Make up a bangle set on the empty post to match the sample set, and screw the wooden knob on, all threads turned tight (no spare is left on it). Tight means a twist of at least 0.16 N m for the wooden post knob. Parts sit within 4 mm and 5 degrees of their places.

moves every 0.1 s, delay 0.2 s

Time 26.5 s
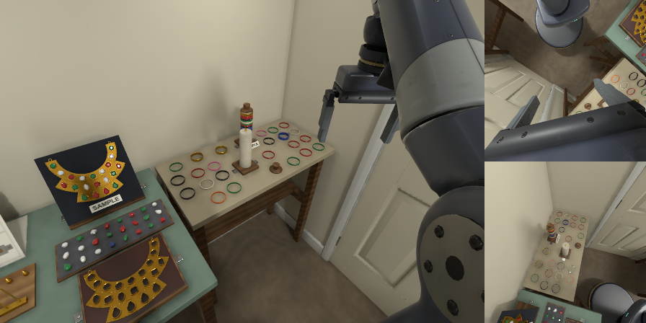C539 R554557340501600501400501504110e540528262

hold
B502499501
B507496503
B515492506
B523488509
B530484512
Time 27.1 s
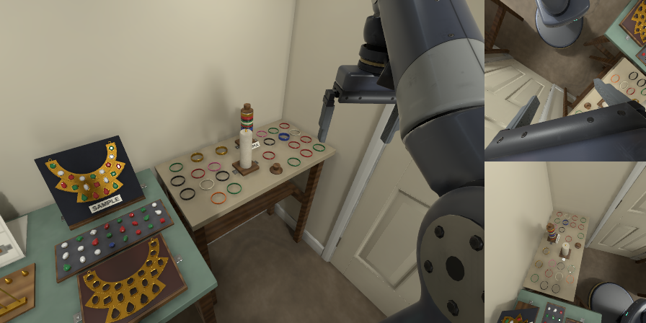C538 R554557340501600501400501504110e540528262

R501500501 B537481515
B542479517
B548476519
B552473521
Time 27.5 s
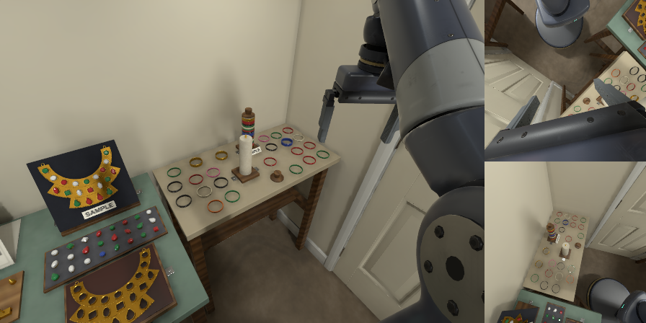C539 R554557340501600501400501504110e539528260

B556471523
B559470524
B561469525
B562469525
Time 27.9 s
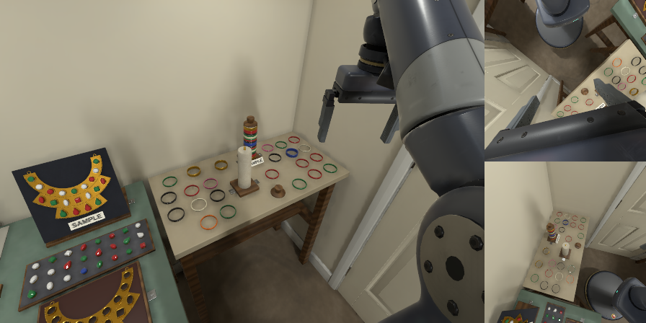C539 R554557340501600501400501504110e539528259

B561469525
B561469525
B559470524
B556472522
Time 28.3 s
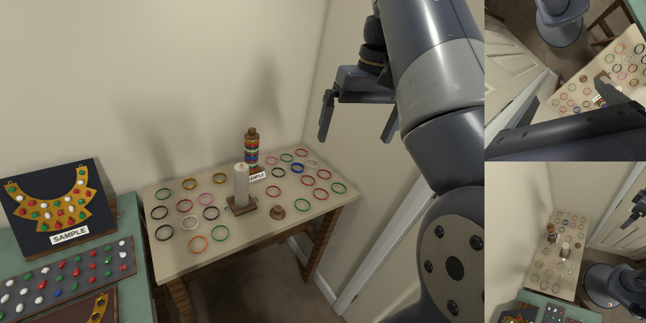C539 R554557340501600501400501504110e539528259

B554473521
B547475519
B542478517
B537481515
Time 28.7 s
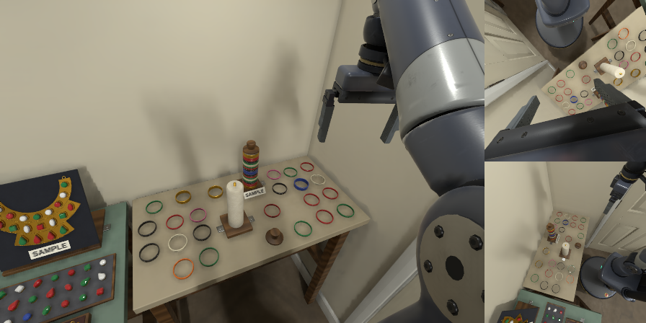C539 R554557340500600500400500504110e539528259

B530485513
B523488510
B516492506
B509495503
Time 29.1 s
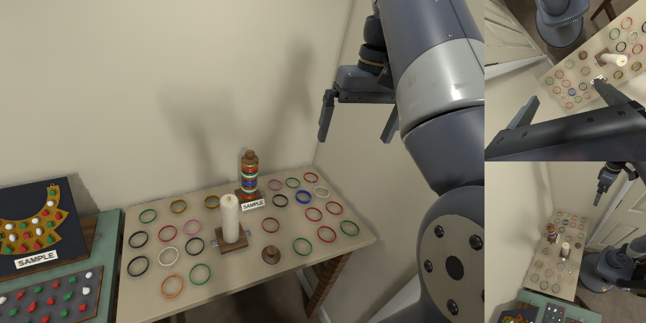C539 R554557340500600500400500504110e539528261

R500500499
hold
hold
hold
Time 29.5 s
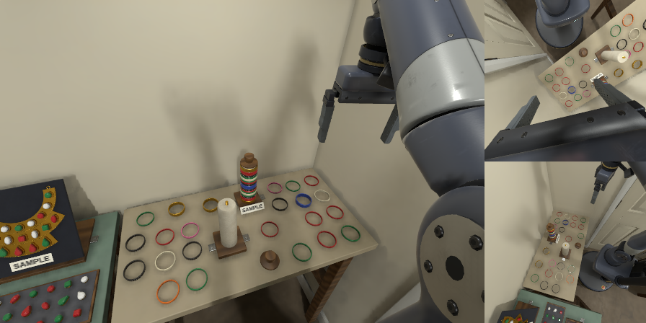C539 R554557340501600501400500504110e540528262

hold
R496503502500496499462
R489507505499492497500
R482511507498488495500
R478514510498485493500
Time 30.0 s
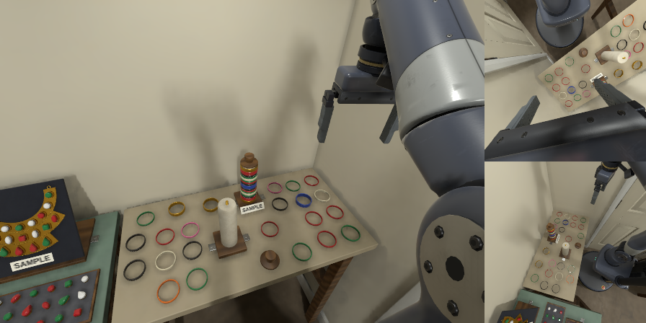C539 R553557341501600501400501501109e540528262

R475516511498483493500
R474516511498482493500
R474516511498483493500
R474517511498483494500
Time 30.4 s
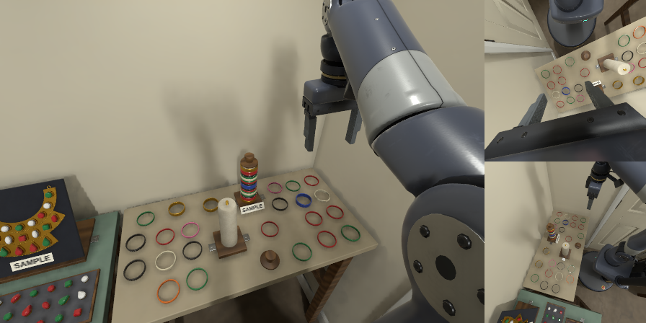C539 R544563345511599499403510480072e539528265

R473517511498483494500
R474517511498483494500
R473517511498483493500
R473517511499483493500
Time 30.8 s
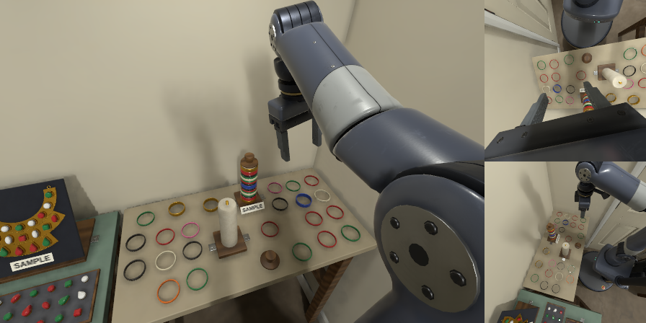C539 R532571350522598499413519455072e537528270

R473517511499483494500
R473518511498483494500
R473518511498483493500
R472519511498483493500
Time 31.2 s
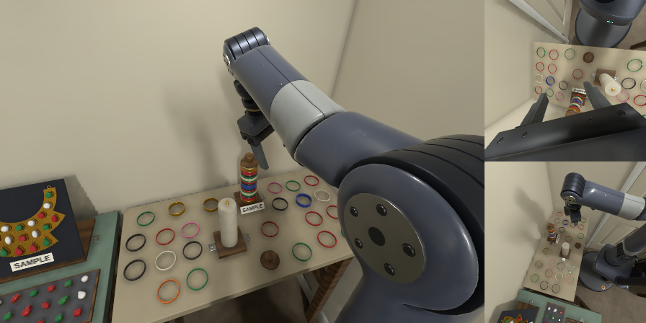C539 R520578356532595504430526433072e532530275

R472519511498483493500
R473519511499482493500
R473519510499483493500
R473519510498483494500
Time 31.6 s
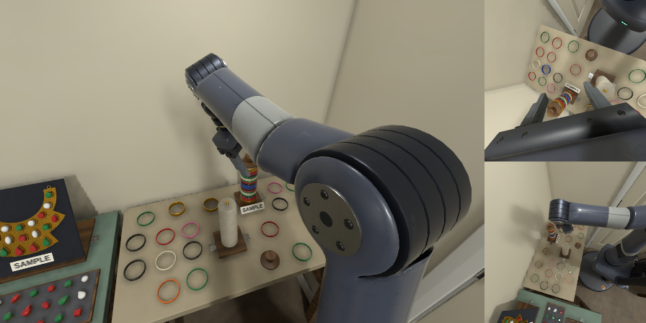C539 R507587361541591510453530417072e525532282

R473519511498483494500
R473520510499483493500
R473520510499483493500
R474520510499483493500
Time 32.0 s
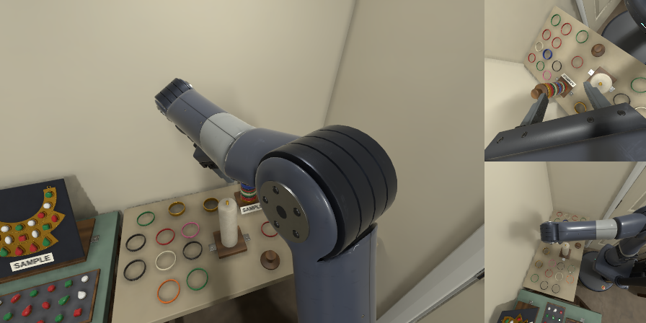C539 R495595366546587519480531407072e517536287

R474521509499483493500
R474521508498483493500
R475522508498483493500
R475523508499483493500
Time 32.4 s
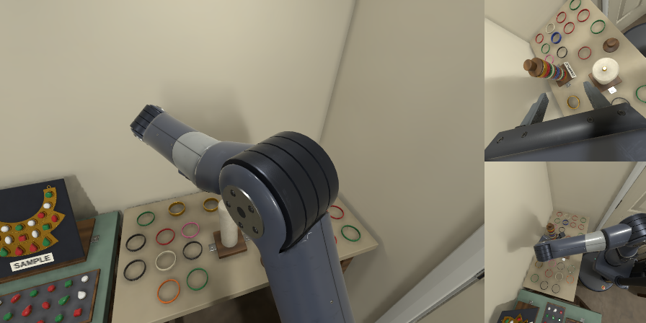C539 R482605371550581530509530405072e508540291

R475523508499483493500
R476522508498483494500
R475524507498483494500
R476524507499483493500
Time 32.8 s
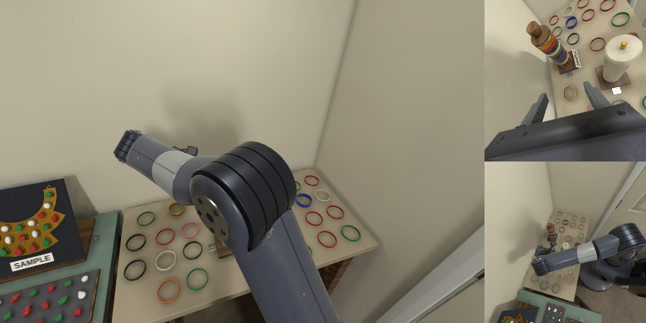C539 R470615375550576541536525410072e500546295

R476525506499483493500
R477525506499483493500
R476526507499482493500
R476527507498483493500
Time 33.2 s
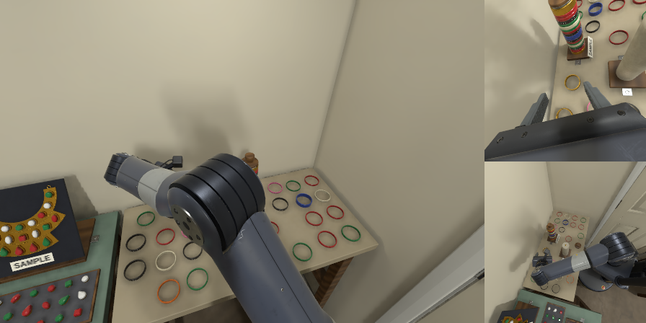C539 R459626378546573551560517422072e492552297

R477527506498483493500
R477528506499483493500
R482524504499486494500
R488518503499490496500
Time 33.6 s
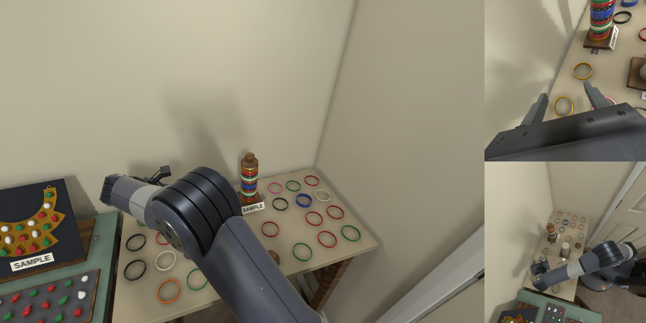C539 R448638381540569561580507440072e485560299

R493510502500494498500
R497505501
hold
hold
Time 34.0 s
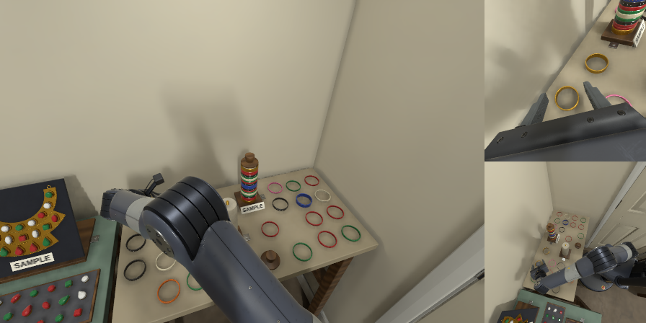C539 R442647383535567566589500454072e480565301

R501499499
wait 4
R502498499
hold
hold
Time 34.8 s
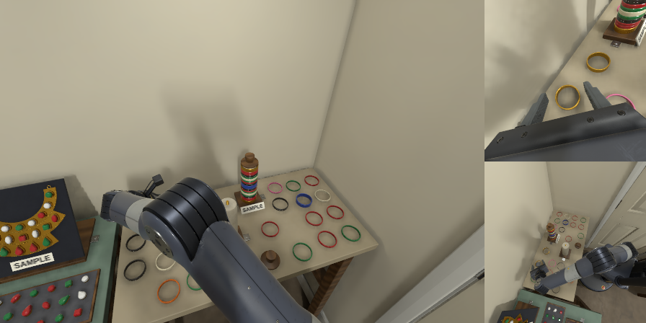C539 R442647383534567566589500454072e480566301

hold
R502508504
R502517508
R502519507
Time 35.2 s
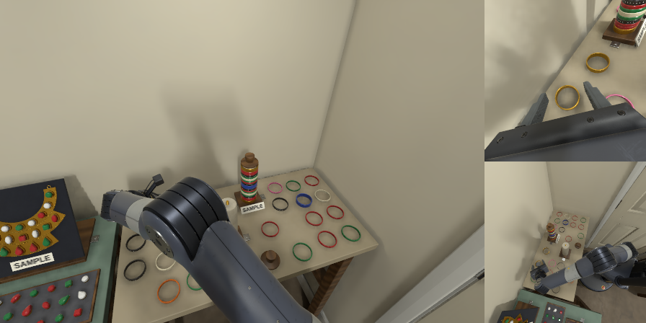C539 R442648383534567566589500454072e480565301

R501517502500499500500
R501513499
R502510499
R501505499
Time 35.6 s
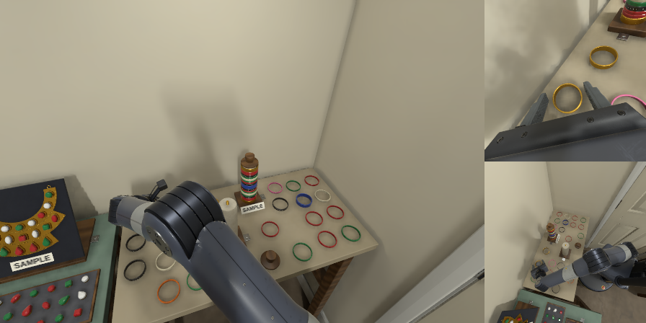C539 R442656386534567566589500455072e479570304

hold
hold
R501499500500500500482
hold
hold
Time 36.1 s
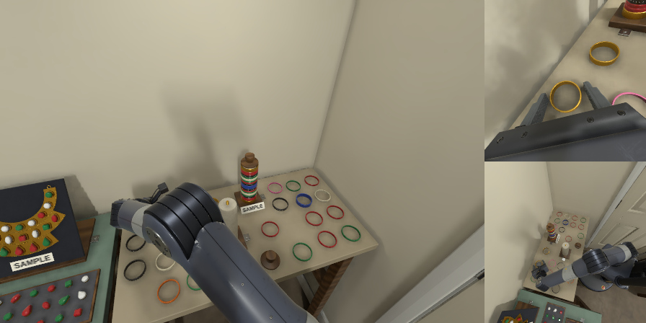C539 R442658386534567566589500455072e478571304

R501499499
hold
hold
hold
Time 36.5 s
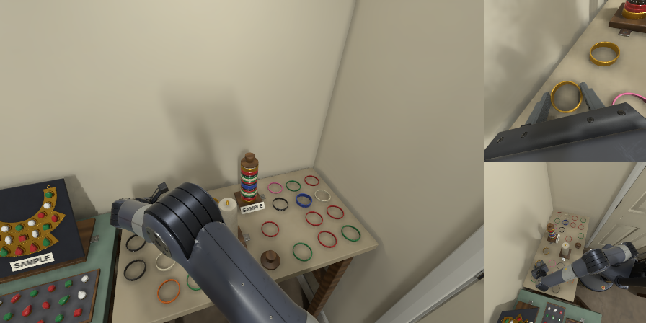C539 R442658386534567566589500455059e478571304

hold
R501488499
R502477499
R508468495500502500500
R515463490500503500500
R521460485500503500500
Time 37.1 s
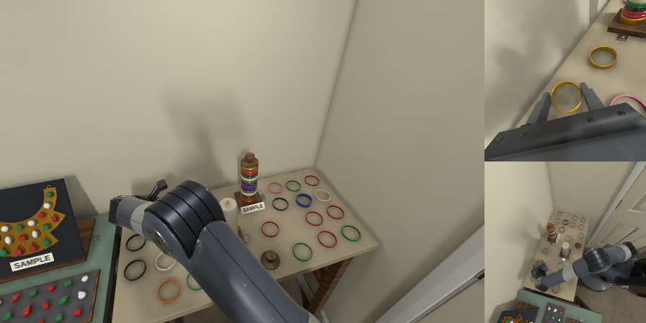C539 R442653386534567566589500455059e479569303

R525460483500504499500
R527461482500505499500
R528462481500505499500
R529464480500505500500
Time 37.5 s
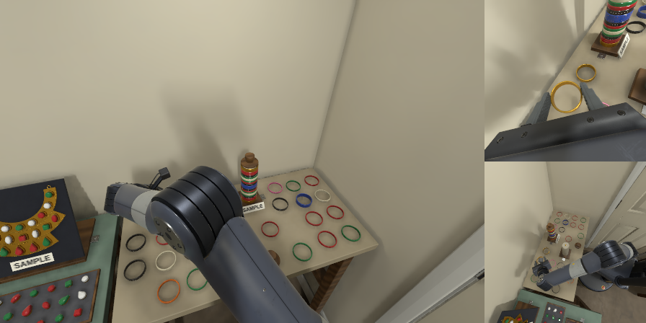C539 R450637380537567565587499451059e487556297

R529466480500505500500
R530466480500505499500
R531467480500505499500
R532469479500505500500
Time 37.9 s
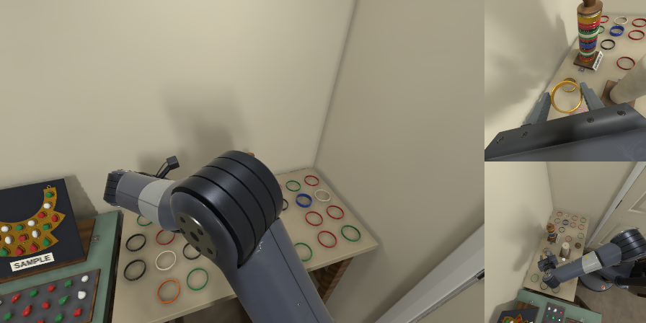C539 R463621371541567562583499445059e498544289

R534471478500506500500
R537477477500506500500
R538483477500505500500
R532490481500504500500
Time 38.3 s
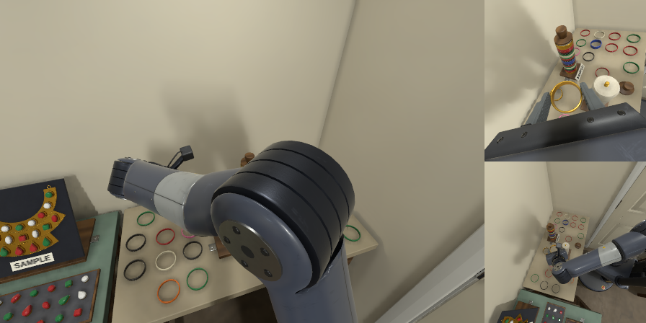C539 R477608362546567559579499439059e511535280

R524497486500504500500
R514500492
R508500496
hold
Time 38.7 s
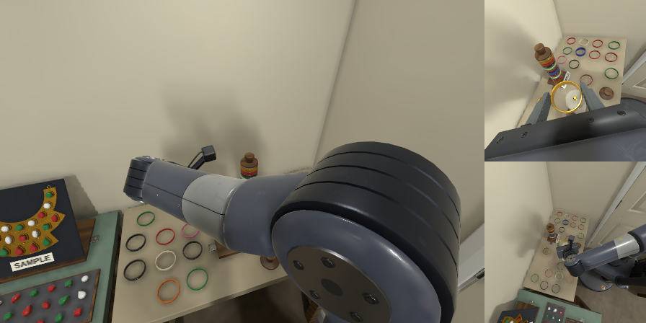C539 R490603354550567556575500434059e521531272

hold
hold
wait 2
R501507499
R501515498
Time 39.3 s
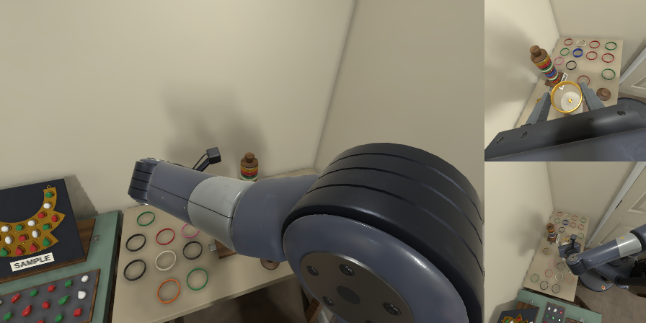C539 R492603353550567555574500433059e522530272

R501517498
R501515499500500501500
R502513499
R502513499
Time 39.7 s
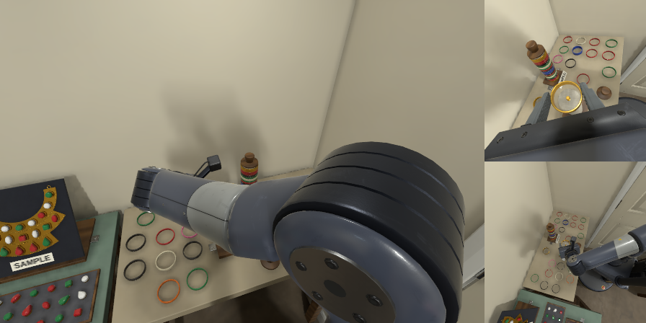C539 R492609353550567555574500433059e521531273

R501518499
R501524499
R501531500
R501536500
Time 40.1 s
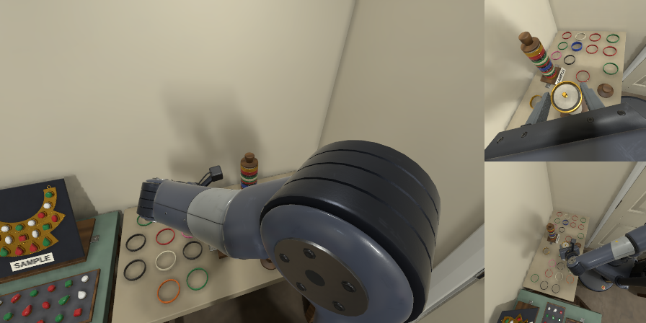C539 R492616352550567555574500433059e518532275

R501531499
R501521499
R501512499
R501507499
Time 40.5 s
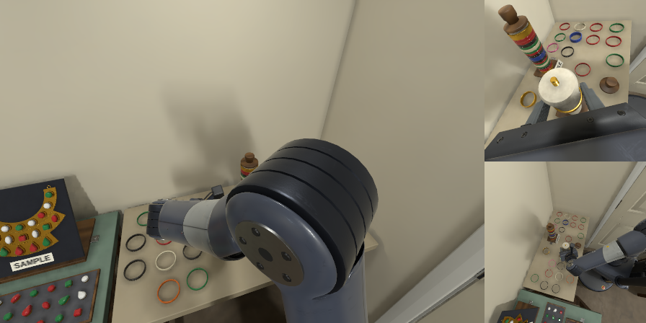C539 R492630352550567555574500433059e512535280

R501503499
hold
hold
R501510500
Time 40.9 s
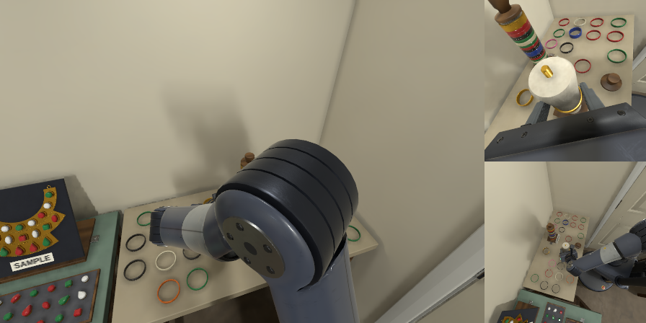C539 R492634352550567555574500433059e510536281

R501522499
R501532499
R501535499
R501529499
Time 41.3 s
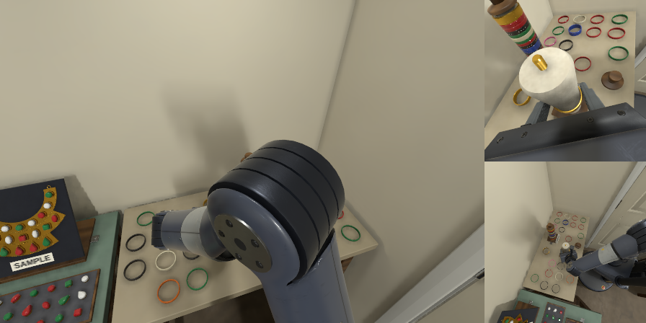C539 R492637352550567555574500433059e507538284

R501520499
R501512499
R501507499500501500513
hold
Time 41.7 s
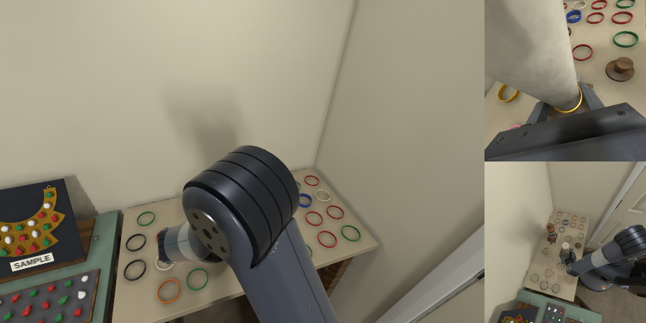C539 R492652352550567555575500433059e500543289

R501500499
hold
hold
hold
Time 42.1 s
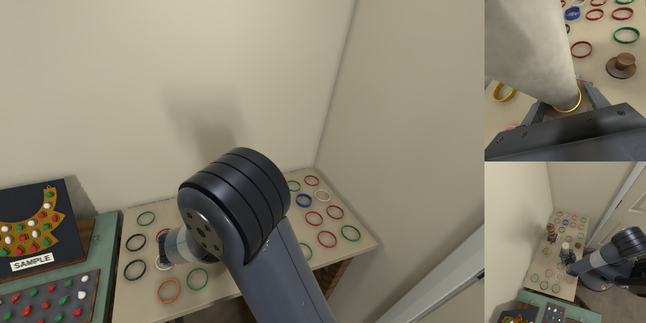C539 R492654352550567555574500433072e498544290

R496497494
R490495488
R483492481
R478489478500499500500
R469488485500497500500
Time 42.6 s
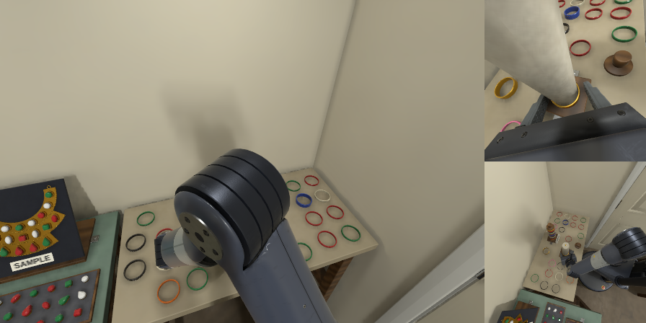C539 R489653350550567555574500433072e498544289

R462490498500495500500
R458494508500494500500
R456497513500493500500
R455499514499492500500
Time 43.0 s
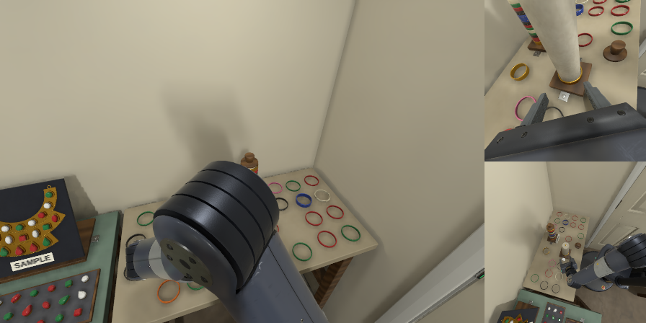C539 R476648344548567557577500436072e494544283

R454500515500492501500
R455501516500492501500
R457503515500492500500
R464505512500493500500
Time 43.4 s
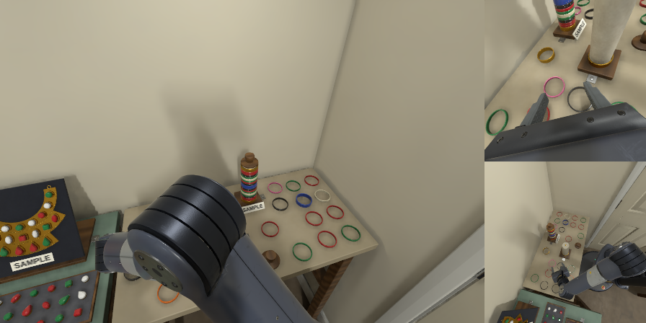C539 R455648350541567562583500445072e486551285

R476506509501495501500
R487504505501497501500
R495502502
hold
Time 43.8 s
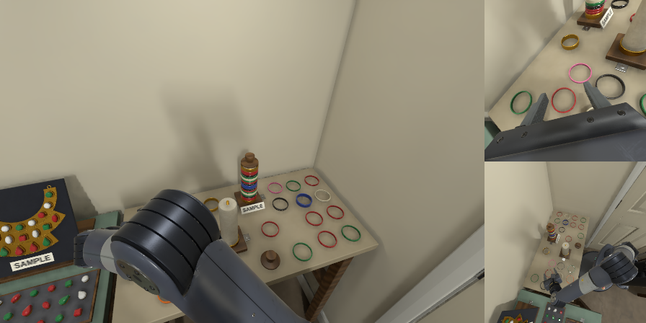C539 R440650356535567565588500453072e479558287

R500500500
hold
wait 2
R501510502500499500500
R502520505
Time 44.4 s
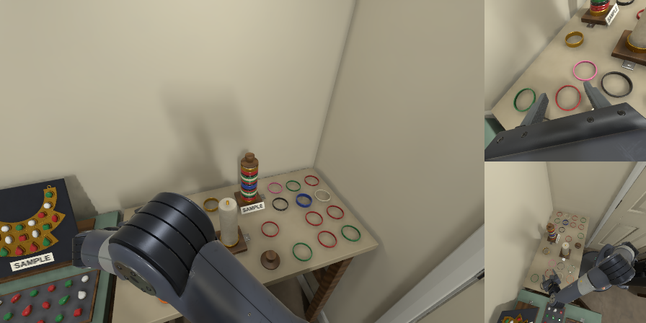C539 R438651356534567566589500454072e478559288

R502520505
R501512502
R501505500
hold
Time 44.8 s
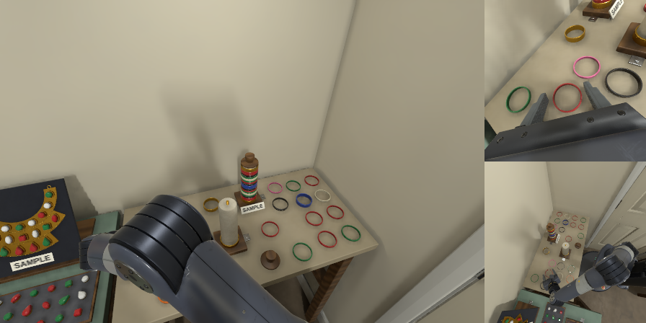C539 R438657358534567566589500455072e476563290

hold
R501499499500500500482
hold
hold
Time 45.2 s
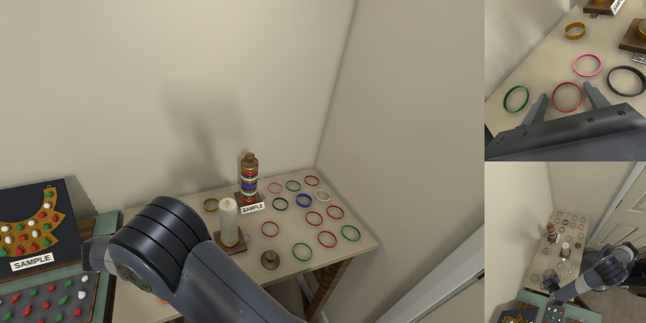C539 R438659358534567566589500455071e475564290

hold
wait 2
R500488500
R502477500
R510466499500501500500
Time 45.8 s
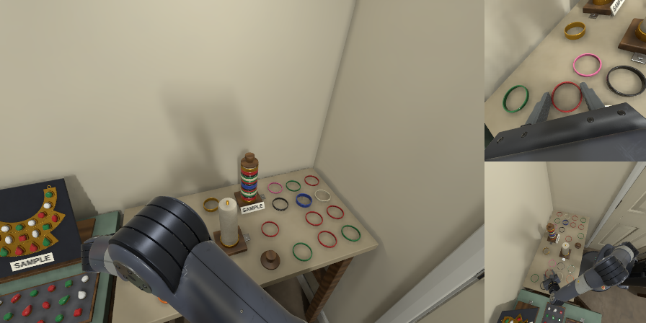C539 R438659358534567566589500455059e475564290

R520460498500503500500
R527457496500504500500
R530456496500505499500
R532457496500506499500
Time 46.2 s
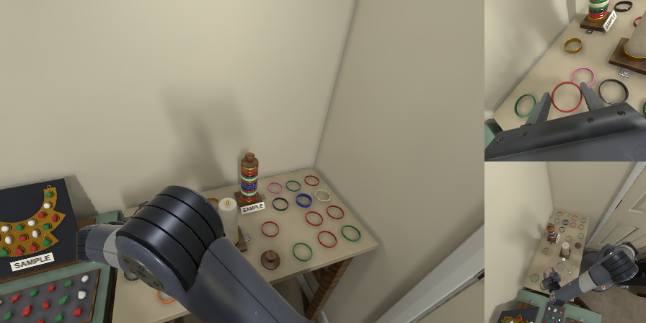C539 R443645357535567566588500453059e482555287

R535458496500506499500
R537459495500505499500
R537460495500505499500
R538462495500506500500
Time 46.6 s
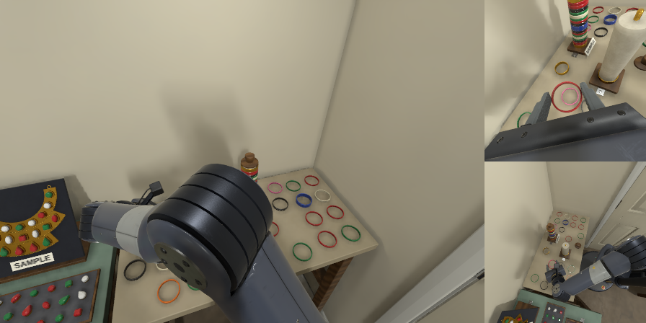C539 R456626356540567563584499446059e495543283

R540464496500506500500
R545471496500506500500
R546481496500507500500
R539493498500505500500
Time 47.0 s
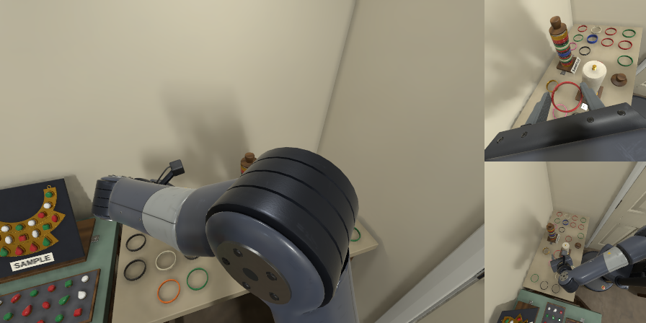C539 R473609354545567559580499440059e510534277

R528503500500504500500
R518505500
R509503500
hold
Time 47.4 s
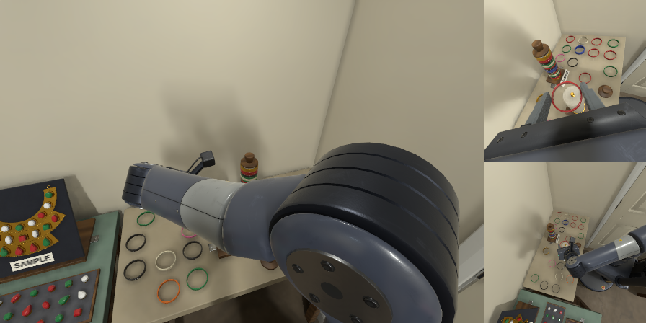C539 R490606353549567555575500434059e520531272

hold
R501500500500500501500
hold
hold
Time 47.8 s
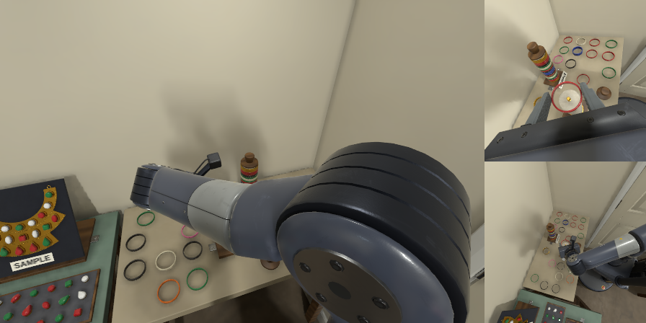C539 R492607353550567555574499433059e521531272

hold
R500508498
R500516498
R501518498
R501515499
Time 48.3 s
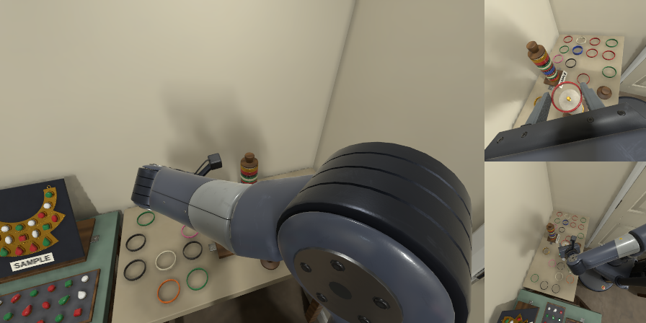C539 R492608353549567555574500433059e521531272

R501518499
R502523500
R501530500
R501536499
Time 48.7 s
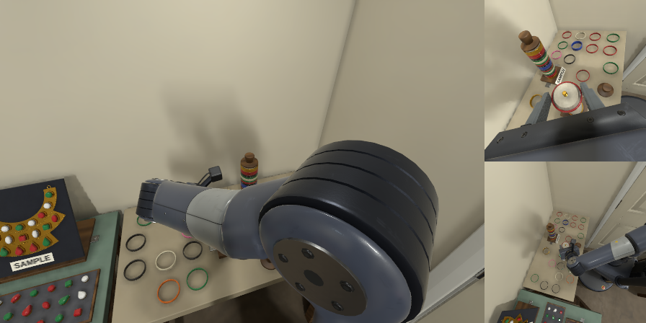C539 R492616352550567555574500433059e518532275

R501538499
R502538499
R502538499
R501537499
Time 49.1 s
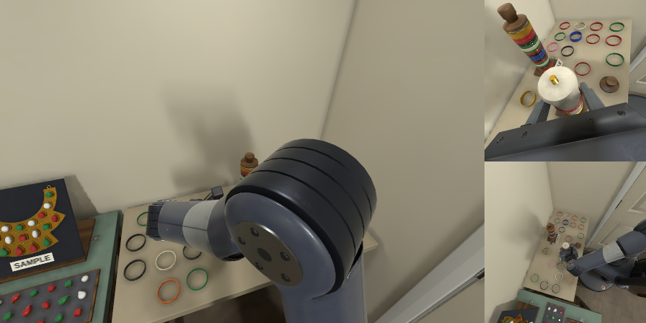C539 R492631352550567555574500433059e511535280

R501530499
R501519499
R502511499
R502507499500501500513
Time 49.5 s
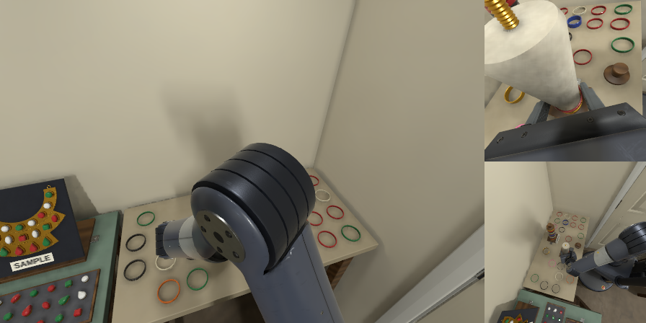C539 R492647352549567555575500433059e503541287

hold
hold
hold
hold
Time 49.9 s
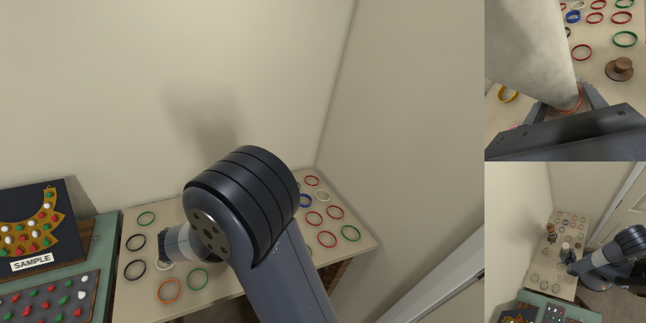C539 R492651352550567555574500433072e500543289

hold
R495498494
R490495487
R483491480
R483489475
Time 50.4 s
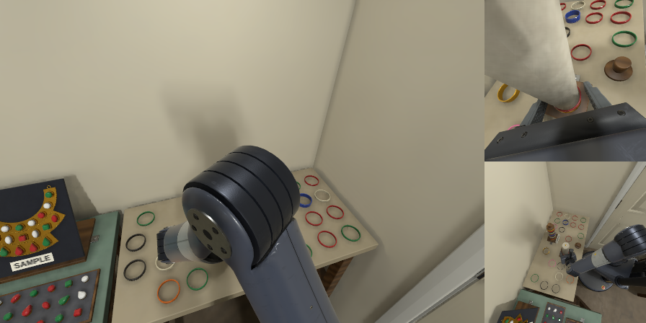C539 R491651351550567555574500433072e500543288

R498490468499499500500
R519492465
R536493471
R546495481499500500500
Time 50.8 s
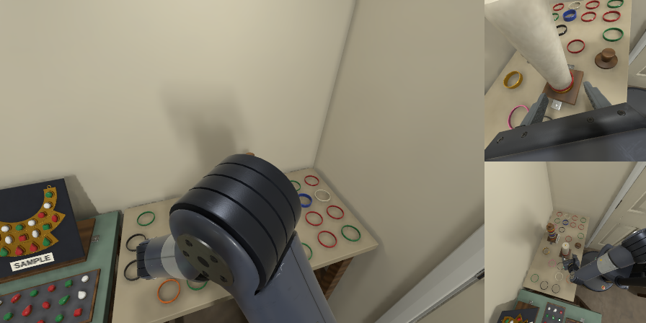C539 R486647340550567555575500433072e500540281

R551497495498501499500
R551499509499502499500
R549500518499503500500
R548499523499503500500
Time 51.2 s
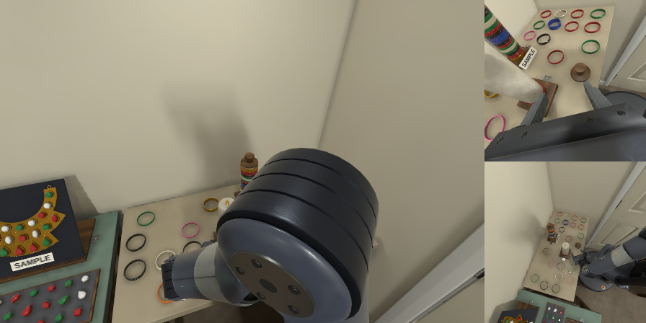C539 R504645332550568554575499434072e512534275

R547499526500503500500
R545500527501503500500
R545501528
R544501529500502499500
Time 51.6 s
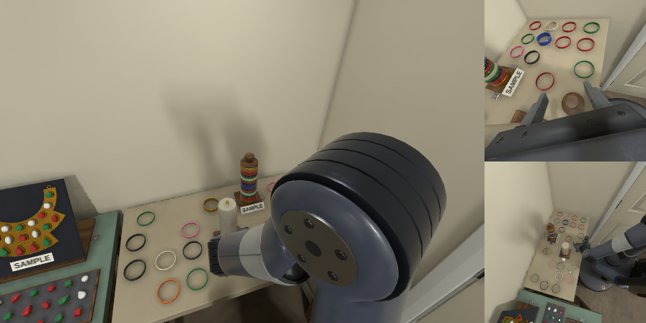C539 R525645341552568551572498430072e522532278

R544500530500503499500
R544501530501502500500
R544501531501502500500
R544502531501502500500
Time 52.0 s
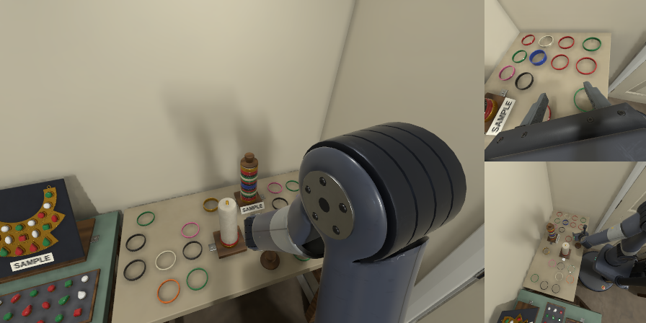C539 R544645354554568549569497428072e528533285

R544503531502502500500
R544504531
R544505531501502500500
R542507529501502500500
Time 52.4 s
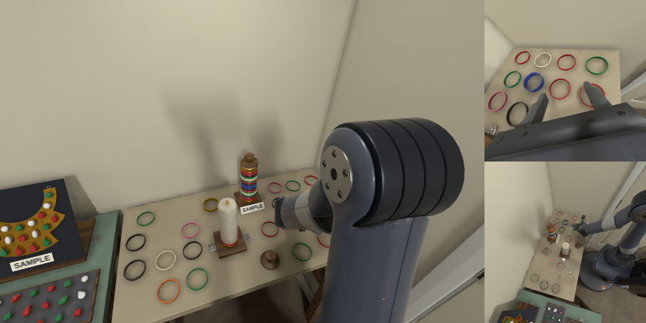C539 R564646367555568548567499425072e536535293

R535507524
R524506516
R514504510501500500500
R507502505
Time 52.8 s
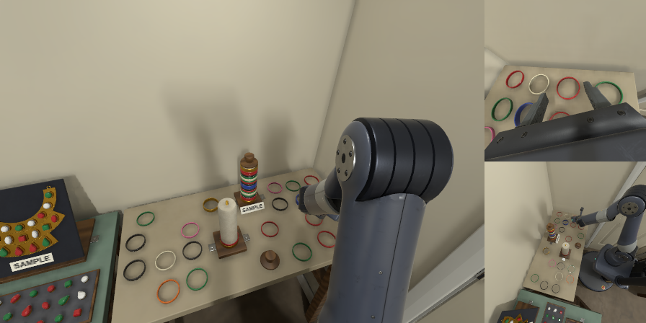C539 R581649378556568548565499424072e543540303

R503501502
hold
hold
hold
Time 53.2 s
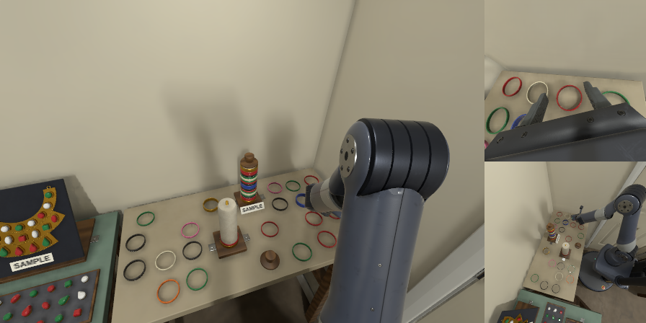C539 R585651381556567548565500424072e546542306

hold
hold
hold
R499500500
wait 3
R502510500
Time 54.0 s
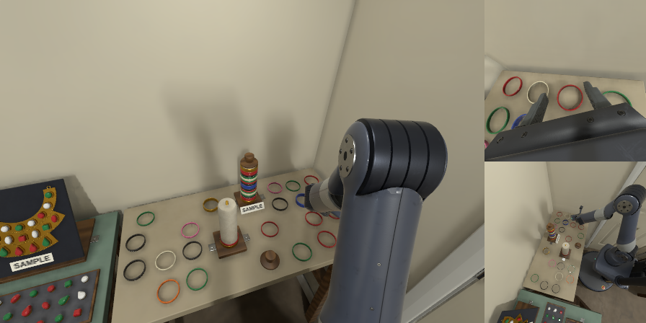C539 R585651382556567548565500424072e546542306

R504520501500501500500
R503518501
R501512500
R501505499
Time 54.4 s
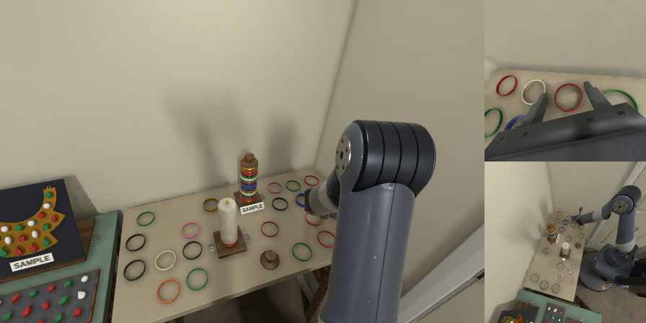C539 R586656382557567548564500423072e546544310

hold
hold
R500500499500500500482
hold
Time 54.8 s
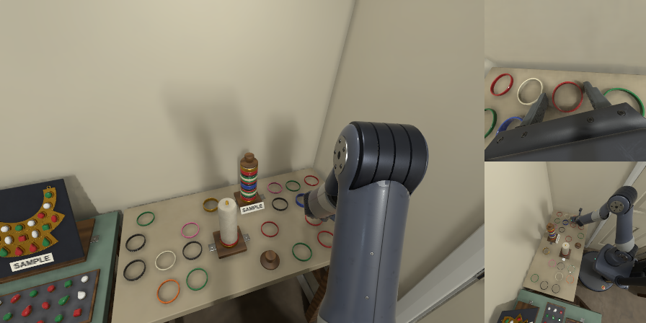C539 R586659382557567548564500423072e547546312

hold
hold
hold
R500499499501500500495
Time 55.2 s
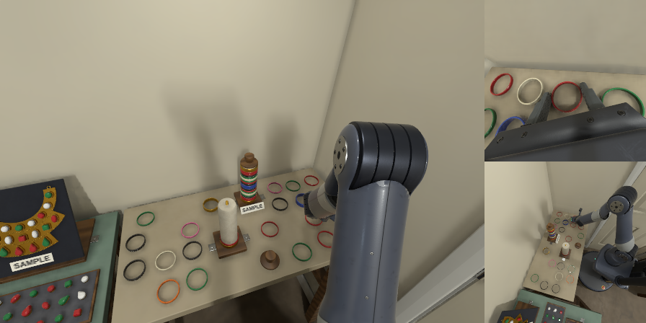C539 R586659382557567548564500423059e547546312

hold
R500499499500500500500
hold
hold
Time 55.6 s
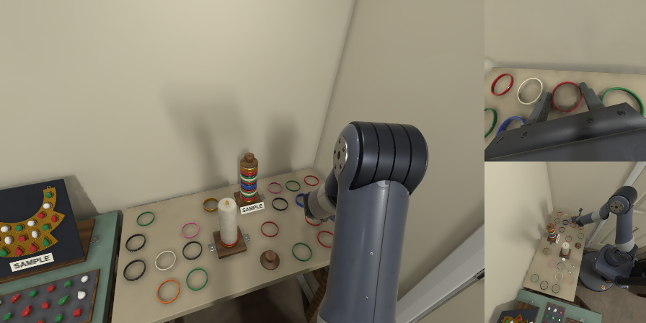C539 R586659382557567548564500423058e547546312

R500489500
R498478499
R487469495501499499500
R475465492
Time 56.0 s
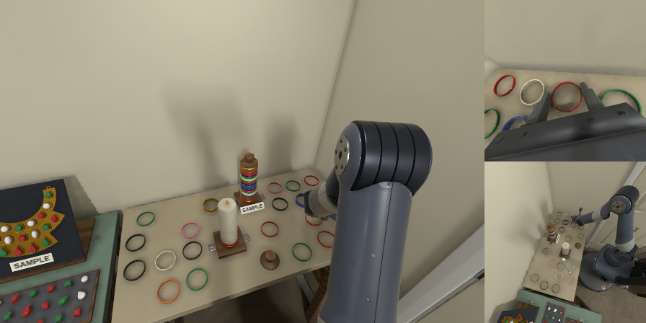C539 R586655382557567548564500423058e547545311

R466465489501499499500
R461467488501499499500
R458468487501499500500
R457471486501498500500
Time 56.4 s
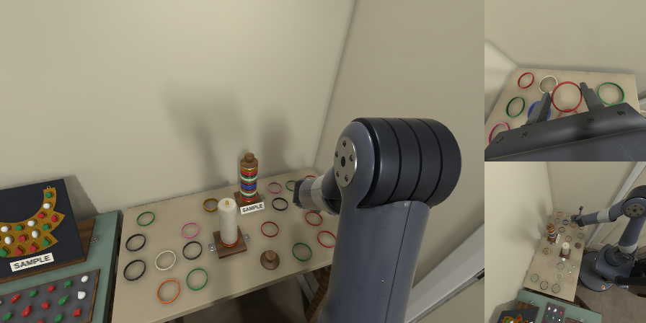C539 R574641379557565550566500425058e541538299

R457473486
R456473487500499500500
R455474487500498500500
R455475486
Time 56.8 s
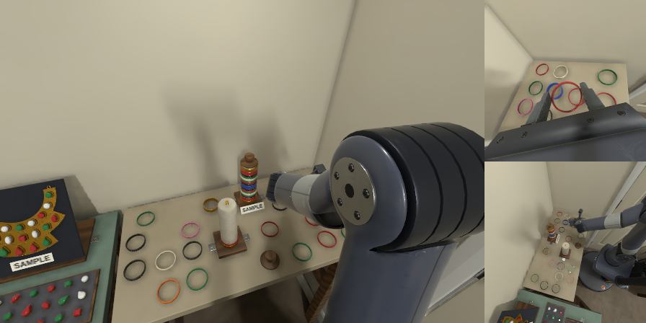C539 R555628373556564552567501426058e534532285

R456476486500498501500
R455476486499498501500
R454477486499498501500
R453477486
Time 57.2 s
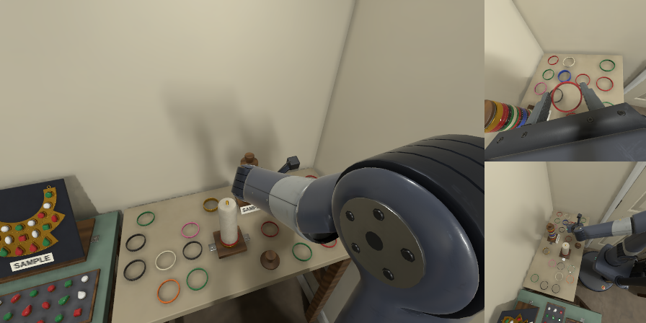C539 R534617366554565554569501428058e532529274

R453479485500498500500
R452481485499497500500
R452487485
R452492484499498501500
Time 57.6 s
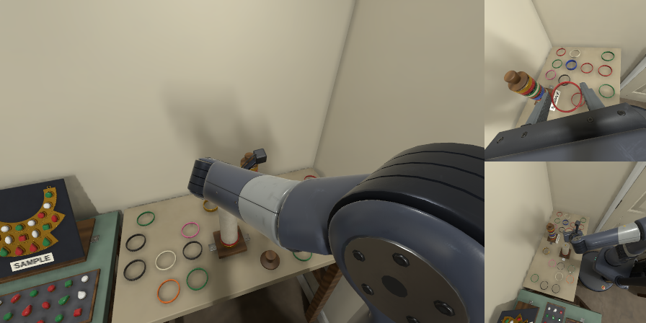C539 R513608360552566555572501430058e530529270

R462500488499498500500
R473505491
R485506496
R493503498
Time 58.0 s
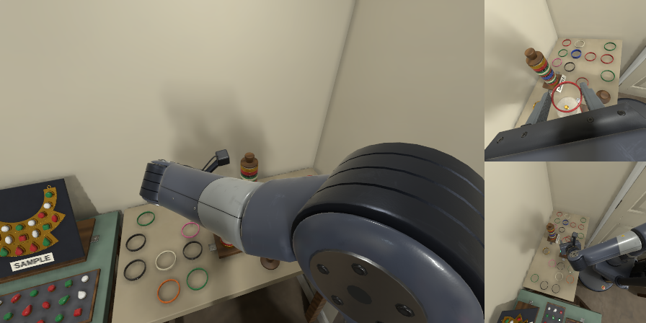C539 R496605354550567555574500432058e524530271

R498501499
hold
hold
hold
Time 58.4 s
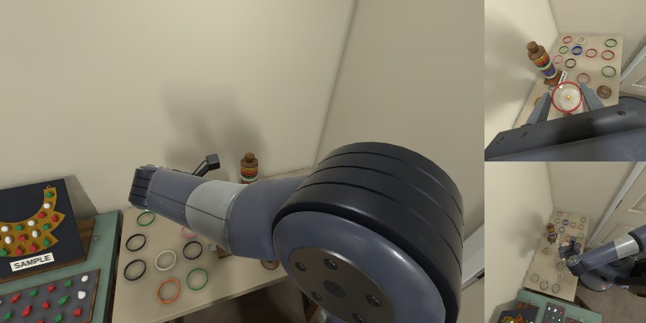C539 R491607352550567555574500432058e521531273

hold
hold
R502499501
hold
R502499500
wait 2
R502509499
R502517498
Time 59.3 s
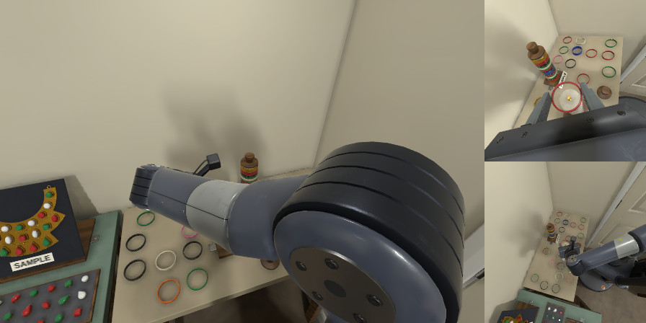C539 R492607353550567555574500432058e521531272

R501517498
R501515499
R501521500
R502528499
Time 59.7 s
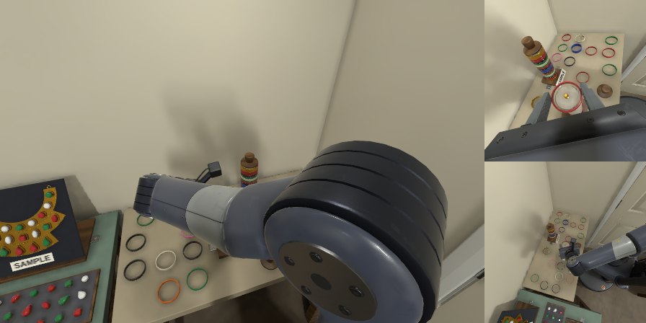C539 R492612352551567555574500432058e519531274

R501537499
R501545499
R501548499
R501546499
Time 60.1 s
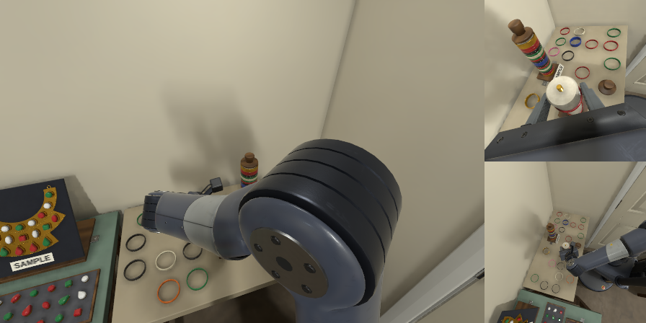C539 R492625352551567555573500432058e514534278

R502537499
R502526499
R502515499
R502508499499500500513
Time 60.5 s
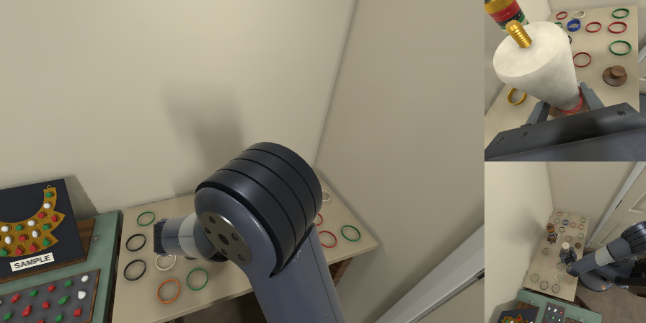C539 R492645352550566555574500432058e504540286

hold
hold
R500499500
hold
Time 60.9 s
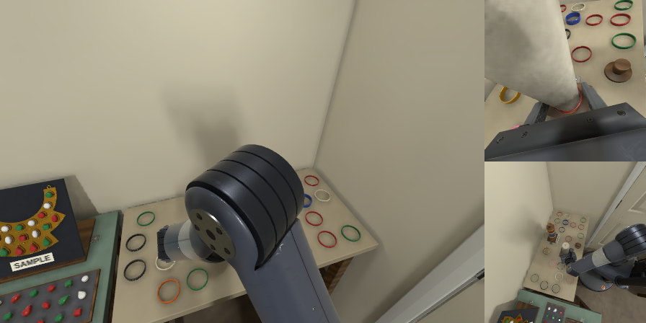C539 R492649352550567555574500433068e501542288

hold
hold
R496497494
R490495487
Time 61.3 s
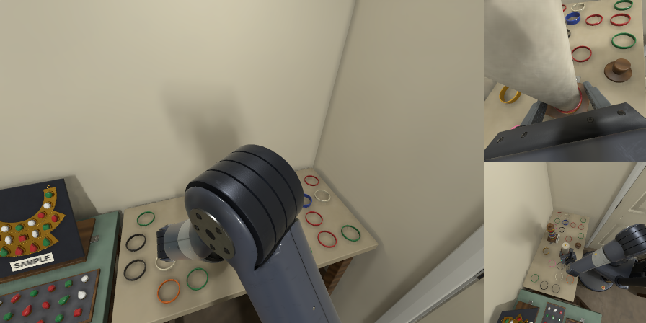C539 R492649352550567555574500433071e501542288

R483492480
R479491478
R472495484
R467502494
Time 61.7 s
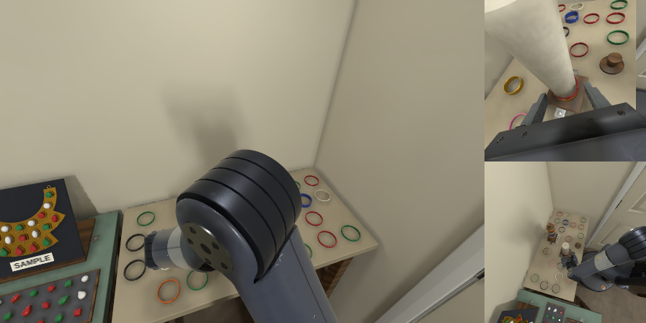C539 R486647346550567555574500433071e500541285

R465507500
R464509502
R471509502500499500500
R480507502
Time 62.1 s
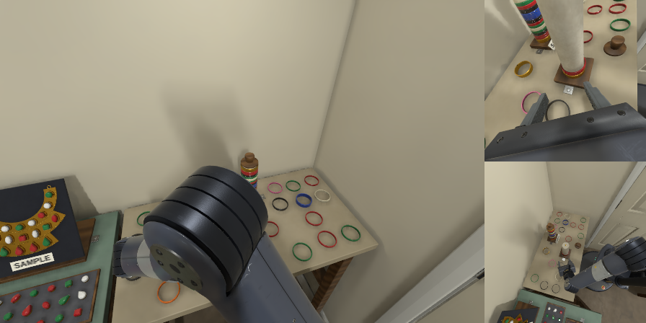C539 R471648343550567555574500432071e492545283

R489505501
R495503500500500500500
hold
hold
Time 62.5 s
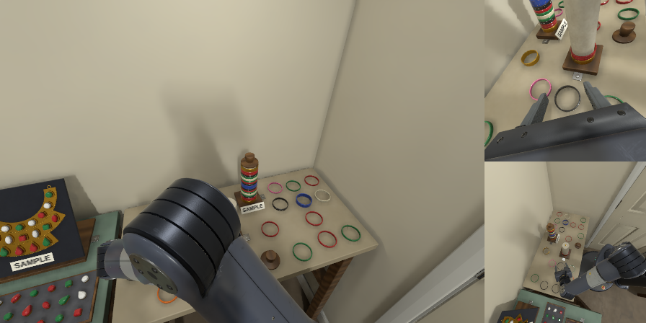C539 R463651344550567555574500433071e486551285

hold
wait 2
R503510503
R504519505
R503518503
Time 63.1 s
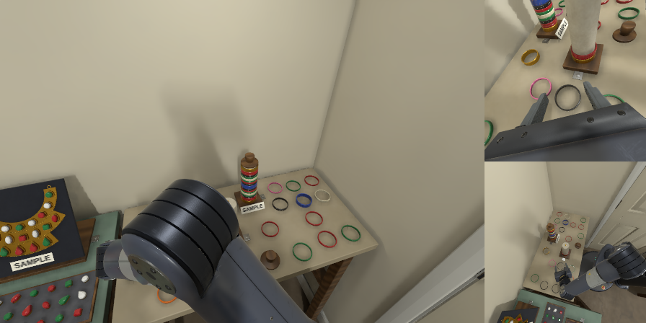C539 R462652344550567555574500433071e485551285

R502512501
hold
R501501500
hold
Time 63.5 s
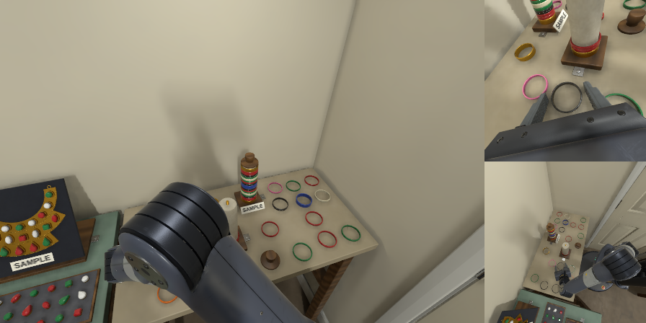C539 R463659346550567555574499433071e482555287

R501500500500500500482
hold
hold
hold
hold
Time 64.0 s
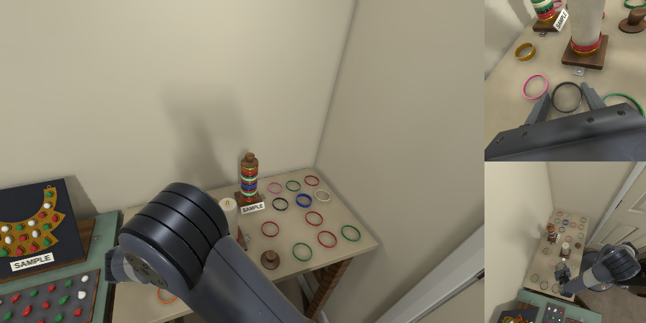C539 R463659346550567555574500433059e482555288

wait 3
R501489500
R501477500
R503464502
R506455503501500500500
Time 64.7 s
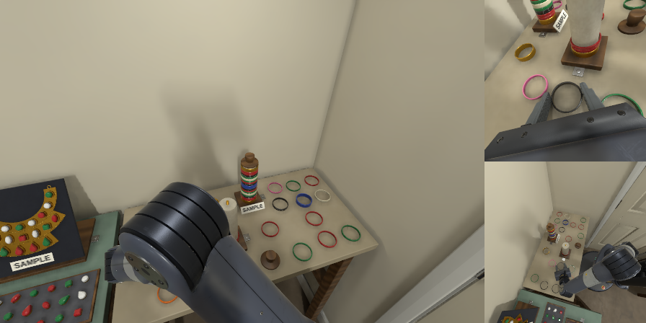C539 R463657346550567555574499433058e483554287

R508449504
R510448505
R512447507501500500500
R514447507501499499500
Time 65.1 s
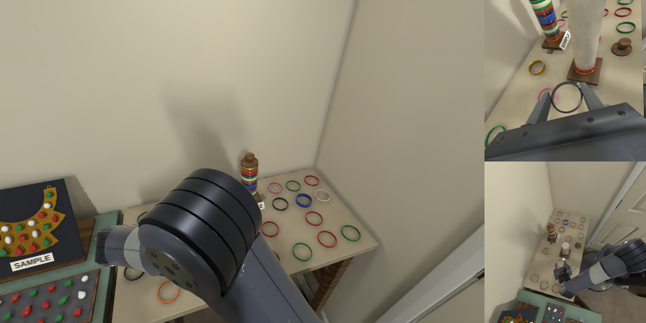C539 R465639347550567556574500433058e493545283

R518449506501499499500
R523452507
R533465507
R542478506500501500500
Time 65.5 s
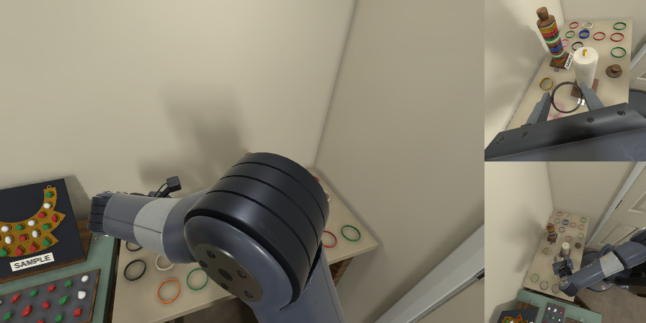C539 R472615350550566557575500434058e506537278

R539491504499501500500
R529502502499501501500
R517505501
R509503500
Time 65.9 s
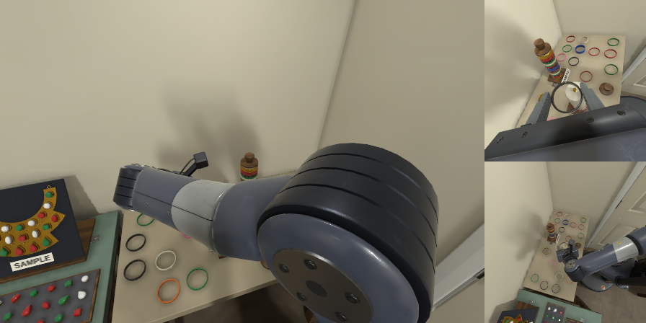C539 R487605352550566556575500433058e519531273

R503501500
R502500500
hold
hold
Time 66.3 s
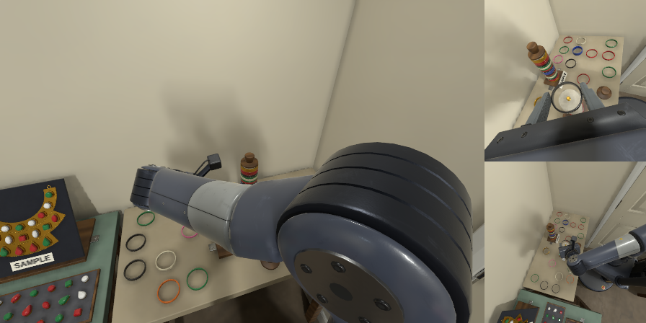C539 R492607352550567555574500433058e521531272

R501508500
R501516500
R502517499
R501516499499500500500
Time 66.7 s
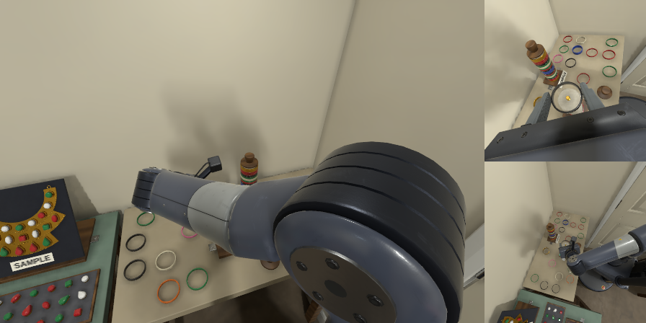C539 R492609353550567555574500433058e521531273

R501520499
R501526500
R501536500
R501543499
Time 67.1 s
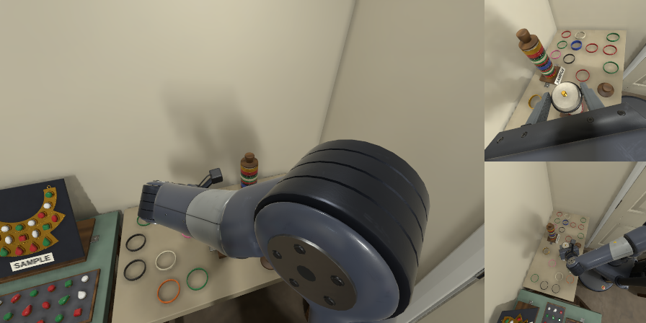C539 R492618353550567555574500433058e518532275

R501546499
R501544499
R501535499
R501524499
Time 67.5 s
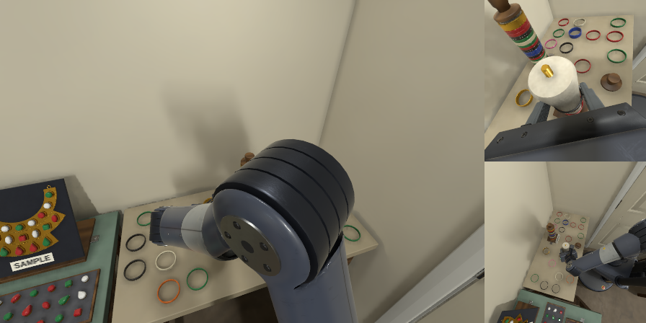C539 R492637353550567555574499433058e509536282

R501514499
R502508499500500500513
hold
hold
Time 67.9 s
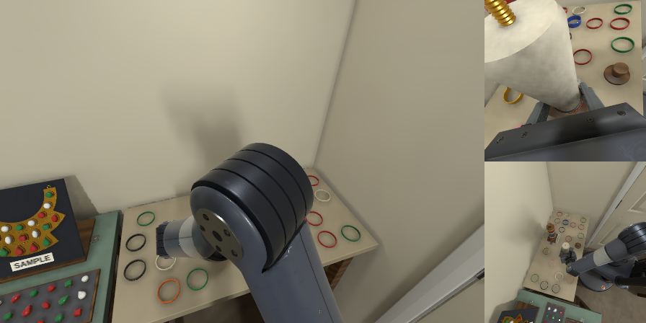C539 R492647352550567555574500433058e503541287

hold
hold
hold
R495498494
R489495488
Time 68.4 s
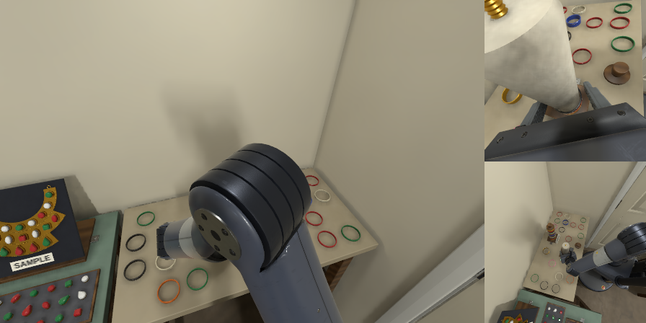C539 R492647352550567555574500433071e502541287

R483492480
R480491475
R477495470
R477503467
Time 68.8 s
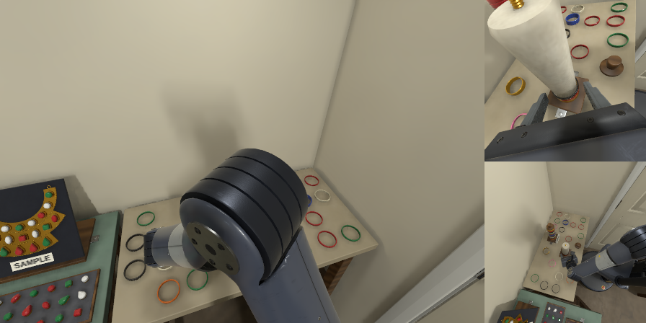C539 R486645346550567555574500433071e501541284

R476509464
R476512463
R481512470
R488510480
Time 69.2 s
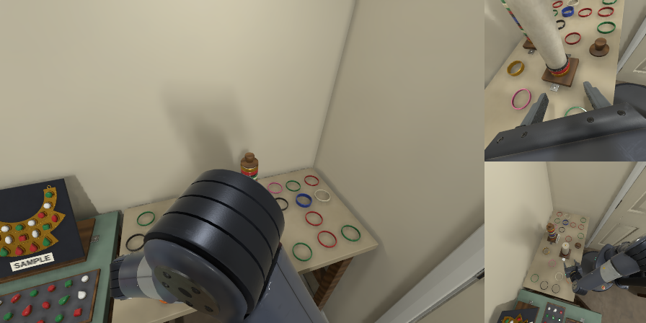C539 R475647331550567555574500433071e495542278

R493507488
R497503494
R500501498
hold
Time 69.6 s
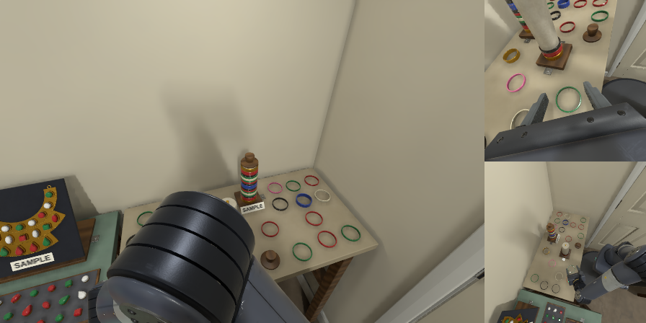C539 R469651323550567555574500433071e489545274

hold
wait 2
R502511503
R503521504
R502519503
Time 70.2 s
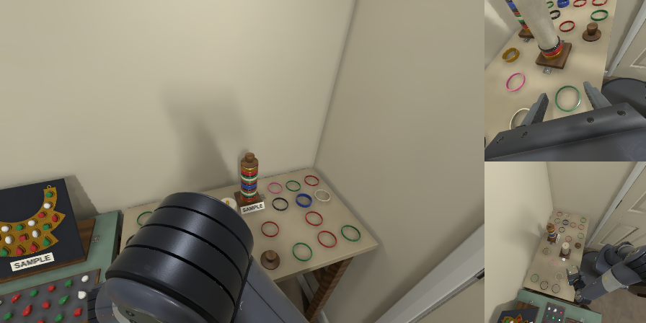C539 R469652323550567555574500433071e489545274

R501511502
R501505501
hold
hold
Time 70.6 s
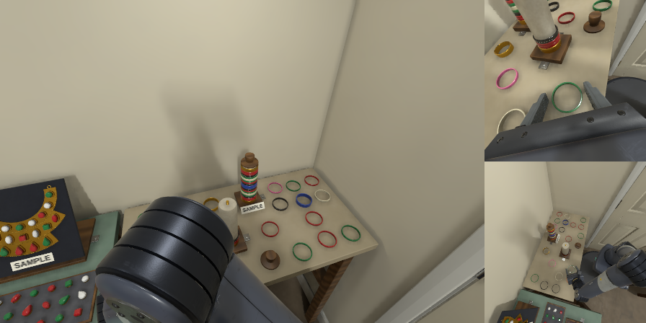C539 R470659324550567555574500433071e484549276

R501499500500501500482
hold
hold
hold
hold
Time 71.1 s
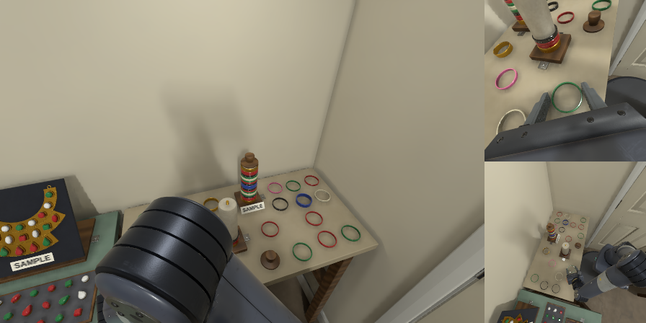C539 R470659324550567554574500432059e484549277

hold
R501489500
R501477500
R504468502501499500500
R508461506
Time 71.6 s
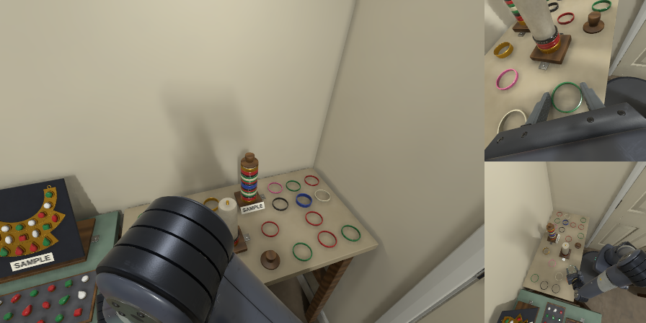C539 R470658324550567554574499432059e485548276

R511458508501500500500
R512456509502500500500
R513456510
R514456512501500500500
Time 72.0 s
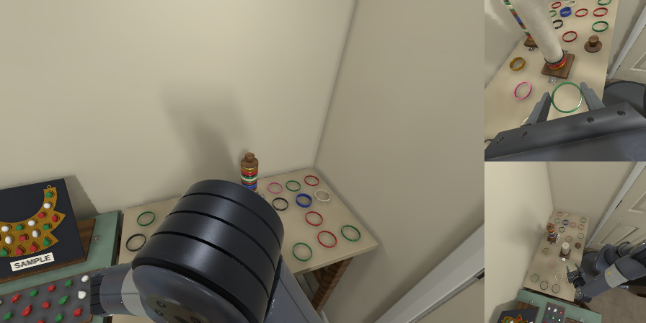C539 R473641326550567555574500433059e497540273

R514457513501500500500
R515457515
R517460519
R518464524
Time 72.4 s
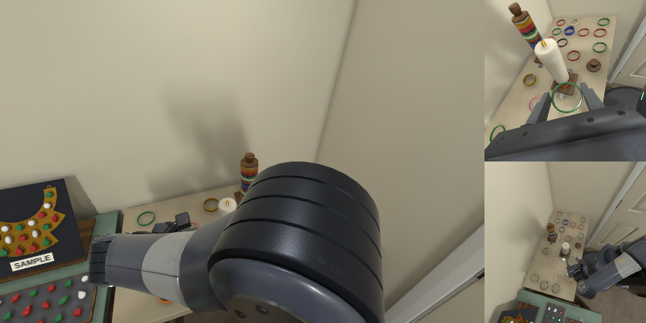C539 R478621331549566557574502433059e511533270

R520474530
R520485535499500499500
R517496531
R512504522499500500500
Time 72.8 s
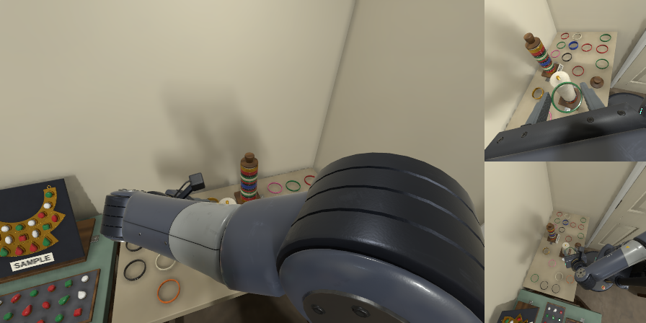C539 R486606342550566557574502433059e521530269

R507505512
R503503506
hold
hold
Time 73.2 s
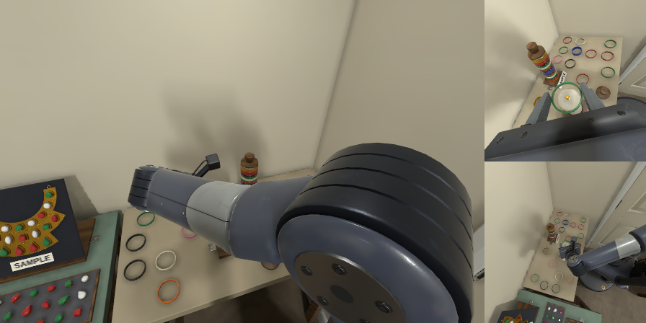C539 R492606352550567555574499433059e521531272

hold
R502508499
R502516499
R502517499
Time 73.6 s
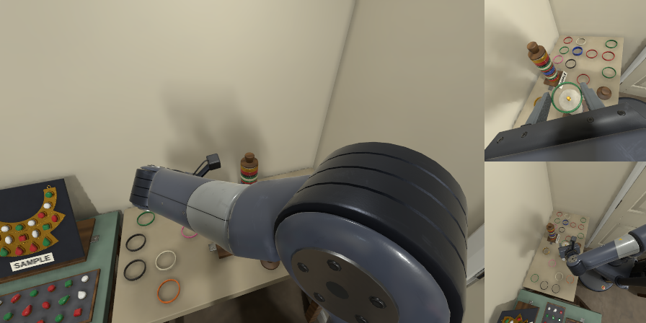C539 R492607353550566555574500433059e521531272

R501515499
R501519499
R501525500
R501534500
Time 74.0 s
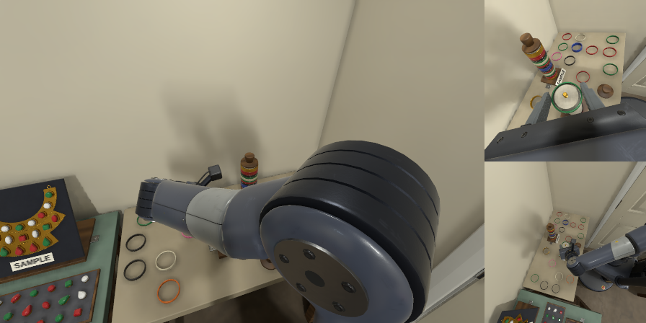C539 R492615352550566555574500433059e519532274

R501540499
R501543499
R501541499499500501500
R501531499
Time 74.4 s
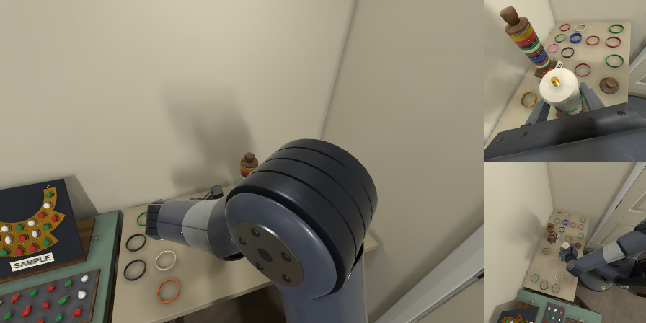C539 R492631352550566555574500433059e512535279

R501522499
R501513499
R501507500500500500513
R501503499
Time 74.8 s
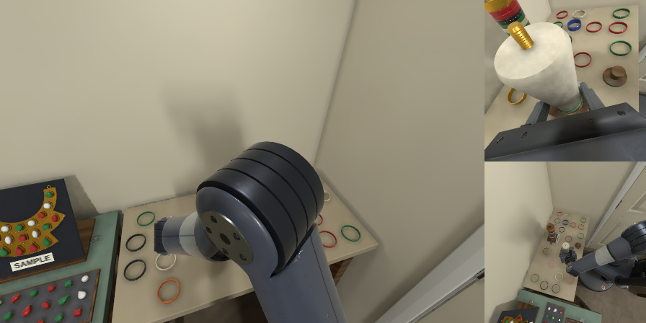C539 R492644352550567555574500433059e505539285

hold
hold
R501499500
hold
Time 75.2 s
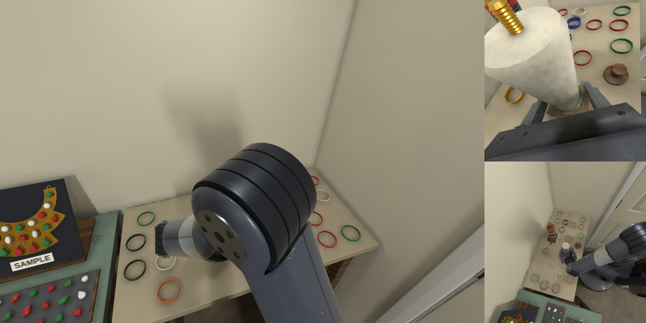C539 R492645352550567555574499433072e503540286

hold
R496497494
R490495487
R483492480
R483490475
R498490469
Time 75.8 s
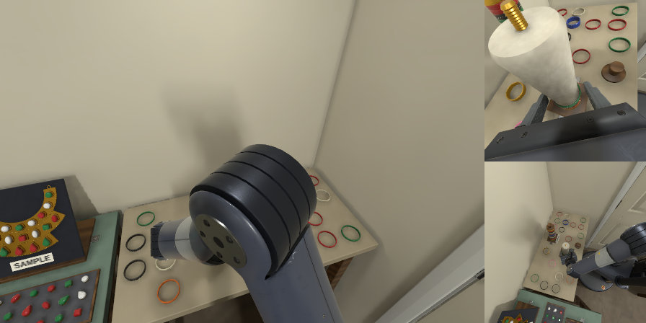C539 R489644350550567555574499433072e503540285

R517492465499500500500
R534495470498500500500
R543499480498500500500
R547501496498501499500
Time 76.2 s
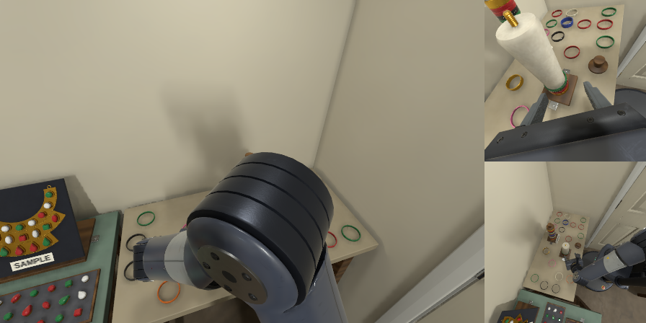C539 R488640336550567555574499433072e506536277

R547501512498502499500
R544502522499503500500
R542502528500503500500
R540502531500503500500
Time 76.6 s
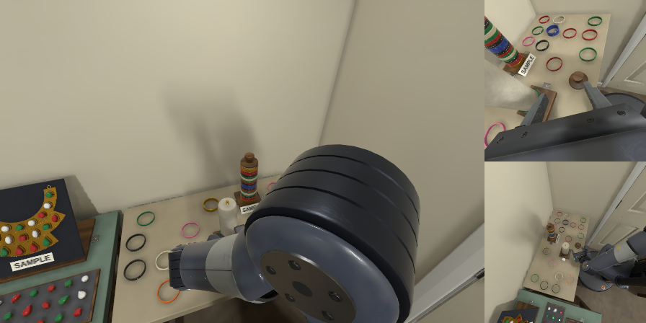C539 R507640334551568552574497433072e517532274

R539503533
R538503535500502500500
R536502536500502500500
R536502536500502500500
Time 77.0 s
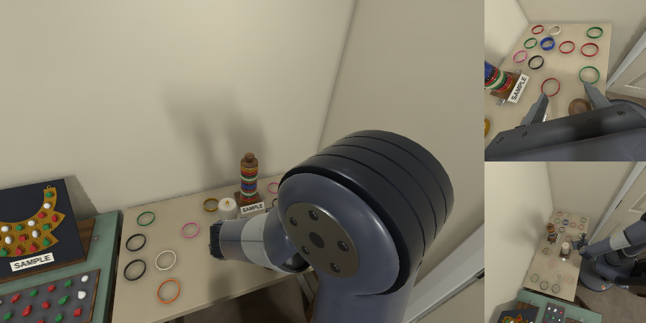C539 R525642347553569550571497430072e523532280

R536503536501502500500
R537504537501502500500
R536504538501502500500
R535504537
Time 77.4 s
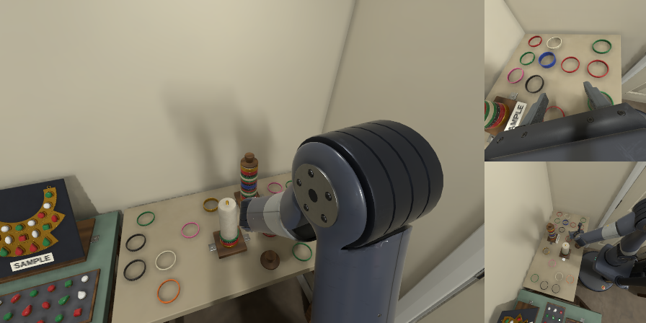C539 R541643363554569548568497427072e527534289

R535505537502501500500
R536505537502501500500
R536506537502501500500
R535508536502501500500
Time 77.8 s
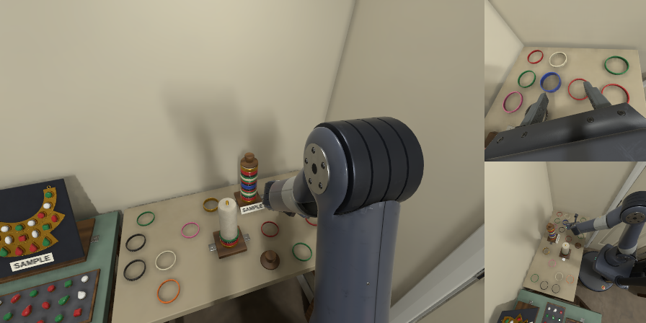C539 R557645379556569547566497425072e533538300

R535509536502501500500
R528509528502501500500
R520507519
R511504512
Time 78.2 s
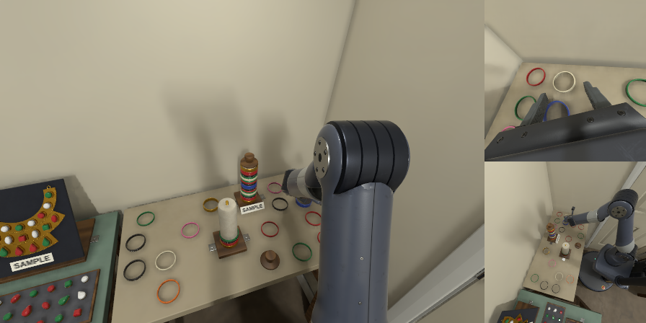C539 R573649394556568547565499424072e540545311

R505502506
hold
hold
R501499499
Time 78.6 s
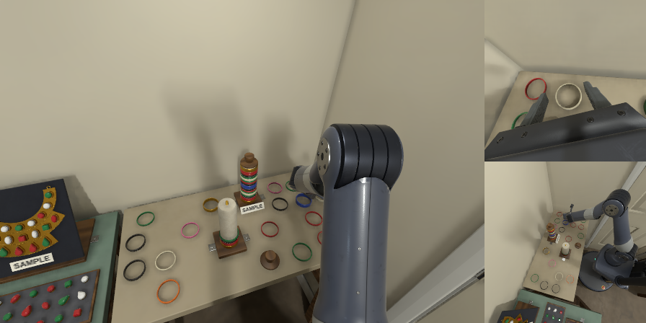C539 R579651400557567548565500424072e542549316

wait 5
R499499499
hold
hold
hold
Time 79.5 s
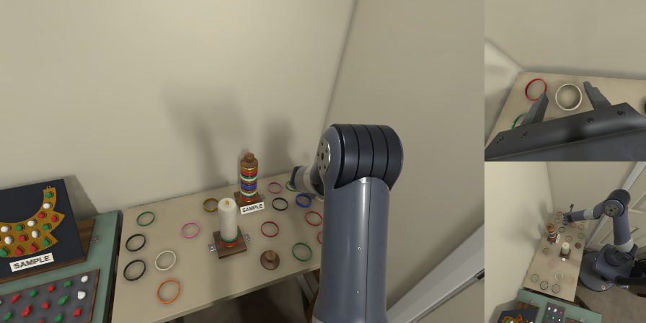C539 R579651400557567548565500424072e542549316

R502509500
R504517501
R504517501
R502511501
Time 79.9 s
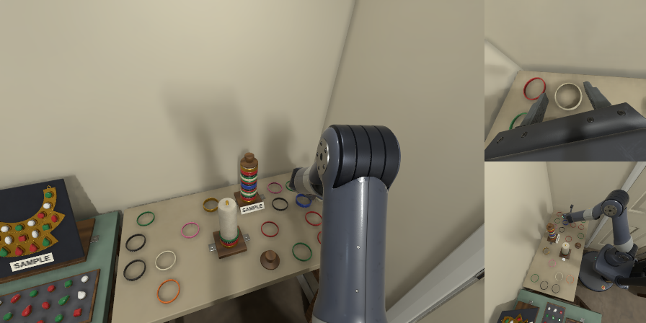C539 R579654401557567548565500424072e543550317

R501505500
R500501499
hold
R500499499500500500482
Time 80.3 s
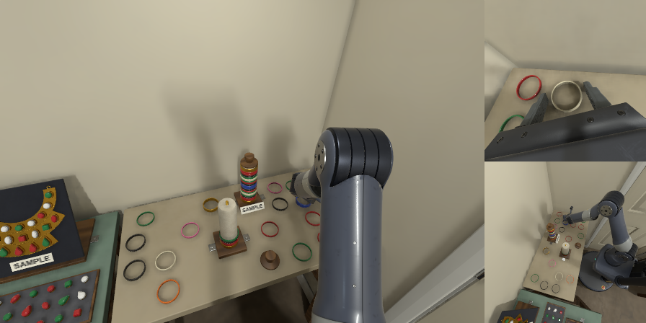C539 R580658401557567548565500424072e543553320

hold
hold
hold
hold
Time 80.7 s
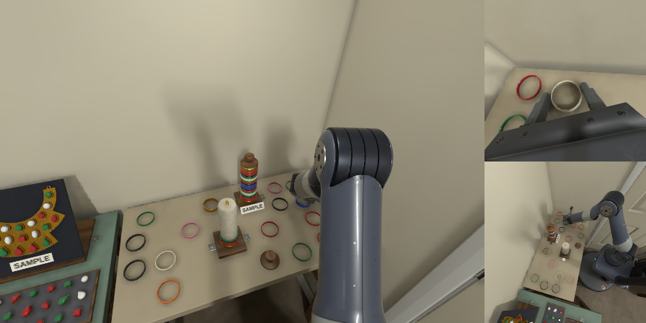C539 R580658401557567548565500424059e543553320

hold
R500499499500500500494
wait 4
R501489499
R499478499
R489470494501500500500
R479467488
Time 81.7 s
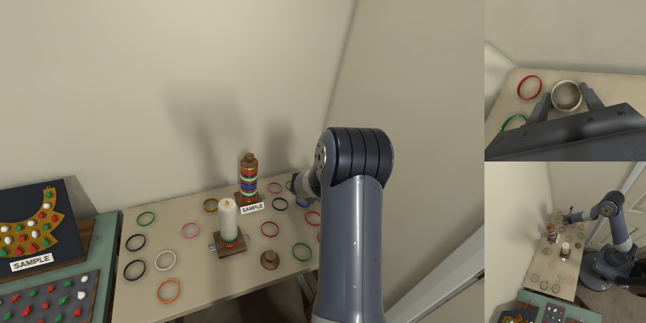C539 R580658401557567548565499424059e543552319

R472466483501499499500
R468468482
R465471481500499500500
R464472480
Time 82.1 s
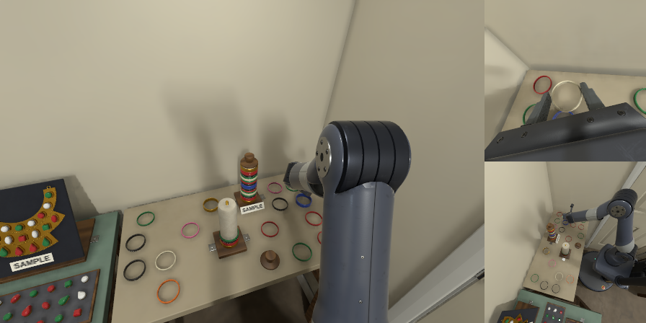C539 R572643397557566549565500424059e539544309

R465474480500499500500
R463475480500499500500
R462476479499499500500
R462477479499498500500
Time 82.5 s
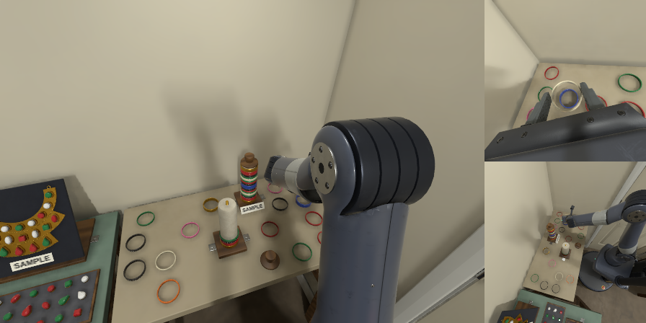C539 R558632390556566550566501425059e533536296

R462477479
R462478478500498500500
R461479478
R461479478500499501500
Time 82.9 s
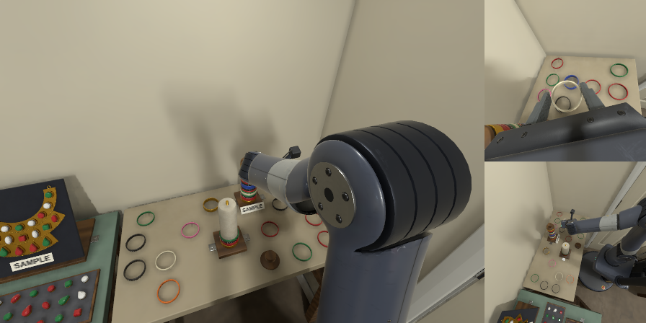C539 R539620379555566551568500427059e530532285

R461480479500498501500
R461481477
R461483477499498500500
R459485477499498500500
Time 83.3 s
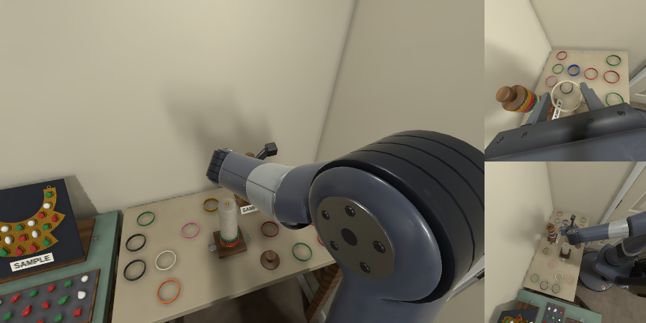C539 R521611369553566553570501429059e528530276

R458490476500498501500
R460496477500498500500
R468502481499498500500
R478506487
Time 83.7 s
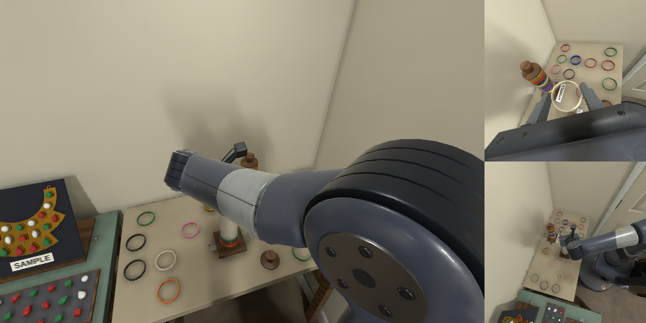C539 R503605359551567554572501431059e526530272

R487506493
R494503497
R499501499500500500500
hold
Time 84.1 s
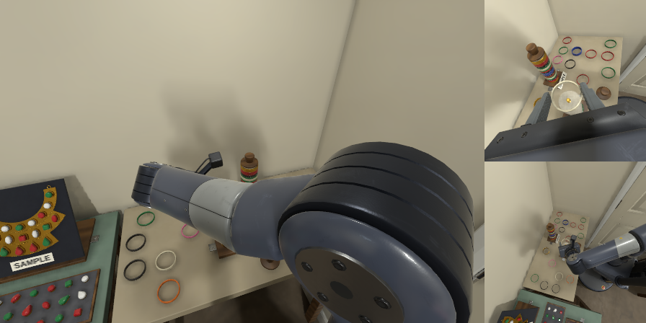C539 R492606353550567554574500432059e521531272

hold
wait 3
R502499500
hold
hold
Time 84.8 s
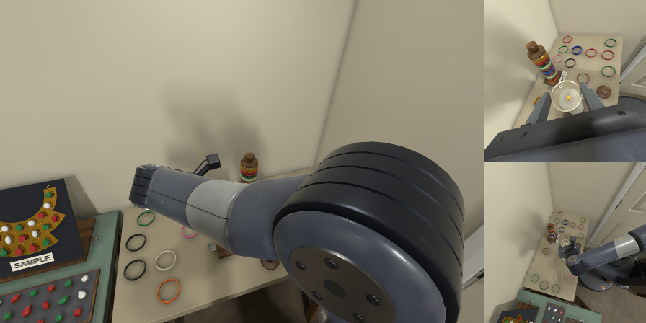C539 R491607353550567554574500432059e521531273

hold
R501509499
R501517498
R501517499
R501515499
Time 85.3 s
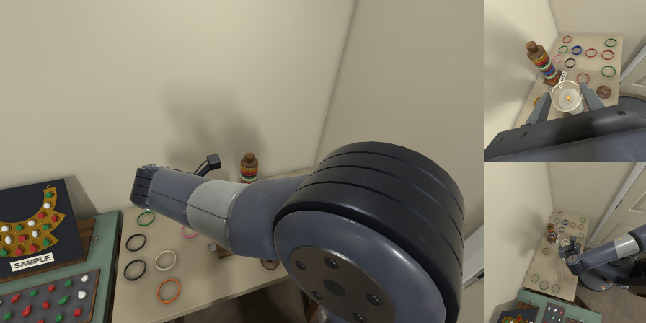C539 R492608352550567554573500432059e520531273

R501518499
R501524500
R501531500
R502537499
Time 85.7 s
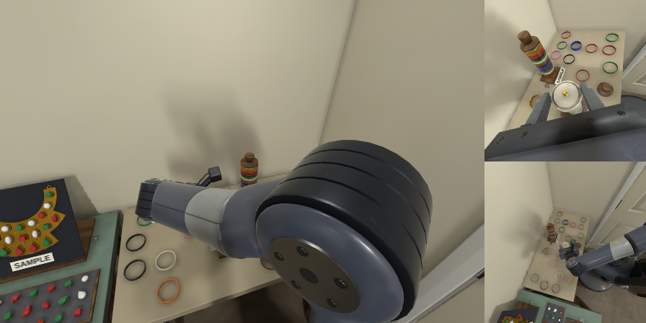C539 R491616352550567554574500432059e517532275

R501541500
R501540500
R501531499
R502520499
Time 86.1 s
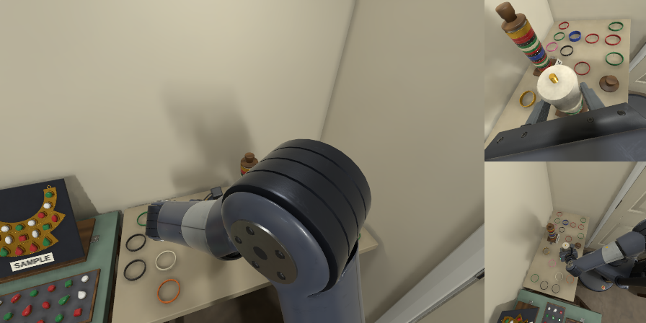C539 R491632352550567555574500432059e510536281

R501512500
R501507500500500500513
hold
hold
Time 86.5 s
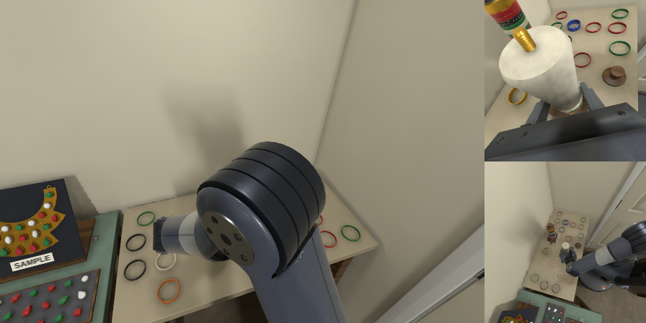C539 R491643352550567555574500432059e505539286

hold
hold
hold
R496498494
R490495487
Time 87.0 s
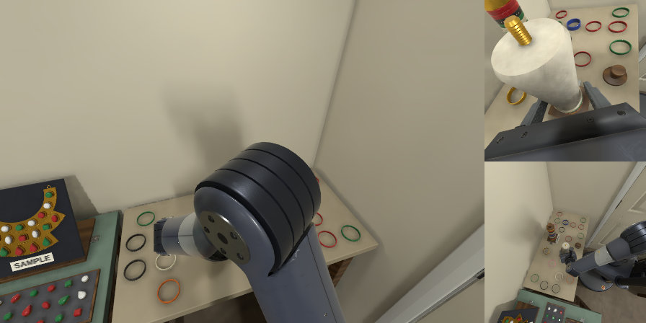C539 R491644352550567555574500432072e504540286

R483491480
R477490478500499500500
R468493489500494500500
R459497503500489500500
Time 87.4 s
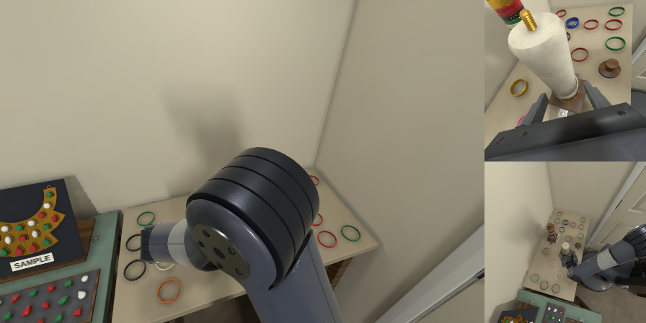C539 R485641346550567555574500433072e503539283

R454501514500486501500
R452504519499485501500
R453506521499484500500
R453506523500483500500
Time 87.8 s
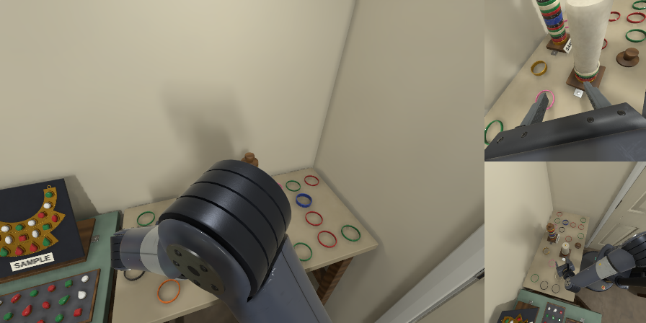C539 R467640348540567562584500446072e497542281

R453507524500483501500
R454507524500483501500
R455508524500483501500
R454509524501483501500
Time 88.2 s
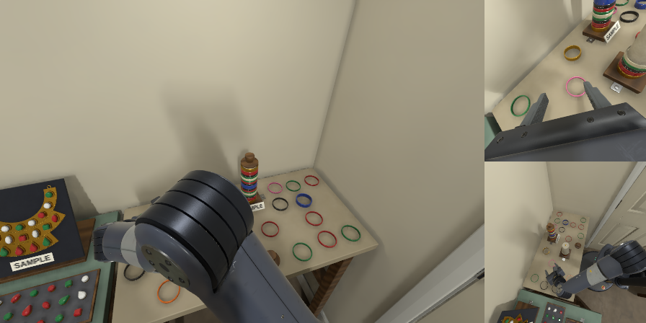C539 R446643358524568570595499468072e489548285

R455510524501484501500
R456511523501484501500
R467511518500487501500
R477509513500490501500
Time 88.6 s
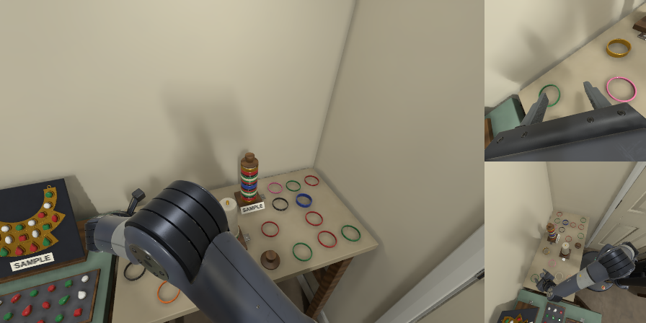C539 R425648369506567574600499492072e482557290

R486506508501494501500
R494503504501497500500
hold
hold
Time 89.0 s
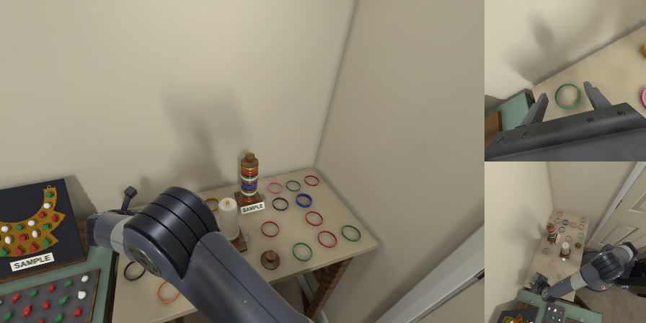C539 R416651374497567574600500504072e477564294

hold
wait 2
R501508502
R501516505499500501500
R501516505
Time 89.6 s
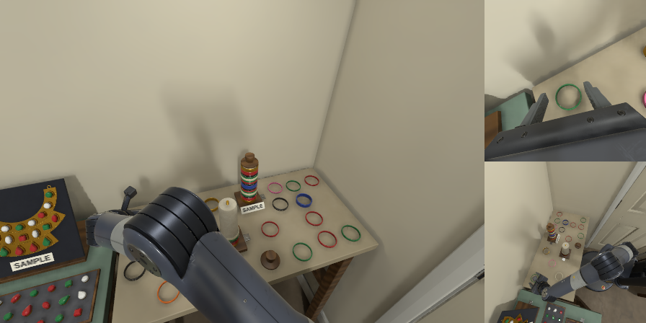C539 R416652374497567575600499505072e477564295

R501510502
R501505500
hold
hold
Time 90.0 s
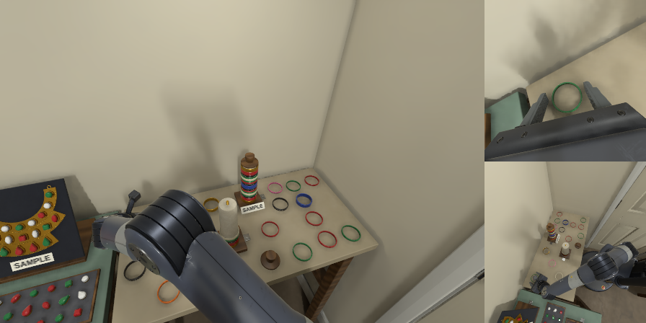C539 R416658376496567574600500505072e476568297

R501499499500500500482
hold
hold
hold
hold
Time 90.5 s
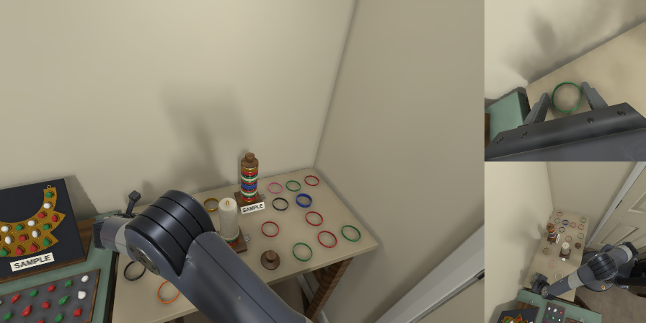C539 R416658376496567574600500505061e475568297

hold
R501488500500500500494
R502477500
R512469497500503500500
R523465494501507500500
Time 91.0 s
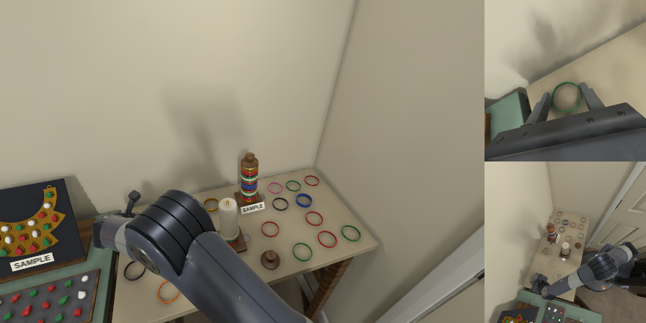C539 R416656376496567574600500505059e476567296

R531464491501510500500
R535464490500511499500
R538465489500511499500
R540467489500512499500
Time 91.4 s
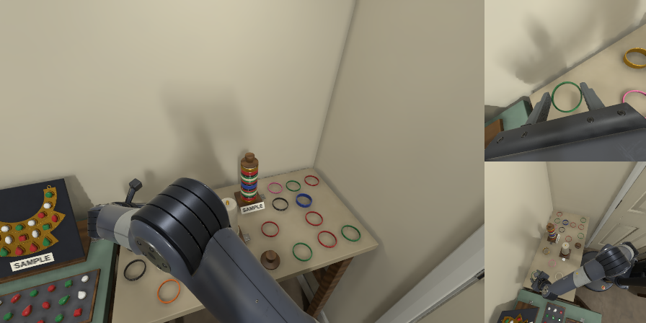C539 R422644374501567574600500498059e483557292

R541469489500512499500
R541470489500512499500
R542471489500513500500
R543471488500513500500
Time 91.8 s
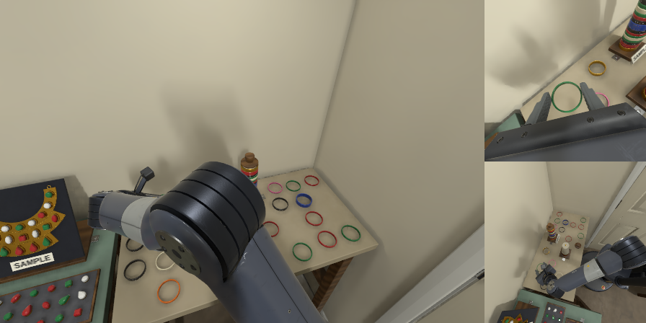C539 R441628369516567573598499480059e493546287

R543472487500513499500
R544473487500513499500
R545475487500513499500
R545477486500513500500
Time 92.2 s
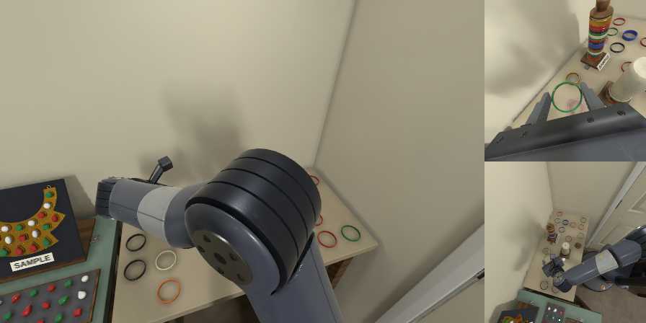C539 R459615364529567569592499462059e505538281

R547482485500514500500
R547488484500514500500
R538497486500512500500
R527504490500509500500
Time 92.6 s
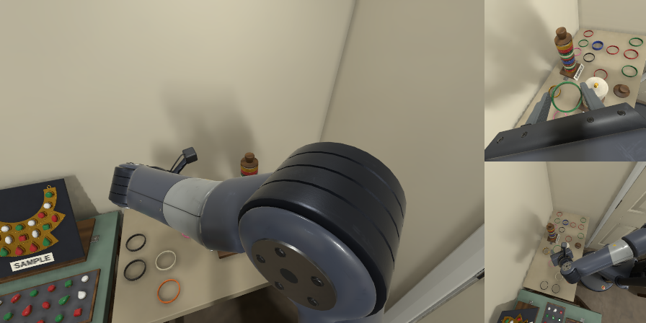C539 R479606357542567562583499444059e516532275

R516506494500506500500
R508503497
hold
hold
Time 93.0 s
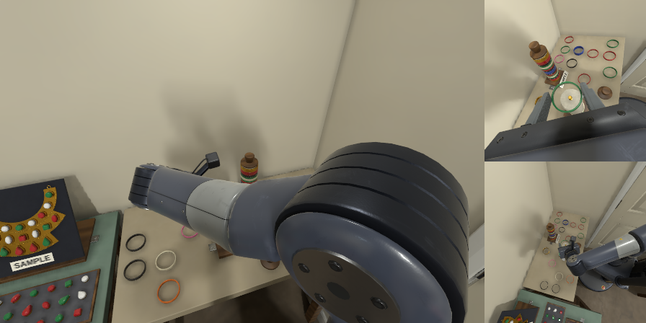C539 R491606353550567555575500433059e521531272

R501500500
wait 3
R501508499
R501516499
R501517499
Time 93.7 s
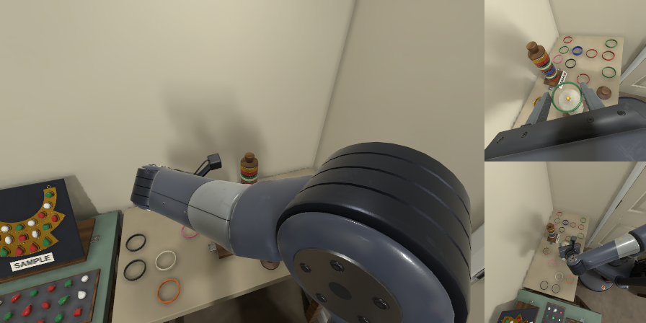C539 R492607353550567555574500433059e521531272

R501515499
R501517499
R501521500
R501529500
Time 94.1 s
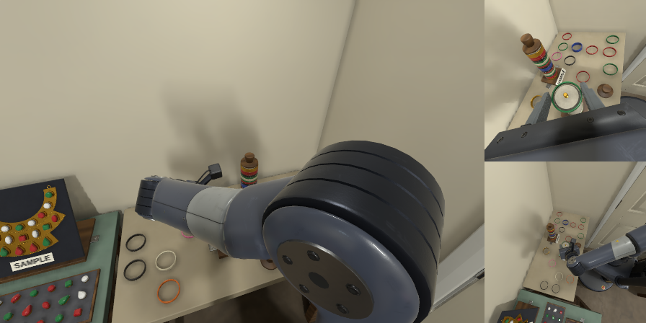C539 R492614352550567555574500433059e519532274

R501535499
R501537499
R501535499
R501528499
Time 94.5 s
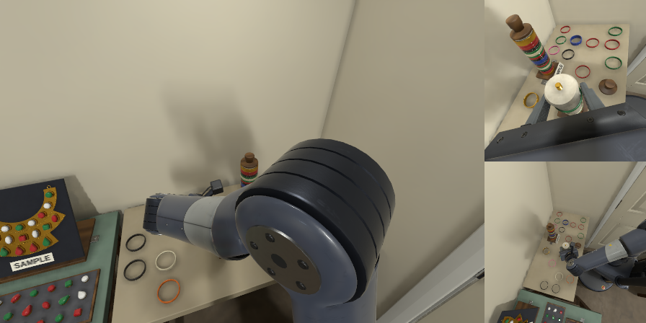C539 R492627352550567555574500433059e513534279

R501519499
R501511500
R501506500500500501513
hold
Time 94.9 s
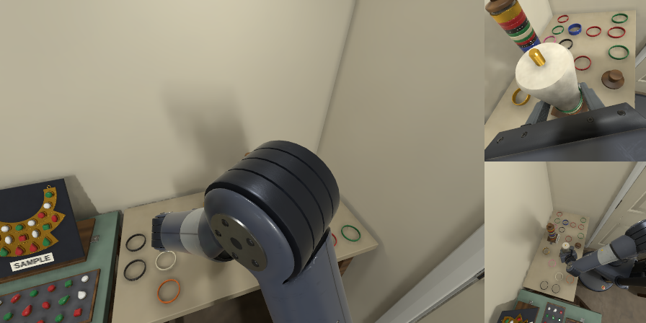C539 R492639352550567555574500433059e507538284

hold
hold
hold
hold
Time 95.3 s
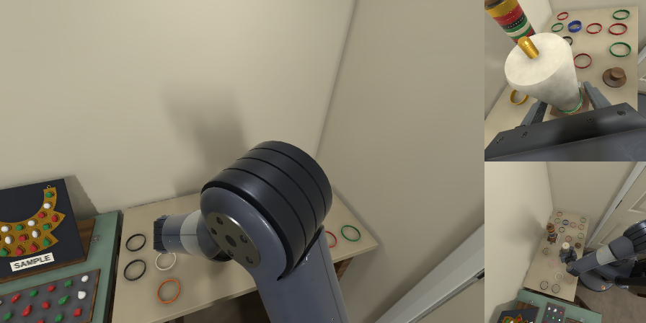C539 R492641352549567555574500433072e506538284

R496498494
R490495487
R483491480
R481487477
R487473485498500499500
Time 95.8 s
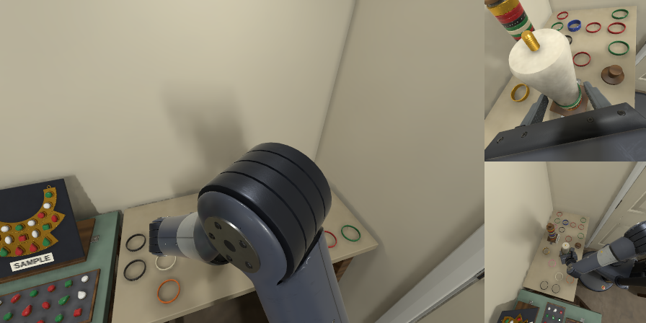C539 R489640350549567555574500433072e505538283

R496459496496500499500
R503451504495501499500
R508450509495501499500
R514455517495500498500
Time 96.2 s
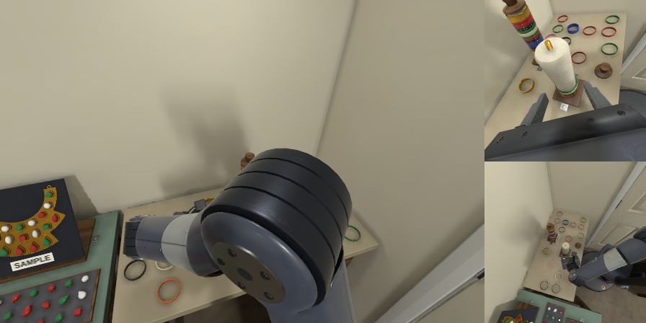C539 R483629344550568554575498433072e509535277

R522463524495500498500
R530473530496501498500
R536482533496501498500
R539491534497501499500
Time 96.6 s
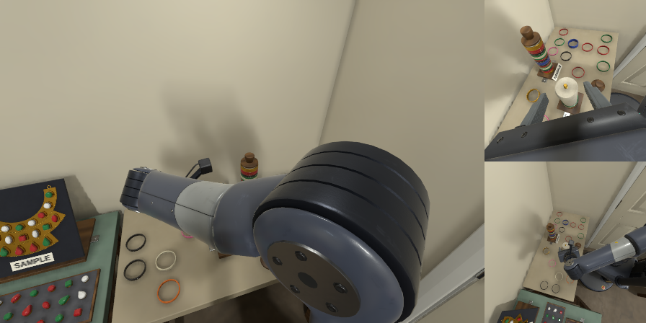C539 R489609350552571547574491433072e518532274

R541497534498502499500
R541503533
R541508532499501500500
R541511532500501500500
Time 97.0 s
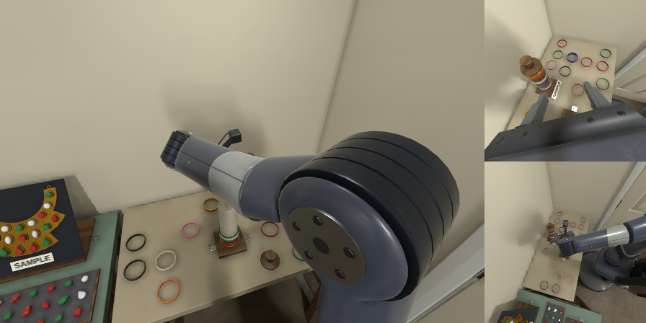C539 R506604365554573542572486432072e523532278

R540514532
R540517532501501500500
R537519531501501501500
R537522531502500501500
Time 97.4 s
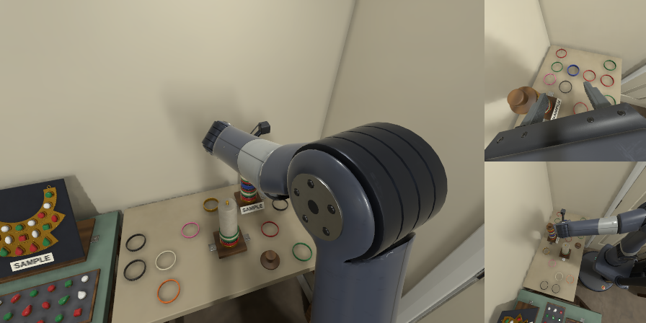C539 R524609380555573541571485431072e526533286

R536523531503499501500
R535525530503499501500
R534527530504500501500
R533528529505499501500
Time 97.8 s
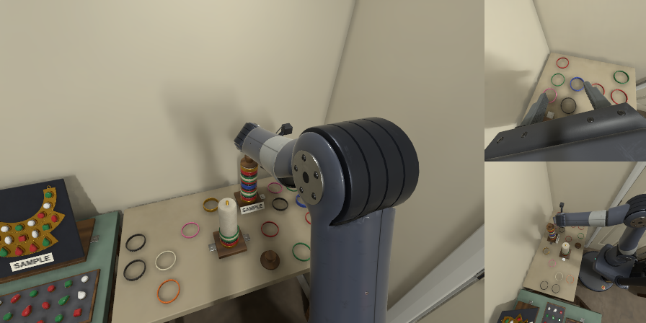C539 R540618393554573542571487431072e528537296

R533530529505499502500
R533531528505499502500
R532533528505498501500
R531534526505498501500
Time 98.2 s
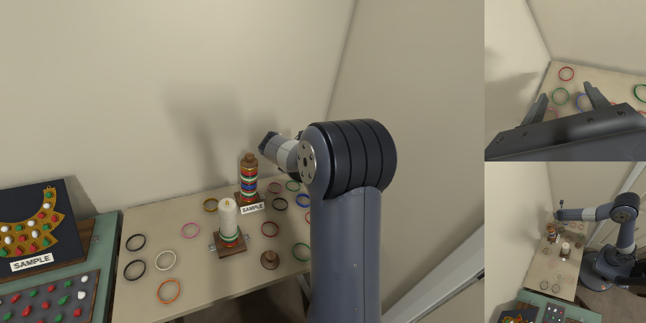C539 R555630407553571546572492431072e533544308

R529534524505498501500
R523528518504498501500
R515522512503499500500
R508513507503500500500
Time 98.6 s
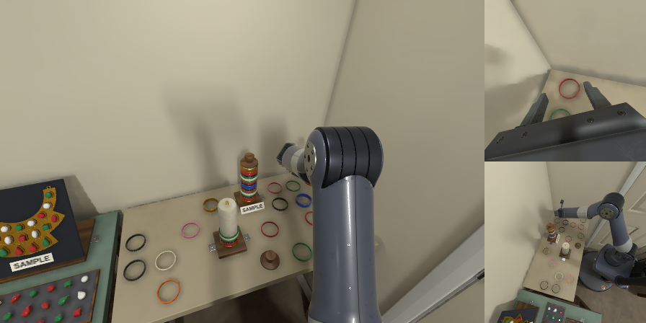C539 R569644419551569552573497432072e539553321

R503506503
R501501500
hold
hold
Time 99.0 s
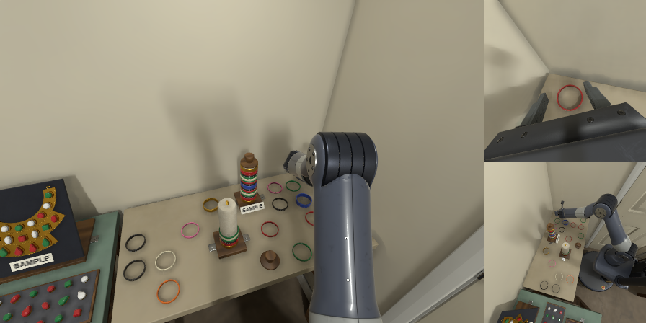C539 R574651423550567555574500432072e542558325

hold
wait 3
R499499498
hold
hold
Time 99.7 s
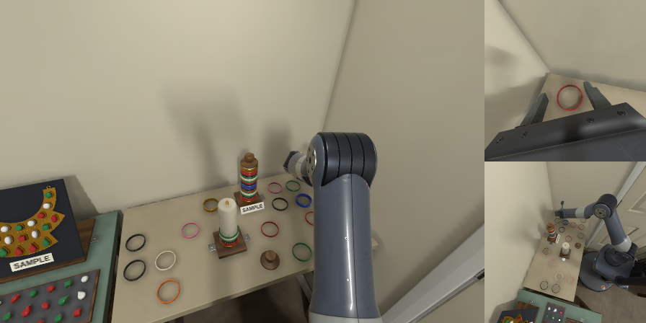C539 R574651423550567555574500432072e542558325

hold
R503509500500499500500
R504518501
R503517501
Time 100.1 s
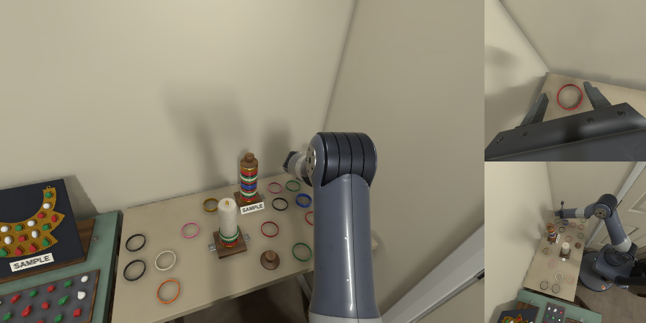C539 R574651423550567555574500433072e542558325

R502510500
R501505499
hold
hold
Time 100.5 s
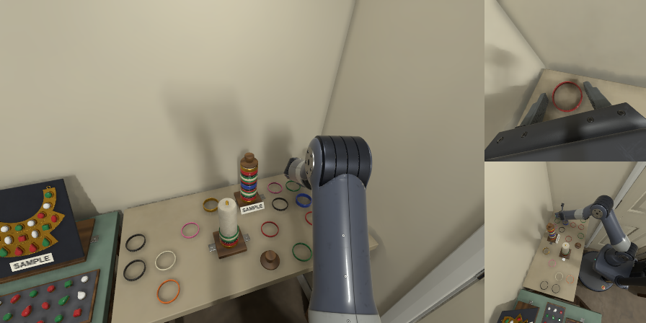C539 R575658423550567555574500433072e543562328

R500499499500500500482
hold
hold
hold
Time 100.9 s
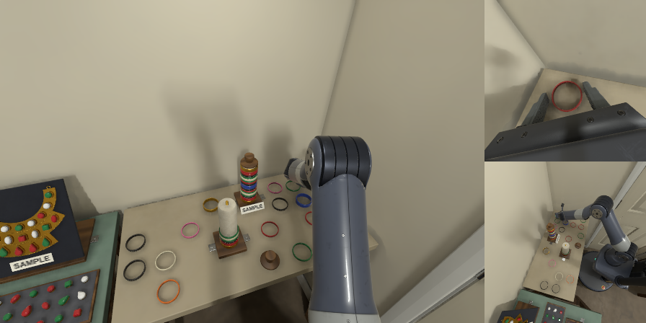C539 R575658423550567555574500433064e542562328

hold
hold
R501488499500500500495
R499477498
R490469490
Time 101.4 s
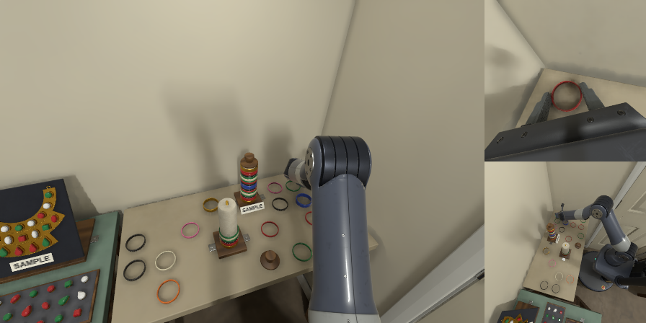C539 R575658423550567555574500433058e542562328

R480466482501500500500
R474465475
R471468472500501499500
R469470471
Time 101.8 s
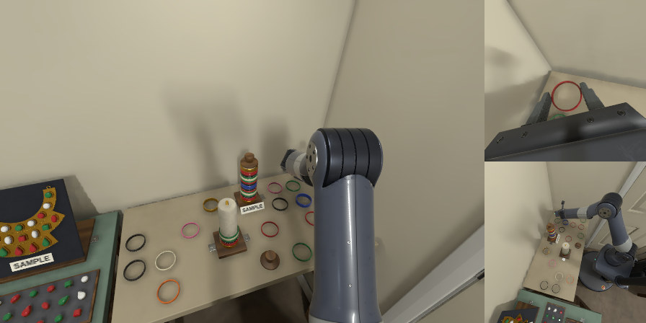C539 R569644418550566556574500433058e540554321

R467472469500501500500
R466474468
R465475468
R466476468500500500500
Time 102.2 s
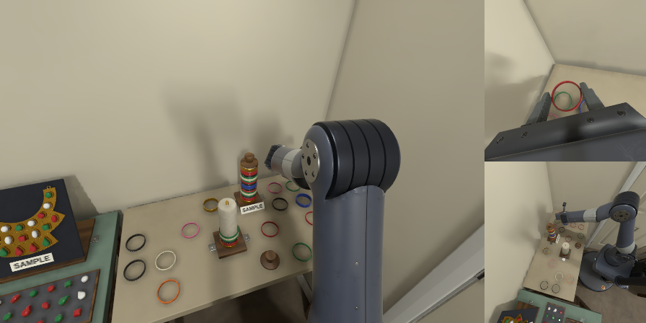C539 R554631405551566556574500432058e534543307

R465477468
R464477468
R465478469500501500500
R465479468
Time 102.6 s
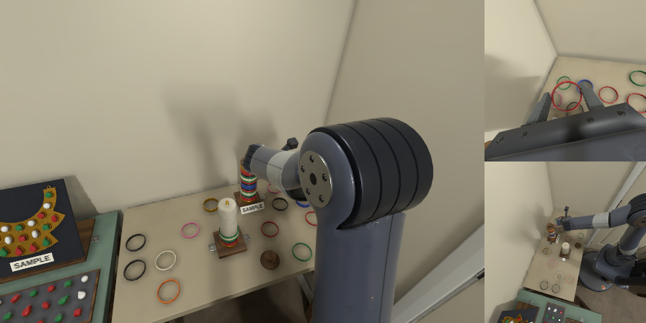C539 R538621391551566556574501433058e529536293

R465480468
R463480467
R463481467499500500500
R463484468
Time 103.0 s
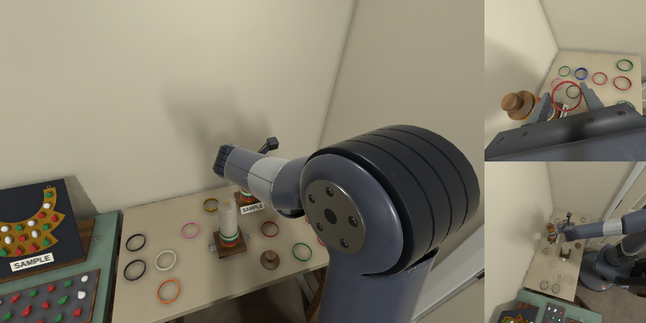C539 R522612377551565556573501432058e527532281

R461485467499499501500
R461490467
R461495468
R468502475499500500500
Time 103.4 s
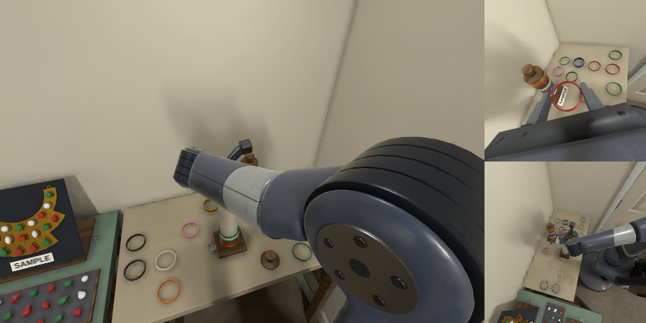C539 R505605363550566556574501433058e526530273

R478506483
R487506490
R495503495
R499501498
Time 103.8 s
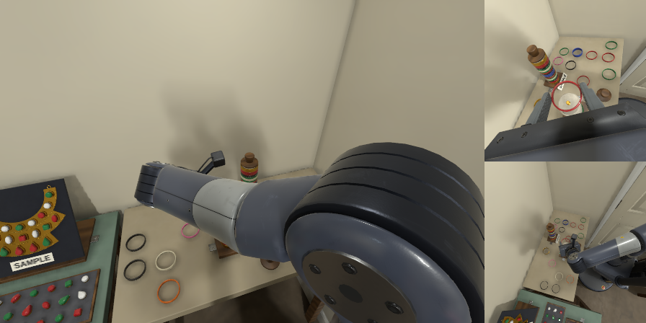C539 R493606353550567555574500433058e523530272

hold
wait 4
R502500501
hold
hold
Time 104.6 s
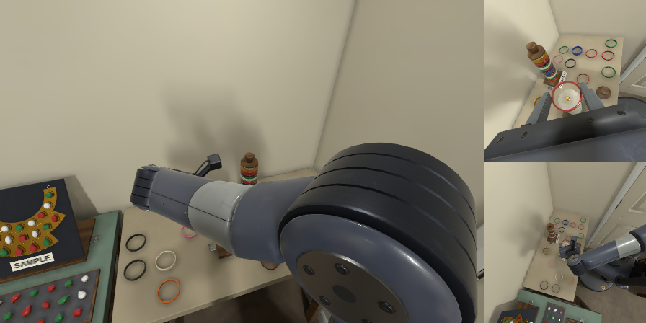C539 R492606352550567555574500433058e522530272

hold
R500508499
R499517498
R500518498
R501515499
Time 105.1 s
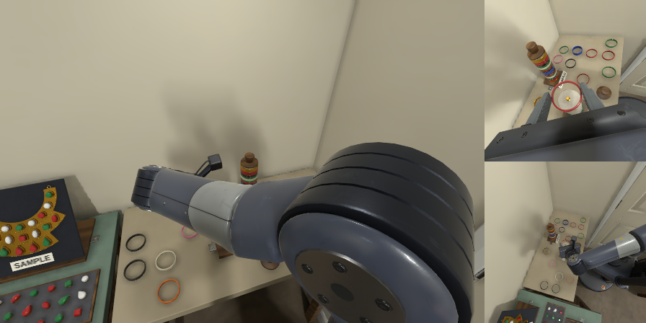C539 R492608352550567555574500433058e521531272

R501516500
R501520500
R501527499
R501532499
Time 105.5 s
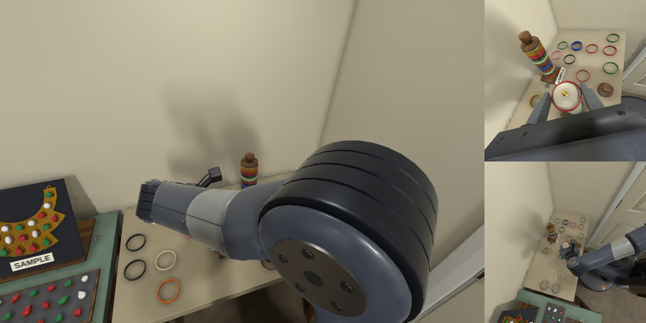C539 R492616352550567555574500433058e518532275

R501534499
R501534499
R501527499
R501518500
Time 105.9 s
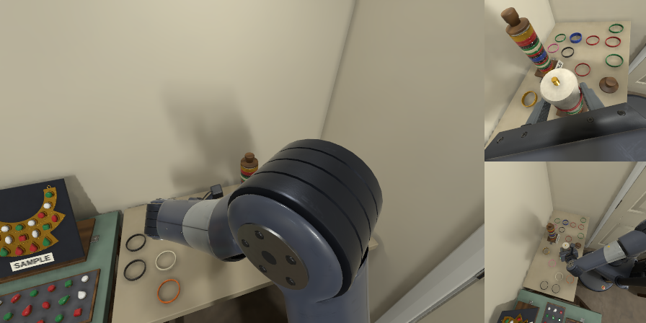C539 R491629352550567555574500433058e512535280

R501510500
R501505499499500500514
R501502499
hold
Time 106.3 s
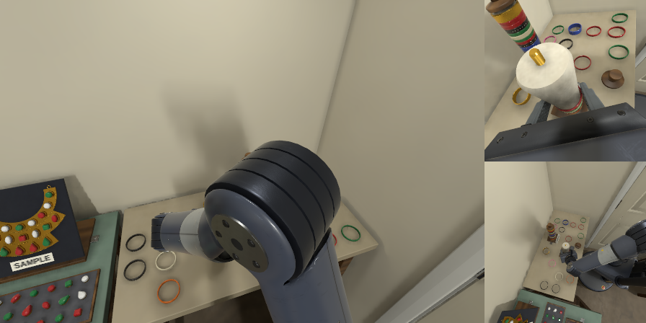C539 R491639352550567555574500433058e507538283

hold
hold
hold
R496497494
R490495488
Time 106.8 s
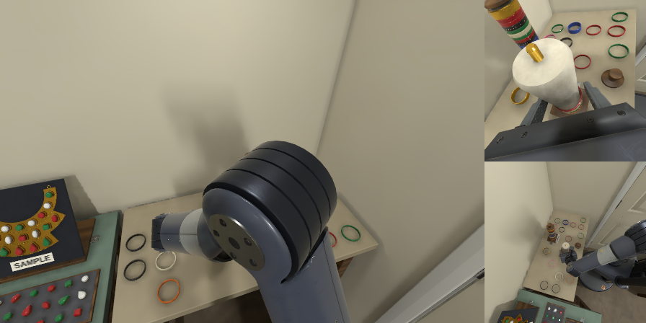C539 R491639352550567555574499433072e507538284

R484492480
R484490475
R499492470500497500500
R520496468500494500500
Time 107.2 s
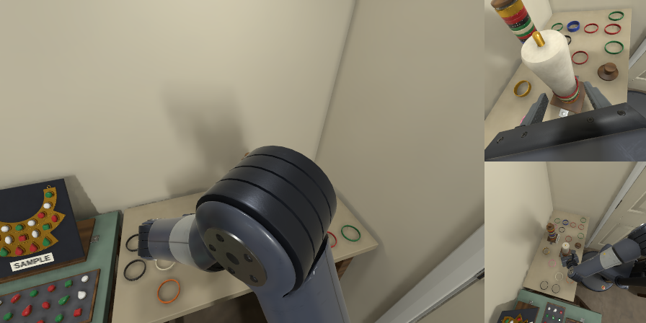C539 R486637345550567555574500433072e506537281

R536499472500494501500
R543502482499494501500
R546505498499494500500
R546506513499495500500
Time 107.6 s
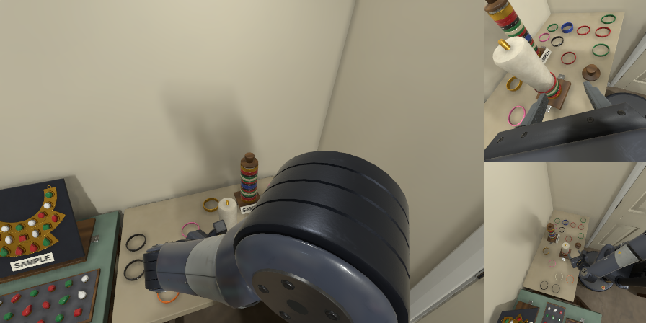C539 R495636333545567559580500439072e514532272

R541506527500496500500
R535506535500496500500
R530507539500497500500
R528507543500497500500
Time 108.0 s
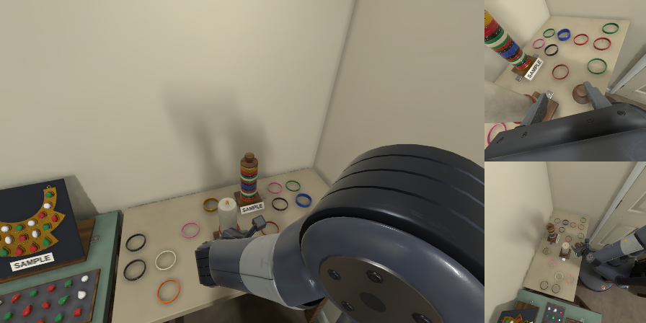C539 R513638341540568562584500446072e525530270

R524506545501497500500
R522507545501497500500
R521509546
R519510548501498500500
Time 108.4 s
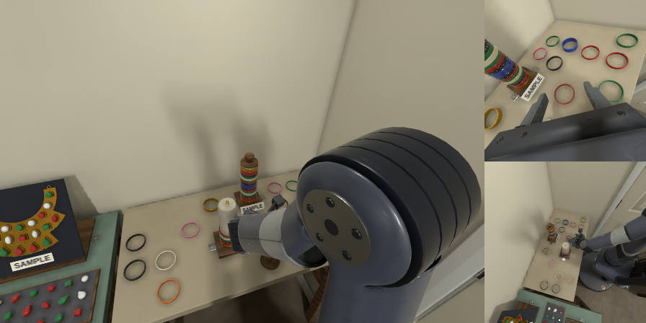C539 R524641357537568563586500449072e526531279

R517512549501497500500
R515512546
R512512538501498500500
R508511527
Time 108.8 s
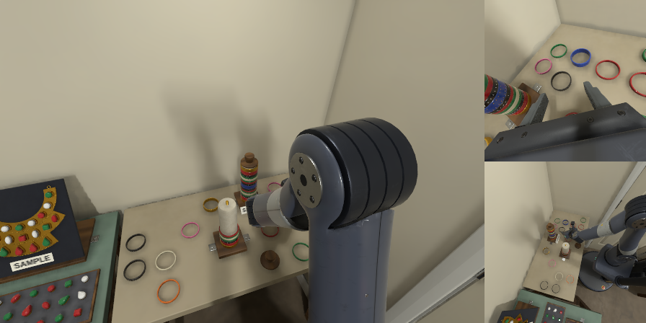C539 R534647379535568565588500453072e527536294

R504507515
R502503508500499500500
hold
hold
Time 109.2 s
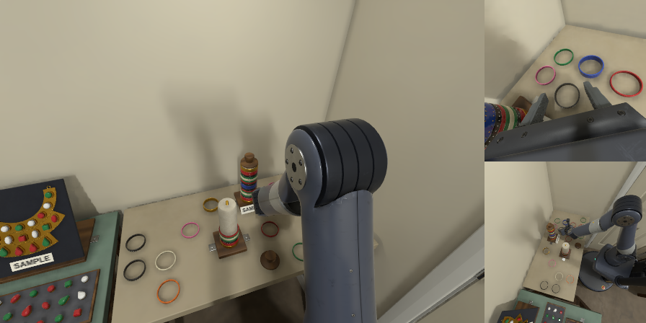C539 R537651389534567566589500454072e528542304

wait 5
R500499499
hold
hold
hold
R501510503
R502519505
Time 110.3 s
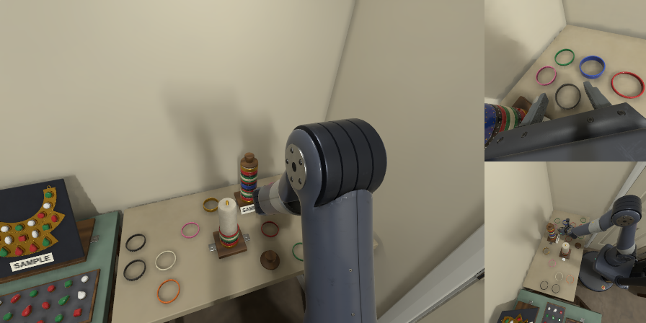C539 R536651390534567566589500455072e528542305

R502519505501501499500
R502511502
R501505500500500500500
hold
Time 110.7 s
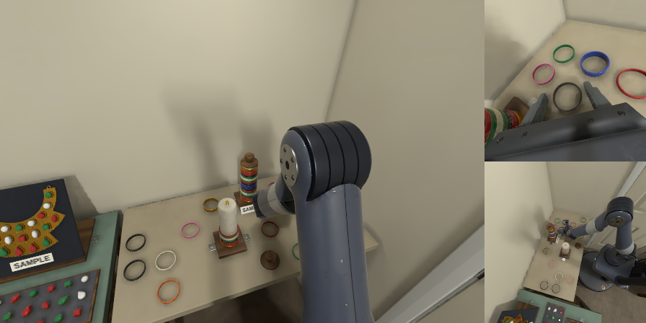C539 R537657392534567566589500454072e527546310

hold
R500500499500500500482
hold
hold
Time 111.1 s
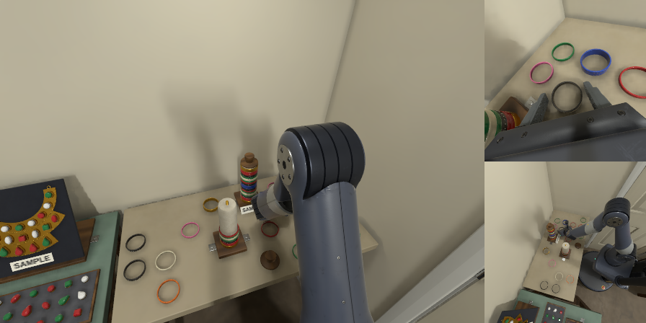C539 R537658392535567566589499454072e527547311

R501499499
hold
hold
R501499500500500500495
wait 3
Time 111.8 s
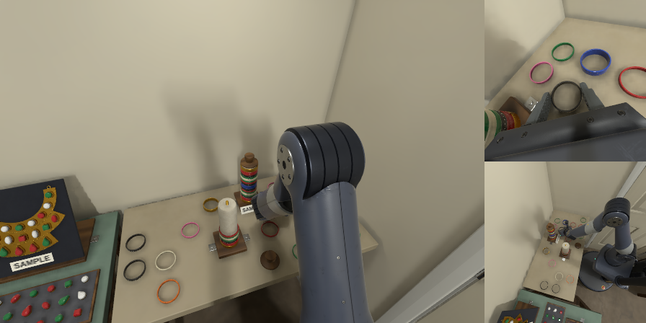C539 R537658392535567566589499454058e527547311

R500500499
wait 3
R501488499
R500477499
R495467494501501501500
R489461489502503500500
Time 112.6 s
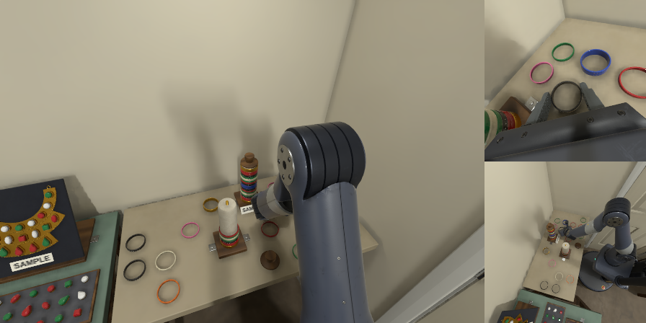C539 R537657392535567566589499454058e527546310

R485459485502504500500
R482459483502505500500
R480458480501505500500
R478461479500505501500
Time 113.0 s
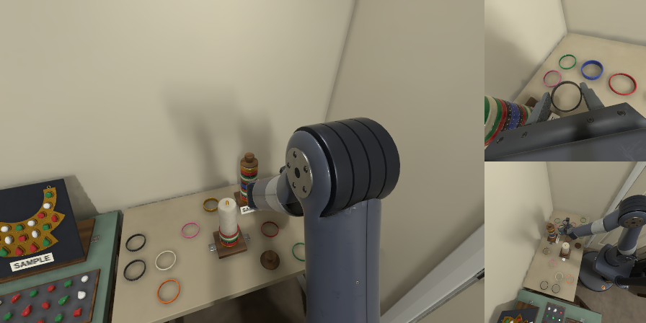C539 R533641388537565566587501451058e527538297

R476464477500505501500
R475467476500505500500
R473468474499505500500
R472470473499505500500
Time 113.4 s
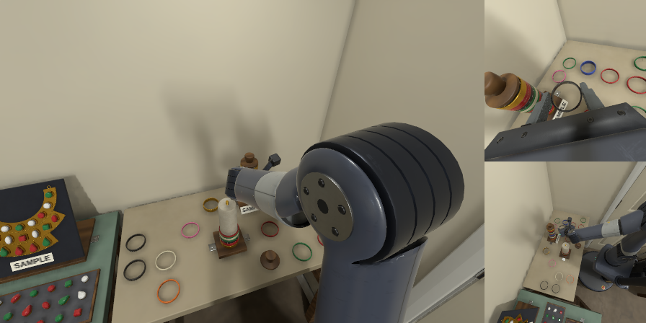C539 R522623378541565564583502444058e527532282

R471472473499505499500
R469475472499505499500
R466482472499504500500
R465489473499504500500
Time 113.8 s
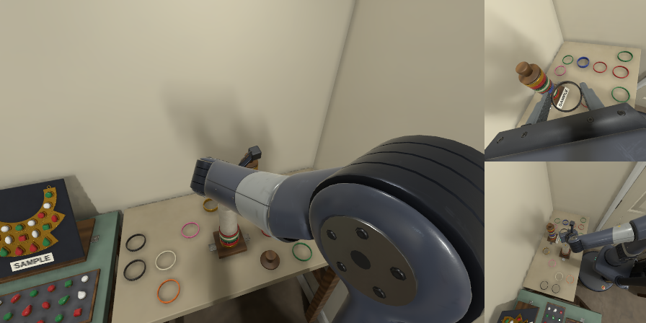C539 R510610366546566560579501438058e527530273

R471498478499504499500
R479505485
R488505492500502500500
R495503496
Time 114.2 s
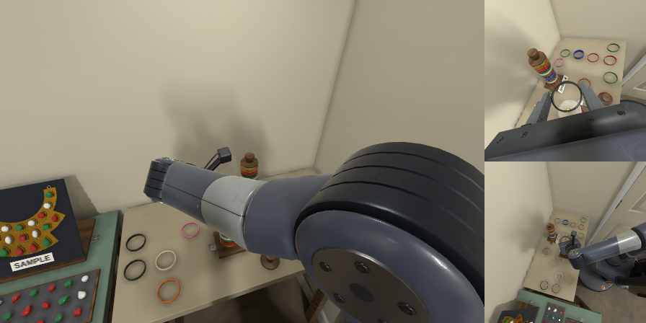C539 R495605355549567556575500434058e523530272

R499501499
hold
hold
hold
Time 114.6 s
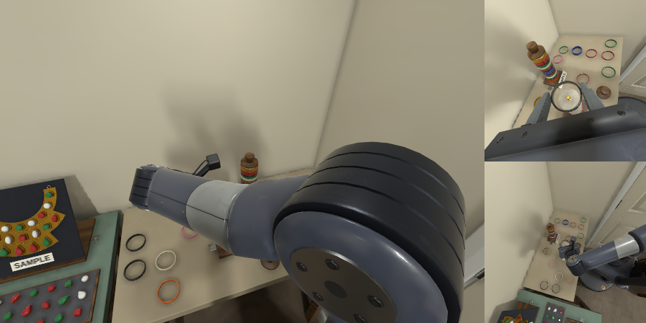C539 R491607352550567555574500433058e521531272

hold
R502499500
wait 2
R501500500
hold
R501501500
R501508499
R501515498
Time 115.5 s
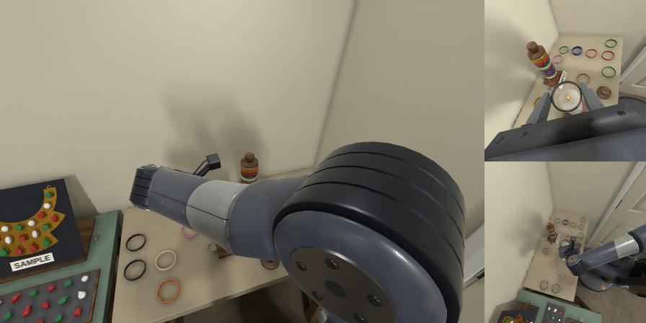C539 R492607353550567555574500433058e521531272

R501516499
R502516499
R501520499
R501527499
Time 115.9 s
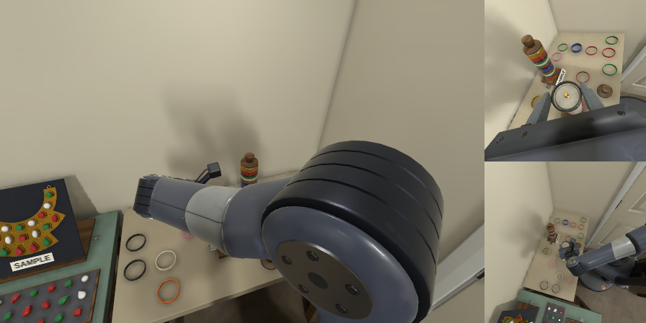C539 R492613352550567555574500433058e519531274

R501537500
R502542500
R501536500
R501525499
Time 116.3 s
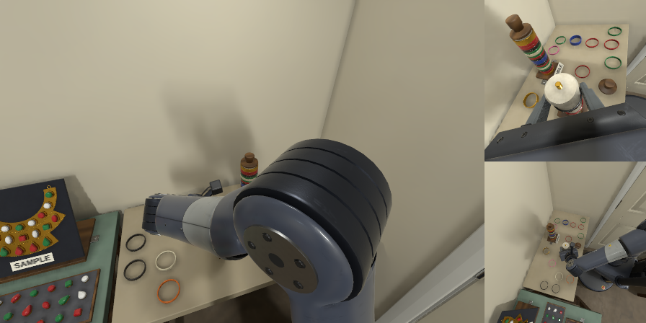C539 R492627352551567555574500433058e514534278

R501514499
R501507499500500500514
R501503499
hold
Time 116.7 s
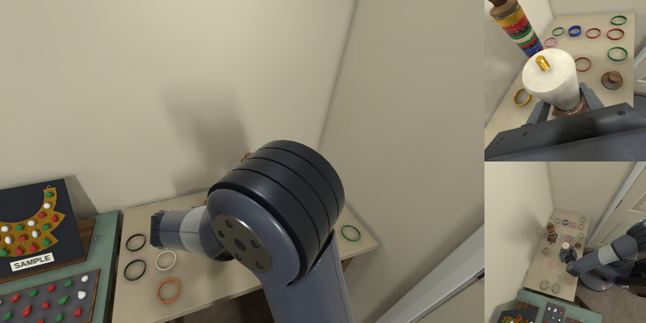C539 R492637352550567555574500433058e508537283

hold
hold
hold
R496498494
R490495488
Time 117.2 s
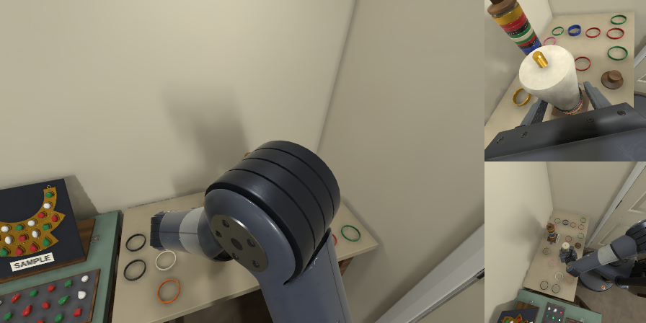C539 R491638352551566555574499433072e507538283

R484492481
R483490475
R499492467499499500500
R520496465499498500500
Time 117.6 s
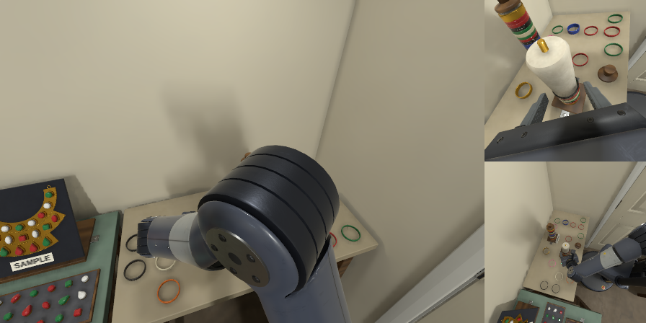C539 R486635346551566555574500433072e506537281

R538500470498498500500
R546504482498498500500
R549506499
R548506515499500500500
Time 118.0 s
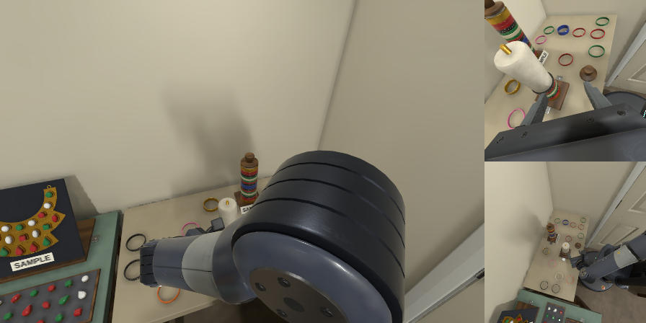C539 R496634333549567555576498435072e514533272

R544507527499501500500
R540507533
R537507537500501500500
R535507539500501500500
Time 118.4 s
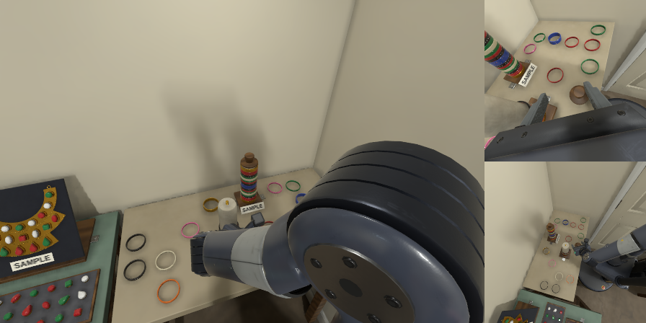C539 R516637341549568554576498435072e523530272

R535507541500501500500
R534507541
R533507542501501500500
R532508543
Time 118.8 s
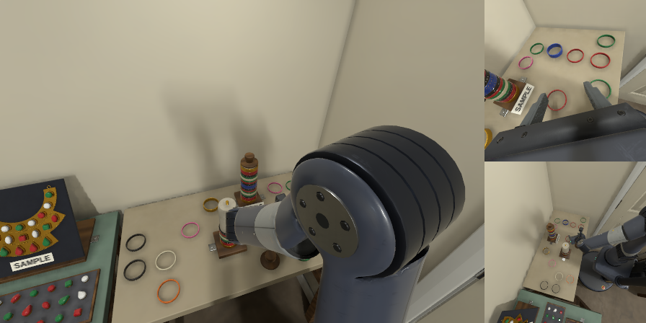C539 R531641358550569553575497434072e525532281

R532509544502500500500
R532510543
R532511543502500500500
R531512542
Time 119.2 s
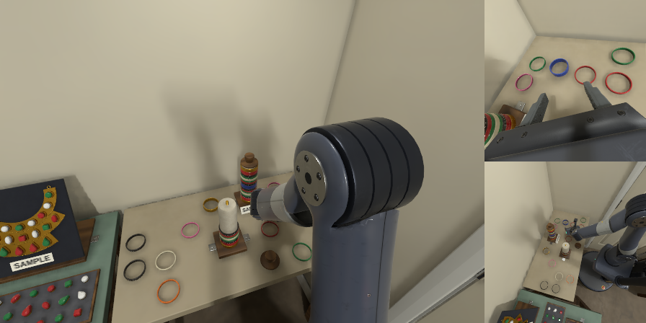C539 R545645376550568554574498433072e528536294

R525511533502500500500
R518509523
R510505514
R505502507
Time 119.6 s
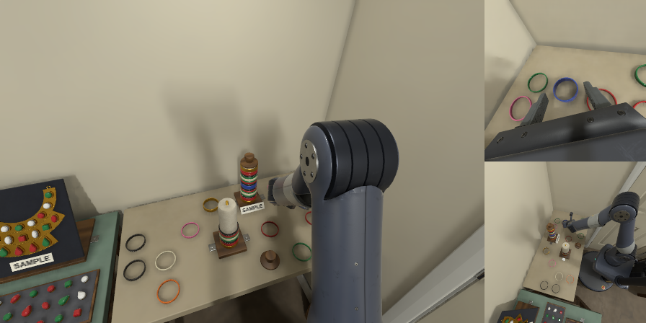C539 R558650391550567555574499433072e533543307

hold
hold
hold
hold
hold
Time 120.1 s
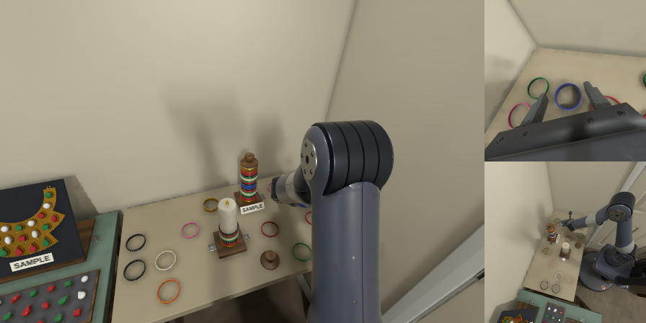C539 R559651394550567555574499433072e534545311

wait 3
R500499499
hold
hold
R500500499
R501502500500500501500
R502510501
R504517503
R503517503
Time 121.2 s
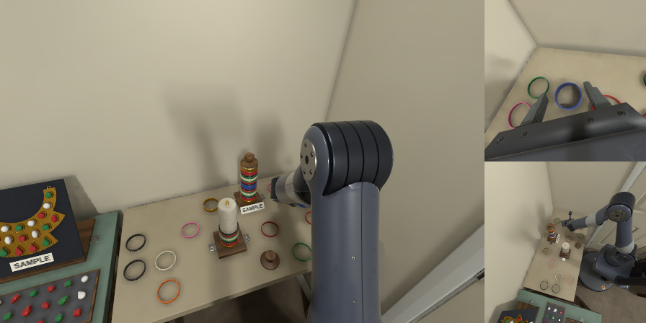C539 R559651394550567555574500433072e534545311

R502511501
R501505500
hold
hold
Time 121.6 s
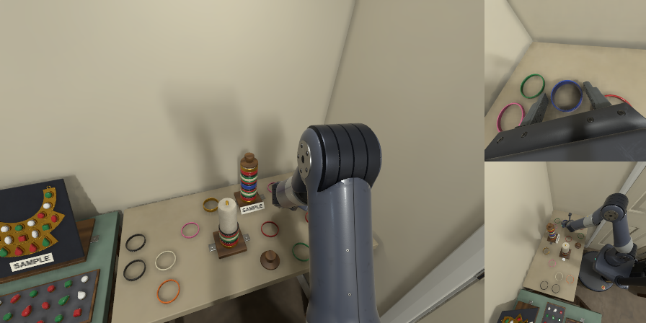C539 R560658395550567555574500433072e535549316

R500499499500501500482
hold
hold
hold
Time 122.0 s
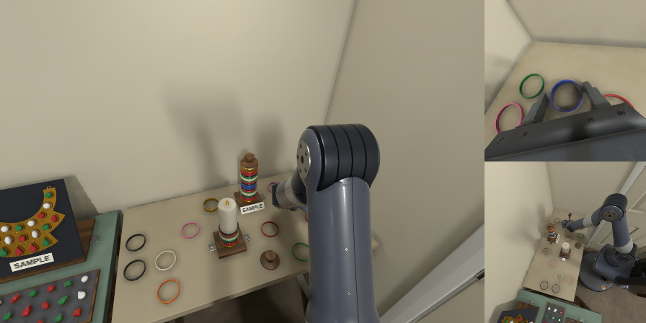C539 R560658396550567555574500433066e535549316

hold
R501499499500500500495
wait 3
R500489499
R499477498
R490469493501500500500
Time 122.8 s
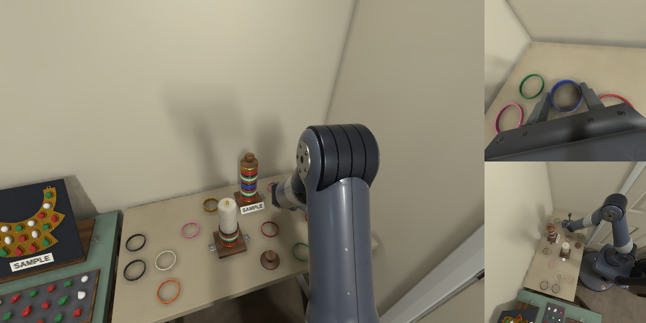C539 R560658395550567555574500432059e535549316

R480465487502500500500
R473464482502500499500
R469465479
R468468479501500500500
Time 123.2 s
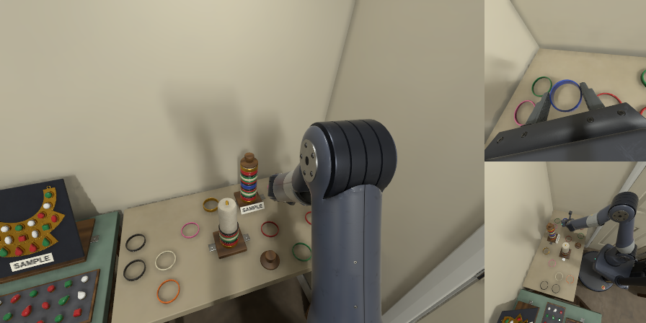C539 R556646393550566556574501432058e533542306

R467469479
R465469477501500500500
R464470476
R465472477
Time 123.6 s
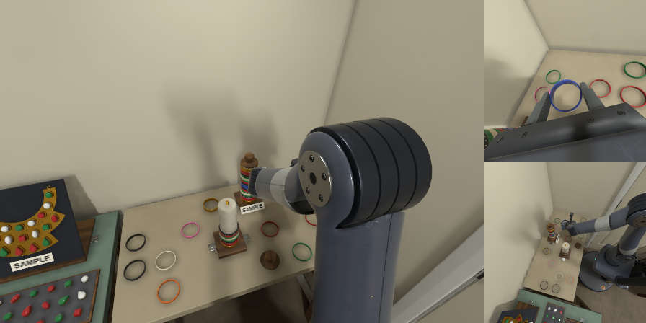C539 R541631384550565557574502433058e529535292

R464472478
R463472477
R463473476499500501500
R462474476
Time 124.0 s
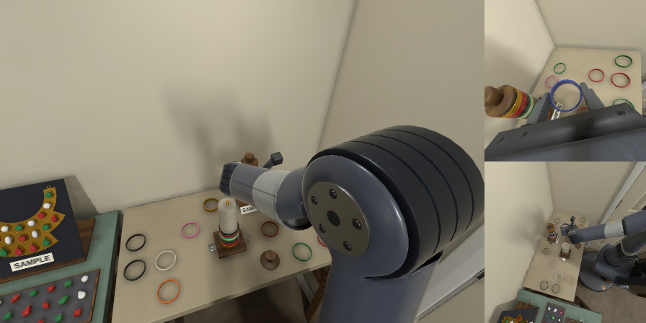C539 R525619373550565558574502433058e528531279

R462477476
R461482475498500500500
R461488475
R467497479
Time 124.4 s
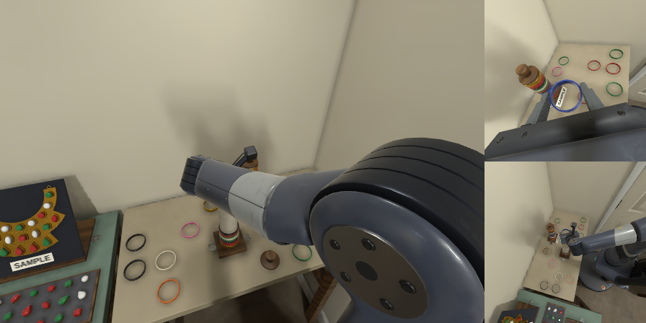C539 R510609364549565557574503433058e527530272

R477505485499501500500
R487506492
R495503497499500500500
R499501499
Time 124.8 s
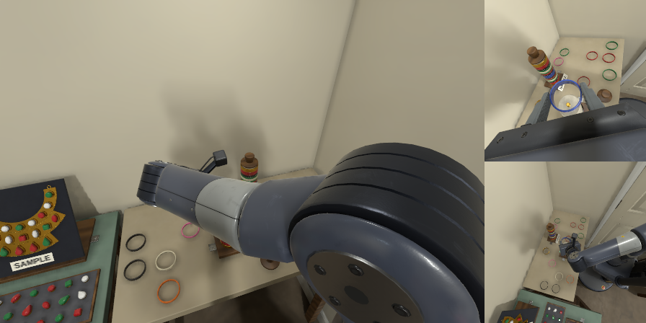C539 R493605353550567556574501433058e523530272

hold
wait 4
R502500500
hold
hold
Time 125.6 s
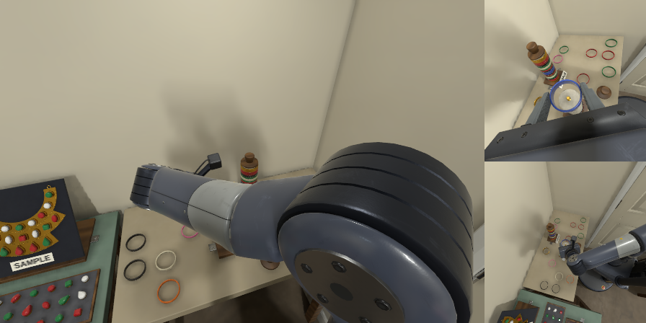C539 R492607352550567555574500433058e521531272

R501499500
hold
R501504500
R500513499
R500517499
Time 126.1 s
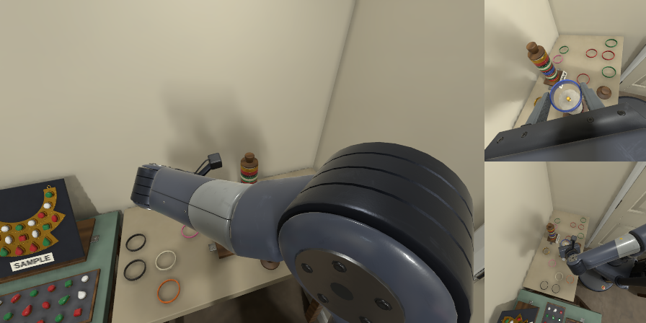C539 R492607353550567555574500433058e522531272

R501516499
R501517499
R502521499
R501529500
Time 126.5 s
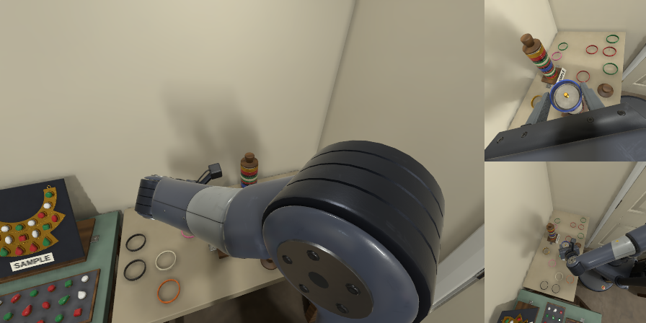C539 R492614352550567555574500433058e519531274

R501537500
R501535499
R501527499
R501518499
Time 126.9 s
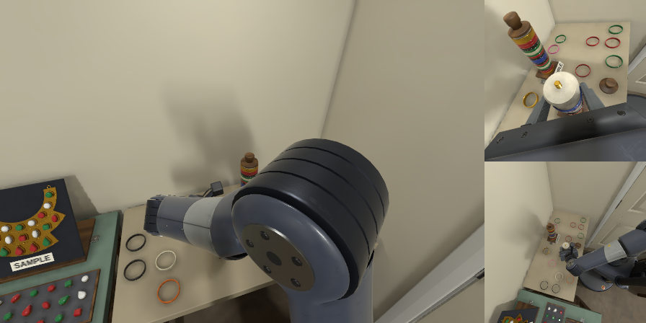C539 R492626353550567555574500433059e513534278

R501510500
R501505500500500500513
hold
hold
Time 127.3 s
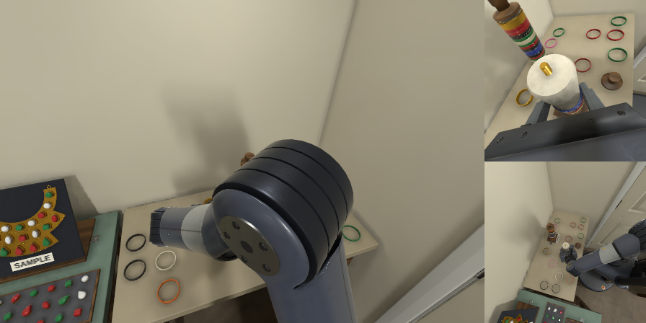C539 R491635353550567555574500433059e509536282

hold
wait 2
R496497494
R490495487
R484492480
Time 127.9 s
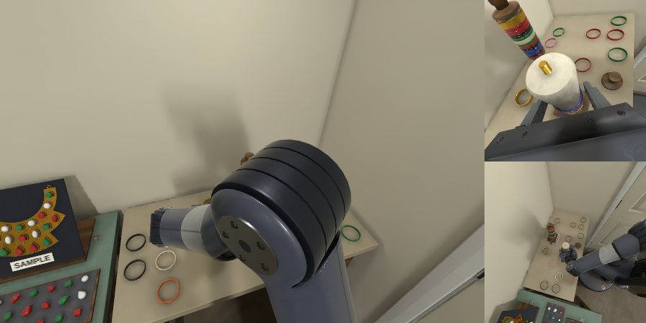C539 R491635353550567555574500433071e509537282

R478491477500499500500
R467495483500493500500
R458502493500487500500
R454507500499483500500
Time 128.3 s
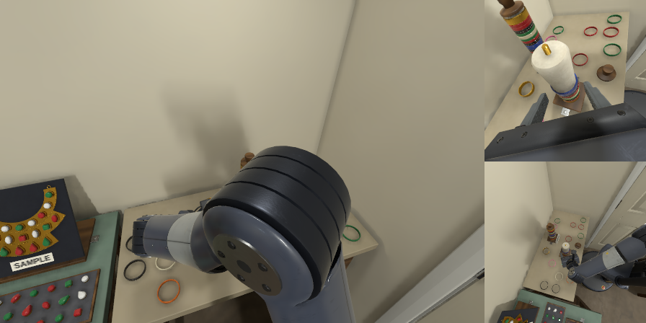C539 R484632345549567556574500433071e507536278

R453509504499482500500
R453511506500481501500
R454512506500481501500
R455513506500481501500
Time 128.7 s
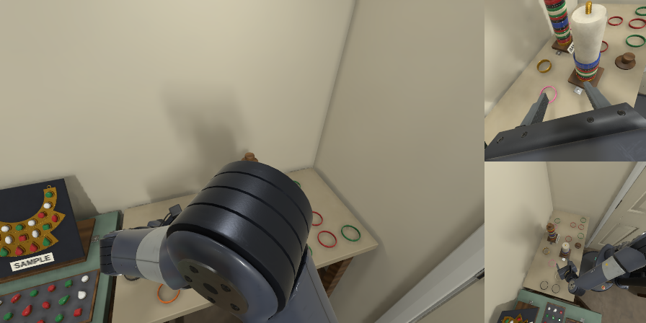C539 R464635344536567565588499452072e500539277

R454513507500481501500
R455513507500481500500
R455514507500481500500
R455516507500481501500
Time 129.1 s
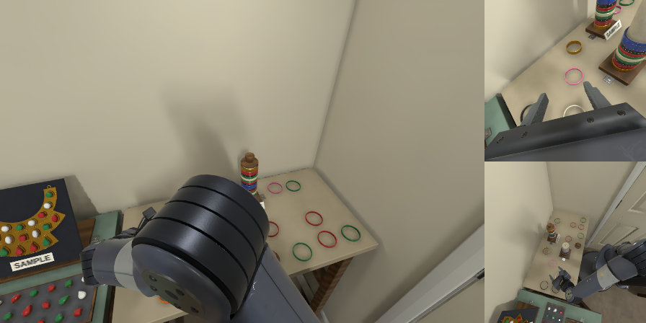C539 R443640347516567572598500479072e491544279

R458516507500482501500
R465515505500485501500
R475512504500489501500
R486507503500493500500
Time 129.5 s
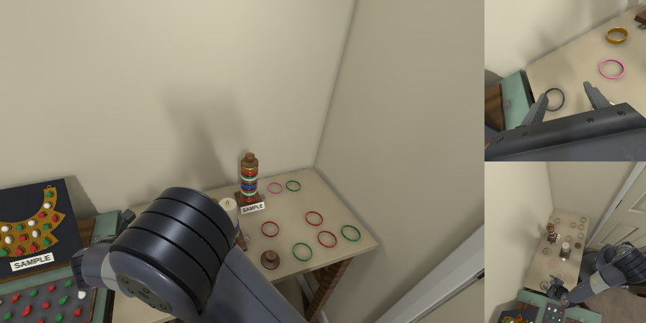C539 R424647350496567574600499506072e484551281

R495503502500496500500
R499501500
hold
hold
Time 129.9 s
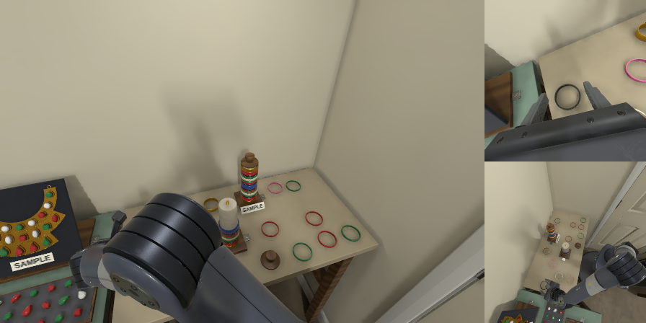C539 R416651351487567573598499518071e480554283

hold
hold
R500509503
R499518506
R499517505
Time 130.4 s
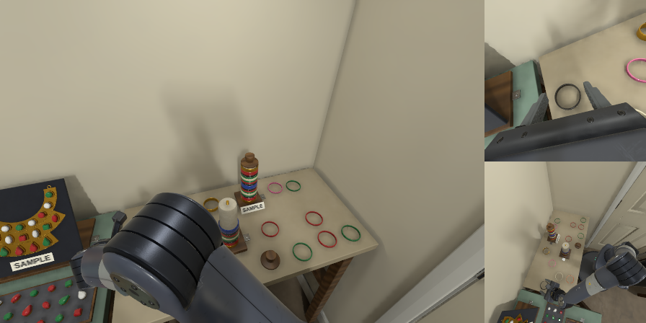C539 R416651351487567573598500518071e480555283

R500510501
R501505500
hold
hold
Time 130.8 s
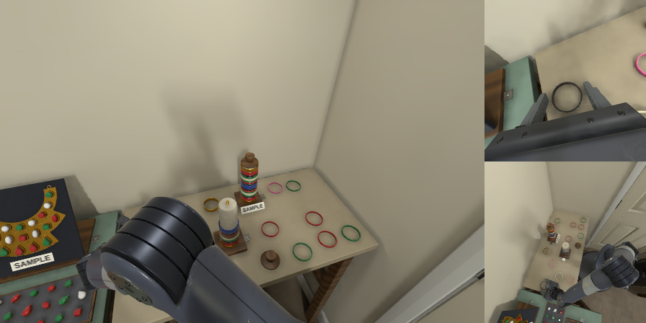C539 R415658353487567573598500518071e477559285

R501499499500500501482
hold
hold
hold
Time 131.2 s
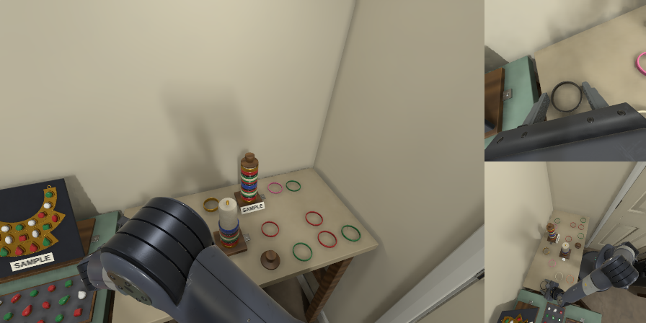C539 R415658353486567573598500518062e477559285

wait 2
R500489500
R502477500500501500500
R514466500500505500500
R526462500501509500500
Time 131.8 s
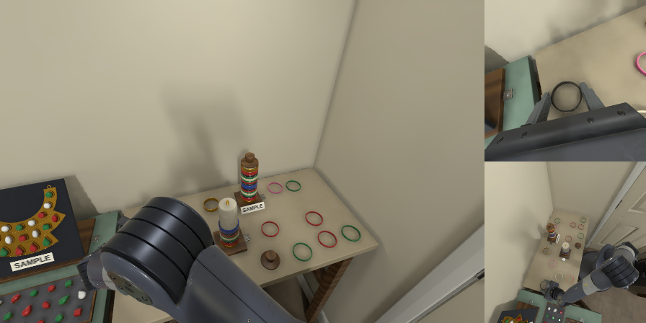C539 R415657353486567573598500518059e478558285

R535460500501512499500
R541460500501514499500
R544462500500515499500
R546463500500516499500
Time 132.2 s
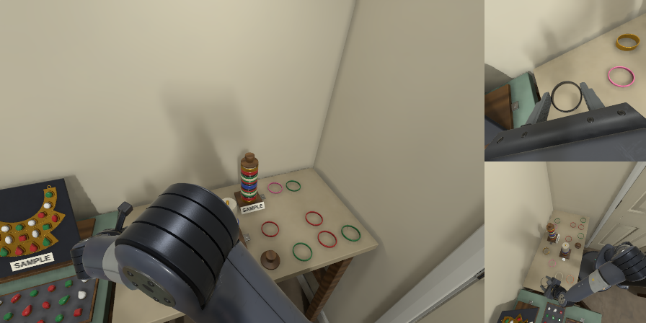C539 R425641353495566575600500506059e487548281

R546465500500517499500
R547466499500517500500
R548468499500517500500
R550468500501517499500
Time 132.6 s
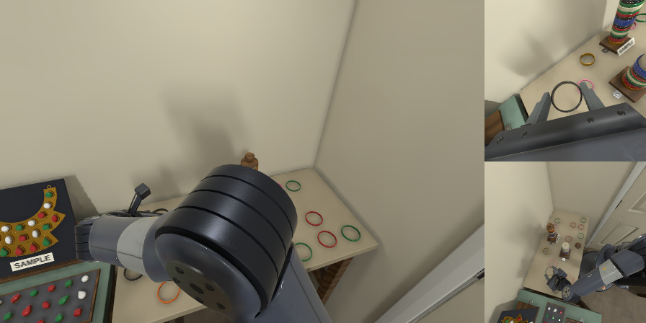C539 R444625352513566574599500483059e500539277

R551469500501518499500
R552472500500518499500
R554478500500519500500
R554485501500518500500
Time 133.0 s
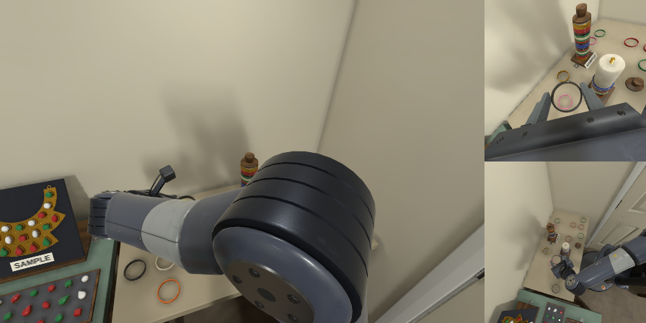C539 R465611352531566569591500459059e512533274

R544495501500515500500
R532503502500511500500
R518505501500506500500
R509503501500503500500
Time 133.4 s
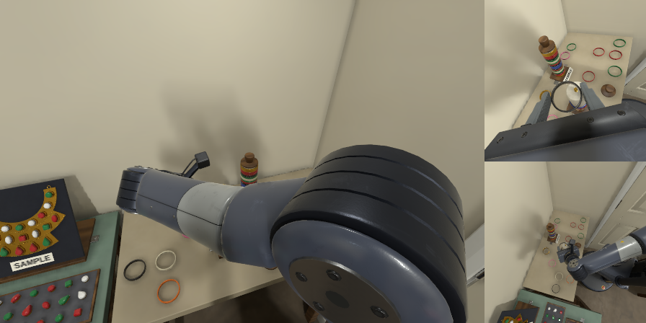C539 R487605352546567558578500438059e520531272

R504501500
hold
hold
hold
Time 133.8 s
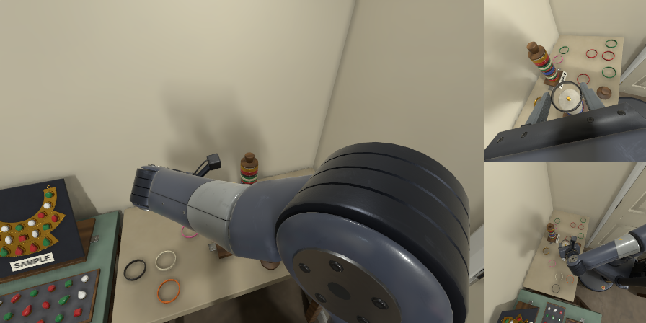C539 R492607352550567555574500433059e521531272

R501508500
R501516499
R501518499
R501515499
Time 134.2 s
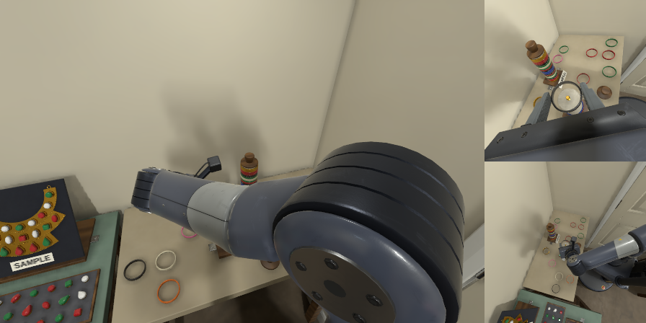C539 R492609353550567555574500433059e521531273

R501517500
R501521500
R501527499
R501531499
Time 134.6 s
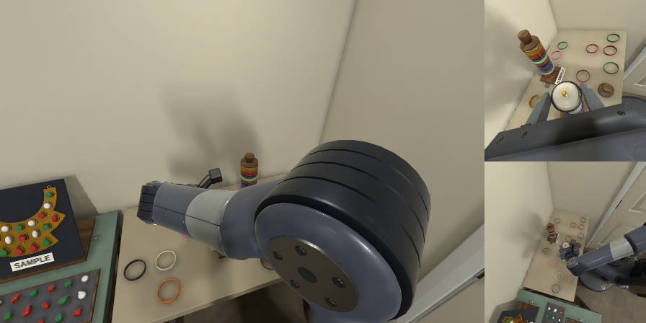C539 R492617353550566555574500433059e518532275

R501525500
R501518499499500501500
R501511499
R501506500500500500513
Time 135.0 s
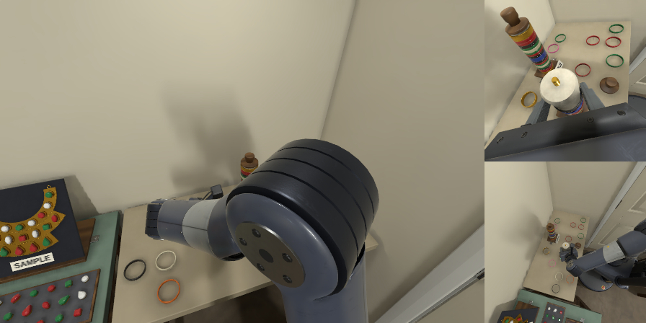C539 R492629352550567555574500433059e512535279

hold
hold
hold
hold
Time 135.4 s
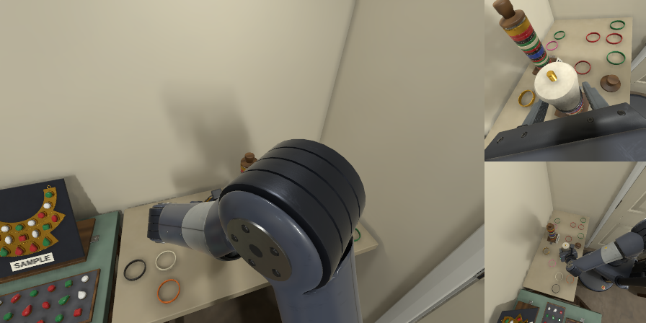C539 R492632352550567555574500433071e511536281

hold
R496497494
R490495487
R483492480
R482490475499500501500
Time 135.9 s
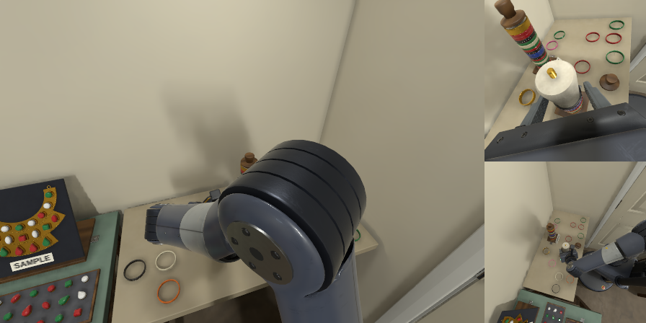C539 R490631351550567555574500433072e511535280

R496492470495499504500
R514497468491498508500
R527500471489498510500
R533503476487499511500
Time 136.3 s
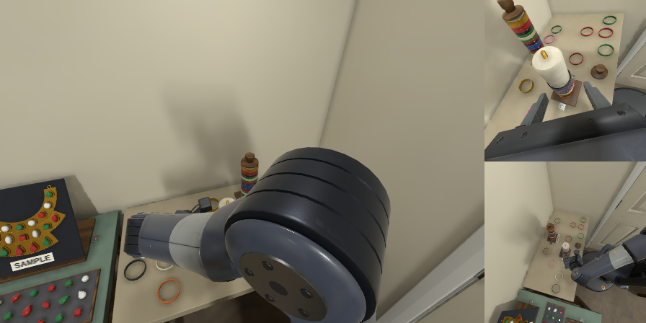C539 R486628339546571552575500434072e513533274

R536507486487499512500
R537509497487499511500
R537513509487500511500
R534516518488501511500
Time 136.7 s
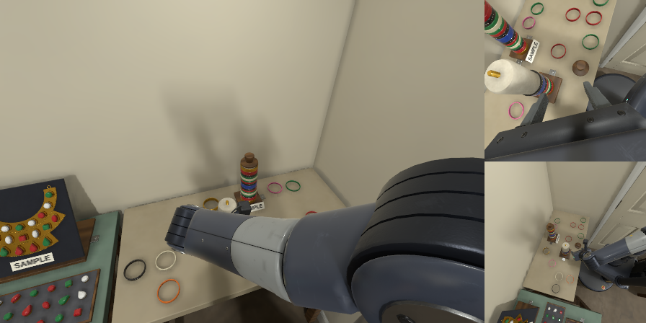C539 R500630331532587539577501436072e530528265

R531519525489501510500
R527520529490501509500
R521520533490501508500
R518521536490502508500
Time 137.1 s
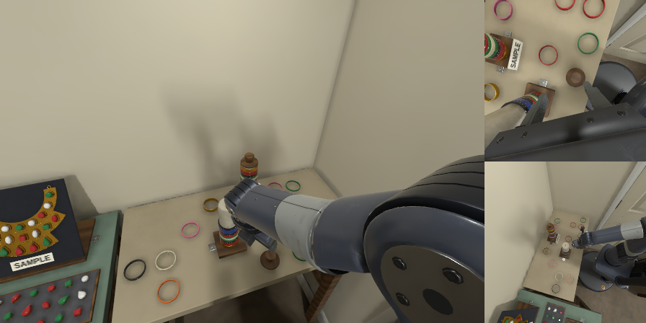C539 R515638340517596522576501435072e534528267

R514522537491502507500
R511522535492501507500
R508519529493501506500
R506514521495501504500
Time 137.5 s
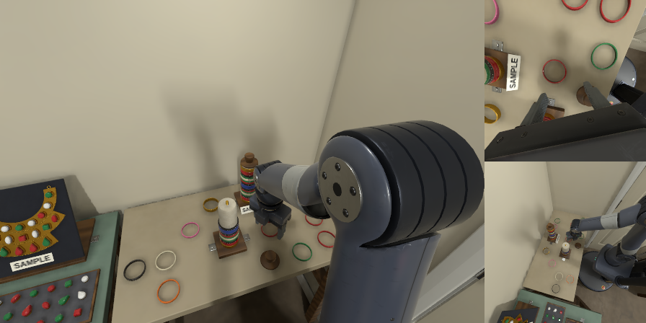C539 R522647355506600506574500433072e532533286

R503508512498500502500
R502504505499500501500
hold
hold
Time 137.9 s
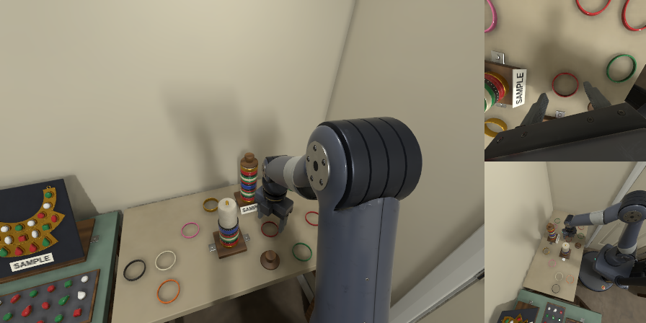C539 R524653363500600500574500433072e533539300

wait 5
R500499499
hold
hold
hold
R500510499
R500519498
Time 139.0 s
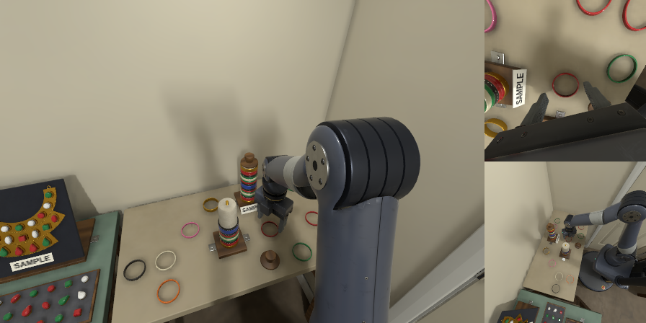C539 R524653363500600499574500433072e533539301

R500518498
R501512499
R501506499
hold
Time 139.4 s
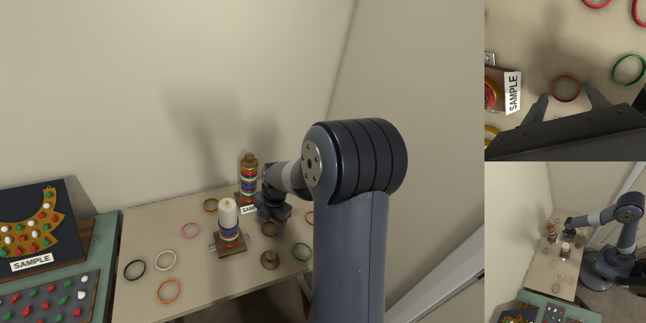C539 R524659363500600499574500433072e533541304

hold
R500499500501500500482
hold
hold
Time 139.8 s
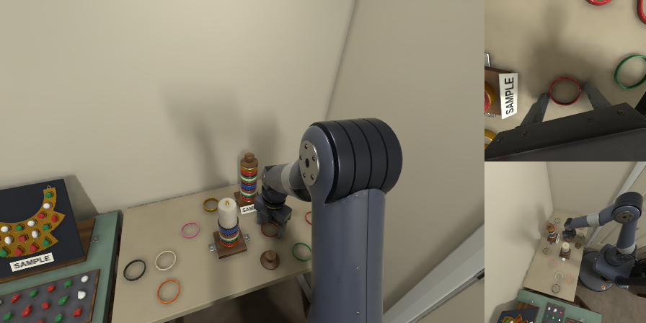C539 R524661363500600499574500433072e532542305

hold
hold
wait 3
R501489499
R500477499
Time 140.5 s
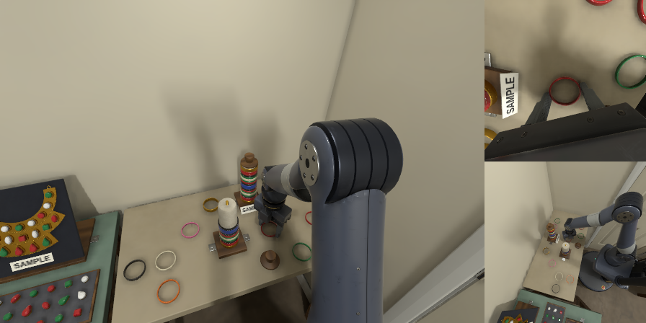C539 R524661363500600500574500433059e532541305

R496467499
R492461499
R489457498
R486456498
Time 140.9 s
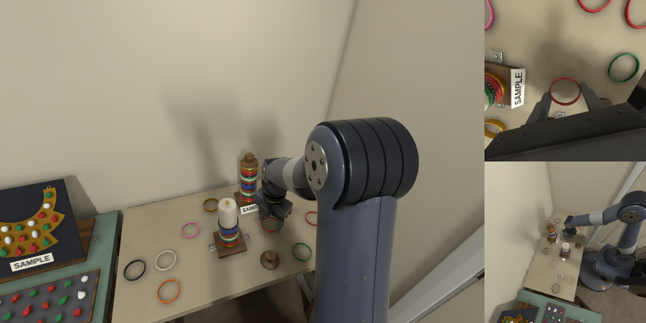C539 R523652363500600501574500433059e533538299

R484456497
R484456497500501501500
R483458496
R481458495
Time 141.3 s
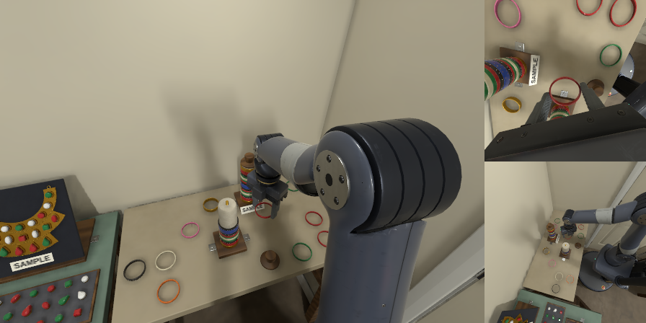C539 R517633362500600501574500433059e533534289

R477460492
R473464489
R468474485
R465483482499499500500
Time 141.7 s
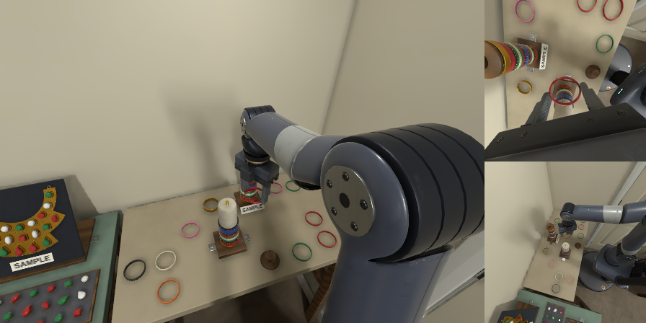C539 R508614360499600501573501432059e532531282

R471493483
R480501487
R488504492500499500500
R495503496
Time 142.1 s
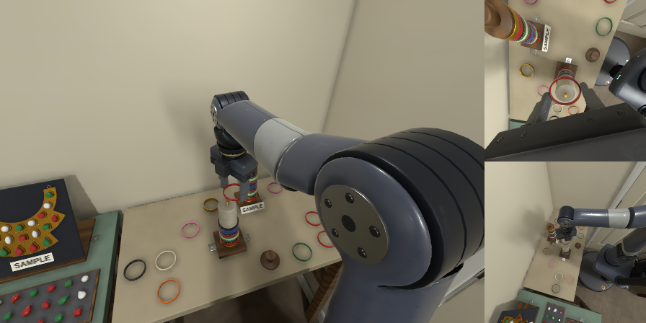C539 R494606353500600500574500433059e530531278

hold
hold
R501499500
hold
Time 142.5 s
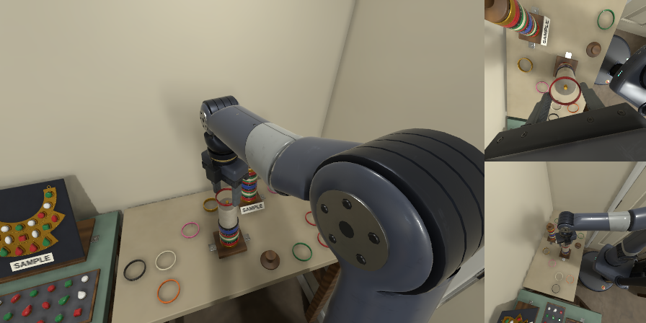C539 R490608351500600500574500433059e529531278

hold
R501510499
R501519498
R501519498
R501517499
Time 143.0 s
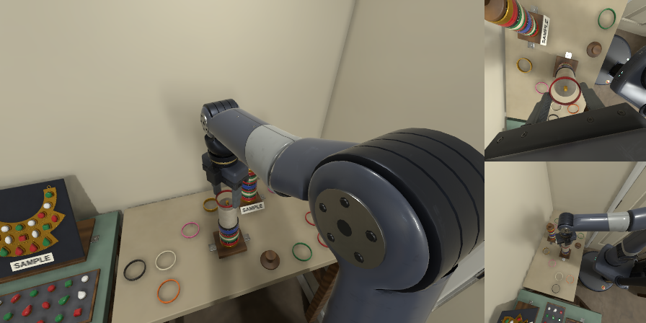C539 R490609351500600500574500433059e528531278

R501526499
R501536499
R501531499
R501521500
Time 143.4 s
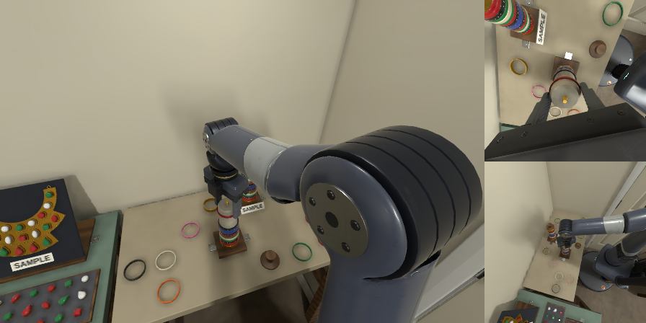C539 R490621351500600500574500433059e527531281

R501513499
R501507499500501500513
R501503499
R501500500500500500500
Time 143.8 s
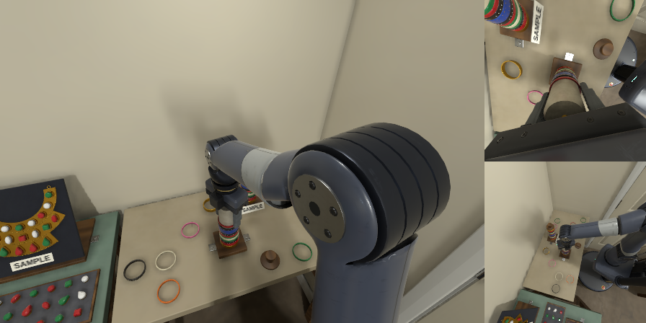C539 R490630351500600500574500433059e525533284

hold
hold
hold
R506497505
R511495512
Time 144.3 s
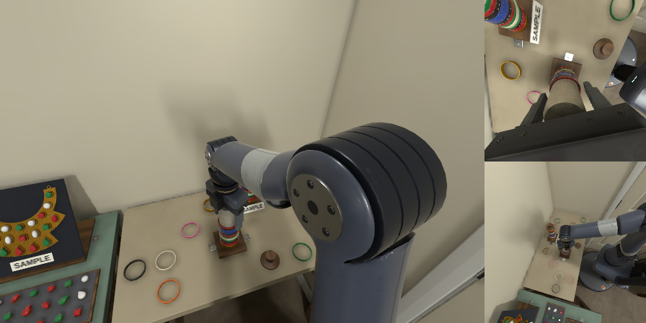C539 R490631351500600500574500433072e525533285

R517491518
R523490521
R531498513
R538507502
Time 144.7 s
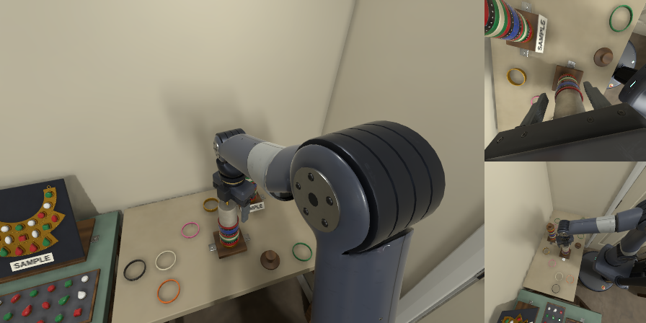C539 R496628357500600500574500433072e526533286

R543513493
R544517488500500501500
R542520485
R541521484
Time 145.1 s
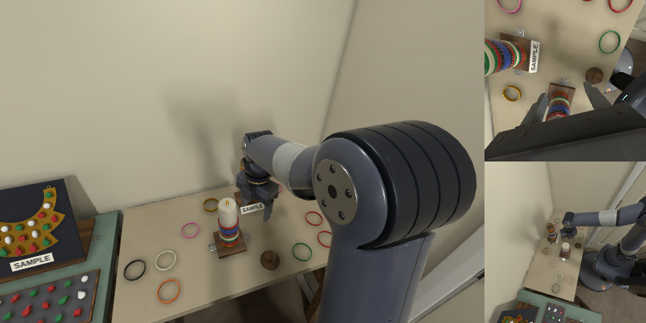C539 R513632357500600500574500433072e531533286

R539520483
R540521482500500499500
R539523482
R537523482
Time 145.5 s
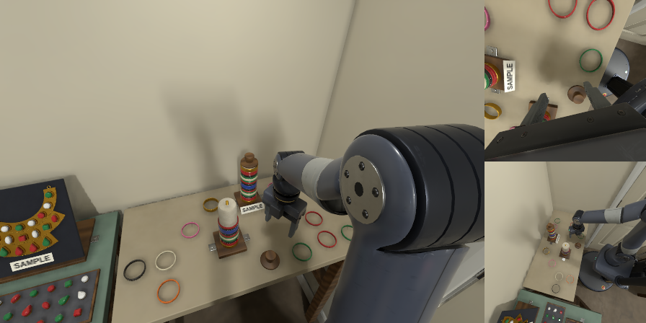C539 R531641350499600499574500433072e537532284

R529519486
R521515490
R512510494
R505504498
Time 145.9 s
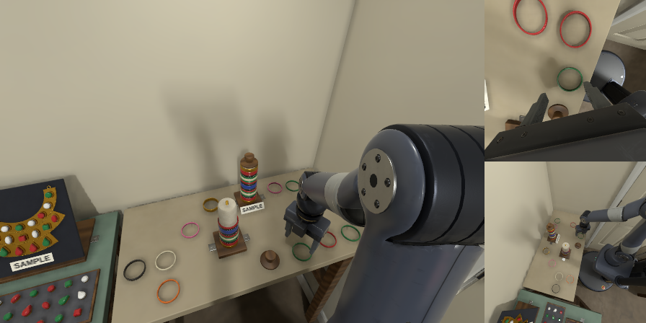C539 R545651344499600500574500433072e541532285

R502501499
hold
hold
hold
hold
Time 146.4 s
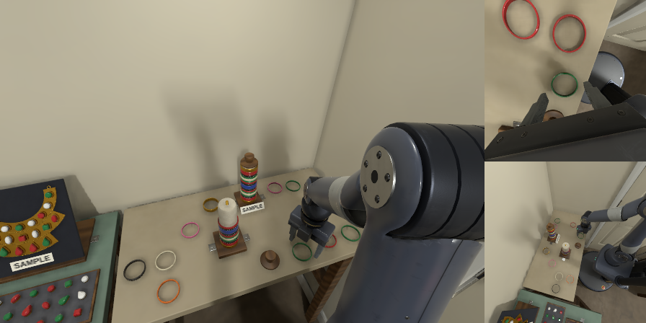C539 R547653342500600499574500433072e542532286

R500510500
R500520500501500499500
R500519500
R500512499
R500505499
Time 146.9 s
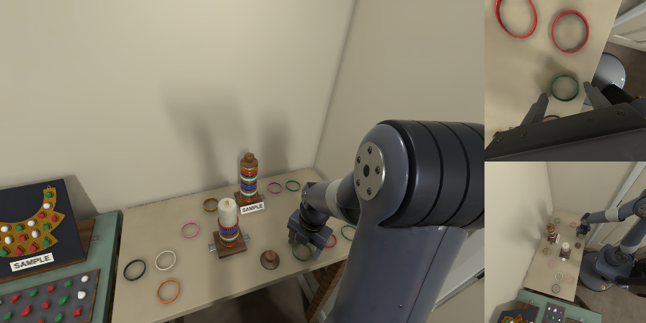C539 R547658343501600500574499433072e542533289

hold
hold
R501500500500500500482
hold
hold
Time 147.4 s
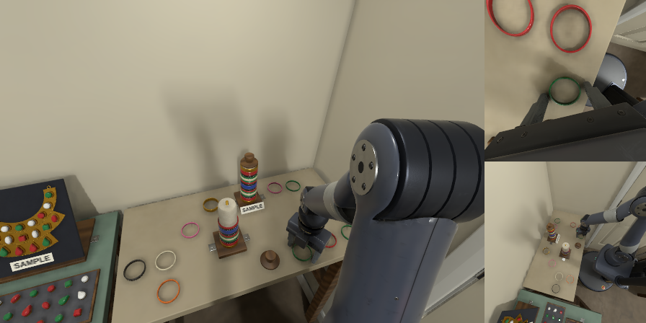C539 R547661343501600500574500433072e542535292

hold
hold
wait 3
R500489500
R499477500
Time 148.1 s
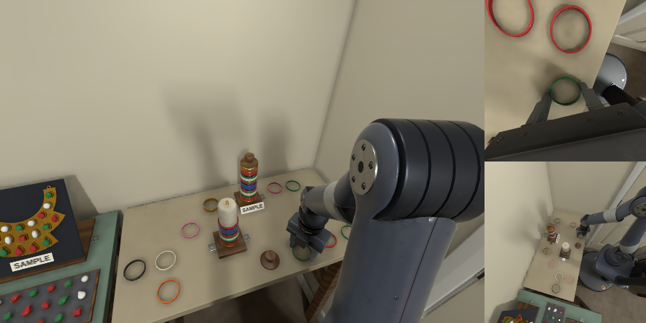C539 R547661343501600500574500433058e542535292

R491469501
R483464503500500501500
R476462504
R473462505
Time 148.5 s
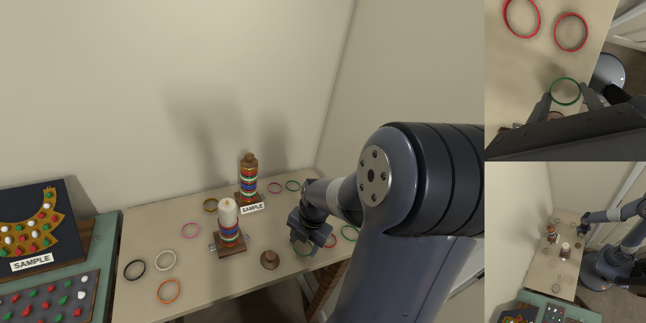C539 R545652343501600500574500433058e541532285

R470463505
R469464505500500501500
R469465505
R468466505
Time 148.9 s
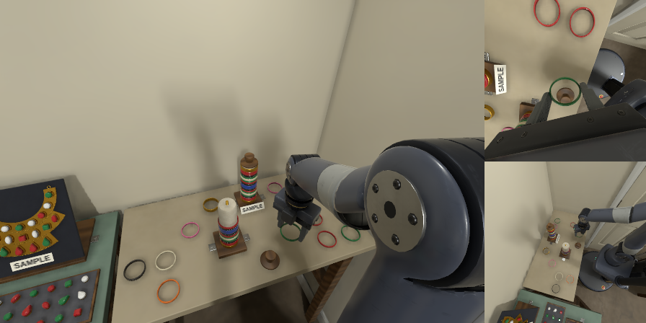C539 R534635345500600501574500433058e538529275

R467466506500500501500
R466468505
R465469505500500501500
R463471505
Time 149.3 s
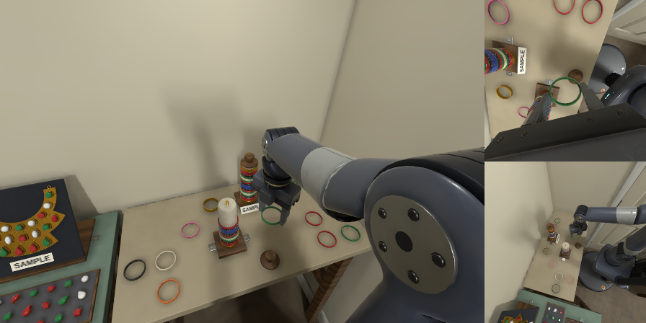C539 R519620347500600501574501433058e536529271

R460479505
R458487505500500500500
R466497503
R475503502499500500500
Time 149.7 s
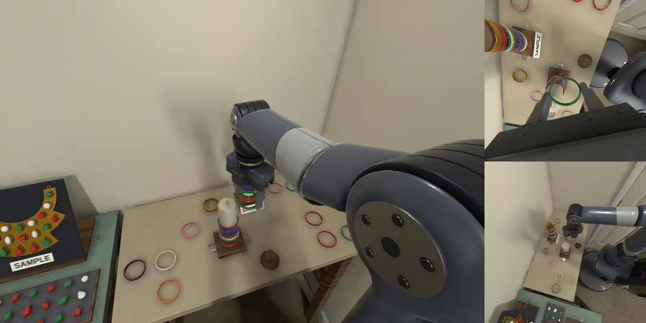C539 R502608350499600501574501433058e533529273

R487505501
R494503500500500500500
hold
R501500500
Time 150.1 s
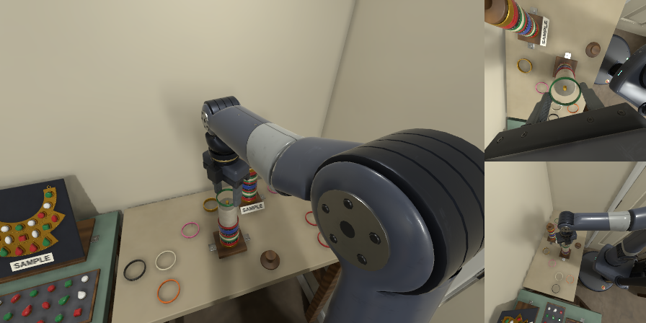C539 R491608351500600500574500433058e529531278

hold
hold
hold
R501508499
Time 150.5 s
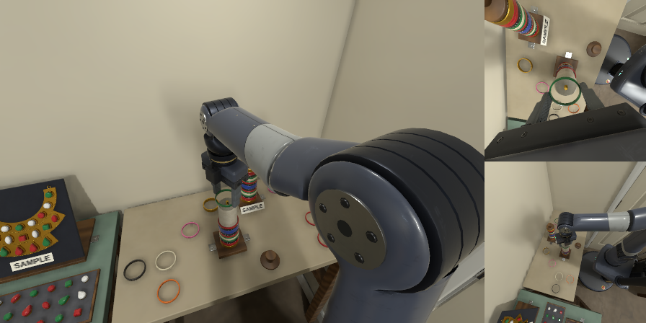C539 R490609351500600500574500433058e528531278

R502516499
R502517499
R502516499
R501523499
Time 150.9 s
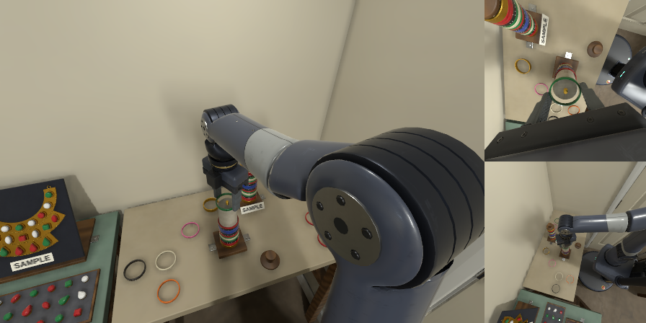C539 R490613351500600500574500433058e528531279

R501530499
R501528499
R501519499
R501511500
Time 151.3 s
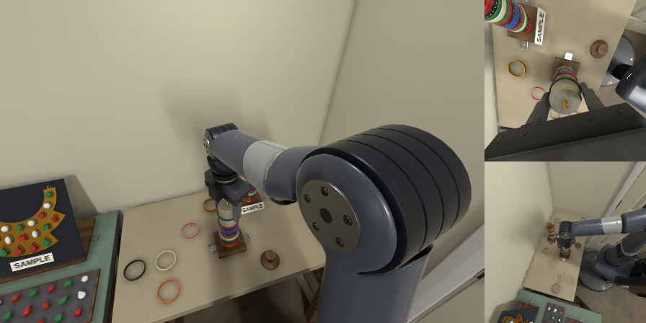C539 R491624351500600500574500433058e527532282

R501506500500500500514
hold
R501500499
hold
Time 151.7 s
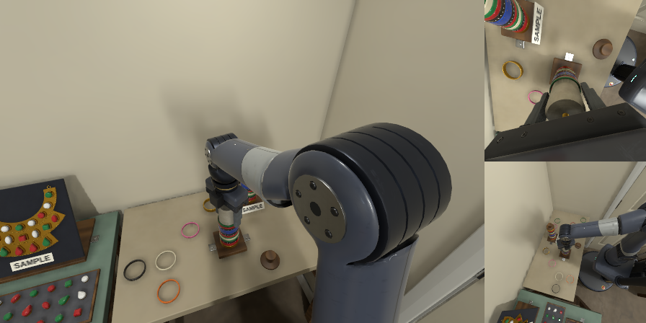C539 R491629351500600500574500433066e525533284

hold
hold
R496497494
R490494487
R484491481
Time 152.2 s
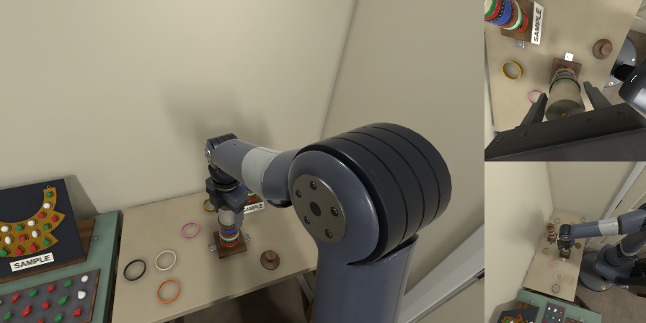C539 R490629351500600500574500433072e525533284

R479491477
R471500480
R465512486
R462522490
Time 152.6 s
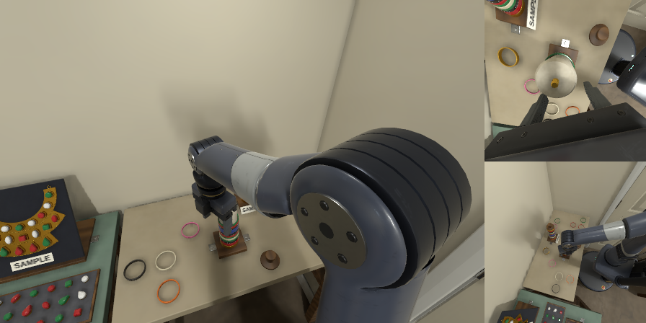C539 R483626343500600500574500433072e525531279

R460526492499500500500
R460527494
R461528495
R461530495
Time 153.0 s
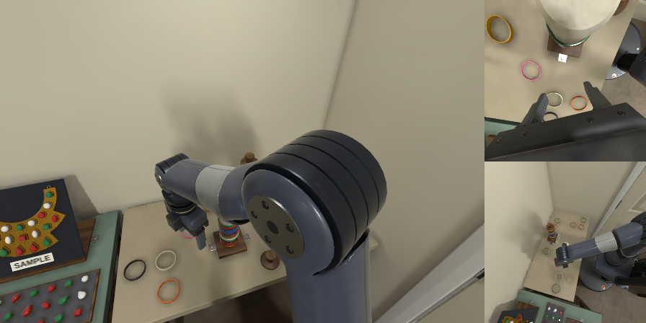C539 R464636338501600499574499433072e515535284

R464529495
R472525496
R482518497
R490511498
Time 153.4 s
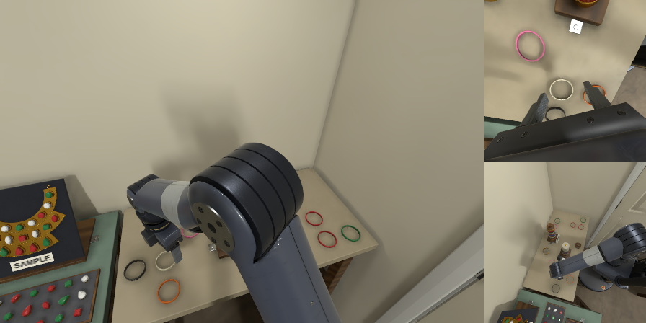C539 R447649336501600499574499433072e502543290

R495505499
R499501500
R501500500501500500500
hold
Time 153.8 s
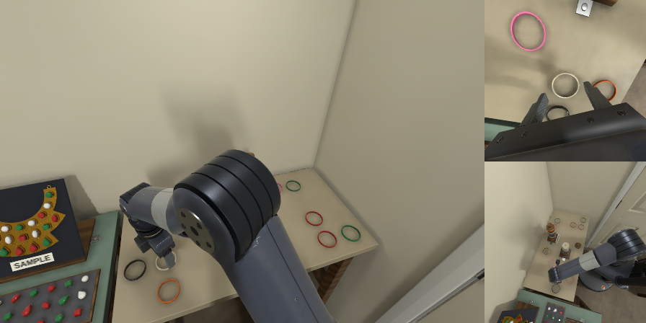C539 R443654336501600499574499433072e496547292

hold
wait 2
R502508500
R503516500
R502516499
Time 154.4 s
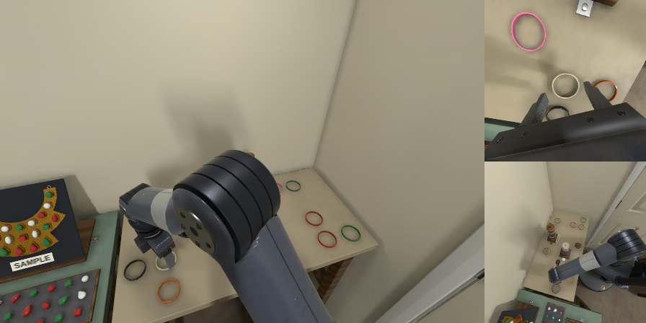C539 R443654336501600500574500433072e496546292

R501510499500500501500
R501505499
hold
hold
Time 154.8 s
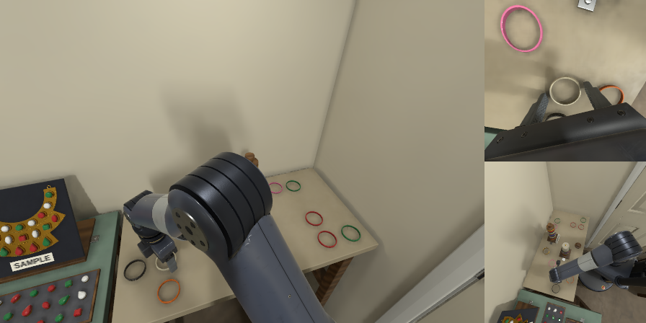C539 R443660336500600500574500433072e494549294

R501499500500500500482
hold
hold
hold
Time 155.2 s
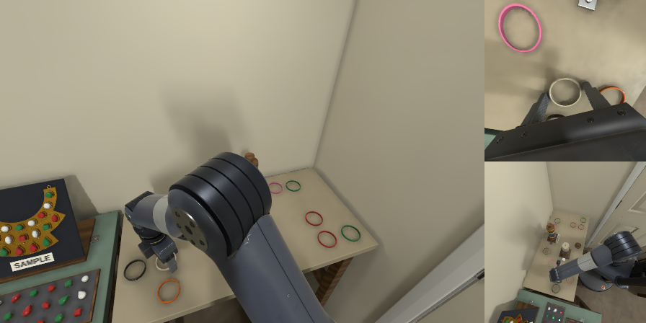C539 R443660336500600500574500433065e494549294

hold
hold
R501489499500500500494
R502477500
R509466503
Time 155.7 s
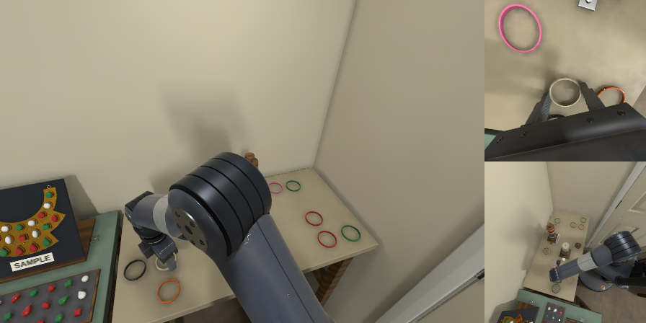C539 R443660336500600500574500433059e494549294

R517460506
R523457508
R526456508
R528457509500499499500
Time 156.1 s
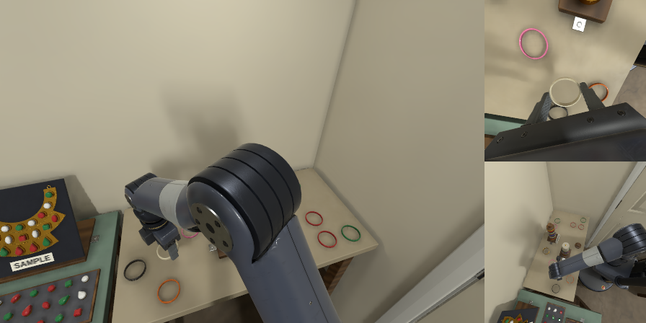C539 R447647337500600500574500433059e501543290

R530458510
R531459510
R531460510
R533462511
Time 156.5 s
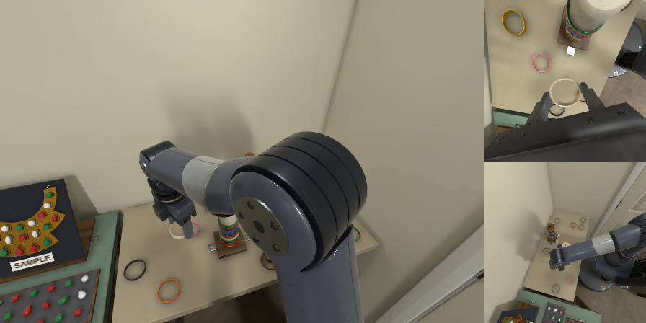C539 R459628341500600500575500433059e513536285

R535464512501500499500
R540471512501500500500
R542481512
R537493510499500500500
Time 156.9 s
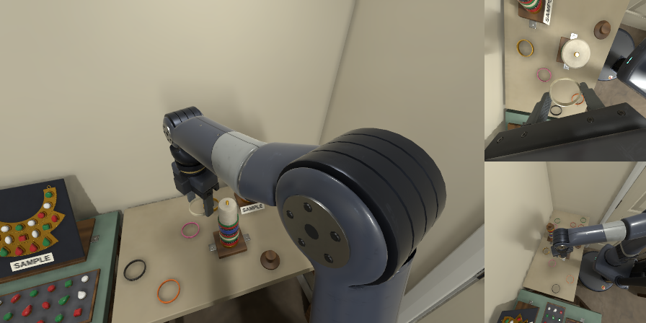C539 R476610347501600501575500433059e522532280

R526503507499500500500
R515506504
R508504502
hold
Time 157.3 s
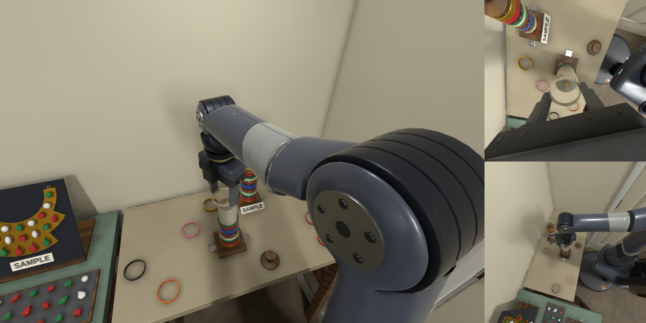C539 R490608351500600500574500433059e528531278

hold
R501499499
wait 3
R501509500
R501517499
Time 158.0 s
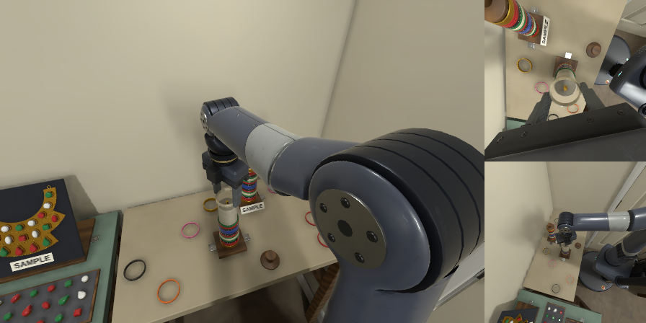C539 R491608351500600500574500433059e529531278

R501517499
R500515499
R501522499
R501527499
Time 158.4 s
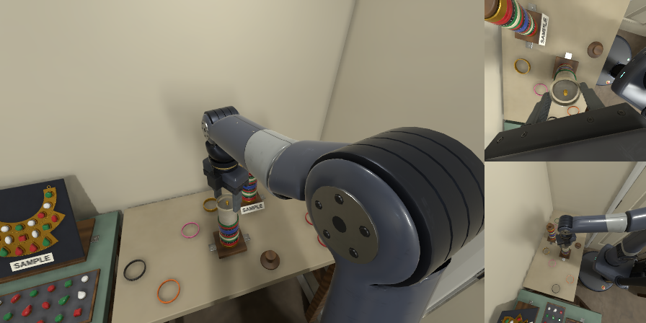C539 R491614351500600500574500433059e528531279

R501524499
R501517499
R501510500
R501505500500501500513
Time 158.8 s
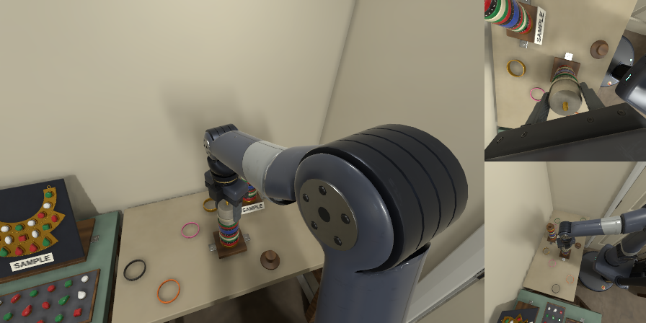C539 R491624351500600500575500433059e526532282

R501502499
hold
hold
hold
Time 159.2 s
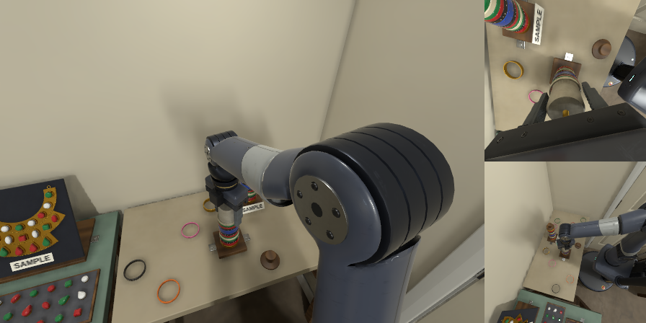C539 R491628351500600500574499433070e526533284

hold
R506497505
R512494512
R518491519
R522490523
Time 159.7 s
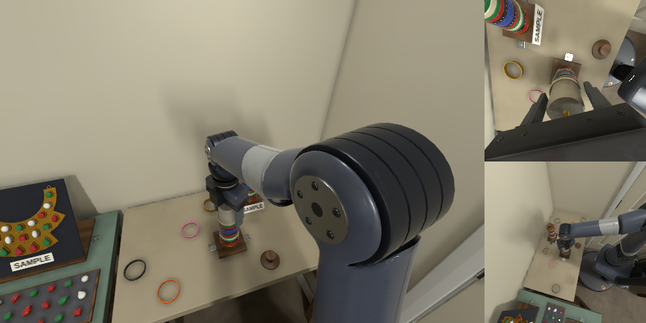C539 R491627352500600500574500433072e526533284

R530495525
R536503526501500501500
R540509526502500501500
R541511526502499500500
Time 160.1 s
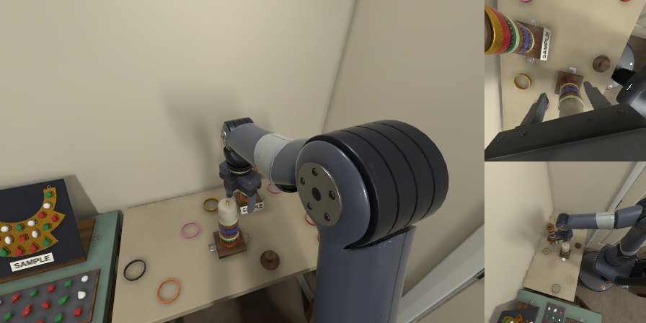C539 R501624361500600500574499433072e528534288

R541513527502499500500
R540515528
R538517529
R535518531
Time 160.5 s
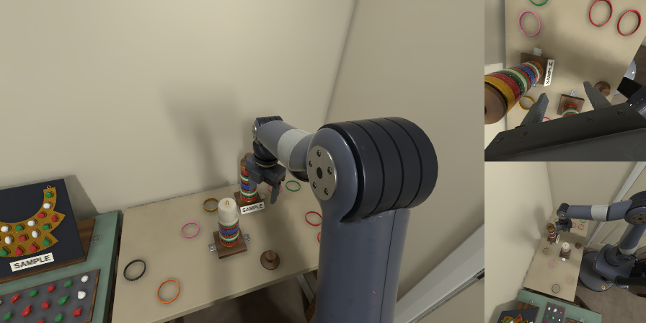C539 R519629373499600502575502433072e533537296

R532518534
R530518536
R528519536500501499500
R527520537
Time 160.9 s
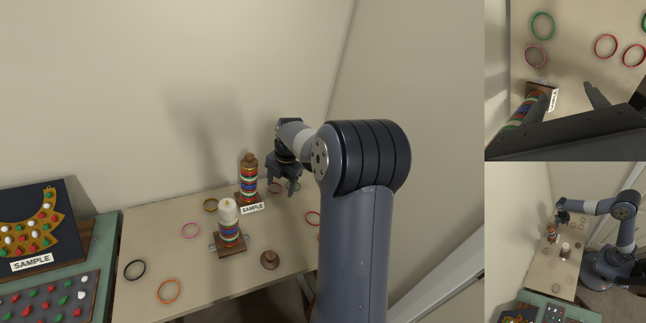C539 R535637388499600502575502433072e538544309

R526521538499500500500
R523521536499500500500
R519520529
R513515519
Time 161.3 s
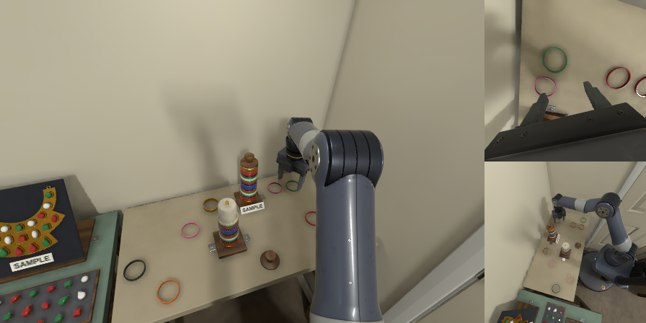C539 R547646404500600500574501433072e543558325

R507508510500500500500
R503504505
hold
hold
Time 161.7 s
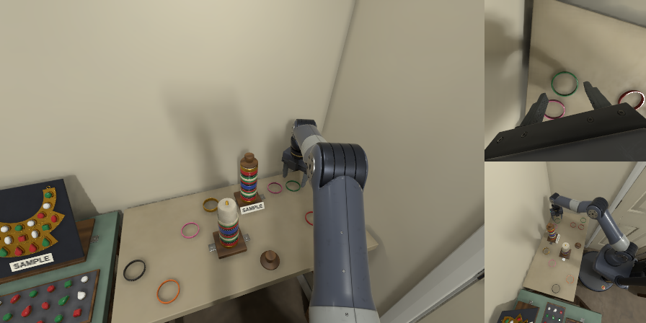C539 R553653414500600499574500433072e546570333

hold
hold
hold
R501508498
R501516497
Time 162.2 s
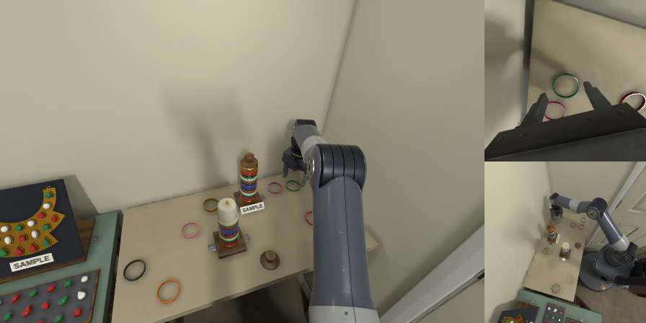C539 R553653414500600499574500433072e546570334

R500517498
R500511499501500499500
hold
hold
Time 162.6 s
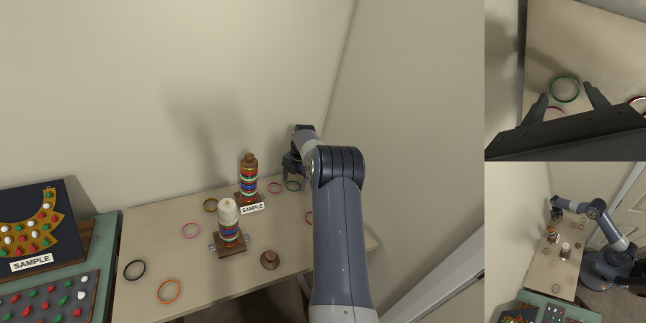C539 R553658414500600499574500433072e546572335

hold
R500500499500500500482
hold
hold
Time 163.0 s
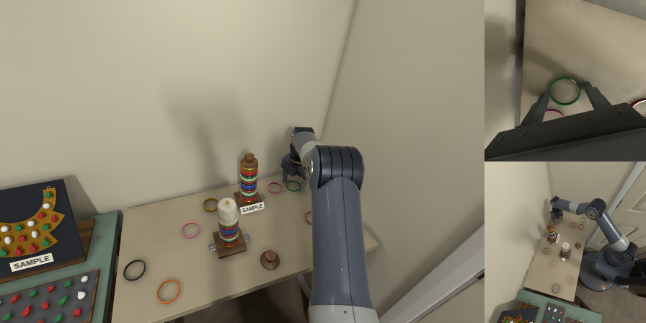C539 R553660414501600500574500433072e546572335

hold
hold
R501499499500500501495
hold
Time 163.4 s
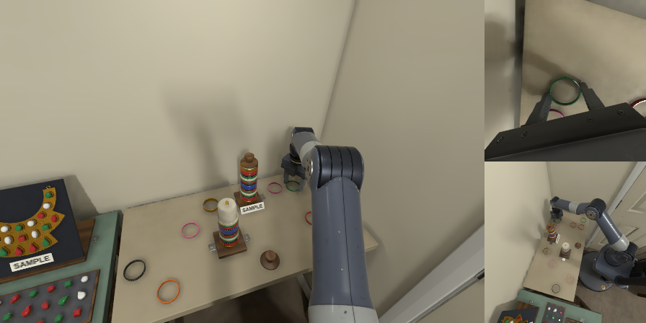C539 R553660414501600500574499433059e546572335

hold
hold
R500489499
R499477498
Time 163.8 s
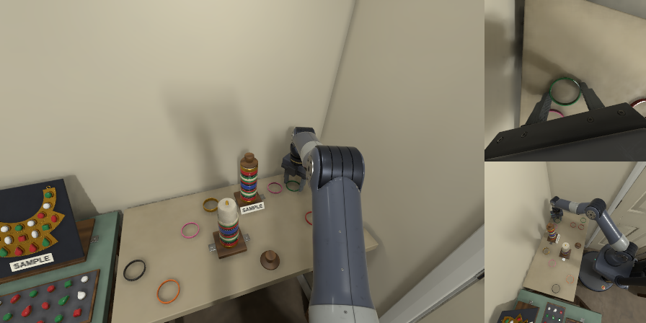C539 R553660414500600500574500433058e546572335

R492469490501500500500
R485467481
R480465474501501499500
R477467470
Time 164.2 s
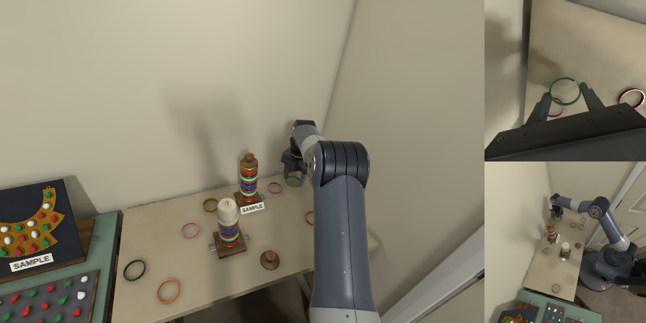C539 R551650411500600501574501433058e545567332

R475469468501500500500
R475472468
R474472468501500501500
R473472467
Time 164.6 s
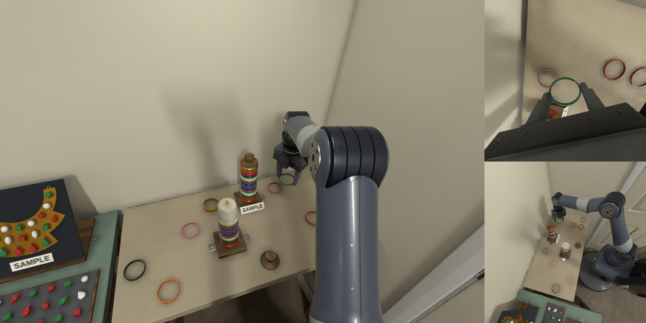C539 R541637398501600503574501432058e540551319

R473474467500501500500
R472475467
R471475467
R470474467
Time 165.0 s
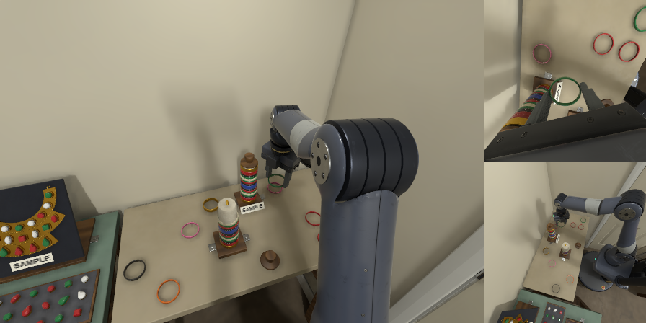C539 R528625384501600504573502432058e536541304

R469475468499499501500
R469477469
R468479470498500501500
R466480469
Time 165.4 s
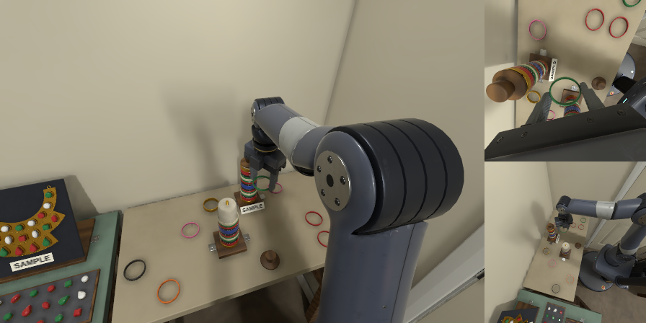C539 R515614370500600504573503432058e533534290

R464485469498499500500
R464490470498499500500
R472499477
R480505484498500500500
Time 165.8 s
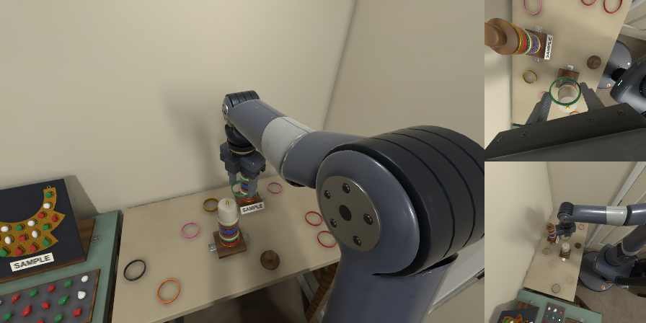C539 R499607357500600502574501433058e531531280

R488505491
R494503496
hold
hold
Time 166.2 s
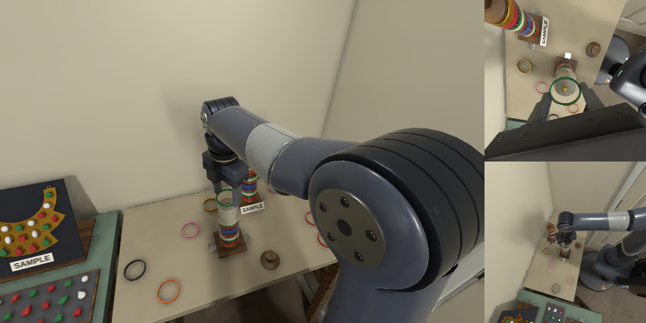C539 R491608351500600500574499432058e529531278

hold
hold
R501508500
R502516500
R502517499
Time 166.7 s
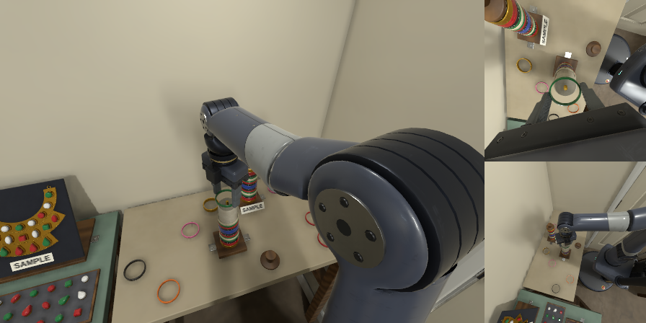C539 R490609351500600500574500432058e528531278

R501515499
R501519499
R501522499
R501519499
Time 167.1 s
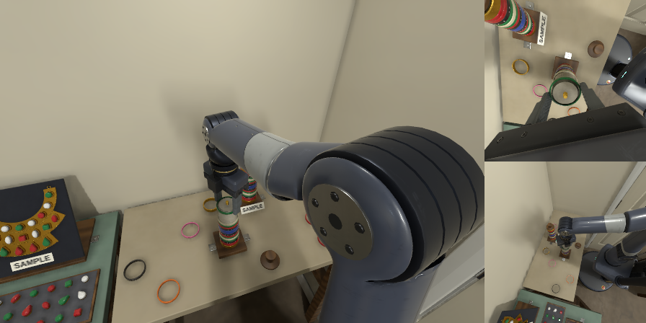C539 R491617351500600500574500433058e528531280

R501513500
R501508500
R501504500501500500513
hold
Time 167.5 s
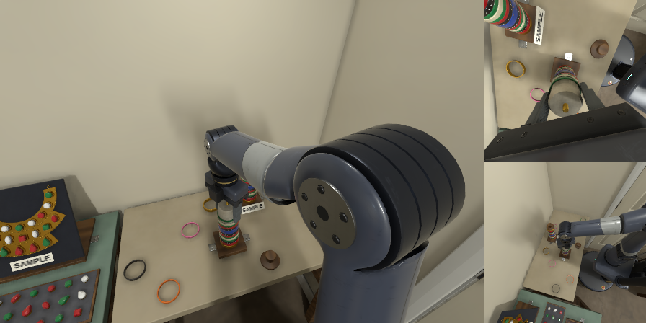C539 R491625351500600500574500433058e526532282

hold
hold
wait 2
R496497493
R490494487
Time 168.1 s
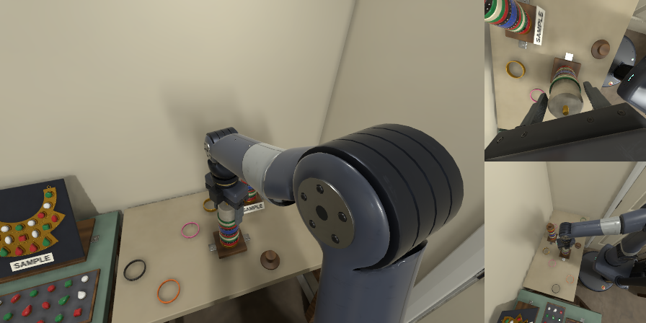C539 R491625351500600500574500433071e526532283

R484491481
R479490477
R471497478499500500500
R464507483
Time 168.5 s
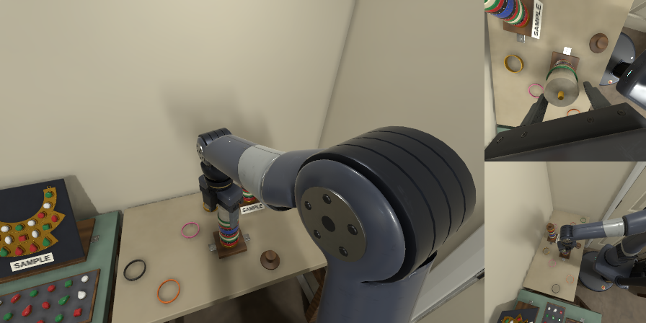C539 R486623346500600501574500433071e526531279

R460514487
R459517488
R458520489
R458521490
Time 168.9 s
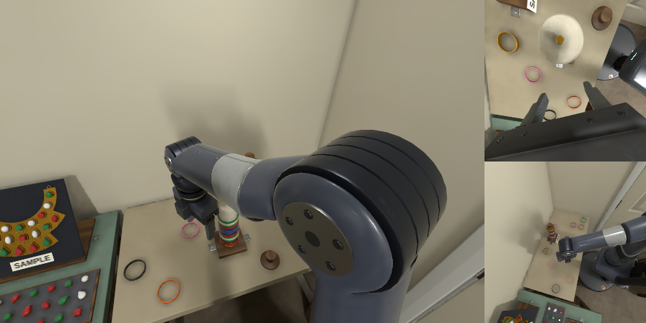C539 R471625338501600500574499433071e520532280

R458521491
R459522492500499501500
R460523492
R460523492
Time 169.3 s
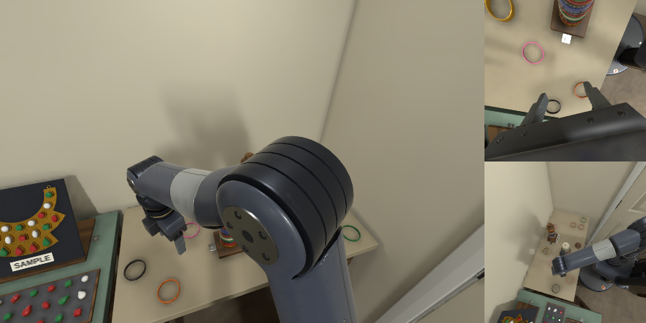C539 R452634334501600500574499433071e508538285

R461523492
R462525492501500500500
R471521494
R481516496
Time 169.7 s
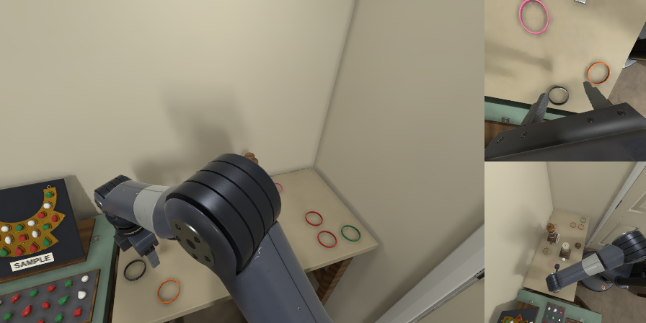C539 R433645331501600499574499433071e494546289

R490509498
R496504499
hold
hold
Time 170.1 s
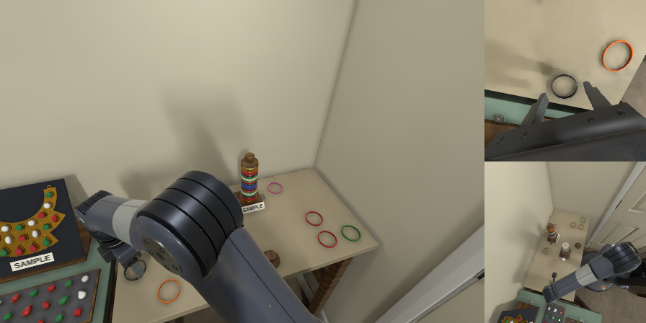C539 R424653329501600500574499433071e486553290

hold
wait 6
R501509500
R500519500500501501500
R500518500
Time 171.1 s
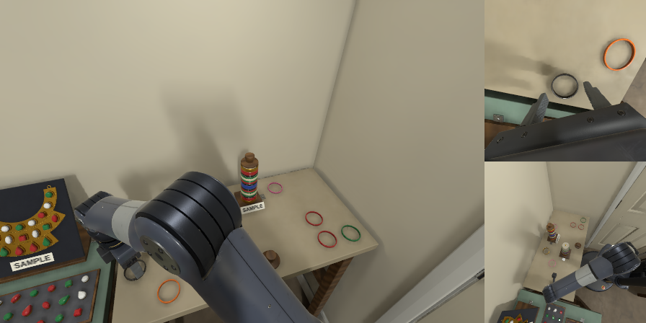C539 R423653329501600500574500433071e486553290

R501511500
R501505500
hold
hold
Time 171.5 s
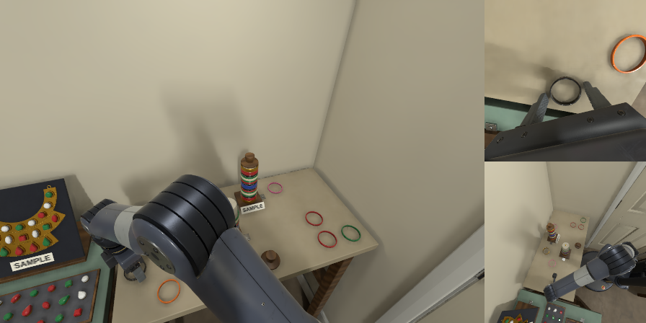C539 R423660329500600500574500433071e484556291

R501499499500500500482
hold
hold
hold
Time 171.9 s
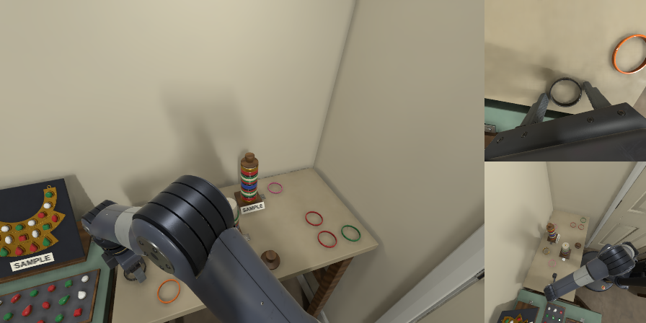C539 R423660329500600500574500433067e483556292

hold
hold
R501489500
R503477501
R512467504
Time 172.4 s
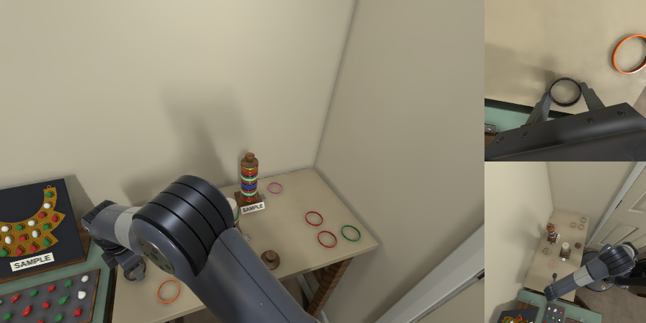C539 R423660329500600500574500433059e483556292

R522462507
R531460510
R536461511500499499500
R538463512
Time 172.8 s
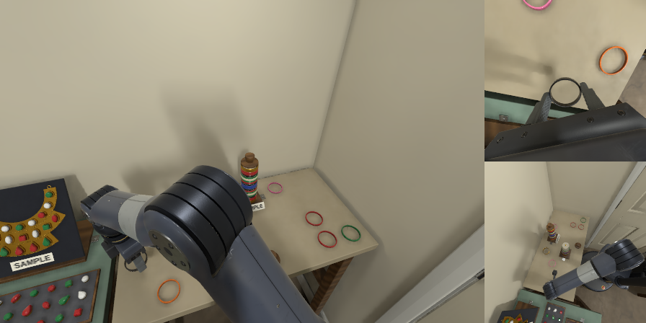C539 R428648331500600500574500432059e490549289

R539465513
R540466513
R542466513
R543467513500500499500
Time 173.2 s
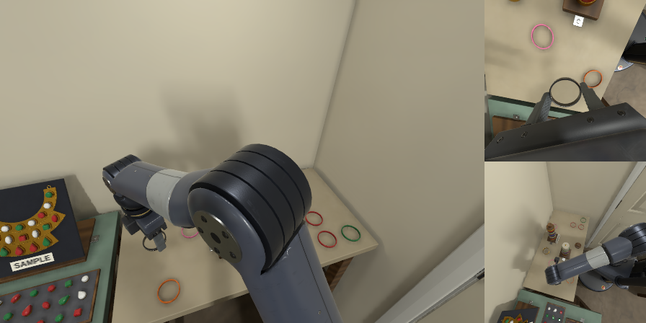C539 R444631336500600500574500433059e504540286

R542469513
R543470514
R545472514
R547477514
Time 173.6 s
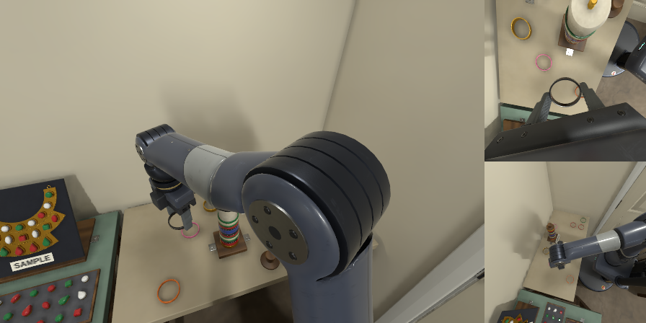C539 R463617342501600500574500433059e517534282

R547484514
R540494512500500500500
R528503508500501501500
R516506505
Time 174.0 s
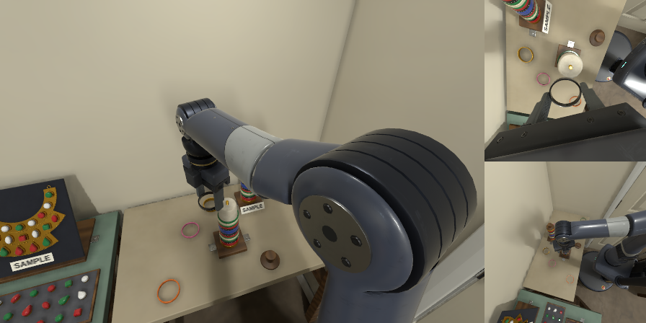C539 R483607348501600500574500433059e526531278

R508504502500500500500
hold
hold
R501499500
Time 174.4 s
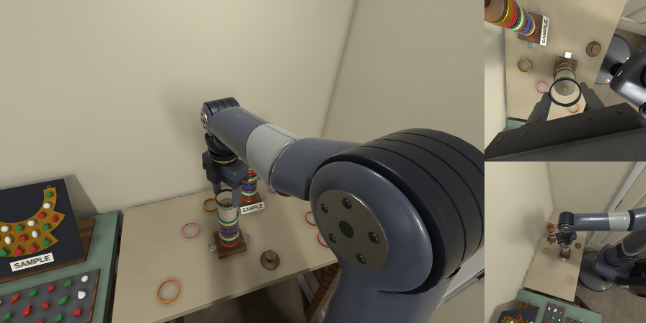C539 R491608351500600500574500433059e529531278

hold
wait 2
R501508500
R501516500
R501517499
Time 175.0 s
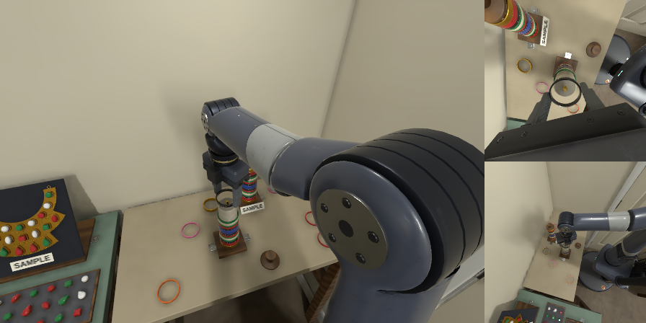C539 R491608351500600500574500433059e529531278

R501515499
R501517499
R501519500
R501516499
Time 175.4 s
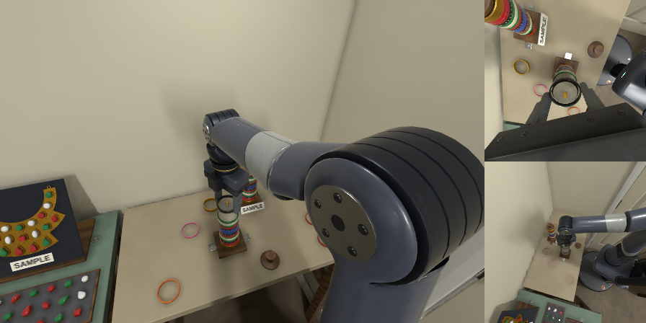C539 R491616351500600500574500433059e528531280

R501510499
R501506499
R500503500500500500513
hold
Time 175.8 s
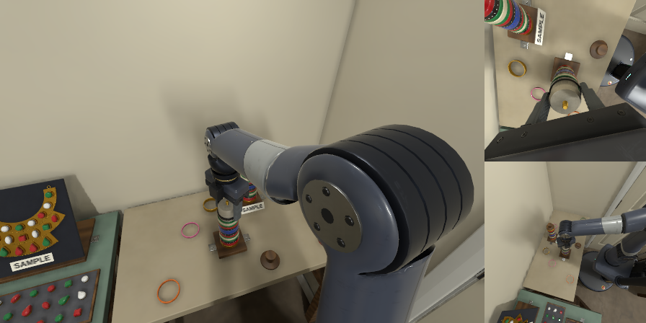C539 R491622351500600500574500433059e527532282

hold
hold
hold
hold
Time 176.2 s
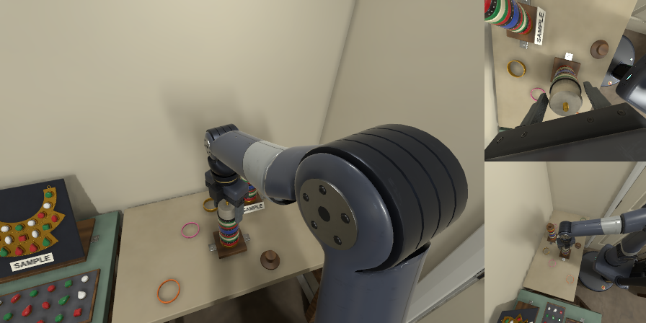C539 R491623351500600500574500433072e527532282

R506497505
R512495512
R518492518
R523490522
R532497522
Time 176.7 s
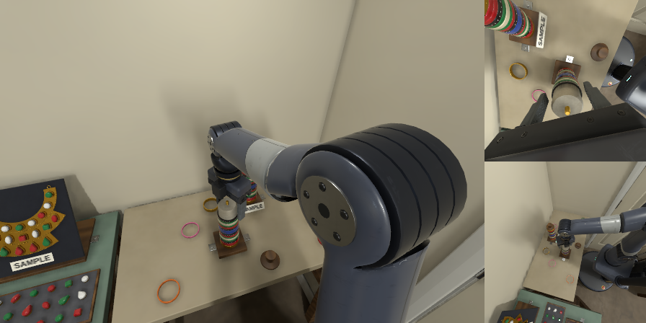C539 R493622354500600500574500433072e527532283

R539508518
R545515514
R547518512
R548521510
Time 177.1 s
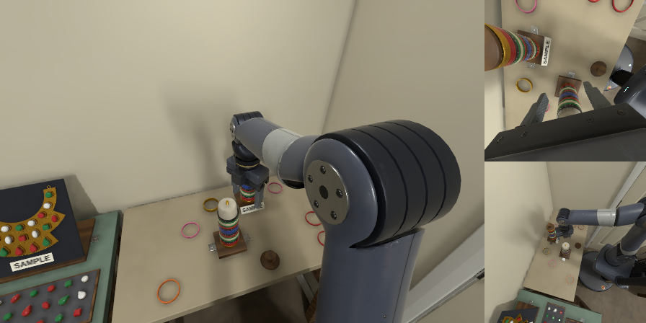C539 R506622363500600499574500433072e530533288

R547522509
R548523508
R547523508
R545523507
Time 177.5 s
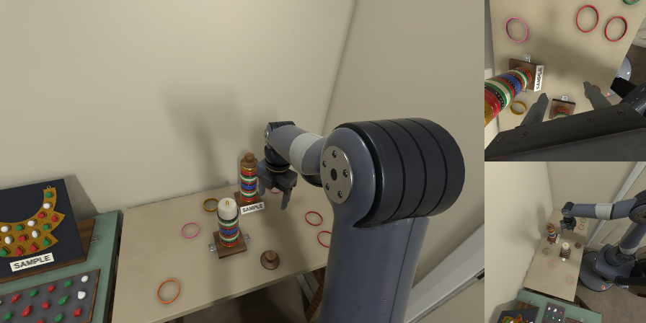C539 R527631368500600499574500433072e535535293

R546525507
R545526506
R543526506
R533522504501500500500
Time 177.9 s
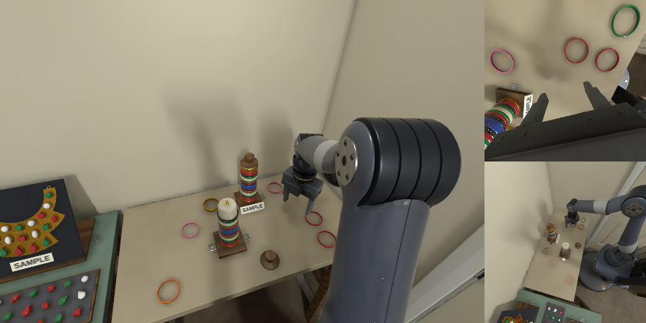C539 R548642371500600499574500433072e542538300

R524517503
R513510501
R506505500
hold
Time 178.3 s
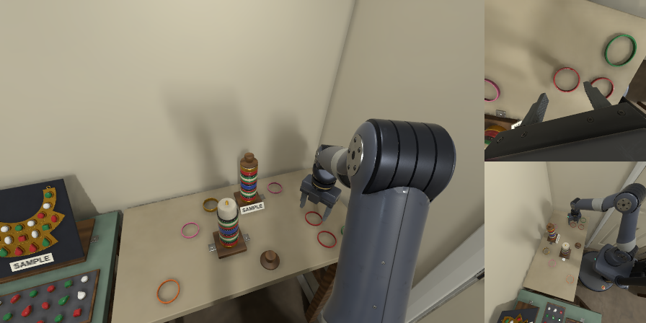C539 R563652373500600500574500433072e549543307

hold
hold
hold
hold
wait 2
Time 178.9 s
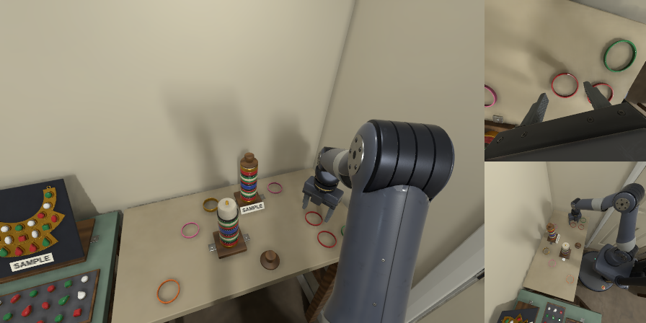C539 R564653374500600500574500433072e550544308

R500500499
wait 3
R500509500
R500518500
R500517499
R500510499
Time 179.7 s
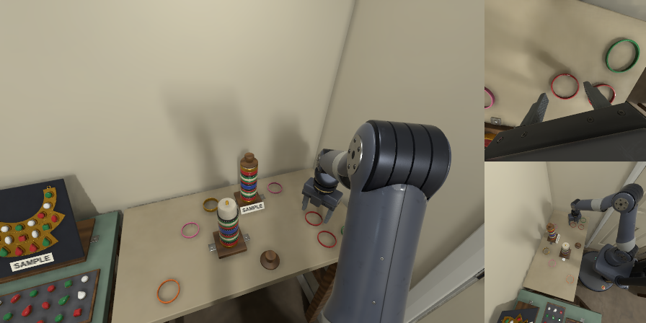C539 R564656374500600500574500433072e550544309

R500505500
hold
hold
R500499499500500500482
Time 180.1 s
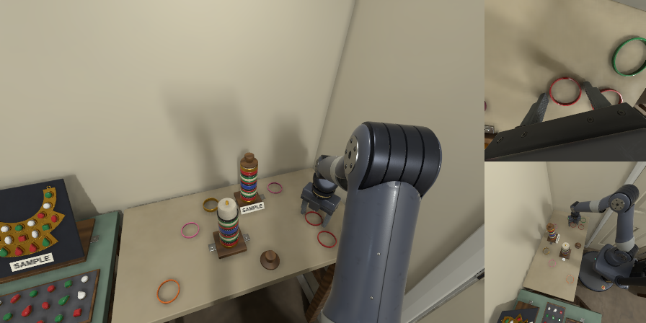C539 R564661374500600500574500433072e551547312

hold
hold
hold
hold
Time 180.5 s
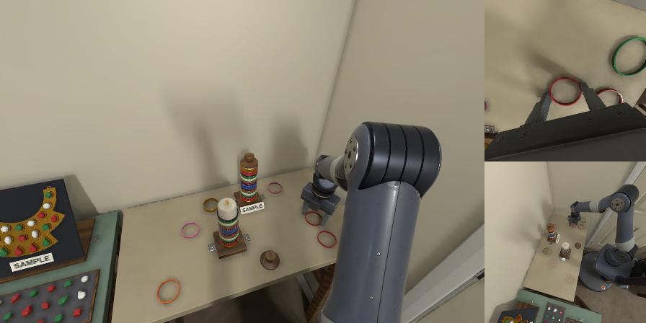C539 R564661374500600500574500433059e551547312

hold
R500489499500500500495
R499477499
R490469496
R479465493
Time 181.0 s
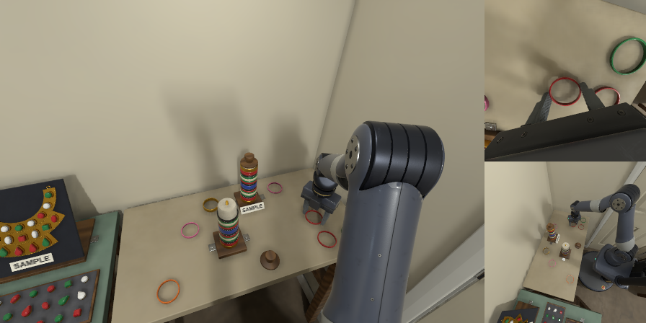C539 R564657374500600500574500433059e550546311

R470463491
R467464490
R465466489499500501500
R464468488
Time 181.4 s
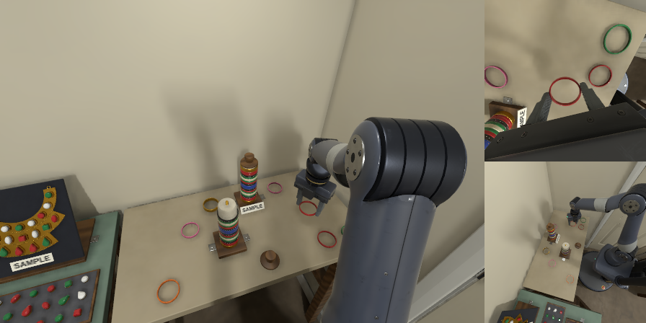C539 R554642371500600500574500433058e546539301

R463469487
R462469487
R461470487
R461472487
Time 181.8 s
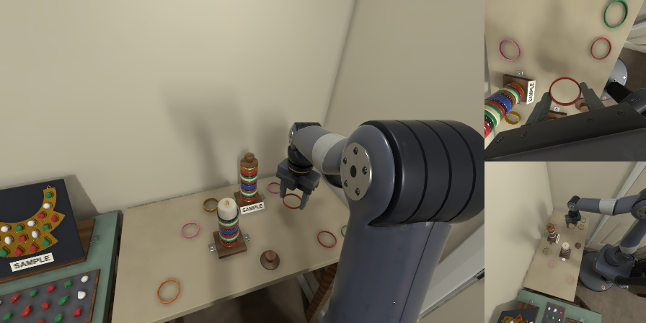C539 R537628366500600500574500433058e539534291

R461473487
R460473487
R459474486500500501500
R458478486
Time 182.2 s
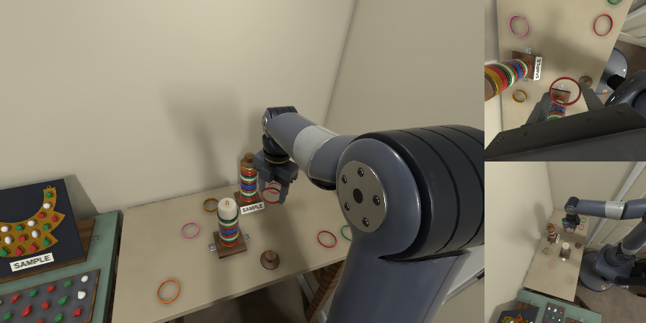C539 R520616360500600500574500433058e535531282

R456483485
R457490485
R464498488500500500500
R476505492
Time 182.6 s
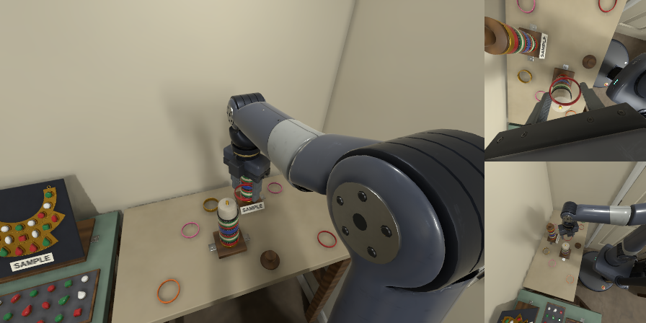C539 R500607354499600500574501433058e532530278

R487506495500500500500
R494503497
R499501499500500500500
hold
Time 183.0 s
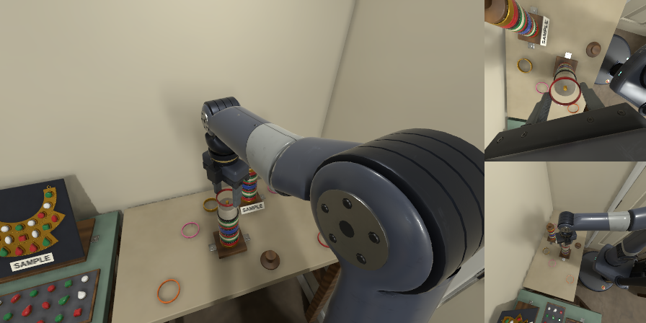C539 R491608351500600500574500433058e529531278

hold
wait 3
R502499500
hold
hold
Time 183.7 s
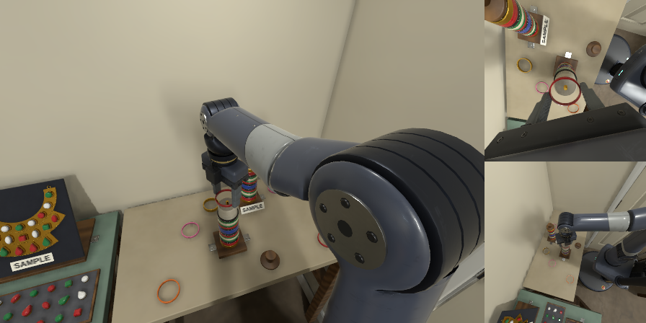C539 R490609351500600500574500433058e529531278

hold
R501509499
R501517499
R501518499
R501514499
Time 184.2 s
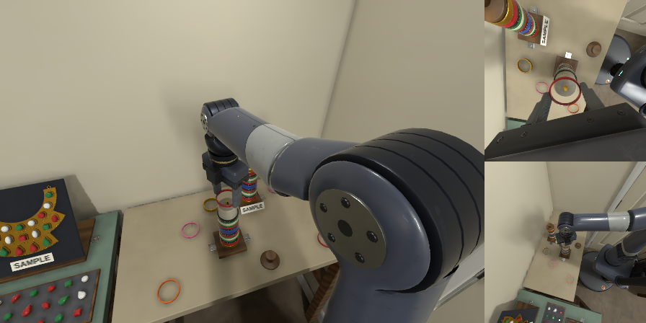C539 R491610351500600500574500433058e528531278

R501515499
R501515499
R501512499
R500507499500500500513
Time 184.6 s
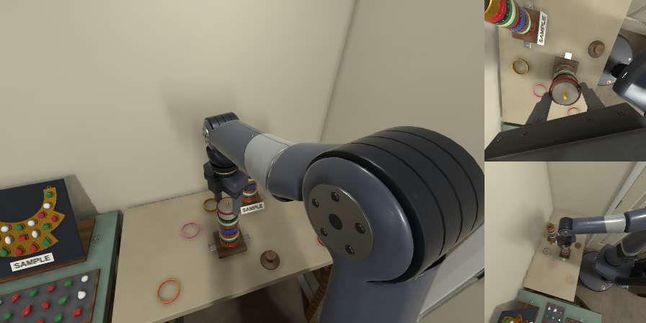C539 R491617351500600500574500433058e527531280

R500503500
R501501500
hold
hold
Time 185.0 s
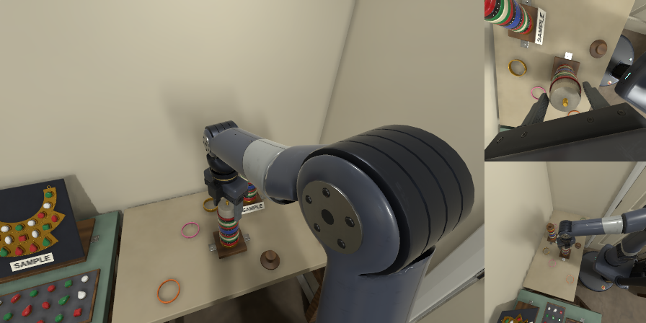C539 R490621351500600500574500433072e527532281

hold
R506497505
R512494512
R518491518
R523490521
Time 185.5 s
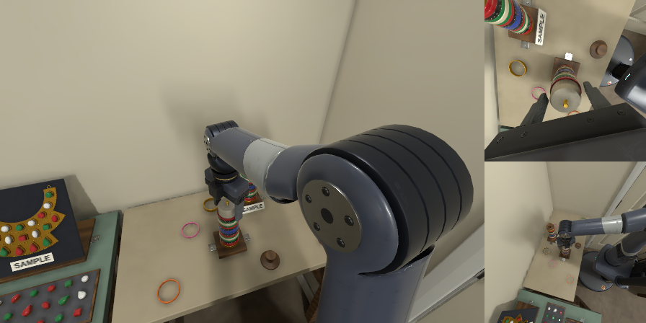C539 R491621352500600500574500433071e527532282

R531497517
R538507510
R544513504
R545516500
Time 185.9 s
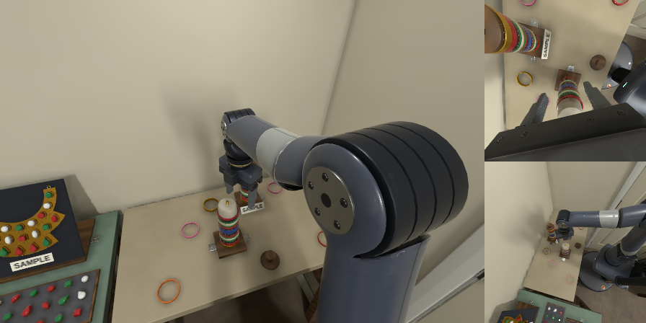C539 R501618360500600500574500433071e529533285

R545518498
R545520496
R544520495500500500500
R545521494
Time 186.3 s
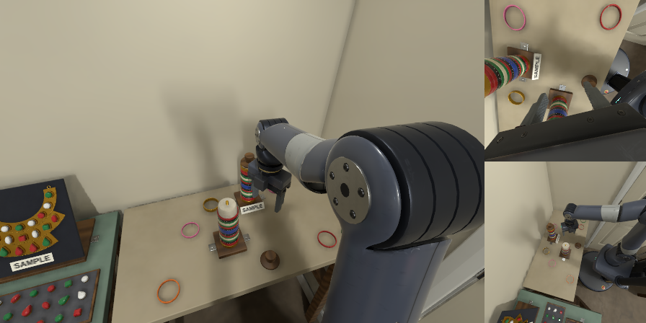C539 R521626361500600500574500433071e534532285

R544521494
R542521493
R543522493
R542522493
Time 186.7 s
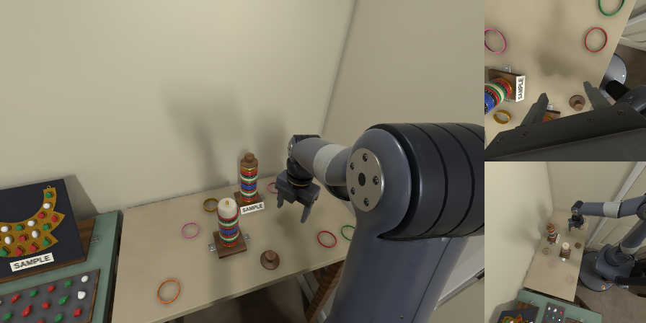C539 R540635358500600499574500433071e540533287

R541523493
R540524493
R531520495
R521516496
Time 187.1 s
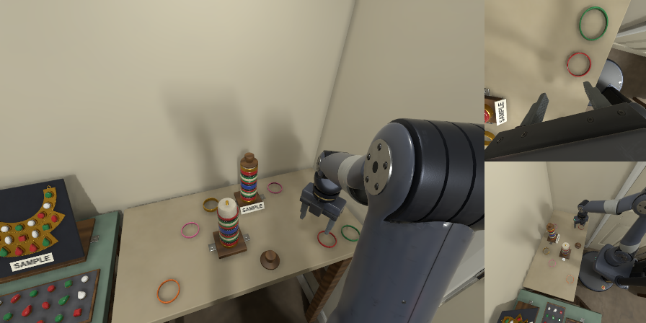C539 R559645355500600499574500433071e546534291

R512510497
R506505498
hold
hold
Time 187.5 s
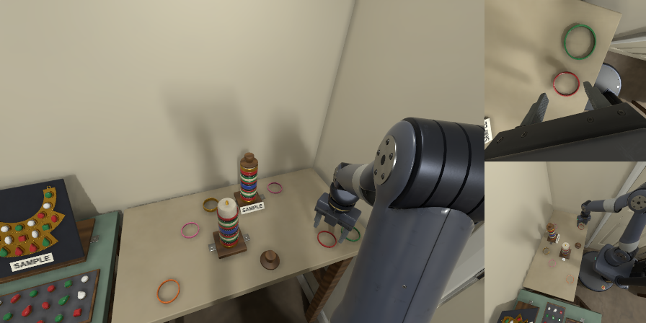C539 R569653354500600499574500433071e551537295

hold
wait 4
R499500499
hold
hold
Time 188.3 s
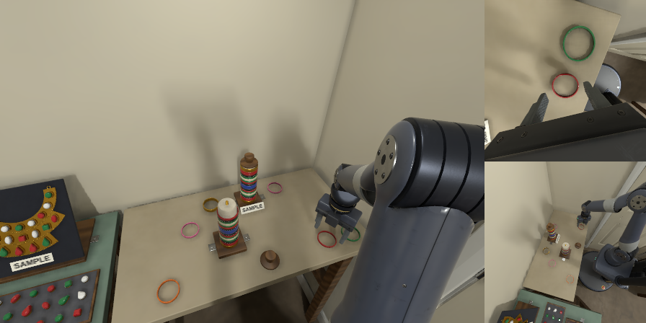C539 R570653354500600499574499433071e551537295

hold
R500509499501500500500
R500519499
R500518499
R500512499
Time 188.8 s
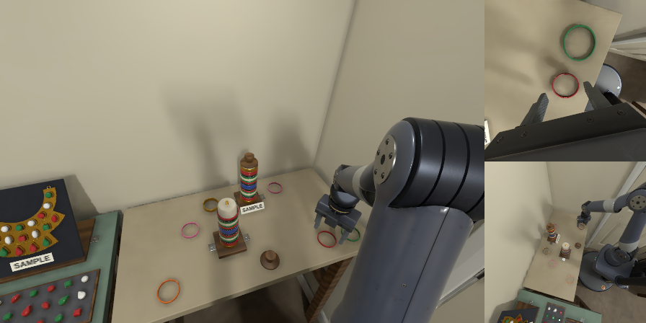C539 R569655354500600500574500433071e551537296

hold
R500501500
R500499500500500500482
hold
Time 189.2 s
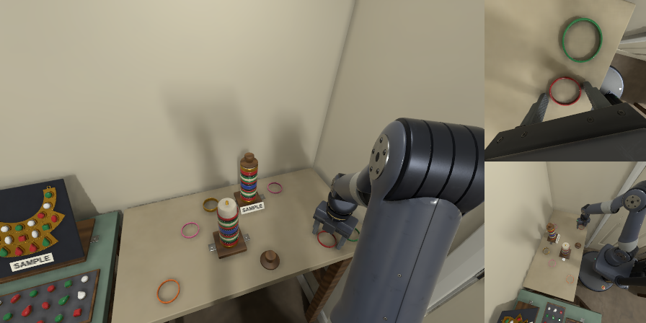C539 R569661353500600500574500433071e552539300

R500500499
R500500499
hold
hold
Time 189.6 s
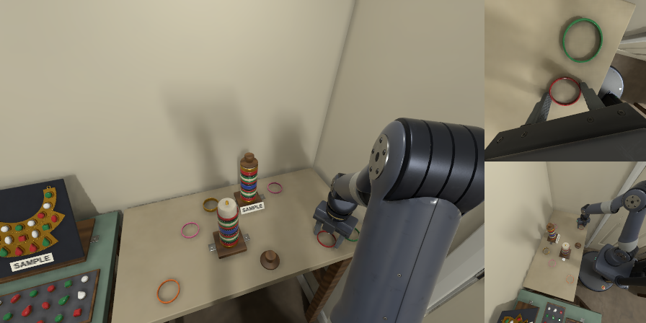C539 R569661354500600500574500433059e552539300

R500489499
R498478499
R489469500
R478465500
R469464499
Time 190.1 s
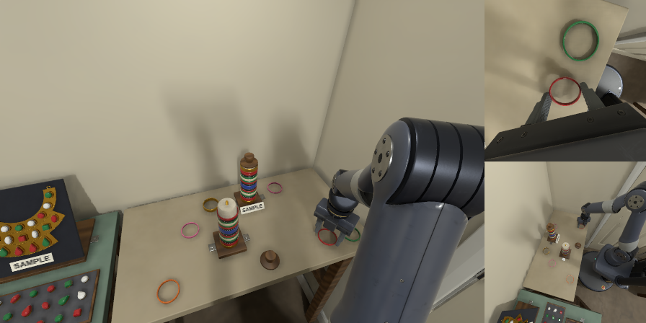C539 R569656353500600500574500433059e551537297

R464464499500500501500
R461466499
R461469499
R459469499
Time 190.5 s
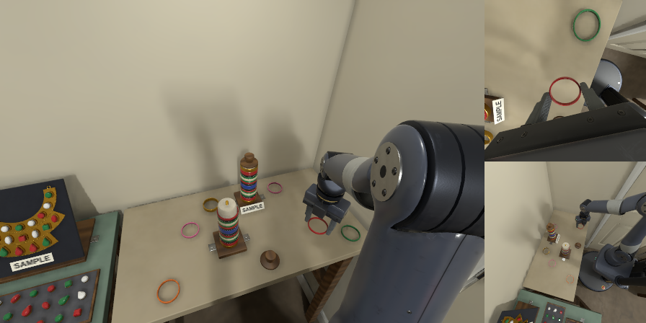C539 R556640353500600500574500433059e544532286

R459470499500500501500
R458471498
R458473498
R456473498
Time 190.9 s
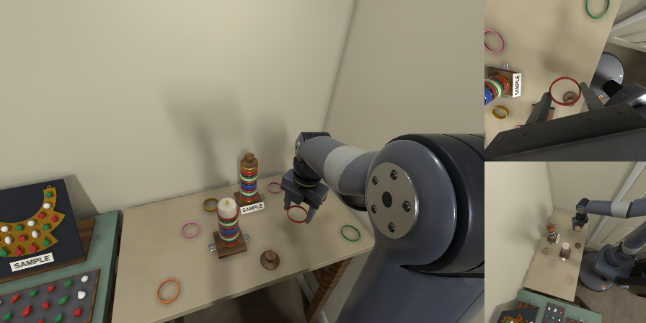C539 R541628353500600501574500433059e539530277

R457473498500500502500
R456474498
R455478498
R453483498
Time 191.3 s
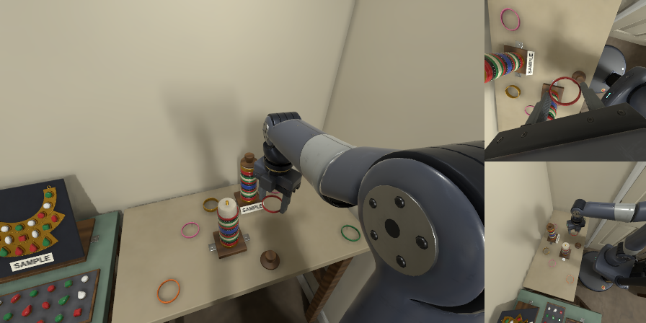C539 R519614352499600501574501433059e536529273

R455489497500500499500
R463497497
R474504498499500500500
R485505499499500500500
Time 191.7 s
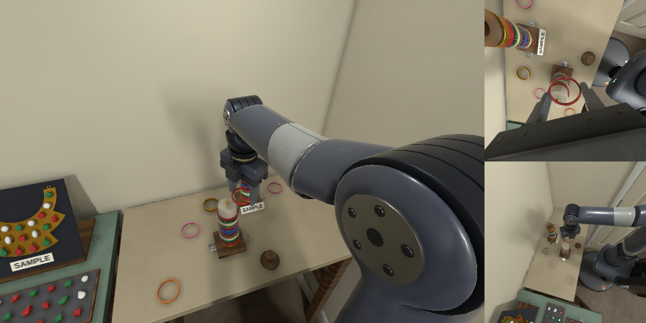C539 R499607351500600501574501433059e532530275

R494503500
R499501500
hold
hold
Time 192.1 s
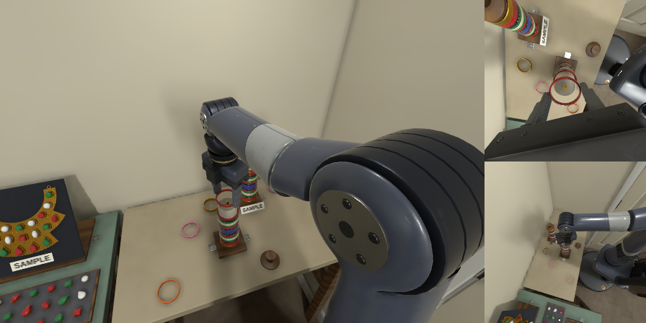C539 R491608351500600500574500433059e529531278

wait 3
R502499499
hold
hold
R501500500
hold
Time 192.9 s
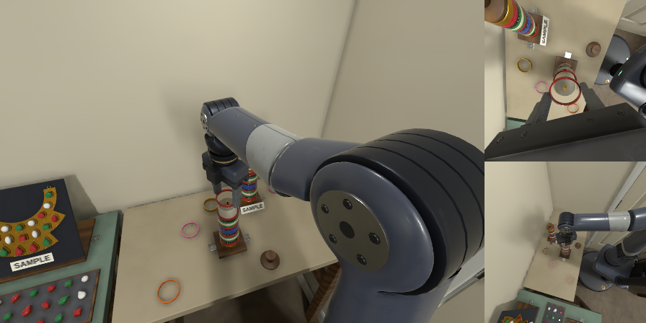C539 R491608351500600500574500433059e529531278

R501501500
R501508500
R501516499
R501517499
R500514500
R501512499
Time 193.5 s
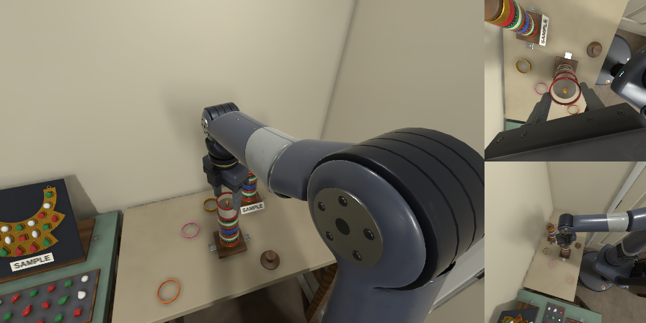C539 R491612351500600500574500433059e528531279

R501510499
R501507500
R501505500500500500513
hold
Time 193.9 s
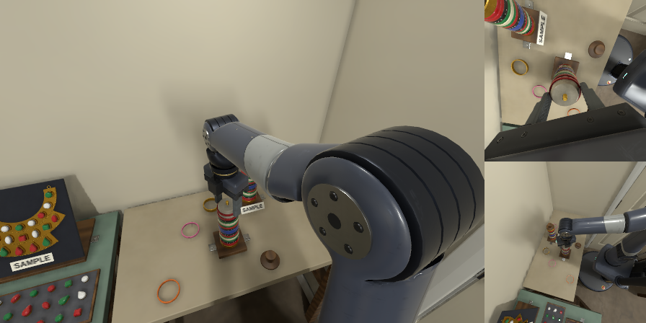C539 R491618351500600500574500433059e527531280

R501500499
hold
hold
hold
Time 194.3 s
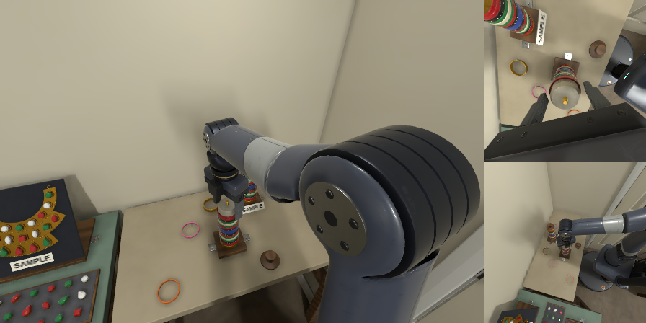C539 R491619351500600500574500433072e527531281

R500493500
R500486500
R501481499
R501481502
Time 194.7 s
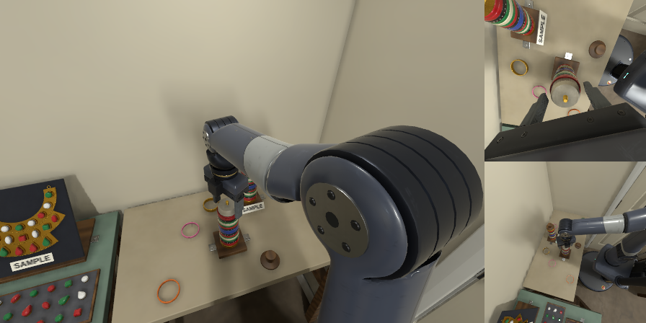C539 R490617351500600500574500433072e527531280

R501483517500499499500
R501489533500498498500
R498500542500498498500
R494512543500498498500
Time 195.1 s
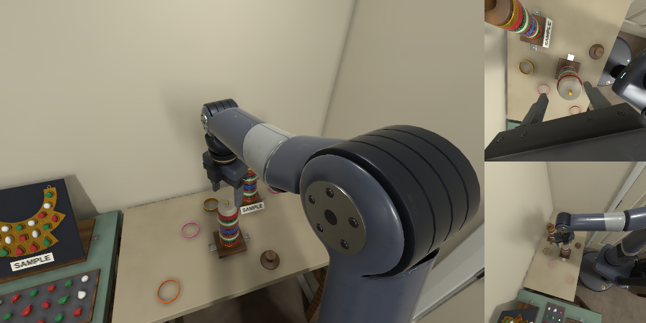C539 R491610356501600500575499434072e527532281

R488523536
R484531529
R481536523
R480538520
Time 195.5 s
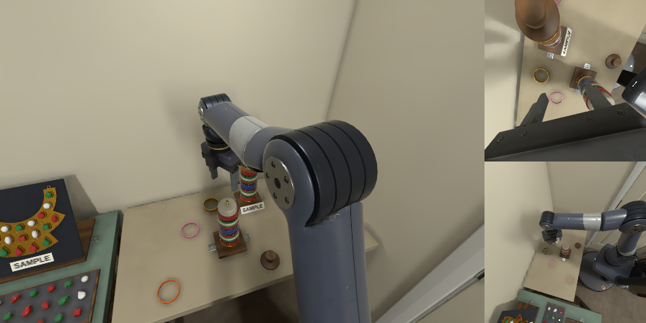C539 R487617373504600500576497435072e521539297

R479538518
R480540517
R482541515501501501500
R485540514501502502500
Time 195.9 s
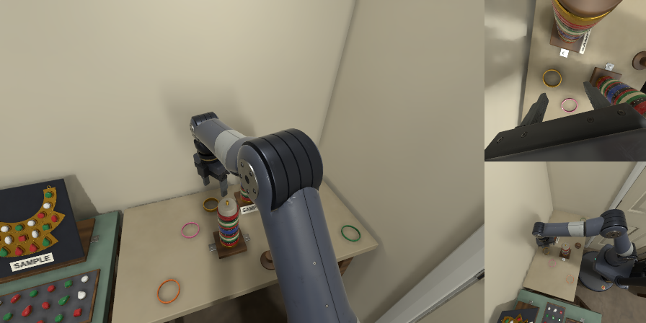C539 R477634383504600500576497435072e513549309

R490534511500502503500
R496524507
R500513503501501502500
R501506500
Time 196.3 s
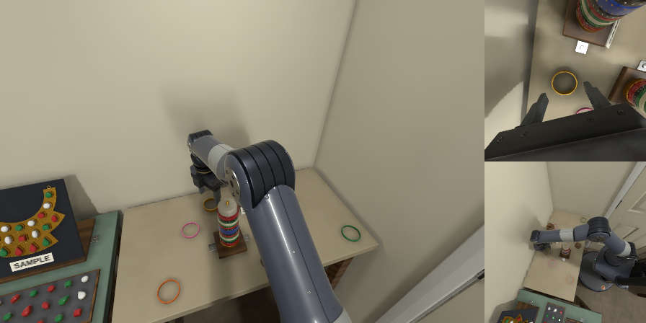C539 R472650388501600499575499433072e507560318

hold
hold
R501499500
hold
hold
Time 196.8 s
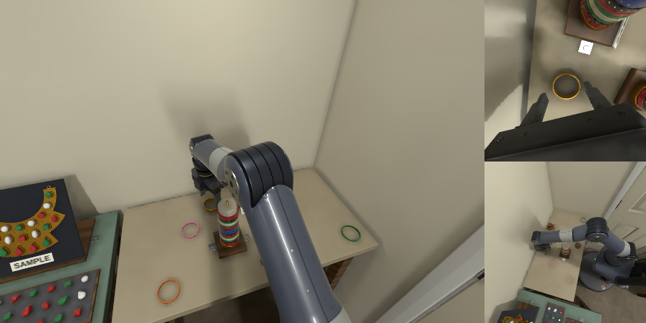C539 R471653389500600500574500433072e507561320

hold
hold
hold
R501498498
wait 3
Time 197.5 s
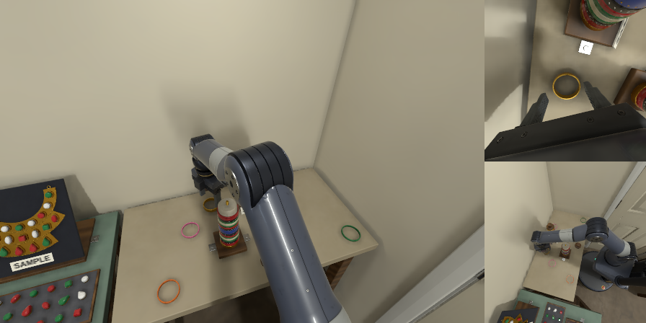C539 R471653389500600500574500433072e507561320

R502509498
R502518497
R502517498
R502511498
hold
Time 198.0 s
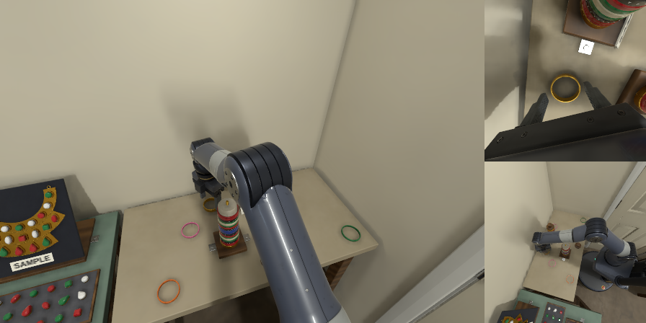C539 R472657389500600500574500433072e507562321

R501501499
R501499499500500500482
hold
hold
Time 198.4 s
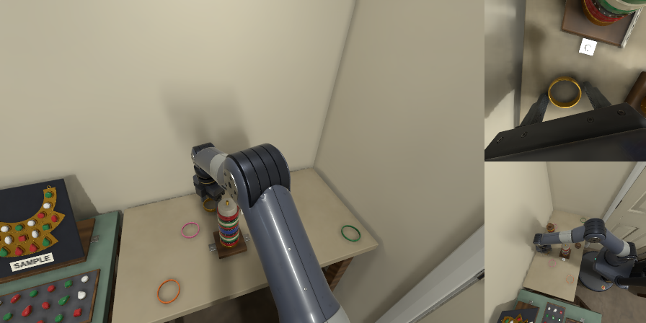C539 R472660388500600500574500433072e506563321

hold
hold
hold
R501488500500500500495
R501476499
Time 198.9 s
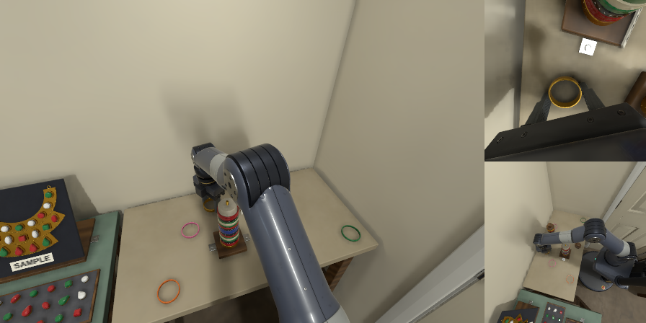C539 R472660388500600500574500433059e506563321

R500465494500500499500
R499459489500499498500
R502455485
R507454482499499499500
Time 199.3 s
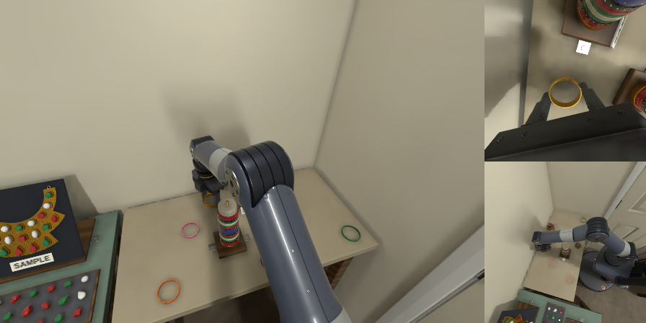C539 R472654388500600500574500433059e507560318

R511454481
R512455480
R514457478
R515457476
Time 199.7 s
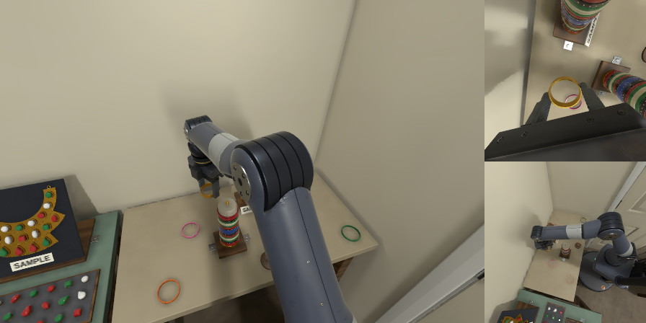C539 R474631380502600500575498434059e511549309

R518460472500500501500
R519465468
R521476464499501501500
R522485461
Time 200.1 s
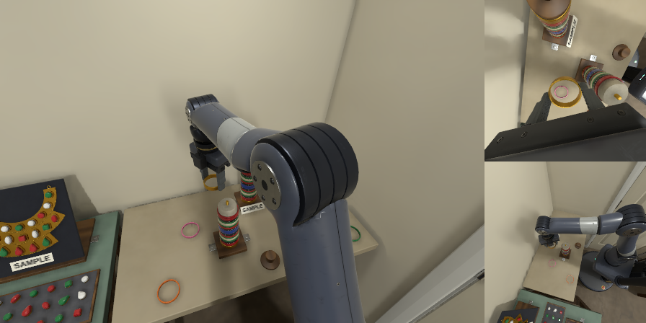C539 R480613370502600500575499434059e519539296

R518496467500501501500
R513504476
R508505486
R504503494
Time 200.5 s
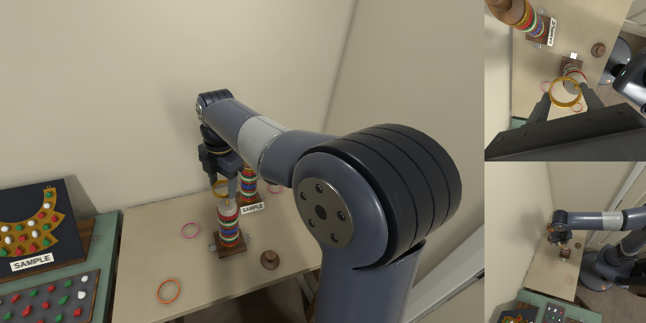C539 R489606355500600500574500433059e527532281

R502501497
hold
hold
hold
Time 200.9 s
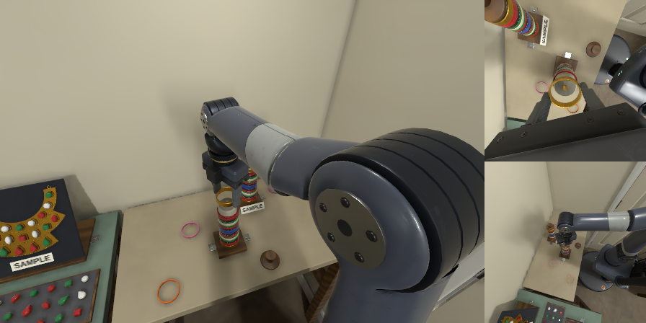C539 R491608351500600500574500433059e529531278

hold
hold
R500500500
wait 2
R501499500
hold
R501501500
R501508499
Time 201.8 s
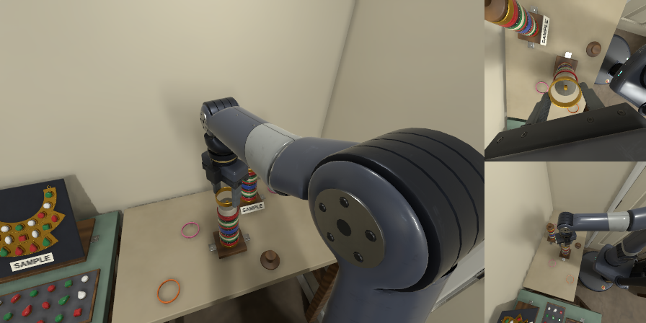C539 R490608351500600500574500433059e528531278

R501516498
R501517498
R501514499
R501510499
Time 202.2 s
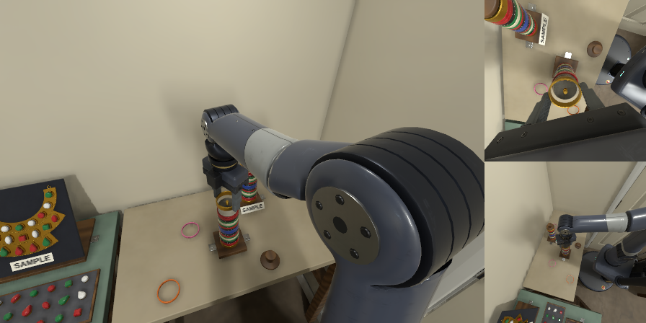C539 R490613351500600500574500433059e528531279

R501506500
R501503500
R501502499500500500513
hold
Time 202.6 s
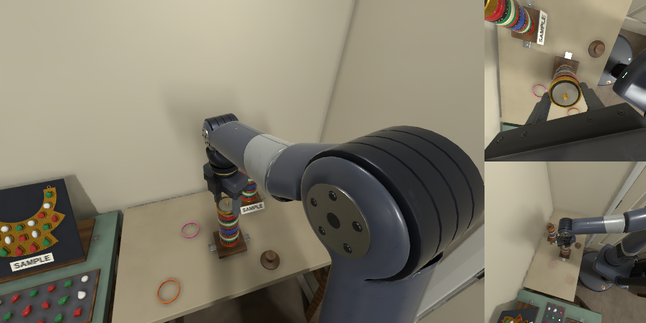C539 R490617351500600500574500433059e527531280

hold
hold
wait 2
R501487500
R504476501501500500500
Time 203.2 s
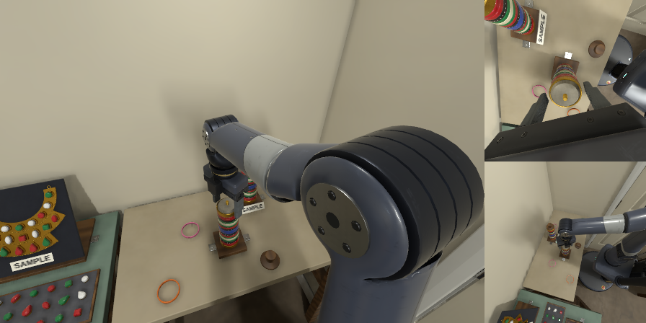C539 R490618351500600500574500433072e527531280

R520478504503502500500
R536488507504504500500
R544503505504504500500
R544517500503503499500
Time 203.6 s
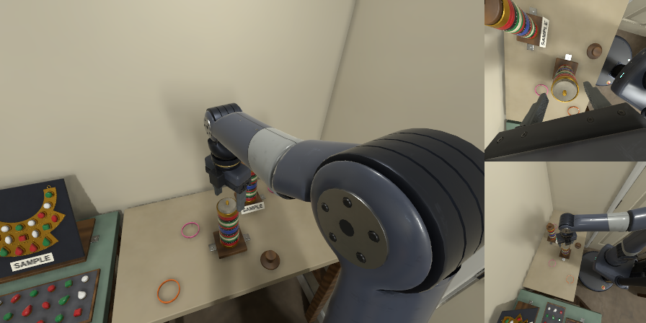C539 R494611352500600502573501432072e530530277

R535529491
R525538483
R519544478499498500500
R516544477498498500500
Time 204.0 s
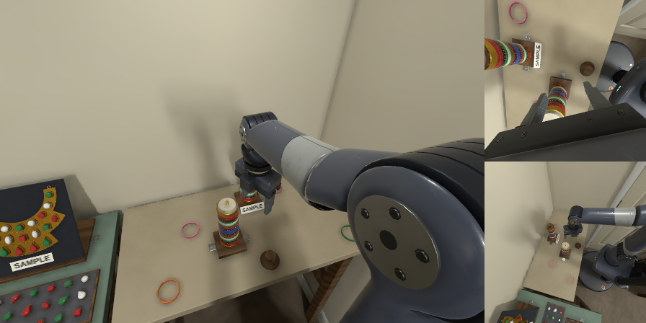C539 R511617352501600506570504429072e535529273

R514543478498498500500
R512542478497497500500
R509535482497498500500
R506525488498499500500
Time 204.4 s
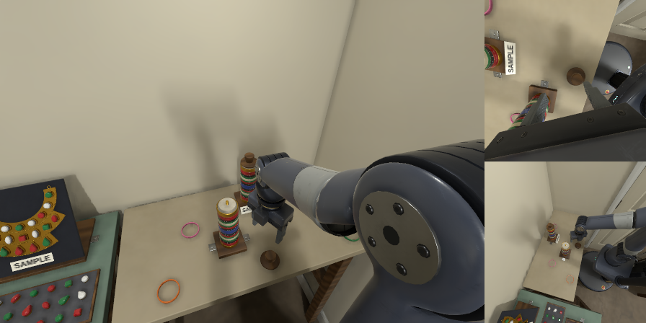C539 R519637342501600503572502431072e535529274

R504515493
R502506497
hold
R501500500
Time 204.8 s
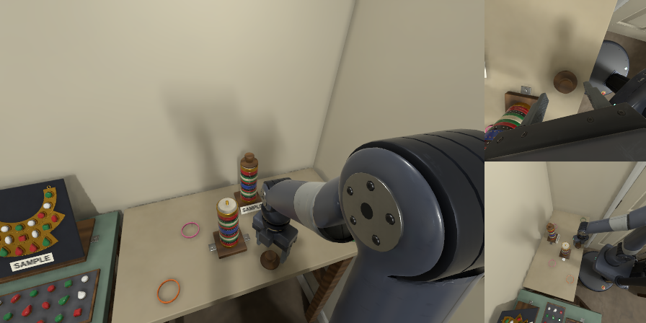C539 R521649337500600500574500433072e535530279

R501500500
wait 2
R500511500500499501486
R500522501500499501474
R501521501500500500500
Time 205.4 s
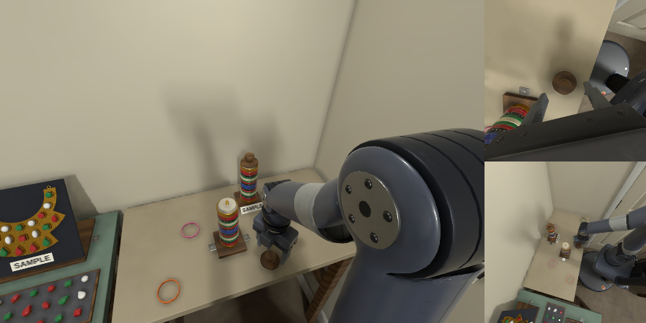C539 R522650336501600500574500433072e534530279

R501515500
R500507500
hold
hold
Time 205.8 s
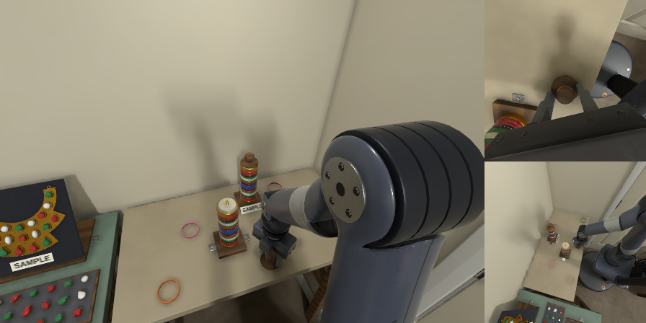C539 R522658337500600500574500433046e533533287

R501500499500500500476
hold
hold
hold
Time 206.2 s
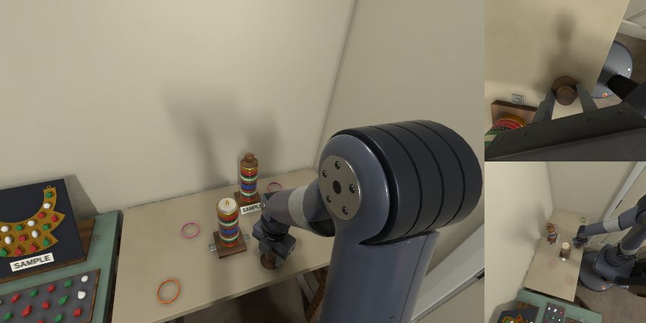C539 R522659337500600500574500433044e533533287

hold
hold
R500489500
R500477500
R497467501
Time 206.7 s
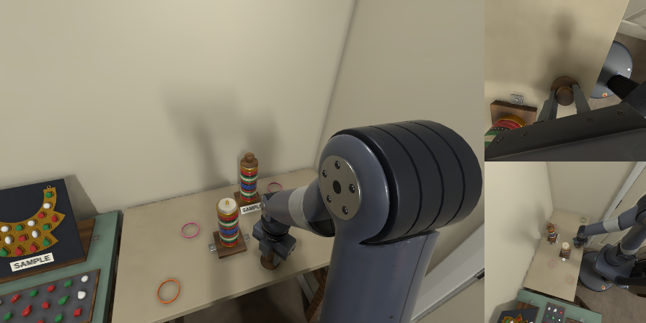C539 R522659337500600500574500433030e533533287

R494461503
R491457504500500501500
R489455504
R488454505
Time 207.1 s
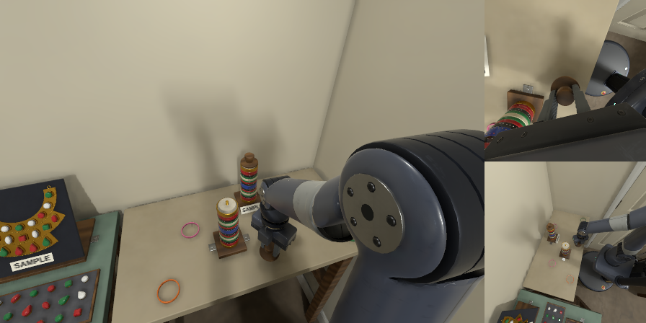C539 R520645337500600500574500433030e535530277

R487455505
R485457506500500501500
R483457507
R479460509
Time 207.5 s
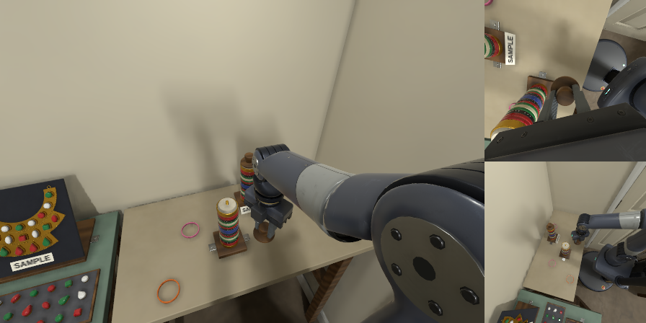C539 R515625339499600501574501433030e537528267

R475466512
R468475516
R465487518
R470498516500500499500
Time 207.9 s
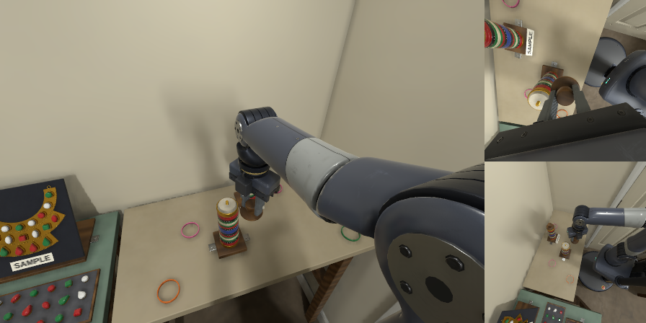C539 R505607343499600501574501433030e536528267

R478505511
R487505506500500500500
R495502502
hold
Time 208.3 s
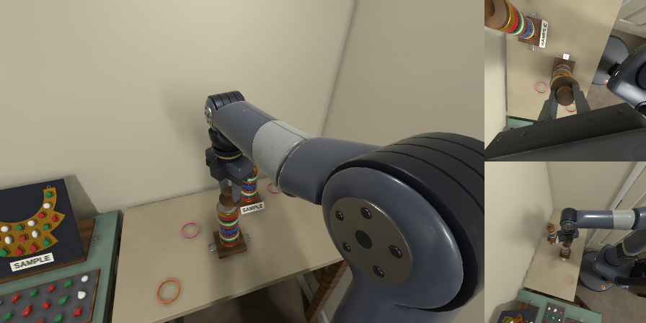C539 R493605350500600500574500433030e530530276

R501500500
R501500500
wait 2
R501503500
R502507500
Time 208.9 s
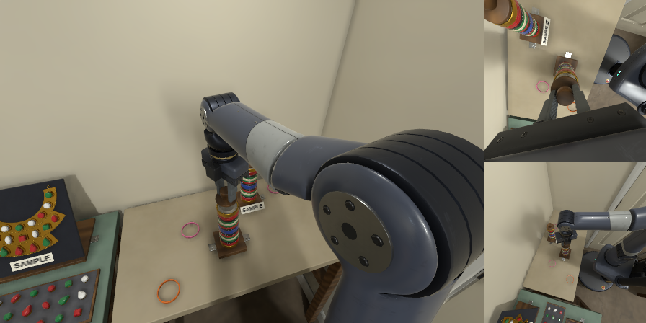C539 R490606351500600500574500433030e529530277

R502508499
R501507499
R500505500
R501504499
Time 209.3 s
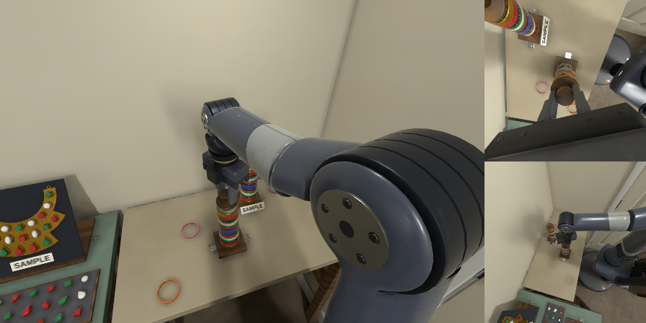C539 R491609351500600500574500433030e529531278

R501502499
hold
hold
R500500499500522500500
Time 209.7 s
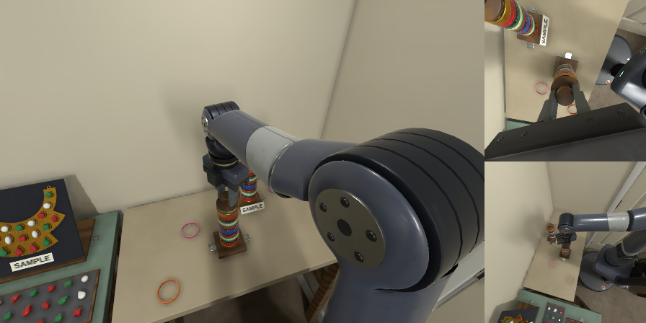C539 R491610351500600500574500433030e528531278

R500500499500544500500
R500500500500552500500
R500500500499554500500
R500500500499554500500
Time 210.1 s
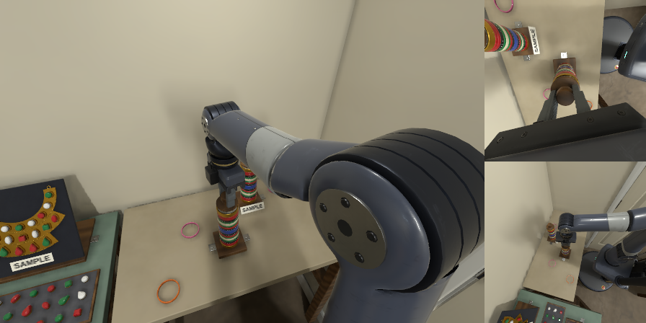C539 R491610351500600500541500409030e528531278

R500500500500552499500
R500500500500553499500
R500500500500554500500
R500500500500554500500
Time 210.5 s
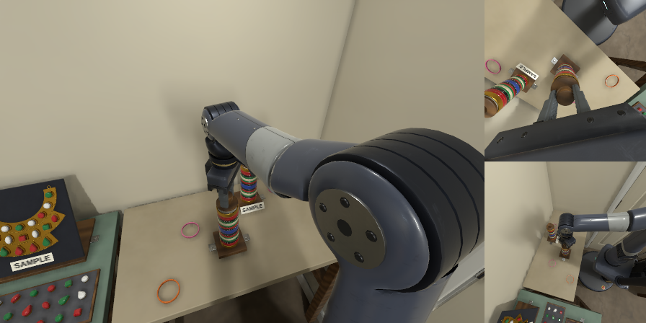C539 R491610351500600500462500407030e528531278

R500500500500552500500
R500500501500552500500
R501500501500552500500
R501500501500553500500
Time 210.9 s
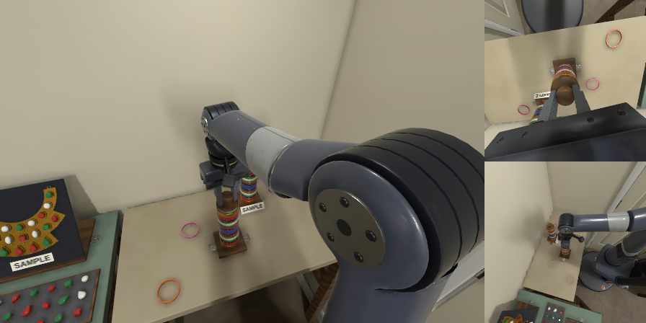C539 R491610351500600500407500464030e528531278

R501500501500553499500
R501500501500552499500
R501500501500553499500
R501500501500553500500
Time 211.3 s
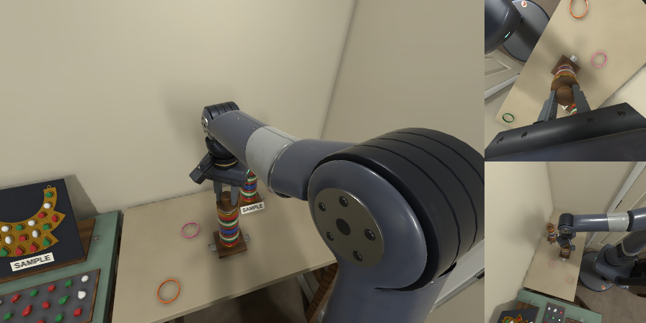C539 R491611351500600500406500533030e528531279

R501500500500553499500
R501500500500553499500
R501500500500553499500
R502500500500552499500
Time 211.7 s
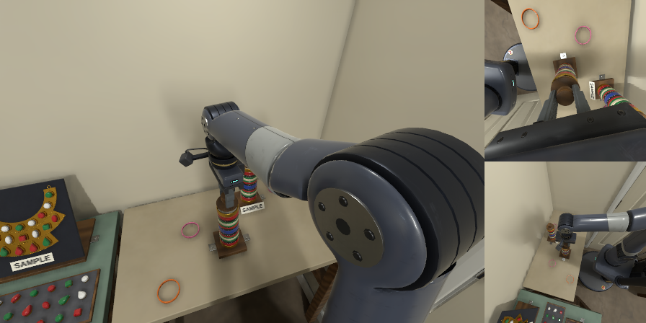C539 R490611351500600500468500595030e528531279

R502500500500552499500
R501500500500553500500
R501500500500550500500
R501500500500531499500
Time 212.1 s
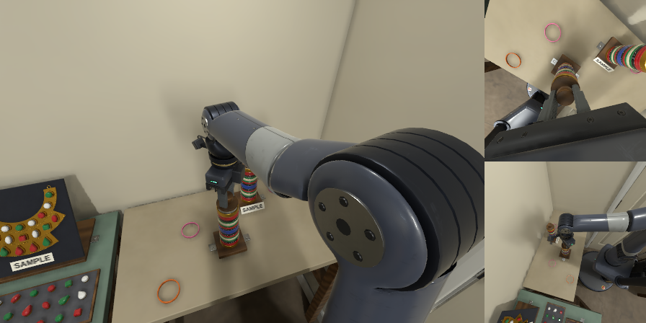C539 R491611351500600500546500589030e529531279

hold
hold
R501500500500500500500
R501500500500500500511
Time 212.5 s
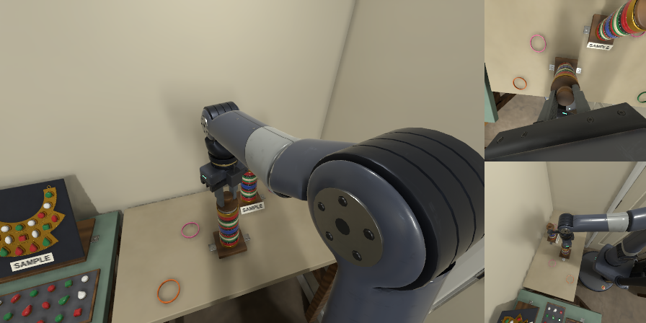C539 R491611351500600500575500566030e528531279

hold
hold
hold
R501499499500499500500
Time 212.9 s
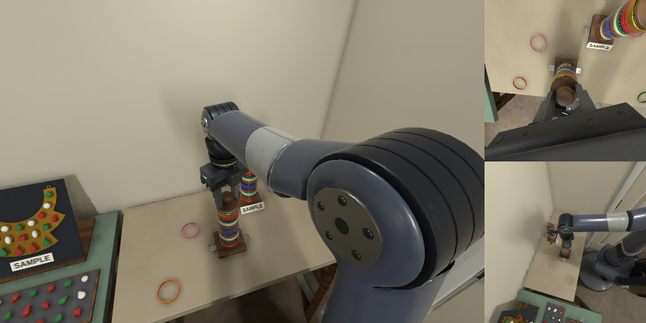C539 R491611351500600500575500566041e528531279

R501499499500492500500
R501500499500483501500
R501500499500468501500
R501499499500455500500
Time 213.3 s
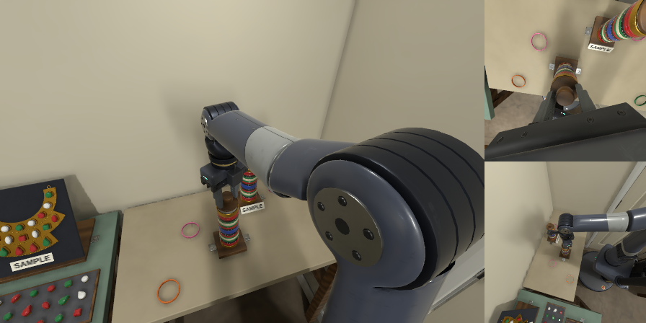C539 R491611351500600500569500572041e528531279

R501499499500449500500
R501500500500449501500
R501500500500449501500
R501499500500448501500
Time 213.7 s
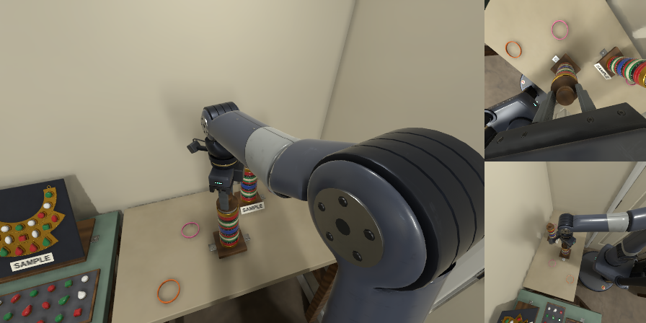C539 R491611351500600500508500600041e528531279

R500499499500447500500
R501500499500448500500
R501500499500448501500
R501499500500448501500
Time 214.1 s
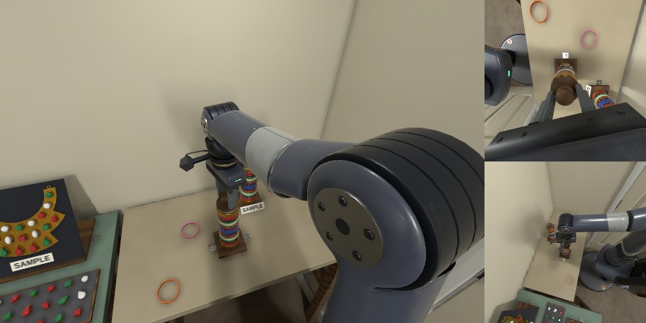C539 R490611351500600500435500576041e528531279

R501499500500449500500
R501500500500448500500
R501500499500448501500
R501499499500449501500
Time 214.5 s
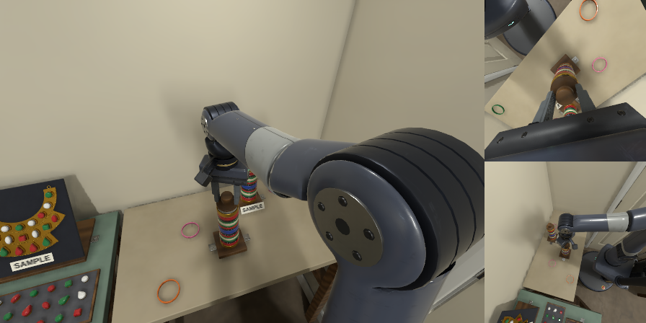C539 R491611351500600500401500517041e528531279

R501499500500449500500
R501499500500449500500
R500500499500448501500
R501500499500448501500
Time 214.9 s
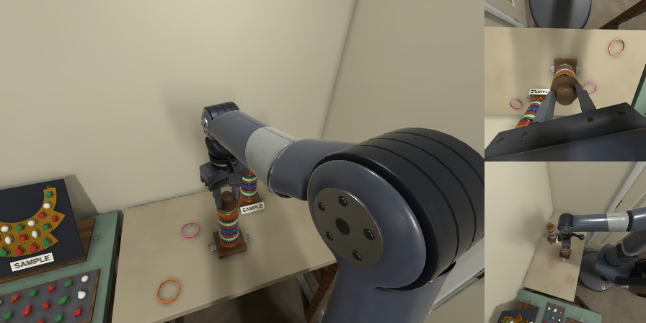C539 R491611351500600500425500434041e528531279

R501499500500448500500
R501499500500448500500
R501500499500447501500
R501500499500448501500
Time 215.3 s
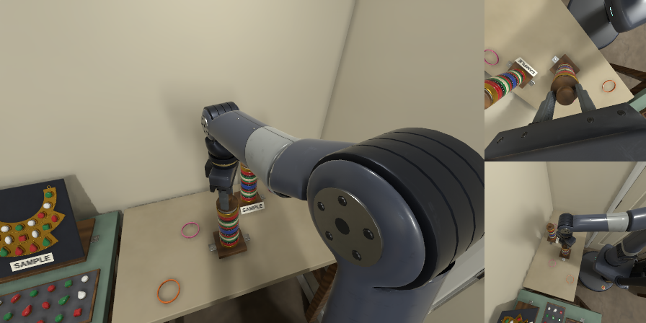C539 R491611351500600500494500400041e528531279

R501499500500449501500
R501499500500449500500
R501500499501449500500
R501500499500453501500
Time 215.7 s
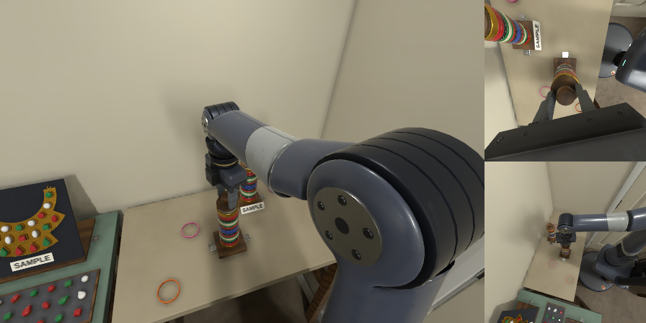C539 R491611351500600499560500420041e528531279

R501499499500471501500
R501499500500489500500
hold
R500500500500500500480
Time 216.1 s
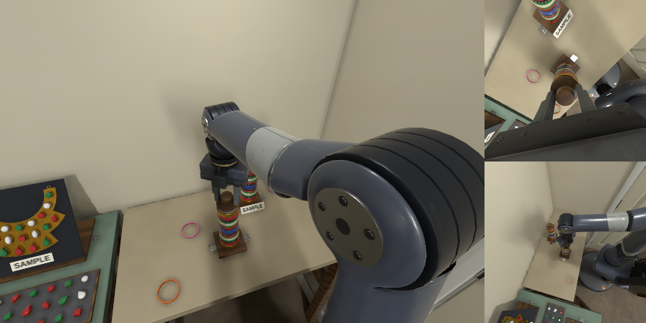C539 R491611351500600500596500473041e528531279

hold
hold
hold
hold
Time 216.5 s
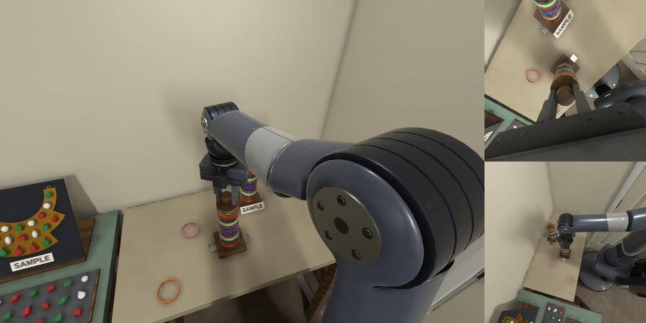C539 R491611351500600500596500473031e528531279

hold
R501499499500523500500
R501499499500545500500
R500499499500552500500
R500499499500554500500
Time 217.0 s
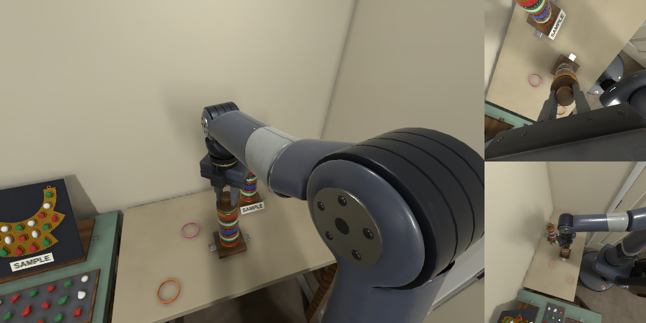C539 R491611351500600500587500451030e528531279

R500499499500553499500
R500499500500554499500
R500499500500554499500
R500499500500552500500
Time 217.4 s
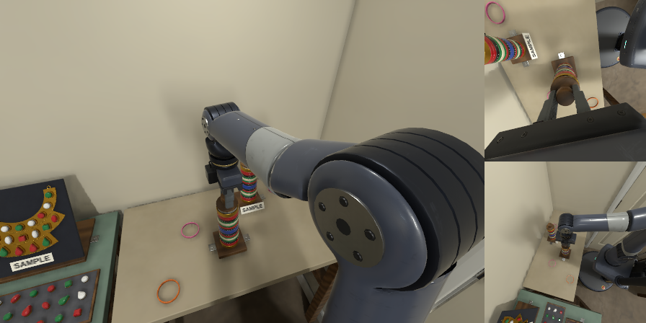C539 R491611351500600500525500403030e528531278

R500499500500554500500
R500499500500554500500
R500499500500553500500
R500499500500554499500
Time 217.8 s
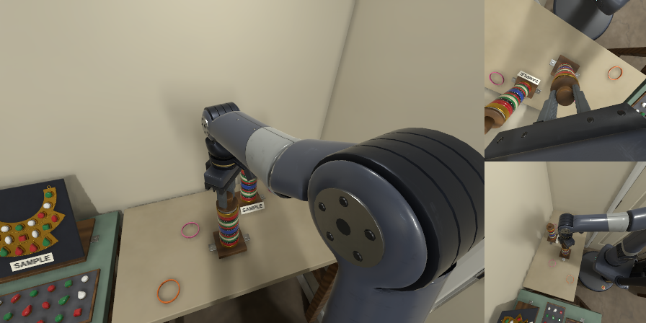C539 R491611351500600500447500415030e528531279

R500499500500553499500
R500499500500553500500
R501500500500554500500
R501500500500553499500
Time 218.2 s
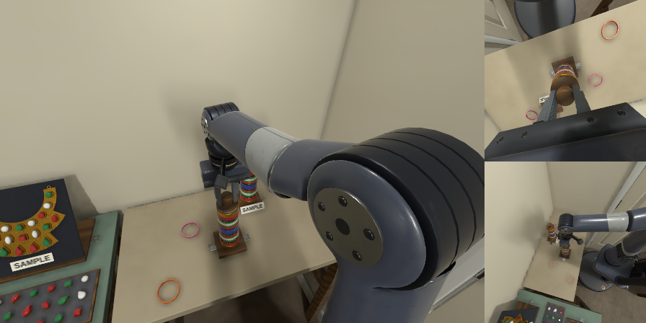C539 R491611351500600500402500480030e528531279

R501500500500553499500
R501500500500554499500
R501499500500553499500
R501499500500554499500
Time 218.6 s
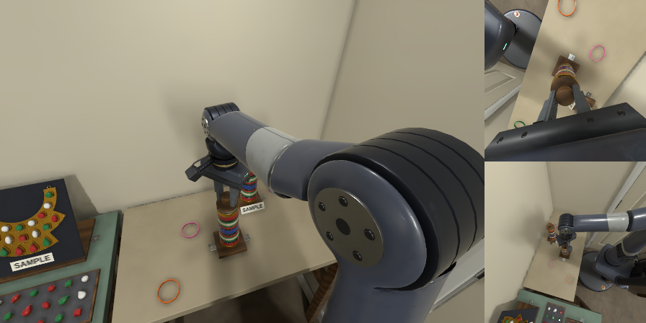C539 R491611351500600500418500558030e528531279

R501500500500553499500
R501500500500553499500
R501500500500553499500
R501500500500554500500
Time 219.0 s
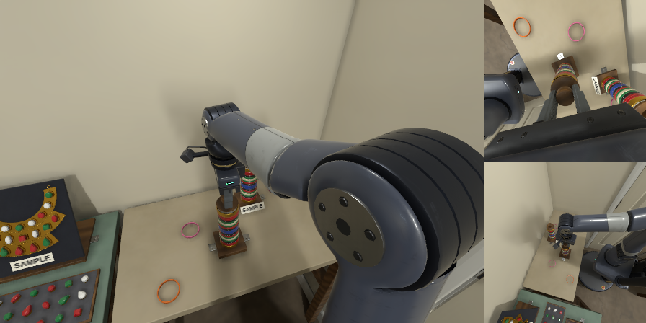C539 R491611351500600500486500599030e528531279

R501500500500555500500
R501500499500550500500
R501500499500531500500
R501499499499511500500
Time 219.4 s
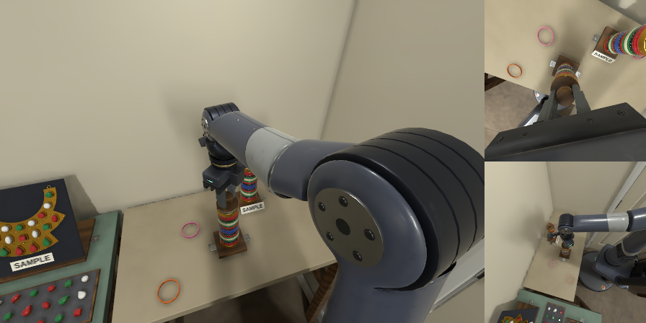C539 R491611351500600500562500579030e528531279

hold
R501499499500500500500
hold
R501499499500500500510
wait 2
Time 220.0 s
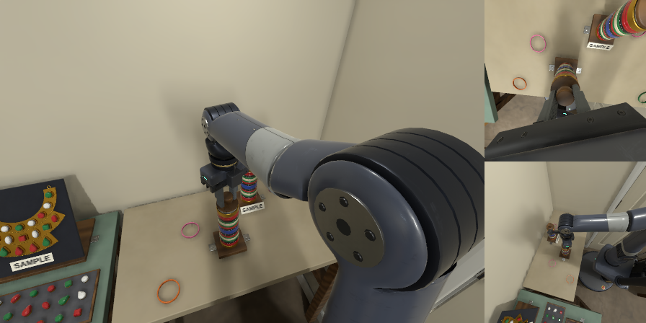C539 R491611351500600500575500566030e528531278

R501500500
R501500500500496500500
R501500500500477500500
R501499500500458500500
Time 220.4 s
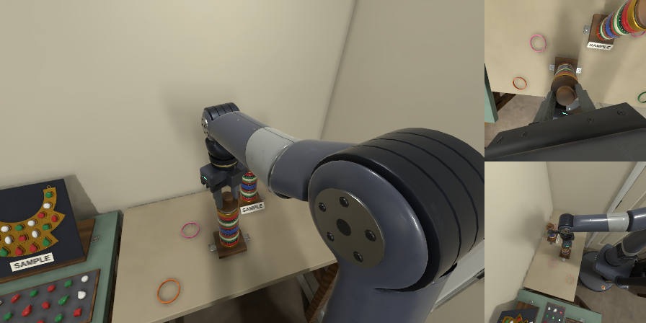C539 R491611351500600500575500566040e528531278

R500499499500449501500
R500500499500446501500
R501500500500446501500
R501499500500446500500
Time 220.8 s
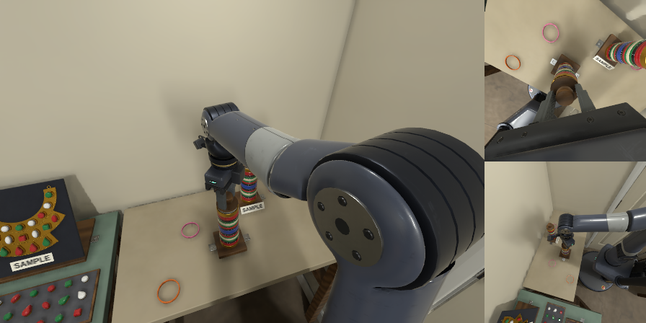C539 R491611351500600500540500591040e528531279

R501499499500448500500
R501500499500447501500
R501500499500447501500
R501499500500448500500
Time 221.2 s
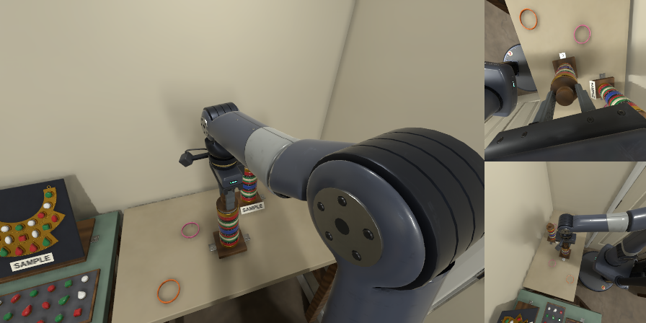C539 R491611351500600500452500588040e528531279

R501499500500447500500
R501500500500447501500
R501500499500446501500
R501499499500447500500
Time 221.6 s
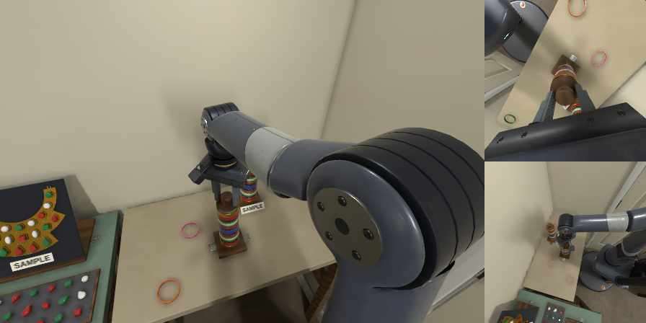C539 R491611351500600500403500526040e528531279

R501499499500446500500
R501499500500447501500
R501500500500447501500
R501500500500447500500
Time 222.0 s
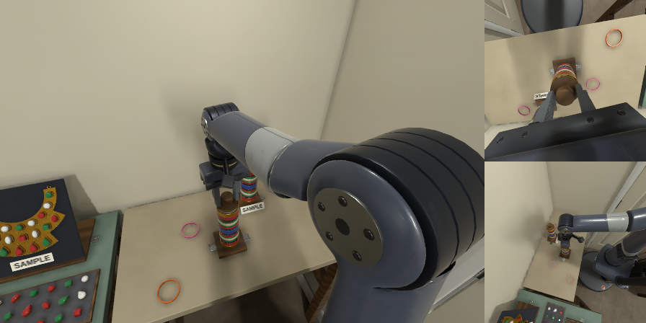C539 R491611351500600500410500456040e528531279

R501500499500447500500
R501499499500447501500
R501499499500446501500
R501499500500447500500
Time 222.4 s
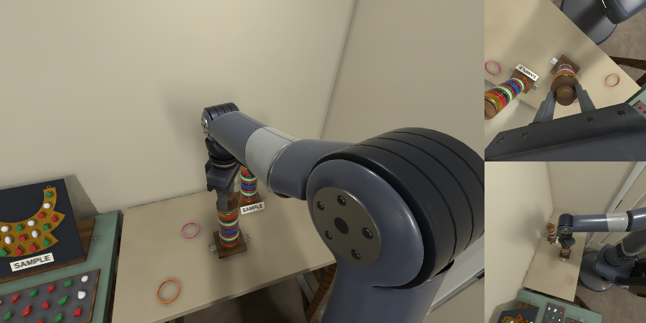C539 R491611351500600500480500402040e528531279

R501499500500447500500
R501500499500446501500
R501500499500447501500
R501499500500451501500
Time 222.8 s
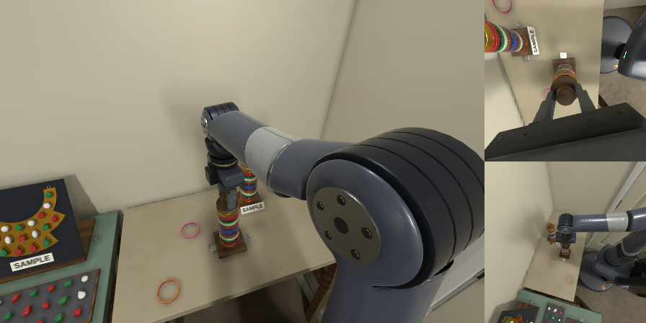C539 R491611351500600500557499418040e528531279

R500499500500469501500
R501500499501490500500
R501500499
R501499500500500500481
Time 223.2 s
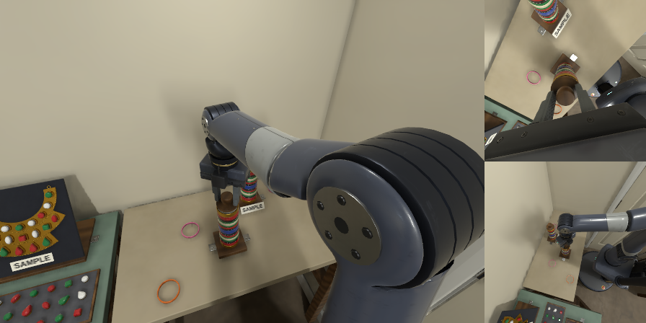C539 R491611351500600499596500471040e528531279

hold
hold
hold
hold
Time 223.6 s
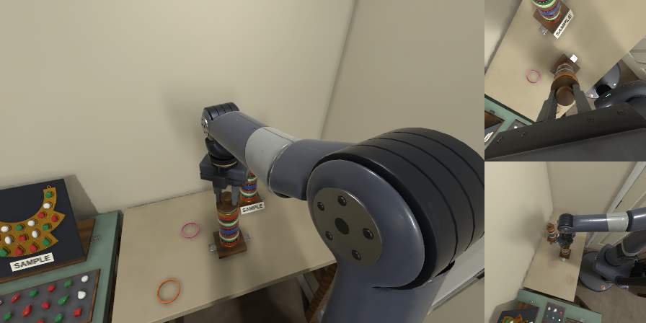C539 R491611351500600500596500473031e528531279

hold
R500500499500523500500
R500500499500545500500
R500500499500553500500
R500500499500553500500
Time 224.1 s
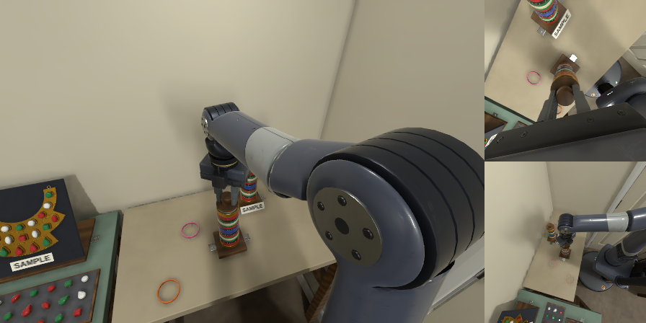C539 R491611351500600500592500460030e528531279

R500500499500554499500
R500500499500553499500
R500500499500553500500
R500500500500554500500
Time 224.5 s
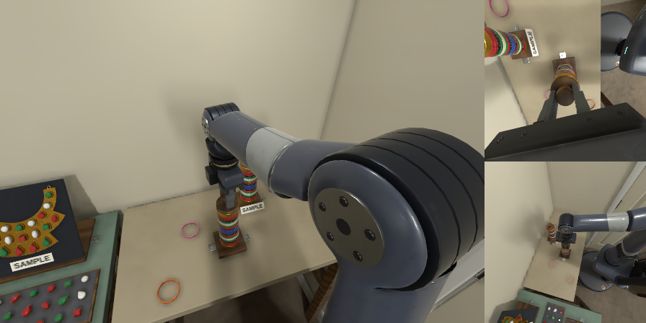C539 R491611351500600500534500406030e528531278

R500500500499553500500
R500500500500552500500
R500500500500553500500
R500500500500554500500
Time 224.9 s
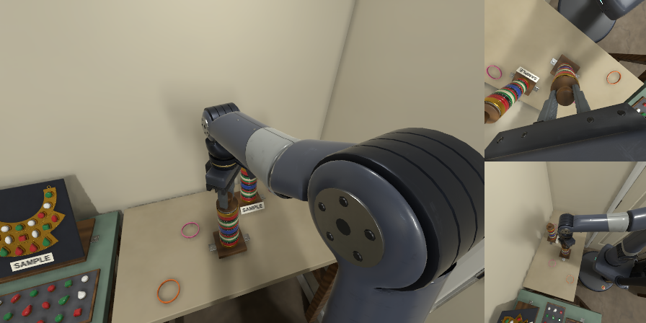C539 R491611351500600500455500411030e528531279

R500500500500554499500
R500500500499553499500
R500500500500553500500
R501500500500553500500
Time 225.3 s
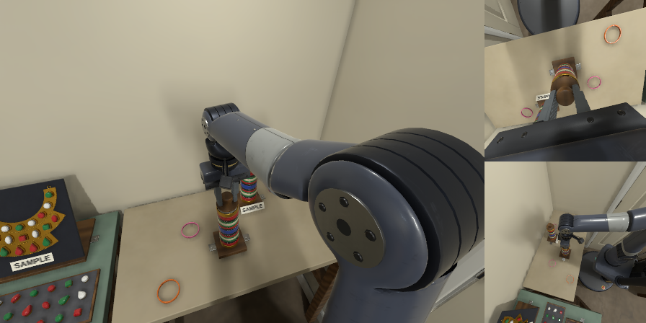C539 R491611351500600500404500471030e528531279

R501500500500553500500
R501500500500554499500
R501500500500553499500
R501500500500553499500
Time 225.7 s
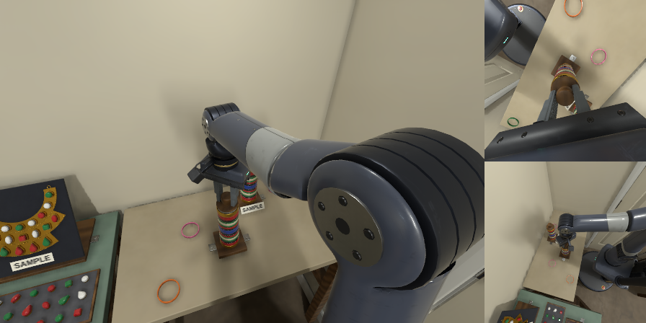C539 R491611351500600500413500550030e528531279

R501500500500554499500
R501500500500553499500
R501500500500553499500
R501500500500553499500
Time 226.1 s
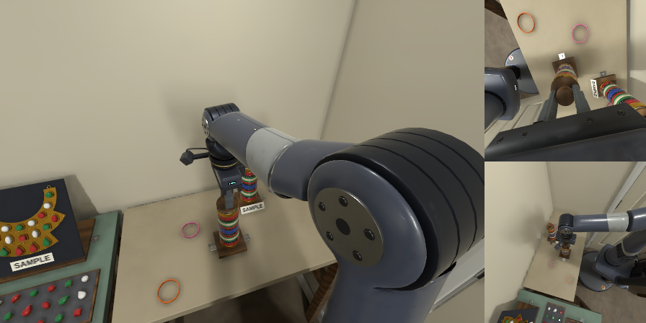C539 R491611351500600500477500597030e528531279

R501500499500553499500
R501500499500550500500
R501500499500531500500
R501500499500511500500
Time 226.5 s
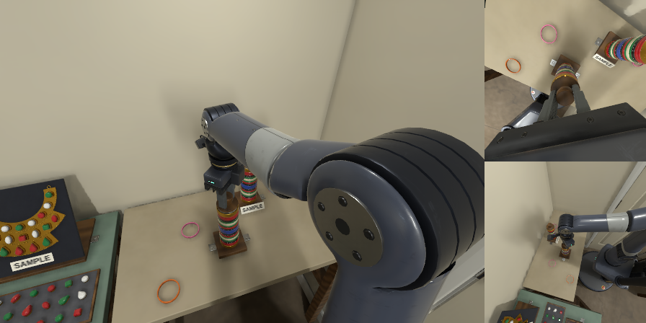C539 R491611351500600500554500584030e528531279

hold
hold
R501500499500500500511
hold
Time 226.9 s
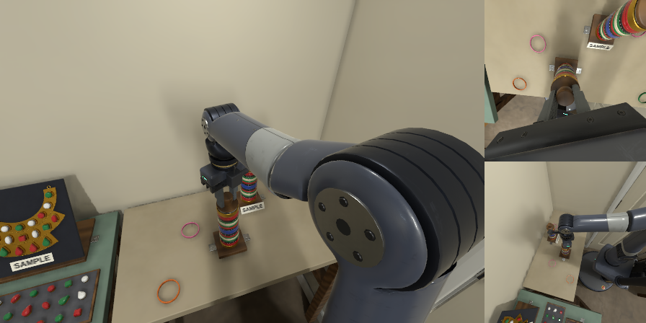C539 R491611351500600500575500566030e528531278

hold
hold
R501499500500488500500
R501499500500466500500
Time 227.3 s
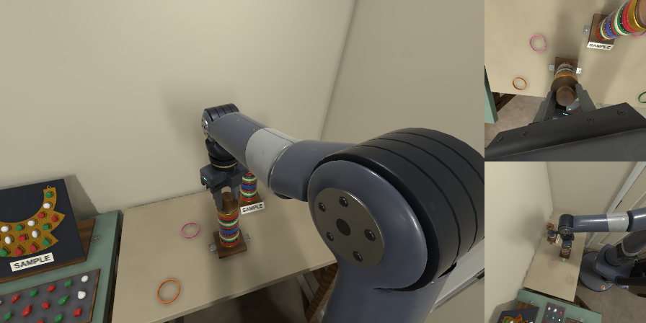C539 R491612351500600500575500566041e528531278

R501499500500452500500
R501500499500447501500
R501500499500446501500
R501499500500447500500
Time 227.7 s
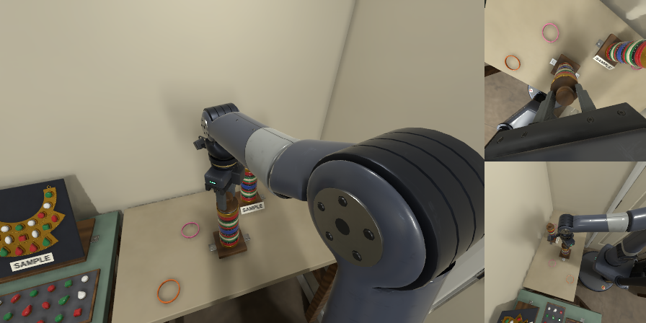C539 R491611351500600500531500595041e528531279

R500499500500447500500
R500500500500447501500
R501500499500447501500
R502499499500447500500
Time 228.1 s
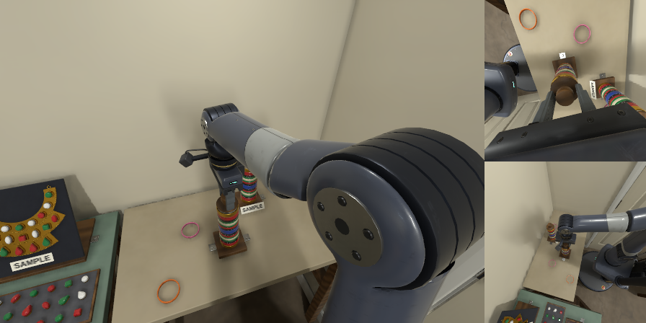C539 R490611351500600500452500588041e528531279

R501499500500448500500
R500499500500447501500
R501500499500447501500
R501500499500447500500
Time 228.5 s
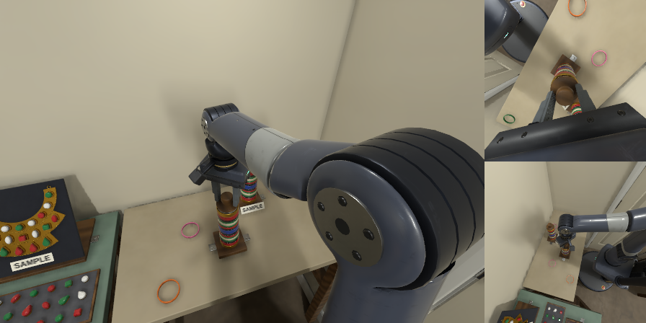C539 R491611351500600500406500535041e528531279

R501499500500447500500
R501499500500447500500
R501500499500447501500
R501500499500446501500
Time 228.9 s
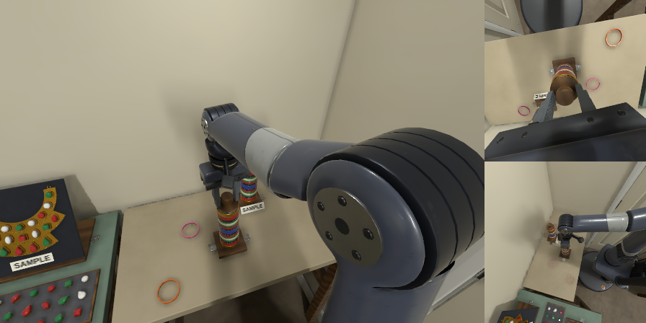C539 R491611351500600500415500448041e528531279

R501499500500447500500
R501499500500446500500
R501500499500447501500
R501500499500447501500
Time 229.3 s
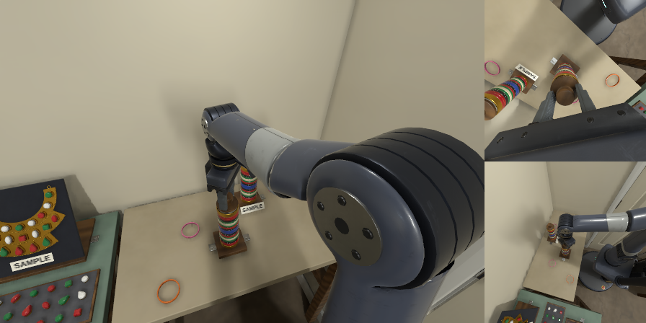C539 R491611351500600500479500402041e528531279

R501499500501447500500
R501499500501447500500
R501499499500447501500
R501500499500447501500
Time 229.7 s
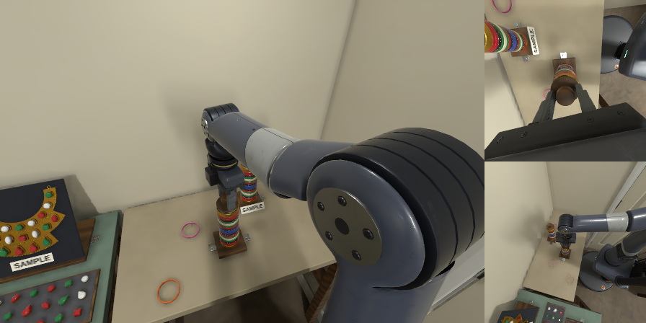C539 R491611351500600500557500418041e528531279

R501500500500460500500
R501499500500480500500
hold
hold
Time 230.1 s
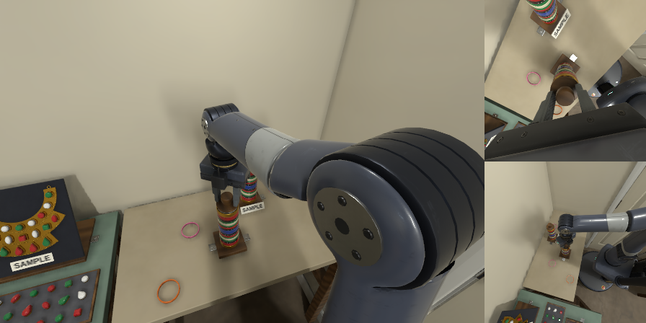C539 R491612351500600500596500470041e528531279

R501500499500500500480
hold
hold
hold
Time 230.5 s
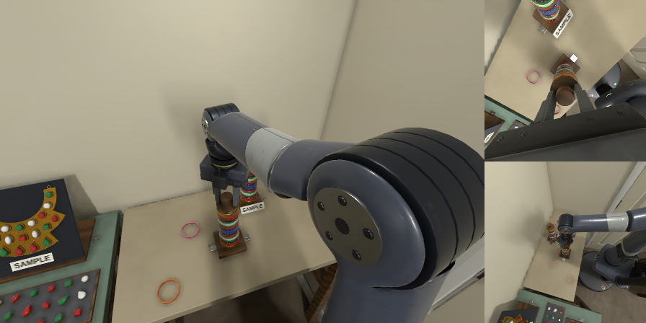C539 R491611351500600500596500472034e528531279

hold
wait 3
R501499500500523500500
R501499500500545500500
R501499500500553500500
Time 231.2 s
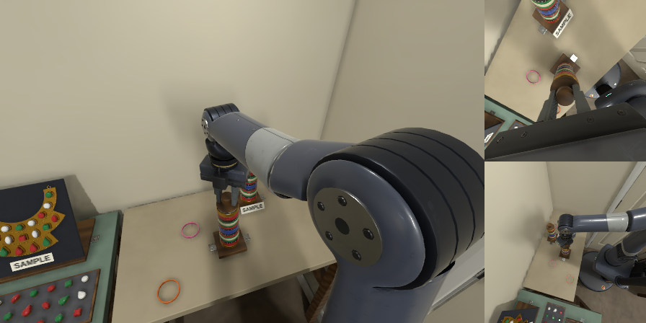C539 R491612351500600500596500472030e528531279

R501499500500553499500
R501499500500552499500
R501499500500554499500
R501499500500554499500
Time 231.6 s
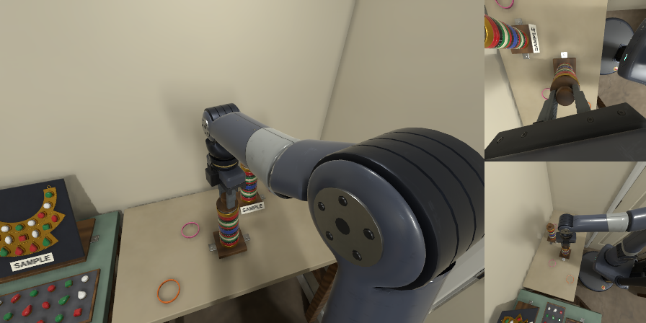C539 R491612351500600500543500410030e528531279

R501499500500553499500
R501499500500553500500
R501499500500553500500
R501499500500554500500
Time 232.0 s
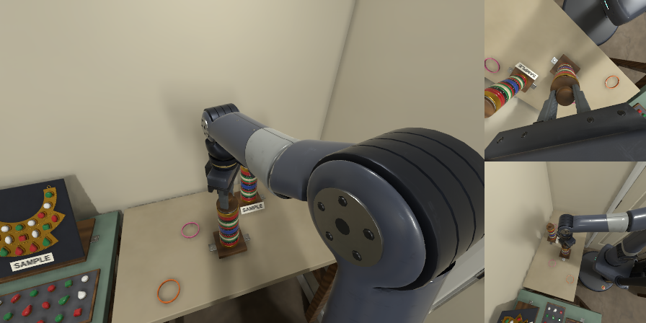C539 R491612351500600500465500406030e528531279

R501499499500554500500
R501499499500553500500
R501500499499554499500
R501500500499554499500
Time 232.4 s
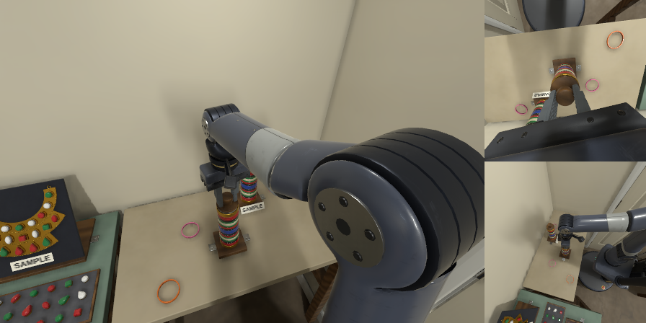C539 R491612351500600500408500462030e528531278

R501500500500553500500
R501500500500553499500
R501500500500553499500
R501499500500552499500
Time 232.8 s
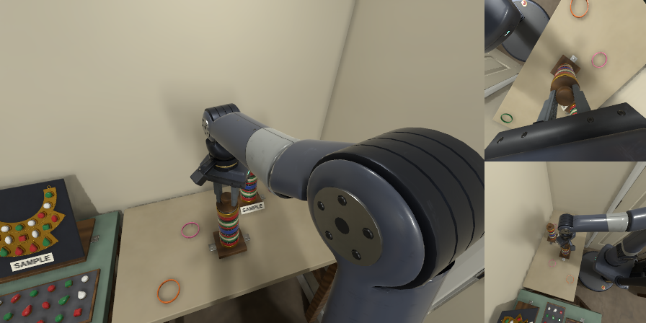C539 R491612351500600500409500542030e528531279

R501499500500552499500
R501499500500553499500
R501500500500554499500
R501500500500553499500
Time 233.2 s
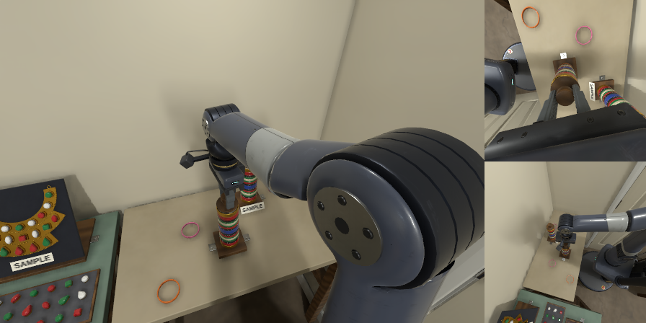C539 R491612351500600500467500594030e528531279

R501500500500553499500
R501500500500552499500
R501500500500549500500
R501500500500530500500
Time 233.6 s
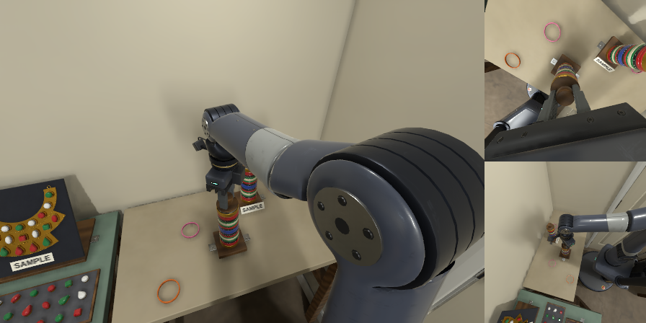C539 R491612351500600500546500589030e528531279

R501499500500510500500
R501499500500502500500
hold
hold
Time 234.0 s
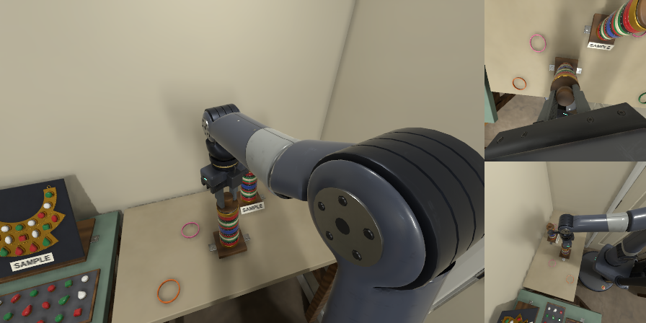C539 R491612351500600500575500566030e528531279

R501499500500500500510
hold
hold
R501500499
R500500499500496500500
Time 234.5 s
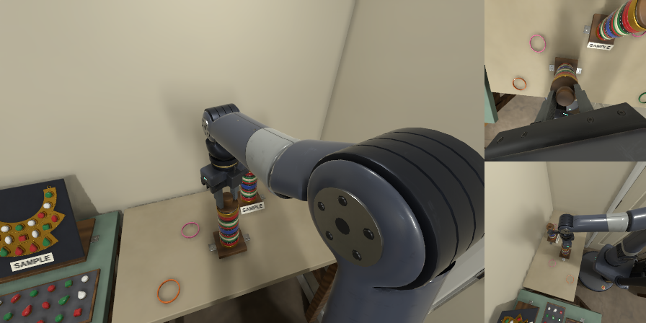C539 R491612351500600500575500566040e528531279

R500500499500477500500
R501500499500457500500
R501499499500449501500
R501499500500448501500
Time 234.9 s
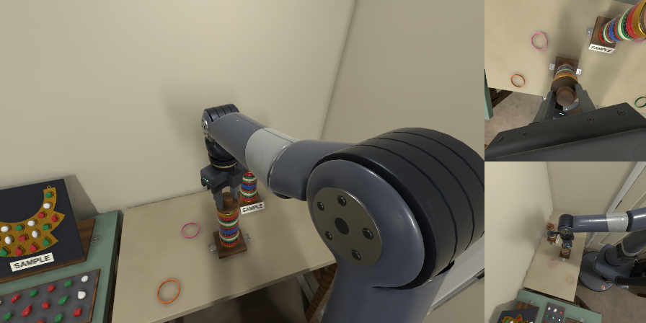C539 R491612351500600500565500576040e528531279

R501499500500447500500
R501500500500446500500
R501500499500446501500
R501500499500447501500
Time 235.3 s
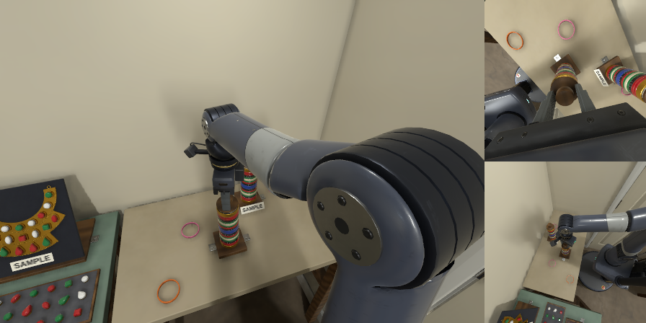C539 R491612351500600500492500600040e528531279

R501499499500447501500
R501499500500446500500
R501499500500447500500
R500500499500447501500
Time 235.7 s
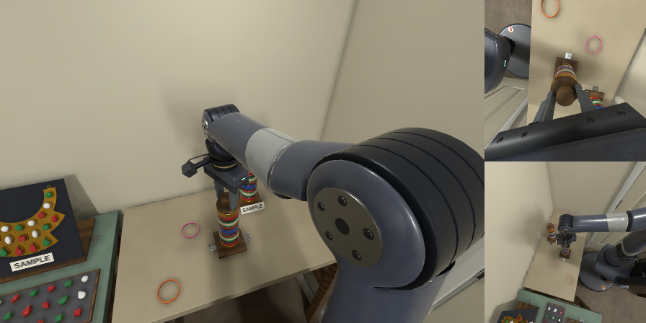C539 R491612351500600500422500562040e528531279

R501500499500447501500
R501499500500447500500
R501499500500447500500
R501500500500447501500
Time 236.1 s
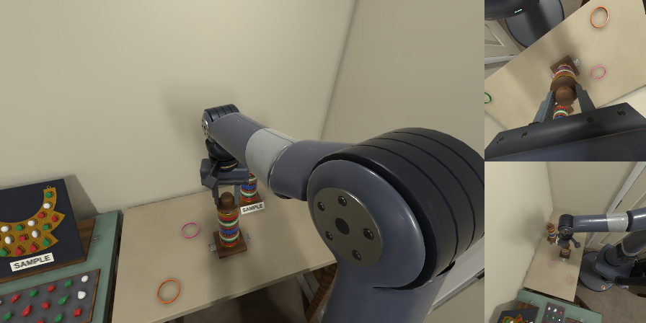C539 R491612351500600500401500486040e528531279

R501500499500447501500
R501499499500447500500
R501499499500446500500
R501500500500447501500
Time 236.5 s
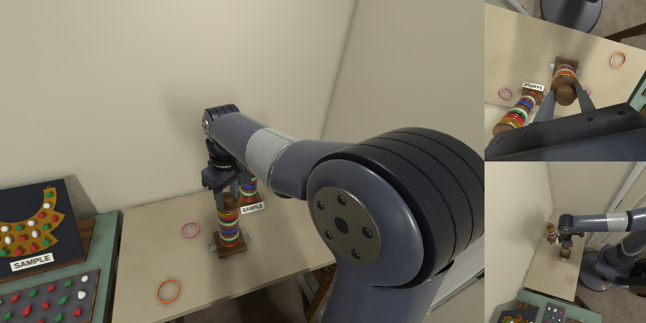C539 R491612351500600500442500419040e528531279

R501500500500447501500
R501499500500448501500
R501499499501448500500
R501500499501448500500
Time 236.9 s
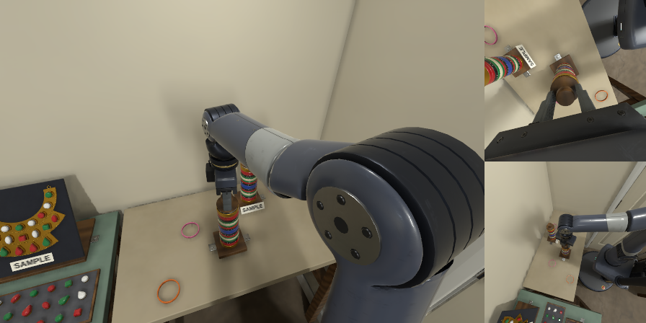C539 R491612351500600500520500402040e528531279

R500499499500447501500
R501499500500451501500
R501500500500469500500
R501500500500489500500
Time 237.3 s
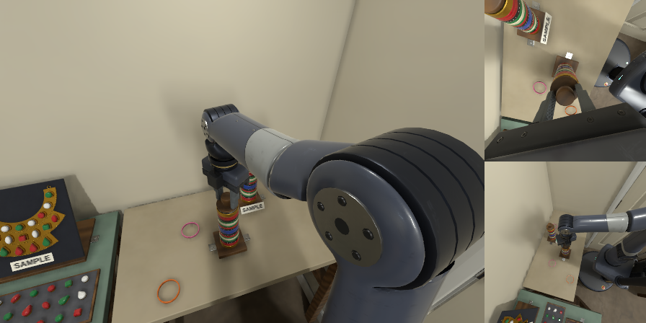C539 R490612351500600500584500446040e528531279

hold
R501499499500500500481
hold
hold
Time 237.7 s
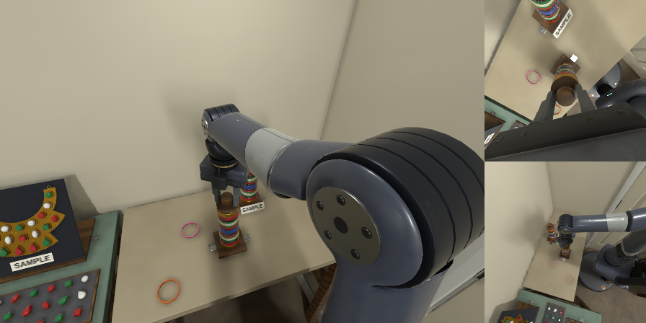C539 R491612351500600500596500471040e528531279

hold
hold
hold
R501499500500522500500
R501499500500545500500
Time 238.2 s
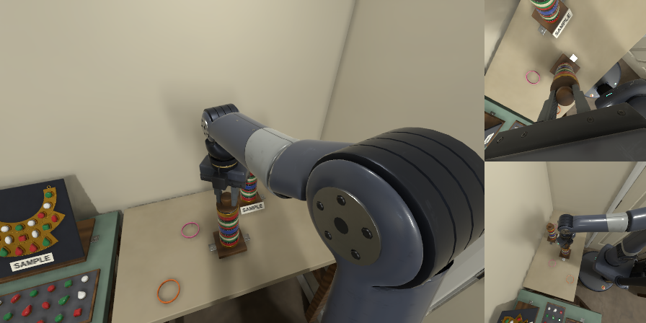C539 R491612351500600500596500471030e528531279

R501500500500553500500
R501500500500552499500
R501500500500551499500
R501500500500553499500
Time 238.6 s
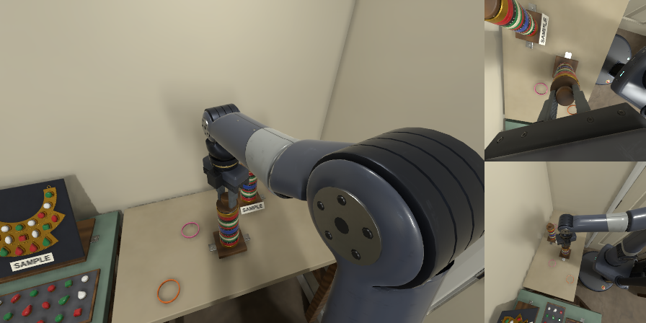C539 R491612351500600500567500426030e528531279

R501500500500553499500
R501500500500552499500
R501500500500553500500
R501500500500553500500
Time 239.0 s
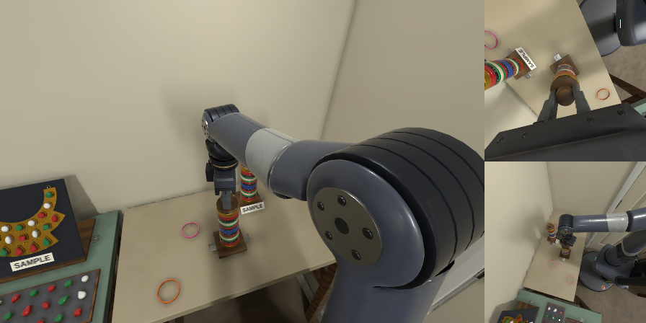C539 R491612351500600500495500400030e528531279

R501500500500553500500
R501500500500553500500
R501500500500553499500
R501500500500552499500
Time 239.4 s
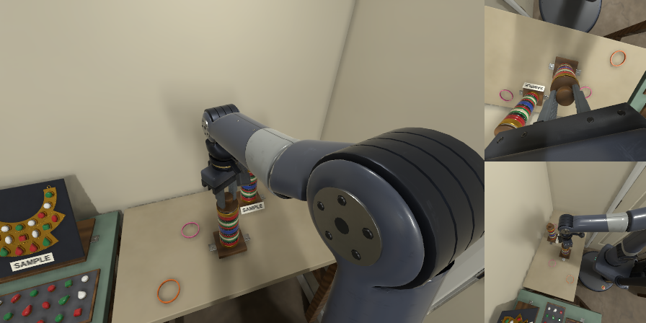C539 R491612351500600500425500434030e528531279

R501500500500552499500
R501500500500552500500
R501500500500552500500
R501500500500553499500
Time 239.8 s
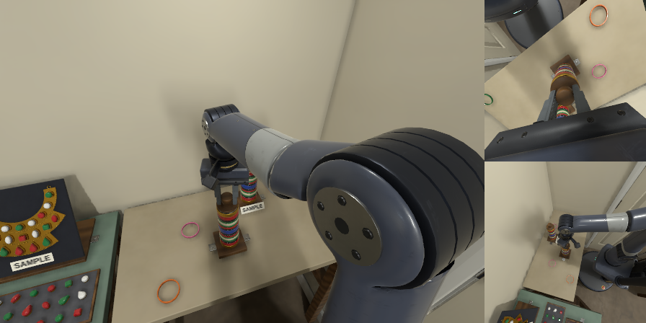C539 R491612351500600500400500509030e528531279

R501500499500553499500
R501500499500552499500
R501500499499552500500
R501500500499551500500
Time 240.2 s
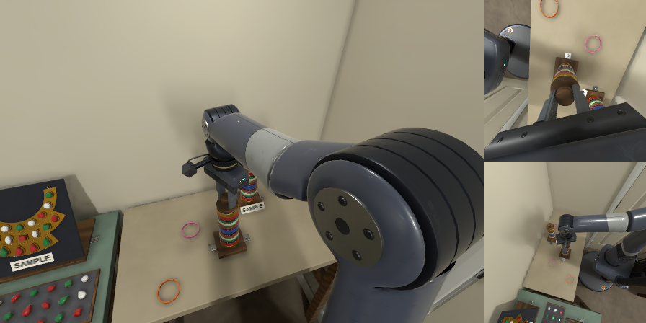C539 R491612351500600500437500577030e528531279

R501500500499546499500
R501500500500538499500
R500500500500529500500
R500499500500522500500
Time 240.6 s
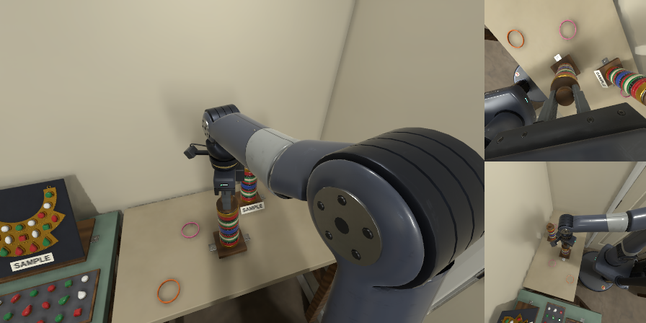C539 R491612351500600500506500600030e528531279

R501499500500515500500
R501499499500510500500
R501499499500507500500
R501499499500506500500
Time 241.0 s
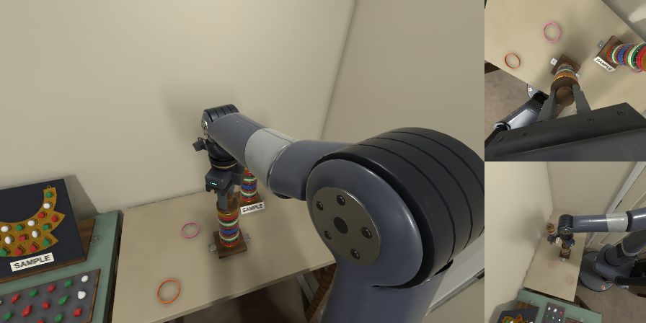C539 R491612351500600500539500592031e528531279

R501500499500504500500
R501500499500503500500
hold
hold
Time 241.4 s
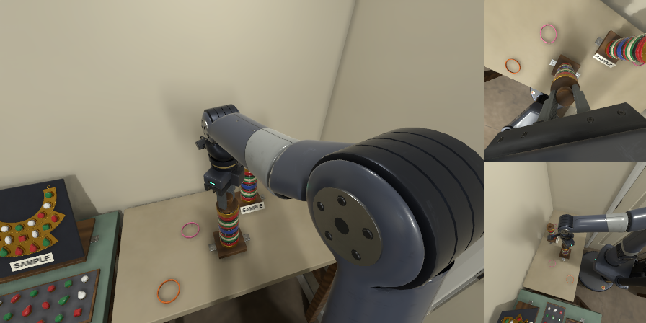C539 R491612351500600500546500589030e528531279

R501500499500501500514
hold
hold
R501499500
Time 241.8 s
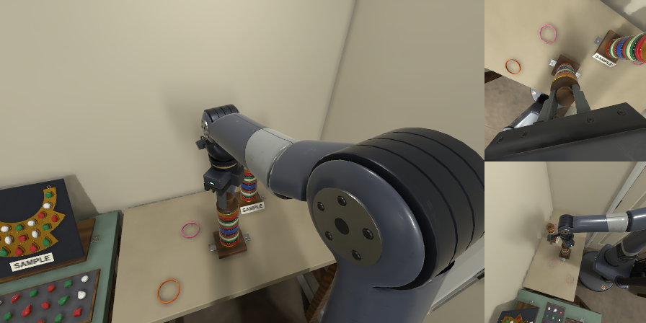C539 R491612351500600500547500588031e528531279

R501497500500500500515
R501487500
R501475500
R506465500500502500500
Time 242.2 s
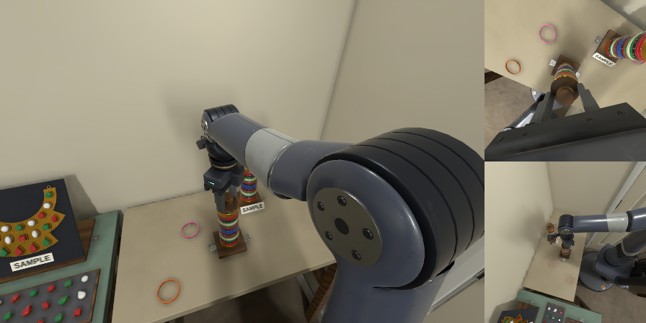C539 R491612351500600500548500588048e528531279

R514461499500504500500
R527463499500506500500
R539468498500509500500
R546478498500512500500
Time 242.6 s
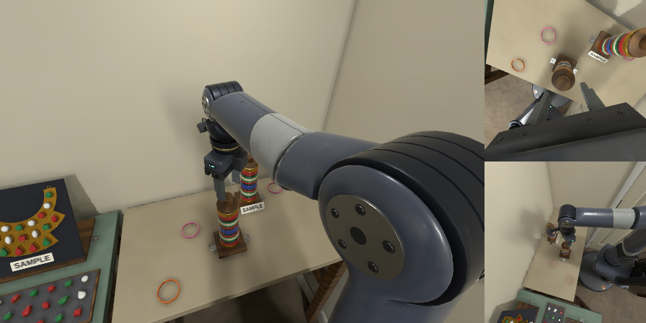C539 R493598351500600500550500587059e531530276

R548485498500513500500
R541491498499511500500
R531495498500508500500
R517498499500505499500
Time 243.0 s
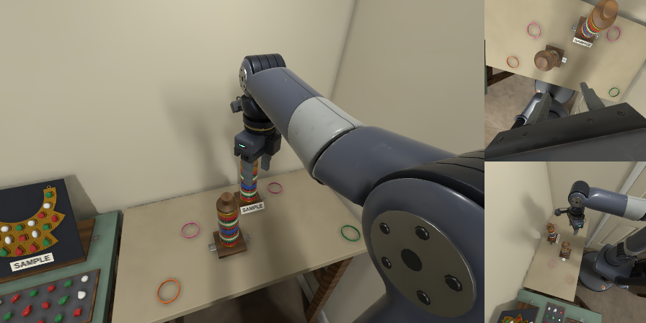C539 R512588350500600500564500577059e536528269

hold
hold
hold
hold
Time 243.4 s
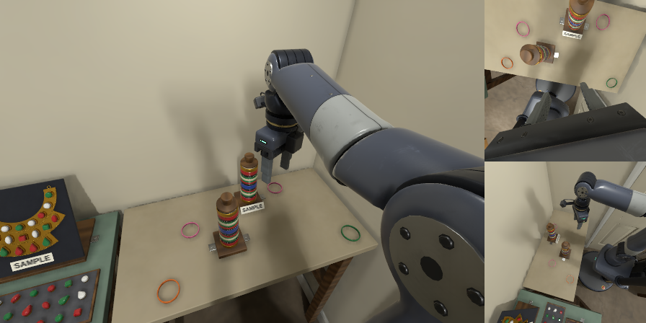C539 R521586349500600500570500571059e537528267

hold
hold
hold
hold
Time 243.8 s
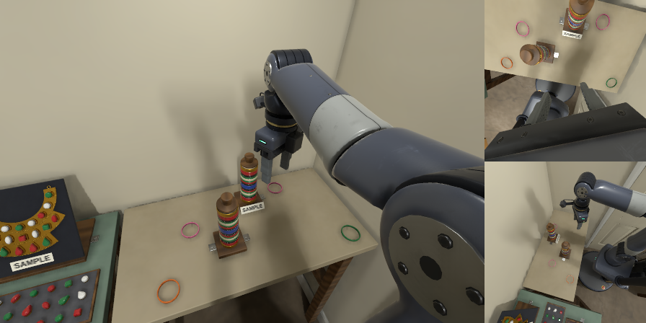C539 R520586349500600500570500571059e537528267

hold
hold
hold
hold
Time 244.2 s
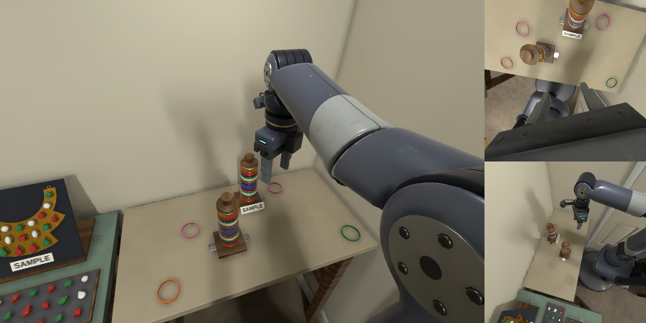C539 R520586349500600500570500571059e537528267

done
